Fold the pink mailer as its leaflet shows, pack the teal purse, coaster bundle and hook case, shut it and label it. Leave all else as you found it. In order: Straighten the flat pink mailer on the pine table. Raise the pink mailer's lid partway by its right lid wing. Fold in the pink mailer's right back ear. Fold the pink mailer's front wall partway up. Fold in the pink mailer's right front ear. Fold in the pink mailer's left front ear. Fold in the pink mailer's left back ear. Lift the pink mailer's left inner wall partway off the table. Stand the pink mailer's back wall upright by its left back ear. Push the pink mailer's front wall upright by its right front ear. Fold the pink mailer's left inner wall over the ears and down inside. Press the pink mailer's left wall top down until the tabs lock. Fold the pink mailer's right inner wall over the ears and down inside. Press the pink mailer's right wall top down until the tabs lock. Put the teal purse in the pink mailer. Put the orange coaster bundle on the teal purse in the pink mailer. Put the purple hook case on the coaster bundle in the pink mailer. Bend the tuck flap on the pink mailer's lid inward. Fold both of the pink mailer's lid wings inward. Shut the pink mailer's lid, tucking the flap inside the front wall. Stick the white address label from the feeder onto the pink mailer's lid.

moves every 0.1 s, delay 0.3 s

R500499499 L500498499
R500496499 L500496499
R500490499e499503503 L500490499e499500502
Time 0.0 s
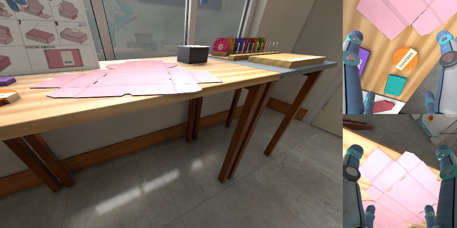C532 R520481331500600501400500491126t500427623i572500623m500572623r428500623e588440306 L414484325500600500600500509126t500573623i573500623m500427623r427500623e372442268 E495532

R500481498501500500500e498502504 L501482498501500500500e499497502
R500476498e497496502 L501476498e500491502
R501473498e496491501 L500472499e502487502
R500471500e495488500 L500471500e503485502
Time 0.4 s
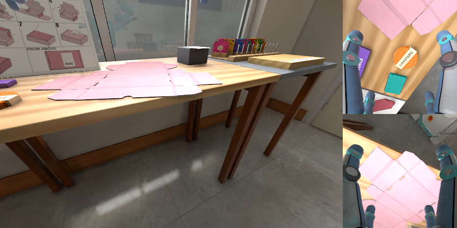C532 R520481331500600501400500491126t500427623i572500623m500572623r428500623e587443306 L414483325500600500600500509126t500573623i573500623m500427623r427500623e372445268 E495532

R500479500e497489500 L500479499e502487501
R500483499e498489500 L500483499e501488501
R500479499e498487499 L500480499e501485501
R500476499e497485499 L500476499e502483501
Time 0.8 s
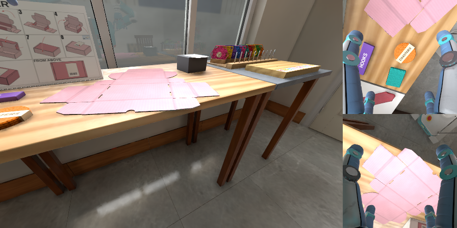C532 R520478331500600501400500491126t500427623i572500623m500572623r428500623e586448307 L414481325500600501600500509126t500573623i573500623m500427623r427500623e373448269 E495532

R500478499e497487500 L500478499e502484501
R500479500e497488500 L500479500e502485501
R500481500e497490500 L500481500e502486502
R500486499e498492500 L500486499e501488501
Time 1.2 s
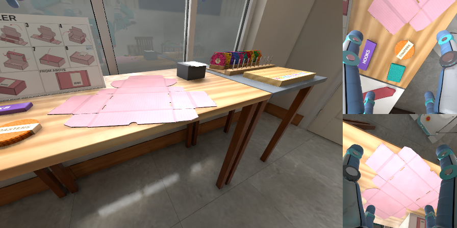C532 R520479332500600501400500491126t500427623i572500623m500572623r428500623e584452307 L414482325500600500600500510126t500573623i573500623m500427623r427500623e373451270 E495532

Re498499501 L500493499500500500500e500496501
hold
hold
hold
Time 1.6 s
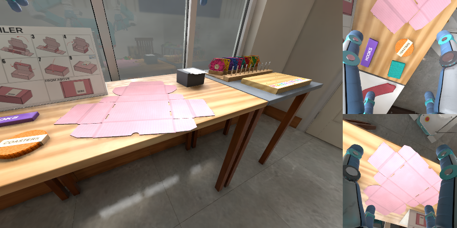C532 R520482332500600501400500491126t500427623i572500623m500572623r428500623e583456307 L414485326500600500600500510126t500573623i573500623m500427623r427500623e374454270 E495532

hold
hold
B500500496
B500500488
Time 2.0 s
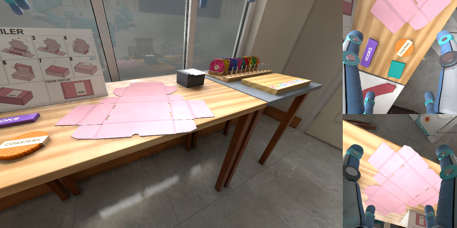C532 R520482332500600501400500491126t500427623i572500623m500572623r428500623e583457307 L414485326500600500600500509126t500573623i573500623m500427623r427500623e374455271 E495532

R501498499 B500500477
L502498499 B500499467
B500498459
R501499500 B500497452
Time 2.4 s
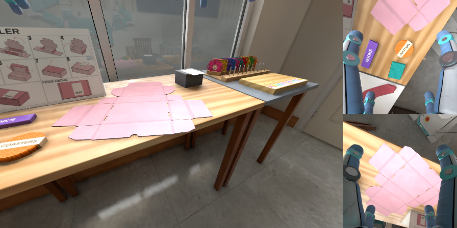C532 R520482332500600501400500491126t500427623i572500623m500572623r428500623e582457308 L414485326500600500600500509126t500573623i573500623m500427623r427500623e374455269 E495532

B500495445
B500493439
L501499500 B500491434
B500489429
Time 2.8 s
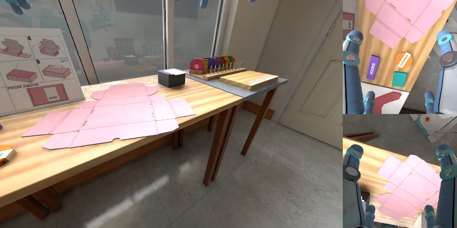C532 R520482332500600501400500491126t500427623i572500623m500572623r428500623e581457309 L415485326500600500600500509126t500573623i573500623m500427623r427500623e373455268 E495532

R501499499 B501486425
L501498501 B502483423
R501499501499500500500 B502481425
L500499500 B502478428
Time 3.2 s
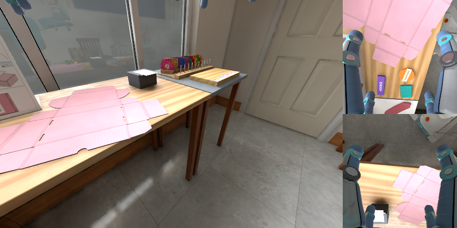C532 R520482332500600501400500491126t500427623i572500623m500572623r428500623e581457310 L415485326500600500600500509126t500573623i573500623m500427623r427500623e373455267 E495532

B501475431
B501472434
B501469435
R501499500 B501466440
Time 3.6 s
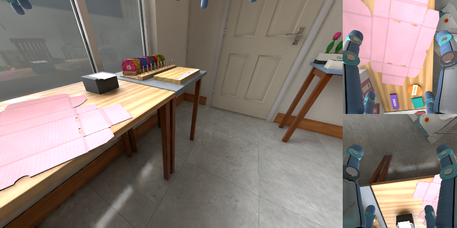C532 R521482332500600501400500491126t500427623i572500623m500572623r428500623e581457310 L415485326500600500600500509126t500573623i573500623m500427623r427500623e373455267 E495532

B500463452
B500460461
B499458465
B499456475
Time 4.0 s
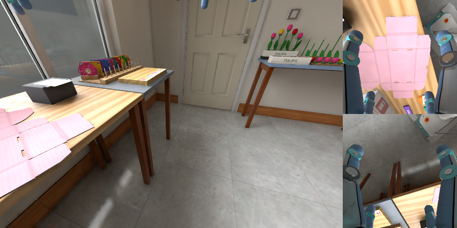C532 R521482332500600501400500491126t500427623i572500623m500572623r428500623e581457309 L415485326500600500600500509126t500573623i573500623m500427623r427500623e373455268 E495532

R499499500 L499499499 B498454482
B498453489
R499498498 L499498497 B497452495
B499451501
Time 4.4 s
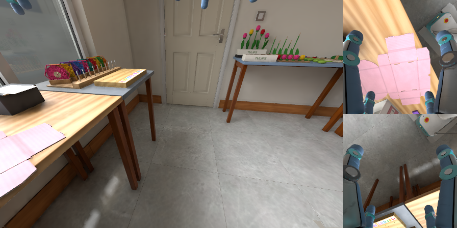C532 R521482332500600500400500491126t500427623i572500623m500572623r428500623e582457308 L415485326500600500600500509126t500573623i573500623m500427623r427500623e374455269 E495532

B508451502
B523451511
B536452516
R498501504 L498501504 B545453517
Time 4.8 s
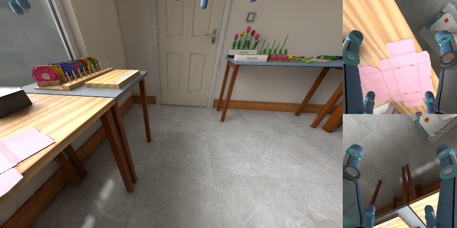C532 R520482332500600501400500491126t500427623i572500623m500572623r428500623e583457308 L415485326500600500600500510126t500573623i573500623m500427623r427500623e374455271 E495532

B551454518
B551454519
B547455519
B538455520
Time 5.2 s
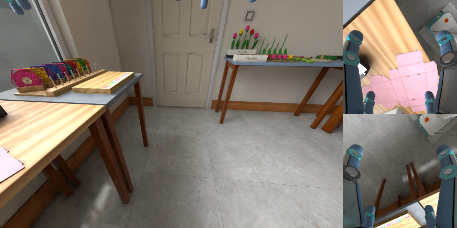C532 R520482332500600500400500491126t500427623i572500623m500572623r428500623e583457304 L415485326500600500600500509126t500573623i573500623m500427623r427500623e374455267 E495532

B525456521
R500497496 B510455523
L500497496 B500455527
B496456525
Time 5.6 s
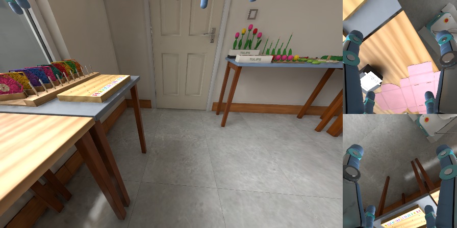C532 R520482332500600500400500491126t500427623i572500623m500572623r428500623e583457305 L415485326500600500600500509126t500573623i573500623m500427623r427500623e374454268 E495532

B495459514
B495460517
B495460530
B495461535
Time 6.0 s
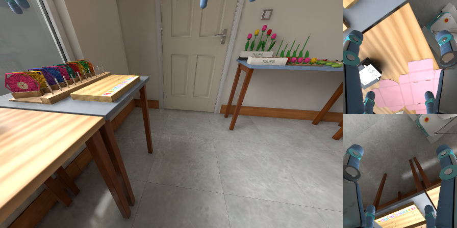C532 R520482332500600501400500491126t500427623i572500623m500572623r428500623e583457308 L414485326500600500600500510126t500573623i573500623m500427623r427500623e374455271 E495532

L499499498 B494464535
R502500501 B495465547
B495467551
B495469558
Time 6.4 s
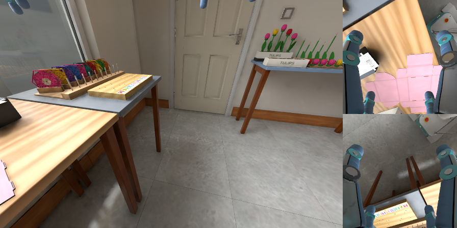C532 R520482332500600501400500491126t500427623i572500623m500572623r428500623e584457307 L415485326500600500600500509126t500573623i573500623m500427623r427500623e375455273 E495532

R500499500 L500498499 B495471563
B495474564
R499499500500499500500 L499499500 B496477569
B497480573
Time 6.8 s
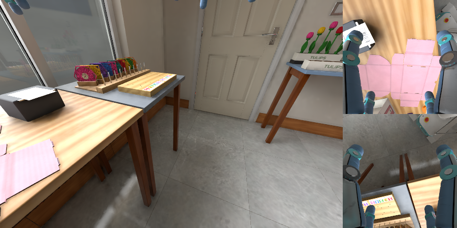C532 R520482332500600501400500491126t500427623i572500623m500572623r428500623e585457306 L414485326500600500600500509126t500573623i573500623m500427623r427500623e375455274 E495532

B497482578
B498485583
L499499499 B498489581
B499492582
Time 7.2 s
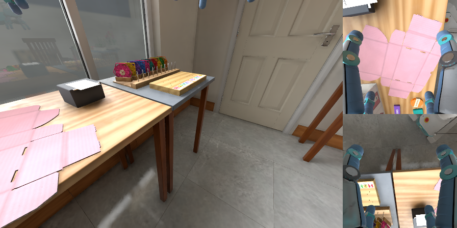C532 R520482332500600501400500490126t500427623i572500623m500572623r428500623e585457305 L414485326500600500600500509126t500573623i573500623m500427623r427500623e375455275 E495532

R500499500 B500495583
B500498583
B501501580
B502504577
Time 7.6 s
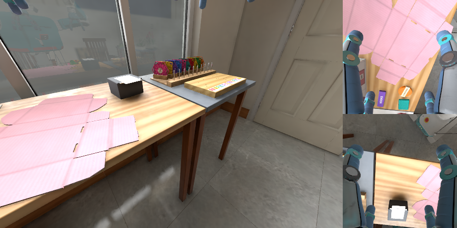C532 R520482332500600501400500490126t500427623i572500623m500572623r428500623e585457305 L414485325500600500600500509126t500573623i573500623m500427623r427500623e375455274 E495532

B502506574
B502509570
B502512564
R500499500 B502514557
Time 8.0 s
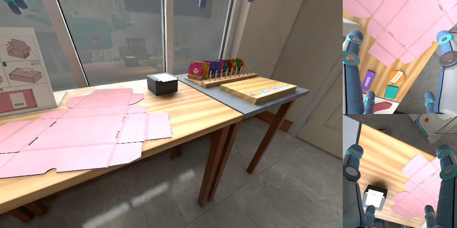C532 R520482332500600501400500490126t500427623i572500623m500572623r428500623e585457305 L414485325500600500600500509126t500573623i573500623m500427623r427500623e375455274 E495532

B501517549
L500499501 B500519541
B499521536
B498522532
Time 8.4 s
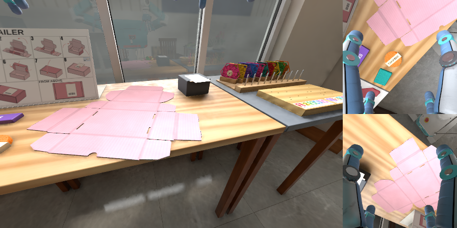C532 R520482332500600501400500490126t500427623i572500623m500572623r428500623e584457306 L414485325500600500600500509126t500573623i573500623m500427623r427500623e375455273 E495532

B497524526
B496525524
B497526520
B498527515
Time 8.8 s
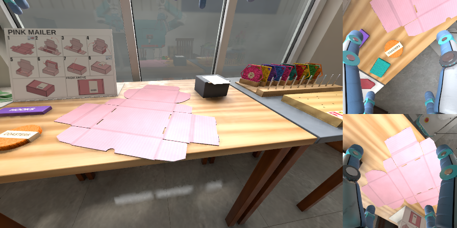C532 R520482332500600500400500490126t500427623i572500623m500572623r428500623e582457307 L414485326500600500600500509126t500573623i573500623m500427623r427500623e374455270 E495532

R500499499
R502499500500501500500
L502498499
hold
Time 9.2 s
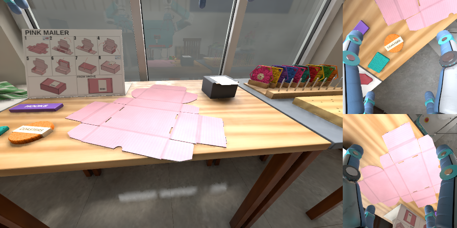C532 R520482332500600501400500490126t500427623i572500623m500572623r428500623e582457308 L414485326500600500600500509126t500573623i573500623m500427623r427500623e374455270 E495532

hold
hold
hold
B500500500
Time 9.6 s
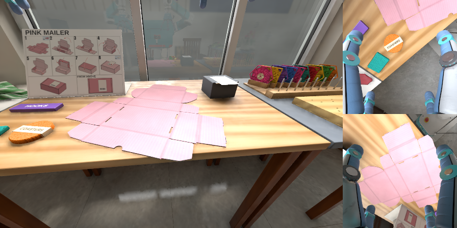C532 R520482332500600501400500491126t500427623i572500623m500572623r428500623e582457308 L414485326500600500600500509126t500573623i573500623m500427623r427500623e374455271 E495532

E507500
E518499
E524498
E519498
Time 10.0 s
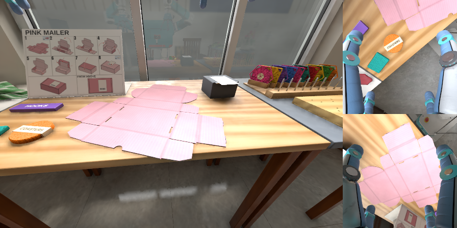C532 R520482332500600501400500491126t500427623i572500623m500572623r428500623e583457307 L414485326500600500600500509126t500573623i573500623m500427623r427500623e374455271 E495532

hold
hold
hold
hold
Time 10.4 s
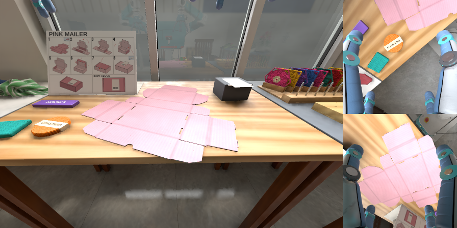C532 R528482330500600501400500500126t500427623i572500623m500572623r428500623e588457300 L422485333500600500600500501126t500573623i573500623m500427623r427500623e378455281 E500532

hold
hold
hold
L501499499
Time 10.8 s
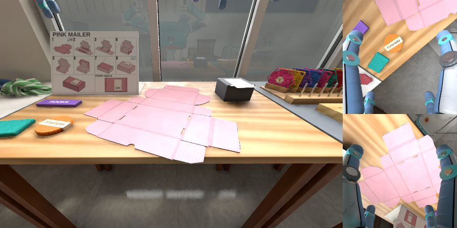C532 R529482330500600501400500500126t500427623i572500623m500572623r428500623e589457300 L423485333500600500600500500126t500573623i573500623m500427623r427500623e378455282 E500531

L504500500500500498500
L507501502501500496500
L510502503501500495500
L514503504501501493500e502500502
L518504506502501491500e502500502
L521504507502500490500e502502502
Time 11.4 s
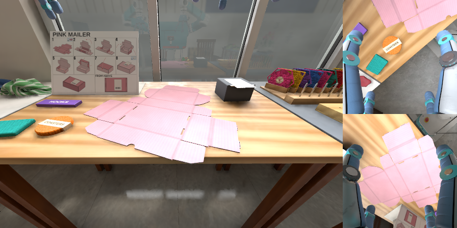C532 R529482330500600501400500500126t500427623i572500623m500572623r428500623e589457299 L425486334503600501600497500126t500573623i573500623m500427623r427500623e378455282 E500531

L525504507502500488500e504506505
L528503508502500486500e503507504
L531503509502499484500e503507504
L533502510503498483500e504507505
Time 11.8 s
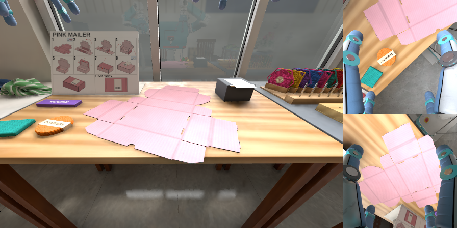C532 R529482330500600501400500500126t500427623i572500623m500572623r428500623e589457300 L433488337515599503599485499126t500573623i573500623m500427623r427500623e379456283 E500531

L535500511503497482500e505506505
L537499512502496480500e504508504
L537496514502496479500e505510505
L538492515502494478500e506509506
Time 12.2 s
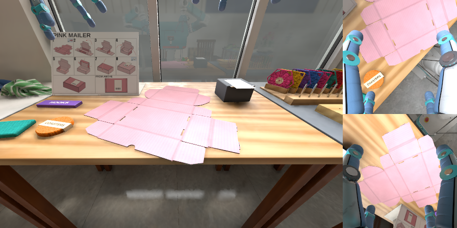C532 R529483330500600501400500500126t500427623i572500623m500572623r428500623e589458299 L447491341537593506593463500126t500573623i573500623m500427623r427500623e381460285 E500531

L537491516502492476500e506510506
L535489518502491476500e505511504
L532487522501490475500e507511506
L529485523501488474500e508511507
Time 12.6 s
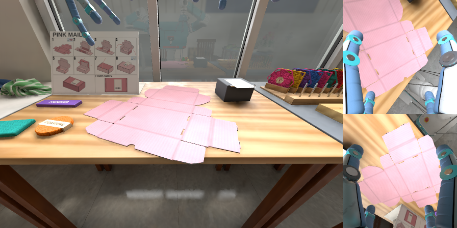C532 R529482330500600501400500500126t500427623i572500623m500572623r428500623e589457300 L464488348563577512577436504126t500573623i573500623m500427623r427500623e384462288 E500531

L524486526500486474500e507515505
L518482529499484474500e508512505
L512485530499482475500e508513505
L506489533498480476500e509515505
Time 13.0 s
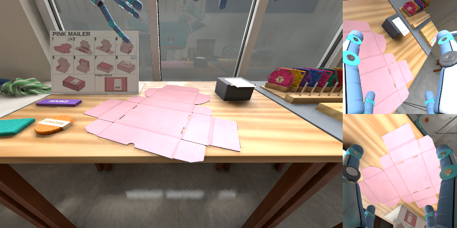C532 R529482330500600500400500500126t500427623i572500623m500572623r428500623e589457300 L479482358584549525547413513126t500573623i573500623m500427623r427500623e387466291 E500531

L501491535497479476500e510513505
L501499530493479475500
L502510525490479476500
L500518523487477477500e515514506
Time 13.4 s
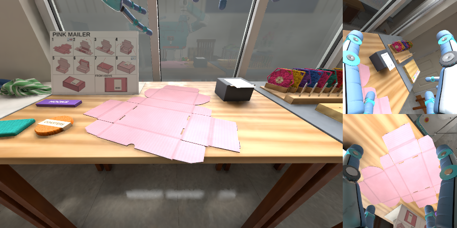C532 R529482330500600501400500500126t500427623i572500623m500572623r428500623e589457299 L485477372587517547507403522126t500573623i573500623m500427623r427500623e391473293 E500531

L495525521486476479500e516514506
L491532518486475481500e516514505
L487538515486474483500
L484544510485474486500e518516504
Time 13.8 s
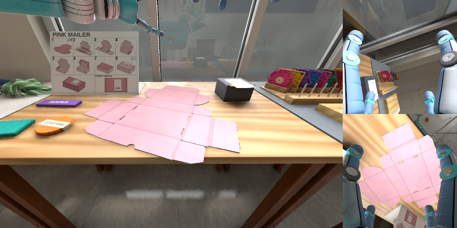C532 R529483330500600501400500500126t500427623i572500623m500572623r428500623e589457299 L485480385569496572464412531126t500573623i573500623m500427623r427500623e397479295 E500531

L481548503484473489500e517513503
L476536502485474491500e513505503
L470514508485477492500e509493505
L468497512484480492500e505483505
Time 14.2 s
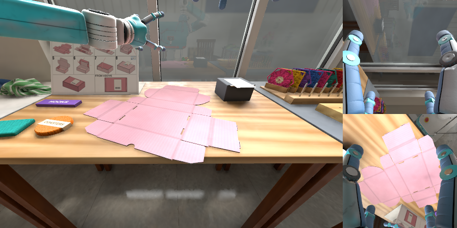C532 R529482330500600501400500500126t500427623i572500623m500572623r428500623e589457299 L479497392537501593432433528126t500573623i573500623m500427623r427500623e404486297 E500531

L470492510484482492500e504480505
L473492505484483492500e505480505
L478494500483485491500e503482503
L480497496483488492500e502484503
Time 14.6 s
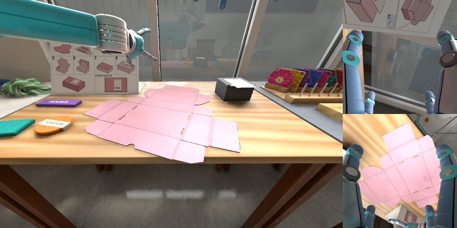C532 R529482330500600500400500500126t500427623i572500623m500572623r428500623e589457299 L466507396505521598416448515126t500573623i573500623m500427623r427500623e408484299 E500531

L480504493481491494500
L481507492481493494500
L484508490482495494500
L489506488483497494500
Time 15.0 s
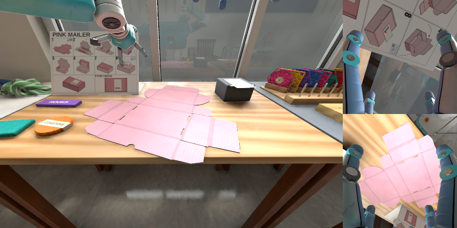C532 R529483330500600501400500500126t500427623i572500623m500572623r428500623e589457299 L455506397488545588408462507126t500573623i573500623m500427623r427500623e409476300 E500531

L492504487483498494500
L495502487485499493500e498494500
L497500487486500493500e497493499
L499499487488501493500e497493500
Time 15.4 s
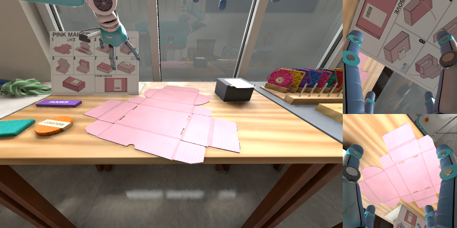C532 R529483330500600501400500500126t500427623i572500623m500572623r428500623e589457299 L448510393486566574405471508126t500573623i573500623m500427623r427500623e408473300 E500531

L501498488489501493500
L502497490490502494500
L502496491492502495500
L502497491494501495500
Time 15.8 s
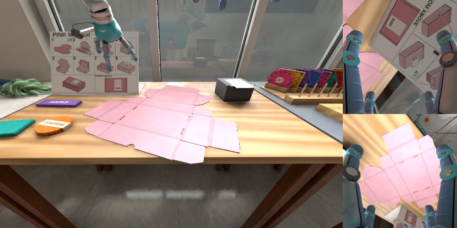C532 R529483330500600501400500500126t500427623i572500623m500572623r428500623e589457299 L447512388493582557402483512126t500573623i573500623m500427623r427500623e406471300 E500531

L502497493495501496500e498495499
L502496494496501497500e499496499
L501496496497501497500e499500499
L500498497e499500500
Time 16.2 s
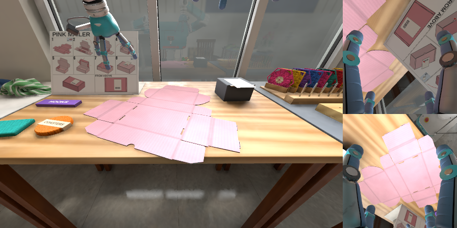C532 R529482330500600501400500500126t500427623i572500623m500572623r428500623e589457299 L448511383503590544401495516126t500573623i573500623m500427623r427500623e406470300 E500531

hold
hold
hold
hold
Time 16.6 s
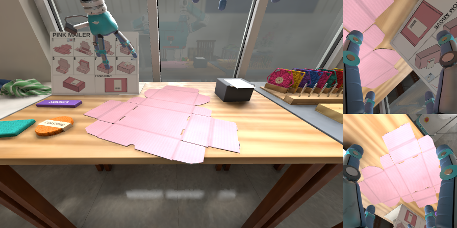C532 R529483330500600501400500500126t500427623i572500623m500572623r428500623e589457300 L449511381507591540402500518126t500573623i573500623m500427623r427500623e405469300 E500531

hold
hold
hold
L501498498
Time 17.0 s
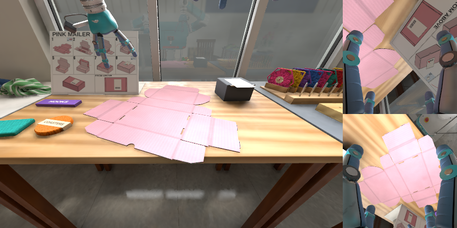C532 R529482330500600501400500500126t500427623i572500623m500572623r428500623e589457300 L448510381507591540402500518126t500573623i573500623m500427623r427500623e405468300 E500531

hold
hold
R502505503499511505500t500502500i498500500m500498500r502500500e512497496 L499501500t500497500i497500500m500503500r503500500
R504512507497522509500t500511500i489500500m500489500r511500500e519498494 L499505500t500489500i489500500m500511500r511500500
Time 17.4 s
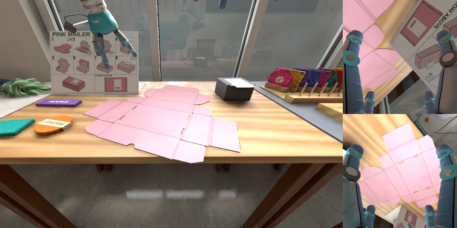C532 R529482330500600501400500500126t500427623i572500623m500572623r428500623e589457299 L449510381507591540402500518126t500573623i573500623m500427623r427500623e405468300 E500531

R505515508497527511500t500512500i488500500m500488500r512500500e519506495 L500507500t500488500i488500500m500512500r512500500
R504516508497527511500t500507501i496500501m500496501r504500501e519514495 L500507501t500490500i489500500m500511500r511500500
R504515508497526511500t500513502i479500502m500479502r521500502 L499507501t500493500i489500500m500511500r511500500
R505514507497526511500t500499499i498500499m500498499r502500499 L500507501t500494500i489500500m500511500r511500500
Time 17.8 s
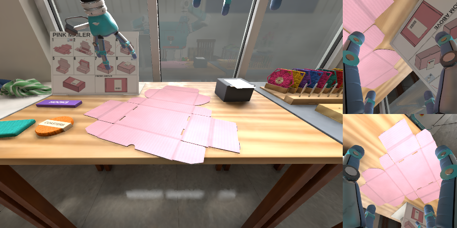C532 R530486331493600499402493517124t500431624i569500624m500569624r431500624e593457298 L449512381507591540402500518124t500569623i569500624m500431624r431500624e405469299 E500531

R504514507497526511500t500498498i500500498m500500498r500500498 L500506501t500495500i489500500m500511500r511500500
R504515508497527511500t500497499i504500499m500504499r496500499 L499507500t500495500i489500500m500511500r511500500
R504515508497527511500t500514500i480500499m500480499r520500499 L499507500t500493500i489500500m500511500r511500500
R504515507497526511500t500501500i502500500m500502500r498500500 L500506501t500492500i488500500m500512500r512500500
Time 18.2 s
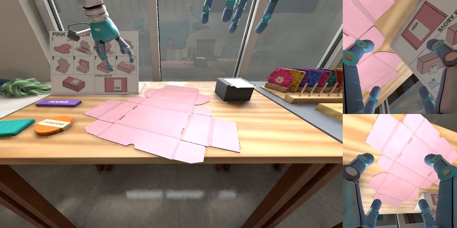C532 R531492335476597501418480554095t500444625i553500625m500553625r447500625e601463296 L448515382507591540402500518098t500557624i554500624m500446624r446500624e406471300 E500531

R504515507497526511500 L500506501t500491500i488500500m500512500r512500500
R504515507497527510500i512500499m500512499r488500499 L500507501t500491500i488500500m500512500r512500500
R504514507497526510500 L499507500t500491500i487500500m500513500r513500500
R503515507497526511500 L499507500t500488500i487500500m500513500r513500500
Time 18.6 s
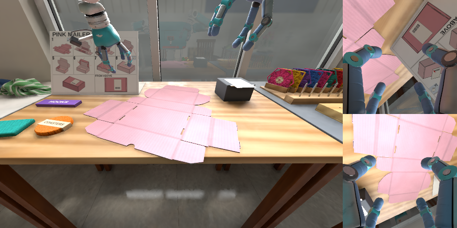C532 R533499339462592509451472582086t500448624i548500624m500548624r452500624e609470292 L448519383507591540402500518077t500549624i542500624m500458624r458500624e406473300 E500531

R503515507497527511500 L499507501t500487500i494500500m500506500r506500500
R504515507497527511500 L500506501t500487499i494500499m500506499r506500499
R504515507497526511500 L500506501t500494499
R504515507497526511500 L500507500t500492497i484500494m500516494r516500494
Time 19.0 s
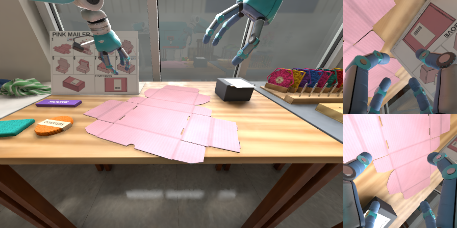C532 R534506343453586522492471595105t500441623i559500624m500559624r441500624e615477288 L448523383507591540402500518052t500538624i527500624m500473624r473500624e407475300 E500531

R503515507497527511500 L499507500t500497500i499500500m500501500r501500500
R503515507497527511500 L499507501t500497501
R503515508497527510500 L499507501t500501500i503500501m500497501r497500501
R503515508497527510500 L500507501500501500500t500491496i487500494m500513494r513500494
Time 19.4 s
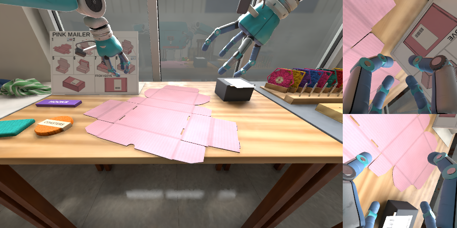C532 R536513347451579537534478592105t500441623i559500623m500559623r441500623e619484284 L448527384507591540402500518032t500526622i520500622m500480622r480500622e408477300 E500531

R502515507497527511500 L499506501t500499501i502500501m500498501r498500501
R502514506498525510500 L500506500t500500502
R501508504499516507500e497511498 L500503500t500503502
Re500501500 Li504500501m500496501r496500501
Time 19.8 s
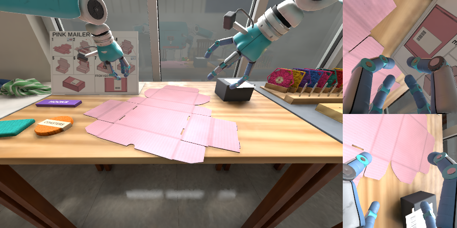C532 R537519351456574551566489574106t500441623i559500623m500559623r441500623e619492281 L447530385507591540402500518029t500523622i520500622m500480622r480500622e409479300 E500531

L500498499
hold
hold
hold
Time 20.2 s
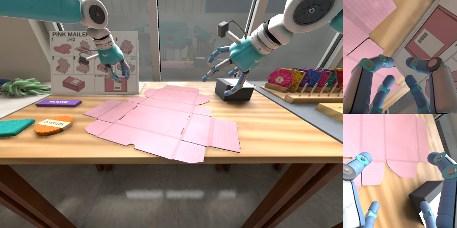C532 R538524353463570560585500552106t500441623i559500623m500559623r441500623e617497280 L447532385507591540402500518029t500522623i521500623m500479623r479500623e409480300 E500531

R501498499
R500497498
hold
R500498499
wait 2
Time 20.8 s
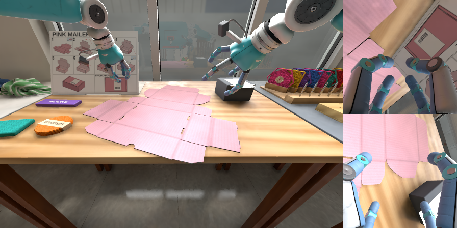C532 R538524353463571560585500552106t500441623i559500623m500559623r441500623e617497280 L447532385507591540402500518030t500522623i521500623m500479623r479500623e409480300 E500531

R498513500 L500513499
R495528501 L500528499
R493534502 L500535499
R494531501 L500532499
R496524500 L500524498
R498516499 L500516498
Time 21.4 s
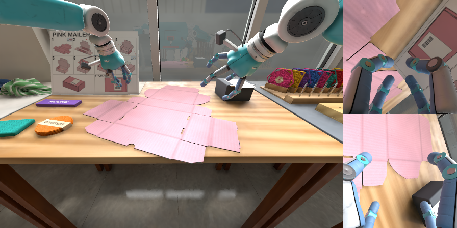C532 R537530354463571560585500552106t500441623i559500623m500559623r441500623e616500280 L447539385507591540402500518030t500522623i521500623m500479623r479500623e410483300 E500531

R500511499 L500511499
R500510499 L500509499
L500505499
hold
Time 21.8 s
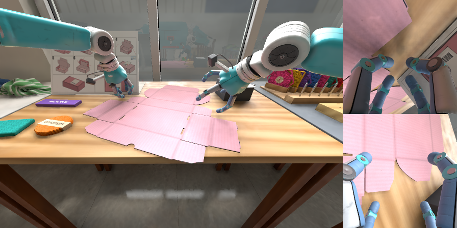C532 R535541354463571560585500552106t500441623i559500623m500559623r441500623e613507278 L447550385507591540402500519030t500522623i521500623m500479623r479500623e412489299 E500531

hold
R500499500 Li503500502
Li504500502 B499500500
B490500500
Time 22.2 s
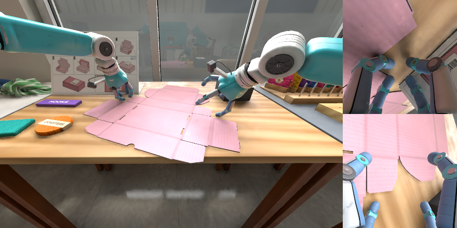C532 R535544354463571560585500552106t500441623i559500623m500559623r441500623e613508278 L447553385507591540402500518030t500522623i519500622m500479623r479500623e413491299 E500531

Li505500502 B477500500
Li509500503 B468500500
Rr497500499 Li510500504 B467500501
Li509500503 B476500501
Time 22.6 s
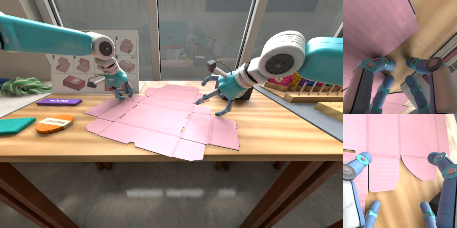C532 R535545354463571560585500552106t500441623i559500623m500559623r443500624e613508278 L447553385507591540402500518030t500522623i516500621m500479623r479500623e413490299 E500531

hold
hold
Rr498500500 Li508500503
hold
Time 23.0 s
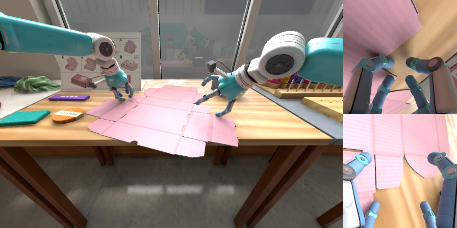C531 R535544354463570561585500552106t500440623i559500623m500559623r441500623e613508279 L447553385507591540402500518030t500522623i520500623m500479623r479500623e413491300 E500531

L500501499
Li509500503
Rr497500500
Li510500503
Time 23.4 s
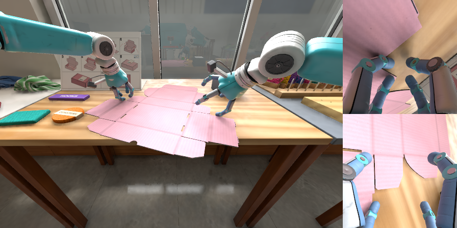C532 R535544354463571560585500552106t500440623i559500623m500559623r441500623e613508278 L447553385507591540402500518030t500522623i520500623m500479623r479500623e413490299 E500531

hold
hold
R494500503 L502500497i511500503
R490502505 L503501493
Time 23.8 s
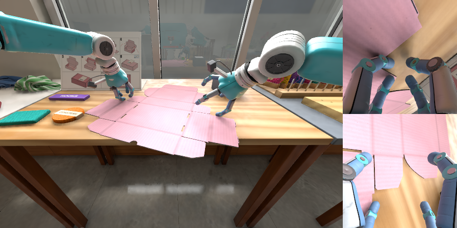C532 R535544354463571560585500552106t500440623i559500623m500559623r441500623e613508278 L447553385507591540402500519030t500522623i520500623m500479623r479500623e413490299 E500531

R494501504 L503502483
R502501502 L502502472
R508501501 L502502465i511500503
R511501500 L503502461
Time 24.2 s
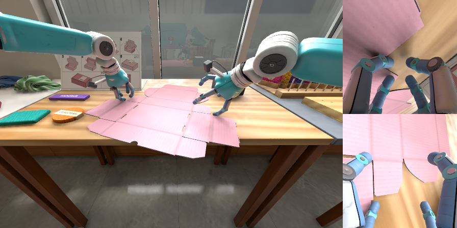C532 R532545356463571560585500553106t500440623i559500623m500559623r441500623e611508279 L448552383507591540402500519030t500522623i521500623m500479623r479500623e413490299 E500531

R512501499 L504502459
R511500499 L503502459
R510500498r495500499 L504502460i511500503
R508500498r494500499 L504502462
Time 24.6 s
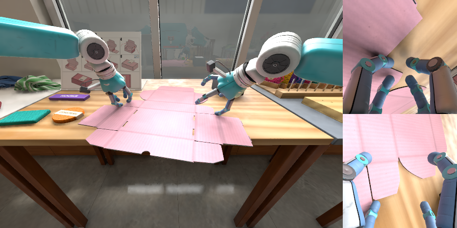C532 R535545356463571560585500553106t500440623i559500623m500559623r443500624e612508279 L450552369507591540402500519030t500522623i521500623m500479623r479500623e400491295 E500531

R506500499 L503502475
Rr493500498 L501502490i512500503
Rr493500498
Rr493500498
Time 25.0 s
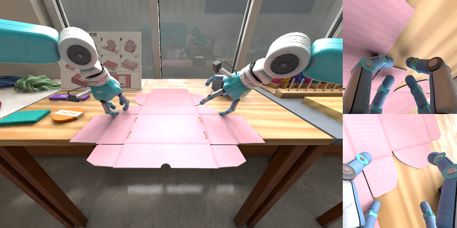C532 R539545355463571560585500552106t500440623i559500623m500559623r443500624e615508277 L451552355507591540402500519030t500522623i521500623m500479623r479500623e391492290 E500531

R501499500t500505500i497500500m500497500r501500500 L500500497
R502492502500499500500t500512500i489500500m500489500r512500500 L504493495501501501500
R503485504501497501500t500512500i489500500m500489500 L509485491503503502500
R501484507502492502500i489500500m500489500r511500500 L517486479507507504500
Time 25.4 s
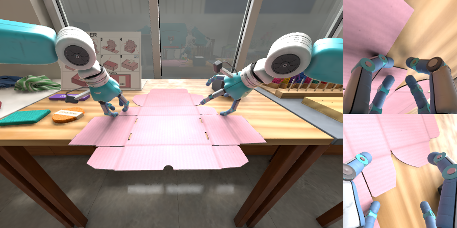C532 R539545356463571560585500552105t500440623i559500623m500559623r442500623e615507276 L452552352507591540402500519030t500522623i521500623m500479623r479500623e390492289 E500531

R499488508503487502500t500504500i496500500m500496500 L523492468510511506500i498500500e501498501
R498491508503484502500t500503500i496500500m500496500r503500500 L526496464510513508500i492500498
R497493509504483503500t500502500i487500499m500487499r514500499e502486506 L527496464510513508500i490500497
R497494509504483503500t500497500i498500500m500498500r501500500 L527497463511513507500
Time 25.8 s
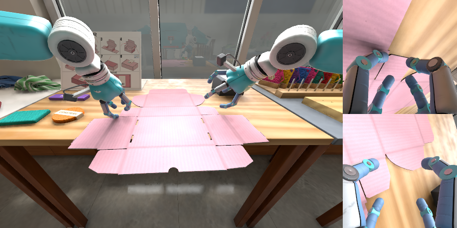C532 R540541357458570559582500557083t500452623i549500623m500549623r452500623e616504277 L456548348507589544403495524030t500522623i532500626m500479623r479500623e390491289 E500531

R497493509504483503500t500505499i493500499m500493499r506500499 L526497463511513507500i496500499
R496493509504483503500t500501500i504500500m500504500r494500500 L527497463510513508500
R497494509504483503500 L527496463510512508500
R497495509504483503500 L527496463511512507500
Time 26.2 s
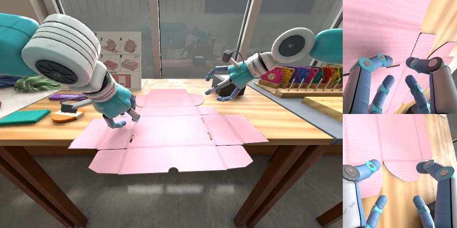C532 R539538362441564549563499578075t500453623i541500623m500541623r460500623e617499280 L469547330507581558412477542030t500522623i523500623m500479623r479500623e394492291 E500531

R496494508504483503500 L526497464511513507500
R496495508504484503500 L526498464510513508500
R496498508504485502500 L525499465510512508500
R496503508504486502500 L519505474508509506500
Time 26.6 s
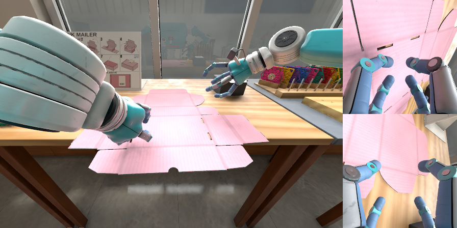C532 R537536366428559535542497591075t500455623i544500623m500544623r456500623e612501283 L481546315510572569425460553030t500522623i522500623m500479623r479500623e404497294 E500531

R495507506503488502500 L512513484505506503500
R495511503502493501500 L505516492
R497514501 L501514497
R498515499 L500512500
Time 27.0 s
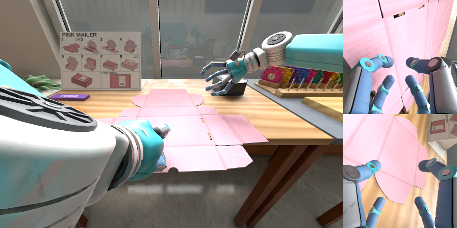C532 R535537369419555521521494598076t500455623i544500623m500544623r455500623e602502288 L490548302515564576438446557030t500522623i522500623m500479623r479500623e419502296 E500531

R497514499 L500511501
R490509500500500500500 L500506501
R484502500
R481499499 L500500499
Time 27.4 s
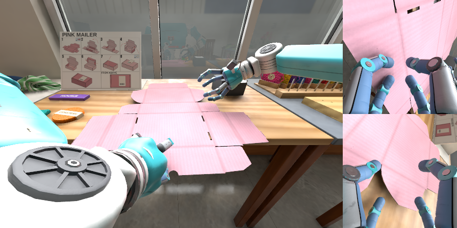C532 R533543370418554518517493598076t500455623i544500623m500544623r455500623e596504290 L491554301516563576439445558030t500522623i521500623m500479623r479500623e421506294 E500531

R481498499
R481498499 Li502500501
R481498499 Li503500501
R489499499e495497503
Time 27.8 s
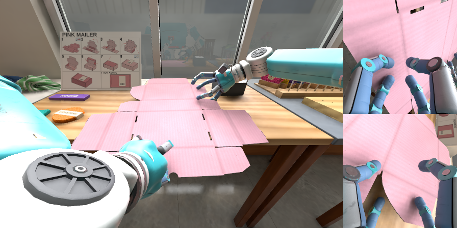C532 R527545370418554518517493598076t500455623i544500623m500544623r455500623e591505291 L491555301516563576439445558030t500522623i520500623m500479623r479500623e421506294 E500531

R496499499
Li504500501
hold
hold
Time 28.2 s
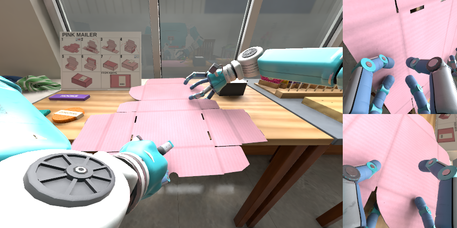C532 R520545370418554518517493598076t500455623i544500623m500544623r455500623e588505292 L491556301516563576439445558030t500522623i520500623m500479623r479500623e421507294 E500531

hold
Li505500501
R501499499
Li505500502
Li505500502
Li505500502
hold
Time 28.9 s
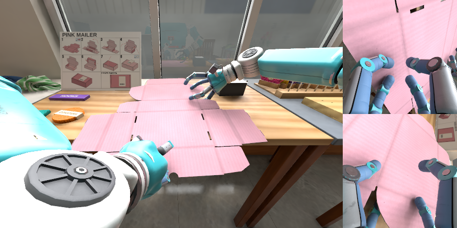C532 R521545370418554518517493598076t500455623i544500623m500544623r455500623e588505292 L491556301516563576439445558030t500522623i521500622m500479623r479500623e421507294 E500531

L500495500i505500502
L500488501
L500482505
L501480512500499500500i503500501
L502484524499497501500i498500499
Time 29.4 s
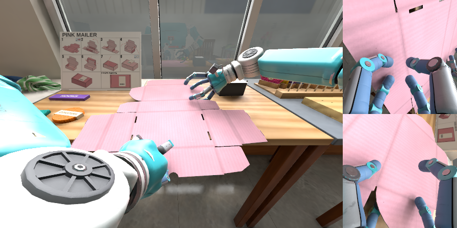C532 R521545370418554518517493598076t500455623i544500623m500544623r455500623e588505292 L491555301516563576439445558030t500522623i523500624m500479623r479500623e421506294 E500531

L504490537498496501500i497500499e498483507
Rr501500501 L505493545498495500500e499483507
L505494547498494500500i498500499
L505497540498495500500
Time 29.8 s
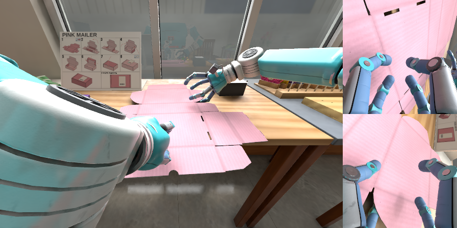C532 R521545370418554518517493598076t500455623i544500623m500544623r455500623e588505292 L492548309513564576438446557030t500522623i525500624m500479623r479500623e420501296 E500531

L504503530499497500500
R500499498502499500500 L502508517499498500500
R500500497505497499500 L500510506
R500500496507496498500r501500499 L500511500
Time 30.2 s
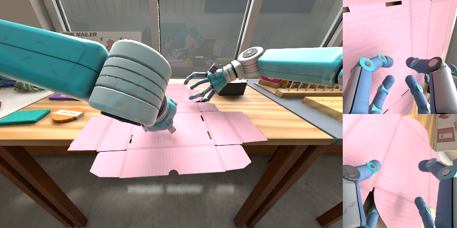C532 R521545370418554518517493598076t500455623i544500623m500544623r455500624e588505292 L494546327508566574434447554030t500522623i522500623m500479623r479500623e420495299 E500531

R499500496508496498500 L500511499
R500496493512494498500 L500508499
R502487489517490497500 L500506499
R503482485521488495500r504500500 Li503500502m500497502
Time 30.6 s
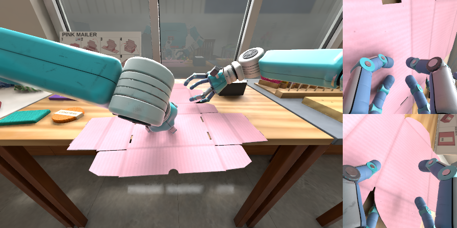C532 R521546369418554519512485598076t500455623i544500623m500544623r454500623e589506291 L494551332506567574433448553029t500522623i521500622m500479623r479500623e421497298 E500531

R502480483522488495500 L499504499m500495502
R502482481522488495500r505500500 Li506500503
R501484480523487495500r507500500 Lm500493503
R501486478522487495500e522499488 Li508500504m500492503
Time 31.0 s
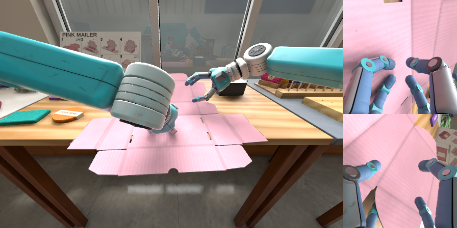C532 R521541364418554521497459591076t500455623i544500623m500544623r452500623e596507288 L494552332506567574433448553026t500522623i518500621m500482621r479500623e422498298 E500531

R502489477522488495500r508500499 Li509500504
R502491476522488494500r509500499 Lm500491504
R502494475522488494500r509500499 Li511500504m500490504
R502496475522488494500r509500499 Lm500489504
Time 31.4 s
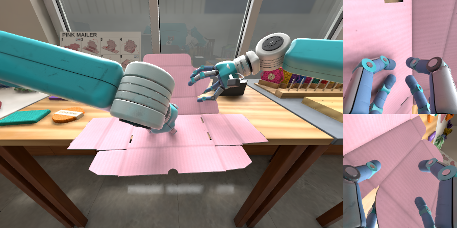C532 R522535355418552524478432570076t500455623i544500623m500544623r452500623e605508283 L494552331507567574433448553026t500522623i517500621m500482621r479500623e421498298 E500531

R503498474521488494500r509500499 Li512500504m500488504
R503501475521489494500 Li513500504m500487504
R503504475522489494500r509500500 Li514500504
R503507476521488494500 Lm500486504
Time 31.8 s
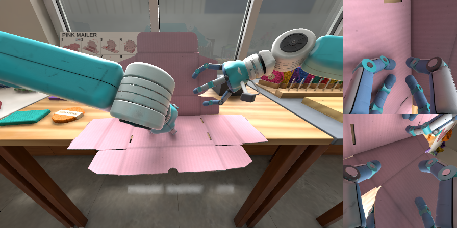C532 R523533345418551527461417539076t500455623i544500623m500544623r454500623e614509276 L494552331506567574433448553026t500522623i518500622m500482622r479500623e421498298 E500531

R504509477521488494500 Li515500504m500485504
R503512478521488493500 Li516500504m500484504
R503514479521489493500e510502485 Li516500505
R502512483516491494500 Li516500505m500484504
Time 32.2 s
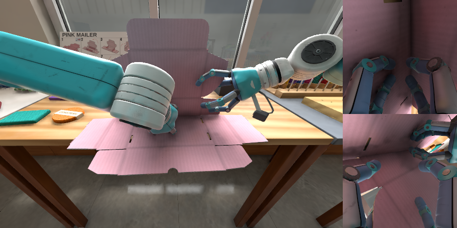C532 R525536335418549530449414503076t500455623i544500623m500544623r454500623e620511269 L494552332506567574433448553026t500522623i518500622m500482622r479500623e421498298 E500531

R501506492508495497500r508500500 Li516500504m500484504
R504500500499500500500 Li516500504
R512495507492504502500r505500500 Li517500504m500484504
R522492512487506503500
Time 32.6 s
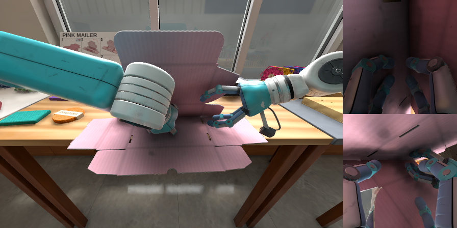C531 R527540327418548531444422473076t500455623i544500623m500544623r457500623e624512262 L494552332506567574433448553029t500522623i520500623m500480623r479500623e421498298 E500531

R529490515483508505500r502500500
R531490518481509506500r501500500 Li518500504m500483504
R530492520480509506500r496500500
R523496519480508506500r494500500
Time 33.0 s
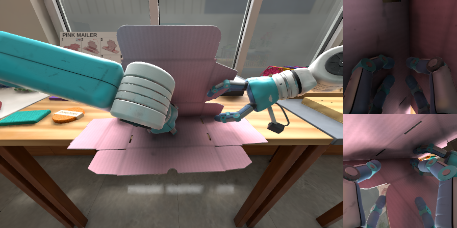C531 R533538331418549530446417487076t500455623i544500623m500544623r461500623e626510262 L494552332507567574433448553029t500522623i520500623m500480623r479500623e422498298 E500531

R514501517479507506500 Li518500504m500483504
R506505516478506507500
R502509516478505507500 Li519500504
R501510515478504507500 Lm500482504
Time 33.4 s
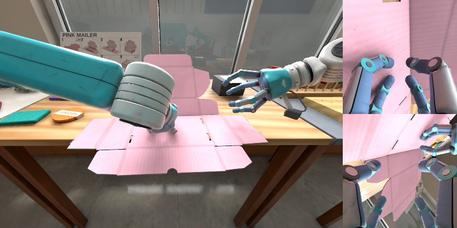C531 R545536338417550526454413520076t500455623i544500623m500544623r458500623e628507262 L494552332507567574433448553029t500522623i520500623m500479623r479500623e421498298 E500531

R500510515478504507500
R499510514478504507500 Li519500504
R499511515478504507500
R500508511483504505500 Li519500504
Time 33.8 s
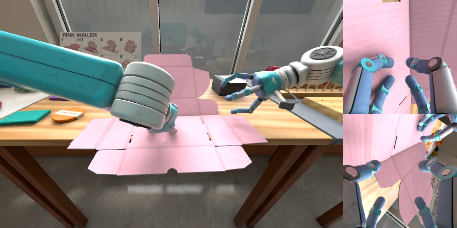C532 R546540345413547515466421551076t500455623i544500623m500544623r456500623e621509269 L494551332507567574433448553029t500522623i521500623m500479623r479500623e421498298 E500531

R500503505
hold
R500499500500500500500 Lm500482504
Li520500503
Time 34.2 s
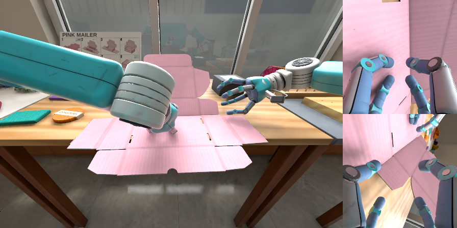C532 R545544350410542507476436573076t500455623i544500623m500544623r456500623e613510276 L494551332507567574433448553030t500522623i521500623m500479623r479500623e421498298 E500531

hold
hold
hold
R499500501 Li519500504
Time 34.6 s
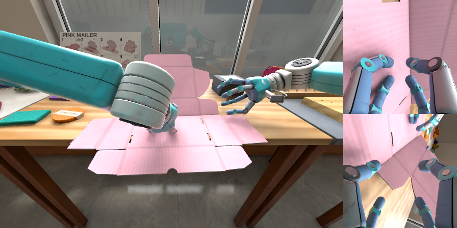C531 R545544350410542507476436573076t500455623i544500623m500544623r456500623e613510277 L494551332507567574433448553030t500522623i522500623m500478623r479500623e421498298 E500531

hold
hold
Li518500504
hold
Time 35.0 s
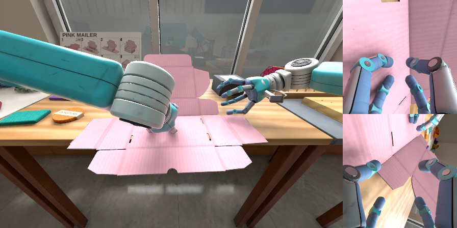C531 R545545350410542507476436573076t500455623i544500623m500544623r456500623e612511277 L494551332507567574433448553030t500522623i522500623m500478623r479500623e421498298 E500531

R499500500
R490502501500498500500
R481504501500497500500e488500509 Lm500483503
R478500498500498500500e493499507
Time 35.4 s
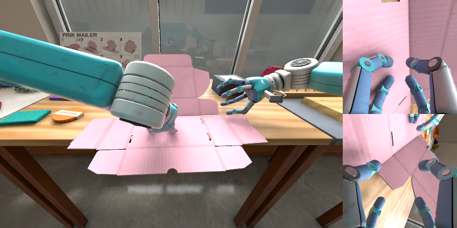C531 R545545350410542507476436573076t500455623i544500623m500544623r456500623e612511277 L494551332507567574433448553030t500522623i522500623m500478623r479500623e421498298 E500531

R480493494500499500500
R487485488 Li517500504
R493480484 Lm500484503
R492479482
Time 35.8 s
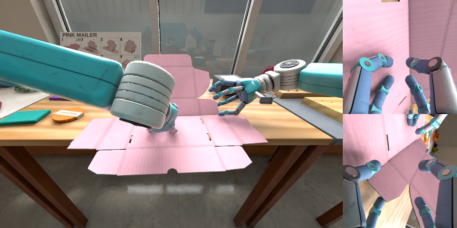C532 R539546350409542505474436572076t500455623i544500623m500544623r456500623e609511279 L494551332507567574433448553030t500522623i522500623m500478623r479500623e422498298 E500531

R486480483
R480484486
R477488489r503500500
R474493494499501500500
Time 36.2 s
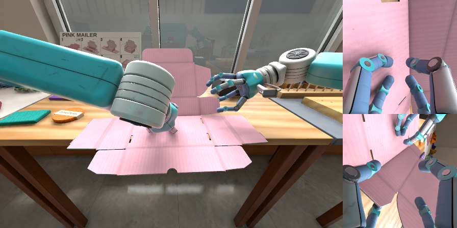C531 R533537343410542505474436572076t500455623i544500623m500544623r453500623e614509276 L494551332506567574433448553031t500522623i522500623m500478623r479500623e421498298 E500531

R472498499498503500500r504500500 Li516500504m500485503
R472502504496509501500
R474506508493516501500r504500500
R479508512490520501500e496494507
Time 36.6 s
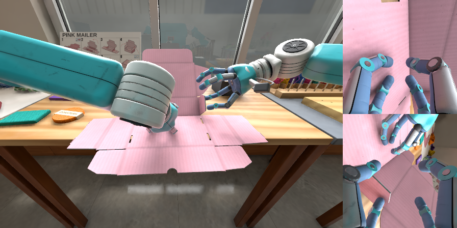C531 R523533339410542506475437573076t500455623i544500623m500544623r454500623e614508277 L494551332506567574433448553031t500522623i522500623m500478623r479500623e421498298 E500531

R482509514490522502500
R486510516490523503500
R489511516491521503500r499500500e493493509 Lm500486503
R493506511494514502500 Li515500504
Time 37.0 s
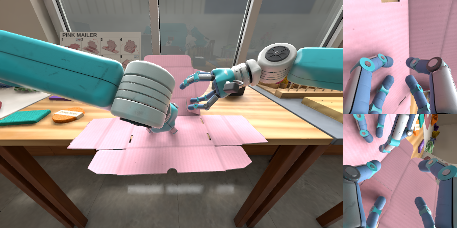C531 R513535342412542520491444582076t500455623i544500623m500544623r457500623e611508280 L494551332506567574433448553031t500522623i522500623m500478623r479500623e421498298 E500531

Rr498500500
R504495496502494499500r497500500e503503496
R509489489506484498500
R515485485508480498500r497500500
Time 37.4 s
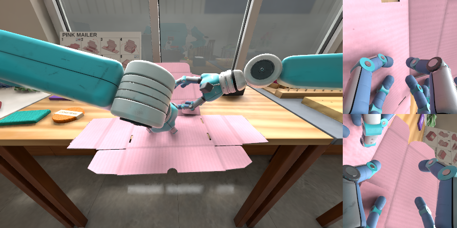C531 R508539349418542539518454587076t500455623i544500623m500544623r458500623e609504283 L494551332506567574433448553031t500522623i522500623m500478623r479500623e422498298 E500531

R521484483509479498500 Lm500487503
R528486485509481498500r498500500
R535488489507485499500r499500500
R531492494505490500500r501500500 Li514500504
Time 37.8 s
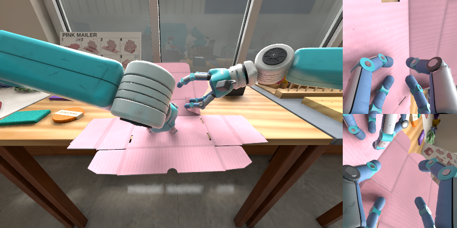C531 R513535344413542524498446584076t500455623i544500623m500544623r456500623e611506281 L494551332506567574433448553031t500522623i522500623m500478623r479500623e422498298 E500531

R515496498r501500500
hold
Lm500488503
hold
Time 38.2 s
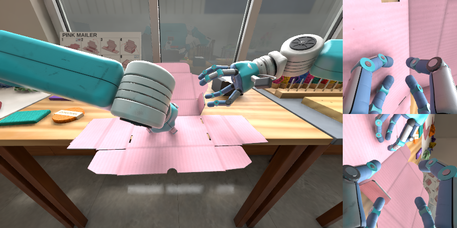C531 R526531339410542511481439577076t500455623i544500623m500544623r455500623e617507275 L494551332506567574433448553031t500522623i522500624m500478623r479500623e421498298 E500531

hold
Li514500503
R499500501
hold
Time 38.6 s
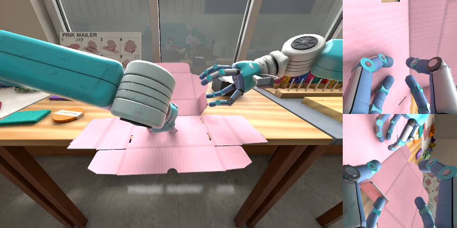C531 R526531339410542511481439577076t500455623i544500623m500544623r455500623e618507275 L494551332506567574433448553031t500522623i522500624m500478623r479500623e422498298 E500531

Li513500503m500489503
hold
hold
R520504502498501500500t500502500i496500500m500496500r504500500
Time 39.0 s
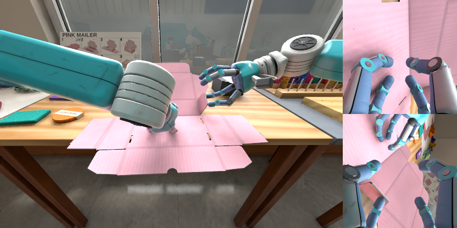C531 R526531339410542511481439577076t500455623i544500623m500544623r455500623e617507275 L494551332506567574433448553031t500522623i522500624m500478623r479500623e422498298 E500531

R536508501496503501500t500508499i489500499m500489499r511500499e516499485
R529506487491509502500t500503500i495500500m500495500r504500500
R511501471485514504500t500499500i502500500m500502500r499500500 Lm500490502
R502499462483516504500t500497500
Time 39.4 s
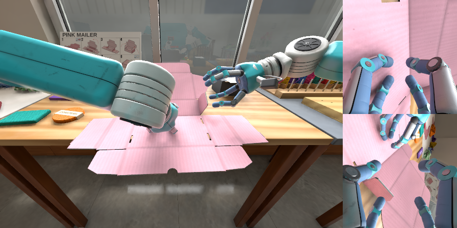C532 R532533340410542512482441578073t500456623i543500623m500543623r457500623e618507274 L495551332506567574433448553031t500522623i522500624m500478624r479500623e422498298 E500531

R500498461482517504500
R497499460482517505500
R493501462484517505500e518472487
R491502471489513504500e511473498 Li512500502
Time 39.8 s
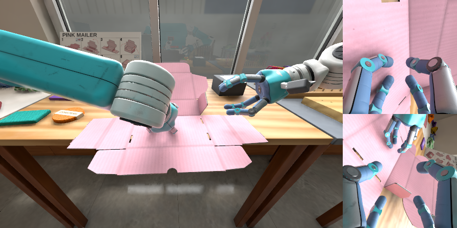C531 R537533327411541522503458591071t500457623i541500623m500542623r459500623e630504263 L494551332506567574433448553031t500522623i522500624m500478623r479500623e421498298 E500531

R491502483493508503500e503482505
R490503488495505503500 Lm500491502
R489502487496504503500 Li512500503m500491503
R489502487497504502500e498525489
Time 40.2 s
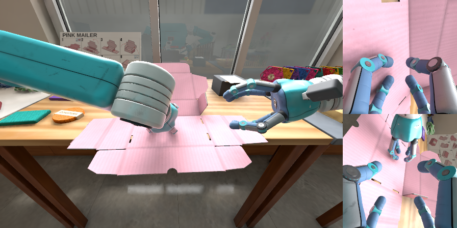C531 R534534313414540532525477594072t500457623i543500623m500543623r458500623e638493257 L494551332506566574433448553031t500522623i522500623m500478623r479500623e422498298 E500531

R490502488497505502500e496532484
R493501492497504501500 Li511500503
hold
R499500500500501500500
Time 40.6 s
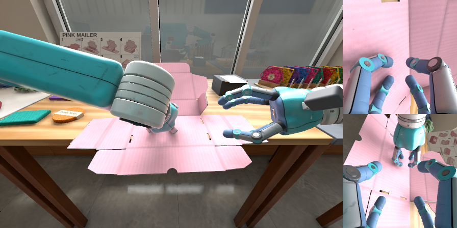C531 R529535308415538536532484593072t500457623i543500623m500543623r458500623e637496256 L494551332507566574433448553031t500522623i522500623m500478623r479500623e421498298 E500531

Li511500504m500492503
hold
hold
R493503495497505502500 L498489499t500509500i521500502m500482501r491500500
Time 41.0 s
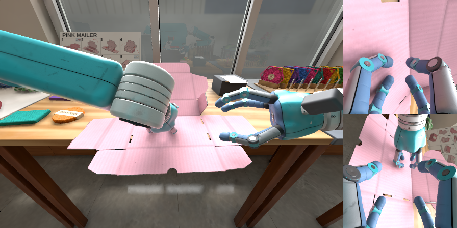C531 R528535306416538537535486593072t500457623i543500623m500543623r458500623e636503252 L494551332507567574433448553031t500522623i522500623m500478623r479500623e421498298 E500531

R486506490495511505500 L498474500498500501500t500517500i532500499m500471499r483500500
R483505488494514507500 L499476501492499501500t500524500i532500496m500471497r475500500
R484505489495514506500 L498492500483497501500t500522500i517500497m500482498r476500500
R484506491496511504500 L497502501478497500500t500515500i505500499m500493499
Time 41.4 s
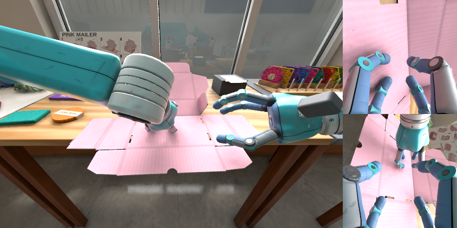C532 R526537305417538541540489591072t500457623i543500623m500543623r458500623e635507249 L494548331506568573433448554044t500526623i533500626m500469625r475500623e421497298 E500531

R483506491498506503500 L497503502478497500500i498500500
R483506491499503501500 L497503501478497501500
R485506492 L498503501478497501500i498500500m500501500
R488503494 L498503501478497500500
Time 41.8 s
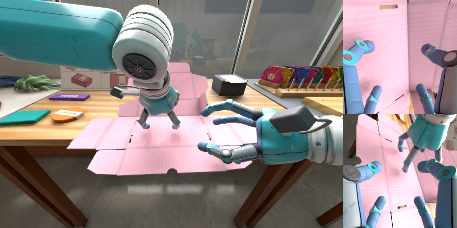C532 R520539302422535552555499583072t500457623i543500623m500543623r458500623e622530234 L493545332504582558432460561089t500549623i555500623m500447623r452500624e420492300 E500531

R491501495 L498503501478497500500
R493500495 L497504501478497501500
R493499496 L497504501479498501500
R493499496 L499506500487499500500
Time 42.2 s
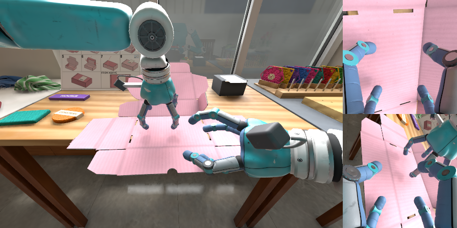C532 R513541298423534554558500582072t500457623i543500623m500543623r458500623e614538230 L492548332501597524429484568091t500552623i552500623m500448623r448500623e422491300 E500531

R493499495 L500508500
R493499495 L500510499
R492499494 L499510499
R491502486 L499510499
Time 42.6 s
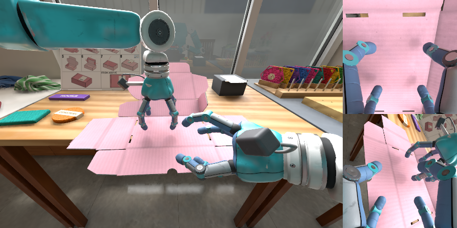C532 R510542297423535554558500582072t500457623i543500623m500543623r458500623e610540229 L491551332500600499427500568091t500552623i552500623m500448623r448500623e426492300 E500531

R489505479 L500509500
R490513484
R493519495
R496517506 L499508499i499500501m500501501
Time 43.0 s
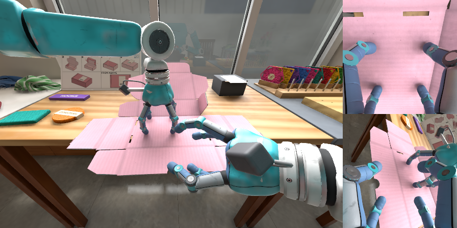C532 R506542292423534554558500582072t500457623i543500623m500543623r458500623e607542226 L491554332501600501427500568091t500552623i552500623m500448623r449500623e427494300 E500531

R497512514 Lr498500501
R498506519 Li498500501
R500501519 Lr497500501
R500499512 Li498500501
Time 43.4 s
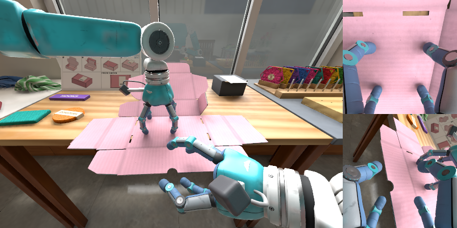C531 R503550291423534554557500582072t500457623i543500623m500543623r458500623e603544222 L491554332501600500427500568091t500552623i553500622m500448623r449500622e427494300 E500531

hold
hold
Li497500501r496500501
hold
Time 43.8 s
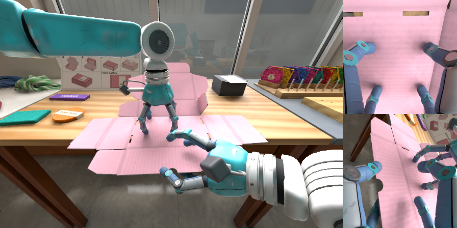C531 R503551297423534554557500582072t500457623i543500623m500543623r458500623e603544228 L491554332501600500427501568091t500552623i553500623m500448623r449500623e427494300 E500531

hold
R500492500
R501485500e503498506 Lr495500501
R501481501
R500480503 L499509499m500502501
R500479507 Li496500501
R500478510r506500500 Lr494500501
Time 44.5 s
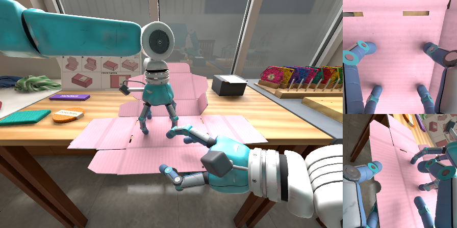C531 R503549297423534554557500582072t500457623i543500623m500543623r458500623e603544229 L491554332501600500427501568091t500552623i553500623m500448623r449500623e427494300 E500531

R500479514r511500500
R499481518r514500500
R499485521r516500499
R499489523r516500499 Lm500501500
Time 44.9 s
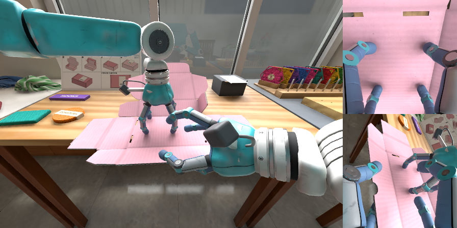C531 R503540299423535554557501582072t500457623i543500623m500543623r448500623e603543234 L491554332501600500427501568090t500552623i552500623m500448623r449500623e427494300 E500531

R500492523r515500499
R500495522r515500499 Lr494500500
R500499521r515500499
R500501519r512500499
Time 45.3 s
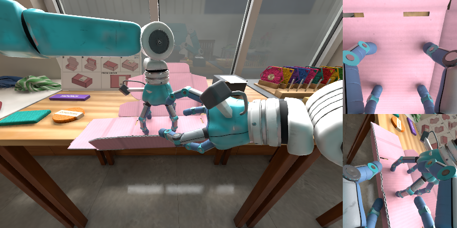C531 R503534307423535553557501582072t500457623i543500623m500543623r452500623e602542243 L491554332501600500427501568090t500552623i552500623m500448624r449500624e427494300 E500531

R500502514
R500501507501500500500r505500500
R501500496r501500500e503500497 Lm500501500
R501498486r499500500e503503490
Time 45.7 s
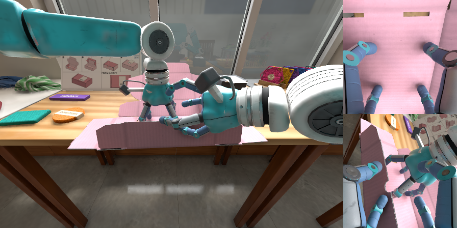C531 R503533314423535553557501582072t500457623i543500623m500543623r463500622e601540249 L491554332501600500427500568090t500552623i551500623m500448623r448500623e427494300 E500531

R501500479r497500501e502506483
R502504478r495500501
R506508480r493500501
R512510484r493500501 Li498500501
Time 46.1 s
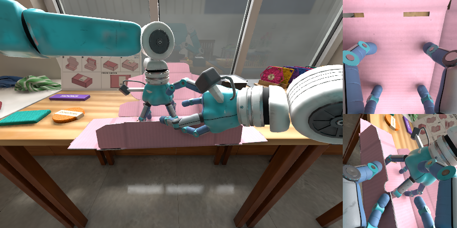C531 R503533312423534554557500582072t500457623i543500623m500543623r467500622e602540248 L491554332501600500427500568090t500552623i551500623m500448623r448500623e427494300 E500531

R524509490r494500501
R535507495 Lm500501500
R541505499r498500500
R544504502e546466490
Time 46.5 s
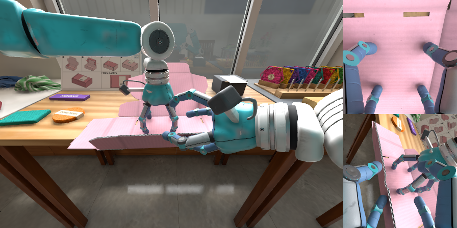C531 R505536304423534554557500582072t500457623i543500623m500543623r461500623e605541239 L491554332501600500427500568090t500552623i551500623m500448623r448500623e427494300 E500531

R545503503e545459492
R542502502e539459492
R526501502e523474495
R509500502e507491499
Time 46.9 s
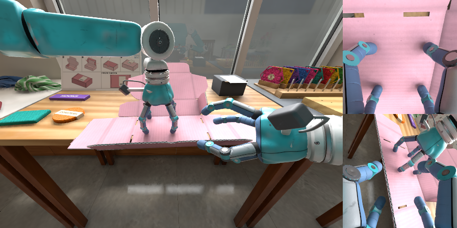C531 R523539302423534554557500582072t500457623i543500623m500543623r457500624e622530232 L491554332501600500427500568090t500552623i551500623m500448623r448500623e427494300 E500531

Re500499500
hold
R501500501 Li499500501
R507498505500499500500
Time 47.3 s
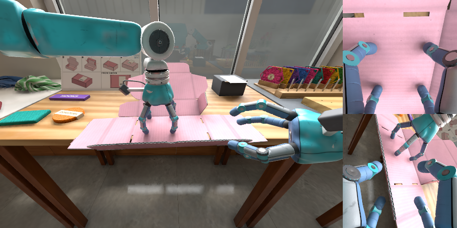C531 R534539303423534554557500582072t500457623i543500623m500543623r457500623e633519230 L491554332501600500427500568090t500552623i551500623m500448623r448500623e427494300 E500531

R512495511500497500500
R508489517499494500500 Li499500500
R499486521499491499500
R492485522499490499500
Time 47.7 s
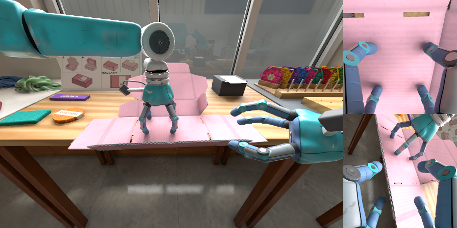C531 R535539303423534553557500582072t500457623i543500623m500543623r457500623e634517231 L491554332501600501427500568090t500552623i551500623m500448623r448500623e427494300 E500531

R489486519499490499500r502500499
R487488515500491499500e493460543 Lr494500500
R486491513500493499500r504500499e490477531 Li499500501
R485493509500493499500r504500500
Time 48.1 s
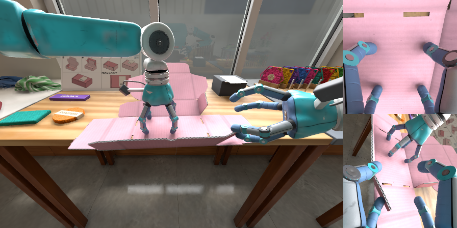C531 R535535311417535543546501589072t500457623i543500623m500543623r455500623e639499249 L491554332501600501427500568090t500552623i551500623m500448623r448500623e427494300 E500531

R481493506500491499500r504500500
R476496503499489499500r504500500
R474500499499486499500r504500500
R475503493500483499500
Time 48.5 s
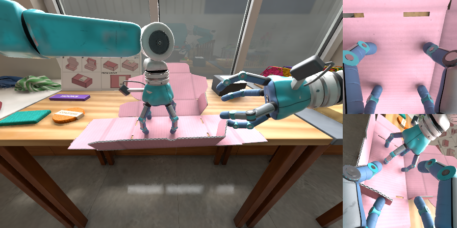C531 R530531316414537534537500593072t500457623i543500623m500543623r456500623e635488263 L491554332501600501427500568090t500552623i552500623m500448623r448500623e427494300 E500531

R479506488500480500500 Li500500501
R482507486500477500500
R486509484500476500500r500500501
R489510482500477501500
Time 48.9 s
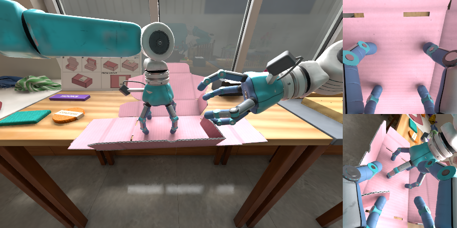C531 R519531315409539514515500599072t500457623i543500623m500543623r459500623e628498269 L491554332501600500427500568090t500552623i551500623m500448623r448500623e427494300 E500531

R493507487500484501500r499500501
R497503495499493500500
R500500499r499500500
hold
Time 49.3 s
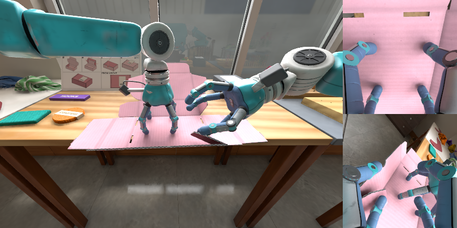C531 R513535307410539483481500598072t500457623i543500623m500543623r459500623e619507273 L491554332501600500427500568090t500552623i551500623m500448623r448500623e427494300 E500531

Rr498500500
hold
R502499502500503500500t500499500i501500500m500501500r496500500e505496499 Lt500495500i495500500m500506500r503500500
R506494507500513499500 Lr505500500
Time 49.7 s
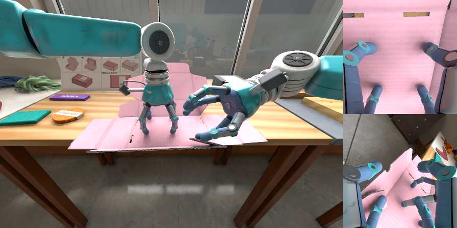C531 R512536306411539477475500597072t500457623i543500623m500543623r459500623e617508274 L491554332501600500427500568090t500552623i551500623m500448623r448500623e427494300 E500531

R511489512501520499500r496500499 Lr506500500
R516486514504517499500 Li494500501
R515487515509509498500 Lt500497500r506500501
R508490514516497495500r499500500
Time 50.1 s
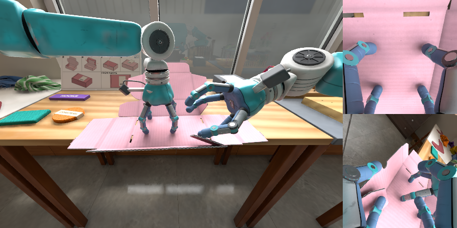C532 R514534308409540488487500599073t500457623i543500623m500543623r457500623e620506273 L491554332501600500427500568087t500549623i552500623m500449623r448500622e427494300 E500531

R501494511521488491500r501500500 Lt500502500i499500501m500506501r506500501
R497497510523483490500
R496498509522482489500 Li499500500
R495497509520482486500 Lt500491500i486500500m500514500r515500500
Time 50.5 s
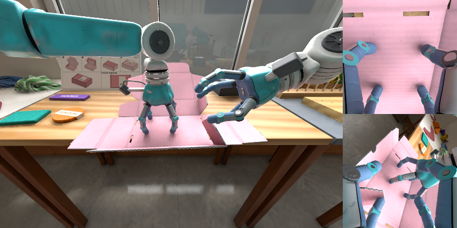C531 R519530314411545501493482598074t500456623i543500623m500543623r455500623e626500271 L491554332501600500427500568085t500548623i552500623m500449623r449500622e427494300 E500531

R493496509519483482500e482473527 Lt500476496i465500494m500534493r534500494
R491496510515486478500 Lt500464490i449500483m500550482r550500482
R490495511511490474500 L498505499500499501500t500464486i451500478m500547477r547500477
R488494511507493471500 L499490497499497499500t500508503i513500504m500484505r485500505
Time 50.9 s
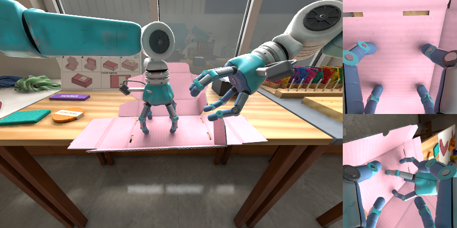C531 R517529318422562496462457582074t500456623i543500623m500543623r456500623e621495279 L491554332501600500427501568081t500547623i550500623m500453623r453500623e427494300 E500531

R487494509505496471500 L495474498500492496500t500526508i532500511m500465513r466500513
R488496507503498474500 L489472499500486493500t500527508i534500511
R493498504501500484500 L491484499500489495500e482495499
L497495499500496498500i508500501
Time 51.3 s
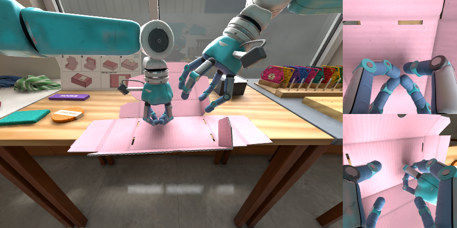C532 R513528322448585497437464569074t500456623i543500623m500543623r456500623e607480292 L491553332500600500425501567011t500516615i509500612m500492611r492500611e426494300 E500531

Lr497500500
hold
hold
R498498500500500494500 L496493499500494498500
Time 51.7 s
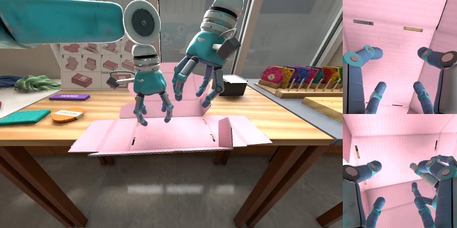C532 R511528324471596499429479568074t500456623i543500623m500543623r456500623e594473299 L488547332507600500417506556071t500543623i542500623m500458623r459500623e419492300 E500531

R495498501501500488500 L492487499500488495500
R490503503501500483500 L485481499501481491500
R490513505501500480500 L482477498500474488500
R493526504501500485500 L481477497498472486500
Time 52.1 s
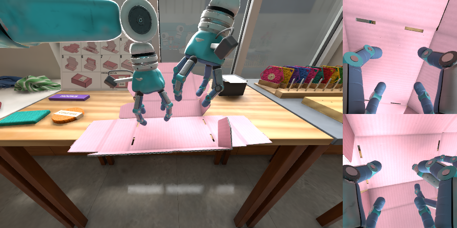C532 R511528324474596498429482568074t500456623i543500623m500543623r456500623e593472299 L487546332508600501415507553072t500543623i543500623m500458623r458500623e418492299 E500531

R497536501501500493500 L481480496496472486500
R500542500 L482484495494473486500
R500540500 L484487494492474485500
R500530499e496515499 L483490493490474484500
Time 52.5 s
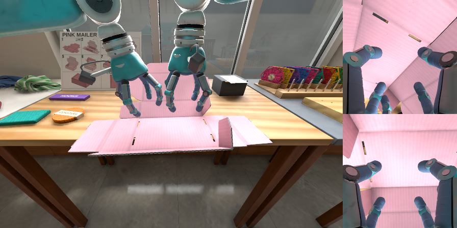C532 R508537326500600500426500568074t500456623i543500623m500543623r456500623e577471303 L480536331527596506405525515072t500543623i543500623m500458623r458500623e404492295 E500531

R500518499 L484492492489475484500
R500512499500500500500 L485494491488476483500
R500511499 L486495491488477483500
R500506499 L486496491488477483500
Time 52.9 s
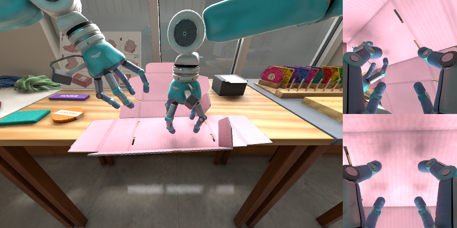C532 R508552326500600500426500568074t500456623i543500623m500543623r456500623e574479302 L472531329545589508415546474072t500543623i543500623m500458623r458500623e390496287 E500531

Rm500501501r501500501 L487497491487477483500
R501505499 L487498492487477482500
Ri501500501m500502501 L486498492487477482500
L486498491487477482500
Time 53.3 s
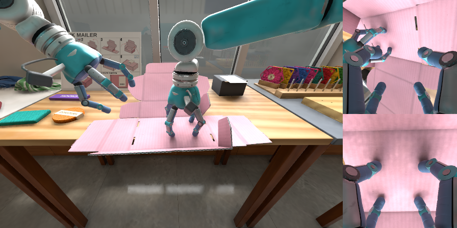C531 R507554327500600501426499568073t500456623i543500623m500543622r456500622e574481302 L466529325563577513444556439072t500543623i543500623m500458623r458500623e379503276 E500531

Rm500502501 L487498491487478482500e484509465
Rr501500501 L487498491487478482500
L487498491487477482500
Rm500503501 L487498491487477483500
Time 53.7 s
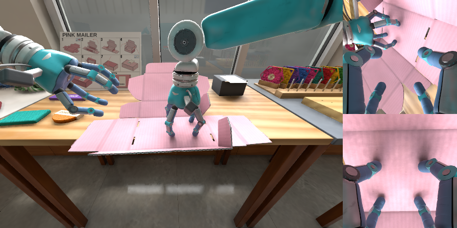C532 R507554327500600501426499567073t500456623i543500623m500543623r456500623e574481302 L461528322576561523485551415072t500543623i543500623m500458623r458500623e371509261 E500531

Ri501500501r501500501 L488498491487478483500
L488499490487478483500
L489501489488478483500
Rm500504501 L491506484489480484500
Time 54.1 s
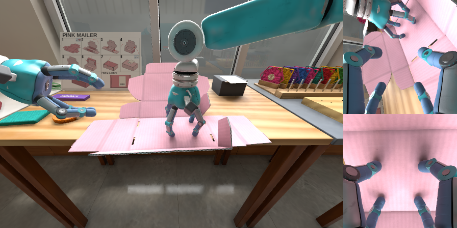C531 R507554327500600501426499567073t500456623i543500623m500543623r456500623e574481302 L455527318579546540527532409072t500543623i543500623m500458623r458500623e366513246 E500531

L493511479490483487500
L498518475494490492500
Ri502500501 L502523473498496497500
L504526472
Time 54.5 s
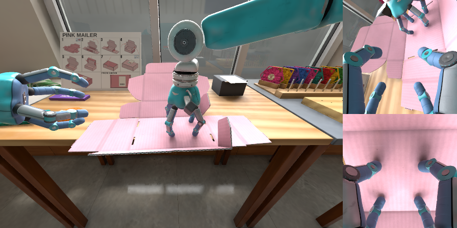C531 R507554327500600501426499567073t500456623i543500623m500543623r456500623e574481302 L450529312575535557558506419072t500543623i543500623m500458623r458500623e366519229 E500531

Rm500504500 L505524474
L503514484
Ri502500500m500505500 L501504495
R501506498
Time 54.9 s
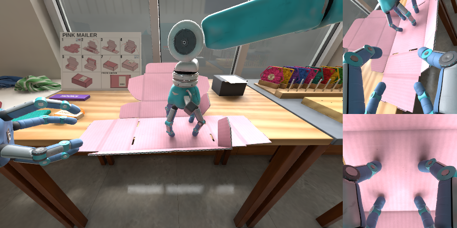C531 R507554327499600501426499567073t500456623i543500623m500543623r456500623e574481302 L451538302572534560564500423072t500543623i543500623m500458623r458500623e369523212 E500531

Rm500502500
hold
hold
L500499501
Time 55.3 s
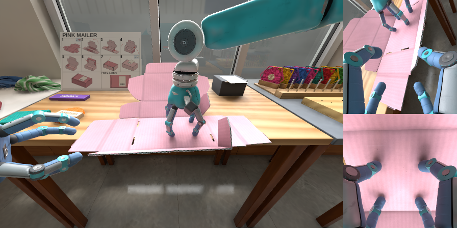C531 R507554327500600501426499568075t500456623i544500623m500545623r456500623e574481302 L451542298572534560564500423072t500543623i543500623m500458623r458500623e370523208 E500531

Rm500501501 L500500502
hold
Rm500500501
hold
hold
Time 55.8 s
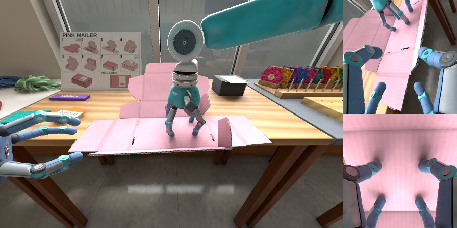C531 R507554327500600501426499568075t500456623i544500623m500545623r457500623e574481302 L451542298572534560564500423072t500543623i543500623m500458623r458500623e370523208 E500531

Rm500499500 L510498499
L520497498
L523494500
L521492503500501500500
Rm500498500 L514487510499505501500
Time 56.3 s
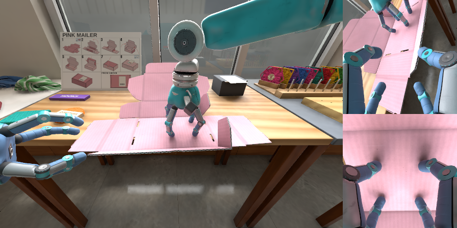C531 R507554327500600501426499568075t500456623i544500623m500545623r457500623e574481302 L454542298573534560564500423072t500543623i543500623m500458623r458500623e371525208 E500531

L507483517499509501500
Ri501500501 L506482520499511501500
Rm500497500r500500501 L511483518499511501500
L517484515500511501500
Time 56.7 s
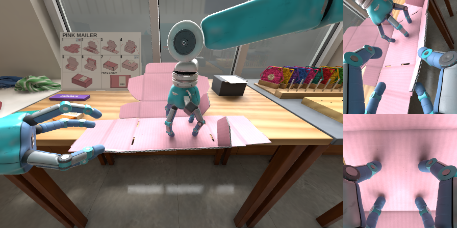C531 R507554327500600501426499568075t500456623i544500623m500545623r457500623e573481302 L462539299574535557561500421072t500543623i543500623m500458623r457500623e378532213 E500531

L521487513500512501500r503500500
Rr499500500 L524491509499512502500
Rm500498500 L526495505499512502500
L526500499500514501500r504500499
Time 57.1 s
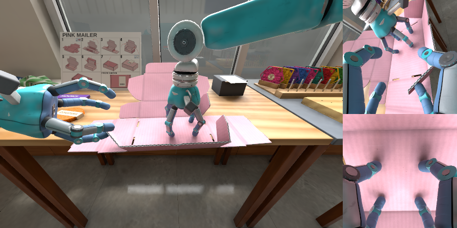C532 R507554327500600501426499568074t500456623i544500623m500544623r457500623e574481302 L468531307583537543546500411072t500543623i543500623m500458623r455500623e374528233 E500531

L524505494500518500500
L521509491500521500500
L518511489500523500500
L514512486500524500500
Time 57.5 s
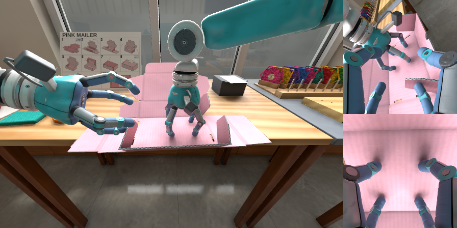C532 R507554327499600501426499568074t500456623i544500623m500544623r456500623e574481302 L479530308589539524526501404072t500543623i543500623m500458623r457500623e378526248 E500531

L512512485500523500500r500500501
L507507491500514500500
Rm500497500r499500501 L502502497r499500501
Lr498500501
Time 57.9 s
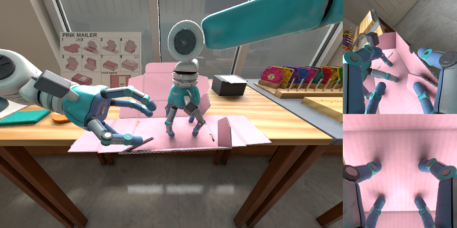C532 R507554327499600501426499568074t500456623i544500623m500544623r456500623e574481302 L486535302592539493492500400072t500543623i543500623m500458623r460500622e384526258 E500531

hold
L500499500r497500500
Lr497500500
L499498501500499500500r497500500
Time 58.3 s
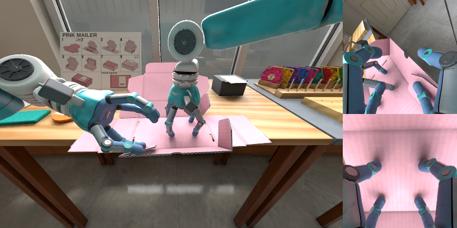C532 R507554327499600501426499568074t500456623i544500623m500543623r456500623e574481302 L487537301591539486484500401072t500543623i543500623m500458623r460500623e386527260 E500531

L495493506500491500500r497500500
L489487513500481500500r497500500
Rm500499500 L482484515500478500500e483497481
Rm500499501 L476484513500481499500e482495480
L468488508500486499500r500500499
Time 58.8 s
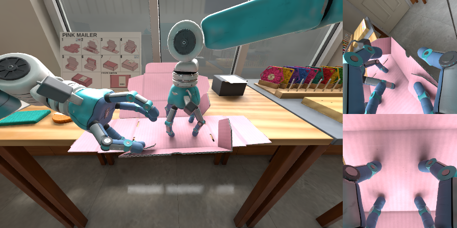C532 R507554327500600501426499567073t500456623i544500623m500543623r456500623e574481302 L486536302591539491490500401072t500543623i543500623m500458623r458500623e385526259 E500531

L462494504500490500500r501500500
Rr499500501 L457500502500492500500
L455505503500492499500
Ri502500500 L459506515503490499500
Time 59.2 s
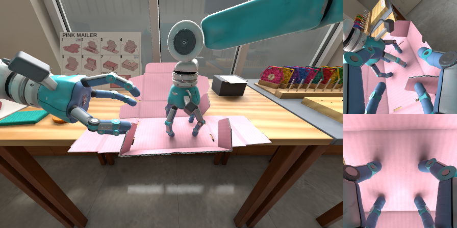C532 R507554327499600501426499567073t500456623i544500623m500543623r456500623e573481302 L476530308591539516518500402072t500543623i543500623m500458623r456500623e376523250 E500531

L467505531508489501500
L477504537515498503500
Rm500500501 L484504536521511506500
Rm500500501 L489505531523518508500
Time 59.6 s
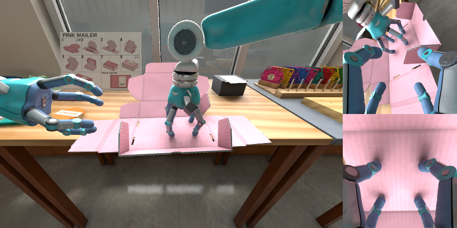C531 R507554327499600501426499568073t500456623i544500623m500543623r456500623e574481302 L457531311588538529531502405072t500543623i543500623m500458623r457500623e368519238 E500531

Rm500501500 L493504527523520509500
L495504525522520509500
L495505524522520509500
L498510524519518508500
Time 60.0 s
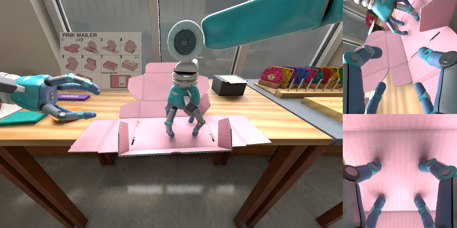C532 R507554327499600501426499568073t500456623i544500623m500543623r456500623e574481302 L449533326588536530520530407072t500543623i543500623m500458623r457500623e372522245 E500531

L502516525515514506500
L507523524509508504500
L510527520504503502500
L508519512
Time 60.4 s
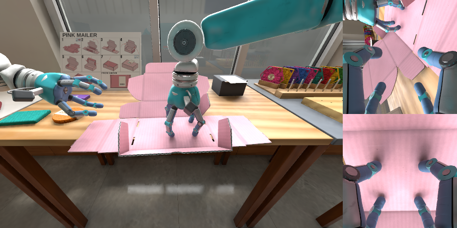C532 R507554327500600501426499568073t500456623i544500623m500543623r456500623e574481302 L447537337590540516488558420072t500543623i543500623m500458623r457500623e380522259 E500531

hold
hold
Ri501500501m500502500
L500499500499500500500
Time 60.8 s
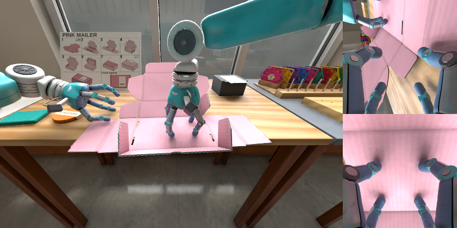C532 R507554327500600501426499567073t500456623i544500623m500543623r456500623e573481302 L450546345590542512480564426072t500543623i543500623m500458623r457500623e389523267 E500531

L503499504495500500500
L508498507492499500500
L513497506493499500500
L515498503496500500500
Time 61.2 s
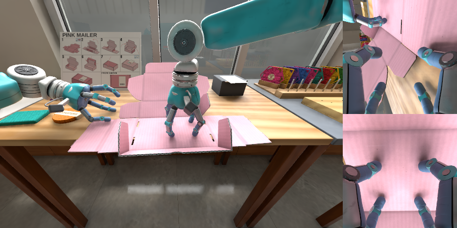C532 R507554327500600501426499567074t500456623i544500623m500544623r456500623e574481302 L450547345590542512480563425072t500543623i543500623m500458623r457500623e389523268 E500531

L516499502498500500500
L517498500
L512491491505500500500
L507484481510500500500
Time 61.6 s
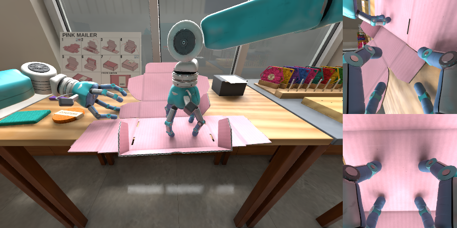C532 R507554327500600501426499567074t500456623i544500623m500544623r456500623e573481302 L456546347590543508481557420072t500543623i543500623m500458623r457500623e392521272 E500531

L506479480508500500500
L511477483
L518479488501500500500r502500500
Rm500500501 L523482491r503500500
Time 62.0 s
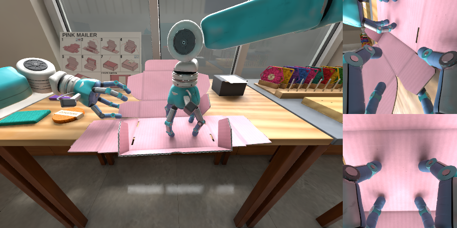C532 R507554327500600501426499567074t500456623i544500623m500544623r456500623e573481302 L461542342590542512481563425072t500543623i543500623m500458623r456500623e391523269 E500531

L527488495r504500500
L530494499499499500500
Rr498500500 L529500504496493499500e511502507
L527505509493485498500r504500499
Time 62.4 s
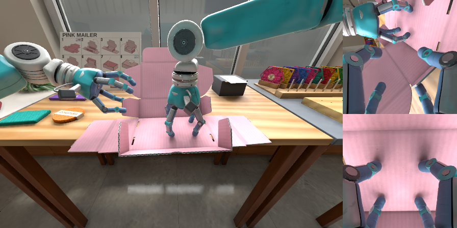C532 R507554327500600501426499567074t500456623i544500623m500544623r456500623e573481302 L467534338590542513481564426072t500543623i543500623m500458623r455500623e389523267 E500531

L523509512491480498500
L519511514490477497500
L515512515490476496500
L512513516490476495500r499500501
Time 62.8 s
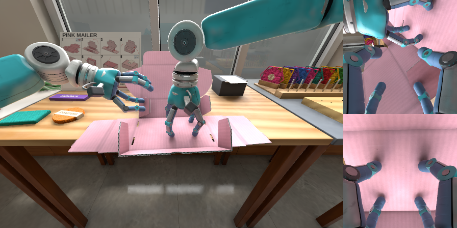C532 R507554327499600501426499568074t500456623i544500623m500544623r456500623e574481302 L481535340588542524493559419072t500543623i543500623m500458623r459500623e393524269 E500531

L507508511494485496500
L503502504497494499500r498500501
Rr499500501
Rm500499500 L499499500500500500500r497500500
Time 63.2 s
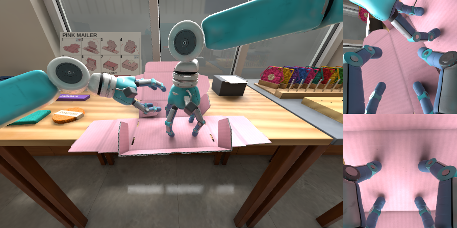C532 R507554327499600501426499568074t500456623i544500623m500544623r456500623e574481302 L487540347579542546525546415072t500543623i543500623m500458623r460500623e399530268 E500531

hold
Lr497500500
L500500500r497500500
Lr497500500
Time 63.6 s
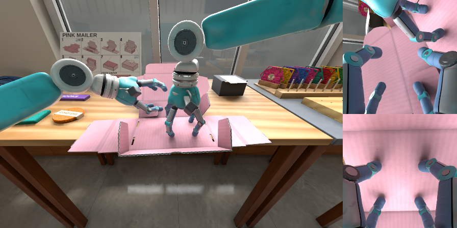C532 R507554327499600501426499568074t500456623i544500623m500544623r456500623e574481302 L487540348578542547527545415072t500543623i543500623m500458623r459500623e401531267 E500531

hold
L501501500r497500500
hold
Ri501500500
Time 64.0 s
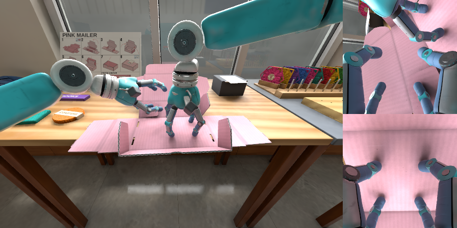C532 R507554327499600501426499568074t500456623i544500623m500544623r456500623e574481302 L487540348578542547527545415072t500543623i543500623m500458623r458500623e401531267 E500531

hold
Lr497500501
L497496497502504501500
L493489491505513503500
L487484487508520504500
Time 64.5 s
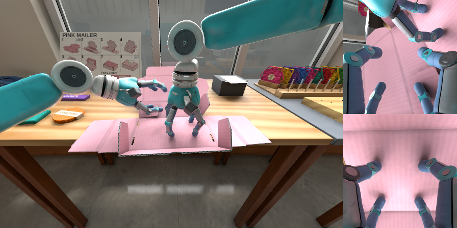C531 R507554327500600501426499568074t500456623i544500623m500544623r456500623e574481302 L487541348578542547527545415072t500543623i543500623m500458623r457500623e401531267 E500531

Rm500498500 L482483486509521503500
L476484486508519502500r500500499
Ri501500501 L471487488507515502500r502500499
L464493492505511501500
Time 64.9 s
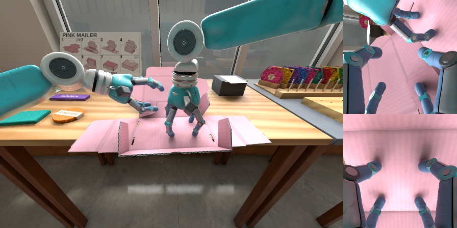C532 R507554327500600501426499568074t500456623i544500623m500544623r456500623e574481302 L484537344583542536511552415072t500543623i543500623m500458623r455500624e395526269 E500531

L457502497502506501500
L459506491501501500500
L471506474502496499500
L482504459502493498500
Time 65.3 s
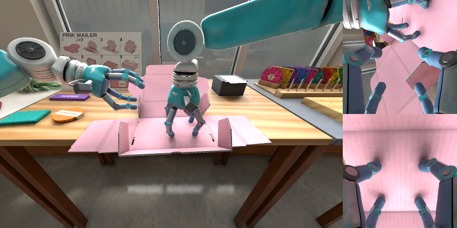C532 R507554327500600501426499568074t500456623i544500623m500544623r456500623e573481302 L472532339588542521490560421072t500543623i543500623m500458623r456500623e387522267 E500531

L487503451502492498500
L490502450502492498500
L491502449502492498500
L491503451502491498500
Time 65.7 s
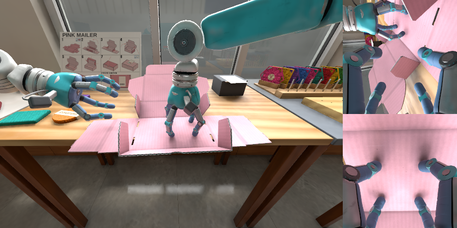C532 R507554327500600501426499568074t500456623i544500623m500544623r456500623e574481302 L458535329588541526494563422072t500543623i543500623m500458623r457500623e377523252 E500531

L490505453503489497500
Rr499500501 L490512461503485496500
L490521475503481495500
L492526488503480495500
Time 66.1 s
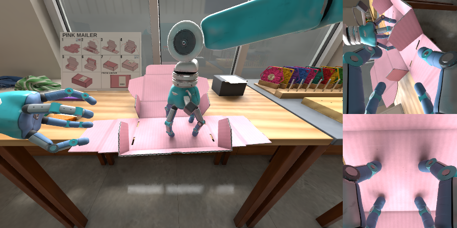C531 R507554327500600501426499568074t500456623i544500623m500544623r456500623e573481302 L454536310585538536504565424072t500543623i543500623m500458623r457500623e368522227 E500531

L496526499503483496500
L500521505502489498500
L500511504
L500503501
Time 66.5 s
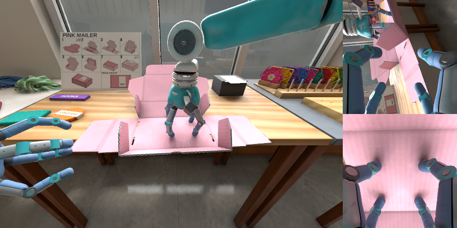C531 R507554327500600501426499568074t500456623i544500623m500544623r456500623e573481302 L449545295574530561528568432072t500543623i543500623m500458623r457500623e373525201 E500531

L500499500499500500500
hold
Rm500499501
L500499502
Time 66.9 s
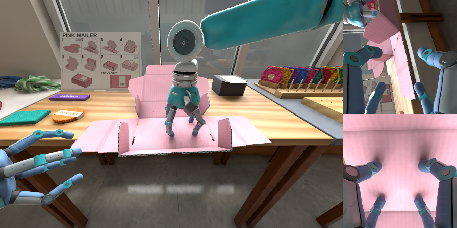C531 R507554327500600501426499568074t500456623i544500623m500543623r456500623e573481302 L448550297568527568536568437072t500543623i543500623m500458623r457500623e379529197 E500531

L500498506
L499498509
L498498510
Rm500499500 L498499510
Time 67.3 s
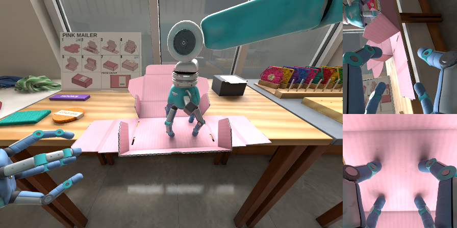C531 R507554327500600501426499568073t500456623i544500623m500543623r456500623e573481302 L448550297568528568536568436072t500543623i543500623m500458623r457500623e379529197 E500531

L498499510
L498499510r499500501
L498499511
L499500507
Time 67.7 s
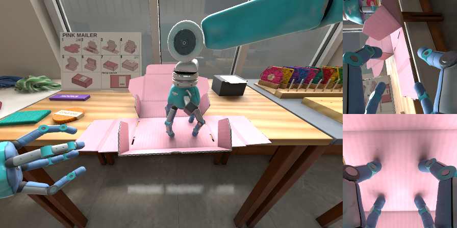C531 R507554327499600501426499568074t500456623i544500623m500543623r456500623e574481302 L448550301568528568536568436072t500543623i543500623m500458623r458500623e379530200 E500531

L500502500r498500501
Rm500500501 L501505495
Rm500501500r501500500 L501510496
L500510498
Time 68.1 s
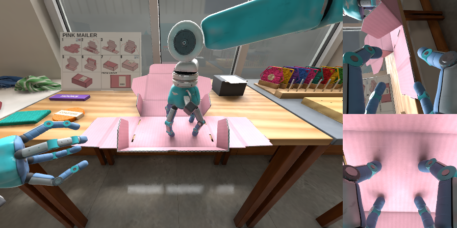C531 R507554327500600501427499568073t500456623i544500623m500543623r455500623e574481302 L447550304568528568536568436072t500543623i543500623m500458623r459500623e379531203 E500531

Lr500500499
hold
Rr502500501
hold
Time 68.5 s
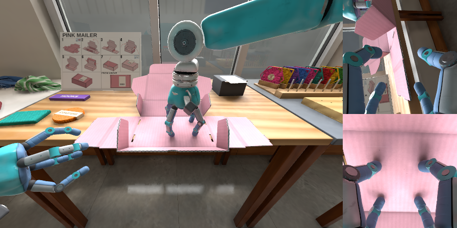C532 R507554327500600501427499568073t500456623i544500623m500543623r455500623e574481302 L447554303568528568536568436072t500543623i543500623m500458623r457500624e378530203 E500531

Ri502500500
Rr503500501
L500498500
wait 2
Rm500501500r503500500
Rr504500500
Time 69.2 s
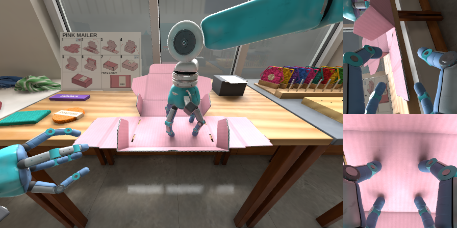C531 R507554327500600501427499568073t500456623i544500623m500543623r455500623e573481302 L447554303568528568536568436072t500543623i543500623m500458623r457500623e378530203 E500531

L501499501
Ri501500501 L500498509500503500500e498501512
L499496518500505500500e493500524
L499488517500505500500e490496523
L500478509500504501500e490493515
Rr505500500 L502470503499506502500
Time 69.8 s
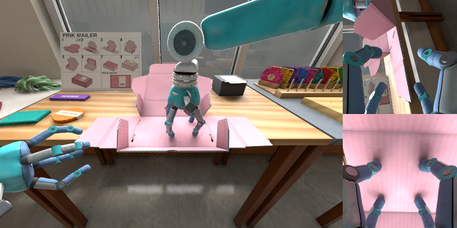C531 R507555327500600501426499568074t500456623i544500623m500543623r455500623e573481302 L447554304569527567535568436072t500543623i543500623m500458623r457500623e378530205 E500531

Rr505500501 L504466502498509503500
L509464503497512505500
Rm500502501 L516465503496515506500r501500501
Ri500500501 L522468504496518507500r502500501
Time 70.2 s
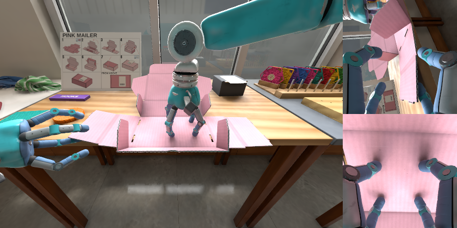C531 R507555327500600501426499568074t500456623i544500623m500544623r455500623e573481302 L447544309575530559528568432072t500543623i543500623m500458623r457500623e373527213 E500531

L527471503496520508500
Rr505500500 L530475501497521508500r503500500
L532479500498522508500
L534485500498522507500
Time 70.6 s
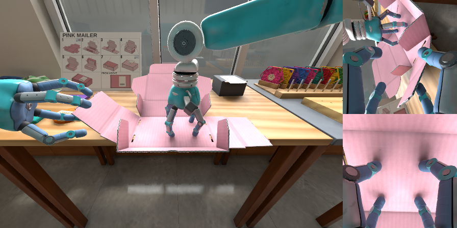C531 R508555327500600501426499568074t500456623i544500623m500544623r456500623e573481302 L455530310583540539504565424072t500543623i543500623m500458623r456500623e367520230 E500531

L533490500499521507500r502500500
L521494500500513504500
Rr506500500 L506497500500505502500
L487500499500502506500r502500500
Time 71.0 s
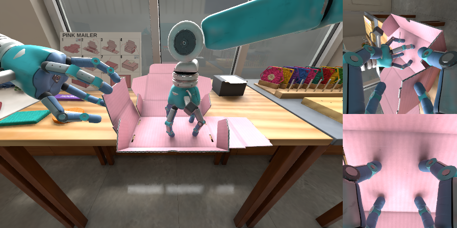C532 R507555327500600501426499568074t500456623i544500623m500544623r456500623e574481302 L470522309586551509472561426072t500543623i543500623m500458623r457500623e371515255 E500531

Ri499500501 L471501500500502513500
L464502501500502517500r502500499
L465503502500502518500
Ri499500500 L472497502500501521500
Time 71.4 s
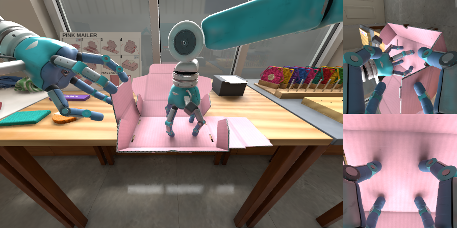C532 R507555327500600501426499568074t500456623i544500623m500544623r456500623e574481302 L469522309581559502460558429072t500543623i543500623m500458623r458500623e374512263 E500531

Rm500501500 L481489503500500523500r499500500
L499480506500500523500
L515475508500500523500r498500500
L516482506500500516500
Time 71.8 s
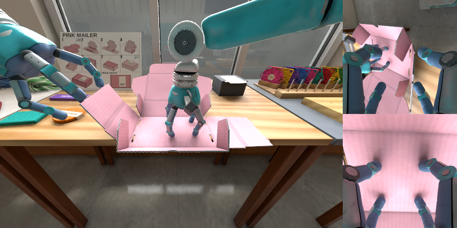C532 R508555327500600501426499568074t500456623i544500623m500544623r456500623e574481302 L455522310561580500443543430072t500543623i543500623m500458623r459500623e369500265 E500531

L506493502
Rr505500500
Ri498500501
L502499501500502500500t500497500i497500500m500503500r503500500
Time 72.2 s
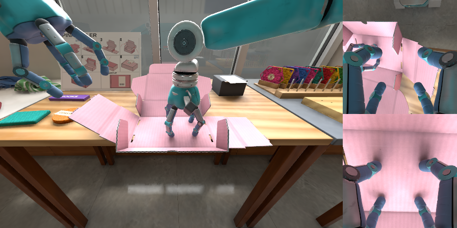C532 R507555327500600501426499568074t500456623i545500623m500544623r457500623e573481302 L458515312537593500434526430072t500543623i543500623m500458623r458500623e377489280 E500531

Ri498500501 L504500508503512503500t500488500i488500500m500512500r512500500
Rr504500500 L507502517506525507500m500512500
L509503522508531509500t500488500i488500500m500512500r512500500
L509503522508532509500t500497500i496500499m500505499r504500500
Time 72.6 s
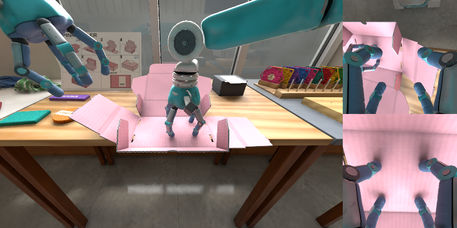C532 R507555327500600501426499568074t500456623i544500623m500544623r457500623e574481302 L459515313537593499432526432069t500542623i541500623m500459623r459500623e378488281 E500531

Ri498500500 L508502522508532509500t500487496i481500494m500519493r518500494
L509502522508532509500t500496500i496500500m500504500r504500500
L509503522508532509500t500490497i486500496m500514496r514500496
L508503522508532509500t500502502i504500503m500495503r496500503
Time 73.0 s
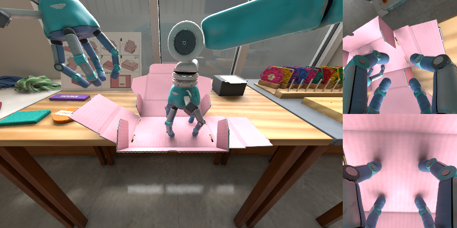C532 R507555327499600501426499568074t500456623i544500623m500544623r457500623e574481302 L462517322523597496406521473045t500530623i530500623m500471623r470500623e388486289 E500531

L509504521508532509500i504500502
Rr503500500 L509506521507532509500
Rm500500501 L510511522506530507500t500502501
Rr503500501 L512516523504527505500t500501500
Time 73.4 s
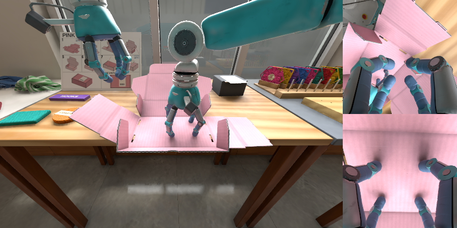C532 R507555327499600501426499568074t500456623i544500623m500544623r457500623e574481302 L465518330510600500402510515027t500521621i519500621m500481621r480500621e399482296 E500531

Ri497500501 L512520521502523503500
L511520519501519501500
L506513511501511500500
Rm500499500r502500500 L502504504500504500500
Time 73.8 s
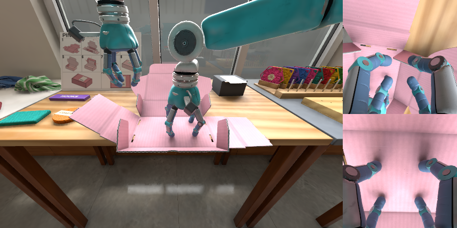C532 R507555327499600501426499568074t500456623i544500623m500544623r457500623e574481302 L470524342500600506420496560037t500525623i525500623m500475623r475500623e408480300 E500531

L500500500
hold
hold
L500506500
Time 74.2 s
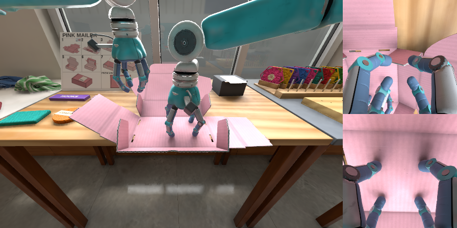C532 R507555327499600501426499568074t500456623i544500623m500544623r457500623e574481302 L472529346500600507430495571038t500526623i525500623m500475623r474500623e413482301 E500531

L500515501
L500519501
Rr501500501 L500518501
Ri497500500 L500518500
L501518501
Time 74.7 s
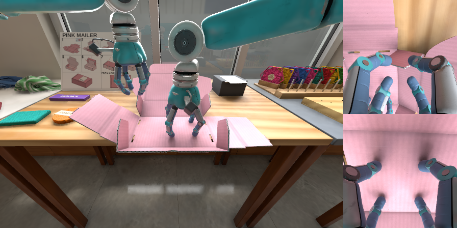C532 R507555327499600501426499568074t500456623i544500623m500544623r457500623e574481302 L472533346500600507430495571038t500526623i525500623m500475623r474500623e414484301 E500531

L500512501
hold
hold
Ri498500500
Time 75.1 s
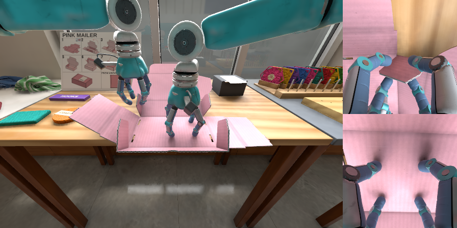C532 R507555327500600501426499568074t500456623i544500623m500544623r457500623e574481302 L472541346500600507430495571038t500526623i525500623m500475623r474500623e414488300 E500531

Lt500497500i497500500m500504500r504500500
Lt500495500i495500500m500505500r505500500
Li495500500m500505500r505500500
Rm500498500 Lt500495500i495500500m500505500r506500500
Lt500495500i495500500m500505500r506500500
Rr501500501 Lt500495500i495500500m500505500r506500500
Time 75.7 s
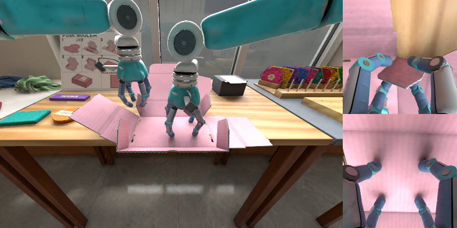C532 R507555327500600501426499568074t500456623i544500623m500544623r457500623e574481302 L472542346500600507430495571033t500523623i523500623m500477623r477500623e414489300 E500531

Lt500495500i495500500m500506500r506500500
Lt500495500i494500500m500506500r506500500
Lt500495500i494500500m500506500r506500500
Lt500495500i494500500m500506500r506500500
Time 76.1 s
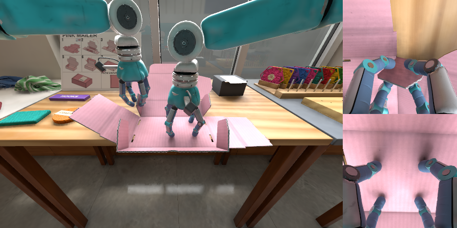C532 R507555327500600501426499568074t500456623i544500623m500544623r457500623e573481302 L472542346500600507430495571023t500518623i519500623m500482623r482500624e414489300 E500531

Lt500495500i494500499m500506499r506500499
Rr500500501 Lt500495500i494500499m500506499r507500499
Lt500499500i497500499m500502499r503500499
Lt500493495i488500493m500512493r513500492
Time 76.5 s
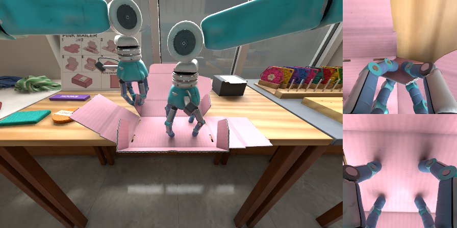C532 R507555327500600501426499568074t500456623i544500623m500544623r457500623e573481302 L472542347500600507430495571009t500511623i512500624m500489624r489500624e414489300 E500531

Lt500485490i478500485m500522485r523500484
Ri498500501 Lt500480486i472500478m500528478r529500477
Rr500500501 Lt500482487m500526480
Rr500500501 Li474500480
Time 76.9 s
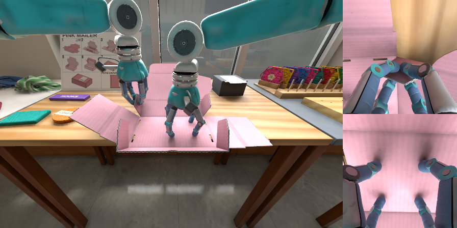C532 R507555327500600501426499568074t500456623i544500623m500544623r456500623e573481302 L472542346500600507430495571004t500509623i509500623m500492623r492500624e414489300 E500531

Rr499500500 L500498499501500500500t500483488
Rr499500500 L500498495503499500500
Rr499500500 L500498490505499500500
Ri499500500r500500501 L500499487507499501500
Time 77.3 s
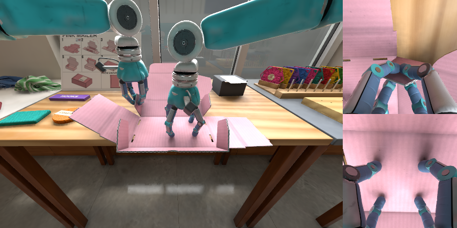C532 R507555327500600501426499568074t500456623i543500623m500543623r456500623e573481302 L472542346500600507430495571002t500507622i508500622m500493623r492500623e414489300 E500531

L501500487507498501500
L501501487506498500500
L501503487506499500500
L501504486506499500500
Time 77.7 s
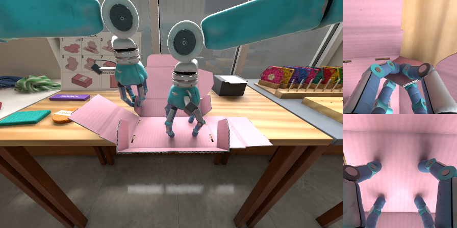C532 R507555327499600501426499567073t500456623i543500623m500543623r456500623e574481302 L472543343500599516428489569001t500507622i508500622m500493622r493500623e411490299 E500531

L502506486506498501500
Rm500500501 L502507487506498501500
Ri499500501 L501509487506499500500
Rr499500501 L501510488505499500500
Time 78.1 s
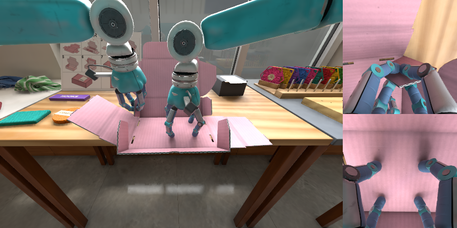C532 R507555327500600501426499567073t500456623i544500623m500543623r457500623e573481302 L473543339499597525427482566001t500507622i508500622m500493622r493500623e407492297 E500531

Rm500501500 L501511489504499501500
Rm500501500r498500500 L501511491502499501500
L500510493
Rm500502500 L500507495
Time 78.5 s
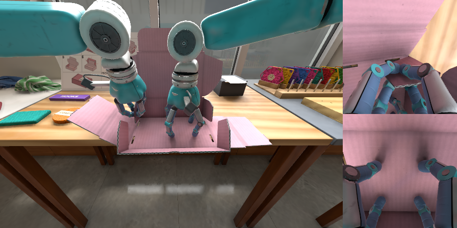C531 R507555327500600501426499567073t500456623i543500623m500543623r457500623e573481302 L473546335498593537425474561001t500507621i508500622m500493622r493500623e405494296 E500531

hold
hold
R502492499t500497501i503500501m500505501r495500501
R502477498500500501500t500496500i505500500m500507500r493500500
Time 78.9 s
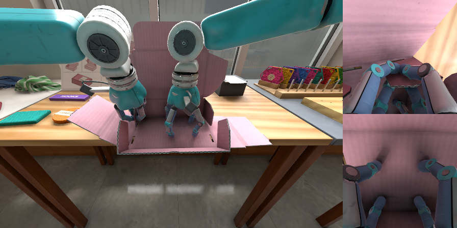C531 R507555327499600501426499567073t500456623i543500623m500543623r457500623e573481302 L473548333497592540425472560001t500507621i508500622m500493623r493500623e405496295 E500531

R503462492502500509500m500505500r495500500
R506457484503500517500m500502500r499500500
R510458479505500524500i501500500 L500504498
R511461476506499528500m500499500
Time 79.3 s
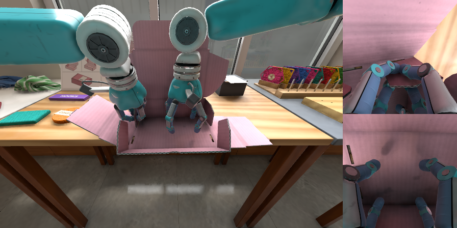C532 R508548326497600501426497567080t500454623i546500624m500547623r452500623e575479302 L474548333498592540425472560001t500507621i508500622m500493623r493500622e405496295 E500531

R512469477507497529500 Lt500484490i475500481m500526480r527500480
R513478481508495530500e558511467
R513485483509493530500 Le501498501
R513489484510492529500
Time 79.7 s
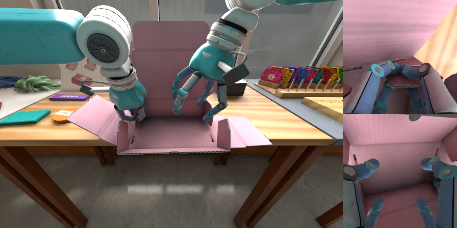C532 R511531317461592508432465565082t500453623i548500624m500548623r452500623e599476297 L473548333498592540425472560001t500507621i508500622m500493623r493500622e405496295 E500531

R513492485510492528500
R512494487509492527500e530527460
R511496489509493526500e521542458
R509498491509494524500e511553458
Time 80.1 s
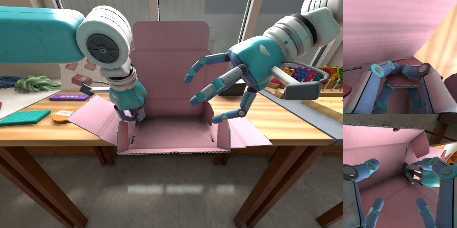C532 R516524310425564513449430551082t500453623i548500624m500548623r452500623e623482281 L473548333498592540425472560001t500507622i508500622m500493623r493500622e405495295 E500531

R507504495507495518500e501548467
R504512502504497509500e495534481
R501514504
R499511503 Li475499481m499527479
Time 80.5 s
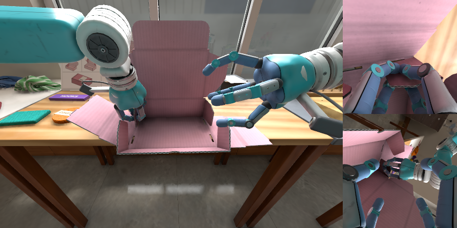C532 R520522306406531512475411537082t500453623i548500624m500548623r452500623e632498263 L473548333497592540425472560001t500507622i508500622m500493623r493500622e405495295 E500531

R499506502500500500500
hold
hold
hold
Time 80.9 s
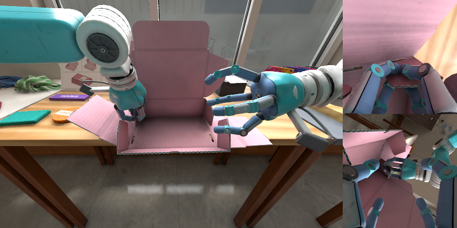C532 R521528307404526511479409534082t500453623i548500624m500548623r452500623e630508258 L473548333498592540425472560001t500507622i508500622m500493623r493500623e405495295 E500531

hold
hold
R500499499
Rt500499501
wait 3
R500500500
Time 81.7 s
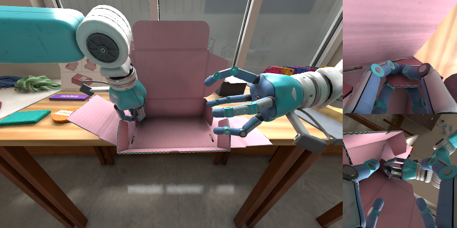C532 R521528307404527511478409534083t500452624i548500624m500548623r452500623e630509257 L473548333498592540425472560001t500507622i508500622m500493623r493500623e405495295 E500531

R500502501
Rt500501499
Rt500500499
Rt500499499
hold
Rt500497500
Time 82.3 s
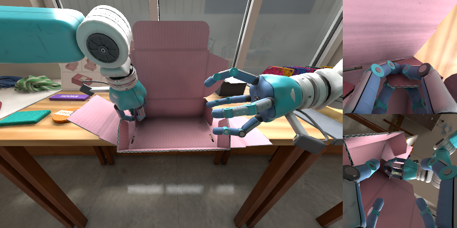C532 R521528307404527510478409535081t500453624i548500624m500548623r452500623e630509257 L473548333498592540425472560001t500507622i508500622m500493622r493500623e405495295 E500531

R500500501
R499500506497500500500t500497500
R499499512493500500500t500497500
R499500515492500500500
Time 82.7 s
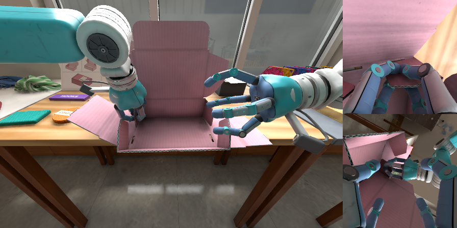C532 R521528307404527510478409535080t500454623i548500624m500548623r452500623e630509257 L473548333498592540425472560001t500507622i508500622m500493623r493500623e405495295 E500531

R499500516493500500500t500497500
R499501516494500500500
R498502515495500501500t500496500 Lt500485490i475499481m499527478r526499480
R498503515494500501500
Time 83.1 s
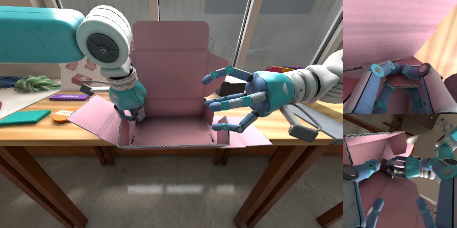C532 R521528311404528508478412542081t500453623i548500624m500548623r452500623e628509261 L473548333498592540425472560001t500507622i508500622m500493623r493500623e405495295 E500531

R499504515494500500500
R499506514494500500500
R499506513494500500500
R499506509493500500500
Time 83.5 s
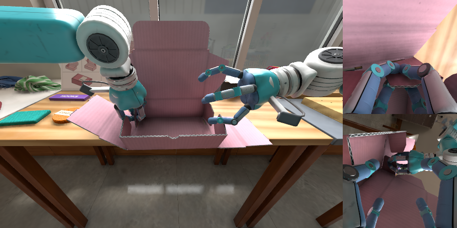C532 R520528317404528506478416549081t500453623i548500624m500548623r452500623e624509265 L473548333498592540425472560001t500507621i508500622m500493622r493500622e405495295 E500531

R499506505492501500500
R499506503491500500500e496499505 Li475499481m499527478r526499480
R500506502491500500500 Li475499481m499527478r526499480
R499506502492500500500t500496500 Li475499481m499527478r526499480
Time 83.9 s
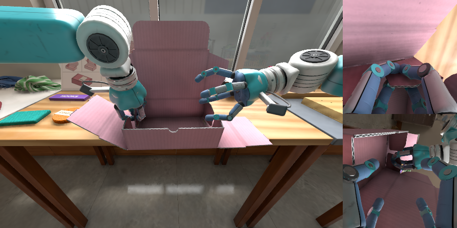C532 R520531323404529502478422558082t500452623i548500624m500548623r452500623e621510269 L473548333498592540425472560001t500507621i508500622m500493622r493500622e405495295 E500531

R498506501493500500500 Li475499481m499527478r526499480
R496505500t500495500 Li475499481m499527478r526499480
R494505499 Li475499481m499527478r526499480
R492505499499500501500 Li475499481m499528478r526499480
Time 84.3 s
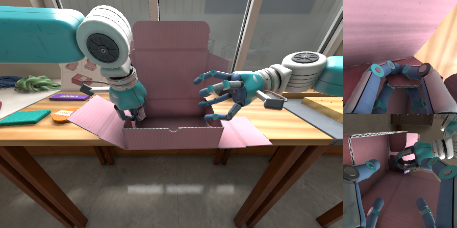C532 R520532325405530499477430568081t500453623i548500624m500548623r453500623e619509272 L473548333498592540425472560001t500507621i508500622m500493622r493500622e405495295 E500531

R493505498r495500500 Lt500485491i475499481m499528478r526499480
R496505498r495500499 Li475499481m499528478r526499480
Rr494500499 Li474499481m499528478r526499480
Rr494500499 Li474499480m499528477r526499480
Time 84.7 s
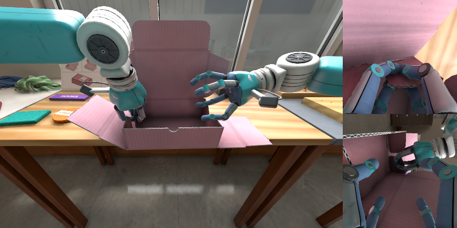C531 R518532325405530498477433570083t500452623i548500624m500548623r456500624e618509273 L473548333498592539425472560001t500507621i508500622m500493622r493500622e405495295 E500531

Li474499480m499528477r526499480
Rt500498500r493500499 Li474499480m499528477r526499480
Lt500489493i480499486m499522484r521499486
L500498500t500496498i493500496m500508496r508500496
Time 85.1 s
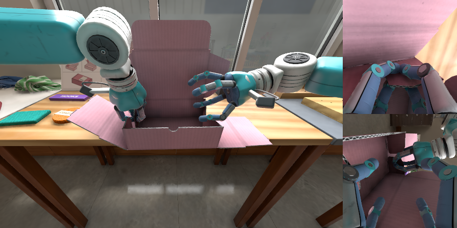C531 R516532325405530498477433570083t500451623i548500624m500548623r455500623e617509273 L473548332498592539425472560001t500507622i508500622m500493623r493500622e405495295 E500531

Rr493500500 L500493499t500501500i501500500m500499500r499500500
Rr492500500 L500485499t500502500i502500500m500498500r498500500
L500478498t500503499i503500499m500497499r497500499
Rt500499499r492500499 L500472497t500504499i503500499m500496499r497500499
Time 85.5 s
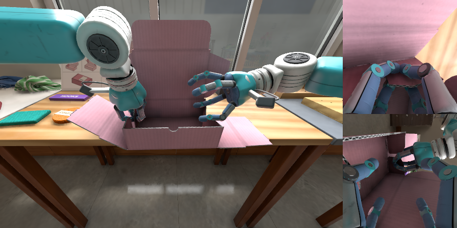C531 R516532325405530498477433570083t500451623i548500624m500548623r454500623e617509273 L473548332497592539425473560002t500508622i508500623m500492623r493500623e405495295 E500531

L500469496499499499500t500510500i509500499m500490499r490500499
L496471493496492497500t500509501i509500500m500491500r490500500
L492474490494483494500t500506502i507500501m500493501r493500501
L488481488492476491500t500502501i503500501
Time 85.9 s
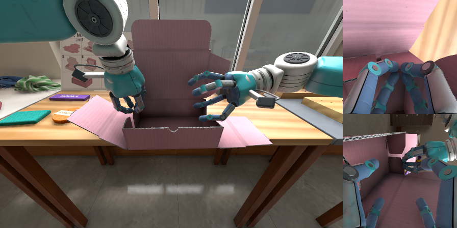C532 R516532324405530498477433570082t500452623i548500624m500548623r453500623e617509273 L473538331498592538425473560010t500512621i512500622m500488622r488500622e404491296 E500531

L486488487490471489500
L485491487489470488500
Rt500497501 L485490487489470488500e480495492
L484490487489469489500e478492491
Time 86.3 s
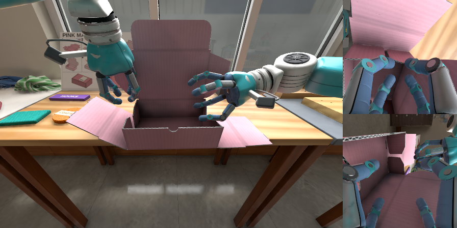C532 R516532324405530498477433570082t500453623i548500624m500548623r453500623e617509273 L469529326499596528409488539026t500520623i520500623m500481623r480500623e401488296 E500531

L484490487489469489500e478499488
L484492486490470488500
L483494486491470488500
L482497485491470487500
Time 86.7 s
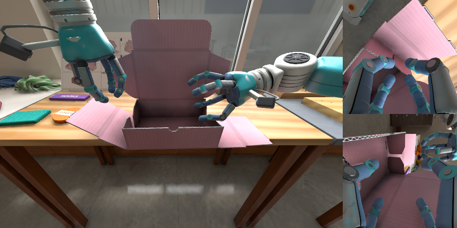C532 R516532324405530498477433571082t500452623i548500624m500548623r453500623e617509273 L463525320507599513401508494026t500520623i520500623m500480623r480500623e393487292 E500531

L480501485492471486500
Rr492500499 L477507483494472485500
L474513481495472484500e462519448
Rt500498499 L472518480497474483500e463518438
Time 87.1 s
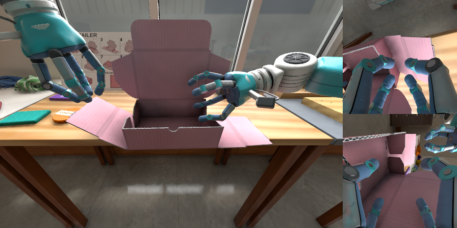C532 R516532324405530498477433571082t500452624i548500624m500548623r453500623e617509273 L456523314523597506416522450026t500520623i520500623m500480623r480500623e382490284 E500531

L471522480499475484500e464511431
L471523481500475484500
L473522482500477485500
L482514488500486491500
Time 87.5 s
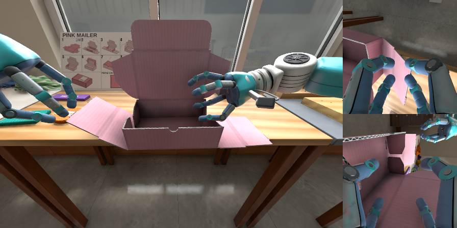C532 R516532324405530498477433571082t500452623i548500624m500548623r453500623e617509273 L446528307540591512446534423026t500520623i520500623m500480623r480500623e366497262 E500531

L493505495500495497500
hold
hold
Rr494500499
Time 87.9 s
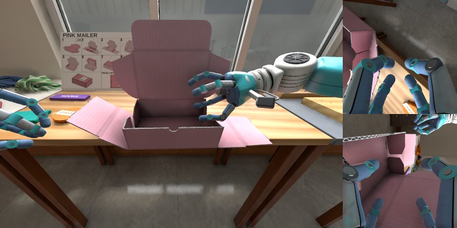C531 R516532325405530498477433570082t500453623i548500624m500548623r451500623e617509274 L435536300551582526480541411026t500520623i520500623m500480623r480500623e356497236 E500531

hold
hold
L501500501
Rt500497501
hold
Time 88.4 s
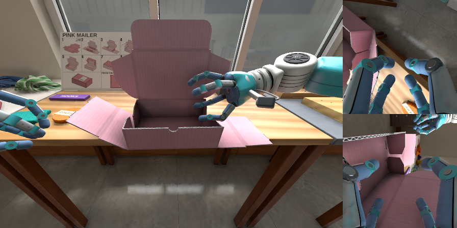C531 R516532324405530498477433571082t500453623i548500624m500548623r452500623e617509273 L435537300552581527480541411026t500520623i520500623m500480623r480500623e356497235 E500531

Rr494500499
hold
hold
L498511500503488496500t500508500i508500500m500492500r492500500
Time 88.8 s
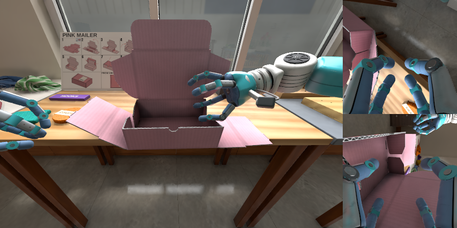C531 R516532324405530498477433571083t500452624i548500624m500548623r452500623e617509273 L435537300552581526480541411026t500520623i520500623m500480623r480500623e356497236 E500531

Rt500498499 L496523499506476492500t500516500i516500500m500484500r484500500
L496527498508472490500t500523500i523500500m500477500r477500500e513538452
L496524500508472492500t500526500i527500500m500473500r473500500e523547453
L497516506505476495500t500521500i522500500m500478500r478500500
L499507513503482497500
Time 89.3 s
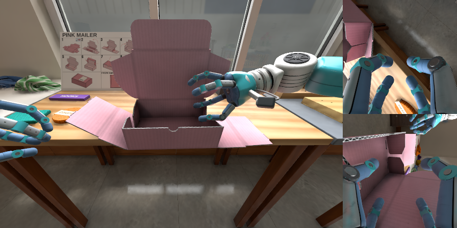C531 R516532324405530498477433571082t500452624i548500624m500548623r453500623e617509273 L434542300551577539498546411039t500527623i526500623m500475623r474500623e356502228 E500531

L500502517501490499500r493500499
L500500516500496501500
L500500516500499501500
L500499516
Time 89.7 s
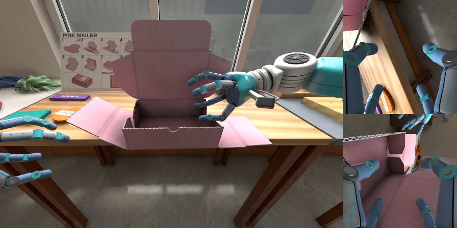C531 R516532324405530498477433571082t500453623i548500624m500548623r453500623e617509274 L433549303540569561533551421091t500553623i552500624m500448624r448500624e366519215 E500531

L500499510
Rr493500500
Lm500499500
Rt500497500
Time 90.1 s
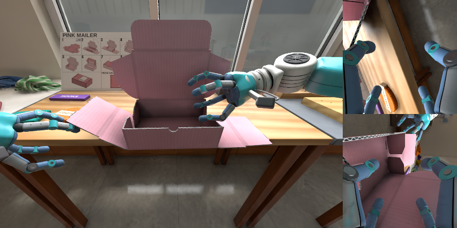C531 R516532324405530498477433571082t500453623i548500624m500548623r452500623e617509273 L433550310537569562535552422095t500555623i554500623m500446623r445500623e368523220 E500531

L501497501499502500500
L506489507497510502500
L512480513495520505500
Rr495500499 L517478516494525506500
L520480516495526505500
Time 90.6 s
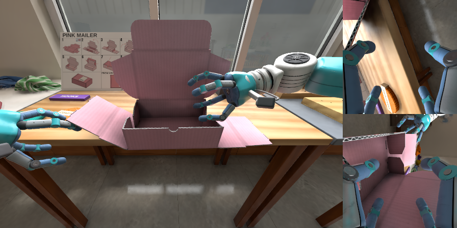C531 R516532324405530498477433571082t500452623i548500624m500548623r451500624e617509273 L433549311538569562535551421096t500555623i554500623m500446623r445500623e368522222 E500531

L523482515496527505500
L524483514497528505500
L524485511498528503500i501500500
L524488507498527501500
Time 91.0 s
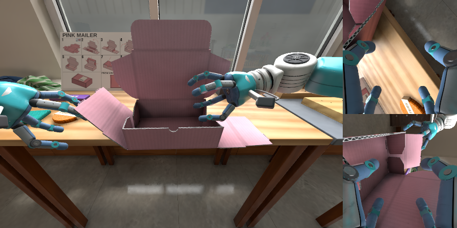C531 R516532324405530498477433571082t500452623i548500624m500548623r452500624e617509273 L440541316550576541502547412096t500555623i554500623m500445623r445500623e364511243 E500531

L524491502499527499500
L525493497500525497500i502500499
L523496487501516497500
Rr494500499 L521498479501507497500
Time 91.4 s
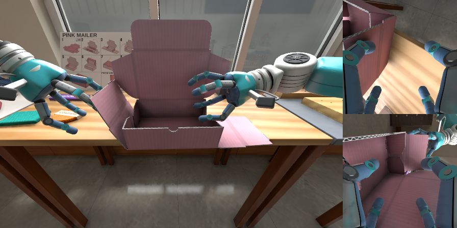C532 R516532324405530498477433571082t500452623i548500624m500548623r452500623e617509273 L450536321558580516464543417096t500555623i554500623m500445623r445500623e370507261 E500531

L520503481500501499500i501500500
L520508489500500501500
L520511496500500503500i499500500
Rr494500499 L520513499500500505500
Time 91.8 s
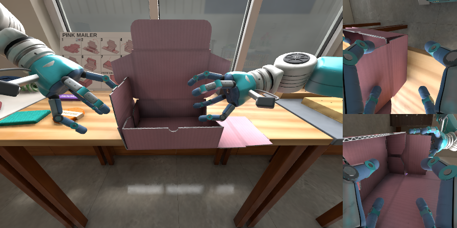C532 R516532324405530498477433571082t500452623i548500624m500548623r453500623e617509273 L460534315563578501446545429096t500555623i555500623m500445623r445500623e375509267 E500531

L520513500500500509500m500501500
L519513501499500513500
L517514502499500516500m500502500
L514514503499500517500
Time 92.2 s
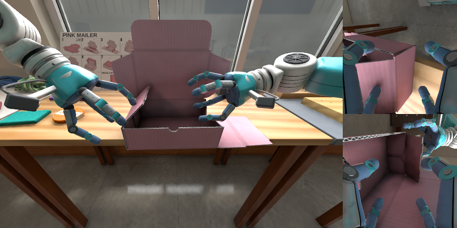C531 R516532324405530498477433571082t500452623i548500624m500548623r453500623e617509273 L469538312560580502445543429097t500555623i555500623m500444623r445500623e380512270 E500531

Rt500497501 L511511506500500512500
L509507509500500505500
L505503507
hold
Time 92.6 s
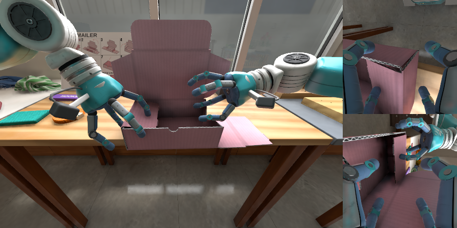C531 R516532324405530498477433571082t500452623i548500624m500548623r453500623e617509273 L476545313542591501437530428097t500555623i555500623m500445623r445500623e391511280 E500531

Ri499500500m500498500r498500500
Rt500504499i493500500m500493500r506500500 L500499500500500501500
Rt500508499i488500499m500487499r512500499
R500504500t500509499i487500499m500488499r512500499
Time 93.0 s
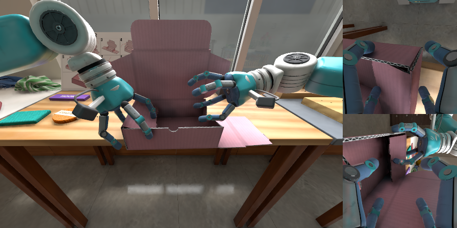C531 R516532324405530498477433571083t500451624i548500624m500548623r453500623e617509273 L478547315538592501436527428096t500555623i555500623m500445623r445500623e395510283 E500531

Rt500504499i494500499m500495499r504500499 L500500500
Rt500499500i501500500m500502500r498500500
Rt500496500i505500500m500506500r494500500 Lm500502501
Rt500495501i507500501m500507501r493500501 Lt500498500i496500500m500505501r503500500
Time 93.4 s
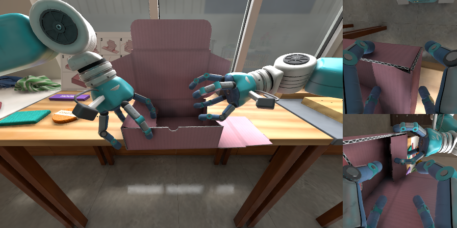C532 R516533324405530497477433571065t500459623i539500623m500538623r463500622e617509273 L478546315537593501436527428096t500555623i555500623m500445623r445500623e395510283 E500531

Rt500495500i506500500r493500501 L500499500499500502500t500489500i488500500m500512500r511500500
Rm500504500r493500501 L500499500499500504500t500488500i487500500m500512500r512500500
Rt500496500i503500500m500503500 L499500499500500505500i499500500m500499500r512500500
Rr495500500 L498500498500500505500t500499500r499500500
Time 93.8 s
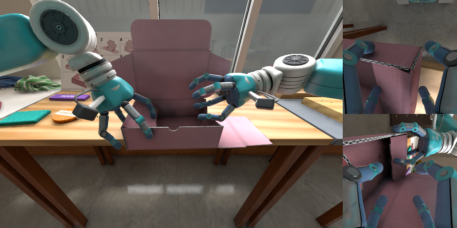C532 R516533324404530497477433571069t500459623i540500623m500541623r462500622e617510273 L478547315537593501436527428096t500555623i554500623m500446623r446500623e395510283 E500531

Ri502500500r495500500 L499500498500500505500t500497500i482500499m500518499r515500499
Rm500501500 L500500498500500505500t500497499m500520498r514500498
Rt500497500 L499500497500500506500t500502500i491500500m500513500r507500500
Rm500501500 L498501497500500506500t500502500i492500499m500506499r506500499
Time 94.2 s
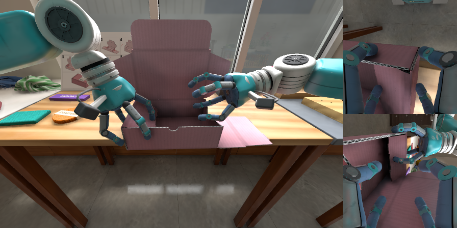C532 R516533325404529498478433571075t500457623i545500623m500545623r458500623e617510273 L478547315532595501434523428083t500544623i550500623m500447623r455500623e397509285 E500531

L498501497501499506500t500501500i492500499m500505500r506500499
L498501497502499506500t500495499i487500498m500511498r511500498
L499501497502500506500t500489498i483500497m500517497r514500497
L498502497502500506500t500488499i482500497m500519497r515500497
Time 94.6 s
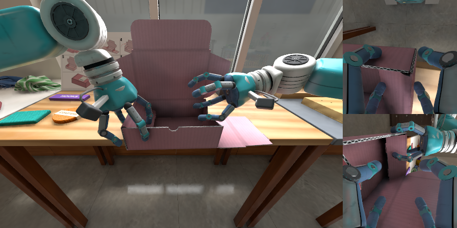C532 R516533325404529498478433571076t500456623i546500623m500545623r458500624e617510273 L477547314524597501432518429073t500544623i543500623m500458623r460500623e399508287 E500531

L498502498502500505500t500490499i483500497m500517497r515500497
L498502498502500504500t500493499i484500496m500514497r514500497
L498502498502499504500i484500495m500512496r513500496
L498502498502499504500t500496499i484500495m500511496r514500496
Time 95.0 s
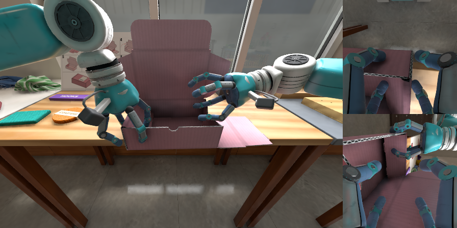C532 R516533325404529498478433571076t500456623i546500623m500546623r457500624e617510273 L476548313516599505431514429056t500535622i535500622m500466622r467500622e401507288 E500531

L498503497502500503500t500497499i485500495m500510496r513500495
L498502497502500503500t500497499i486500496m500510497r513500496
L498502497502499503500t500497499i486500495m500509497r513500495
L498502498502499503500t500497499i487500495m500510496r512500495
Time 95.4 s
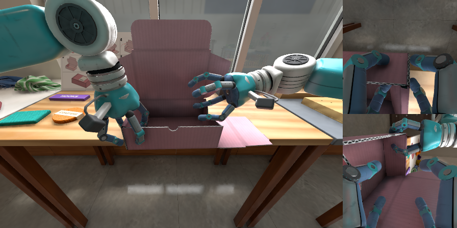C532 R516533325404529498478433571076t500456623i546500623m500546623r457500624e617510273 L476548312510599507431512429041t500529621i529500621m500474620r473500621e402506289 E500531

L497503497502500503500t500497499i486500495m500511496r513500494
L496504497502500503500t500497499i486500495m500513495r514500494
L496504497502499502500t500497499i486500494m500514494r515500493
L496504497502499502500t500497499i486500494m500516494r516500493
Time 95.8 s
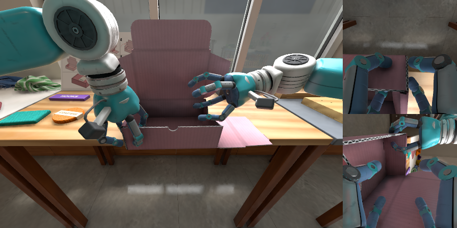C532 R516533325404529498478433571076t500456623i546500623m500546623r457500624e617510273 L475549311506599511431512429035t500525620i524500620m500477620r477500620e402506289 E500531

L495505496501499503500i485500493m500517493r517500492
L495505497500499503500t500498499i485500493m500518492r517500492
L496506498t500498499i486500493m500519491r518500491
L496506499499500502500t500497498i486500492m500520490r519500490
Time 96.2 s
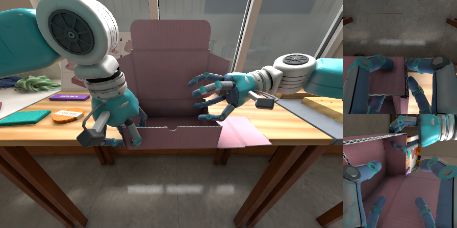C532 R516533325404529498478433571076t500456623i546500623m500546623r457500624e617510273 L474550310503599515430513429032t500521618i520500619m500476620r478500619e402506289 E500531

L495507499i485500491m500521489r520500489
L494507499499499502500t500497499i484500491m500522489r521500489
L494508499i483500490m500524488r522500488
L494509499t500497499i482500490r523500487
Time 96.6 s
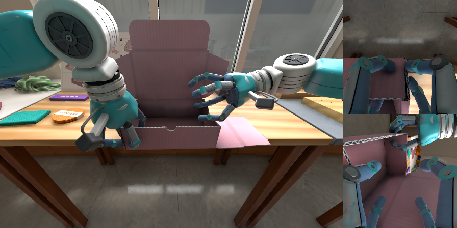C531 R516533325404529498478433571077t500456623i546500623m500546623r457500624e617510273 L474550310502599517430513430030t500519617i518500618m500476620r478500619e402506289 E500531

L494510499t500497498i481500489m500526486r524500486
Lt500496498m500527486r525500485
Li483500489m500528485r526500484
Li482500489m500529484r527500484
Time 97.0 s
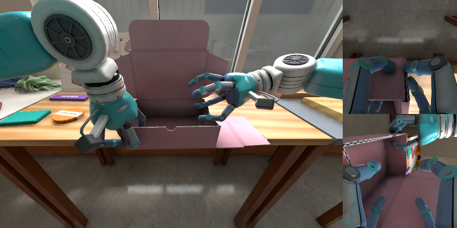C531 R516533325404529498478433570077t500455623i546500623m500546623r457500624e617510273 L473550310502598518430514430028t500517617i518500618m500475619r479500619e402507289 E500531

Lt500497499i481500488m500530483r528500483
Lt500497498i480500487m500531482r529500482
hold
hold
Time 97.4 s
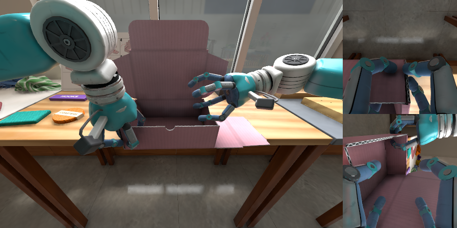C531 R516533325404529498477433570077t500455623i546500623m500546623r457500624e617510273 L473551310501598518430514430026t500514615i515500617m500475619r478500619e402507289 E500531

L496506500
L496504500
L496502500
L496500500
L496499499r529500481
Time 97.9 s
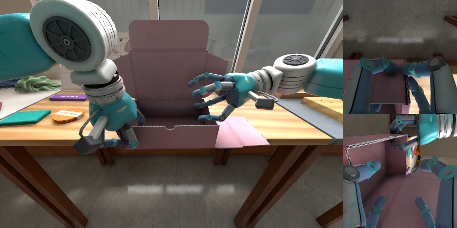C531 R516533325404529498477433570078t500455623i546500623m500546623r457500624e617510273 L473551310501598518430513430025t500513615i514500617m500475619r478500619e402507289 E500531

L498497499
hold
Lt500498499
L500500500
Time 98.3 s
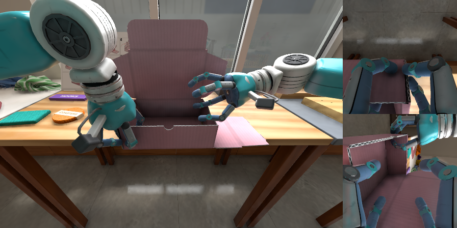C532 R516533325404530498477433570078t500455623i546500623m500546623r457500624e617510273 L472550309500599517430512429024t500513615i514500617m500476619r479500620e402506289 E500531

L500502500
L500503500
L500504500
L500506500
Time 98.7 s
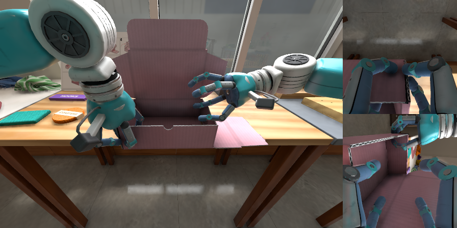C532 R516533325405530498477433571078t500455623i546500623m500546623r457500624e617510273 L472550309500599516430512429024t500513615i514500617m500476619r479500620e402506289 E500531

L500507500
L500509500
L500510500
L500510500
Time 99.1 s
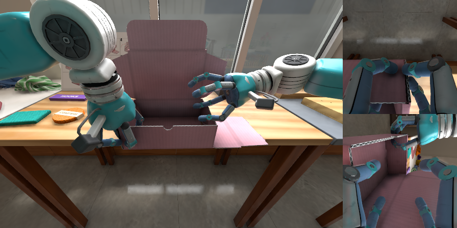C531 R516533325404530498477433570078t500455623i546500623m500546623r456500624e617510273 L472551310500599517430512429024t500513615i514500617m500476619r478500620e401506289 E500531

L500510500
Li482500488m500529483
hold
hold
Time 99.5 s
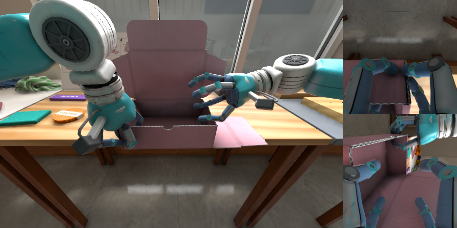C531 R516533325404530498477432570078t500455623i546500623m500546623r456500624e617510273 L472551310500598518430513429023t500513614i513500616m500477619r478500619e401507289 E500531

L500508500
L500506500
L500505500
L500503500
L500501500
L500500500
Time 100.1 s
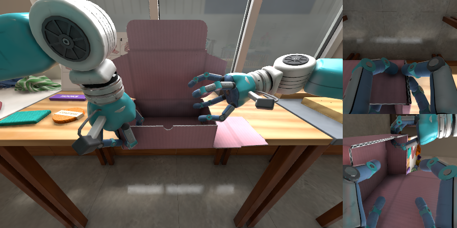C531 R516533325404530498477433570078t500455623i546500623m500546623r456500624e617510273 L472551310500598517430512429022t500513614i513500616m500477619r478500619e402507289 E500531

L500498500
L500497500
L500497500i482500487
hold
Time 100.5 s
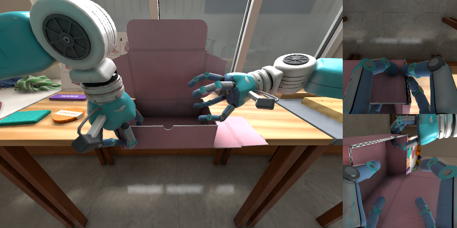C532 R516533324405530498477433571078t500454623i546500623m500546623r456500624e617510273 L472551309500599516430512429022t500513614i513500616m500477619r478500620e402506289 E500531

L500500499
L500502499
L500503499
L500503500
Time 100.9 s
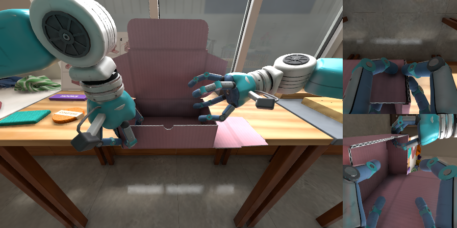C532 R516533324405530498477433571078t500454623i546500623m500546623r456500624e617510273 L472550309500599516430511429021t500513614i513500617m500479619r478500620e402506289 E500531

L500505500
L500507500
L500508500
L500510500
Li482500488
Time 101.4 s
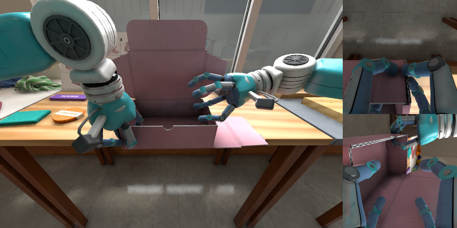C531 R516533325405530498477433571078t500454623i546500623m500546623r456500624e617510273 L472551310500599517430512429020t500513614i513500616m500479619r478500619e402507289 E500531

hold
Li484500490m500523486
hold
hold
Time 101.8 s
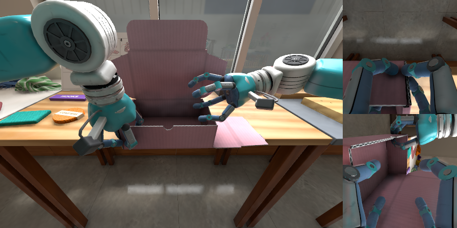C531 R516533325404530498477433570078t500454623i546500623m500546623r456500624e617510273 L472551310500598517431512429017t500512614i512500615m500481617r478500619e402507289 E500531

L500506500
L500504500
L500503500
L500501500
L500499500
L500498500
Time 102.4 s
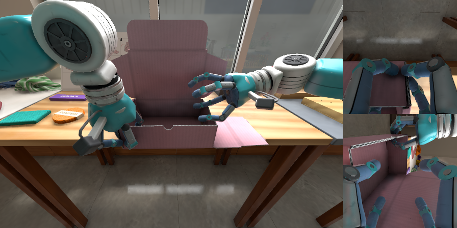C531 R516533325404530498477433570078t500455623i546500623m500546623r456500624e617510273 L472551310500599517431512429017t500512614i512500615m500482617r478500619e402507289 E500531

L500496500
L500495500
hold
hold
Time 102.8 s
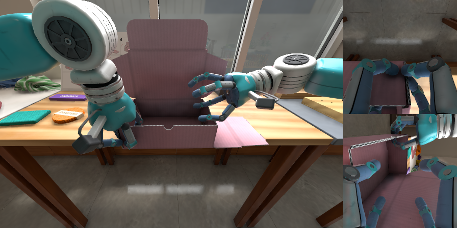C532 R516533324405530498477433571078t500455623i546500623m500546623r456500624e617510273 L472551309500599516430511429016t500512614i512500615m500483617r479500619e402507289 E500531

L501500499i488500492m500518488r525500483
L501502499i490500493m500517489
L501503500i491500494r520500485
L500503500
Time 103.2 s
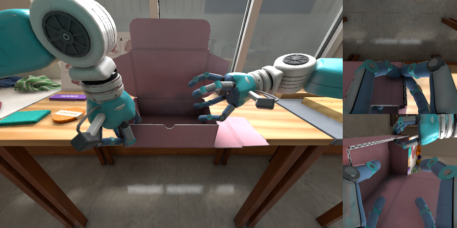C532 R516533325405530498477433571078t500455623i546500623m500546623r456500624e617510273 L472550309500599516431511429011t500512614i507500613m500487616r484500618e402506289 E500531

L500504500r520500486
L500506500
L500508500
L500509500
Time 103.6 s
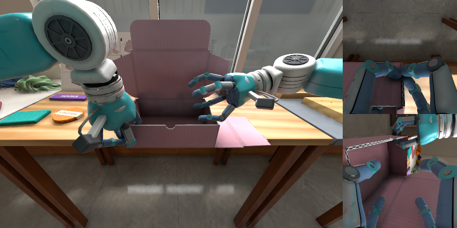C532 R516533325405530498477433571078t500455623i546500623m500546623r455500623e617510273 L472551309500599516431511429011t500512614i506500612m500487616r486500617e402507289 E500531

Lm500517489
Li492500496
Lr520500487
hold
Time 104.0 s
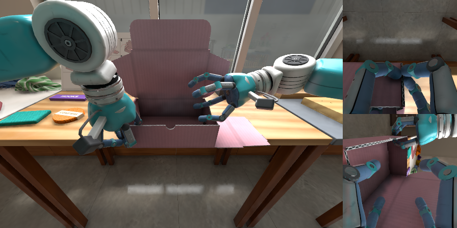C531 R516533325405530498477433570078t500454623i546500623m500546623r456500624e617510273 L472551310500599517431512429011t500511614i506500612m500487616r486500617e402507289 E500531

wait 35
R500501500t500510499i487500499m500487499r513500498 L500507500
R500499500t500522496i472500494m500471494r528500493 L500506500
R500497500t500532490i458500484m500457484r542500483 L500505500
R500495499t500534485i456500475m500456475r543500475 L500503501i491500495
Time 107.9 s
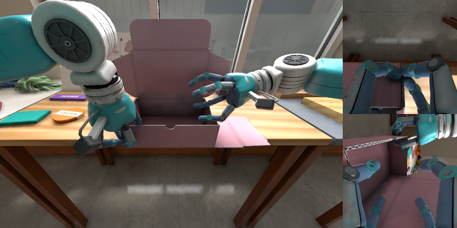C531 R516533325405530498477433570078t500454623i546500623m500546623r456500624e617510273 L472551310500599517431512429011t500511614i506500612m500487616r486500616e402507289 E500531

R497491498496502500500t500526487i467500480m500467479r532500480 L500501500
R494486498492504499500t500516493i481500491m500481490r518500491 L499499500i491500494
R490485498485506497500t500510497i483500492m500481491r518500491
R486487497480508496500t500488510i512500511m500512511r487500511e501476514 Lr520500486
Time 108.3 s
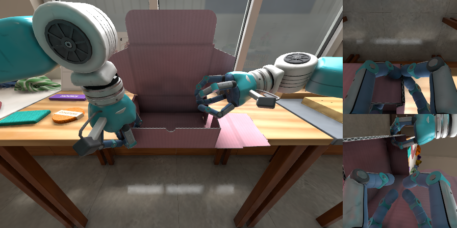C532 R516532324404529498478433571009t500485615i508500611m500507611r494500611e617509273 L472552309500599516430512429011t500512614i506500613m500487616r486500617e402507288 E500531

R484488497478509496500t500489509i511500510m500510510r489500510
R489492498485506497500t500492507m500509507r489500508
Rt500498502i503500502m500502502r497500502
Rt500513494i482500490m500481490r518500490
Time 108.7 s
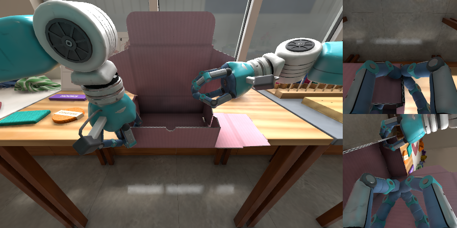C532 R512526323405532500482450585003t500491616i506500615m500508616r495500615e618502277 L472551309500599516430511429011t500512614i506500613m500487616r486500617e402507288 E500531

R500499499t500501500i499500500m500499500r501500500 L500499499
R500498499500500500500t500499501i504500502m500504502r496500502
R498498499498501500500r491500504
R496498500494503499500
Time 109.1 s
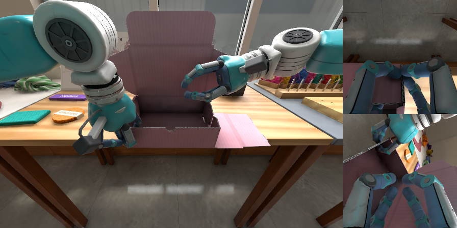C532 R509525323406535500486462591013t500485622i511500621m500512621r489500621e617498280 L472551309500599516430511429011t500512614i506500613m500487616r486500617e402507288 E500531

R490496500488506499500
R484494500482509499500
R480495501478510499500
R478497502478511500500
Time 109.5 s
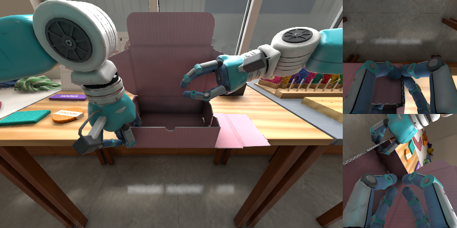C532 R508524323406535501488466593017t500484623i514500623m500515623r485500623e617497281 L472551309500599516431511429011t500512614i506500613m500487616r486500617e402507288 E500531

R477498503478512501500
R476498504478512502500
R476499504478512502500e480484516
R476500504478512501500e478483516
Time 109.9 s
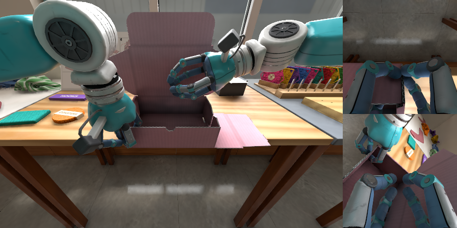C532 R500523324407536503502495600018t500484623i515500623m500516623r485500623e612491286 L472551309500599516431511429011t500512614i506500613m500487616r486500617e402507288 E500531

R476499505478512501500e478485514 L500499499
R476499504478512502500
R476499505479512502500
R474499505479512501500
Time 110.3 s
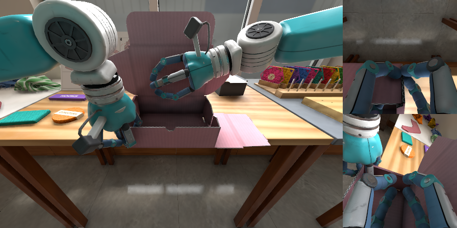C532 R490523326407536508519529594018t500484623i515500623m500516623r485500623e604485293 L472551309500599516431511429011t500512614i506500613m500487616r486500617e402507288 E500531

R467501510482510501500
R460504516489506501500e458508509
R466511515495503500500e464519504
R481517510e478523499
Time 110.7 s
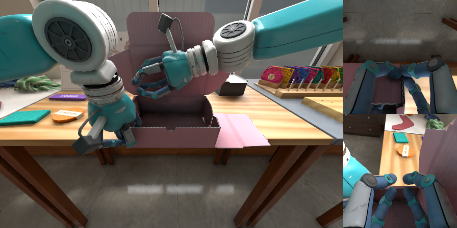C532 R479523329408537512533558575018t500484623i515500623m500516623r485500623e593479299 L472551309500599516431511429011t500512614i506500613m500487616r486500617e402507288 E500531

R493515504e490518498
R498506501e496508499
Re500503499
hold
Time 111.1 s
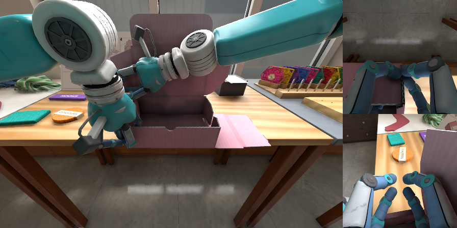C532 R466527334408538514537566566018t500484623i515500623m500516623r485500623e578485301 L472551309500599516431511429011t500512614i506500613m500487616r486500617e402507288 E500531

hold
hold
hold
hold
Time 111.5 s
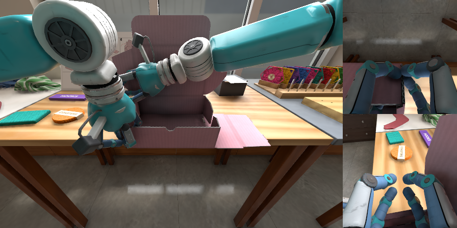C532 R465530335408538514537565566018t500484623i515500623m500516623r485500623e578487300 L472551309500599516431511429011t500512614i506500613m500487616r486500617e402507288 E500531

hold
hold
hold
hold
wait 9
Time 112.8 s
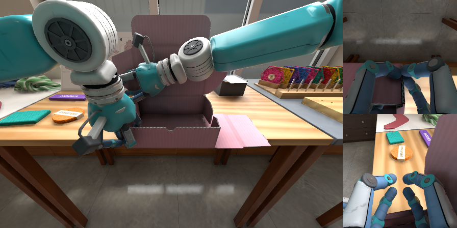C532 R465530335408538514537565566018t500484623i515500623m500516623r485500623e578487300 L472551309500599516431511429011t500512614i506500613m500487616r486500617e402507288 E500531

hold
hold
hold
hold
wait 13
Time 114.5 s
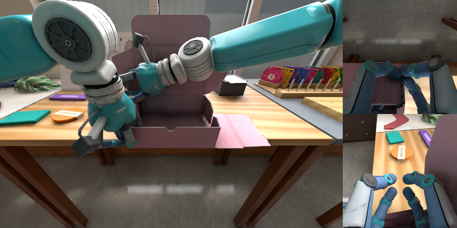C532 R465530335408538514537565566018t500484623i515500623m500516623r485500623e578487300 L472551309500599516431511429011t500512614i506500613m500487616r486500617e402507288 E500531

hold
R501504499
R501510500
R501509500
R500506499
R500505498
R500504499 L500501498i492500495
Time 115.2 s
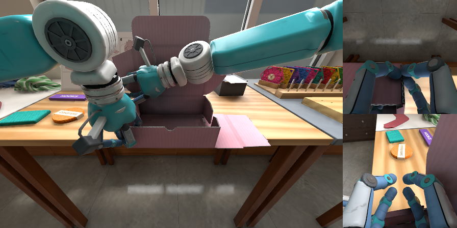C532 R465532335408538514537565566018t500484623i515500623m500516623r484500623e578490300 L472551309500599516431511429011t500512614i506500613m500487616r486500617e402507288 E500531

R500506499
R500508499
R500509498m500503501
R500511498r498500501
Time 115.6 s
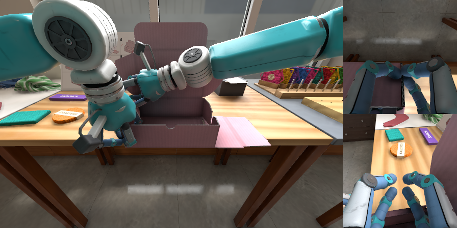C532 R465534336408538514537565566017t500484623i515500623m500514623r485500623e577491299 L472551310500599516431511429011t500512614i506500612m500487616r486500617e402507289 E500531

Rm500505501r497500501
hold
Rm500506502r496500502
Rm500507502r495500502
Rm500508503
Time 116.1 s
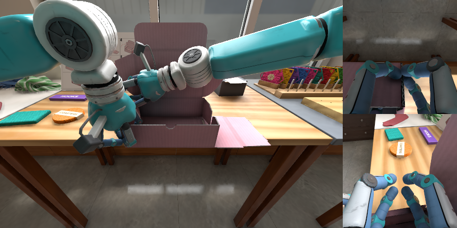C531 R465534336409538514538565566015t500484623i515500623m500512622r487500622e577491300 L472551310500599516431512429011t500512614i506500612m500487616r486500617e402507289 E500531

Rm500509503r495500501
Rr494500501 Lt500505503i498500499m500511493r514500491
Rm500510503 Lt500509505i502500502m500506497r509500495
Rr493500502 Lt500510505i506500504m500503499r506500497
Rm500511503 Lt500508503i508500505m500501500r503500499
Rr492500502 L501501499t500500501i501500502m500505499r506500498
Rm500512503r492500502 L501502499t500491498i492500498m500511497r512500496
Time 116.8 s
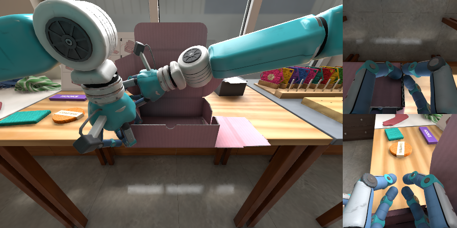C531 R465534336409538514538565566015t500484623i515500623m500513622r487500622e577491300 L472551310500599516431512429016t500516616i506500612m500487616r486500617e402507289 E500531

Rm500513503 Li492500498m500510497r512500497
Rm500513504r491500503 Lt500494499i495500499m500509497r511500497
Rm500514504 Lt500499500i498500499r510500496
Rr490500503 Lt500501501i498500499m500508497
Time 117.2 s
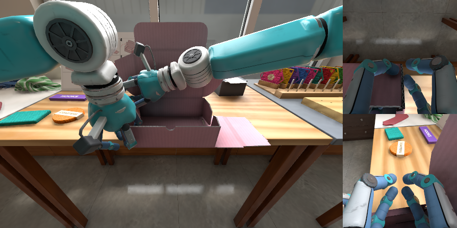C531 R465535336409539514538565566015t500484623i515500623m500513622r487500622e577491300 L472551310499599516431511429019t500519619i509500616m500487617r486500617e402507289 E500531

Rm500514504
Rm500515504 Lm500507497
Rr490500502 Li499500500r509500496
Rm500515504 Lt500501500
hold
Li499500499
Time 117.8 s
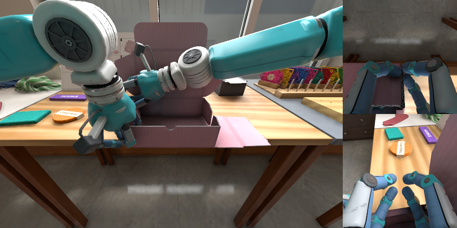C531 R465535336409538514538565566016t500484623i515500623m500514623r486500623e577491300 L472551310499599517431512429014t500514618i507500616m500487618r487500619e402507289 E500531

Rm500515503r490500502
R501510498499500501500
Rr490500503
hold
hold
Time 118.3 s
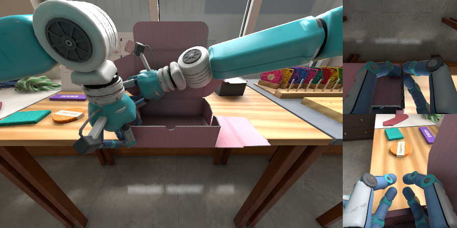C531 R465535336409538514538565566018t500484623i515500623m500515624r485500623e577492300 L472551310499599517431512429015t500515618i507500616m500487618r487500619e402507289 E500531

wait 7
Rr491500502
hold
hold
R500510498 L500500500t500501501i501500501m500505498r507500497
L500499500500500500500t500506503i508500504m500498501r499500501
L500499501t500511504i518500506m500488503r489500503
Rm500516503 L500499501t500512504i520500506m500485504r485500504
R501511496 Lm500485504r484500504
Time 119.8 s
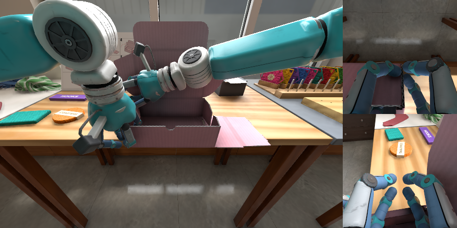C531 R465535336409538514537565566017t500484623i515500623m500515623r484500623e577492300 L472551309499599516431511429015t500516619i507500616m500487619r487500619e402507289 E500531

R501511495 L500498500m500492502r491500502
R501511498e500510497 L500498500r497500501
R501510501e499511497 Lt500501500
R501505501e500507498 L500497501i501500500
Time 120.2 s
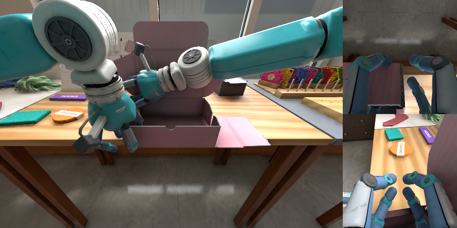C531 R465534336409538515537565566018t500484623i515500623m500516623r484500623e577492300 L472551310499599517431512429042t500528623i526500623m500473623r472500623e402507289 E500531

R502498500r492500502e502500500 L500493501
R504490497 L500485501
R509482496m500511503r499500500 L499477500e499482508
R515475493m500501500r505500498 L499470499e497468513
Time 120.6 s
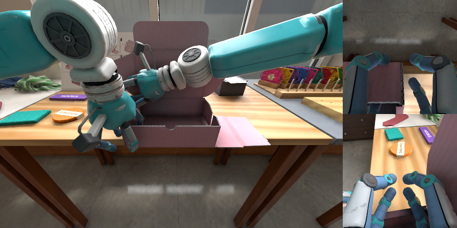C531 R465534336409538514538565566020t500484623i515500623m500517623r481500624e577490300 L472550310500599517431512429044t500529623i528500623m500471623r471500623e402506289 E500531

R521474492m500490498r507500498 L499466499e497462514
R528478491m500487497 L500467499e499468511
R535481490 L500471499e500474508
R538485490 L500483499e500484504
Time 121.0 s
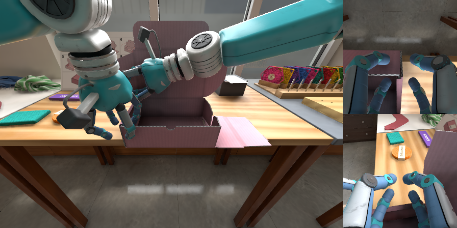C532 R470526334409538514537565566030t500484623i515500623m500528626r479500624e582483301 L472539310500599517431512429045t500529623i529500623m500471623r471500623e401498292 E500531

R536488491r501500500
R522493494
R508498497 L500500499
R500499499
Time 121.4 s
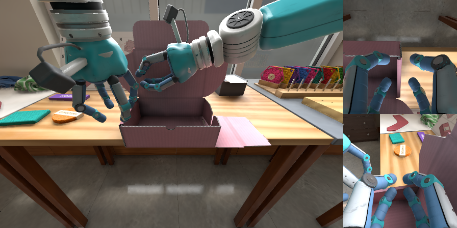C532 R483520330408538514537565566020t500484623i515500623m500517624r483500623e596475298 L472530309500599517431512429045t500529623i529500623m500471623r471500623e401487296 E500531

hold
hold
hold
hold
L500498498
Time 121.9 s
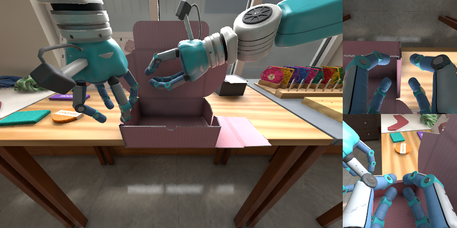C532 R489518329408538514537566566019t500484623i515500623m500516623r484500623e602475295 L472530309500599516431512429045t500529623i529500623m500471623r471500623e401487296 E500531

hold
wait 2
R521501494502495489500t500491500i509500500m500508500r491500500 Lt500497499i496500499m500504499r505500498
R542503490504490479500t500483500i518500500m500517500r483500500 Lt500494498i491500497m500509497r510500497
R550503489504489475500t500476500i525500500m500524500r476500500 Lt500498499i497500499m500503499r503500499
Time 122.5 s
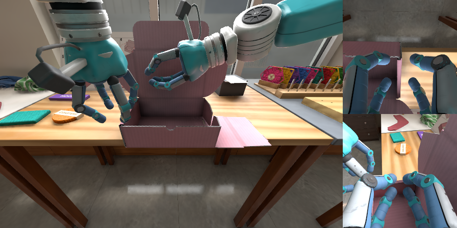C532 R489518329408538514537566566019t500484623i515500623m500516623r484500623e602475296 L472530309500599516431512429045t500529623i529500623m500471623r471500623e401487296 E500531

R549505487504489475500t500474500i528500500m500528500r472500500 Lt500501501i502500501m500498501r497500501
R548505488505489476500t500476500i526500500m500525500r475500500e508459487
R549506486506489478500m500517499e508466486 Lt500502501
R549507484508489483500e514475483
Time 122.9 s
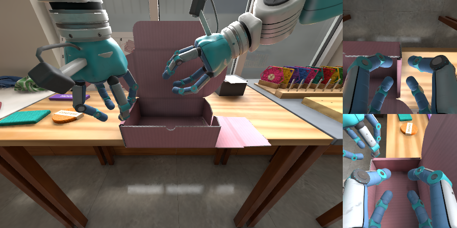C532 R503521326419559506544552573047t500469623i529500623m500529624r471500623e606460293 L472530309500599516431512429035t500525622i523500621m500477621r477500622e401487296 E500531

R548509483510490487500 L503499501
R548511482512489491500i501500500 L516499511497501500500
R547512482513489493500 L530499522493501500500
R546518481514488495500 L538500528492501500500
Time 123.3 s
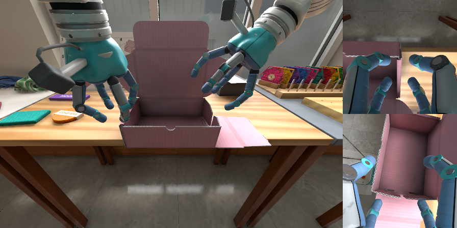C532 R526524320441581502545530584094t500446623i554500623m500553623r447500624e612445286 L472530309500599516431512429042t500528623i527500623m500473623r473500623e401487296 E500531

R542524481515488497500e527508474 L538501527492501500500
R538530481515489499500e525515476 L531508521493501500500
R534533482516491500500e526525475 L523516516495501500500
R524527486513497501500e523529477 L512518509
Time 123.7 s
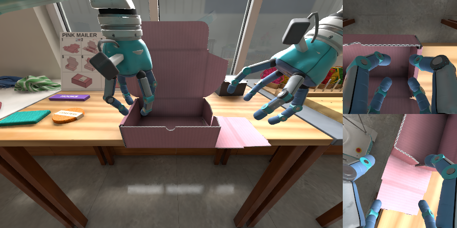C532 R546531312450586510531508595096t500445623i555500623m500554623r446500623e624443275 L483530317500600508430506429042t500528623i527500623m500472623r472500623e413487300 E500531

R513519491510504502500e520529479 L504515503
R509516494509507502500e518533478 L500513500
R509516495508507502500e517535476 L500513499
R509516495508508502500e515535476 L500514499
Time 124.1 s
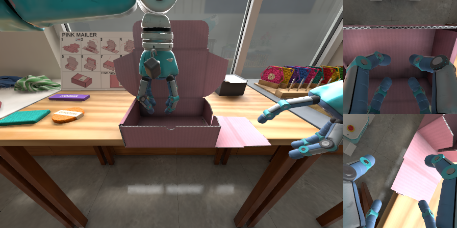C532 R560544305448582522520487597096t500445623i555500623m500554623r446500623e634452264 L493536325499600500429500430042t500528623i527500623m500472623r472500623e425488301 E500531

R507515495508509503500 L500514499
R506515495508511503500 L500515499
R506516495508511503500 L500516499
R505517495509512503500 L500514499
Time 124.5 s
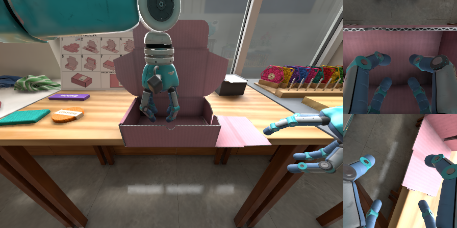C532 R564551303448577537531476592096t500445623i555500623m500554623r446500623e642466254 L493542325500600500429500430042t500528623i527500623m500472623r472500623e426491300 E500531

R504519495511515502500 L500511499
R504521494513518501500 L500508499
R502518495514520497500 L500507499
R498515497515521492500 L500508499
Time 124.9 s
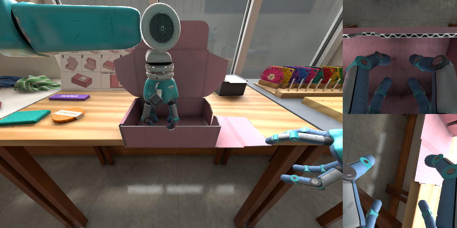C532 R566558302452569555547468582096t500445623i555500623m500554623r446500623e645481243 L493550325500600500429500430042t500528623i527500623m500472623r472500623e426495299 E500531

R495513499515521489500 L500508500
R495513499513521489500 L500508500
R497507499508513493500
R499502499503505497500 L499508500499500500500i501500501
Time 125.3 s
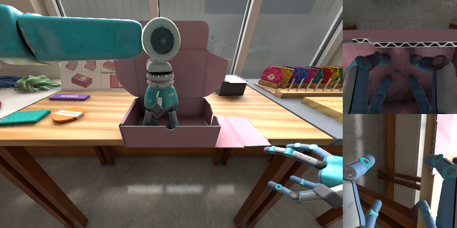C532 R567566301475556579566451557096t500445623i555500623m500554623r446500623e641506231 L493554325500600500429500430042t500528623i527500623m500472623r472500623e426497299 E500531

Lm500499501
hold
R500499502e501499504
R500500510502500500500e499500508 Li502500501r500500501
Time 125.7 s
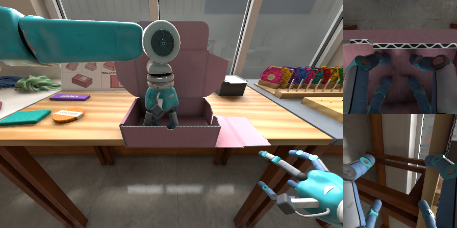C531 R567569302497547588570438536096t500445623i555500623m500554623r446500623e631522226 L494554325500600501429501430042t500528623i527500622m500473622r472500623e427497299 E500531

R500499519503500500500
R500492518501498500500 Lm500498502
R500484512498497500500 Li502500502
R501476508493493499500 L499508499
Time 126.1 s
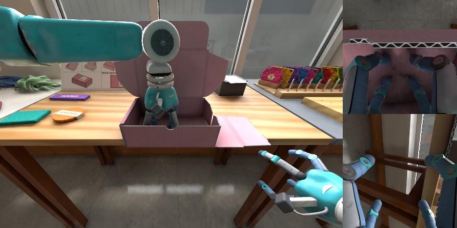C531 R567570303498546589570437534096t500445623i555500623m500554623r446500623e631522227 L494554325500600500429500430042t500528623i527500623m500473622r472500623e426497299 E500531

R501470507489488498500
R500467508486484497500i501500500e523446531 Li503500502
R498466509485481496500e520437534 Lt500499501m500497502
R495467511485477496500 Lr499500502
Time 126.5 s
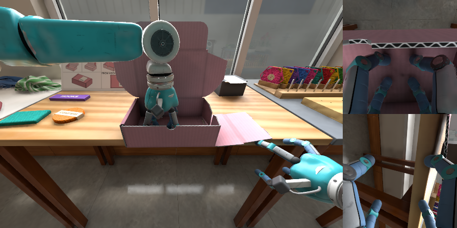C531 R567564308493549587567438541096t500445623i554500623m500554623r446500623e634517233 L494554325501600501429501429041t500528623i527500623m500473623r473500623e426497299 E500531

R492470513487475496500i502500500 Lm500496501r499500501
R489473515490475496500 Li504500501
R487476515492474496500i503500499 Lt500501500
R485479516493473496500
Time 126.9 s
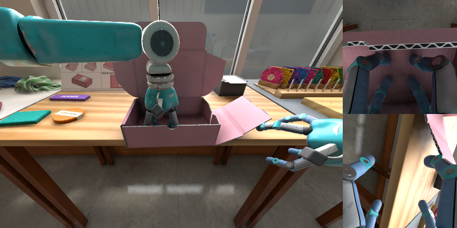C531 R565552311473566570547446569096t500445623i553500623m500554623r446500623e642492245 L494554325501600501429501429041t500527623i526500623m500473623r473500623e426497299 E500531

R483482517495473496500 Li504500501
R481484516496473497500
R480485515497472497500 Lt500502500
R479487512498472498500 Li505500501
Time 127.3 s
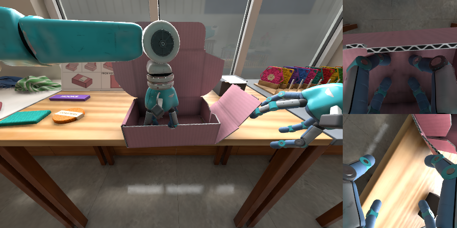C531 R560542317455576547512453588096t500445623i555500623m500554623r446500623e641474256 L494554326501600501429501429041t500526623i527500623m500472623r472500623e426497299 E500531

R477489508498472500500 Li505500502
R475491501499472502500 Lt500502501
R474493495500473503500i502500500 Lm500498501
R476495486501482503500 Lr499500501
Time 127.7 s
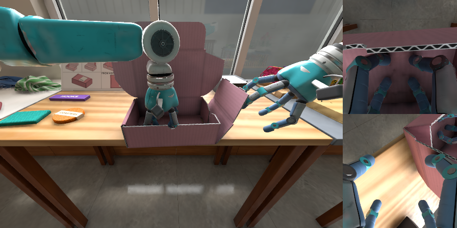C532 R552537322446580526478457587096t500445623i555500623m500554623r446500623e634467268 L494554326501600501429501429042t500527623i527500623m500472623r472500623e426497299 E500531

R479498479501493503500e498501503
R481503481500498501500i500500501e496498505
R481508488i499500500 Li506500502
R480511495500500497500
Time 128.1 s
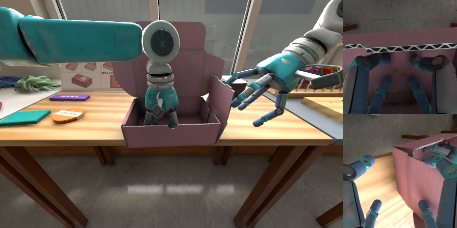C532 R540534320438578501446456572096t500445623i555500623m500554623r446500623e628472276 L494554325501600501429501430042t500527623i527500623m500472623r472500623e426497299 E500531

R479514498500500495500i499500500m500500501
R479514500499500491500 Lt500503500
R480513500499500487500
R483514502500500483500
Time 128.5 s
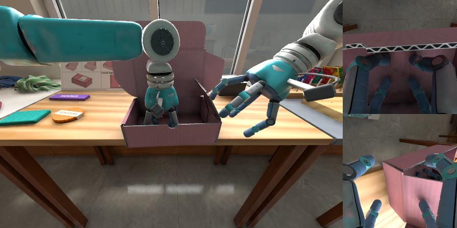C531 R532537315438579501445456571097t500445623i555500623m500556622r446500623e625472280 L494554325500600501429501430042t500527623i527500623m500472623r472500623e426497299 E500531

R486514503500500483500
R489511507500500488500m500498500 Li507500502
R492507510 Lt500498499i499500500m500503499r503500499
R496503508m500498500 Lt500494498i492500497m500509497r509500497
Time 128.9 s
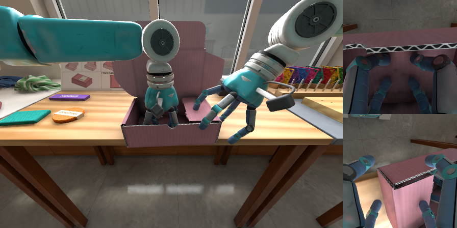C531 R524543315453588500438467571098t500445623i555500623m500556623r446500623e613471290 L494554326501600501429501430044t500529623i527500623m500472623r472500623e426497299 E500531

Rm500498500 Lt500491497i487500495m500514495r514500495
R499499501r499500500 Lt500490497i485500495m500515495r515500495
Lt500493499i491500497m500509497r509500497
Rt500503500i497500500m500496500 Lt500505503i511500504m500489504r489500504
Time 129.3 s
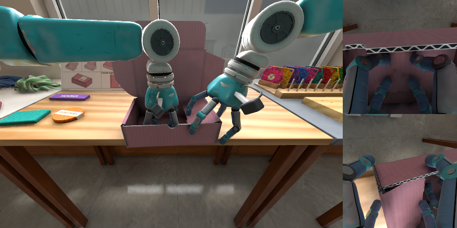C532 R521547318462593500435473571097t500445623i555500623m500555623r446500623e605471294 L494554325501600501429501430043t500529623i527500623m500472623r472500623e426497299 E500531

R501499504500497498500t500512500i488500500m500488500 Lt500507504
R502499507500494496500i488500500m500488500 Lt500508504
R503500505500495495500t500509500i500500501m500488500 Lt500508504i509500503m500490503r491500503
R503500502500498494500t500494500i501500500m500488500 Lt500508504i508500503m500491503r491500503
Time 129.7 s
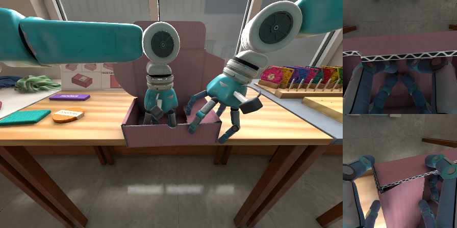C531 R521547318462593501435473571095t500445623i555500623m500554623r445500623e605471294 L493555325499600500429499430024t500522620i515500619m500485619r485500619e427498299 E500531

R503500500500500494500m500488500 Lt500509504i508500503m500491503r491500503
R503500499500500494500m500488500 Lt500510503i508500502m500491502r491500502
R503501498500500494500m500488500 Lt500510503i508500502m500492502
R502501497501500494500t500508499i490500500m500492498r510500500 Lt500511503i508500502m500492502r492500502
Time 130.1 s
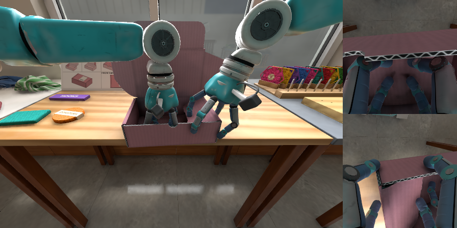C531 R521547319467595498429477567080t500454623i553500623m500547623r444500623e602470296 L494554325500600500429500430034t500524622i524500622m500477621r477500622e427497299 E500531

R502501497502500494500e492492503 Li508500502
R501501497502500495500t500507500 Lr493500502
R501501497502500495500 Lt500511502i507500502m500494502
R502502497502500494500 Lt500511502m500494502
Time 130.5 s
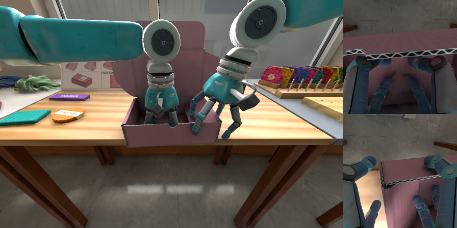C532 R522547319476597499428482567079t500447623i553500623m500540624r445500623e599469297 L494554325500600500429500430039t500525623i526500622m500473622r473500623e427497299 E500531

R502502497502500495500 Lt500511502
R502502497502501496500
R503502497502501496500 Li506500502m500495502r495500502
R503502498503500497500
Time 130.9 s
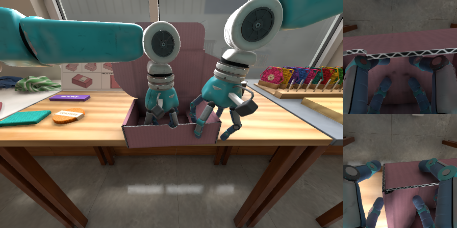C532 R523548318484599503426486566070t500455623i544500623m500539622r454500623e596466298 L494554325500600500429501430043t500528623i528500623m500472623r472500623e427497299 E500531

R502502498503500497500
R502502497502500497500 Lt500507502i505500502m500495502
R502502497502500497500 Lt500506501
R503502497502501497500 Lt500505501
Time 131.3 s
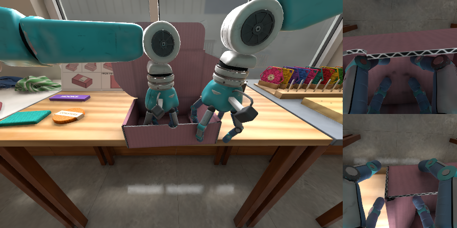C532 R524549317490599507426487566070t500456623i544500623m500539622r454500623e595466299 L494554325500600501429501430045t500530623i528500623m500472623r472500623e427497299 E500531

R503502498502501497500
R502502498502500498500 Lt500503501
R502502497502500498500 Lt500502501r496500501
R503502497502500498500 Lm500496502
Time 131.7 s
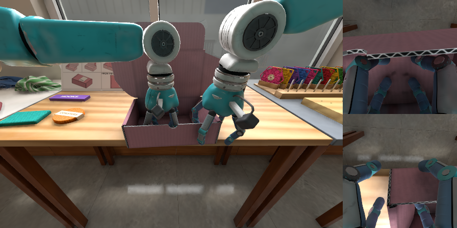C531 R525550316494599511426488566070t500456623i544500623m500539622r454500623e593465299 L494554325501600501429501430046t500531624i528500623m500472623r472500623e427497299 E500531

R503501498502501498500 Lt500501501
R503501499 Lt500500501i504500502
R502501499501500498500
R503502500t500507499i492500499m500488499r507500499 Lt500499501
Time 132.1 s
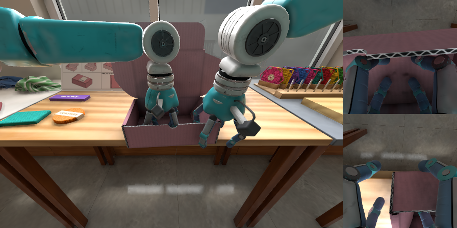C531 R526551315496599514425488566070t500456623i544500623m500539622r454500623e592465300 L494554325501600501429501430046t500531624i528500623m500472623r472500623e427497299 E500531

R502502500 Lt500499500r498500501
R503502500t500507499i493500499m500488499r507500499 Lt500498500r499500501
R503502500t500506499i493500499m500487498r507500499 Lm500497501
R503503500t500506499i494500499m500485497r507500499 Lt500497500i503500501r500500501
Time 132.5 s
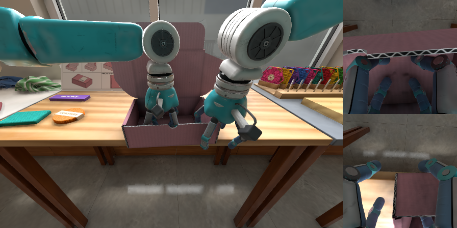C531 R527552314499599516425489566069t500456623i544500623m500539622r454500623e592465300 L494554325501600500429501430046t500531624i528500624m500472624r470500624e427497299 E500531

R502504500i493500499m500484497r507500499
Rt500504499i494500499m500483496r506500499 Lt500496499r501500500
Rt500503500i495500499m500483496r506500499
R504502499t500503500i495500499m500482495r505500499 Li502500500m500498500r501500500
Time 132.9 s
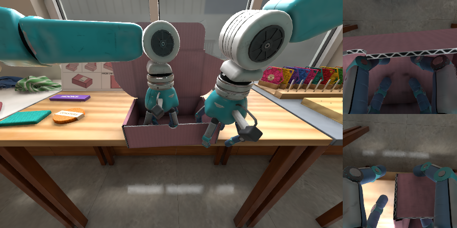C531 R527552315498599517425488565056t500466622i534500622m500535623r464500622e592466300 L494554325501600501429501430046t500530624i529500624m500471624r470500624e427497299 E500531

Rt500503499i495500498m500481494r505500499 Lr502500500
Rt500503499i495500499m500480494r505500499 Lt500501500
Rt500504499i495500499m500479493r505500499 Li501500501m500499501
Ri496500499m500479493r505500499 Lt500501500r503500500
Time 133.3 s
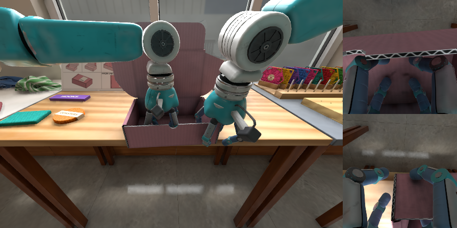C531 R527553315498599517425487565050t500470621i527500621m500533623r471500621e592466300 L494554325501600501429501430042t500527623i529500623m500471624r470500623e427497299 E500531

Rt500503499i496500499m500478492r504500499
R504500499t500503499i495500498m500477491r504500498 Lt500501500i500500501m500500501
R504498499t500503499i494500498m500476491r504500499 Lr504500500
R504496499t500503499i494500497m500476490r505500498 Lt500501500i499500501
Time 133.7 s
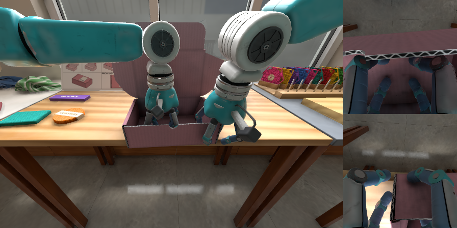C531 R527553315498599517425488565043t500474620i523500620m500531622r476500620e592466300 L494554325501600501429501430043t500527623i529500623m500471623r470500623e427497299 E500531

R504495500t500503499i493500497m500476489r506500498 Lt500501500
R504494501t500503499i493500497m500476489r508500497 Lm500500501
R504494501t500503499i493500497m500476488r509500496 Li498500501r504500500
R503495501i492500496m500476487r510500495 Lm500501500
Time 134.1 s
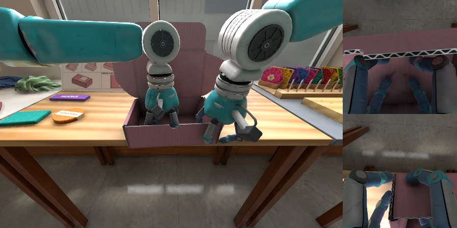C532 R527552314498599516425488565037t500477619i520500619m500527622r478500620e592466300 L494554325501600501429502430043t500528623i530500623m500471623r472500623e427497299 E500531

Rt500502499i491500496m500475487r511500495 Lt500499500i497500500
R503498502t500503499i491500495m500475486r512500494
R503500502t500503498i490500494m500474485r513500493
R503502501i488500493m500473484r514500492 Li496500500
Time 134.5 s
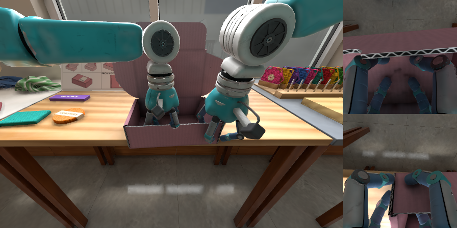C532 R527551314499599516425489565031t500480618i518500618m500525621r478500620e593465299 L494554325502600501429502430044t500528623i530500623m500471624r472500623e426498299 E500531

R503503501t500502498m500472483r515500492 Lm500501500r502500500
R503505502t500503499i487500493m500471483r516500491 Li495500500
R503506502t500503499i486500493m500470482r518500491
R503508502t500503499i485500492m500470481r519500490
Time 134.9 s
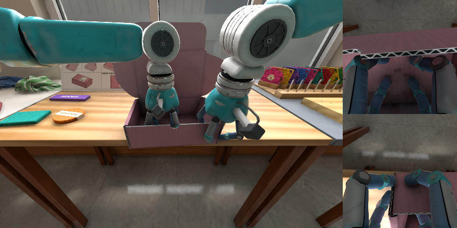C531 R527551314498599516425488565028t500483617i518500618m500524621r478500619e593465300 L494554325501600501429502430042t500527623i530500623m500472623r473500623e427498299 E500531

R503509502t500503498i484500491m500469480r520500489 Li495500500m500502500
Rt500504498i483500491m500468480r521500489 Li495500500
Ri483500491m500467479r522500488 Lt500501500i495500500
Rt500505498i482500490m500467478r523500487
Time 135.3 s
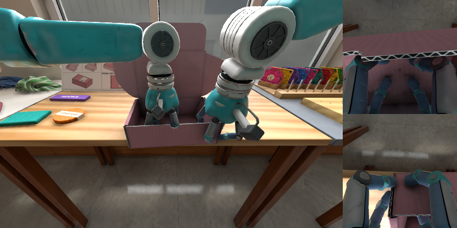C531 R527552314498599517425487565026t500484616i518500617m500524621r478500619e593466300 L494555325501600501429502430042t500527623i529500623m500472623r473500623e427498299 E500531

Rt500505497i481500489m500466477r524500486 Li495500500r501500500
R503508502
Ri483500490m500470480 Li495500500
Rt500502499i484500491m500475483
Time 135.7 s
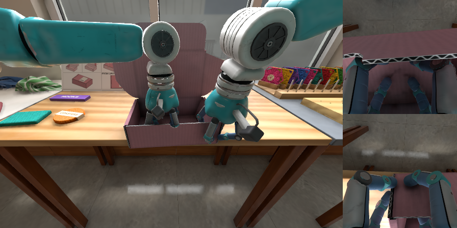C531 R527552314498599517425487565023t500486615i517500617m500522620r478500619e593466300 L494554325501600501429502430042t500528623i528500623m500472623r473500623e427498299 E500531

Rm500482487r521500488
Ri486500492m500485489r520500489
R501501503 Li495500499
R501499503
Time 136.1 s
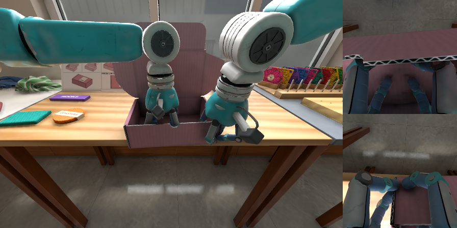C531 R527553314499599516425489565006t500489613i513500615m500508614r481500617e592466300 L494554325501600501429501430042t500528623i528500623m500473623r473500623e426498299 E500531

R501498503
R501496503e500496500 Li497500500m500501500
R501495503e499494500 Li501500501
R500493502m500484488 Lt500500501i503500501r500500501
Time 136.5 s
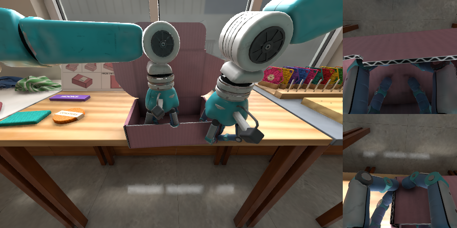C531 R527553314499599516425489565006t500489613i513500615m500508614r481500618e592466300 L494554325501600501429501430042t500528623i526500623m500473623r473500623e426498299 E500531

R500492502 Li504500501
R500491502 Li505500501
Li506500501
Rm500483486 Li506500501
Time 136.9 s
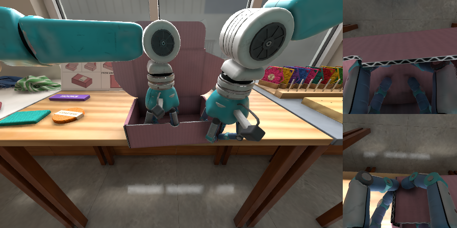C532 R528552314499599515425490566006t500489613i512500615m500508615r482500618e592465299 L494554325501600501429501430042t500528623i524500623m500472623r473500623e427497299 E500531

R499497502 Li506500501
R499498502 Li506500501m500501501r499500501
R499499501
R499500501
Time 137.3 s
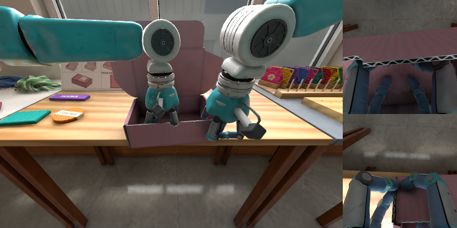C532 R528551314499599515425490566006t500489613i512500615m500509616r482500618e592464299 L494554325501600501429501430042t500527623i526500622m500472623r473500623e427497299 E500531

R499500501t500500501i488500493m500484487r518500489
R499502501t500498501i490500494m500485488r516500490
R499504501t500501500i488500492m500483486r519500488 Lr498500501
R499505501i488500493 Lt500501501i502500502
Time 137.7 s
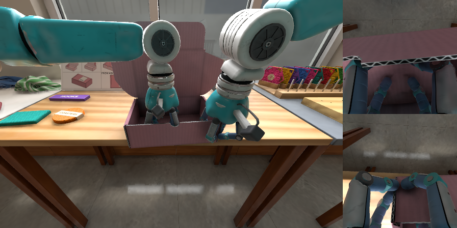C532 R528552314499599515425489566006t500489613i512500615m500509616r482500618e592465300 L494554325501600501429501430042t500527623i529500623m500472623r473500623e427497299 E500531

Rm500483487r519500489
Lt500502501
Lt500502500
Li501500501
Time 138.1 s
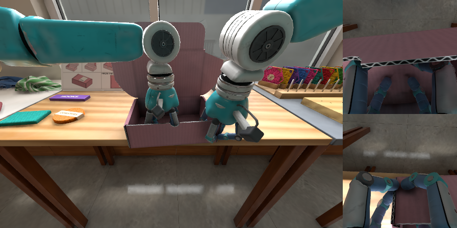C531 R528553314499599516425489566006t500489614i511500614m500509615r482500618e592465300 L494554326501600501429501430042t500527623i529500623m500472623r473500623e427497299 E500531

Lr497500500
Lt500502500
L498508498t500495500i495500500m500507500r505500500
R500503501 L497504499t500488500i488500500m500512500r511500500
R500502501 L497497500
R500501500 L497485502t500497499i495500498m500506498r505500498
L500471503500499500500t500485492i477500488m500524487r523500488
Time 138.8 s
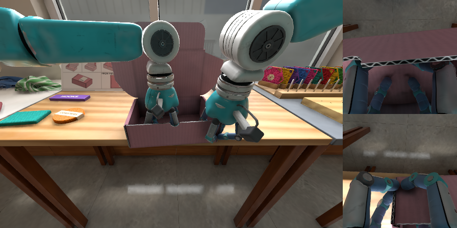C531 R528553314499599516425489566006t500490614i511500614m500509615r482500618e592465300 L494554325501600501429501430040t500526623i528500623m500473623r473500623e426498299 E500531

R500500499 L501461504498497498500t500475484i466500476m500535475r534500476
L502461504496493496500t500500501i500500502m500499502r499500502
Rt500497501i493500496m500487490r514500492 L504471503494488492500t500501502i499500501m500501501r501500501
Rt500494503i497500499m500491493r510500495 L507481501492484489500t500509505i510500506m500490506r490500506
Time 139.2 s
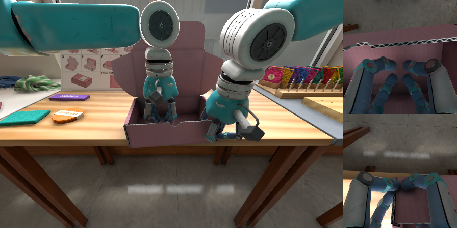C532 R528552314499599516425489566006t500489614i511500614m500509615r482500618e592465299 L494546326501600500430501429007t500511619i510500618m500491618r491500618e426494300 E500531

Rt500493503i499500500m500493495r508500496 L507488500490482488500t500505503i506500504r494500504
Rt500498501i495500498m500489492r513500494 L507490500490481488500
Rt500504498i491500495m500485489r517500491 L508491500490480487500
Rt500508496i488500493m500483487r519500489 L508492499490480487500r499500500e489511495
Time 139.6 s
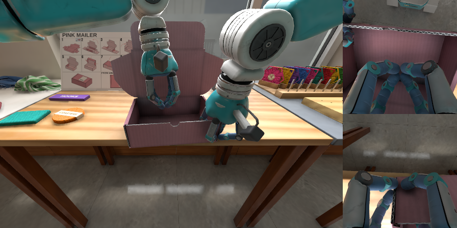C532 R528552314499599516425489566010t500486616i511500615m500509615r482500618e592465299 L496535327515598491445501416010t500513621i511500621m500490621r489500621e424491300 E500531

Rt500506497 L507493499490481487500
Rt500502499 L508493499490481486500
L508493499489480486500
L509493499489480487500
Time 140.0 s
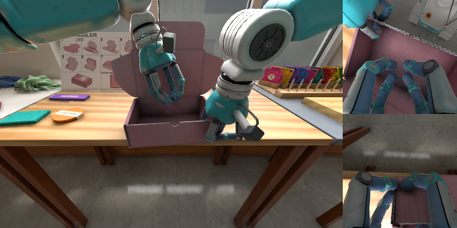C532 R528552314499599516425489566006t500489614i511500615m500509615r482500618e592465299 L500531327538591484472495404018t500516623i515500623m500485623r485500623e420496298 E500531

L510493500490481487500
L512493501490481487500
L514494502490480487500
L517495504490480487500
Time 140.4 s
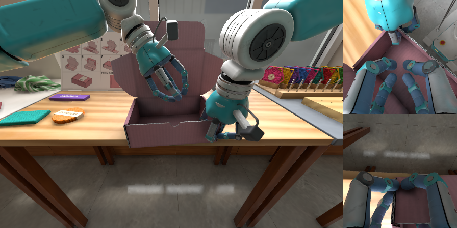C532 R528552314499599516425489566006t500490614i511500615m500509615r482500618e592465299 L504528327560578484499481402018t500516623i515500623m500485623r485500623e416503295 E500531

L522496508490481486500
L527497511490481486500
L530498512490480487500
L532498513490480487500
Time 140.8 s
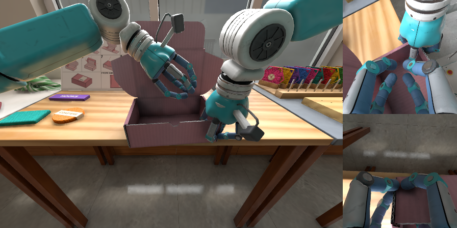C532 R528552314499599516425489566006t500490614i511500615m500509615r482500618e592465299 L511526329578563494522464409018t500516623i515500623m500485623r485500623e415511290 E500531

L531498513490480487500
L528501512491482488500
L520510509494487492500
L512515506496493495500
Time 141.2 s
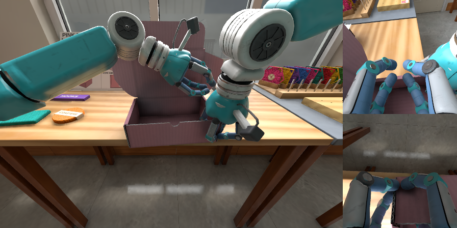C532 R528552314499599516425489566006t500490614i511500615m500509615r482500618e592465299 L525525335588546510537445425018t500516623i515500623m500485623r485500623e423519286 E500531

L505510503498497498500
hold
hold
hold
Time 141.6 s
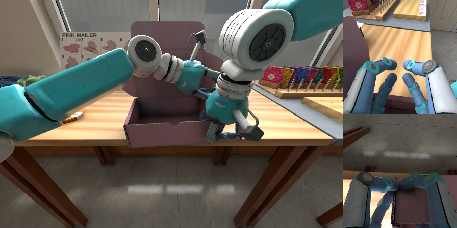C532 R528552314499599516425489566006t500490614i511500615m500509615r482500618e592465299 L532530340590538521542434437018t500516623i515500623m500485623r485500623e431524282 E500531

hold
L499501500
L499504502
L499506503
L500506503
L500505501
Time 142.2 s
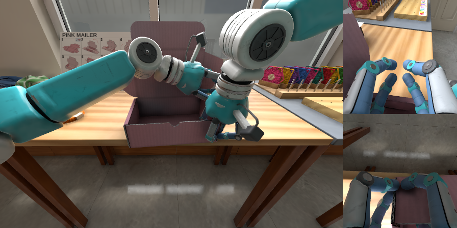C532 R528552314499599516425489566006t500490614i511500615m500509615r482500618e592465299 L532530340590538521542434437018t500516623i515500623m500485623r485500623e431525282 E500531

L500503500
L500503499
L500503499
L500504499
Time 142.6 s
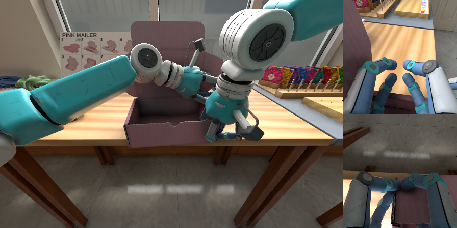C532 R528552314499599516425489566006t500490614i511500615m500509615r482500618e592465299 L532533341590538521542434437018t500516623i515500623m500485623r485500623e432525281 E500531

L500505499m500499501
L500507499500500500500m500498501
L500508499r499500501
Lm500497501r498500501
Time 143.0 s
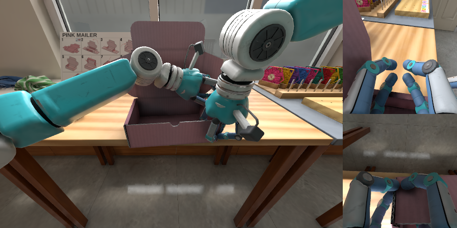C532 R528552314499599516425489566006t500490614i511500615m500509615r482500618e592465299 L532534341590537522542435437017t500516623i515500623m500486622r485500623e432526281 E500531

Lm500496502r497500501
Lr496500501
Lm500495502
Rt500498501i491500495m500486489r516500491 Lm500495502
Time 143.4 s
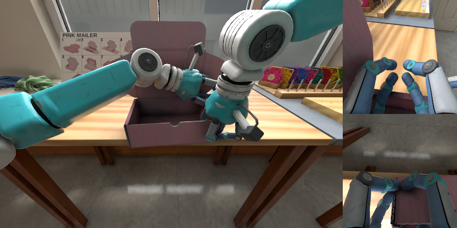C531 R528553314499599516425489566006t500490614i511500614m500509615r482500618e592465300 L532535341590537522542435437015t500516623i515500623m500487622r487500623e432526281 E500531

Rt500493503i497500499m500491494r510500495 Lm500494502r495500502
Rt500491504i501500501m500495496r506500497
Rt500491504i504500503m500498498r502500499 Lr494500502
Rt500493503i507500504m500500499r499500500 Lm500493502
R500501499t500508499i495500499m500489497r511500496 Lr494500502
R500501499i493500498m500489498r510500497
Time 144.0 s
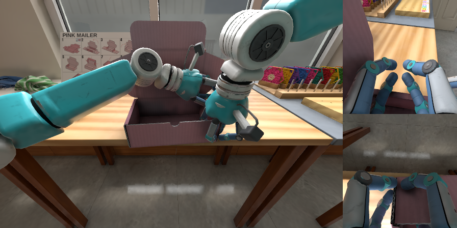C531 R528552314499599516425489566011t500484616i511500615m500509615r482500618e592465300 L532534341590537522542435437016t500516623i515500623m500486623r486500623e432526281 E500531

R500501499t500508499i493500498m500490498r509500498 Lm500492502r493500502
Rt500502500i497500499m500491497
Rt500499501m500492496r508500497
Ri498500499m500492496r507500497 Lm500491502r492500502
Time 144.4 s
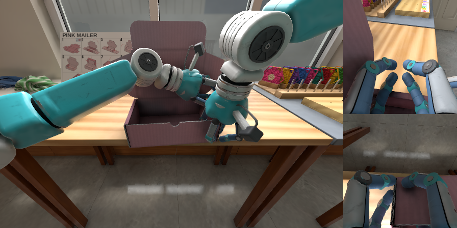C531 R528553315499599516425489566009t500486617i512500617m500508617r482500618e592465300 L532535341590537522542435437016t500516623i515500623m500486623r486500623e432526281 E500531

Rt500499501
Lm500490502
R500499500500500500500m500493496 L500499500500500500500
Lr491500502
Lm500491502r493500501
Lr496500500
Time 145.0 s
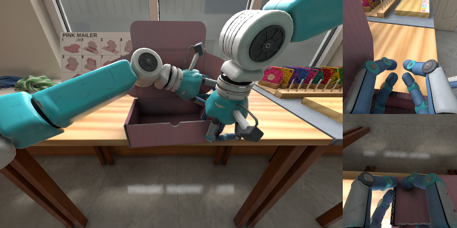C531 R528553315499599516425489566008t500487618i512500617m500508618r482500619e592465300 L532535341590537522542435437016t500516623i515500623m500486622r486500623e432526281 E500531

Lm500495502r498500500
Lr499500500
Lm500497501r500500501
R500501500i498500499 L500507500m500498501r501500500
R501503500 L500513500499500500500m500499501
R501503500499500500500m500493497 L500514499m500498501r501500500
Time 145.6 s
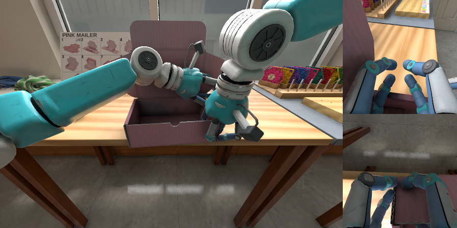C532 R528552314499599516426489566008t500487618i512500617m500508618r482500619e592465299 L532534341590537522542435437022t500516623i515500623m500481624r480500624e432526281 E500531

L500513499m500497501
Lm500496501r499500501
hold
Lr497500501
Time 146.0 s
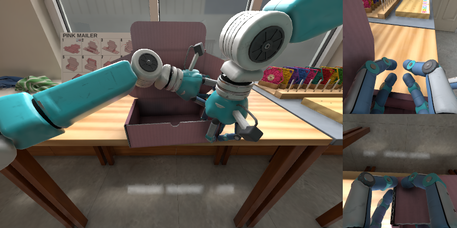C531 R528553315499599516426489566008t500487618i512500617m500508618r482500619e592465300 L532535342590537522542435437017t500516623i515500623m500485623r485500623e432526281 E500531

Lm500494502
Lr496500501
Lm500493502
Lr495500501
hold
Lm500492503r494500502
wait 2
R500501501t500499500r506500498 L500512499m500492503r493500502
R500500501500500500500t500496501i503500501m500499499r502500499 Lm500491502
R500500502t500490503i511500504m500512503r495500502
Rt500486504i516500505m500520505r490500504 Lm500491502r492500502
R500499501t500488504i514500505m500521506r489500505 L500512497
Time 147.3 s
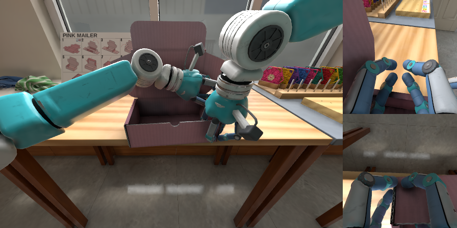C531 R528553315499599516426489566008t500486618i512500617m500508618r482500619e592465300 L532535342590537522542435437017t500516623i515500623m500486623r486500623e432526281 E500531

Rt500493502m500514503r492500503 L500512496m500490503
Rm500506501r497500501 L500512499r491500502
R500498500 L500511501m500490503
R500496500i501500500 L500506502m500489503
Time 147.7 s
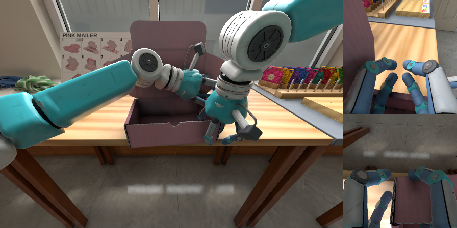C531 R528553315499599516426489566040t500472623i526500622m500526623r473500623e592465300 L532535342590537522542435437016t500516623i515500623m500486623r486500623e432526281 E500531

R501494501 L499500501r490500503
R501486501 L495492499
R500477500 L489484496
R499469498 L480478494m500498501r502500500
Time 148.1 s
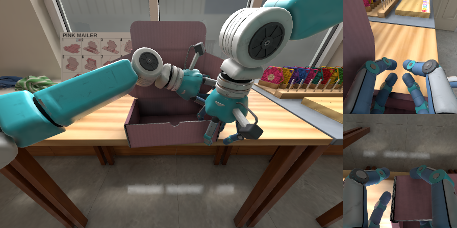C531 R528552315499599516426489566045t500471623i529500623m500529623r471500623e592465300 L532534342590538522543435437018t500516623i515500623m500485623r484500623e433525281 E500531

R499465497 L474478493m500506499r506500499
R500467496 L469480491m500508498r507500498
R501471495e503480495 L466481489
R500483497 L465483486
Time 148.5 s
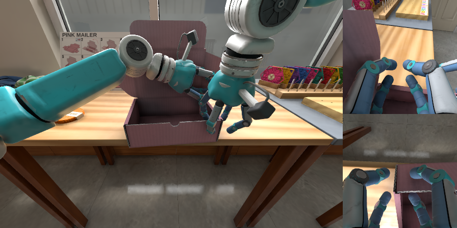C532 R528541315499599516426489566045t500471623i529500623m500529623r471500623e594459298 L526528341590537522542434438026t500516623i515500623m500476626r478500625e428525281 E500531

R500494498 L467485486m500502499
R500499499 L479492491
L493497496
hold
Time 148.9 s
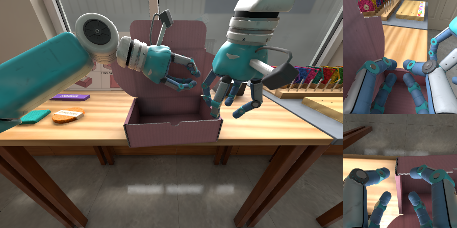C532 R528531313499599516426489566045t500471623i529500623m500529623r471500623e596451296 L511520336590537522542434438019t500516623i515500623m500483624r484500623e415526279 E500531

hold
hold
R496497499t500496500i504500500m500504500r496500500 L483499495505507507500
R490495501t500488500i513500500m500512500r487500500 L466499490511514514500
R476495511497499500500t500480500i520500500m500520500r480500500 L459499489514516516500
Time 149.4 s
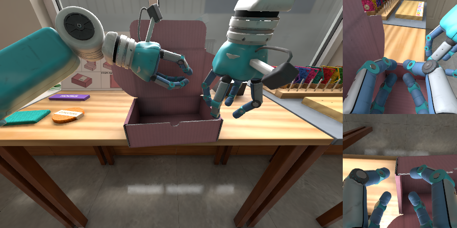C532 R528531313499599516426489566045t500471623i529500623m500529623r471500623e595451296 L508519334590537522542434437018t500516623i515500623m500484623r484500623e411526277 E500531

R465496521494498500500t500475500i526500500m500526500r474500500 L460499489513516516500
R459497526493498500500t500474500i528500500m500528500r472500500 L460499489513516517500
R458498526493498499500t500477500i526500499m500526499r474500499 L460499488513516517500
R462503523494498500500 L461499488513517516500
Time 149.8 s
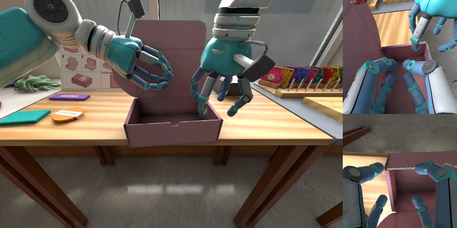C532 R521530317499599513425491566073t500456623i542500624m500542624r458500624e591452298 L494519330585552512540454421018t500516623i515500623m500484623r484500623e401520279 E500531

R468509520495498500500t500492500i509500499m500509499 L462500489513517516500
R480518514497499500500t500496500e471518502 L464501490512517516500
R491525506e484516501 L466502491511518516500e481477498
R498527502 L469503492510519516500e486477500
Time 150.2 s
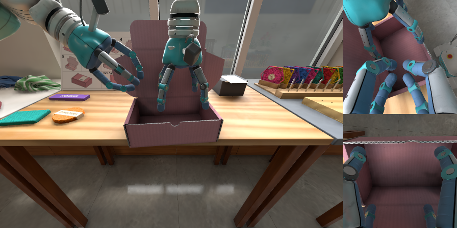C532 R504531327500600502423499564126t500430624i571500623m500571623r429500623e572458302 L476520325572570505526480406018t500516623i515500623m500484623r484500623e389511279 E500531

R500527500 L472504494509519516500
R501528499500500500500 L474506496507520516500
R500525500 L475506498506520516500
R500515504 L477506498505520516500
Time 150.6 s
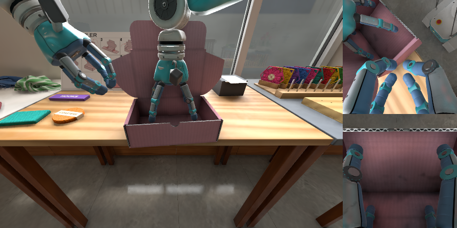C532 R500541330500600500423500563126t500427624i573500623m500573623r427500623e564466303 L463521322556583502505498400018t500516623i515500623m500484623r484500623e381501278 E500531

R499504507 L479507497505520516500
R499499510500501500500 L479508498505520516500
R499498512 L478508498505521516500
R499498515500503500500 L479508498505521516500
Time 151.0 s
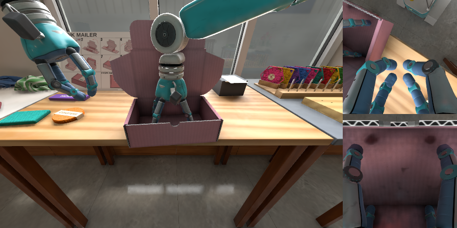C532 R499552331500600500423500563126t500427624i573500623m500573623r427500623e562473303 L450525321531595496471505405018t500516623i515500623m500484623r484500623e379495279 E500531

R498498516500504500500 L481507498505519515500e498488502
R498498516501504500500 L488504498503511510500e497489501
R498499517501504500500
R498499517500504500500 L500499499500501500500
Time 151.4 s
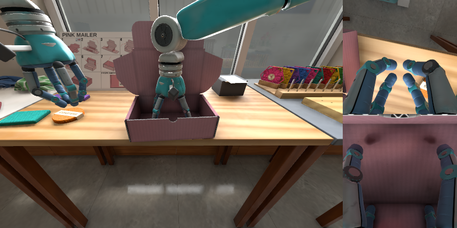C532 R499552338500600499425501566126t500427624i573500623m500572623r428500623e559475302 L440530320506600498442502419018t500516623i515500623m500484623r484500623e379491281 E500531

R498498514500504500500
R500493502
R501486490
R501473489e514477504
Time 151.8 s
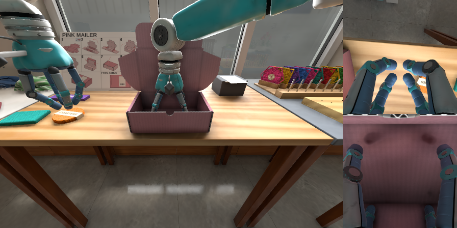C532 R498552345500600499429501570126t500427624i573500623m500572623r428500623e553477301 L438531320500600499436500423018t500516623i515500623m500484623r484500623e378488281 E500531

R500462494
R500457498
R501460498
R501475499
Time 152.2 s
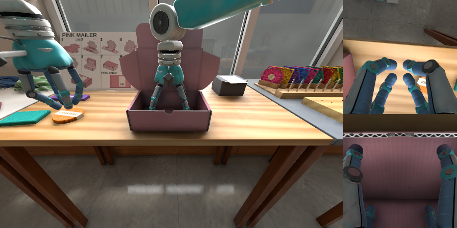C532 R498544343500600500430500571126t500427624i573500623m500572623r428500623e555473302 L438531320500600499436500423018t500516623i515500623m500484623r484500623e378488281 E500531

R500490499
hold
hold
R521498490 L478500494500498500500t500504500i505500500m500496500r496500500
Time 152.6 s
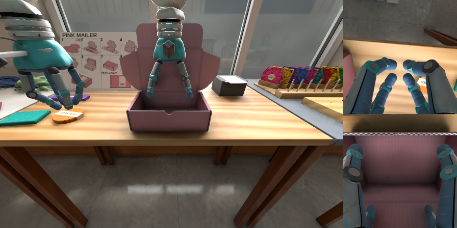C532 R499531343500600500430500571126t500427624i573500623m500572623r428500623e558464302 L438531320500600499436500423018t500516623i515500623m500484623r484500623e378488281 E500531

R542498482e552486502 L457501488500497500500t500513500i513500500m500488500r488500500
R552497478 L449502485500497500500t500520500i521500500m500480500r480500500
R551496478 L449502485500497500500t500525500i526500500m500474500r474500500
R551497479 L448502486500497500500t500527500i528500500m500471500r472500500
R550497478 L449502486500497500500t500527500i529500500m500471500r471500500
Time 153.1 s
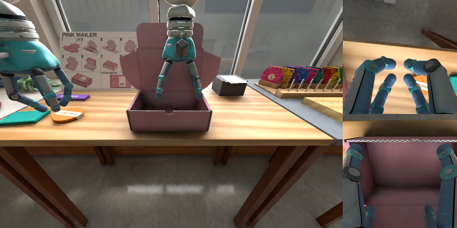C532 R505531340500600500430500571126t500427624i573500623m500572623r428500623e569461302 L431531319500600499438499422022t500518623i517500623m500483623r483500623e372486275 E500531

R550497478e549489482 L449502486500496500500t500528499i529500499m500471499r471500499
R549497478 L450502486500496500500t500519500i523500499m500477499r477500499
R549496478 L449502486500497500500t500511500
R550497478 L450502486500497500500t500505499
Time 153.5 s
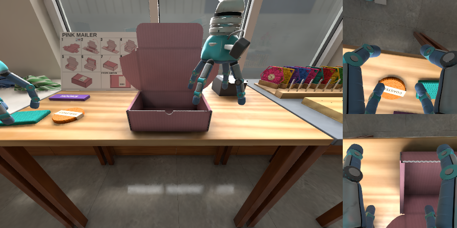C532 R530529330500600500430500571126t500427624i573500623m500572623r428500623e593457298 L406533312500600500442500419088t500552624i550500624m500450624r450500624e359479257 E500531

R550497479 L449502486500496500500t500503500
R550497479 L449502485500496500500t500501500
R550497479e538494462 L449502486500497500500
R545497480e531491463 L454501487500497500500
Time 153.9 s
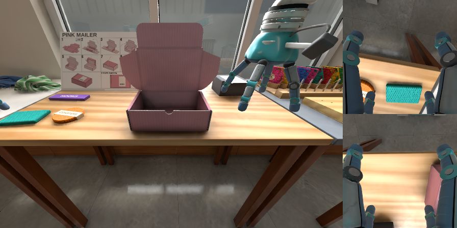C532 R551528321500600500430500571126t500427624i573500623m500572623r428500623e613453288 L384534306500600500446500416126t500571624i573500623m500427623r427500623e353469242 E500531

R528498488e518496477 L471501492
R510498496e506499492 L490500497
hold
hold
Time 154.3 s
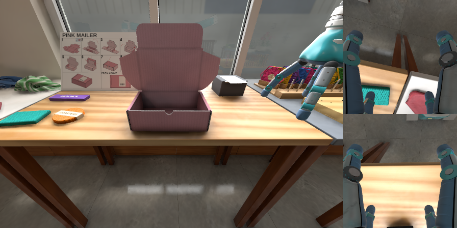C532 R573528312500600500430500571126t500427624i573500623m500572623r428500623e629451272 L362535301500600500450500413126t500573623i573500623m500427623r427500623e353458233 E500531

L500498499
hold
B503500495
B512500481
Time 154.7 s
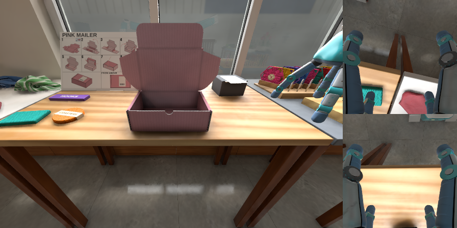C532 R575528311500600500430500571126t500427624i573500623m500572623r428500623e630450269 L359536300500600500451500413126t500572623i573500623m500427623r427500623e353458232 E500531

B522499462
R501501501 L502500503 B529499449
R501500500 B530498446
B526497455
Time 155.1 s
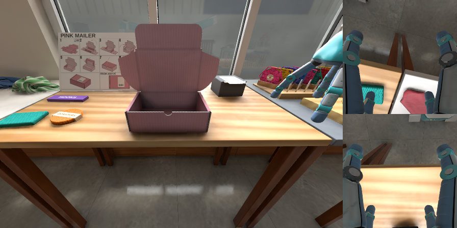C531 R575527311500600500430500571126t500427624i573500623m500572623r428500623e631451270 L359535300500600500451500413126t500572623i573500623m500427623r427500623e353458233 E500531

B516496478
hold
R498497497 L498498495
L499498496
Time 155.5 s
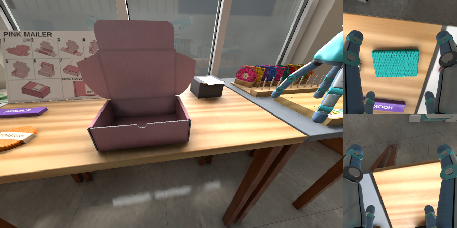C532 R575528311500600500430500571126t500427624i573500623m500572623r428500623e631450268 L360536301500600500451500413126t500572623i573500623m500427623r427500623e353458236 E500531

hold
hold
hold
hold
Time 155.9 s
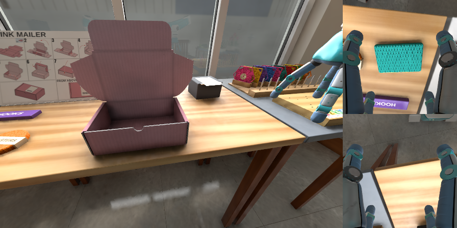C531 R575528311500600500430500571126t500427624i573500623m500572623r428500623e630451270 L359535300500600500451500413126t500572623i573500623m500427623r427500623e353458233 E500531

hold
hold
L499511506500498500500 B500500500
L498523511500496500500
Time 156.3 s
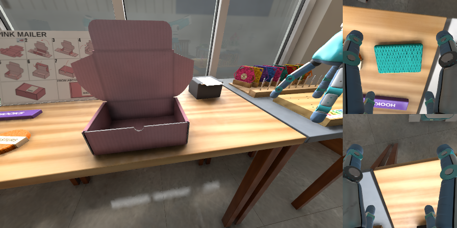C532 R575528311500600500430500571126t500427624i573500623m500572623r428500623e630451270 L359535300500600500451500413126t500572623i573500623m500427623r427500623e353458233 E500531

L497529513500496500500
L498527511500496500500
L499522506
L499518501
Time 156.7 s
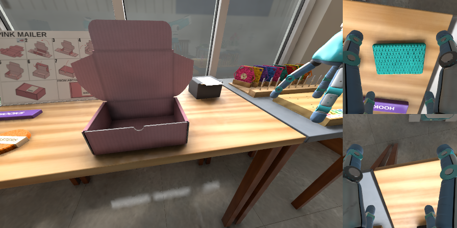C532 R575528311500600500430500571126t500427624i573500623m500572623r428500623e630450270 L359541303500600500453500412126t500572623i573500623m500427623r427500623e352464235 E500531

L500515499
L500512499
L501506499
L500501499
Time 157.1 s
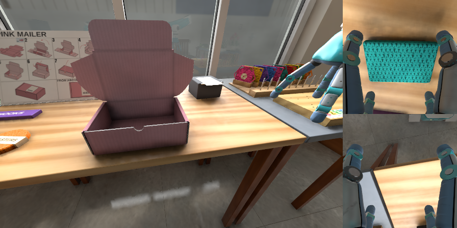C532 R575528311500600500430500571126t500427624i573500623m500572623r428500623e630450270 L358550306501600499456500410126t500572623i573500623m500427623r427500623e352473238 E500531

hold
L500500500500500500500
Lt500496500i496500500m500505501r505500501
Lt500495500i495500500m500506500r506500500
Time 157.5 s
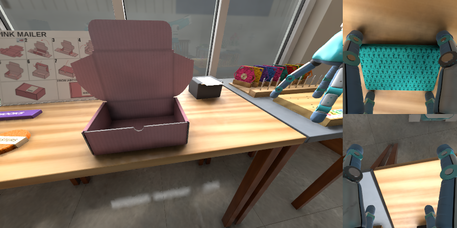C532 R575528311500600500430500571126t500427624i573500623m500572623r428500623e630450270 L358555306500600500457500410126t500572623i573500623m500427623r427500623e352475239 E500531

hold
Lt500496500i496500500m500505500r506500500
Lt500497500i495500500m500506501r507500501
Lt500497500m500507501r507500501
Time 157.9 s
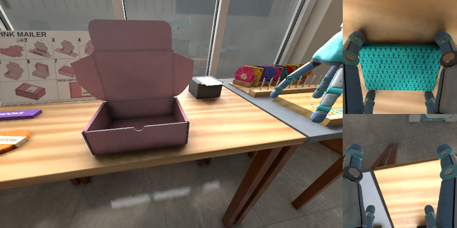C532 R575528311500600500430500571126t500427624i573500623m500572623r428500623e630450270 L358555306500600500457500410126t500571624i571500623m500428623r428500623e352475239 E500531

Lt500497500i496500500r507500501
Lt500497500i496500500m500506501r507500501
Li496500500m500506501r507500501
Lt500498500i496500500r507500501
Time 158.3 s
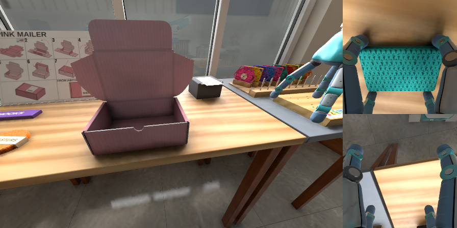C532 R575528311500600500430500571126t500427624i573500623m500572623r428500623e630450270 L358555306500600500457500410120t500566623i565500623m500432623r433500622e352475239 E500531

Lt500497500i496500500m500506501
Li501500500m500501501r507500501
Lt500499500i499500500m500502501r503500501
Lt500497501i492500501m500509502r510500502
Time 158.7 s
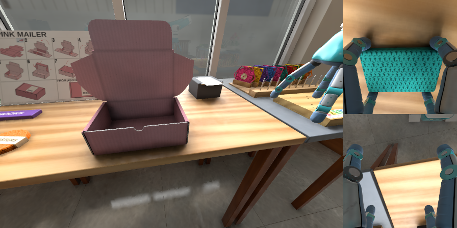C532 R575528311500600500430500571126t500427624i573500623m500572623r428500623e630450270 L358555306500600501457500410113t500563623i561500623m500436623r437500623e352475239 E500531

Lt500492501i483500501m500517502r517500502
Lt500488502i479500501m500523502r522500502
hold
Lr521500501
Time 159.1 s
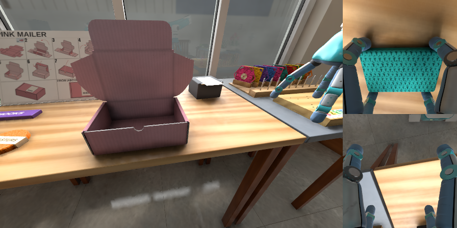C532 R575528311500600500430500571126t500427624i573500623m500572623r428500623e630450270 L358555306500600501457501410112t500561623i560500623m500436623r437500623e352475239 E500531

Lm500520501
hold
hold
hold
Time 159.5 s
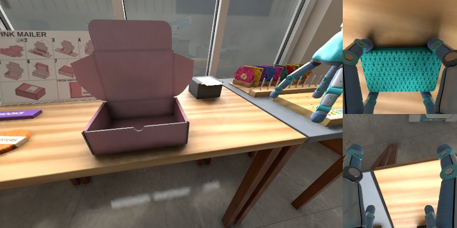C532 R575528311500600500430500571126t500427624i573500623m500572623r428500623e630450270 L358555306500600501457501410108t500560624i558500623m500438623r439500623e352475239 E500531

hold
hold
hold
hold
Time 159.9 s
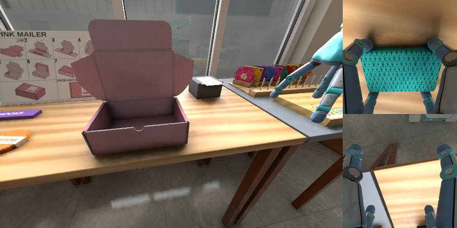C532 R575528311500600500430500571126t500427624i573500623m500572623r428500623e630450270 L358555306500600501457500410108t500560624i558500623m500438623r439500623e352475239 E500531

L500500498
L500496498
L500489498
L500479500
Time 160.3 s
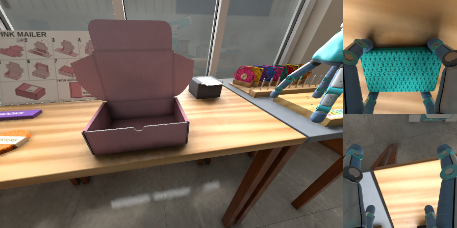C532 R575528311500600500430500571126t500427624i573500623m500572623r428500623e630450270 L358555306500600501457500410108t500560624i558500623m500438623r439500623e352475239 E500531

L500473500
L500469500
L500470499
L500481499
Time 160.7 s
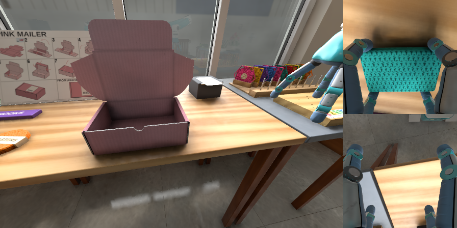C532 R575528311500600500430500571126t500427624i573500623m500572623r428500623e630450270 L358550306500600500457500410108t500560624i558500623m500438623r440500623e352472238 E500531

hold
hold
hold
L506483501
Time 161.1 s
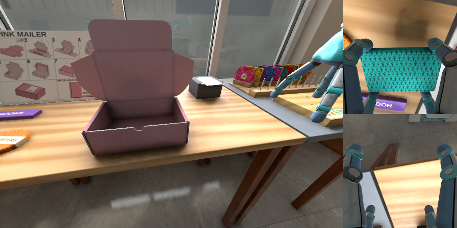C532 R575528311500600500430500571126t500427624i573500623m500572623r428500623e630450270 L358540306500600500457500410108t500560624i558500623m500438623r440500623e352466237 E500531

L514470502
L529476504500501501500
L544490507500502501500
L551498509500503500500
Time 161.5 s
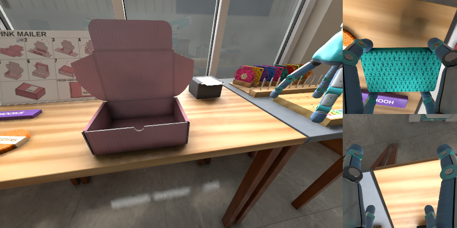C532 R575528311500600500430500571126t500427624i573500623m500572623r428500623e630450270 L360535306500600500457500410108t500560624i558500623m500438623r440500623e353465236 E500531

L552499509500503500500
L552498508500502500500
L552498508500502500500
L551499508500502500500
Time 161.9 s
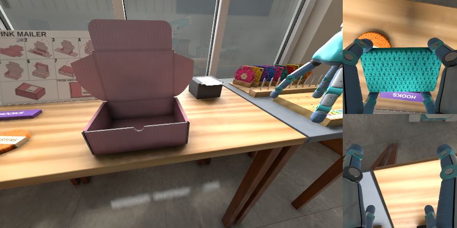C532 R575528311500600500430500571126t500427624i573500623m500572623r428500623e630450270 L379531309500600500454500411108t500560624i558500623m500438623r440500623e353468241 E500531

L552498508500503499500
L552498508e519518535
L552498508501502500500e523515537
L552498508501503500500
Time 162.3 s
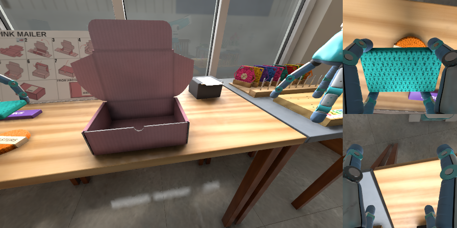C532 R575528311500600500430500571126t500427624i573500623m500572623r428500623e630450270 L402531313500600499451499413108t500560624i558500623m500438623r440500623e357478254 E500531

L552498508
L551499509500502500500
L553499508500502500500
L552498508500502500500e537498533
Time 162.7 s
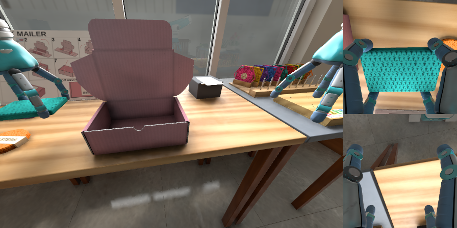C532 R575528311500600500430500571126t500427624i573500623m500572623r428500623e630450270 L422531316500600500448500415108t500560624i558500623m500438623r440500623e367485270 E500531

L552498508501503500500t500490500m501520501e538494531
L552498508501503500500e541498528
L552499508500502500500m501520501
L552499508500502500500m501520502
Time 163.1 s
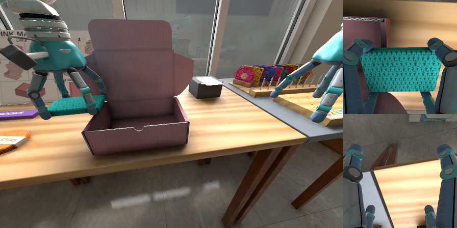C532 R575528311500600500430500571126t500427624i573500623m500572623r428500623e630451270 L448531321500600500445500416108t500560624i558500623m500438623r440500623e383489285 E500531

L549502507500502499500m501520502
L536514506501502499500m501520502
L521527505m501520501
L509535503m501520501
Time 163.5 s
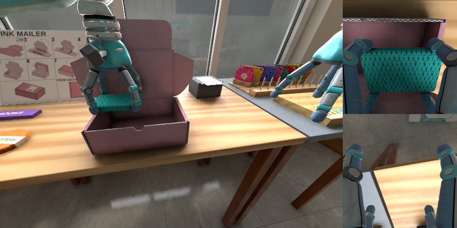C532 R575528311500600500430500571126t500427624i573500623m500572623r428500623e630450270 L471531324500600499442499418108t500560624i558500623m500439623r440500623e403488296 E500531

L503536501m501520501
L500528500m501520501
L499519500m502520501
L500513499500500500500m502520501
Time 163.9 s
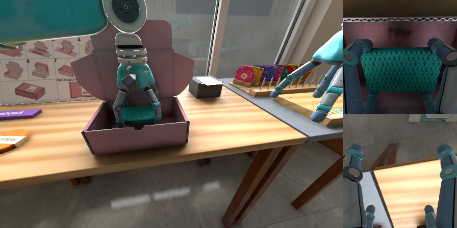C532 R575528311500600500430500571126t500427624i573500623m500572623r428500623e630450270 L479544327500600500441500419108t500560624i558500623m500439623r440500623e413494298 E500531

L500511499m502520501
L500505499m502520501
Lm502520501
L500499499m502520501
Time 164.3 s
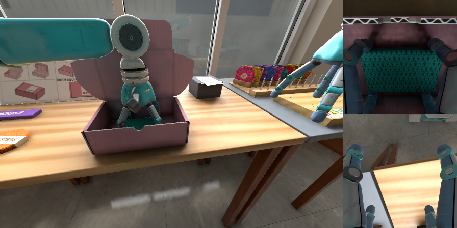C532 R575528311500600500430500571126t500427624i573500623m500572623r428500623e630450270 L479553327500600500441500419108t500560624i558500623m500439623r440500623e414499296 E500531

Lm502520501
Lt500492501i485500501m501515502r515500502
Lt500497501i495500501m500505501r505500501
Lt500501500i501500500m500499500r499500500
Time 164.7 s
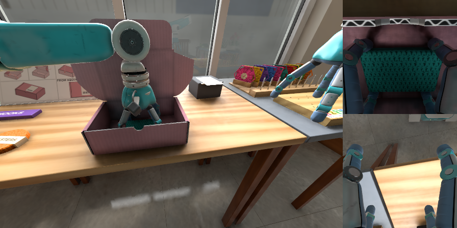C532 R575528311500600500430500571126t500427624i573500623m500572623r428500623e630450270 L479554327500600500441500419108t500560624i558500623m500439623r440500623e414499296 E500531

Lt500502500i502500500m500498500r498500500
Lt500503500i503500500m500497500r497500500
Lt500504500i504500500m500497500r496500500
Lt500511500i513500500m500491500r489500500
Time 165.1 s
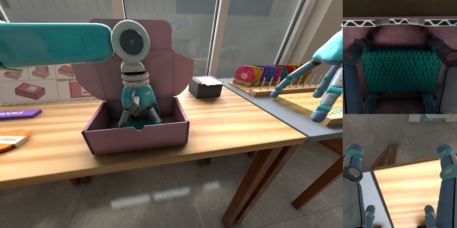C532 R575528311500600500430500571126t500427624i573500623m500572623r428500623e630450270 L479554327500600500441500419111t500561624i559500623m500437623r438500623e414500296 E500531

Lm500493500r492500500
Lt500506499i507500499
hold
L500497499
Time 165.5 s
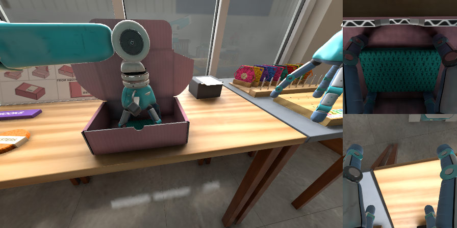C532 R575528311500600500430500571126t500427624i573500623m500572623r428500623e630450270 L479554327500600500441500419126t500570624i569500624m500429623r429500623e414500296 E500531

L500490499
L499480499
L500468499
L500460498
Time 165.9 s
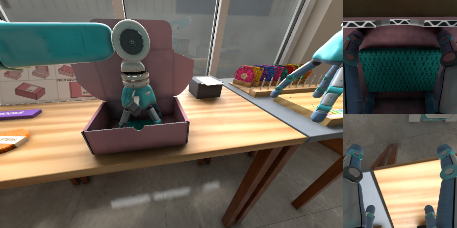C532 R575528311500600500430500571126t500427624i573500623m500572623r428500623e630450270 L479553327500600500441500419126t500573623i572500623m500427623r427500623e414499296 E500531

L496457496
L488460495
L473474494500501500500
L459490492500503500500e462492489
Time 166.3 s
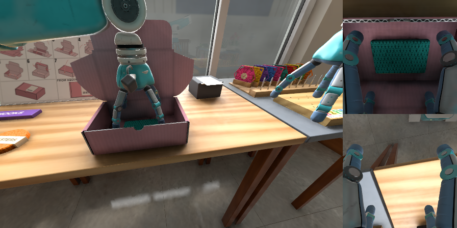C532 R575528311500600500430500571126t500427624i573500623m500572623r428500623e630450270 L479539326500600500441500419126t500573623i572500623m500427623r427500623e413494298 E500531

L451499491499503500500
L450501491499503500500
L451501491500503500500
L452501491
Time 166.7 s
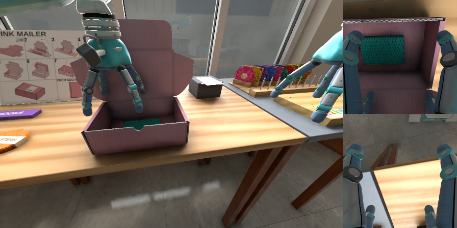C532 R575528311500600500430500571126t500427624i573500623m500572623r428500623e630450270 L465531323500600500439501421126t500573623i572500623m500427623r427500623e402488296 E500531

L451502491500502500500
L451502492499503501500
L451502492499503500500
L452502491500503500500
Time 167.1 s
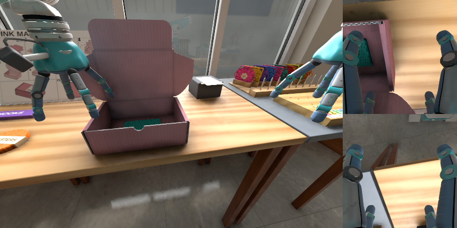C532 R575528311500600500430500571126t500427624i573500623m500572623r428500623e630450270 L444532320501600500436501423126t500573623i572500623m500427623r427500623e383487286 E500531

L452501491500502500500
L451501491500502500500
L451502492500503500500
L452502492500503500500
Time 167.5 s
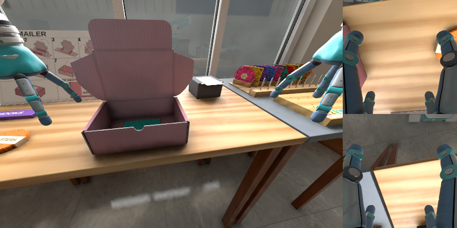C532 R575528311500600500430500571126t500427624i573500623m500572623r428500623e630450270 L422533317500600500433500426126t500573623i572500623m500427623r427500623e369483272 E500531

L451502491500502500500
L454501492500502500500
L472500495
L491499498
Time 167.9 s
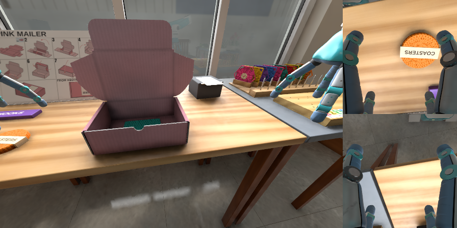C532 R575528311500600500430500571126t500427624i573500623m500572623r428500623e630450270 L403534314500600500430500428126t500573623i572500623m500427623r427500623e359476257 E500531

hold
hold
L501512503t500495500i495500500m500504500r505500500
L502525507t500494500i494500500m500505500
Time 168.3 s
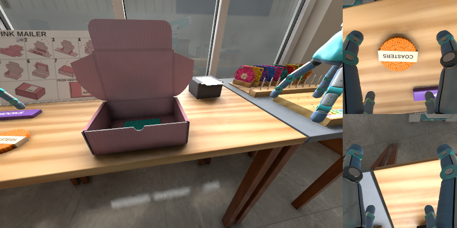C532 R575528311500600500430500571126t500427624i573500623m500572623r428500623e630450270 L391535312500600500429500430126t500573623i572500623m500427623r427500623e355472249 E500531

L503531508m500505500r505500500
L502528506t500496500i496500500m500504500r505500500
L501522503i499500500r502500500
L501517500t500497502i493500502m500506502r506500502
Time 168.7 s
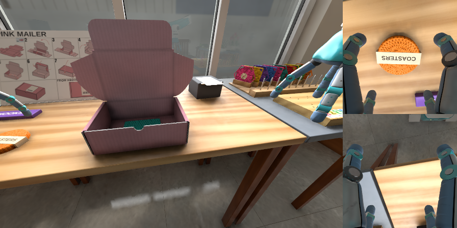C532 R575528311500600500430500571126t500427624i573500623m500572623r428500623e630450270 L391542314500600500429500430123t500568623i567500623m500432623r432500623e356475251 E500531

L501514500t500499500i499500500m500502500r501500500
L500512499t500498501i494500501m500504501r505500501
L499507499t500494501i489500501m500511501r511500501e501500502
Lt500499500i498500500m500501500r501500500e500497501
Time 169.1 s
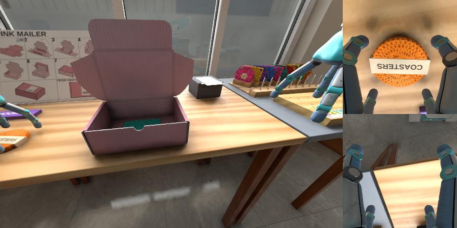C532 R575528311500600500430500571126t500427624i573500623m500572623r428500623e630450270 L392552315500600500429500430115t500564624i563500624m500436624r436500624e358482253 E500531

Lt500495500i493500501m500508501r508500501
Lt500503499i508500499m500496499r495500499
Lt500499499i500500499m500500499r500500499
Lt500497499m500501499r501500499
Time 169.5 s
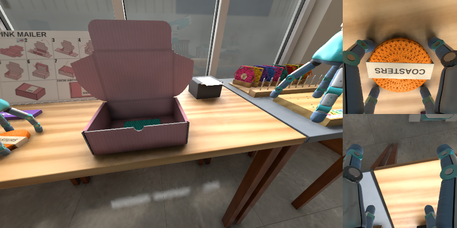C532 R575528311500600500430500571126t500427624i573500623m500572623r428500623e630450270 L392555315500600501429501430107t500560625i556500624m500440624r441500624e358483254 E500531

Lt500495499i498500499r503500499
Lt500495500i497500500m500504500r504500500
Lt500497500i496500500m500505500r505500500
Li496500500r506500500
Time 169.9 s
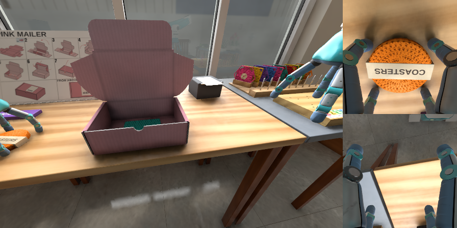C532 R575528311500600500430500571126t500427624i573500623m500572623r428500623e630450270 L392555315500600501429501430105t500558624i558500624m500439623r440500623e358483254 E500531

Lt500499500i496500500m500505500r506500500
Lt500499500i495500500m500505500r506500500
Lt500498500i495500500m500506500r506500501
Lt500499500i495500500m500506501r507500501
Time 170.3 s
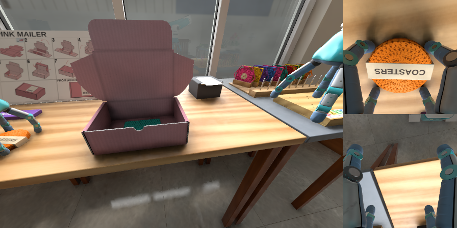C532 R575528311500600500430500571126t500427624i573500623m500572623r428500623e630450270 L392555315500600501429500430099t500554623i555500623m500442623r443500623e358483254 E500531

Lt500503500i495500500m500506501
Li495500500m500506500
Li495500500m500505500r505500500
Li501500500m500505500r501500500
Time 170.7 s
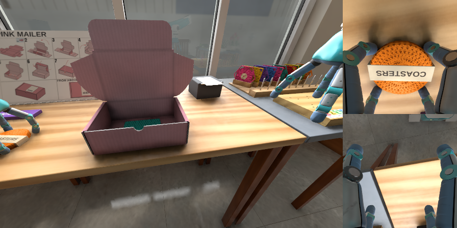C532 R575528311500600500430500571126t500427624i573500623m500572623r428500623e630450270 L392555315500600501429500430093t500553623i550500623m500447623r447500623e358483254 E500531

Li501500500m500505500r501500500
Lm500505500r501500500
Lm500505500r501500500
Lm500505500
Lm500505500
Lm500505500
Lm500505500
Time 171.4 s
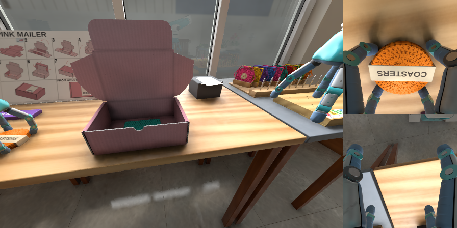C532 R575528311500600500430500571126t500427624i573500623m500572623r428500623e630450270 L392555315500600501429501430091t500557623i549500623m500452623r448500623e358483254 E500531

Lm500505500r501500500
Lm500505500
Lt500493500i496500500m500504500r505500500
Lt500488500i489500499m500511499r512500500
Lt500484499i482500498m500518497r519500499
Lt500485500i481500498m500520497r520500499
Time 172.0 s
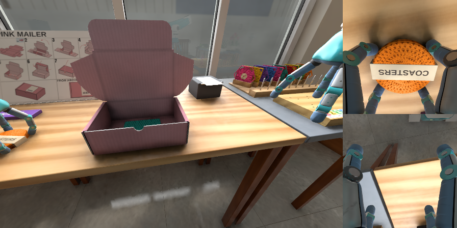C532 R575528311500600500430500571126t500427624i573500623m500572623r428500623e630450270 L392555315500600501429501430086t500555623i549500623m500455623r448500623e358483254 E500531

Lt500486499
hold
Lm500518497
Li482499498r519499499
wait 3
Li482499498r519499499
Li482499498r519499499
Li482498498r519498499
Li482498498r519498499
L500499498i482498498r519498499
L500495498i482498498r519498499
L500488499i482498498m500519497r519498499
L500479500i482498498r519498498
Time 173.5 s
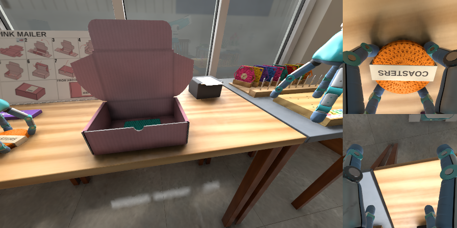C532 R575528311500600500430500571126t500427624i573500623m500572623r428500623e630450270 L392555315500600501429500430084t500553623i547500623m500456623r450500623e358483254 E500531

L500473500i482498498r519498498
L500469499i482497498r519497498
L500470500i482497498r519497498
L500481499i482497498r519497498
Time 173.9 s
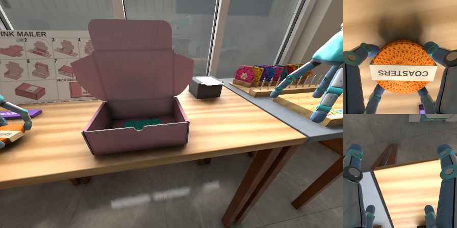C532 R575528311500600500430500571126t500427624i573500623m500572623r428500623e630450270 L392549315500600500429500430084t500553623i547500623m500456623r450500623e357481253 E500531

Li482497498r519497498
Li482497498r519497498
Li482497498r519497498
L501497500i482497498r519497498
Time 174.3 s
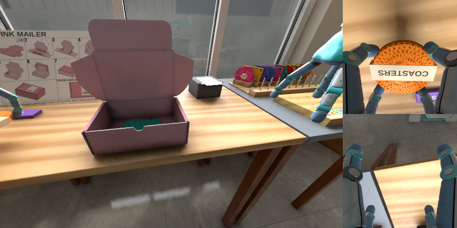C532 R575528311500600500430500571126t500427624i573500623m500572623r428500623e630450270 L392539315500600500429500430084t500553623i547500623m500456623r450500623e357475253 E500531

L505484501i482497498r519497498
L512472501t500486500i482497498r519497498
L528477503500498500500i482497498r519496498
L543490505500497501500i482496498r519496498
L549497506i482496498r519496498
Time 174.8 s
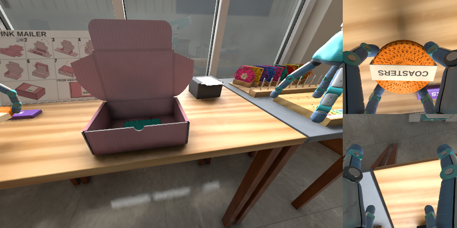C532 R575528311500600500430500571126t500427624i573500623m500572623r428500623e630450270 L393535315500600500429500430084t500553623i547500623m500456623r450500623e357475253 E500531

L551498506500498500500i482496498r519496498
L551498505500497500500i482496498r519496498
L551498505500497500500i482496498r519496498
L551499506501497500500i482496498r519496498
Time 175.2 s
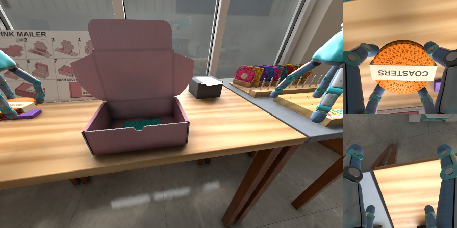C532 R575528311500600500430500571126t500427624i573500623m500572623r428500623e630450270 L412531318500600500431500428084t500553623i547500623m500456623r450500623e362478263 E500531

L550499506501497500500i482496498r519496498
L550498506500497500500i482496498r519496498
L551498505i482496498r519496498
L551499505500498500500i482496498r519496498
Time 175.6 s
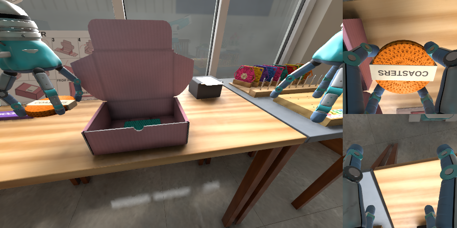C532 R575528311500600500430500571126t500427624i573500623m500572623r428500623e630450270 L434531320500600500435500424084t500553623i547500623m500456623r450500623e374484278 E500531

L550498506501497500500i483496498r519496498
L550498506501497499500i483496498r519496498
L549500505501497499500t500487500i483496498r519496498
L542509505500498500500i482496498r519496498e538502513
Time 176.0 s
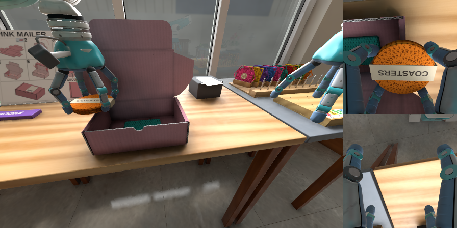C532 R575528311500600500430500571126t500427624i573500623m500572623r428500623e630450270 L457531323499600499438499422084t500553623i547500623m500456623r450500623e391488290 E500531

L532519505500498500500i483496498m499520496r519495498
L517528503i483495498r519495498
L505533501i483495498r519495498
L500527500i483495498m499519497r519495498
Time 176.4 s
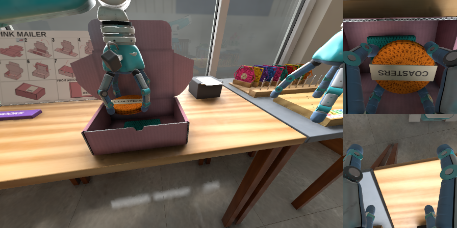C532 R575528311500600500430500571126t500427624i573500623m500572623r428500623e630450270 L476534326500600500441500420084t500553623i547500623m500456623r450500623e409489298 E500531

L500517500i483495498r519495498
L500512499i483495498r519495498
L500510499i483495498r519495498
L500506499i483495498r519495498
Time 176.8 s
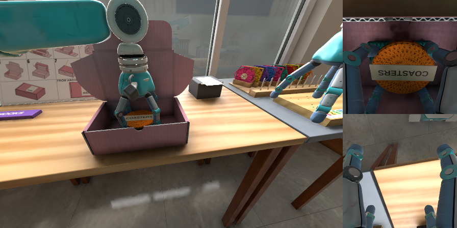C532 R575528311500600500430500571126t500427624i573500623m500572623r428500623e630450270 L479546327500600500441500419084t500553623i547500623m500457623r450500623e413496297 E500531

Li483495498r519495498
Li483495498m499518497r519495498
Li483495498r519495498
Lt500490500i487497499m500514498r514497499
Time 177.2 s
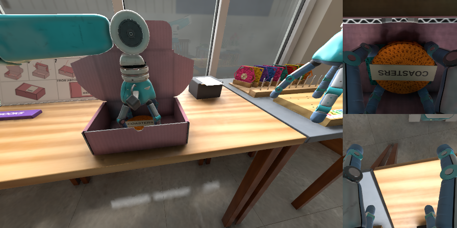C532 R575528311500600500430500571126t500427624i573500623m500572623r428500623e630450270 L479551327500600500441500419084t500553623i547500623m500457623r450500623e414498296 E500531

Lt500497500i496499500m500505500r505499500
Lt500501500i501500500m500499500r499500500
Lt500502500i502500500m500498500r498500500
Lt500503500i503500500m500497500r497500500
Lt500504500i504500500m500496500r496500500
Lt500509500i512500500m500481500r489500500
Lt500506500m500478499r492500500
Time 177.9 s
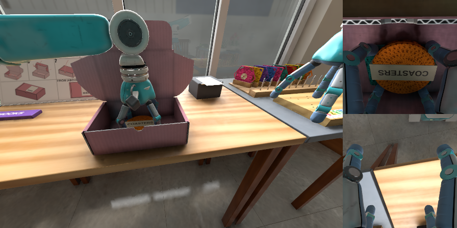C532 R575528311500600500430500571126t500427624i573500623m500572623r428500623e630450270 L479551327500600500441500419087t500556623i549500623m500455623r448500623e414498296 E500531

Lt500502500m500478498
Lm500490498
Lm500501500
Lm500506501
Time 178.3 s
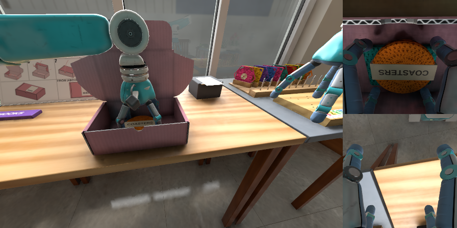C532 R575528311500600500430500571126t500427624i573500623m500572623r428500623e630450270 L479551327500600500441500419112t500563623i560500623m500438623r439500623e413498296 E500531

L500497500
L500488500
L500478499
L500466497
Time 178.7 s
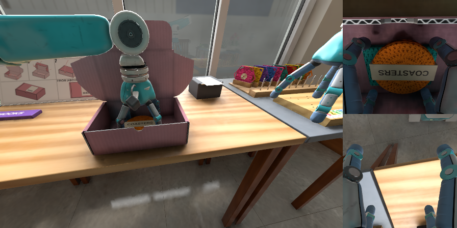C532 R575528311500600500430500571126t500427624i573500623m500572623r428500623e630450270 L479551327500600500441500419113t500562623i561500623m500436622r439500623e414498296 E500531

L497458496
L484462494
L470472491
L457486489
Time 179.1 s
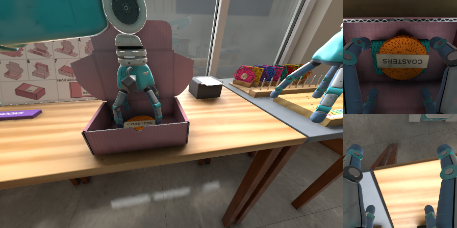C532 R575528311500600500430500571126t500427624i573500623m500572623r428500623e630450270 L479540326500600500441500419111t500562623i561500623m500438623r439500623e413494298 E500531

L451496489
L448500488
L448500488500501500500
L448500489e456491471
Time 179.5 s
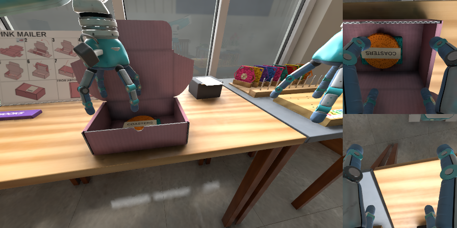C532 R575528311500600500430500571126t500427624i573500623m500572623r428500623e630450270 L464530323500600500441500419111t500562623i561500623m500438623r439500623e402489296 E500531

L449500491
L448500495499500500500
L448501499499501500500
L448501505
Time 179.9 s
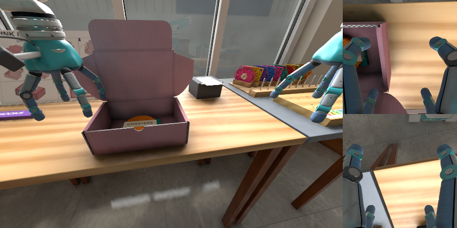C532 R575528311500600500430500571126t500427624i573500623m500572623r428500623e630450270 L442531318500600501441501420111t500562623i561500623m500438623r439500623e382487284 E500531

L449501511
L450502516
L451502519500501500500
L451502520
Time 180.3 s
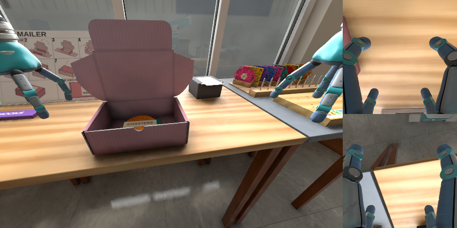C532 R575528311500600500430500571126t500427624i573500623m500572623r428500623e630450270 L419532319500600500440500420111t500562623i561500623m500438623r439500623e367482271 E500531

L452502520
L452501521
L452501521500501500500
L453501521
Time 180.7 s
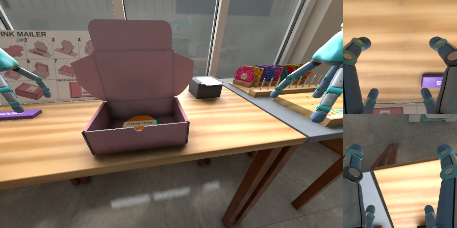C532 R575528311500600500430500571126t500427624i573500623m500572623r428500623e630450270 L397533328500600500439500421111t500562623i561500623m500438623r439500623e363479264 E500531

L453502521
L452502521501501501500
L455501520
L472500512
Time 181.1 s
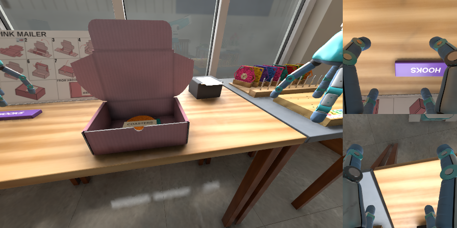C532 R575528311500600500430500571126t500427624i573500623m500572623r428500623e630450270 L376534337501600499438500421111t500562623i561500623m500438623r439500623e363479265 E500531

L490499503
hold
L500498499500500500500
hold
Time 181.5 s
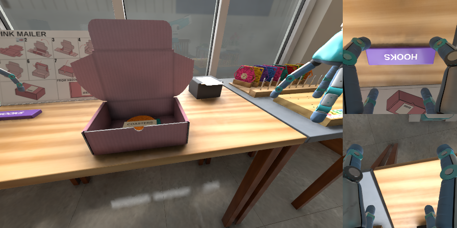C532 R575528311500600500430500571126t500427624i573500623m500572623r428500623e630450270 L360535344500600500438500422111t500562623i561500623m500438623r439500623e368480272 E500531

hold
L500512503t500496500i496500500m500505500r504500500
L499525507500499500500i495500500m500506500r505500500
L499530508t500496500i495500500m500506500r505500500
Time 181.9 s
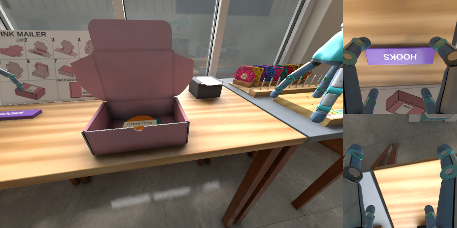C532 R575528311500600500430500571126t500427624i573500623m500572623r428500623e630450270 L360535344500600500438500422111t500562623i561500623m500438623r439500623e368480272 E500531

L499527507500499500500t500497500i495500500m500505500r505500500
L499522503
L500517500t500497500
L500515499t500497500
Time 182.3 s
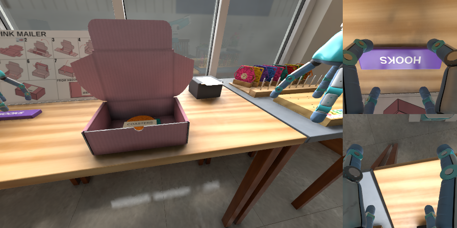C532 R575528311500600500430500571126t500427624i573500623m500572623r428500623e630450270 L360546347500600499438500421101t500558623i557500623m500443623r443500623e372485275 E500531

L500512499t500500501i496500500m500504500r503500500
L500507499t500496500i490500500m500510500r510500500
Lt500499500i497500500m500503500r503500500
L500500499500500500500i503500500m500497500r499500500
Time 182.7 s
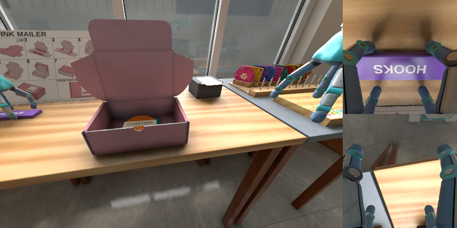C532 R575528311500600500430500571126t500427624i573500623m500572623r428500623e630450270 L360554347500600499439500421096t500555623i554500623m500446623r446500623e375489278 E500531

hold
Lm500494501
Lt500496500i495500500m500504501r505500501
L500500499t500494500i495500500m500505500
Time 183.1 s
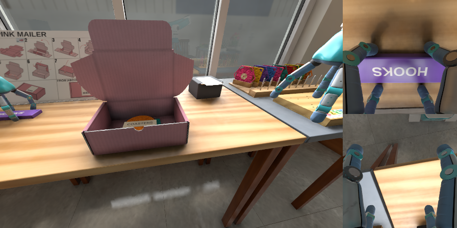C532 R575528311500600500430500571126t500427624i573500623m500572623r428500623e630450270 L360555348500600500439500421090t500553623i551500623m500450623r448500623e375490278 E500531

Lt500494500i495500500r505500500
Li495500500m500505500r505500500
Li495500500m500505500
Lt500499500i495500500m500505500r505500500
Lt500504500i495500500m500505500r505500500
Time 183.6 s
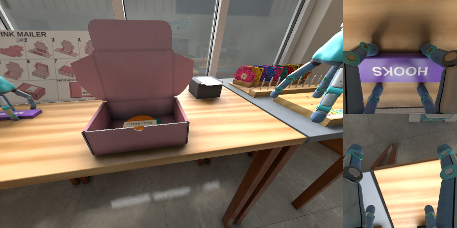C532 R575528311500600500430500571126t500427624i573500623m500572623r428500623e630450270 L360554348500600500439500421084t500549623i549500623m500451623r449500623e375490278 E500531

Lt500504500i495500500m500505500r505500500
Li495500500m500505500r505500500
Li495500500m500505500r505500500
Li495500500m500505500r505500500
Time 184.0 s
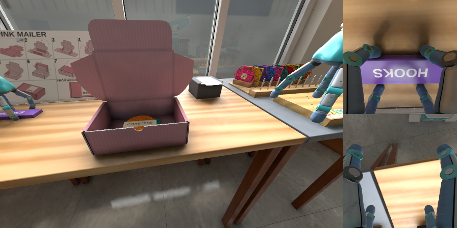C532 R575528311500600500430500571126t500427624i573500623m500572623r428500623e630450270 L360555348500600500439500421080t500548623i544500623m500454623r452500623e375490278 E500531

Li495500500m500505500r505500500
Li495500500m500505500r505500500
Li501500500m500500501r505500500
Li501500500r505500500
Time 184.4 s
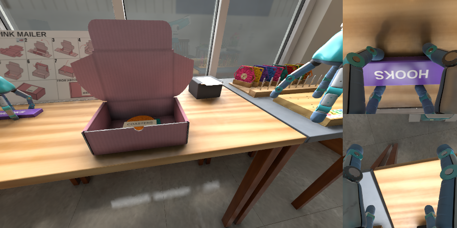C532 R575528311500600500430500571126t500427624i573500623m500572623r428500623e630450270 L360555348500600500439500421080t500551623i539500623m500457623r455500623e375490278 E500531

Lr505500500
Lr505500500
Lr505500500
hold
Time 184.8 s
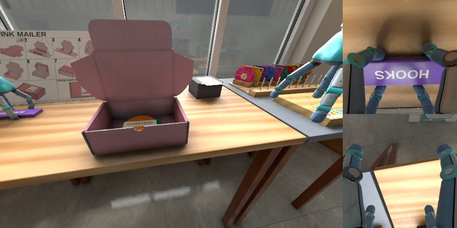C532 R575528311500600500430500571126t500427624i573500623m500572623r428500623e630450270 L360554348500600500439500421080t500551623i539500623m500458623r460500623e375490278 E500531

Lr505500500
Lt500495500i495500499m500505499
Lt500490500i488500498m500512498r510500498
Lt500486499i481500495m500519496r516500495
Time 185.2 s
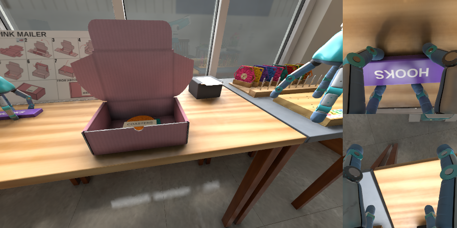C532 R575528311500600500430500571126t500427624i573500623m500572623r428500623e630450270 L360554348500600500439501421079t500551623i539500623m500458623r464500623e375490278 E500531

hold
hold
Li482500496
L500500498
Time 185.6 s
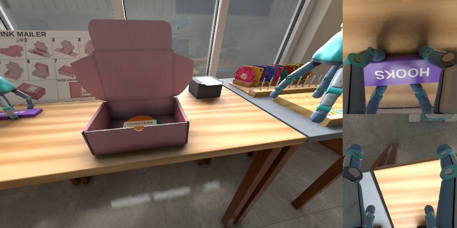C532 R575528311500600500430500571126t500427624i573500623m500572623r428500623e630450270 L360555348500600500439500421070t500544623i537500623m500461622r467500622e375490278 E500531

hold
Li483500496
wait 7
L500499498i483499496r514499496
L500495498i483499496r514499496
L500489499i483499496r514499496
L500479500i483498496r514498496e495487499
L500472500i483498496r514498496
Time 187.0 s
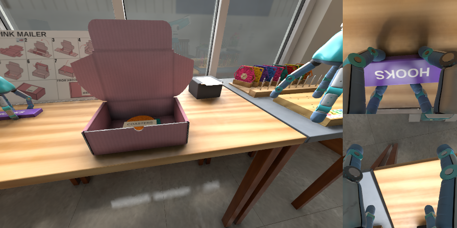C532 R575528311500600500430500571126t500427624i573500623m500572623r428500623e630450270 L360555347500600500439500421070t500544623i537500623m500461623r467500622e375490277 E500531

L499468499i483498496r514498496
L500469499i483498495r514498496
L500480499i483498495r514498496
Li483498495r514498496
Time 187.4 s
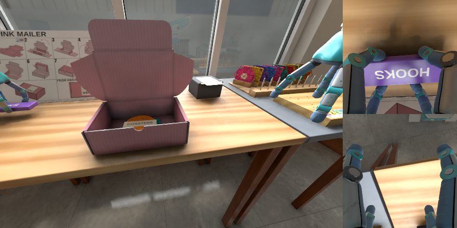C532 R575528311500600500430500571126t500427624i573500623m500572623r428500623e630450270 L360546347500600500439500421070t500544623i537500623m500461623r467500622e373485277 E500531

Li483498496r514498496
Li483498496r514498496
L501496499i483498496r514498496
L505483497i483498496r514498497
L511472494i483498496r514498497
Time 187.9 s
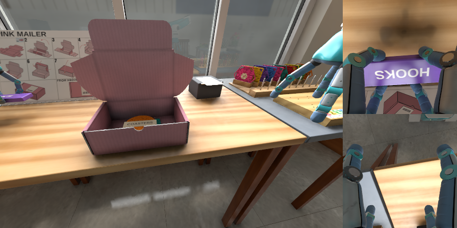C532 R575528311500600500430500571126t500427624i573500623m500572623r428500623e630450270 L360539347500600500439500421070t500544623i537500623m500461623r467500622e372482276 E500531

L525477486i483498495r514498496
L538490479500499500500i483497496r514497496
L545497476i483497496r514497496
L546498477i483497496r514497496
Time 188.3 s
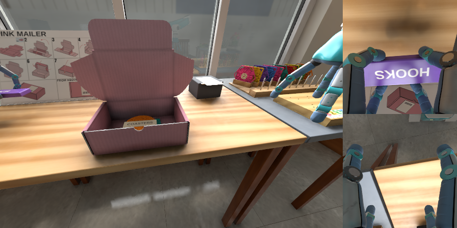C532 R575528311500600500430500571126t500427624i573500623m500572623r428500623e630450270 L362533346500600500439500421070t500544623i537500623m500461623r467500623e370479274 E500531

L546499477i483497496r514497496e494498491
L546499476i483497496r514497496
L546498476500499500500i483497496r514497496
L547498476i483497496r514497496
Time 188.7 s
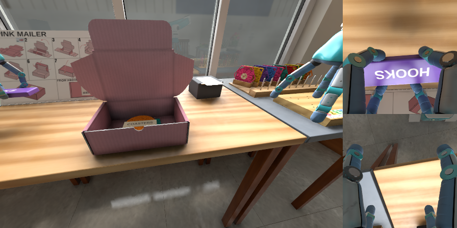C532 R575528311500600500430500571126t500427624i573500623m500572623r428500623e630450270 L378531338500600500439500420070t500544623i537500623m500461623r467500623e364479267 E500531

L547498477i483497496r514497496
L546498478i483497496r514497496
L547498480i483497496r514497496
L549499483i483497496r514497496
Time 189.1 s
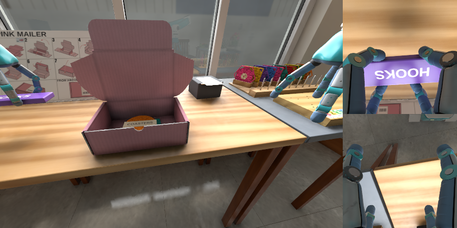C532 R575528311500600500430500571126t500427624i573500623m500572623r428500623e630450270 L401531327500600500440500420070t500544623i537500623m500461623r467500623e363479266 E500531

L550498489i483497496m501517497r514497496
L550498494500499500500i483497496r514497496
L551498501i483497496r514497496
L551498506i483497495r514497496
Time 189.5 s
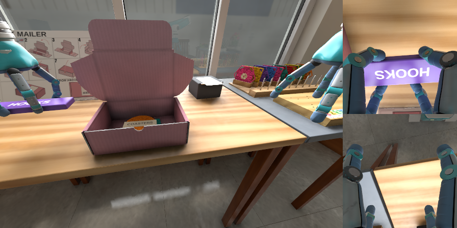C532 R575528311500600500430500571126t500427624i573500623m500572623r428500623e630450270 L422531319500600500440500420070t500544623i537500623m500461623r467500623e368483271 E500531

L550498508i483497495m501517496r514497496
L550498509i483497495m501517496r514497496
L550498510i483497496m501517496r514497496
L550499510t500492499i483497496m501517496r514497496
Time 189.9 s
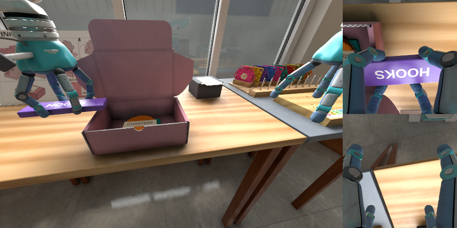C532 R575528311500600500430500571126t500427624i573500623m500572623r428500623e630450270 L441531318500600500441500419070t500544623i537500623m500462623r467500623e382488284 E500531

L548502510i483496496m501517496r514496496
L543507509i483496495m501517496r514496496
L527519507i483496495m501517496r514496496
L512529504i483496496m501517496r514496496e512511500
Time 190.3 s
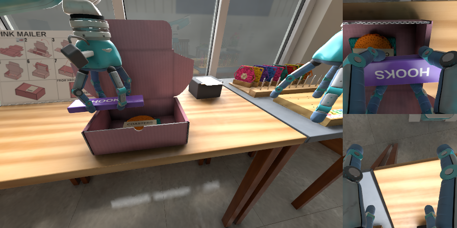C532 R575528311500600500430500571126t500427624i573500623m500572623r428500623e630450270 L466531323500600499441500419069t500544623i537500623m500462623r467500623e401489295 E500531

L503527502i483496496m501517496r514496496
L500517500i483496496m501517496r514496496
L499512499i483496496m501517496r514496496
L500510499i483496496m501517496r514496496
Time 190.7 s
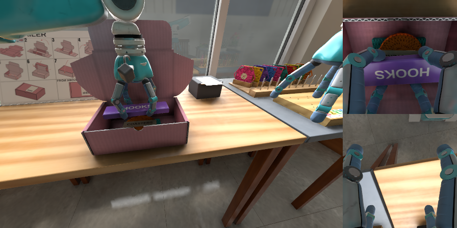C532 R575528311500600500430500571126t500427624i573500623m500572623r428500623e630450270 L479540326500600499441499419070t500544623i537500623m500462623r467500623e413493298 E500531

L500506499i483496496m501517496r514496496
Li483496496m501517496r514496496
Lt500493499i483496496m501517496r514496496
Li483496496m501517496r514496496
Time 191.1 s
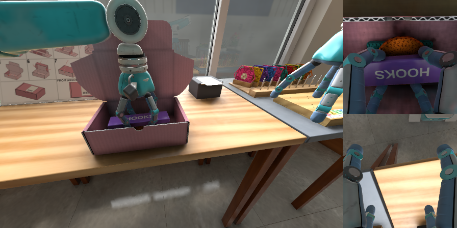C532 R575528311500600500430500571126t500427624i573500623m500572623r428500623e630450270 L479547327500600500441500419070t500544623i537500623m500462623r467500623e413496297 E500531

Lt500494499i487497497m501513497r510497497
Lt500498500i496499499m500505499r504499499
Lt500501500i501500500m500499500r499500500
Lt500502500i502500500m500498500r498500500
Lt500503500i503500500m500497500r497500500
Lt500504500i504500500m500496500r496500500
Lt500510500i514500500m500488500r482500500
Lt500507500i515500500r479500500
Lt500502500i514500500m500493500r479500499
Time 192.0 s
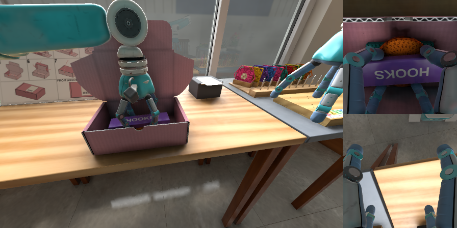C532 R575528311500600500430500571126t500427624i573500623m500572623r428500623e630450270 L479547327500600500441500419076t500547623i540500623m500459623r465500623e413496297 E500531

Lt500497500i504500500r489500499
Li499500500r501500500
Li497500500
Lr505500501
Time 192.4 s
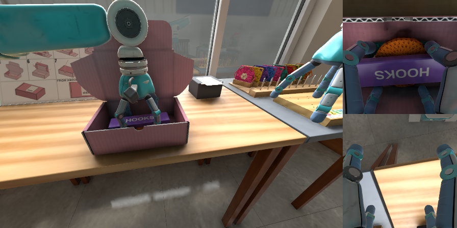C532 R575528311500600500430500571126t500427624i573500623m500572623r428500623e630450270 L479547327500600500441500419092t500554623i554500623m500449623r444500623e413496297 E500531

hold
L500497499i499500500r502500500
L500489499
L500479499
L499467497
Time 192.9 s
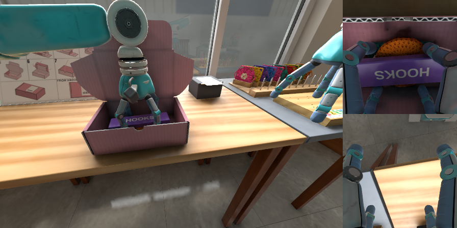C532 R575528311500600500430500571126t500427624i573500623m500572623r428500623e630450270 L479547327500600500441500419089t500551623i552500623m500449623r447500623e413496297 E500531

L494460495
L478467492500502500500
L462479488500503500500e462479493
L453489486500504500500e453480486
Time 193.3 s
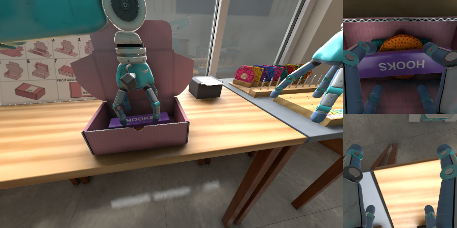C532 R575528311500600500430500571126t500427624i573500623m500572623r428500623e630450270 L479541326500600500441500419090t500552623i552500623m500449623r449500623e413493298 E500531

L451494485500504500500
L451497485499504500500
L450497486499504500500
L450496486500504500500
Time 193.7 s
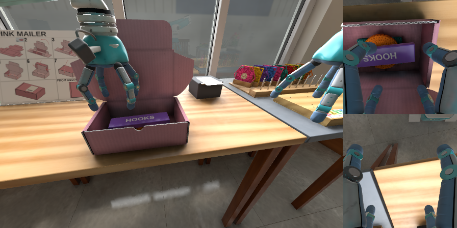C532 R575528311500600500430500571126t500427624i573500623m500572623r428500623e630450270 L467529323500600500439500421090t500551623i552500623m500449623r449500623e398484295 E500531

L450496485500505500500
L450496486500505501500
L454496487500504501500
L472497492
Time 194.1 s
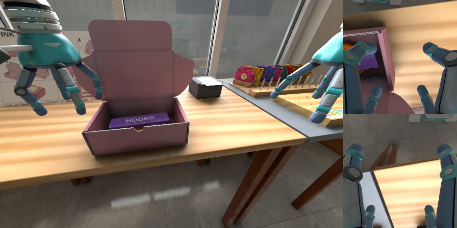C532 R575528311500600500430500571126t500427624i573500623m500572623r428500623e630451270 L443528316501600500433501426090t500551623i552500623m500449623r449500623e379482283 E500531

L491498497
L500499500499500500500
hold
L500499499
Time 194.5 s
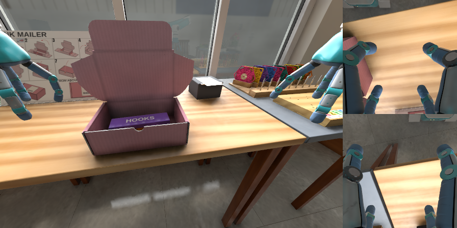C532 R575528311500600500430500571126t500427624i573500623m500572623r428500623e630451270 L425527311500600501429500430090t500551623i552500623m500449623r449500623e366477270 E500531

B500500501
B499500511
B497500528
R499498499 L499498498 B496500544
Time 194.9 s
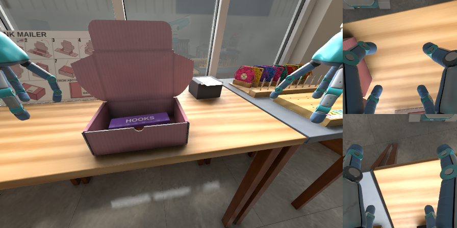C532 R575528311500600500430500571126t500427624i573500623m500572623r428500623e630451270 L425527311500600500429500430090t500551623i552500623m500449623r449500623e366477270 E500531

B495502551
B496503549
L500500500 B497505539
B498506521
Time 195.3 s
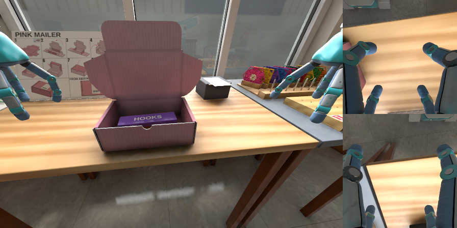C531 R575528311500600500430500571126t500427624i573500623m500572623r428500623e630451270 L424527311500600500429500430090t500551623i552500623m500449623r449500623e366477270 E500531

L501499500
R501498498
L501498499
R500499499
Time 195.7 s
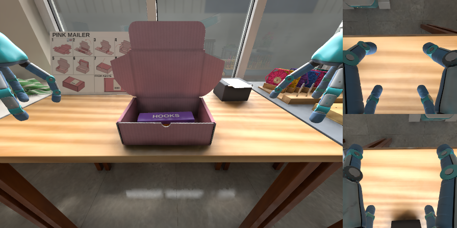C532 R575528311500600500430501571126t500427624i573500623m500572623r428500623e630451270 L424527311500600500429500430090t500551623i552500623m500449623r449500623e366477269 E500531

hold
hold
hold
R480488502504500500500t500508499i492500500m500493500r508500500 L517503507500500492500t500493500i493500500m500505500r505500500 B500500500
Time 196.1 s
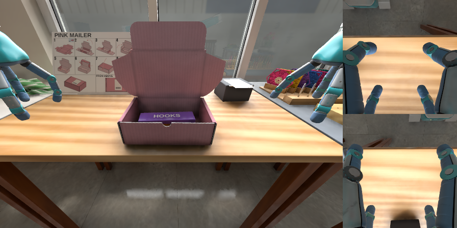C532 R575528311500600500430500571126t500427624i573500623m500572623r428500623e630451270 L425527311500600500429500430090t500551623i552500623m500449623r449500623e366477270 E500531

R461477506507500500500t500513499i488500500m500488500r512500500 L534507516500500484500t500490500i490500500
R453473508508500500500t500511499i488500500m500489500r512500500 L540509520500501481500i495500500m500505500r505500500
R453474507508501500500t500509500i489500500m500490500r511500500 L541508519500501480500t500499500i495500500m500505500r505500500
R454474506509501500500t500507500i489500500m500489500r511500500e468484523 L541508518500500480500t500499500i497500500m500505500r505500500
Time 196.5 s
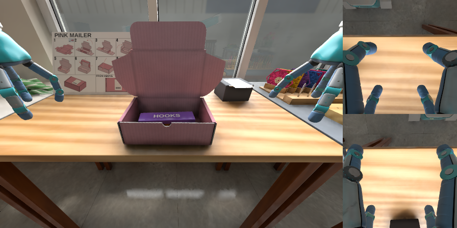C532 R572526312500600502430499571126t500429624i571500623m500571623r429500623e629450271 L428528312504600500429503430088t500550623i551500623m500449623r449500623e366478271 E500531

R454474507509500500500i489500500m500489500r511500500e465484522 L540508519500500480500t500499500m500503500r503500500
R453473507508500500500t500505500i490500500m500489500r510500500 L540509519500500480500t500493499i492500499m500508499r508500499
R453474507508501500500t500506500i496500500m500496500r504500500 L538510518500500482500t500498500i496500500m500504500r504500500
R453473507509500500500t500508500i496500500m500496500r504500500 L527515512501500487500t500501500i501500500m500501500r501500500
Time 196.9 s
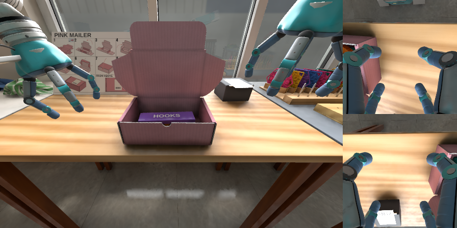C532 R551515315500599515430490571101t500442623i556500623m500557624r444500623e617445282 L446532321533594499432523430075t500544623i543500623m500455623r455500623e373488276 E500531

R453473507509500500500t500499500i495500499m500496499r505500499 L513519505501500493500
R454474506508500500500t500510499i477500496m500477496r523500496e458484509 L505514501i503500500
R455474508508500500500t500503500i499500500m500499500r501500500 L502508500
R457474514506500500500t500504500r495500501 L500505499m500499500r499500500
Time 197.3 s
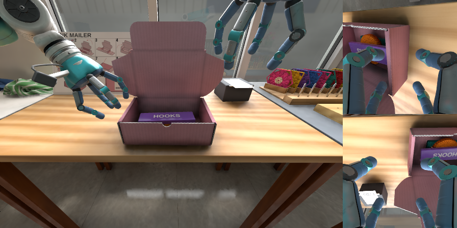C532 R530504319501596527430481569085t500450623i548500623m500548624r452500623e600439290 L462537328556583499440539430067t500540623i539500623m500460623r460500623e381499279 E500531

R460475522t500499500 L499505499
R468477533497500501500
R477481542492500501500
R484487546490500501500
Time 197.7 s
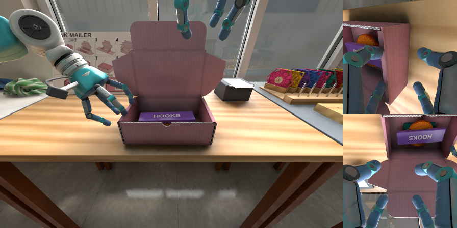C532 R511493324501593537431474567073t500455623i540500623m500541623r460500623e582433294 L463542329558582499441541431070t500542623i542500623m500458623r459500623e382502278 E500531

R487495543491500501500 Li499500501m500501501
R492509530495500501500e474514504 Li498500501
R498523517
R501529510500500500500
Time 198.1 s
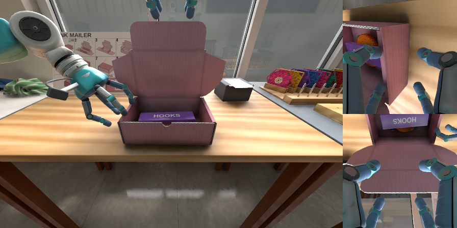C532 R500486340501596528431481570078t500454623i545500623m500545623r454500624e566436296 L463542329558581499441542431071t500542623i543500623m500458623r459500623e382502278 E500531

R501531508 Li497500500
R500532507
R500530507 Lm500502500
R501518505
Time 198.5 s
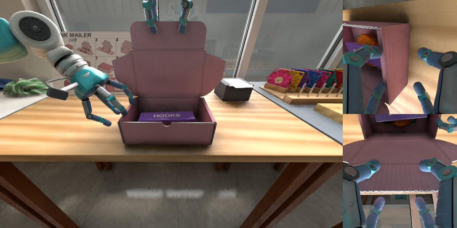C532 R498494350500597523431484570078t500454623i545500623m500545623r454500624e559443299 L463542329558581499441542431071t500542623i543500623m500458623r459500623e382502278 E500531

R500506502
Li496500500
Li496500501
R500498499501500500500
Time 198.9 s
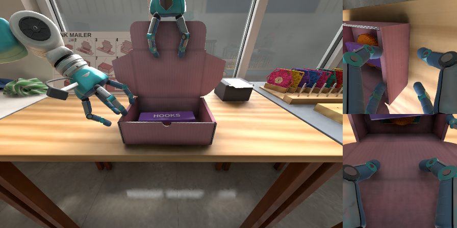C532 R498506352501597523431484570078t500454623i545500623m500545623r454500624e558450300 L463542329559581499441542431071t500542623i543500623m500458623r459500623e382502278 E500531

R500499497507501500500 Li495500501
R500500495515501500500e512487499
R501501493518500499500e513484497 Li495500500m500503500
R500501493518500499500
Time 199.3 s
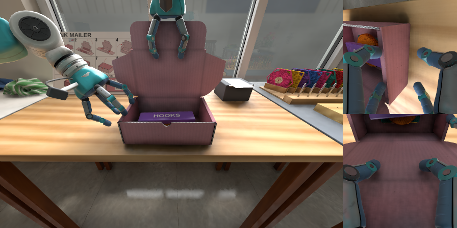C532 R498507352501597523431484570078t500454623i545500623m500545623r454500624e559450300 L463542329559581499441542431071t500542623i543500623m500458623r459500623e382502278 E500531

R500501495515500500500
R500499497512500500500 Li495500500
R500498499510500500500
R500498500509500499500
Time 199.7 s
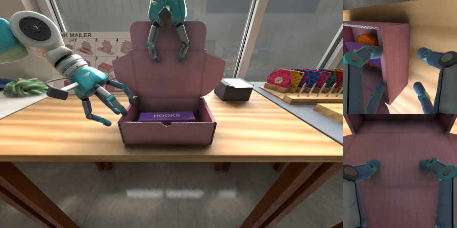C532 R498507351501590543431470566078t500454623i545500623m500545623r454500624e563445300 L463542329559581499441542431071t500542623i543500624m500458623r459500623e382502278 E500531

R500498500509500499500r500500499 Li494500499
R500498499509500500500
R500499500509500500500 Lm500503500
R500499500510501500500
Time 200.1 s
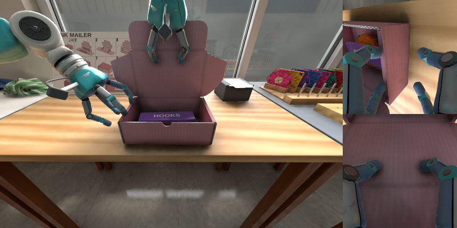C532 R498506350501580560431458558078t500454623i546500623m500545623r454500624e564442299 L463542329559581499441542431071t500542623i543500623m500458623r459500623e382502278 E500531

R500500500510501500500 Li494500500
R500500500509500500500i498500500
R500501501509500499500i497500500e494498499
R500501502510501499500 Lm500503500
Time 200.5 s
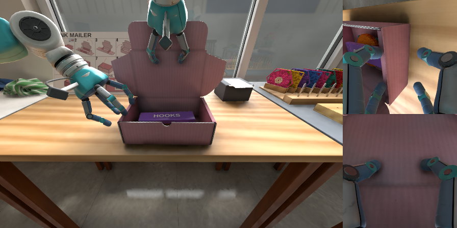C532 R498506350501572570430451552078t500454623i547500623m500546623r454500623e564441299 L463542329558581499441542431070t500542623i542500623m500458623r459500623e382502278 E500531

R500502503511501500500r500500501
R500503503510501500500i496500501
R500502502507501500500
R501502502i496500501m500500499
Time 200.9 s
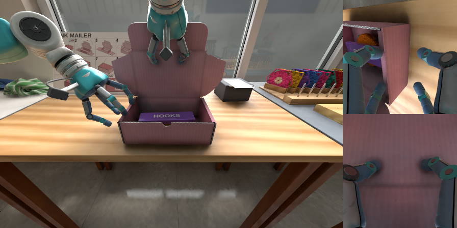C531 R498506350501563578430445545078t500454623i548500623m500546623r454500623e562441298 L463542330558581499441542431070t500542623i542500623m500458623r459500623e382502278 E500531

R501502502r502500500
hold
Rt500497500i500500501m500504500r498500500
R501502502505501499500t500488500i510500501m500514500r487500500
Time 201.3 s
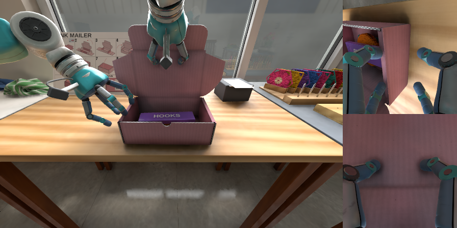C531 R497506351500556583430441540078t500454623i547500623m500546623r453500623e561442298 L463542330559581499441542431070t500542623i542500623m500458623r459500623e382502278 E500531

R501502504509501499500t500480500i522500500m500525499r476500499
R501503504510502499500t500479501i530500498m500531497r468500496
R501504503509502500500t500487500i527500495m500527494r473500494
R501506503509501500500t500493500i518500495m500517494r483500494
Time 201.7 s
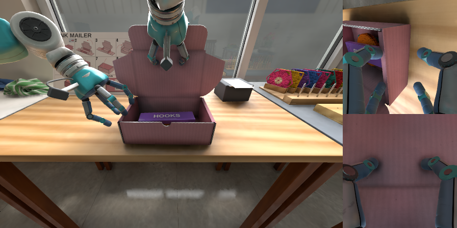C531 R498506351500552585430439538093t500447623i551500624m500554623r447500624e561442298 L463542330558581499441542431070t500542623i542500623m500458623r459500623e382502278 E500531

R501508503508500499500t500493498i501500500m500506497r494500497
R500507503507500499500t500495498i492500503m500500501r501500501
R500507503507500500500t500498499i490500504m500496503r505500503 Li495500500
R501507502506501500500t500502501i496500501m500493505r508500505e493508501
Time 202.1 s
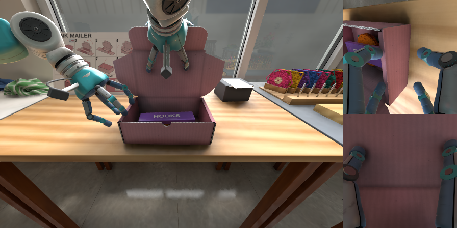C531 R498506352502541591430435530126t500429624i583500619m500585617r415500617e558444299 L463542330558581500441542431070t500542623i541500623m500458623r459500623e382502278 E500531

R501507503505501500500i498500499m500491505r509500505e491506500
R501507503505501499500i500500497m500491504r509500504e494508501
R501508503504501499500i499500497m500492503r508500503e493509501
R502508503504501499500i499500497m500494502r507500502e494509501
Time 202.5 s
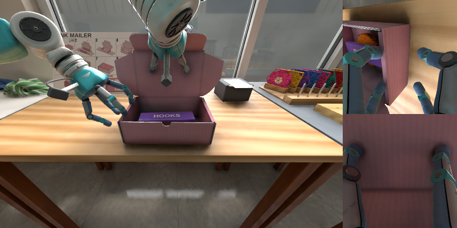C531 R497507353501533594430433524126t500426623i572500625m500581620r419500620e556447299 L463542330558581500441542431070t500542623i541500623m500458623r459500623e382502278 E500531

R501507502504501499500m500496501
R501508501504501499500r503500501
R501509500505500500500i501500500
R501509500505500500500i501500501
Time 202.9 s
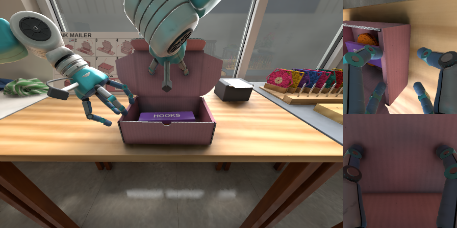C531 R498509353501528596430432521126t500427623i572500621m500572624r428500624e554449299 L463542330559581500442542431070t500542623i542500623m500458623r459500623e382502278 E500531

R501509500i501500502r499500500
R501509500503500500500m500501500r499500500
R501509500503500500500
R501509500i499500502 Li496500500m500503501
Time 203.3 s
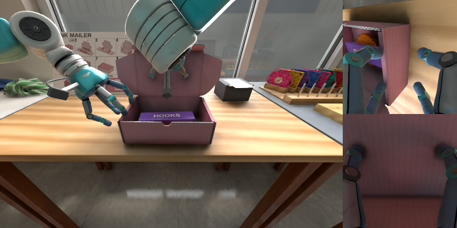C531 R498512353502523597430431518126t500427623i573500621m500571624r430500624e552452300 L463542330558581500441542431070t500542623i541500623m500458623r459500623e382502278 E500531

R501509500502500499500t500500499m500501499
R501509500r500500499
R501508500 Lm500503500
R501506500
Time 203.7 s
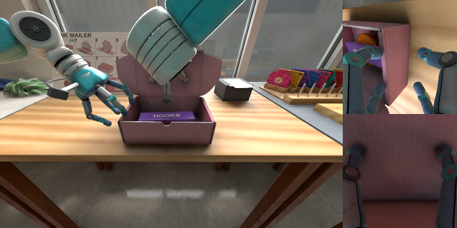C531 R497515352501521598430430516126t500427623i573500623m500572624r428500624e551454300 L463542330558581500442542430070t500542623i541500623m500458623r459500623e382502278 E500531

R501503501502501499500r499500500
R501496499505501499500t500500501
R501488497509502499500
R501482496510502500500i498500500e492494497
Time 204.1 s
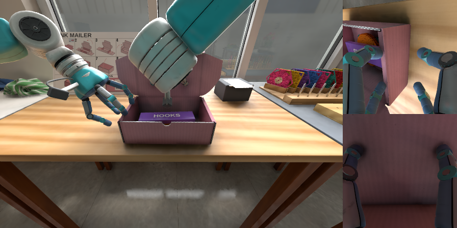C531 R497517351501520598430430515126t500427622i573500624m500573623r428500623e551456300 L463542330558581500442542431070t500542623i541500623m500458623r459500623e382502278 E500531

R501480495509501500500m500500501
R500481494500501500500i496500501
R500484492489501500500i496500501
R500485490483500500500i499500500
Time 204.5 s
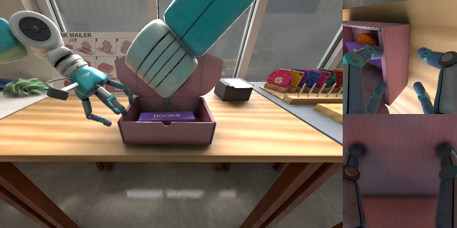C532 R498511349502510599430429508126t500426623i575500623m500573623r427500623e549455299 L463542330558581500441542431070t500542623i542500623m500458623r459500623e382502278 E500531

R500486489482500500500m500499500
R500486489482500501500e516477496 Li496500499
R503487490482500501500i501500500
R517490492485500500500 Lm500502499
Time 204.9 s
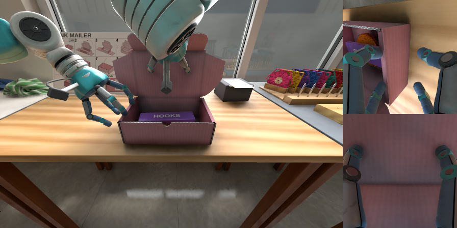C532 R498505345502526596430432520126t500427623i571500623m500573623r427500623e553448299 L463542330558581500441542431070t500542623i542500623m500458623r459500623e382502278 E500531

R534493495489500500500
R546496497493500500500
R551498498496500500500e550491493
R552499498497500500500e551491489 Li496500500
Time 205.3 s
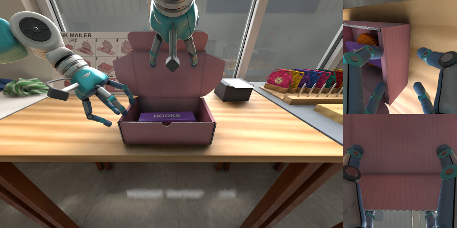C532 R503501342502549587430438536126t500427623i573500623m500572623r427500623e562439297 L463542330559581500441542431070t500542623i542500623m500458623r459500623e382502278 E500531

R552499498497498500500e553493484 Lm500503501
R551502499497492500500e561498478
R548505500497485500500e566503471
R542508499497479500500e565507465
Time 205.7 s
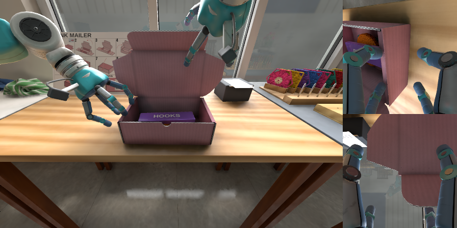C532 R522501341502554584430440539126t500427623i573500623m500573623r427500623e584435294 L463542329558581499441542431071t500542623i542500623m500458622r459500623e382502278 E500531

R535509499498477500500e556508463
R521505499499484500500e533506475 Li495500501
hold
R499499500 Li496500501
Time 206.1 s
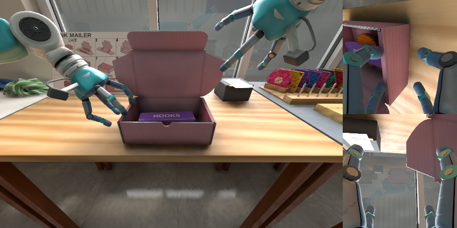C532 R542503340485558580423442527126t500427623i573500623m500573623r427500623e611435282 L463542330558581500441542431070t500542623i542500623m500458623r459500623e382502278 E500531

hold
hold
Re505509500
Re510520500
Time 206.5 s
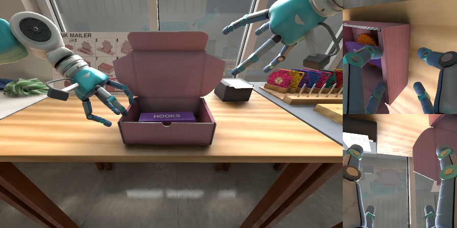C532 R547505340474559577420443516126t500427623i573500623m500573623r427500623e620437275 L463542330559581499441542431070t500542623i542500624m500458623r459500623e382502278 E500531

Re513524499 Li496500499
Re512525499
Re509526500
Re510526499
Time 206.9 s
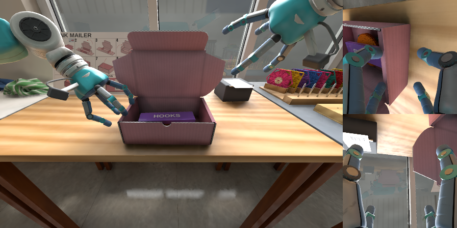C532 R547505340474558577420442517126t500427623i573500623m500573623r427500623e622441275 L463542330559581499441542431070t500542623i542500624m500458623r459500623e382502278 E500531

Re508526499
R500500499500500499500e506527500
Re506529500
Re505527500
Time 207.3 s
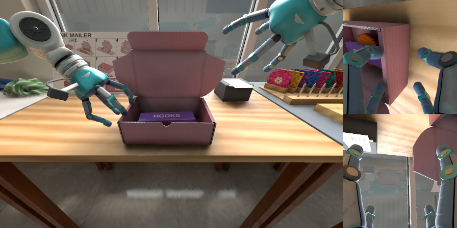C532 R547505340474558577420442517126t500427623i573500623m500573623r427500623e626452275 L463542330558581499441542431070t500542623i542500623m500458623r459500623e382502278 E500531

Re503528499
R499499500500499500500e504531498
Re502531498
Re499531499
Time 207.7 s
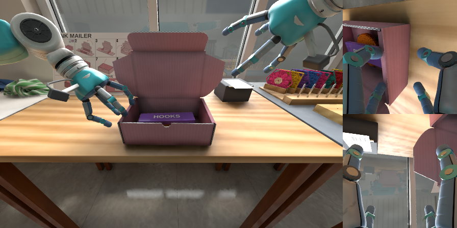C532 R547506340474559577420443517126t500427623i573500623m500573623r427500623e629463275 L463542330558581500441542431070t500542623i542500623m500458623r459500623e382502278 E500531

R499499499e496535499
Re497526499 Li495500500
hold
R500499500
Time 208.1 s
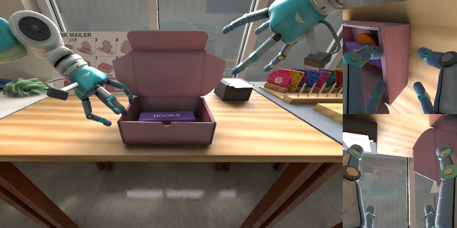C532 R547505340474559577420443516126t500427623i573500623m500573623r427500623e630476274 L463542330558581500441542431070t500542623i542500623m500458623r459500623e382502278 E500531

R500499500
hold
R500499500500499500500t500503500i497500500m500497500r503500500 L499502498t500497500i497500500m500505500r503500500
R501499501500493499500t500512500i488500500m500488500r512500500 L498495499t500495500i499500500r505500500
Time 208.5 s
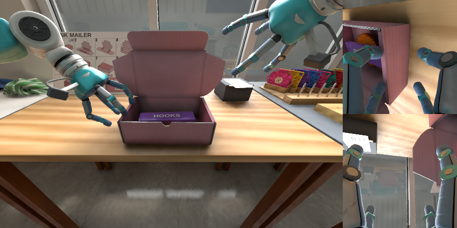C532 R547505340474559577420443516126t500427623i573500623m500573623r427500623e629483274 L463542330558581500441542431070t500542623i542500623m500458623r459500623e382502278 E500531

R502499503499487498500r512500500 L497485499501502501500t500495500i500500501
R503498504500484497500t500510499i489500499m500489499r511500499 L494478500507509501500t500499500i498500500m500502500r502500500
R503498504500483497500t500506499i490500499m500490499r511500499 L490476501514516500500t500495499i490500499m500508499r508500499
R503499504500482497500t500506500i489500500m500489500r511500500 L487480501517520500500t500490498i483500497m500514497r514500497
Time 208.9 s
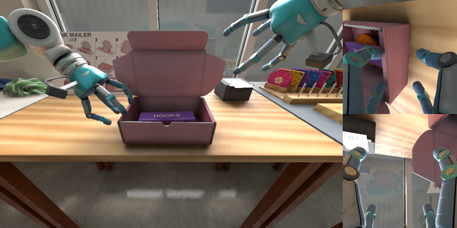C532 R548505341469559575418444511117t500435624i565500624m500565624r435500624e630482273 L463541329558582499441541431065t500539623i541500623m500460623r461500623e382502278 E500531

R503498504500483497500t500505500i488500500m500488500r512500500 L487484500518521500500t500499500i499500500m500501500r500500501
R503498504500483497500t500506500i487500500m500487500r513500500 L487484501518521500500t500502501i502500501m500497501r496500501
R502498504500483497500t500507500i488500500m500488500r512500500 L487485501518522500500
R503499504500483497500t500508500i489500500m500489500r511500500 L486485501519522499500
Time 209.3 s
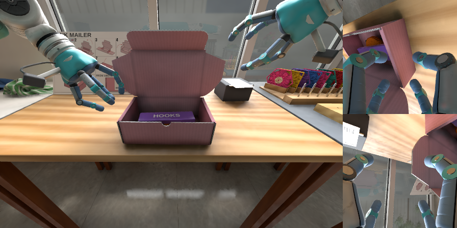C532 R549505343454561564415448490095t500444623i553500623m500553623r448500623e634477269 L459532330558582502427553457048t500532622i531500622m500470622r471500622e379498278 E500531

R502499504500483497500t500509500i495500500m500495500r505500500 L487485500519521499500i501500500
R502498504501483497500t500509500i495500500m500495500r504500500 L486484500519521500500
R501498503501483497500t500511500 L487485501519522500500
R501499503500484497500t500506499i488500498m500488498r512500498 L487484503519522499500e493493494
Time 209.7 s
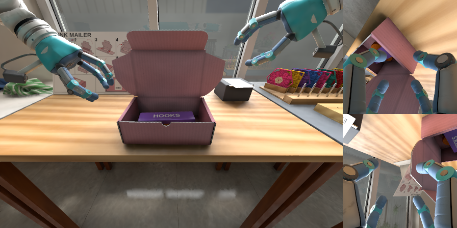C532 R550505345443564551418452469073t500452623i539500623m500539623r461500623e634473268 L453526331559580506420560498057t500535623i535500623m500465623r465500623e375495275 E500531

R500499503500485497500t500502500i499500500m500499500r501500500 L487482506519521499500
R500499504500485498500t500506499i493500499m500493499r507500499 L488479514519520498500
R499500504500485498500t500502501i504500501m500504501r496500501 L491476523518518497500
R497502503501486497500e489503513 L496474534516513496500
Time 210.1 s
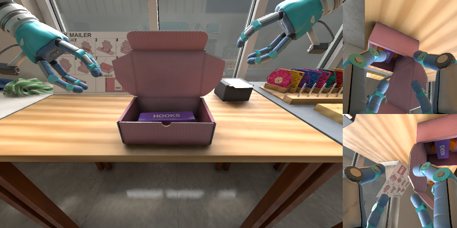C532 R550506346436566538425455452059t500463623i535500623m500535623r465500623e632474271 L448520332562578509425555535057t500535623i536500623m500465623r465500623e371493271 E500531

R495502503501488498500 L501476539512507496500
R491505501500492499500t500499500 L512488529507503497500
R487507500 L521501515504501498500
R490505499i501500500m500501500 L516505504
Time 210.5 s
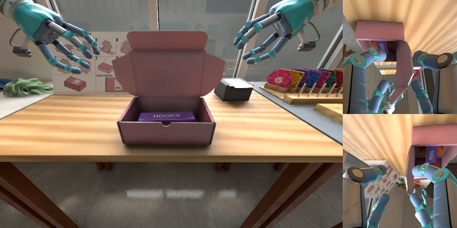C532 R549507348431569522437458435056t500465624i534500623m500534623r466500623e628477276 L444509344568572513441543568057t500535623i536500623m500465623r465500623e373491275 E500531

R496500499 L506501500
hold
hold
hold
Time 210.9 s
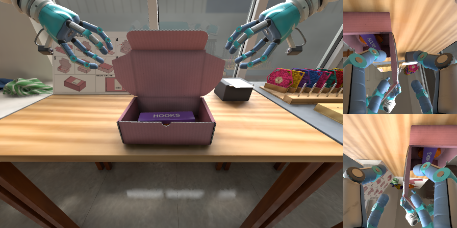C532 R545509348430569519440458432057t500464623i535500623m500535623r465500623e625479279 L450509350570570516443541571057t500535623i536500623m500465623r464500623e380492281 E500531

hold
L500498499
hold
hold
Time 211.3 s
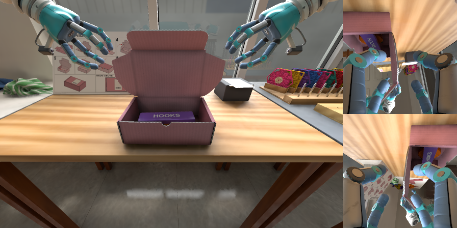C532 R545509348430569519440458432058t500464623i536500623m500536623r465500623e625479279 L450509350570570516443541571057t500535623i536500623m500465623r464500623e380492281 E500531

R494502499t500504500i496500500m500496500r504500500 L506502499t500496500i496500500m500504500r503500500
R487506499t500506500i495500500m500495500r505500500 L512506499t500495500i495500500m500505500r505500500
R484508500i495500500m500495500r505500500 L514507499t500495500i495500500m500505500
R485507500t500506500i495500500m500495500r505500500 L514507498t500495500i495500500m500505500r505500500
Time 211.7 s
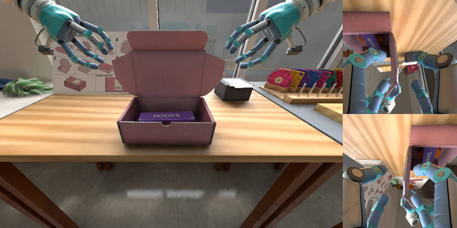C532 R545509348430569519440458432058t500464623i536500623m500536623r465500623e625479279 L451509350570570516443541571057t500535623i536500623m500465623r465500623e380492281 E500531

R486507499t500506500i495500500m500495500r505500500 L514507498t500495500i495500500m500505500r505500500
R486507498t500506500i495500500m500495500r505500500 L514506498t500495500i495500500m500505500r505500500
R491504499t500506500i495500500m500495500r505500500 L508503499t500495500i495500500m500505500r505500500
Rt500506500i495500500m500495500r505500500 L503500499t500495500i495500500m500505500r505500500
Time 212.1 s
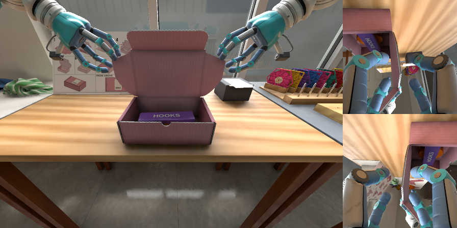C532 R538513348430569519440458432045t500471623i530500623m500530623r470500623e622481281 L457513350570570516443541571045t500529623i530500623m500471623r470500623e382494282 E500531

Rt500506500i495500500m500495500r505500500 Lt500495500i495500500m500505500r505500500
Rt500506500i495500500m500495500r505500500 Lt500495500i495500500m500506500r505500500
Rt500506500i495500500m500495500r505500500 Lt500495500i495500500m500506500r505500500
Rt500506500i495500500m500494500r505500500 Lt500495500i495500500m500506500r505500500
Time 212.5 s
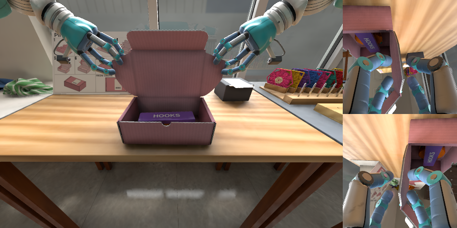C532 R535515348430569519440458432034t500478623i525500623m500525623r475500623e620482283 L460514350570570516443541571035t500523623i525500623m500475623r475500623e384496283 E500531

Rt500506500i495500500m500494500r505500500 Lt500495500i495500500m500506500r505500500
Rt500506500i494500500m500494500r506500500 Lt500495500i494500500m500506500r505500500
Rt500506500i494500500m500494500r506500500 Lt500495500i494500500m500506500r505500500
Rt500506500i494500500m500494500r506500500 Lt500495500i494500500m500506500r505500500
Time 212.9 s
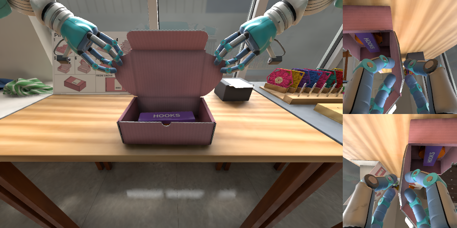C532 R535515348430569519440458432019t500486624i519500623m500518624r482500623e620482283 L460514350570570516443541571021t500517623i519500623m500483624r481500623e384496283 E500531

Rt500506500i494500500m500494500r506500500 Lt500495500i494500500m500506500r505500500
Rt500501499m500498499r506500499 Lt500494500i494500500m500506500r506500500
Ri499500499r506500499 Lt500499499i494500499m500505499r506500499
Rr506500500 Lt500500499i498500499m500501499r506500500
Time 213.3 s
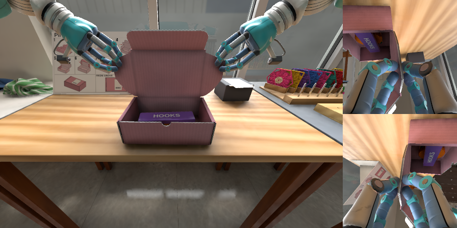C532 R535515348430569519440458432007t500492624i513500624m500513624r488500624e620482283 L460514350570570516443541571009t500511624i513500624m500489624r486500623e384496283 E500531

Rt500502499i497500498m500498499r503500499 Lt500493496i491500495m500510495r507500496
Rt500510495i484500492m500486493r512500492 Lt500484491i480500487m500521486r518500488
Rt500518489i474500484m500475484r523500482 Lt500477486i471500478m500531477r528500478
Rt500523483i468500476m500469476r530500474 Lt500477485i469500476m500532474r529500477
R501497499t500522484i470500477m500471478r529500476 Li470500476
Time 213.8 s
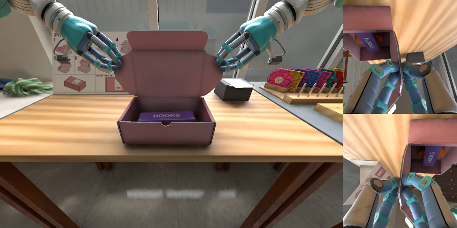C532 R535515348430569519440458432007t500492624i513500624m500512624r492500625e620482283 L460514350570570516443541571006t500510623i510500624m500491624r490500624e384496283 E500531

L499498499t500479485r527500478
Ri471500478r528500477
hold
hold
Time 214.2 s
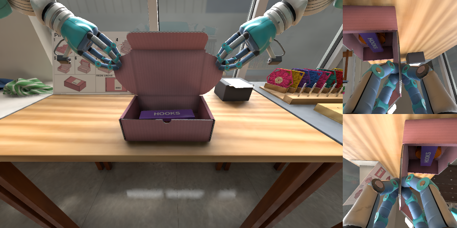C532 R535515348430569519440458432001t500494623i509500623m500509622r494500622e620482283 L460514350570570516443541571001t500507623i508500623m500493623r492500622e384496283 E500531

R501498498503506499500 L499498498503494500500
R501499496506512498500e512489491 L499499496506488500500
R501499494508515499500 L499499494508486501500
R501499494508515499500 L499498494508485501500
R501499495507515499500 L499499495507485500500
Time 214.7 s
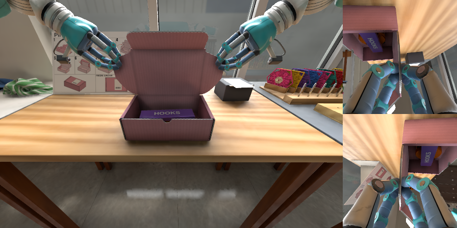C532 R535515348431569522438459433002t500494623i509500623m500509622r494500622e621482282 L460514350569569519441540570001t500507623i508500623m500493623r492500622e383496282 E500531

R501499495506515499500 L499499495506485500500e490498491
R500499493503516499500 L499498494503484501500e493499494
R500499493501517499500 L499498493501483501500
R500499493500517500500i472499478m499472479r528499478 L500498493500483500500
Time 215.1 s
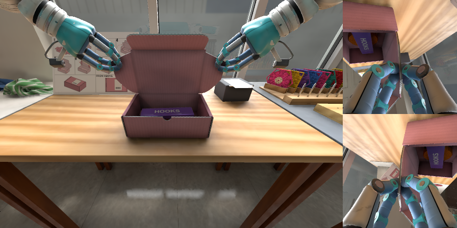C532 R534515346439567543425467444002t500494623i509500623m500509622r493500622e625478279 L460515348563567540427533560001t500507623i508500623m500493623r492500622e378498277 E500531

R500499493498517500500 L500498493498483499500
R500499493496517501500 L500498492497483499500
R499499492496517502500t499523483i472499479m499472479r528499478 L500498492496483499500
R498499492496517502500i472499479m499472479r528499478 L501498492495483498500
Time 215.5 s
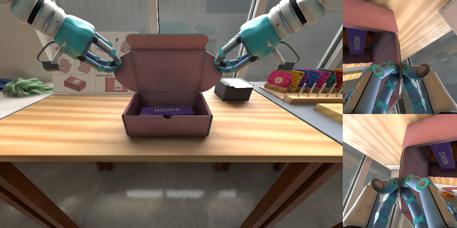C532 R533515344449565556414467461002t500494623i509500623m500509622r493500623e625480279 L461514346553566554416532543002t500507623i508500623m500492624r492500622e377498276 E500531

R498499493496517502500i472499478m499472478r528499477 L503498493496483497500
R497499494496516503500i472499478m499472478r528499477 L503498494496484497500
R496499493496516503500i472499478m498472478r528499477 L503498493496484497500
R495499493496516503500i472499478m498472478r528499477 L504498493496484497500
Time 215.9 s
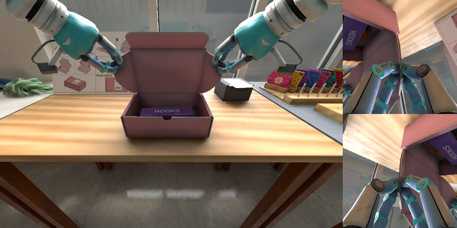C532 R532515341460567562409462483002t500494623i509500623m500509623r493500623e621483282 L463514343542568560410537522002t500508623i507500623m500492624r492500622e380501277 E500531

R494498495497516504500t499523482i472499478m498472478r528499477 L505498494496483496500
R494498495497517504500t499523483i472498479m498472479r528499478 L507498495497483495500
R493498495497517504500t499523483i472498479m498472479r528498478 L507498496498484496500
R492498496498516504500t499523483i472498479m498472479r527498478 L507498496498484496500
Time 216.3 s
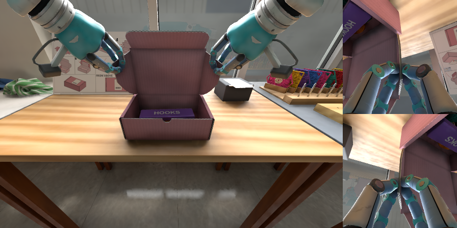C532 R530515338471570566410457505002t500494623i509500623m500509623r493500623e615486286 L465514340533570564410543499002t500507623i507500623m500492624r492500622e385504280 E500531

R492499497499515504500t499523483i473498479m498472479r527498478 L508498496499484496500
R492499497500515504500t499523482i473498479m498472478r527498478 L509498496499485496500
R492498498500516504500t499523482i473498479m498472479r527498478 L509497497499485496500m501531474r526500480
R491498498500516504500t499523482i473498479m498473479r527498479 L509498498500485496500
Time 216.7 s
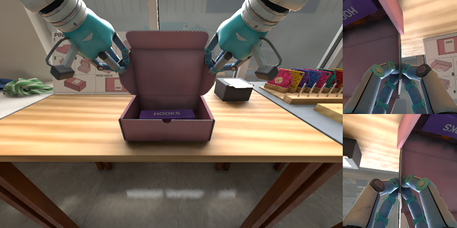C532 R527515337482571568417452528002t500494623i508500623m500509623r494500622e607490290 L468514339522571567416548477001t500507623i507500623m500493623r493500622e393507284 E500531

R491499498500515503500t499523483i473498480m497473479r527498479 L509498498501485496500m501531474
R491499498501514503500t499523483i473498480m497473479r527498479 L509498498501485497500m501531474
R492500497503513503500t499523483i473498480m497473479r527498479 L508499496502487497500m501531474
R495504492508508502500t499523483i473498480m497473479r527498479 L505503491508493497500m501532474
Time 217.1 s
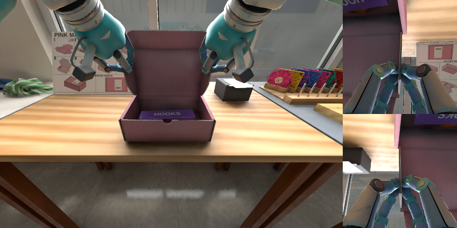C532 R524515336492570570427448544001t500494623i508500623m500509622r494500622e598493294 L470514338511571570425552460001t500507623i507500623m500493623r493500622e403509287 E500531

R497508486513502501500t499523483i473498480m497473479r527498479 L502508486513498498500m501532474
R498510483515499500500t499523482i473498480m497473479r527498479 L501509483515500499500m501532474
R499511483515499500500t499523482i473498480m497473479r527498479 L501509483516501499500m501532474
R499512484516498500500t499523482i473498480m497473479r527498479 L500511485516502499500m501532474
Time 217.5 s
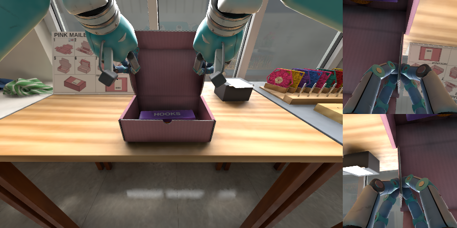C532 R521516335504566575440442555001t500494623i508500623m500509622r494500622e590496295 L473515336500566575437558448001t500507623i507500623m500493623r493500622e409512288 E500531

R500514485516497499500t499523482i473498480m497473479r527498479e502509495 L500512485516503499500t501479485m501532474
R501515486515497498500t499523482i473498480m497473479r527498479 L499512486516504500500t501479485m501532473
R501515488514496498500t499523482i474498480m497473479r527498479 L499513488515504501500t501479485m501532473
R501516488514495498500t499523482i474498480m497473479r527498479 L498514489515504502500t501479485m501532473
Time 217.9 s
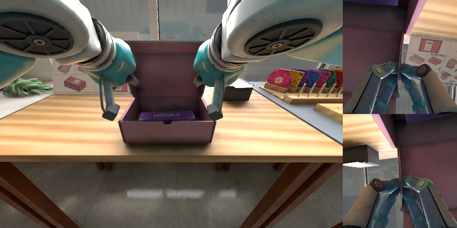C532 R521520329504547588440431540001t500494623i508500623m500509622r494500622e590501293 L473520330500548588438569463001t500507623i507500623m500493624r493500622e405517283 E500531

R502517490514495497500t499523482i474498480m497473479r527498479 L498514490515505502500t501479485m502532473
R502518491514495496500t499523482i474498480m497473479r527498479e504514491 L498515491515505502500t501479485m502532473
R502517492513495496500t499523482i474498480m497473479r526498479e505518488 L498515492514504502500t501479485m502532473
R501512495508497497500t499523482i474497481m497473480r526498479e504513491 L499509495508503502500t501479485m502532473
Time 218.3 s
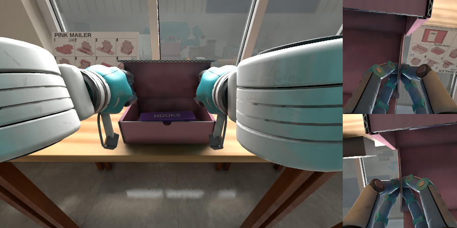C532 R521524325501529596437426523001t500494623i508500623m500509622r494500622e591505291 L473525326503529596436574480001t500507623i507500623m500493623r492500622e399522276 E500531

Rt499523482i474497481m496473480r526498479 Lt501479485m502532473
R500501499t498523482i474497481m496473480r526498479 Lt501479485m502532473
Rt498523482i474497481m496473480r526497479 Lt501479485m502532473
Rt498523482i474497481m496473480r526497480 Lt501479485m502532473
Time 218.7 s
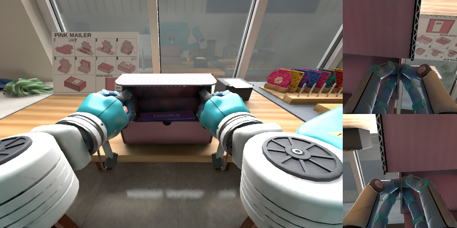C532 R522531321496508600433426503001t500494623i508500623m500509622r494500622e592511288 L472531322509508599432574500001t500507623i507500623m500493623r492500622e395524271 E500531

Rt499518487i480498487m498479486r521498486 Lt501479485m502532473
Rt500507496i493499496m499492496r508499496e503504497 Lt501479485m502532473
R500500499t500499500i501500500m500501500r499500500 Lt501479485m502532473r526499480
R501500498t500498500i502500500m500502500r498500500 Lt501479485m502532473r526499480
R501499497500499500500t500497499i503500499m500503499r497500499 Lt501479485m502532473r526499480
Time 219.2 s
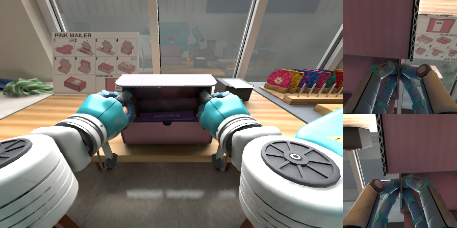C532 R522531321496507600433426503001t500494623i508500623m500509622r494500622e593511287 L472531322509508599432573500001t500507623i507500623m500493623r492500622e395524271 E500531

R501499490500497500500t500497499i504500499m500504499r496500499 Lt501479485m502532473r526499480
R503498484500496499500t500487500i513500500m500513500r487500500 Lt501479485i472499477m502532473r526499480
R511496484500497499500t500485499i511500500r486500500 Lt501479485i472499477m502532473r526499480
R520495490499498500500t500488500i507500501m500507501r490500501 Lt501479485i472499477m502532473r526499480
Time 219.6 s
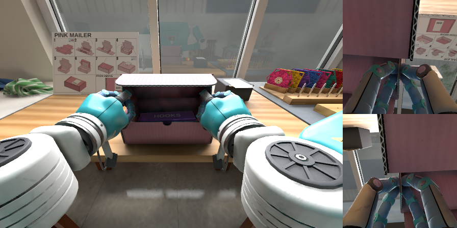C532 R522531321496508600433426503007t500491623i511500623m500512623r491500623e593512286 L472531322509508599432573501001t500507623i507500623m500493623r492500622e395524271 E500531

R529495500495498499500t500497500r496500500 Lt501479485i472499477m502532472r526499480
R536493510489498497500r499500501 L500500499500500499500t501479485i472499477m502532472r526499480
R536488519482499495500e543453497 Lt501479485i472499477m502532472r526499480
R530483524476499494500e535442500 Lt501479485i472499477m502532472r526499480
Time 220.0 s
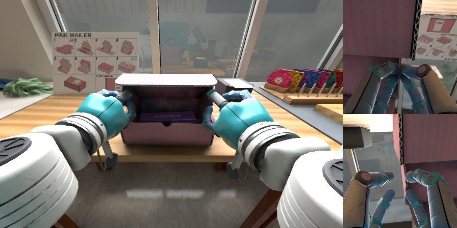C532 R527530315491508599433426500032t500477622i521500623m500522623r479500622e599511285 L472531323510508599432573501001t500507623i507500623m500493623r493500622e395524271 E500531

R517473522474500496500e523439504 Lt501479485i472499477m502532472r526499480
R506465518475500497500 Lt501479485i472499477m502532472r526499480
R500462516475500497500 Lt501479485i472499477m502532472r526499480
R498461516474500497500 Lt501479485i472499477m502532472r525499480
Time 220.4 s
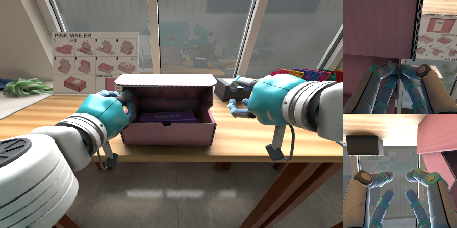C532 R541526322490534594427433516031t500478623i522500623m500522623r478500623e617492283 L472531322510508599433574501001t500507623i507500623m500493623r493500622e395524271 E500531

R493462513475500498500 Lt501479485i472499477m502532472r525499480
R477468505477502499500 Lt501479485i472499477m502532472r526499480
R460477497479503499500 Lt501479485i472499477m502532472r525499480
R451485491483503499500e449485527 Lt501479485i472499477m502532472r526499480
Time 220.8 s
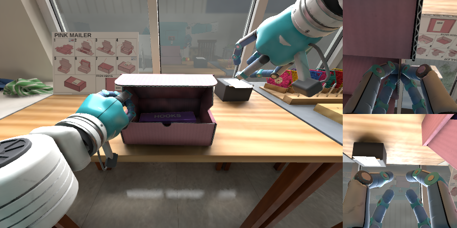C532 R543511330492566575425447539031t500478623i521500623m500522623r478500623e619468285 L472531322509508599432574501001t500507623i507500623m500493623r493500622e395524271 E500531

R450490488486503499500 Lt501479485i472499477m502532472r525499480e500498502
R450491487487504499500 Lt501479485i472499477m502532472r525499480
R449492488488504499500 L500498500t501479485i472499477m502532472r525499480
R452497489489503499500 Lt501479485i472499477m502532472r525499481
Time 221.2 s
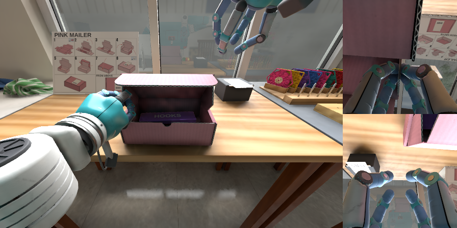C532 R528501330495585552426463555031t500478623i521500623m500522623r478500623e603457294 L472530322510508599433574501001t500507623i507500623m500493623r493500622e395524271 E500531

R456500491492502500500 Lt501479485i472499477m502532472r525499481
R464507493496501500500 Lt501479485i472499477m502532472r525499481
R471513495498501500500 Lt501479485i472499477m502532472r525499481
R474516496 Lt501479485i472499477m502532472r525499481
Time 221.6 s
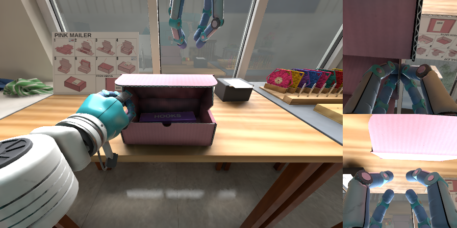C532 R506499325499594535428475565031t500478623i521500623m500522623r478500623e579455301 L472531322510508599432574501001t500507623i507500623m500493623r493500622e395523272 E500531

R478515497 Lt501479485i472499477m502532472r525499481
R487508498 Lt501479485i472499477m502532472r525499481
Lt501479485i472499477m502533472r525499481
R500499499 Lt501479485i472499477m502533472r525499481
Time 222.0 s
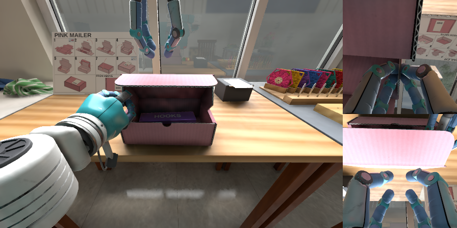C532 R492504322500595531429479568031t500478623i521500623m500522623r478500623e565458302 L472531322509508599432574501001t500507623i507500623m500493623r493500622e395524272 E500531

Lt501479485i472499477m502533472r525499481
R500500499t500495501i506500500m500505500r495500500 Lt501485490i479499485m502525482r519499488
R500503498500501500500t500486501i514500500m500514500r487500500 Lt500495498i493500497m501508496r506500497
R500506497500502500500t500479500i522500500m500521500r479500500 L499498500t500501500i501500500m500499500r499500500
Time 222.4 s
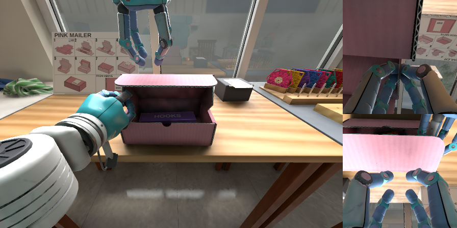C532 R489507322500595531429478567031t500478623i521500623m500522623r478500623e562459302 L472531322509508599432574501001t500507623i507500623m500493623r493500622e395523272 E500531

R500508497500502500500 L499497500t500502500i502500500m500498500r498500500
R500507497 L499497498t500503499i503500499m500497499r497500499
R500503498500501500500 L499498492500502500500t500504499i504500499m500495499r496500499
R500500498 L497498485500503500500t500513500i513500500m500487499r486500500
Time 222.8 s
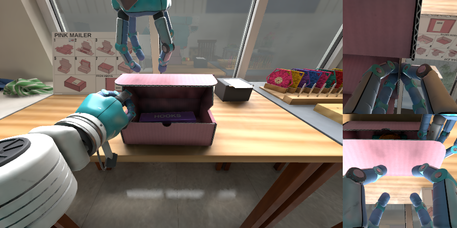C532 R489509321500595531431478569061t500462624i536500624m500536623r464500624e561460302 L472531322510508599433574501005t500509624i509500624m500491624r491500623e395523272 E500531

L492496483500503500500t500514499m500487499r488500501
L486496487500503500500t500509500i509500500m500492500r492500501
L477495496498502501500t500502500
L469494505494501502500i501500500e468473496
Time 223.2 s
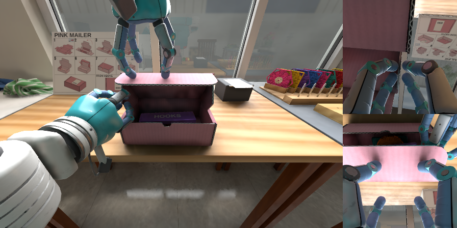C532 R489511321501595531431478569073t500456623i543500623m500543623r457500623e561461302 L470530318512508599433574502021t500517623i516500623m500483623r484500622e393523270 E500531

Ri502500499 L467493515486500504500e468460504
L470493523478500506500t500499500m500501500e472452510
R501499500 L480494529474501503500e481450515
L488496535473502500500
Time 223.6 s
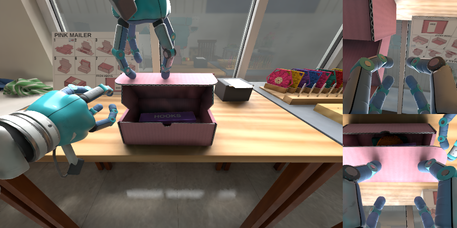C532 R489511320501595531431478569074t500456623i543500623m500543623r456500623e561461302 L460529318515516598431572499032t500522623i522500623m500478623r479500623e382517267 E500531

L494497539472502497500
Ri501500501 L497497541471502496500
Ri500500501 L498498541471503495500
L498497537474503495500
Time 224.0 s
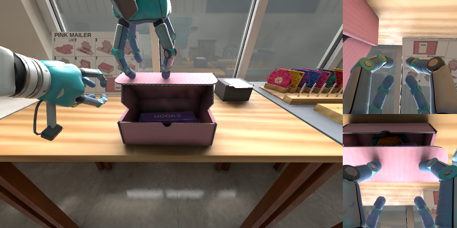C532 R489511321501595531431478569074t500456623i545500622m500543623r456500623e561461302 L451527332515551585428565474030t500522623i522500623m500478623r479500623e373496273 E500531

L499497521484501496500
hold
L500500498499500500500
hold
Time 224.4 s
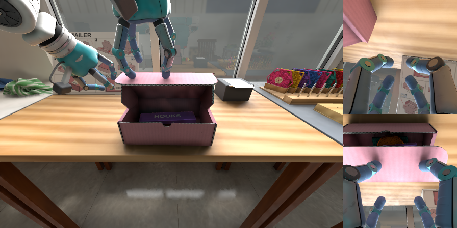C532 R489511321501595531431478569074t500456623i545500623m500543623r456500623e561461302 L451526349522577559432556453030t500522623i522500623m500479623r479500623e376481280 E500531

hold
Ri499500500
hold
L500500498
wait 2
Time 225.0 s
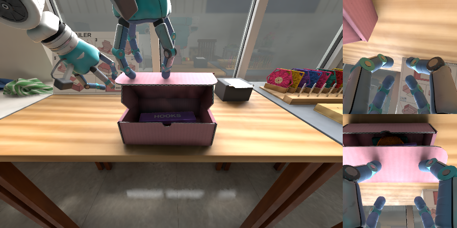C532 R489511321501595531431478569074t500456623i544500623m500543623r456500623e561461302 L451527349523579557432555452030t500522623i522500623m500479623r479500623e377480282 E500531

R500499499 L502499501499502500500t500501500i501500500m500498500r498500500
R500501499i499500500 L510502515494511497500t500510500i510500500m500490500r490500500
R500503498 L518505530490521494500t500518500i518500500m500482500r482500500
R500505498 L522505536489524493500t500524500i525500500m500475500r475500500
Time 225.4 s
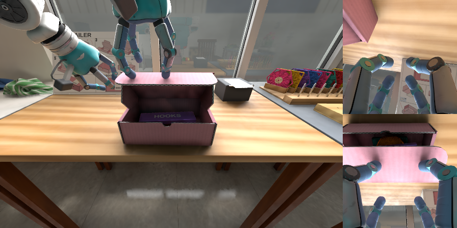C532 R489511321501595531431478569074t500456623i544500623m500543623r456500623e561461302 L451527349523579557432555452030t500522623i522500623m500478623r479500623e377480281 E500531

R500504498 L523504535490524493500t500525500i527500500m500473500r473500500
R500504498 L526506530491522493500i519500500
R500504498 L530511525492519494500t500510500
R500504498 L532515514495512496500
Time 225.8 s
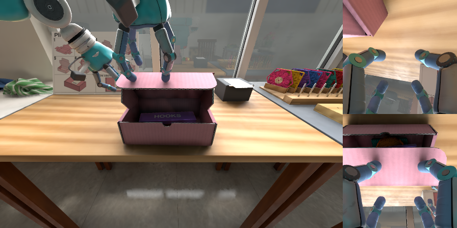C532 R489512320501595530431478569074t500456623i543500623m500543623r456500623e561462302 L459530361543583536424555465069t500542623i540500623m500460624r460500623e385481288 E500531

R499504498i502500500 L531517504499505499500
R499504498 L529519499500501500500
R499505498 L529519498
R500505498i503500501 L520512496
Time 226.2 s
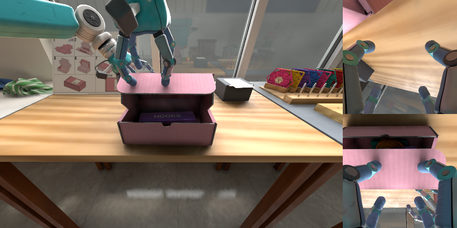C532 R489514320500595530431478569074t500456623i542500623m500543623r456500623e561463302 L472536369555582516422558477098t500556623i555500623m500445623r445500623e405487297 E500531

R500505498 L508504493e499500500
R499504498i503500501 L500499492
R499504498 L499498493
R499507499 L499499495
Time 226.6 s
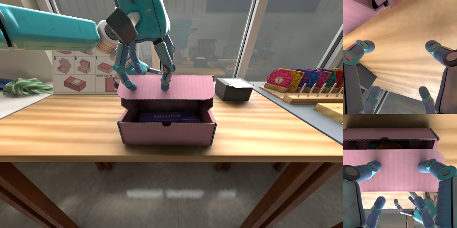C532 R488517319500595530431478569074t500456623i543500623m500543623r456500623e561465302 L483543368555582516421558477098t500556623i555500623m500444623r445500623e415491299 E500531

R499509500
R500510502501501500500
R501510503 Li502500499
R500510504
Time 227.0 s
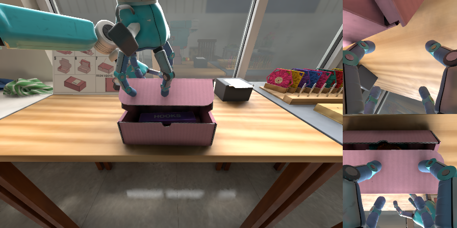C532 R488519319500595530431478569074t500456623i544500623m500543623r456500623e561466303 L483543366555582516422558477098t500556623i554500624m500444623r444500623e412490299 E500531

R500509505499500499500 Li503500499
R500508507497500499500 Li504500500
R500506509496500500500i498500500
R500504510494501501500 Li505500500
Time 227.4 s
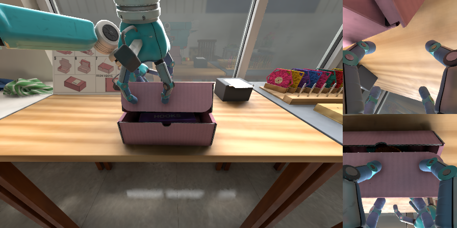C532 R488523320500595531432478570074t500456623i546500623m500543623r456500623e561469303 L482543366555582516422558477098t500556623i553500623m500444623r444500623e412490299 E500531

R501503509491501500500i497500500
R501502509490500500500
R500503509490500501500i499500500m500499500
R500502507493500501500t500505500i494500499m500493499r507500499 Li505500499
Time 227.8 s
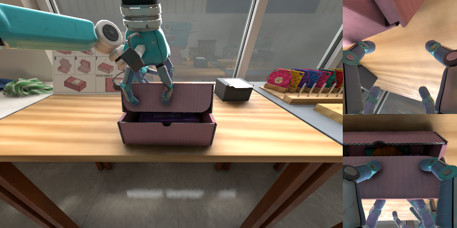C532 R488526323500598522432484572075t500455623i547500623m500543623r456500623e561471303 L482543366555582516422558477098t500556623i554500624m500444623r444500623e412490299 E500531

R501501503497500500500t500509500i489500499m500488499r512500499
Rt500510499i488500498m500487498r514500498
R500500500t500510498i487500498m500486498r515500498 Li505500498
Rt500509499
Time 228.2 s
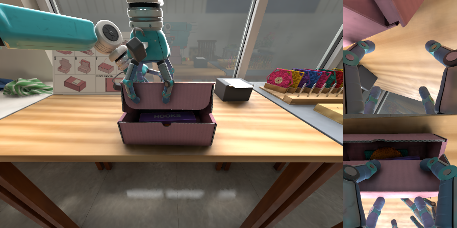C532 R488527326500600510432493573074t500455623i546500623m500543623r456500623e559473302 L482543366555582516422558477098t500556623i555500624m500444623r444500623e412490299 E500531

Rt500506499i493500499m500491499r509500499
Rt500504500i496500500m500494500r506500500
Rt500502500i498500500m500497500r504500500
R500502497500500500500t500501500i499500500m499498500r503500500 Li503500500
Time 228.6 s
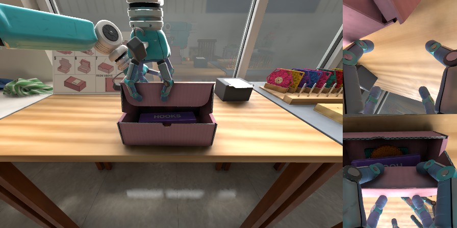C532 R488527326500599510432493573062t500462623i540500622m500537622r462500622e559473302 L482543366555582516421558477098t500556623i556500623m500444623r444500623e412490299 E500531

R500505494503500500500i499500500r502500500e503500500
R500508491506499500500t500501500i499500500m499499501e505500500
R500509491508499500500t500501500i499500500m499500501r501500500e502501501 Li501500500
R500510491509500499500i499500500 Li499500500
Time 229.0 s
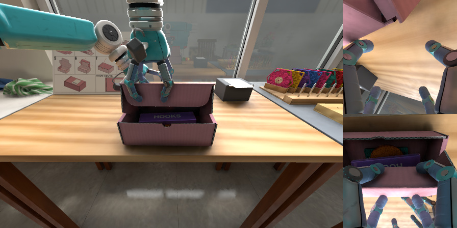C532 R488527326500599511432492573062t500461623i540500623m500537622r462500623e559473302 L482543366555582516421558477098t500556623i557500623m500444623r444500623e412490299 E500531

R500510491510500499500i499500500 Li497500500
R500508491506500500500t500501500
R500506491498500500500i499500500
R500504492492500500500i499500500 L499495501
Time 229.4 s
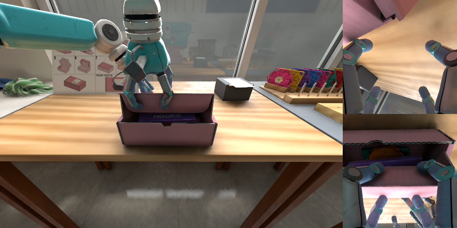C532 R488530323500597526432482571064t500460623i541500623m500538623r461500623e560472302 L483542366555582516421558477098t500556623i558500623m500444623r444500623e412490299 E500531

R500503492488500500500 L498490505
R500503492485499500500 L493484505
R500504494484499500500 L484481502
R500506495484500500500i498500499r504500501 L476479499
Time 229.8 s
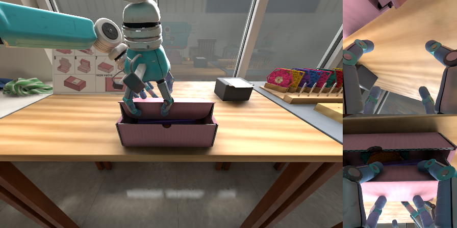C532 R488532320500597524432482571068t500459624i543500623m500540623r459500623e561473302 L482541366555582516421558477098t500556623i556500623m500444623r444500623e412490299 E500531

R500509495482500500500 L475478498
R500512495481499500500t500507499i494500499m500494500r507500501 L475478498
R501514497481499500500t500512498i487500498m500488499r514500500 L475478499
R500516497483499500500t500520496i476500496m500479497r523500498 L475479499e482486494
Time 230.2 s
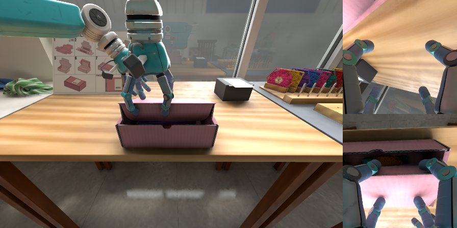C532 R488532320499600508432493573074t500455624i546500624m500542622r456500622e560475302 L475533367555582516421558477098t500556623i556500623m500444623r444500623e407486299 E500531

R501518496486499500500t500528493i464500490m500468493r534500494 L475479499
R501519496t500534490i458500486m500462490r540500491 L480484500
Rm500462491r541500491 L490494501
Rt500531491i461500487m500463492r540500492
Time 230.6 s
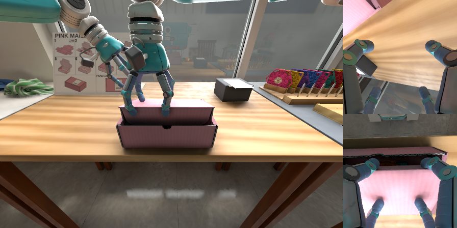C531 R488533320499600496432502573077t500453624i547500624m500543619r454500619e558477302 L464524367555582516421558477098t500556623i556500623m500444623r444500623e399482297 E500531

Rt500528493i466500490m500468495r536500495 L500500503
Rt500525495i470500492m500471497r533500497
Rt500523495i473500493m500474498r530500498
R501518497486500500500t500522496i475500494m500476499r528500499
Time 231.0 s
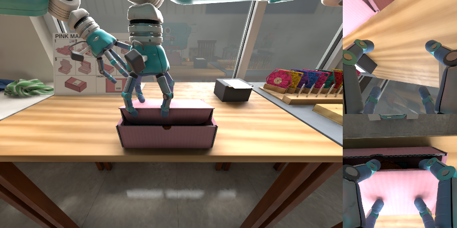C531 R488533320499600498431501573074t500454624i545500624m500542619r453500619e558477303 L460521366555582516421558478098t500556623i556500623m500444623r444500623e395480295 E500531

Rt500521496
Ri475500494m500477499r527500499 L500501503
Rt500523495i473500493m500475498r529500498 L500502505
Rt500525495i469500492m500472497r533500497
hold
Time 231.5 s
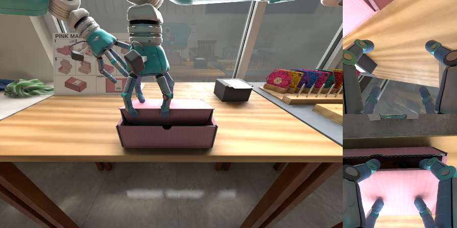C531 R488533320499600498432501573075t500454624i546500624m500542619r453500619e558477303 L460521367555582516421558477098t500556623i556500623m500444623r444500623e396480296 E500531

Ri470500492r532500497
L499500502
R501516498487500500500
R501512498490500500500
R501508498493500501500
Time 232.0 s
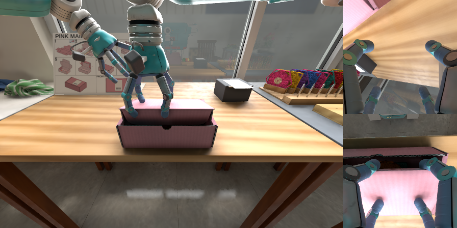C531 R488533320499600498432501573075t500454624i546500624m500542619r453500619e558477303 L460522367555582516421558478098t500556623i556500623m500444623r444500623e396480296 E500531

R500503498495500501500t500523495i472500493m500474497r530500497
R500501498496500500500t500521495i475500494m500476497r528500497
R500502499495500500500t500516497i480500496m500484499r522500498
R500502499t500511498i486500497m500492500r513500499
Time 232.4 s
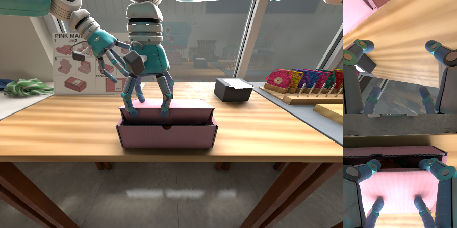C531 R488533319499600502431498573071t500456624i544500624m500540620r454500621e559477302 L460522367555582516421558477098t500556623i556500623m500444623r444500623e396480296 E500531

R500502498t500509499i490500498m500496501r508500501
R500502497t500507499i493500499m500498502r506500501
R501501496496500500500t500506499i494499499m501500502r504499501
R501500496t500506499i494499499m501501502r503499501
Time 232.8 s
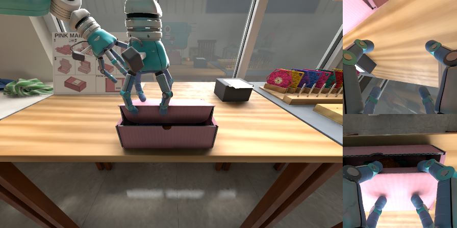C532 R488531319499600503431497573063t500458623i543500624m500535621r460500621e559476302 L460522367555582516421558477098t500556623i556500623m500444623r444500623e396480295 E500531

R502500496497500499500t500505500i495499499m501500501r502499501
R502500497498500499500t500504500i495499499m501500501
R502500498i496500499m501499500
Rt500503499m501499500
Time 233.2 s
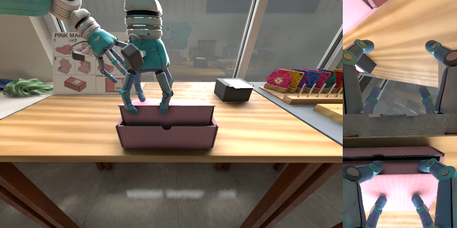C532 R488531318499600502431498573065t500458623i544500624m500537622r460500622e560476302 L460522367555582516421558477098t500556623i556500623m500444623r444500623e396480295 E500531

Rr502500500
hold
R502500499i497500500
R503499497497499500500t500502500
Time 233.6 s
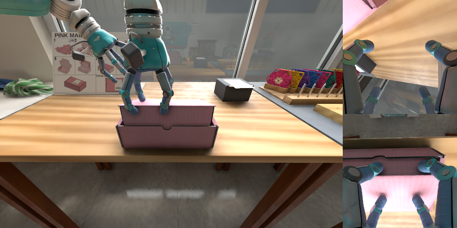C532 R488531317500600501431499572066t500459623i543500623m500538623r460500623e560475302 L460522367555582516421558477098t500556623i556500623m500444623r444500623e397480295 E500531

R504499495496499500500
R504501495496499500500
R503504495495499500500
R501506496495500500500
R500507496495500500500t500501500
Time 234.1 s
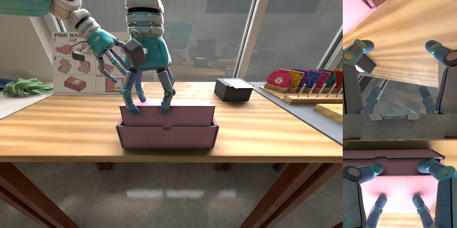C532 R489530316500600498430501572065t500460623i542500623m500538623r460500623e560476302 L460522367555582516421558477098t500556623i556500623m500444623r444500623e396480295 E500531

R500508497495500500500t500497500i502500500m500504501r497500501
R500509497495500500500t500499500i499500500m500502501r499500501
R500509497496500500500t500496500i503500500m500506501r495500501
R500508498497500500500m500507500r494500500
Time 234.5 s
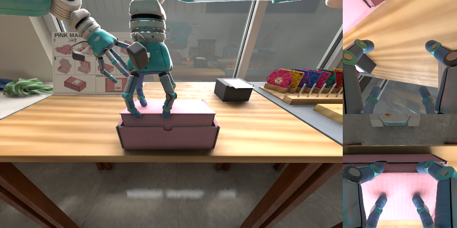C532 R489533315500600492430505571064t500461623i541500623m500538623r461500623e560478302 L460522367555582516421558477098t500556623i556500623m500444623r444500623e396480295 E500531

R500506499m500507500
R501505499m500506500r495500500
Rm500505500r495500500
Rm500505500
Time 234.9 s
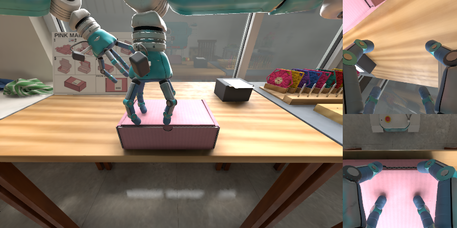C532 R489536314500599486430509571070t500457623i542500623m500541623r459500623e560481301 L460522367555582516421558477098t500556623i556500623m500444623r444500623e396480295 E500531

hold
hold
R501488500t500506500i494500500m500496501r505500501 L501499492503503501500t500495500i493500500m500506500r507500500
R503477501501498500500t500512500i488500500m500488501r512500501 L502500485505505501500t500489500i487500500m500512500r513500500
R510474505505489498500t500512500i488500500m500488500r512500500e507480503 L502500482506506501500t500489500i487500500m500512500r513500500
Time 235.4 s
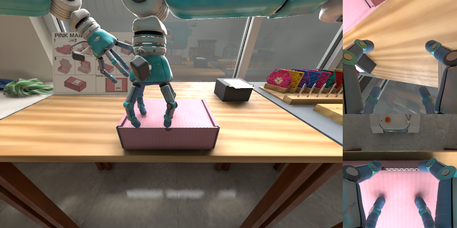C532 R489538314500599486430510571074t500456623i544500623m500544623r456500623e560481301 L460522367555582516421558477098t500556623i556500623m500444623r444500623e396480295 E500531

R519480508509480496500t500505500i495500500m500488500r511500500e512479503 L502500483507506501500t500492500i487500500m500512500r512500500
R525486512511474495500t500504500i495500500m500494500e515481503 L502500483507506501500t500495500i488500500m500512500r512500500
R527490513512472495500t500503499i496500499m500496499r504500499 L503500483506506501500t500496500i488500500m500512500r512500500
R528492512513472495500t500510497i486500496m500489496r512500496 L502500483506506501500t500493500i488500500m500512500r512500500
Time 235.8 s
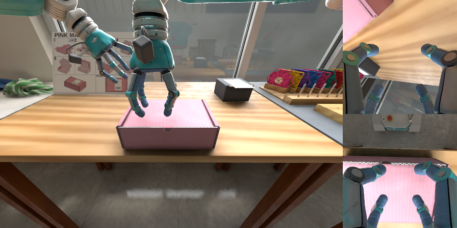C532 R492531315502599490425508566057t500466623i535500623m500537624r464500624e561476302 L461522363555581517420558486080t500547623i546500623m500453623r454500623e392480293 E500531

R528493512513472494500t500501500i498500500m500499500r501500500 L502500483506507501500t500488500i489500500m500512500r512500500
R528493513513471494500 L502500482506507501500t500488500i489500500m500512500r512500500
R528493513513471495500 L502500483506506501500t500487500i489500500m500513500r512500500
R528493512513472495500 L503500483506506501500t500487500i489500500m500512500r511500500e491497493
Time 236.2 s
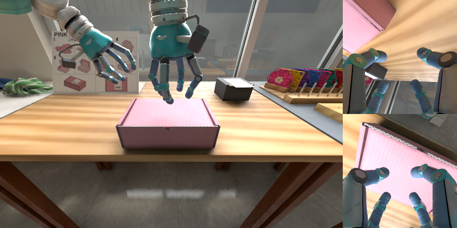C532 R502526320509599507407505537047t500470623i531500623m500530623r470500623e570469303 L462522356556581520418557497064t500542623i534500623m500465623r466500623e386481289 E500531

R528493512513472494500 L503500483506506501500t500487500i495500500m500506500r505500500
R528493513512472494500 L502500482506506501500t500493500i495500500m500505500r505500500
R529494513512472495500 L502501483506506501500t500494500i496500500
R529493513513472495500 L503500484506506501500t500495497i492500497m500510496r509500496
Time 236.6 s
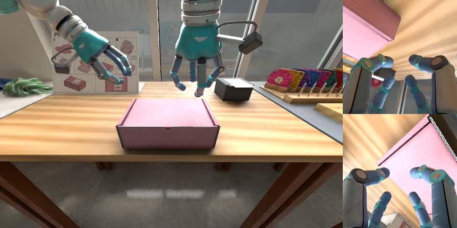C532 R514523327509595531401510496045t500471623i529500623m500529623r471500623e583464301 L463523349556580522417555510035t500527624i522500623m500478624r479500623e382481286 E500531

R528493513513472495500 L502500483506506501500t500497500i498500500m500501500r501500500
R528494513512473493500e539491479 L502500483506506501500t500499500
R529496512513473491500 L502500483507506501500m500497501
R528498512514474488500 L502500483506506501500
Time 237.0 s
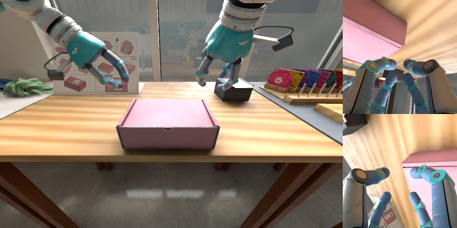C532 R526521333499586550412523458046t500470623i529500623m500530623r471500623e600461296 L464524342557578524418552523019t500516624i516500623m500484624r485500623e378481282 E500531

R527501511514477485500 L502500484505506501500
R526504510514480482500 L501499490504504501500
R526507509515482479500
R524509508516485477500
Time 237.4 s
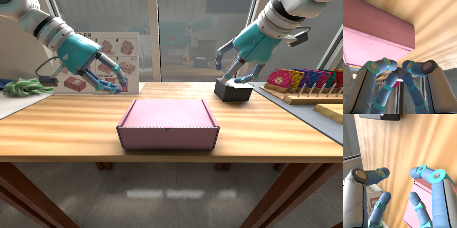C532 R538519340485576563439543433046t500470623i529500623m500530623r471500623e616458286 L465525335558577527420548535015t500514623i514500623m500486623r486500623e374481279 E500531

R522510507516487476500
R521511506516489476500
R521513505517491475500
R520514504517492475500
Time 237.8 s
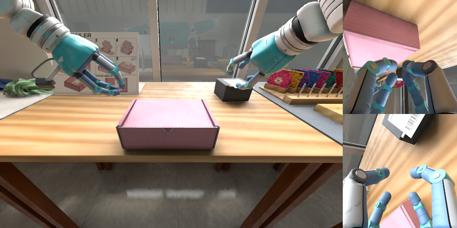C532 R550522344485565574477571433046t500470623i529500623m500530623r471500623e622459282 L465525332558576528421545541016t500514623i514500623m500486623r485500623e373481278 E500531

R519514505517492475500
R519513505517492474500e498514503
R519513505517492475500e497515503
R519514506517492476500e498516502
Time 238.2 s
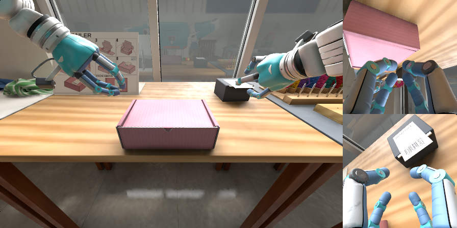C532 R559527347494550587516586452046t500470623i529500623m500530623r471500623e623465282 L465525332558576527421545541016t500514623i514500623m500486623r485500623e373481278 E500531

R517514509515492478500
R512513517511494483500
R506512522507497490500
R502506516
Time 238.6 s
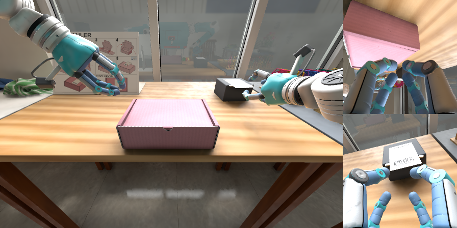C532 R569534350497525597557580482046t500470623i529500623m500530623r471500623e622471283 L465525332558576527421545541016t500514623i514500623m500486623r485500623e373481278 E500531

hold
R500498499500500500500
hold
hold
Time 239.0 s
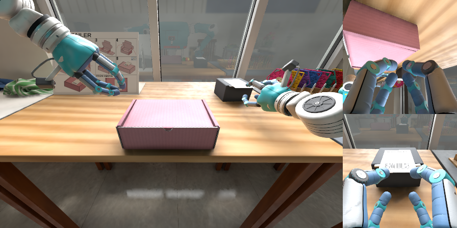C532 R572539358494514599571570494046t500470623i529500623m500530623r471500623e619477285 L465525332558576527421545541016t500514623i514500623m500486623r485500623e373481278 E500531

hold
L500498498
L500497497
hold
hold
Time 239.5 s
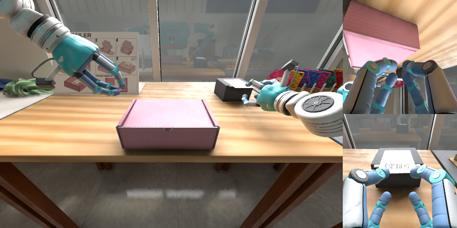C532 R572539358494514599571570494046t500470623i529500623m500530623r471500623e619477285 L465525332558576527421545541016t500514623i514500623m500486623r485500623e373481278 E500531

hold
R497498509500499500500t500505500i495500500m500495500r505500500
R493498517500498500500
R494498518t500505500i495500500m500494500r506500500 L500499499
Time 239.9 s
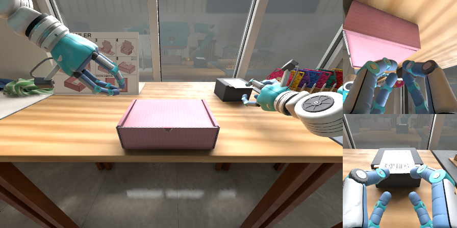C532 R572539358494514599571570494046t500470623i529500623m500530623r471500623e619477285 L465525331558576527421545541016t500514623i514500623m500486623r485500623e373481278 E500531

R498498513t500505500i495500500m500494500r506500500
R499498511t500505500i495500500m500494500r506500500
R499498510t500505500i495500500m500494500r506500500
R499498506t500505500i494500500m500494500r506500500
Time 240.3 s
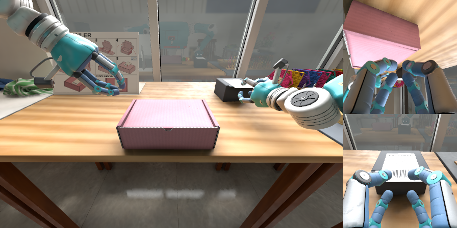C532 R570539365493514599571570495036t500476623i525500623m500525623r476500623e616477286 L465525331558576527421545541016t500514623i514500623m500486623r485500623e373481278 E500531

Rt500505500i494500500m500494500r506500500
Rt500505500i494500500m500494500r506500500
Rt500505500i494500500m500494500r506500500
Rt500505500i494500500m500494500r506500500
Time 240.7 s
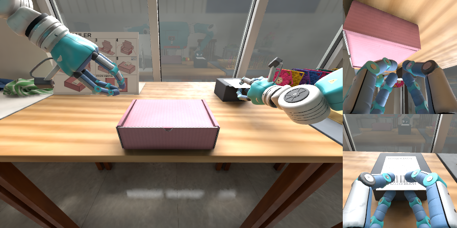C532 R570539368493514599571570495023t500482623i519500623m500518624r482500624e615477288 L465525331558576527421545541016t500514623i514500623m500486623r485500623e373481278 E500531

Rt500505500i494500500m500494500r506500500
Rt500505500i494500499m500493499r507500499
Rt500505500i494500499m500493499r507500499
Rt500505500i494500499m500494499r506500499
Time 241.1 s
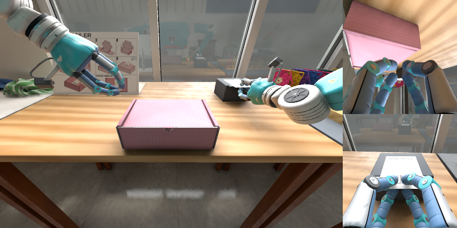C532 R570539368493514599571570495012t500487623i513500624m500513624r488500624e615477288 L465525331558576527421545541016t500514623i514500623m500486623r485500623e373481278 E500531

Rt500503498i495500497m500495497r506500497
Rt500508495i488500492m500488492r513500492
Rt500512492i482500488m500482488r519500487
Rt500509494i486500492m500486491r515500490
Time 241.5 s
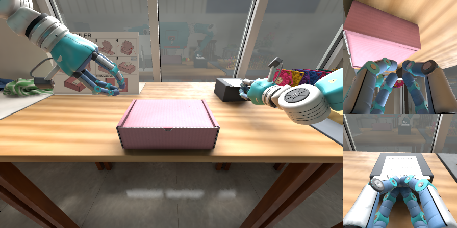C532 R569539368493514599571570495003t500492624i509500624m500508625r492500625e615477288 L465525331558576527421545541016t500514623i514500623m500486623r485500623e373481278 E500531

hold
R500495499499500500500t500508495i488500493
R500491499497500500500i487500492m500485491r515500490
R500489499496500500500m500486491r514500491
R500489499497500500500m500486492
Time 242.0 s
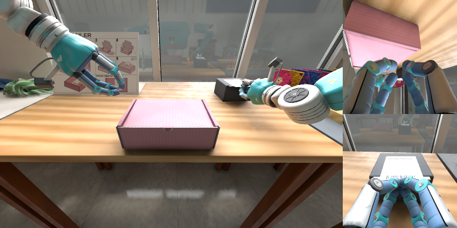C532 R570539368493514599571570495000t500493622i507500623m500506623r494500623e615477288 L465525331558576527421545541016t500514623i514500623m500486623r485500623e373481278 E500531

R500487499497500500500t500509495i486500491m500485490r516500490
R500485499497500500500t500508496i488500493m500486492r514500492e502483499
R500482499497500500500
R500481499r514500491
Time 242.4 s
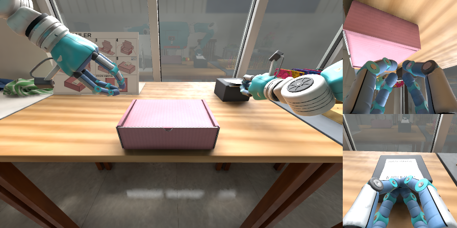C532 R570536369493518598571570492000t500493622i507500623m500506623r494500623e616473287 L465525331558576527421545541016t500514623i514500623m500486623r485500623e373481278 E500531

R500479497500500500500t500508495m500486491
R500477495502500500500
R500474495506500500500
R501476494508500500500
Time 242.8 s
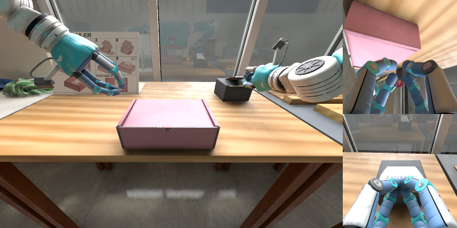C532 R570529368493523597571569489000t500493623i507500623m500506623r494500623e617466286 L465525331558576527421545541016t500514623i514500623m500486623r485500623e373481278 E500531

R501484496
R500493498502500501500
hold
hold
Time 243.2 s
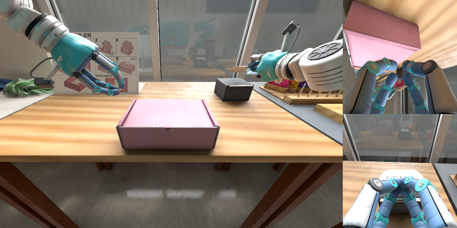C532 R570519366493516599571570494000t500493622i507500623m500506623r494500623e620462284 L465525331558576527421545541016t500514623i514500623m500486623r485500623e373481278 E500531

R486502489
R471504477501501499500
R465505473
R466505473501501500500e479509516
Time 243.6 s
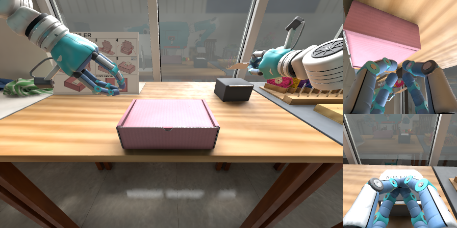C532 R570517366493514599571571495000t500493622i507500623m500506623r494500623e620462283 L465525331558576527421545541016t500514623i514500623m500486623r485500623e373481278 E500531

R466505473501501500500e477512516
R465504473501501500500e476516515
R465504473501501500500
R466504474501501500500
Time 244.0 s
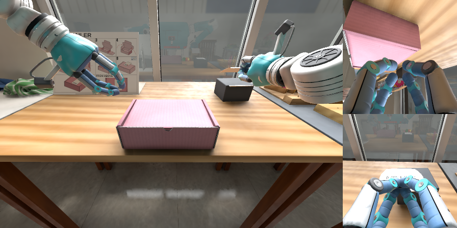C532 R556520356494513599571570495000t500493622i507500623m500506623r494500623e613465289 L465524331558576527421545541016t500514623i514500623m500486623r485500623e373481278 E500531

R466505474501502500500
R466505473t500507496i489500494m500485491
R466504473501501500500
R466504474502501499500
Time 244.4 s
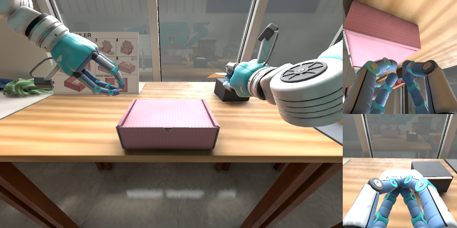C532 R541522344496511599571571495000t500493622i507500623m500506623r494500623e603473295 L465525331558576527421545541016t500514623i514500623m500486623r485500623e373481278 E500531

R466504474m500487492
R466505473501501500500
R465505473e476548490
R464506473501500500500e488571476
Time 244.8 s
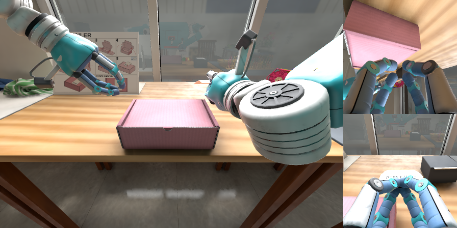C532 R526525333498510600571570495000t500493622i507500623m500506623r494500623e588483299 L465525331558576527421545541016t500514623i514500623m500486623r485500623e373481278 E500531

R467506474501501500500i488500493m500485491r515500491e486571469
R470503476502501500500t500509494i486500491m500484489r517500489e479553471
R481501484t500508496i488500493m500486491r515500491e485528482
Rt500507496m500487492r514500492
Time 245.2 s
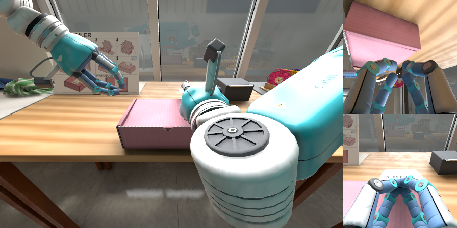C532 R511527321499509600571571494000t500493622i507500623m500506623r494500623e576503295 L465524331558576527421545541016t500514623i514500623m500486623r485500623e373481278 E500531

R500499499i489500494m500486492
R500499500
hold
hold
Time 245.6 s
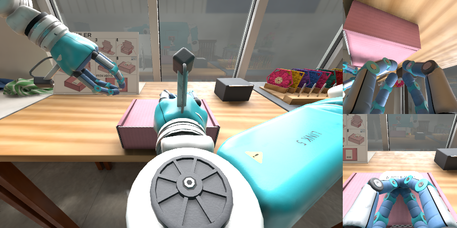C532 R503528315501507600570571495000t500493623i507500623m500506623r494500623e570517287 L465524331558576528421545541016t500514623i514500623m500486623r485500623e373481278 E500531

R498504496498500500500e500509493 L520500503
R497509492496500500500e500518486 L539502506
R498510493495500500500e501517486 L547503508
R499506496495500500500e502512489 L545502508
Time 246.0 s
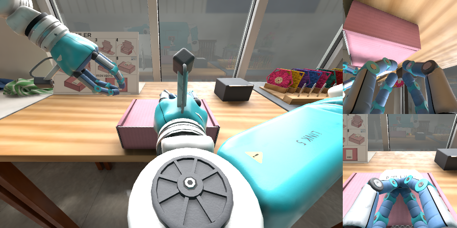C532 R503528315500507600570571495000t500493623i507500623m500506623r494500623e570517287 L465524331558576527421545541016t500514623i514500623m500486623r485500623e373481278 E500531

R499503498492500500500e503512489 L544503507
R500501498489500500500e503513488 L542504506
R500500499492500500500 L535506504500501500500
L525509501
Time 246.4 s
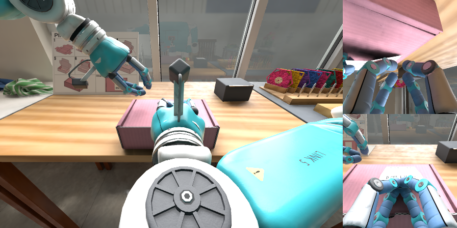C532 R502532313500514599570570490000t500493623i507500623m500506623r494500623e571524282 L484526335558576527421546541016t500514623i514500623m500486623r485500623e387485289 E500531

L520510500
Rm500485490r514500491 L517510499
L510508499
L503506499
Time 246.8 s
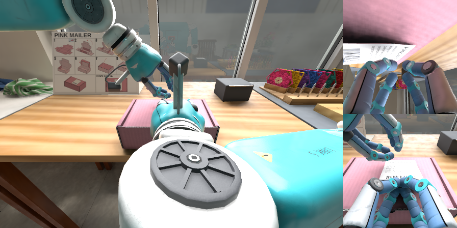C532 R502533313501525597570569482000t500493623i507500623m500506623r494500623e572527279 L499530337559577526421546542016t500514623i514500623m500486623r485500623e401489295 E500531

L500505499
L500505499
L500503499
hold
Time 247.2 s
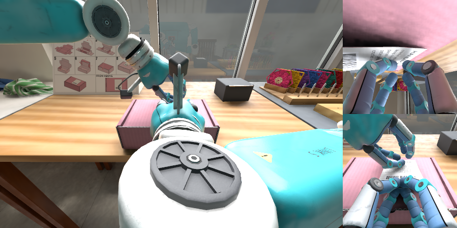C532 R502533313501524597570569482000t500493623i507500623m500506623r494500623e572527279 L504534337559577526421546542016t500514623i514500623m500486623r485500623e405491296 E500531

hold
hold
R500495499496500500500t500503498i495500497m500492495r507500496 L500500499t500501500
R500492499493500500500t500499500i499500500m500499500r501500500 L500501499
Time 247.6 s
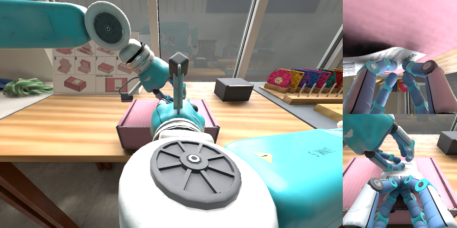C532 R502533313501524597570569482000t500493623i507500623m500506623r494500623e572527279 L504536337559577526421546542015t500514623i514500623m500486623r485500623e405492296 E500531

R500493499494500500500t500499500i501500500m500501500r499500500 L500502499t500502501
R500496498497499500500t500498500i503500500m500503500r498500500 L500503499
R501497493499497500500t500497499i504500499m500504499r497500499
R502497487499495500500t500492500i508500499m500508499r492500499 Lt500504502
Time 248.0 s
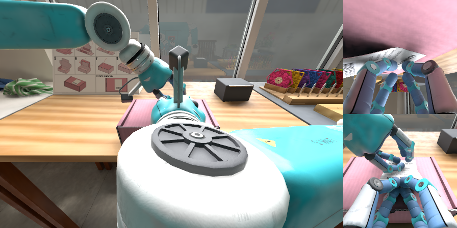C532 R502532313501530595570568478001t500492623i508500623m500507623r493500623e571526279 L504536337559577526421546542014t500513622i514500623m500486623r485500623e405493296 E500531

R502497483500495500500t500494500i507500500m500509499r491500499 Lt500505503i502500501
R501497482500495500500m500507499r492500499 Lt500506503i503500501
R502497483500494500500m500503498r496500500 L499502501t500507503
R502497483500494500500t500499501r500500501 Lt500508503i504500502
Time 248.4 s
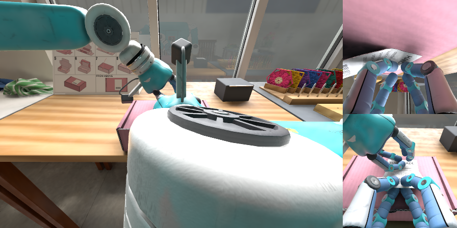C532 R502531311497533594571567479011t500488622i512500622m500512624r489500623e573526279 L504536336559576526422546542013t500511622i513500622m500486623r485500623e405493296 E500531

R502498482500494500500m500497498
R501498485500495500500m500497498 Lt500509503i505500502
R501499493m500497500 Lt500509504i504500502
Rm500497500 Lt500510504
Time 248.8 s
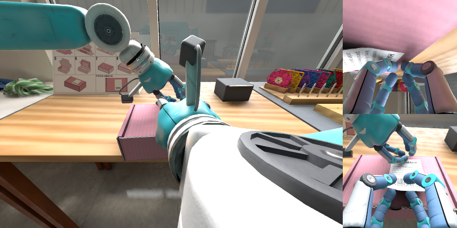C532 R502531304489533594573567485024t500484623i517500623m500521623r482500623e575527279 L504536336559576526422546542013t500512622i513500622m500486623r485500623e405493296 E500531

R500499500
Rm500498500 Lt500511504i505500502
Rm500498500
hold
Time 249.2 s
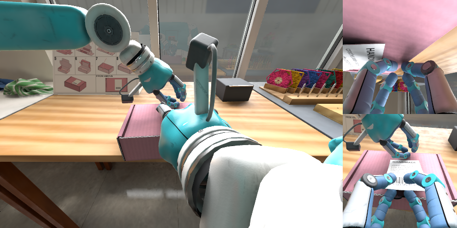C532 R503531300485533593573567489021t500483624i517500623m500518622r483500623e577527279 L504536337559576526422546542013t500512622i514500623m500486623r485500623e405493296 E500531

Rm500499501 Lt500512505i505500502
R500499501
Lt500512505i505500502
Lt500512505
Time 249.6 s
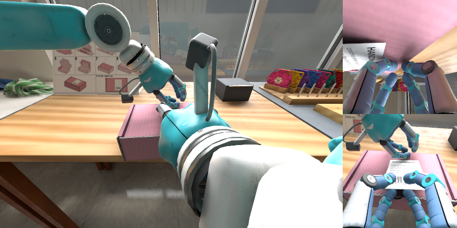C532 R503531300485533593573567488019t500483624i517500623m500516622r483500623e577527279 L504536337559576526422546542014t500513622i514500623m500486623r485500623e405493296 E500531

Lt500513504
Rm500501500
R500499501 Lt500513504
R499500502500501500500
R499500503500502500500m500501500 Lt500513505
R500500504500503500500
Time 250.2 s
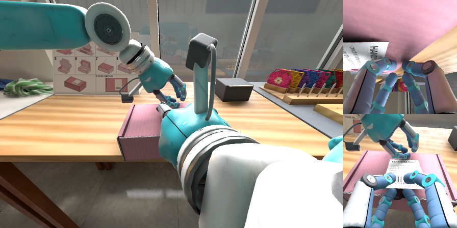C532 R503531300485533593573567488019t500483624i517500623m500516623r483500623e577527279 L504536336559576527422546542015t500514623i515500623m500486623r485500623e405493296 E500531

R500500504500503500500
R500501504500502500500
R500500503500501500500 Lt500513504i503500501
R500499501500501500500
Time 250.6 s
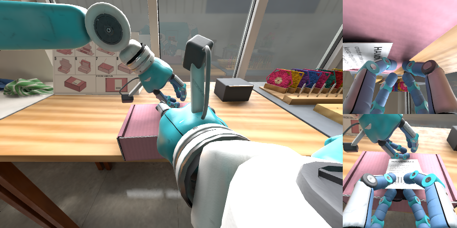C531 R503531302487533594573567487020t500483624i517500623m500517623r483500623e576527279 L504536336559576527422546542015t500514623i515500623m500486623r485500623e405493296 E500531

R500499500
hold
Li502500501
L498502501
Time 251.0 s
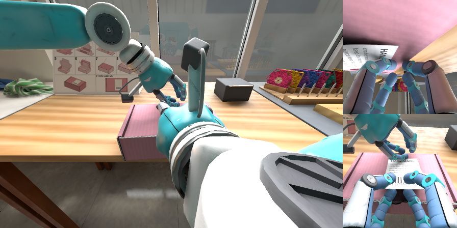C532 R503531303489533594573567485020t500483624i517500623m500517623r483500623e575527279 L504536336559576527422546542015t500514623i516500624m500486623r485500623e405493296 E500531

L499497500
R500499501 L499493499
R500500503501501500500 L500492497t500509503i499500499
R501500505502501500500 L502493495t500499500i498500499
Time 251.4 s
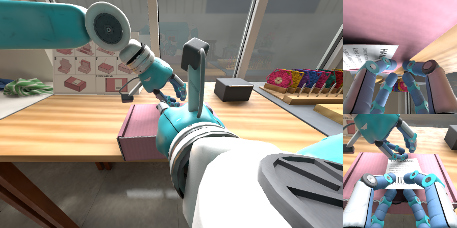C532 R503531303490533594573567485020t500483624i517500623m500517623r483500623e575527278 L504535336559576526422546542017t500515623i516500624m500486623r485500623e405493296 E500531

R501500505502501500500m500500499 L503495493t500491498
R501500505 L503496492t500490497
R500500506502501501500 L503497491
R501500504 L502497493t500496498
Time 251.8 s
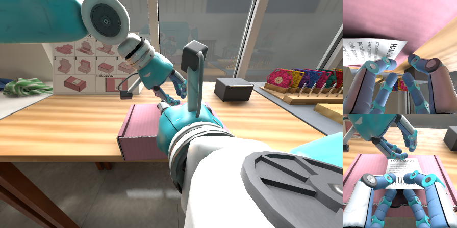C532 R503532304491531595573567485020t500483624i517500623m500517623r483500623e575527279 L504533335559577526421546542025t500524626i516500623m500486623r485500623e405491296 E500531

R501500501501501500500
Rm500500501
hold
hold
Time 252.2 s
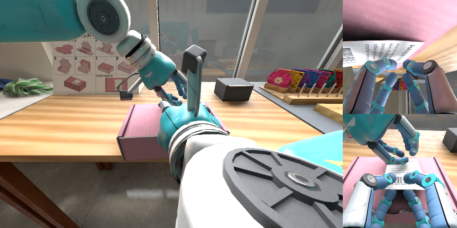C532 R503532307492529595572568485020t500483624i517500623m500517622r483500623e576527279 L505532332559577526422546542016t500515623i515500623m500486623r485500623e405491296 E500531

hold
hold
hold
hold
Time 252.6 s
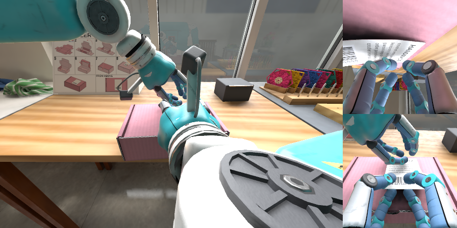C532 R503532307492529595572568485020t500483624i517500623m500517623r483500623e576527279 L505532332559577526422546542016t500515623i515500623m500486623r485500623e405491296 E500531

R500499497 L501500499
R500499495e499504496 L501501499
R500498495e499507494 L500502499
R500498496e500507493 L500502499
R500499497 L500503499
L500503499
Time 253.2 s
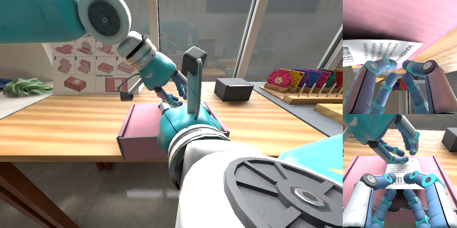C532 R503532305492529595572568485020t500483624i517500623m500517623r483500623e576527278 L505533332559577526421546542016t500515623i515500623m500486623r485500623e405492296 E500531

L500504500
L500504500
L500504499
L500504499
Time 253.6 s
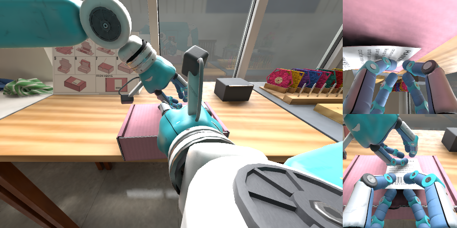C532 R503532305492529595572568485020t500483624i517500623m500517623r483500623e576529276 L505534332559577526421546542016t500515623i515500623m500486623r485500623e405493296 E500531

Rm500499499 Lt500502501
L500503499
Lt500504502
hold
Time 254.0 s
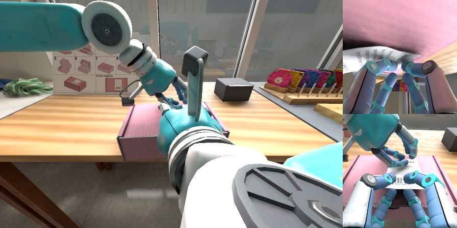C532 R503532305492529595572568485021t500483624i517500623m500517624r483500623e576529276 L506536332559576527422546542014t500513622i514500623m500486623r485500623e406494296 E500531

Li502500501
Lt500505503
Lt500506503
Li503500501
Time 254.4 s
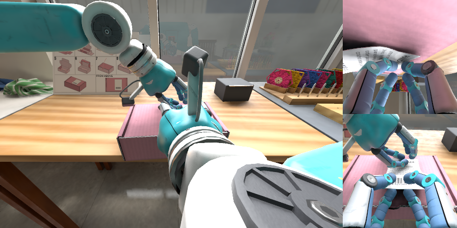C532 R503532305492529595572568485020t500483624i517500623m500517623r483500623e576529276 L506536332559576527422546542013t500512622i514500622m500486623r485500623e406494296 E500531

Lt500507503
R500499497e500504496
R500499496e500507492 Lt500508504i503500502
R500499496e500508491
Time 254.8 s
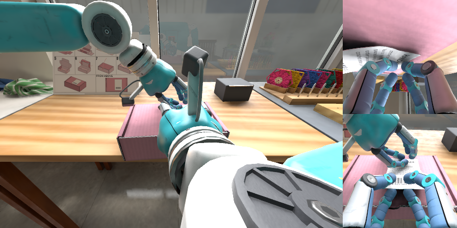C532 R503532305492529595572568485020t500483624i517500623m500517623r483500623e576529276 L506536332559576527422546542013t500512622i514500623m500486623r485500623e406494296 E500531

R500499496e500507492 Lt500509504i503500502
R500499496m500500501e500505494
R500499496
Lt500510503i504500501
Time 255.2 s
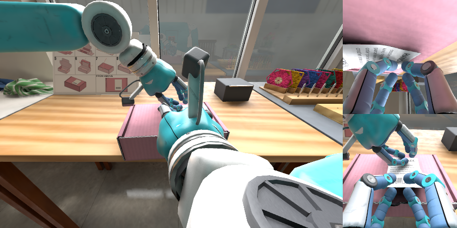C532 R503532304492529595572568485020t500483624i517500623m500516623r483500623e576531274 L506536332559576527422546542014t500513622i514500623m500486623r485500623e406494296 E500531

hold
R501499500
Lt500510504
Lt500510504
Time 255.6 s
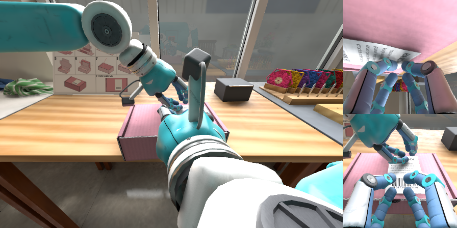C532 R503533302492529595572568485020t500483624i517500623m500517624r483500623e575533272 L506536332559576527422546542014t500513623i514500623m500486623r485500623e406494296 E500531

hold
Lt500511504
R500500501
hold
Lt500511505
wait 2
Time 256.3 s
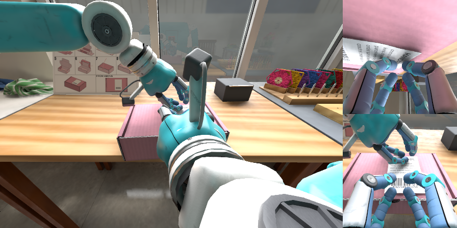C532 R504533302492529595572568485020t500483624i517500623m500517624r483500623e576533272 L506536332559576527422546542015t500514622i515500623m500486623r485500623e406494296 E500531

R509488500t500492500i508500501m500508500r492500500 L499498500t500512504i502500501
R518478501499500500500t500487500i513500501m500513500r487500500 L499493499
R524475506496500500500i512500500 L500492492i499500500
R528476513494500499500 L501494483t500506502i498500499
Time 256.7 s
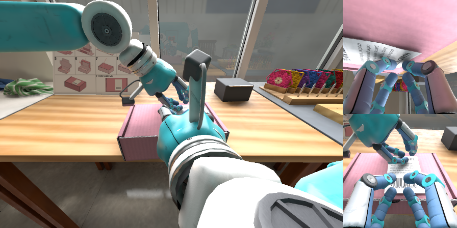C532 R504533302492529595572568485020t500483624i517500623m500517624r483500623e576533272 L506536332559576527422546542015t500514623i516500623m500486623r485500623e406494296 E500531

R532477519492500499500 L502496477t500501500
R533479523490500499500 L502498477t500492497i498500499
R533480524489500499500 L501503484t500490497
R533480524489500499500e531478508 L501506493t500492497e500503499
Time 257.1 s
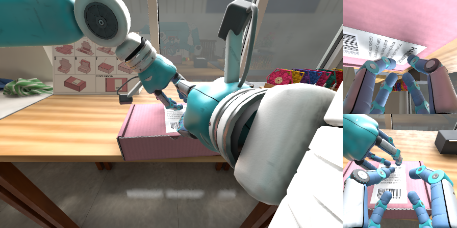C532 R513524305492534594572567482044t500471624i528500623m500528624r472500623e583529275 L506533328559577526421546542026t500525627i517500624m500486623r485500623e405493296 E500531

R533480525489501499500e535464513 L501508497e500503499
R531481523490501499500e537455514 L500507499t500498499e500504499
R520487513493500500500e525468508 L499504499e500503499
R507496503 L500503499e500502500
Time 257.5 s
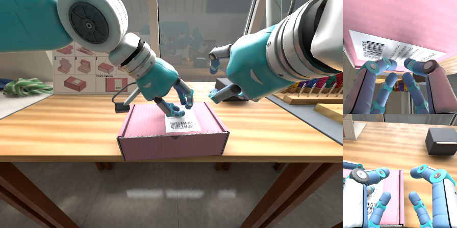C532 R528515316493549587573562471046t500470624i530500623m500529624r470500623e597520278 L506535322559577526421546542018t500517624i515500623m500486623r485500623e404494295 E500531

hold
Lt500503502
Lt500504502i502500501
L500501499t500505502
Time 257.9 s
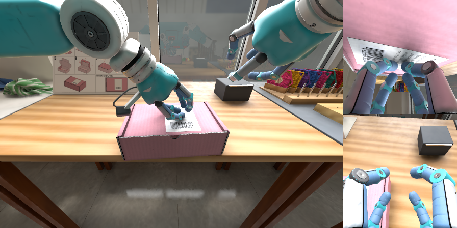C532 R537511322493558581573558465046t500470624i530500623m500529624r470500623e607508282 L506536322559576527422546542013t500512622i514500623m500486623r485500623e404495295 E500531

L500496499
L500491498t500506503
L500490492
L501492484501500500500t500499500
L502495479i499500500
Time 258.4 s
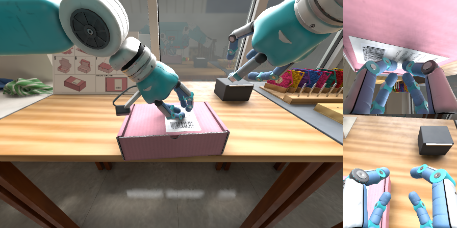C532 R537511322493558581573558465046t500470624i530500623m500529624r470500623e607508282 L506535321559577526421546542016t500515623i515500623m500486623r485500623e404494295 E500531

L502499478
L501503484
L500506493t500499499
L500507498
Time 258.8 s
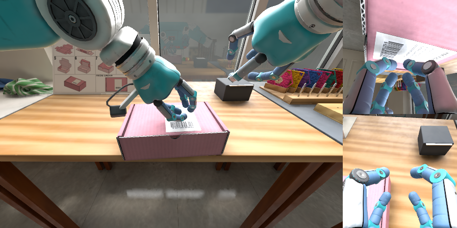C532 R537511322493558581573558465046t500470624i530500623m500529624r470500623e607508282 L507533315559576527421545542017t500516624i515500623m500486623r485500623e404494295 E500531

L500507499
L500504499
Lt500501501
Li501500500
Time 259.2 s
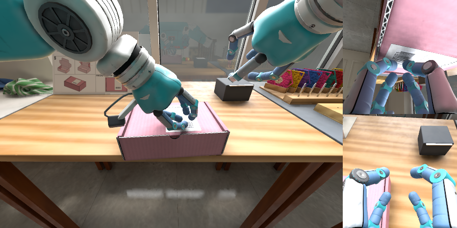C532 R537511322493558581573558465046t500470624i530500623m500529624r470500623e607508282 L507536312559576527421545542016t500514623i514500623m500486623r485500623e404497294 E500531

L500501500t500502502
L500501504t500503502
L500501508500501500500t500504502i502500500
L499501511t500505502
L498501511500502500500t500506502i502500501
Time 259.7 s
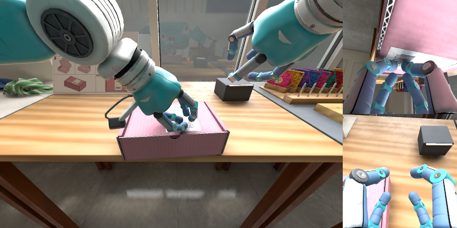C532 R537511322493558582573558465046t500470624i530500623m500529624r470500623e607508282 L507536312559576527422546542013t500512622i514500623m500486623r485500623e404497294 E500531

L498501511
L498501511500501501500t500507502
L498501512500501501500t500507503i502500501
L498502511500502500500t500507503
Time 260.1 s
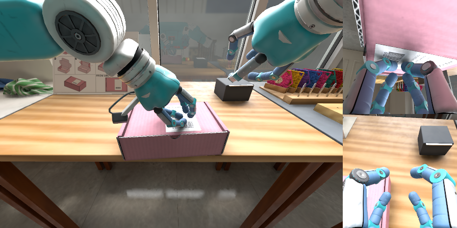C532 R537511322493558582573558465046t500470624i530500623m500529624r470500623e607508282 L507536316560576525423546544013t500512622i514500622m500486623r485500623e404496294 E500531

L499502507t500507503
L499502504i502500501
Lt500508503
hold
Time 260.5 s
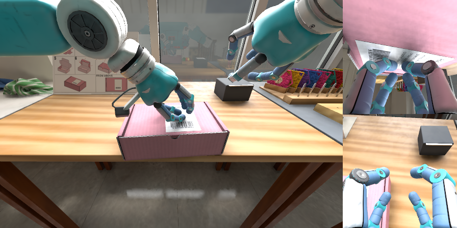C532 R537511322493558582573558465046t500470624i530500623m500529624r470500623e607508282 L507536320561576524424546546014t500513622i514500623m500486623r485500623e403494295 E500531

L499501501500499501500t500509504
L498496501500497501500i502500501
L496491500500496501500i502500501
L487491496500496500500i499500500
L479492491t500501500
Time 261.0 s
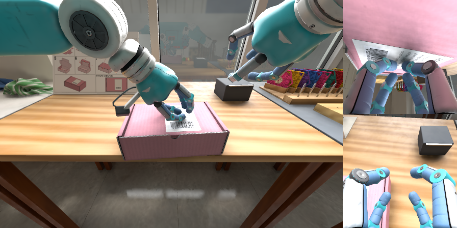C532 R537511322493558582573558465046t500470624i530500623m500529624r470500623e607508282 L507536320560576524424546546015t500513622i515500623m500486623r485500623e404494295 E500531

L473495487500499500500t500495498
L473498486t500494498
L481503490t500495498
L491507495
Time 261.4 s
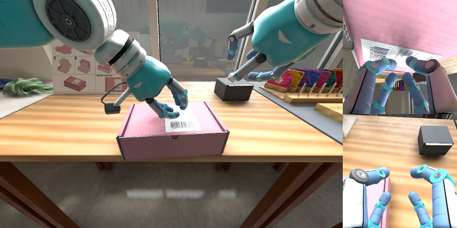C532 R537511322493558581573558465046t500470624i530500623m500529624r470500623e607508282 L501533319559576527422546542022t500521626i515500624m500486623r485500623e399493293 E500531

L498508498
L499508500
L499504502
L499502504
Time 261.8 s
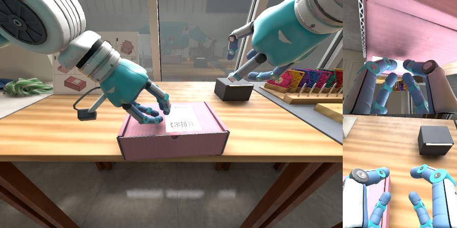C532 R537511322493558582573558465046t500470624i530500623m500529624r470500623e607508282 L493534315559576527421546542016t500515623i515500623m500486623r485500623e391493289 E500531

L499502509500501500500i501500500
L499501513500502500500t500503502
L499501514500502501500t500504502
L499501514500502501500t500505502i503500501
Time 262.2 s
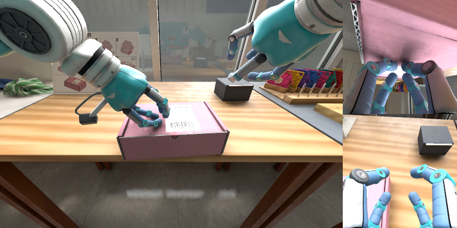C532 R537511322493557582573558465046t500470624i530500623m500529624r470500623e607508282 L493536316559576527422546542013t500512622i513500623m500486623r485500623e391494289 E500531

L498502514500502500500t500506503
L498502514500502500500t500507503
L498502510i504500502
Lt500508503
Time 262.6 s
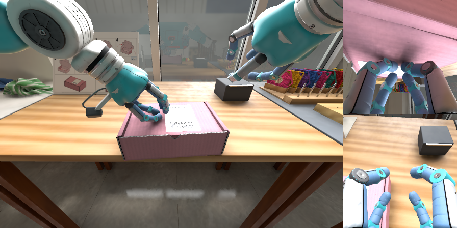C532 R537511322493558582573558465046t500470624i530500623m500529624r470500623e607508282 L493536321559577525423546544013t500511622i513500622m500486623r485500623e391492290 E500531

hold
Lt500509504
L499501501i504500502
L499493500t500510504
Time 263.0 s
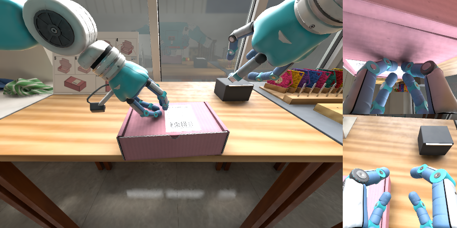C532 R537511322493557582573558465046t500470624i530500623m500529624r470500623e607508282 L492536324560576524424546546013t500512622i514500623m500486623r485500623e391491290 E500531

L500486497501499500500
L502483485503493499500i500500499
L504484472505486498500t500497499i498500499
L505489463506480496500t500494498
L506493459507477495500t500494498
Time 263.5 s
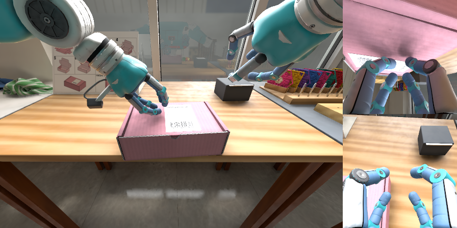C532 R537511322493558581573558465046t500470624i530500623m500529624r470500623e607508282 L492533323560576526423545545022t500521626i517500624m500486623r485500623e391489290 E500531

L506495458508476495500
L507496460508477495500t500498499
L506503465507479495500
L504513473505483496500
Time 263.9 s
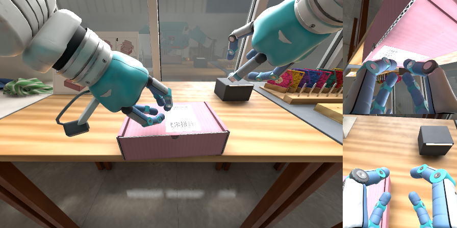C532 R537511322493558581573558465046t500470624i530500623m500529624r470500623e607508282 L494529307552570549415547525017t500516624i515500623m500486623r485500623e394498288 E500531

L502523484503491498500
L501530495501497500500e499514488
L501532501e493508490
L501529503e492507490
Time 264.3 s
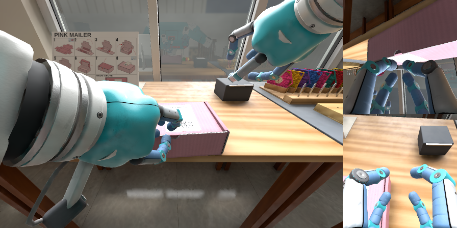C532 R537511322493558581573558465046t500470624i530500623m500529624r470500623e607508282 L496533294541562567414551505016t500515623i515500623m500486623r485500623e409516285 E500531

L501518507e494503495
L500506511e495497501
L500500513e496494504
L500499513
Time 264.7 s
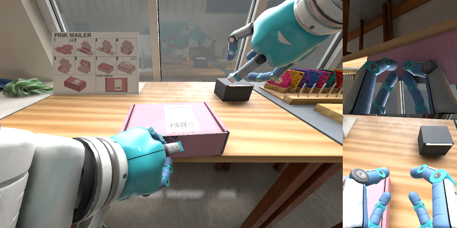C532 R537511322493558582573558465046t500470624i530500623m500529624r470500623e607508282 L497546295540562568414551504016t500515623i515500623m500486623r485500623e408521280 E500531

L500499513
L500499513r499500500
L500499513
L500498511
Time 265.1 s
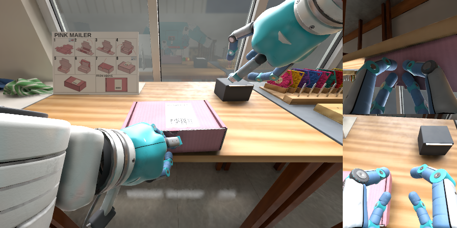C532 R537511322493558582573558465046t500470624i530500623m500529624r470500623e607508282 L497547300540562568414551504016t500515623i515500623m500486623r486500623e406520281 E500531

L499497503
L499496493r498500501
L498495488
L498496488
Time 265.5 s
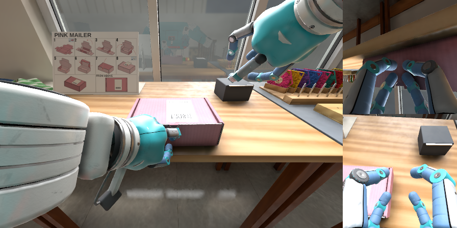C532 R537511322493558582573558465046t500470624i530500623m500529624r470500623e607508282 L497547305540562568414551504016t500515623i515500623m500486623r486500623e405518283 E500531

L499497493r501500500
hold
hold
hold
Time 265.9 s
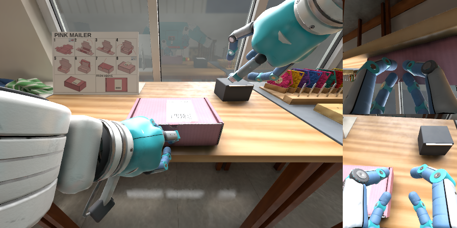C532 R537511322493558582573558465046t500470624i530500623m500529624r470500623e607508282 L496546302540562568414551505016t500515623i515500623m500486623r485500624e405518282 E500531

L498485499t500508500i508500500m500492500r491500500
L495471499t500512500i512500500m500488500r488500500e500486510
L493466501e497481513
L489466504500501501500r493500500
L479470512498505502500i503500500
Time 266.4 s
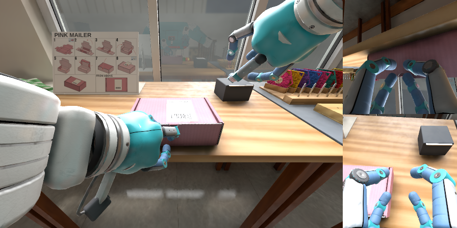C532 R537511322493558582573558465046t500470624i530500623m500529624r470500623e607508282 L495542301540562568414551505022t500518623i518500623m500483623r483500623e405518282 E500531

L470475520496508502500
L463478525496510503500
L462481526495510503500
L461482528495510503500
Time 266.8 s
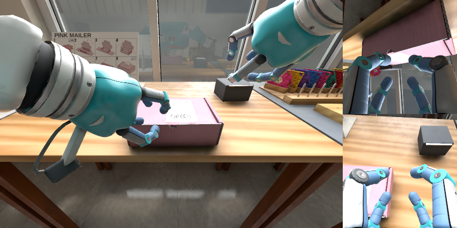C532 R537511322493558582573558465046t500470624i530500623m500529624r470500623e607508282 L488528305542564564413549508039t500526623i527500623m500474623r474500623e399508287 E500531

L461482527495511503500
L461482527495511503500
L461481527495511503500
L461482527494511503500
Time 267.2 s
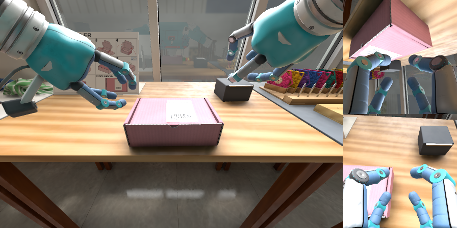C532 R537511322493558582573558465046t500470624i530500623m500529624r470500623e607508282 L472520317548570553413546518040t500527623i527500623m500474623r473500623e377487280 E500531

L464482526495510502500
L478488515497507501500
hold
hold
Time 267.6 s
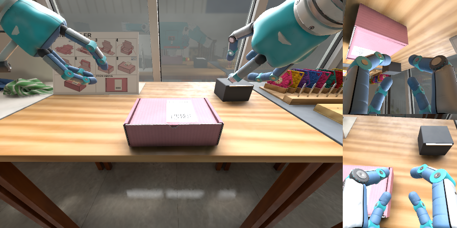C532 R537511322493558582573558465046t500470624i530500623m500529624r470500623e607508282 L457514327552575541414544527040t500527623i527500623m500474623r473500623e366469270 E500531

L501499499
hold
hold
hold
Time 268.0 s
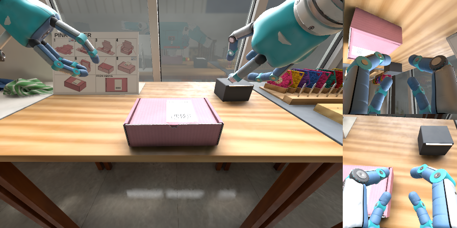C532 R537511322493558582573558465046t500470624i530500623m500529624r470500623e607508282 L451511331553576536416544531040t500527623i527500623m500474623r473500623e365466268 E500531

hold
hold
hold
hold
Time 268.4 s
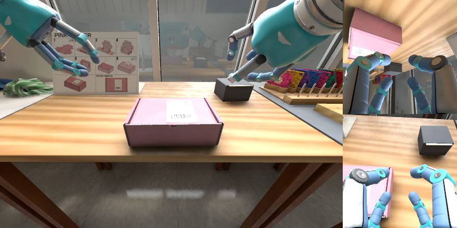C532 R537511322493558582573558465046t500470624i530500623m500529624r470500623e607508282 L451511332553576536416544531040t500527623i527500623m500474623r473500623e365466269 E500531

L500499499
hold
hold
hold
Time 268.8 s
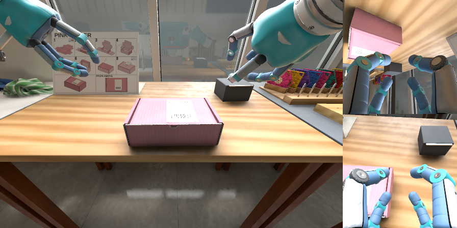C532 R537511322493558582573558465046t500470624i530500623m500529624r470500623e607508282 L451511331553576536416544531040t500527623i527500623m500474623r473500623e365466269 E500531

done
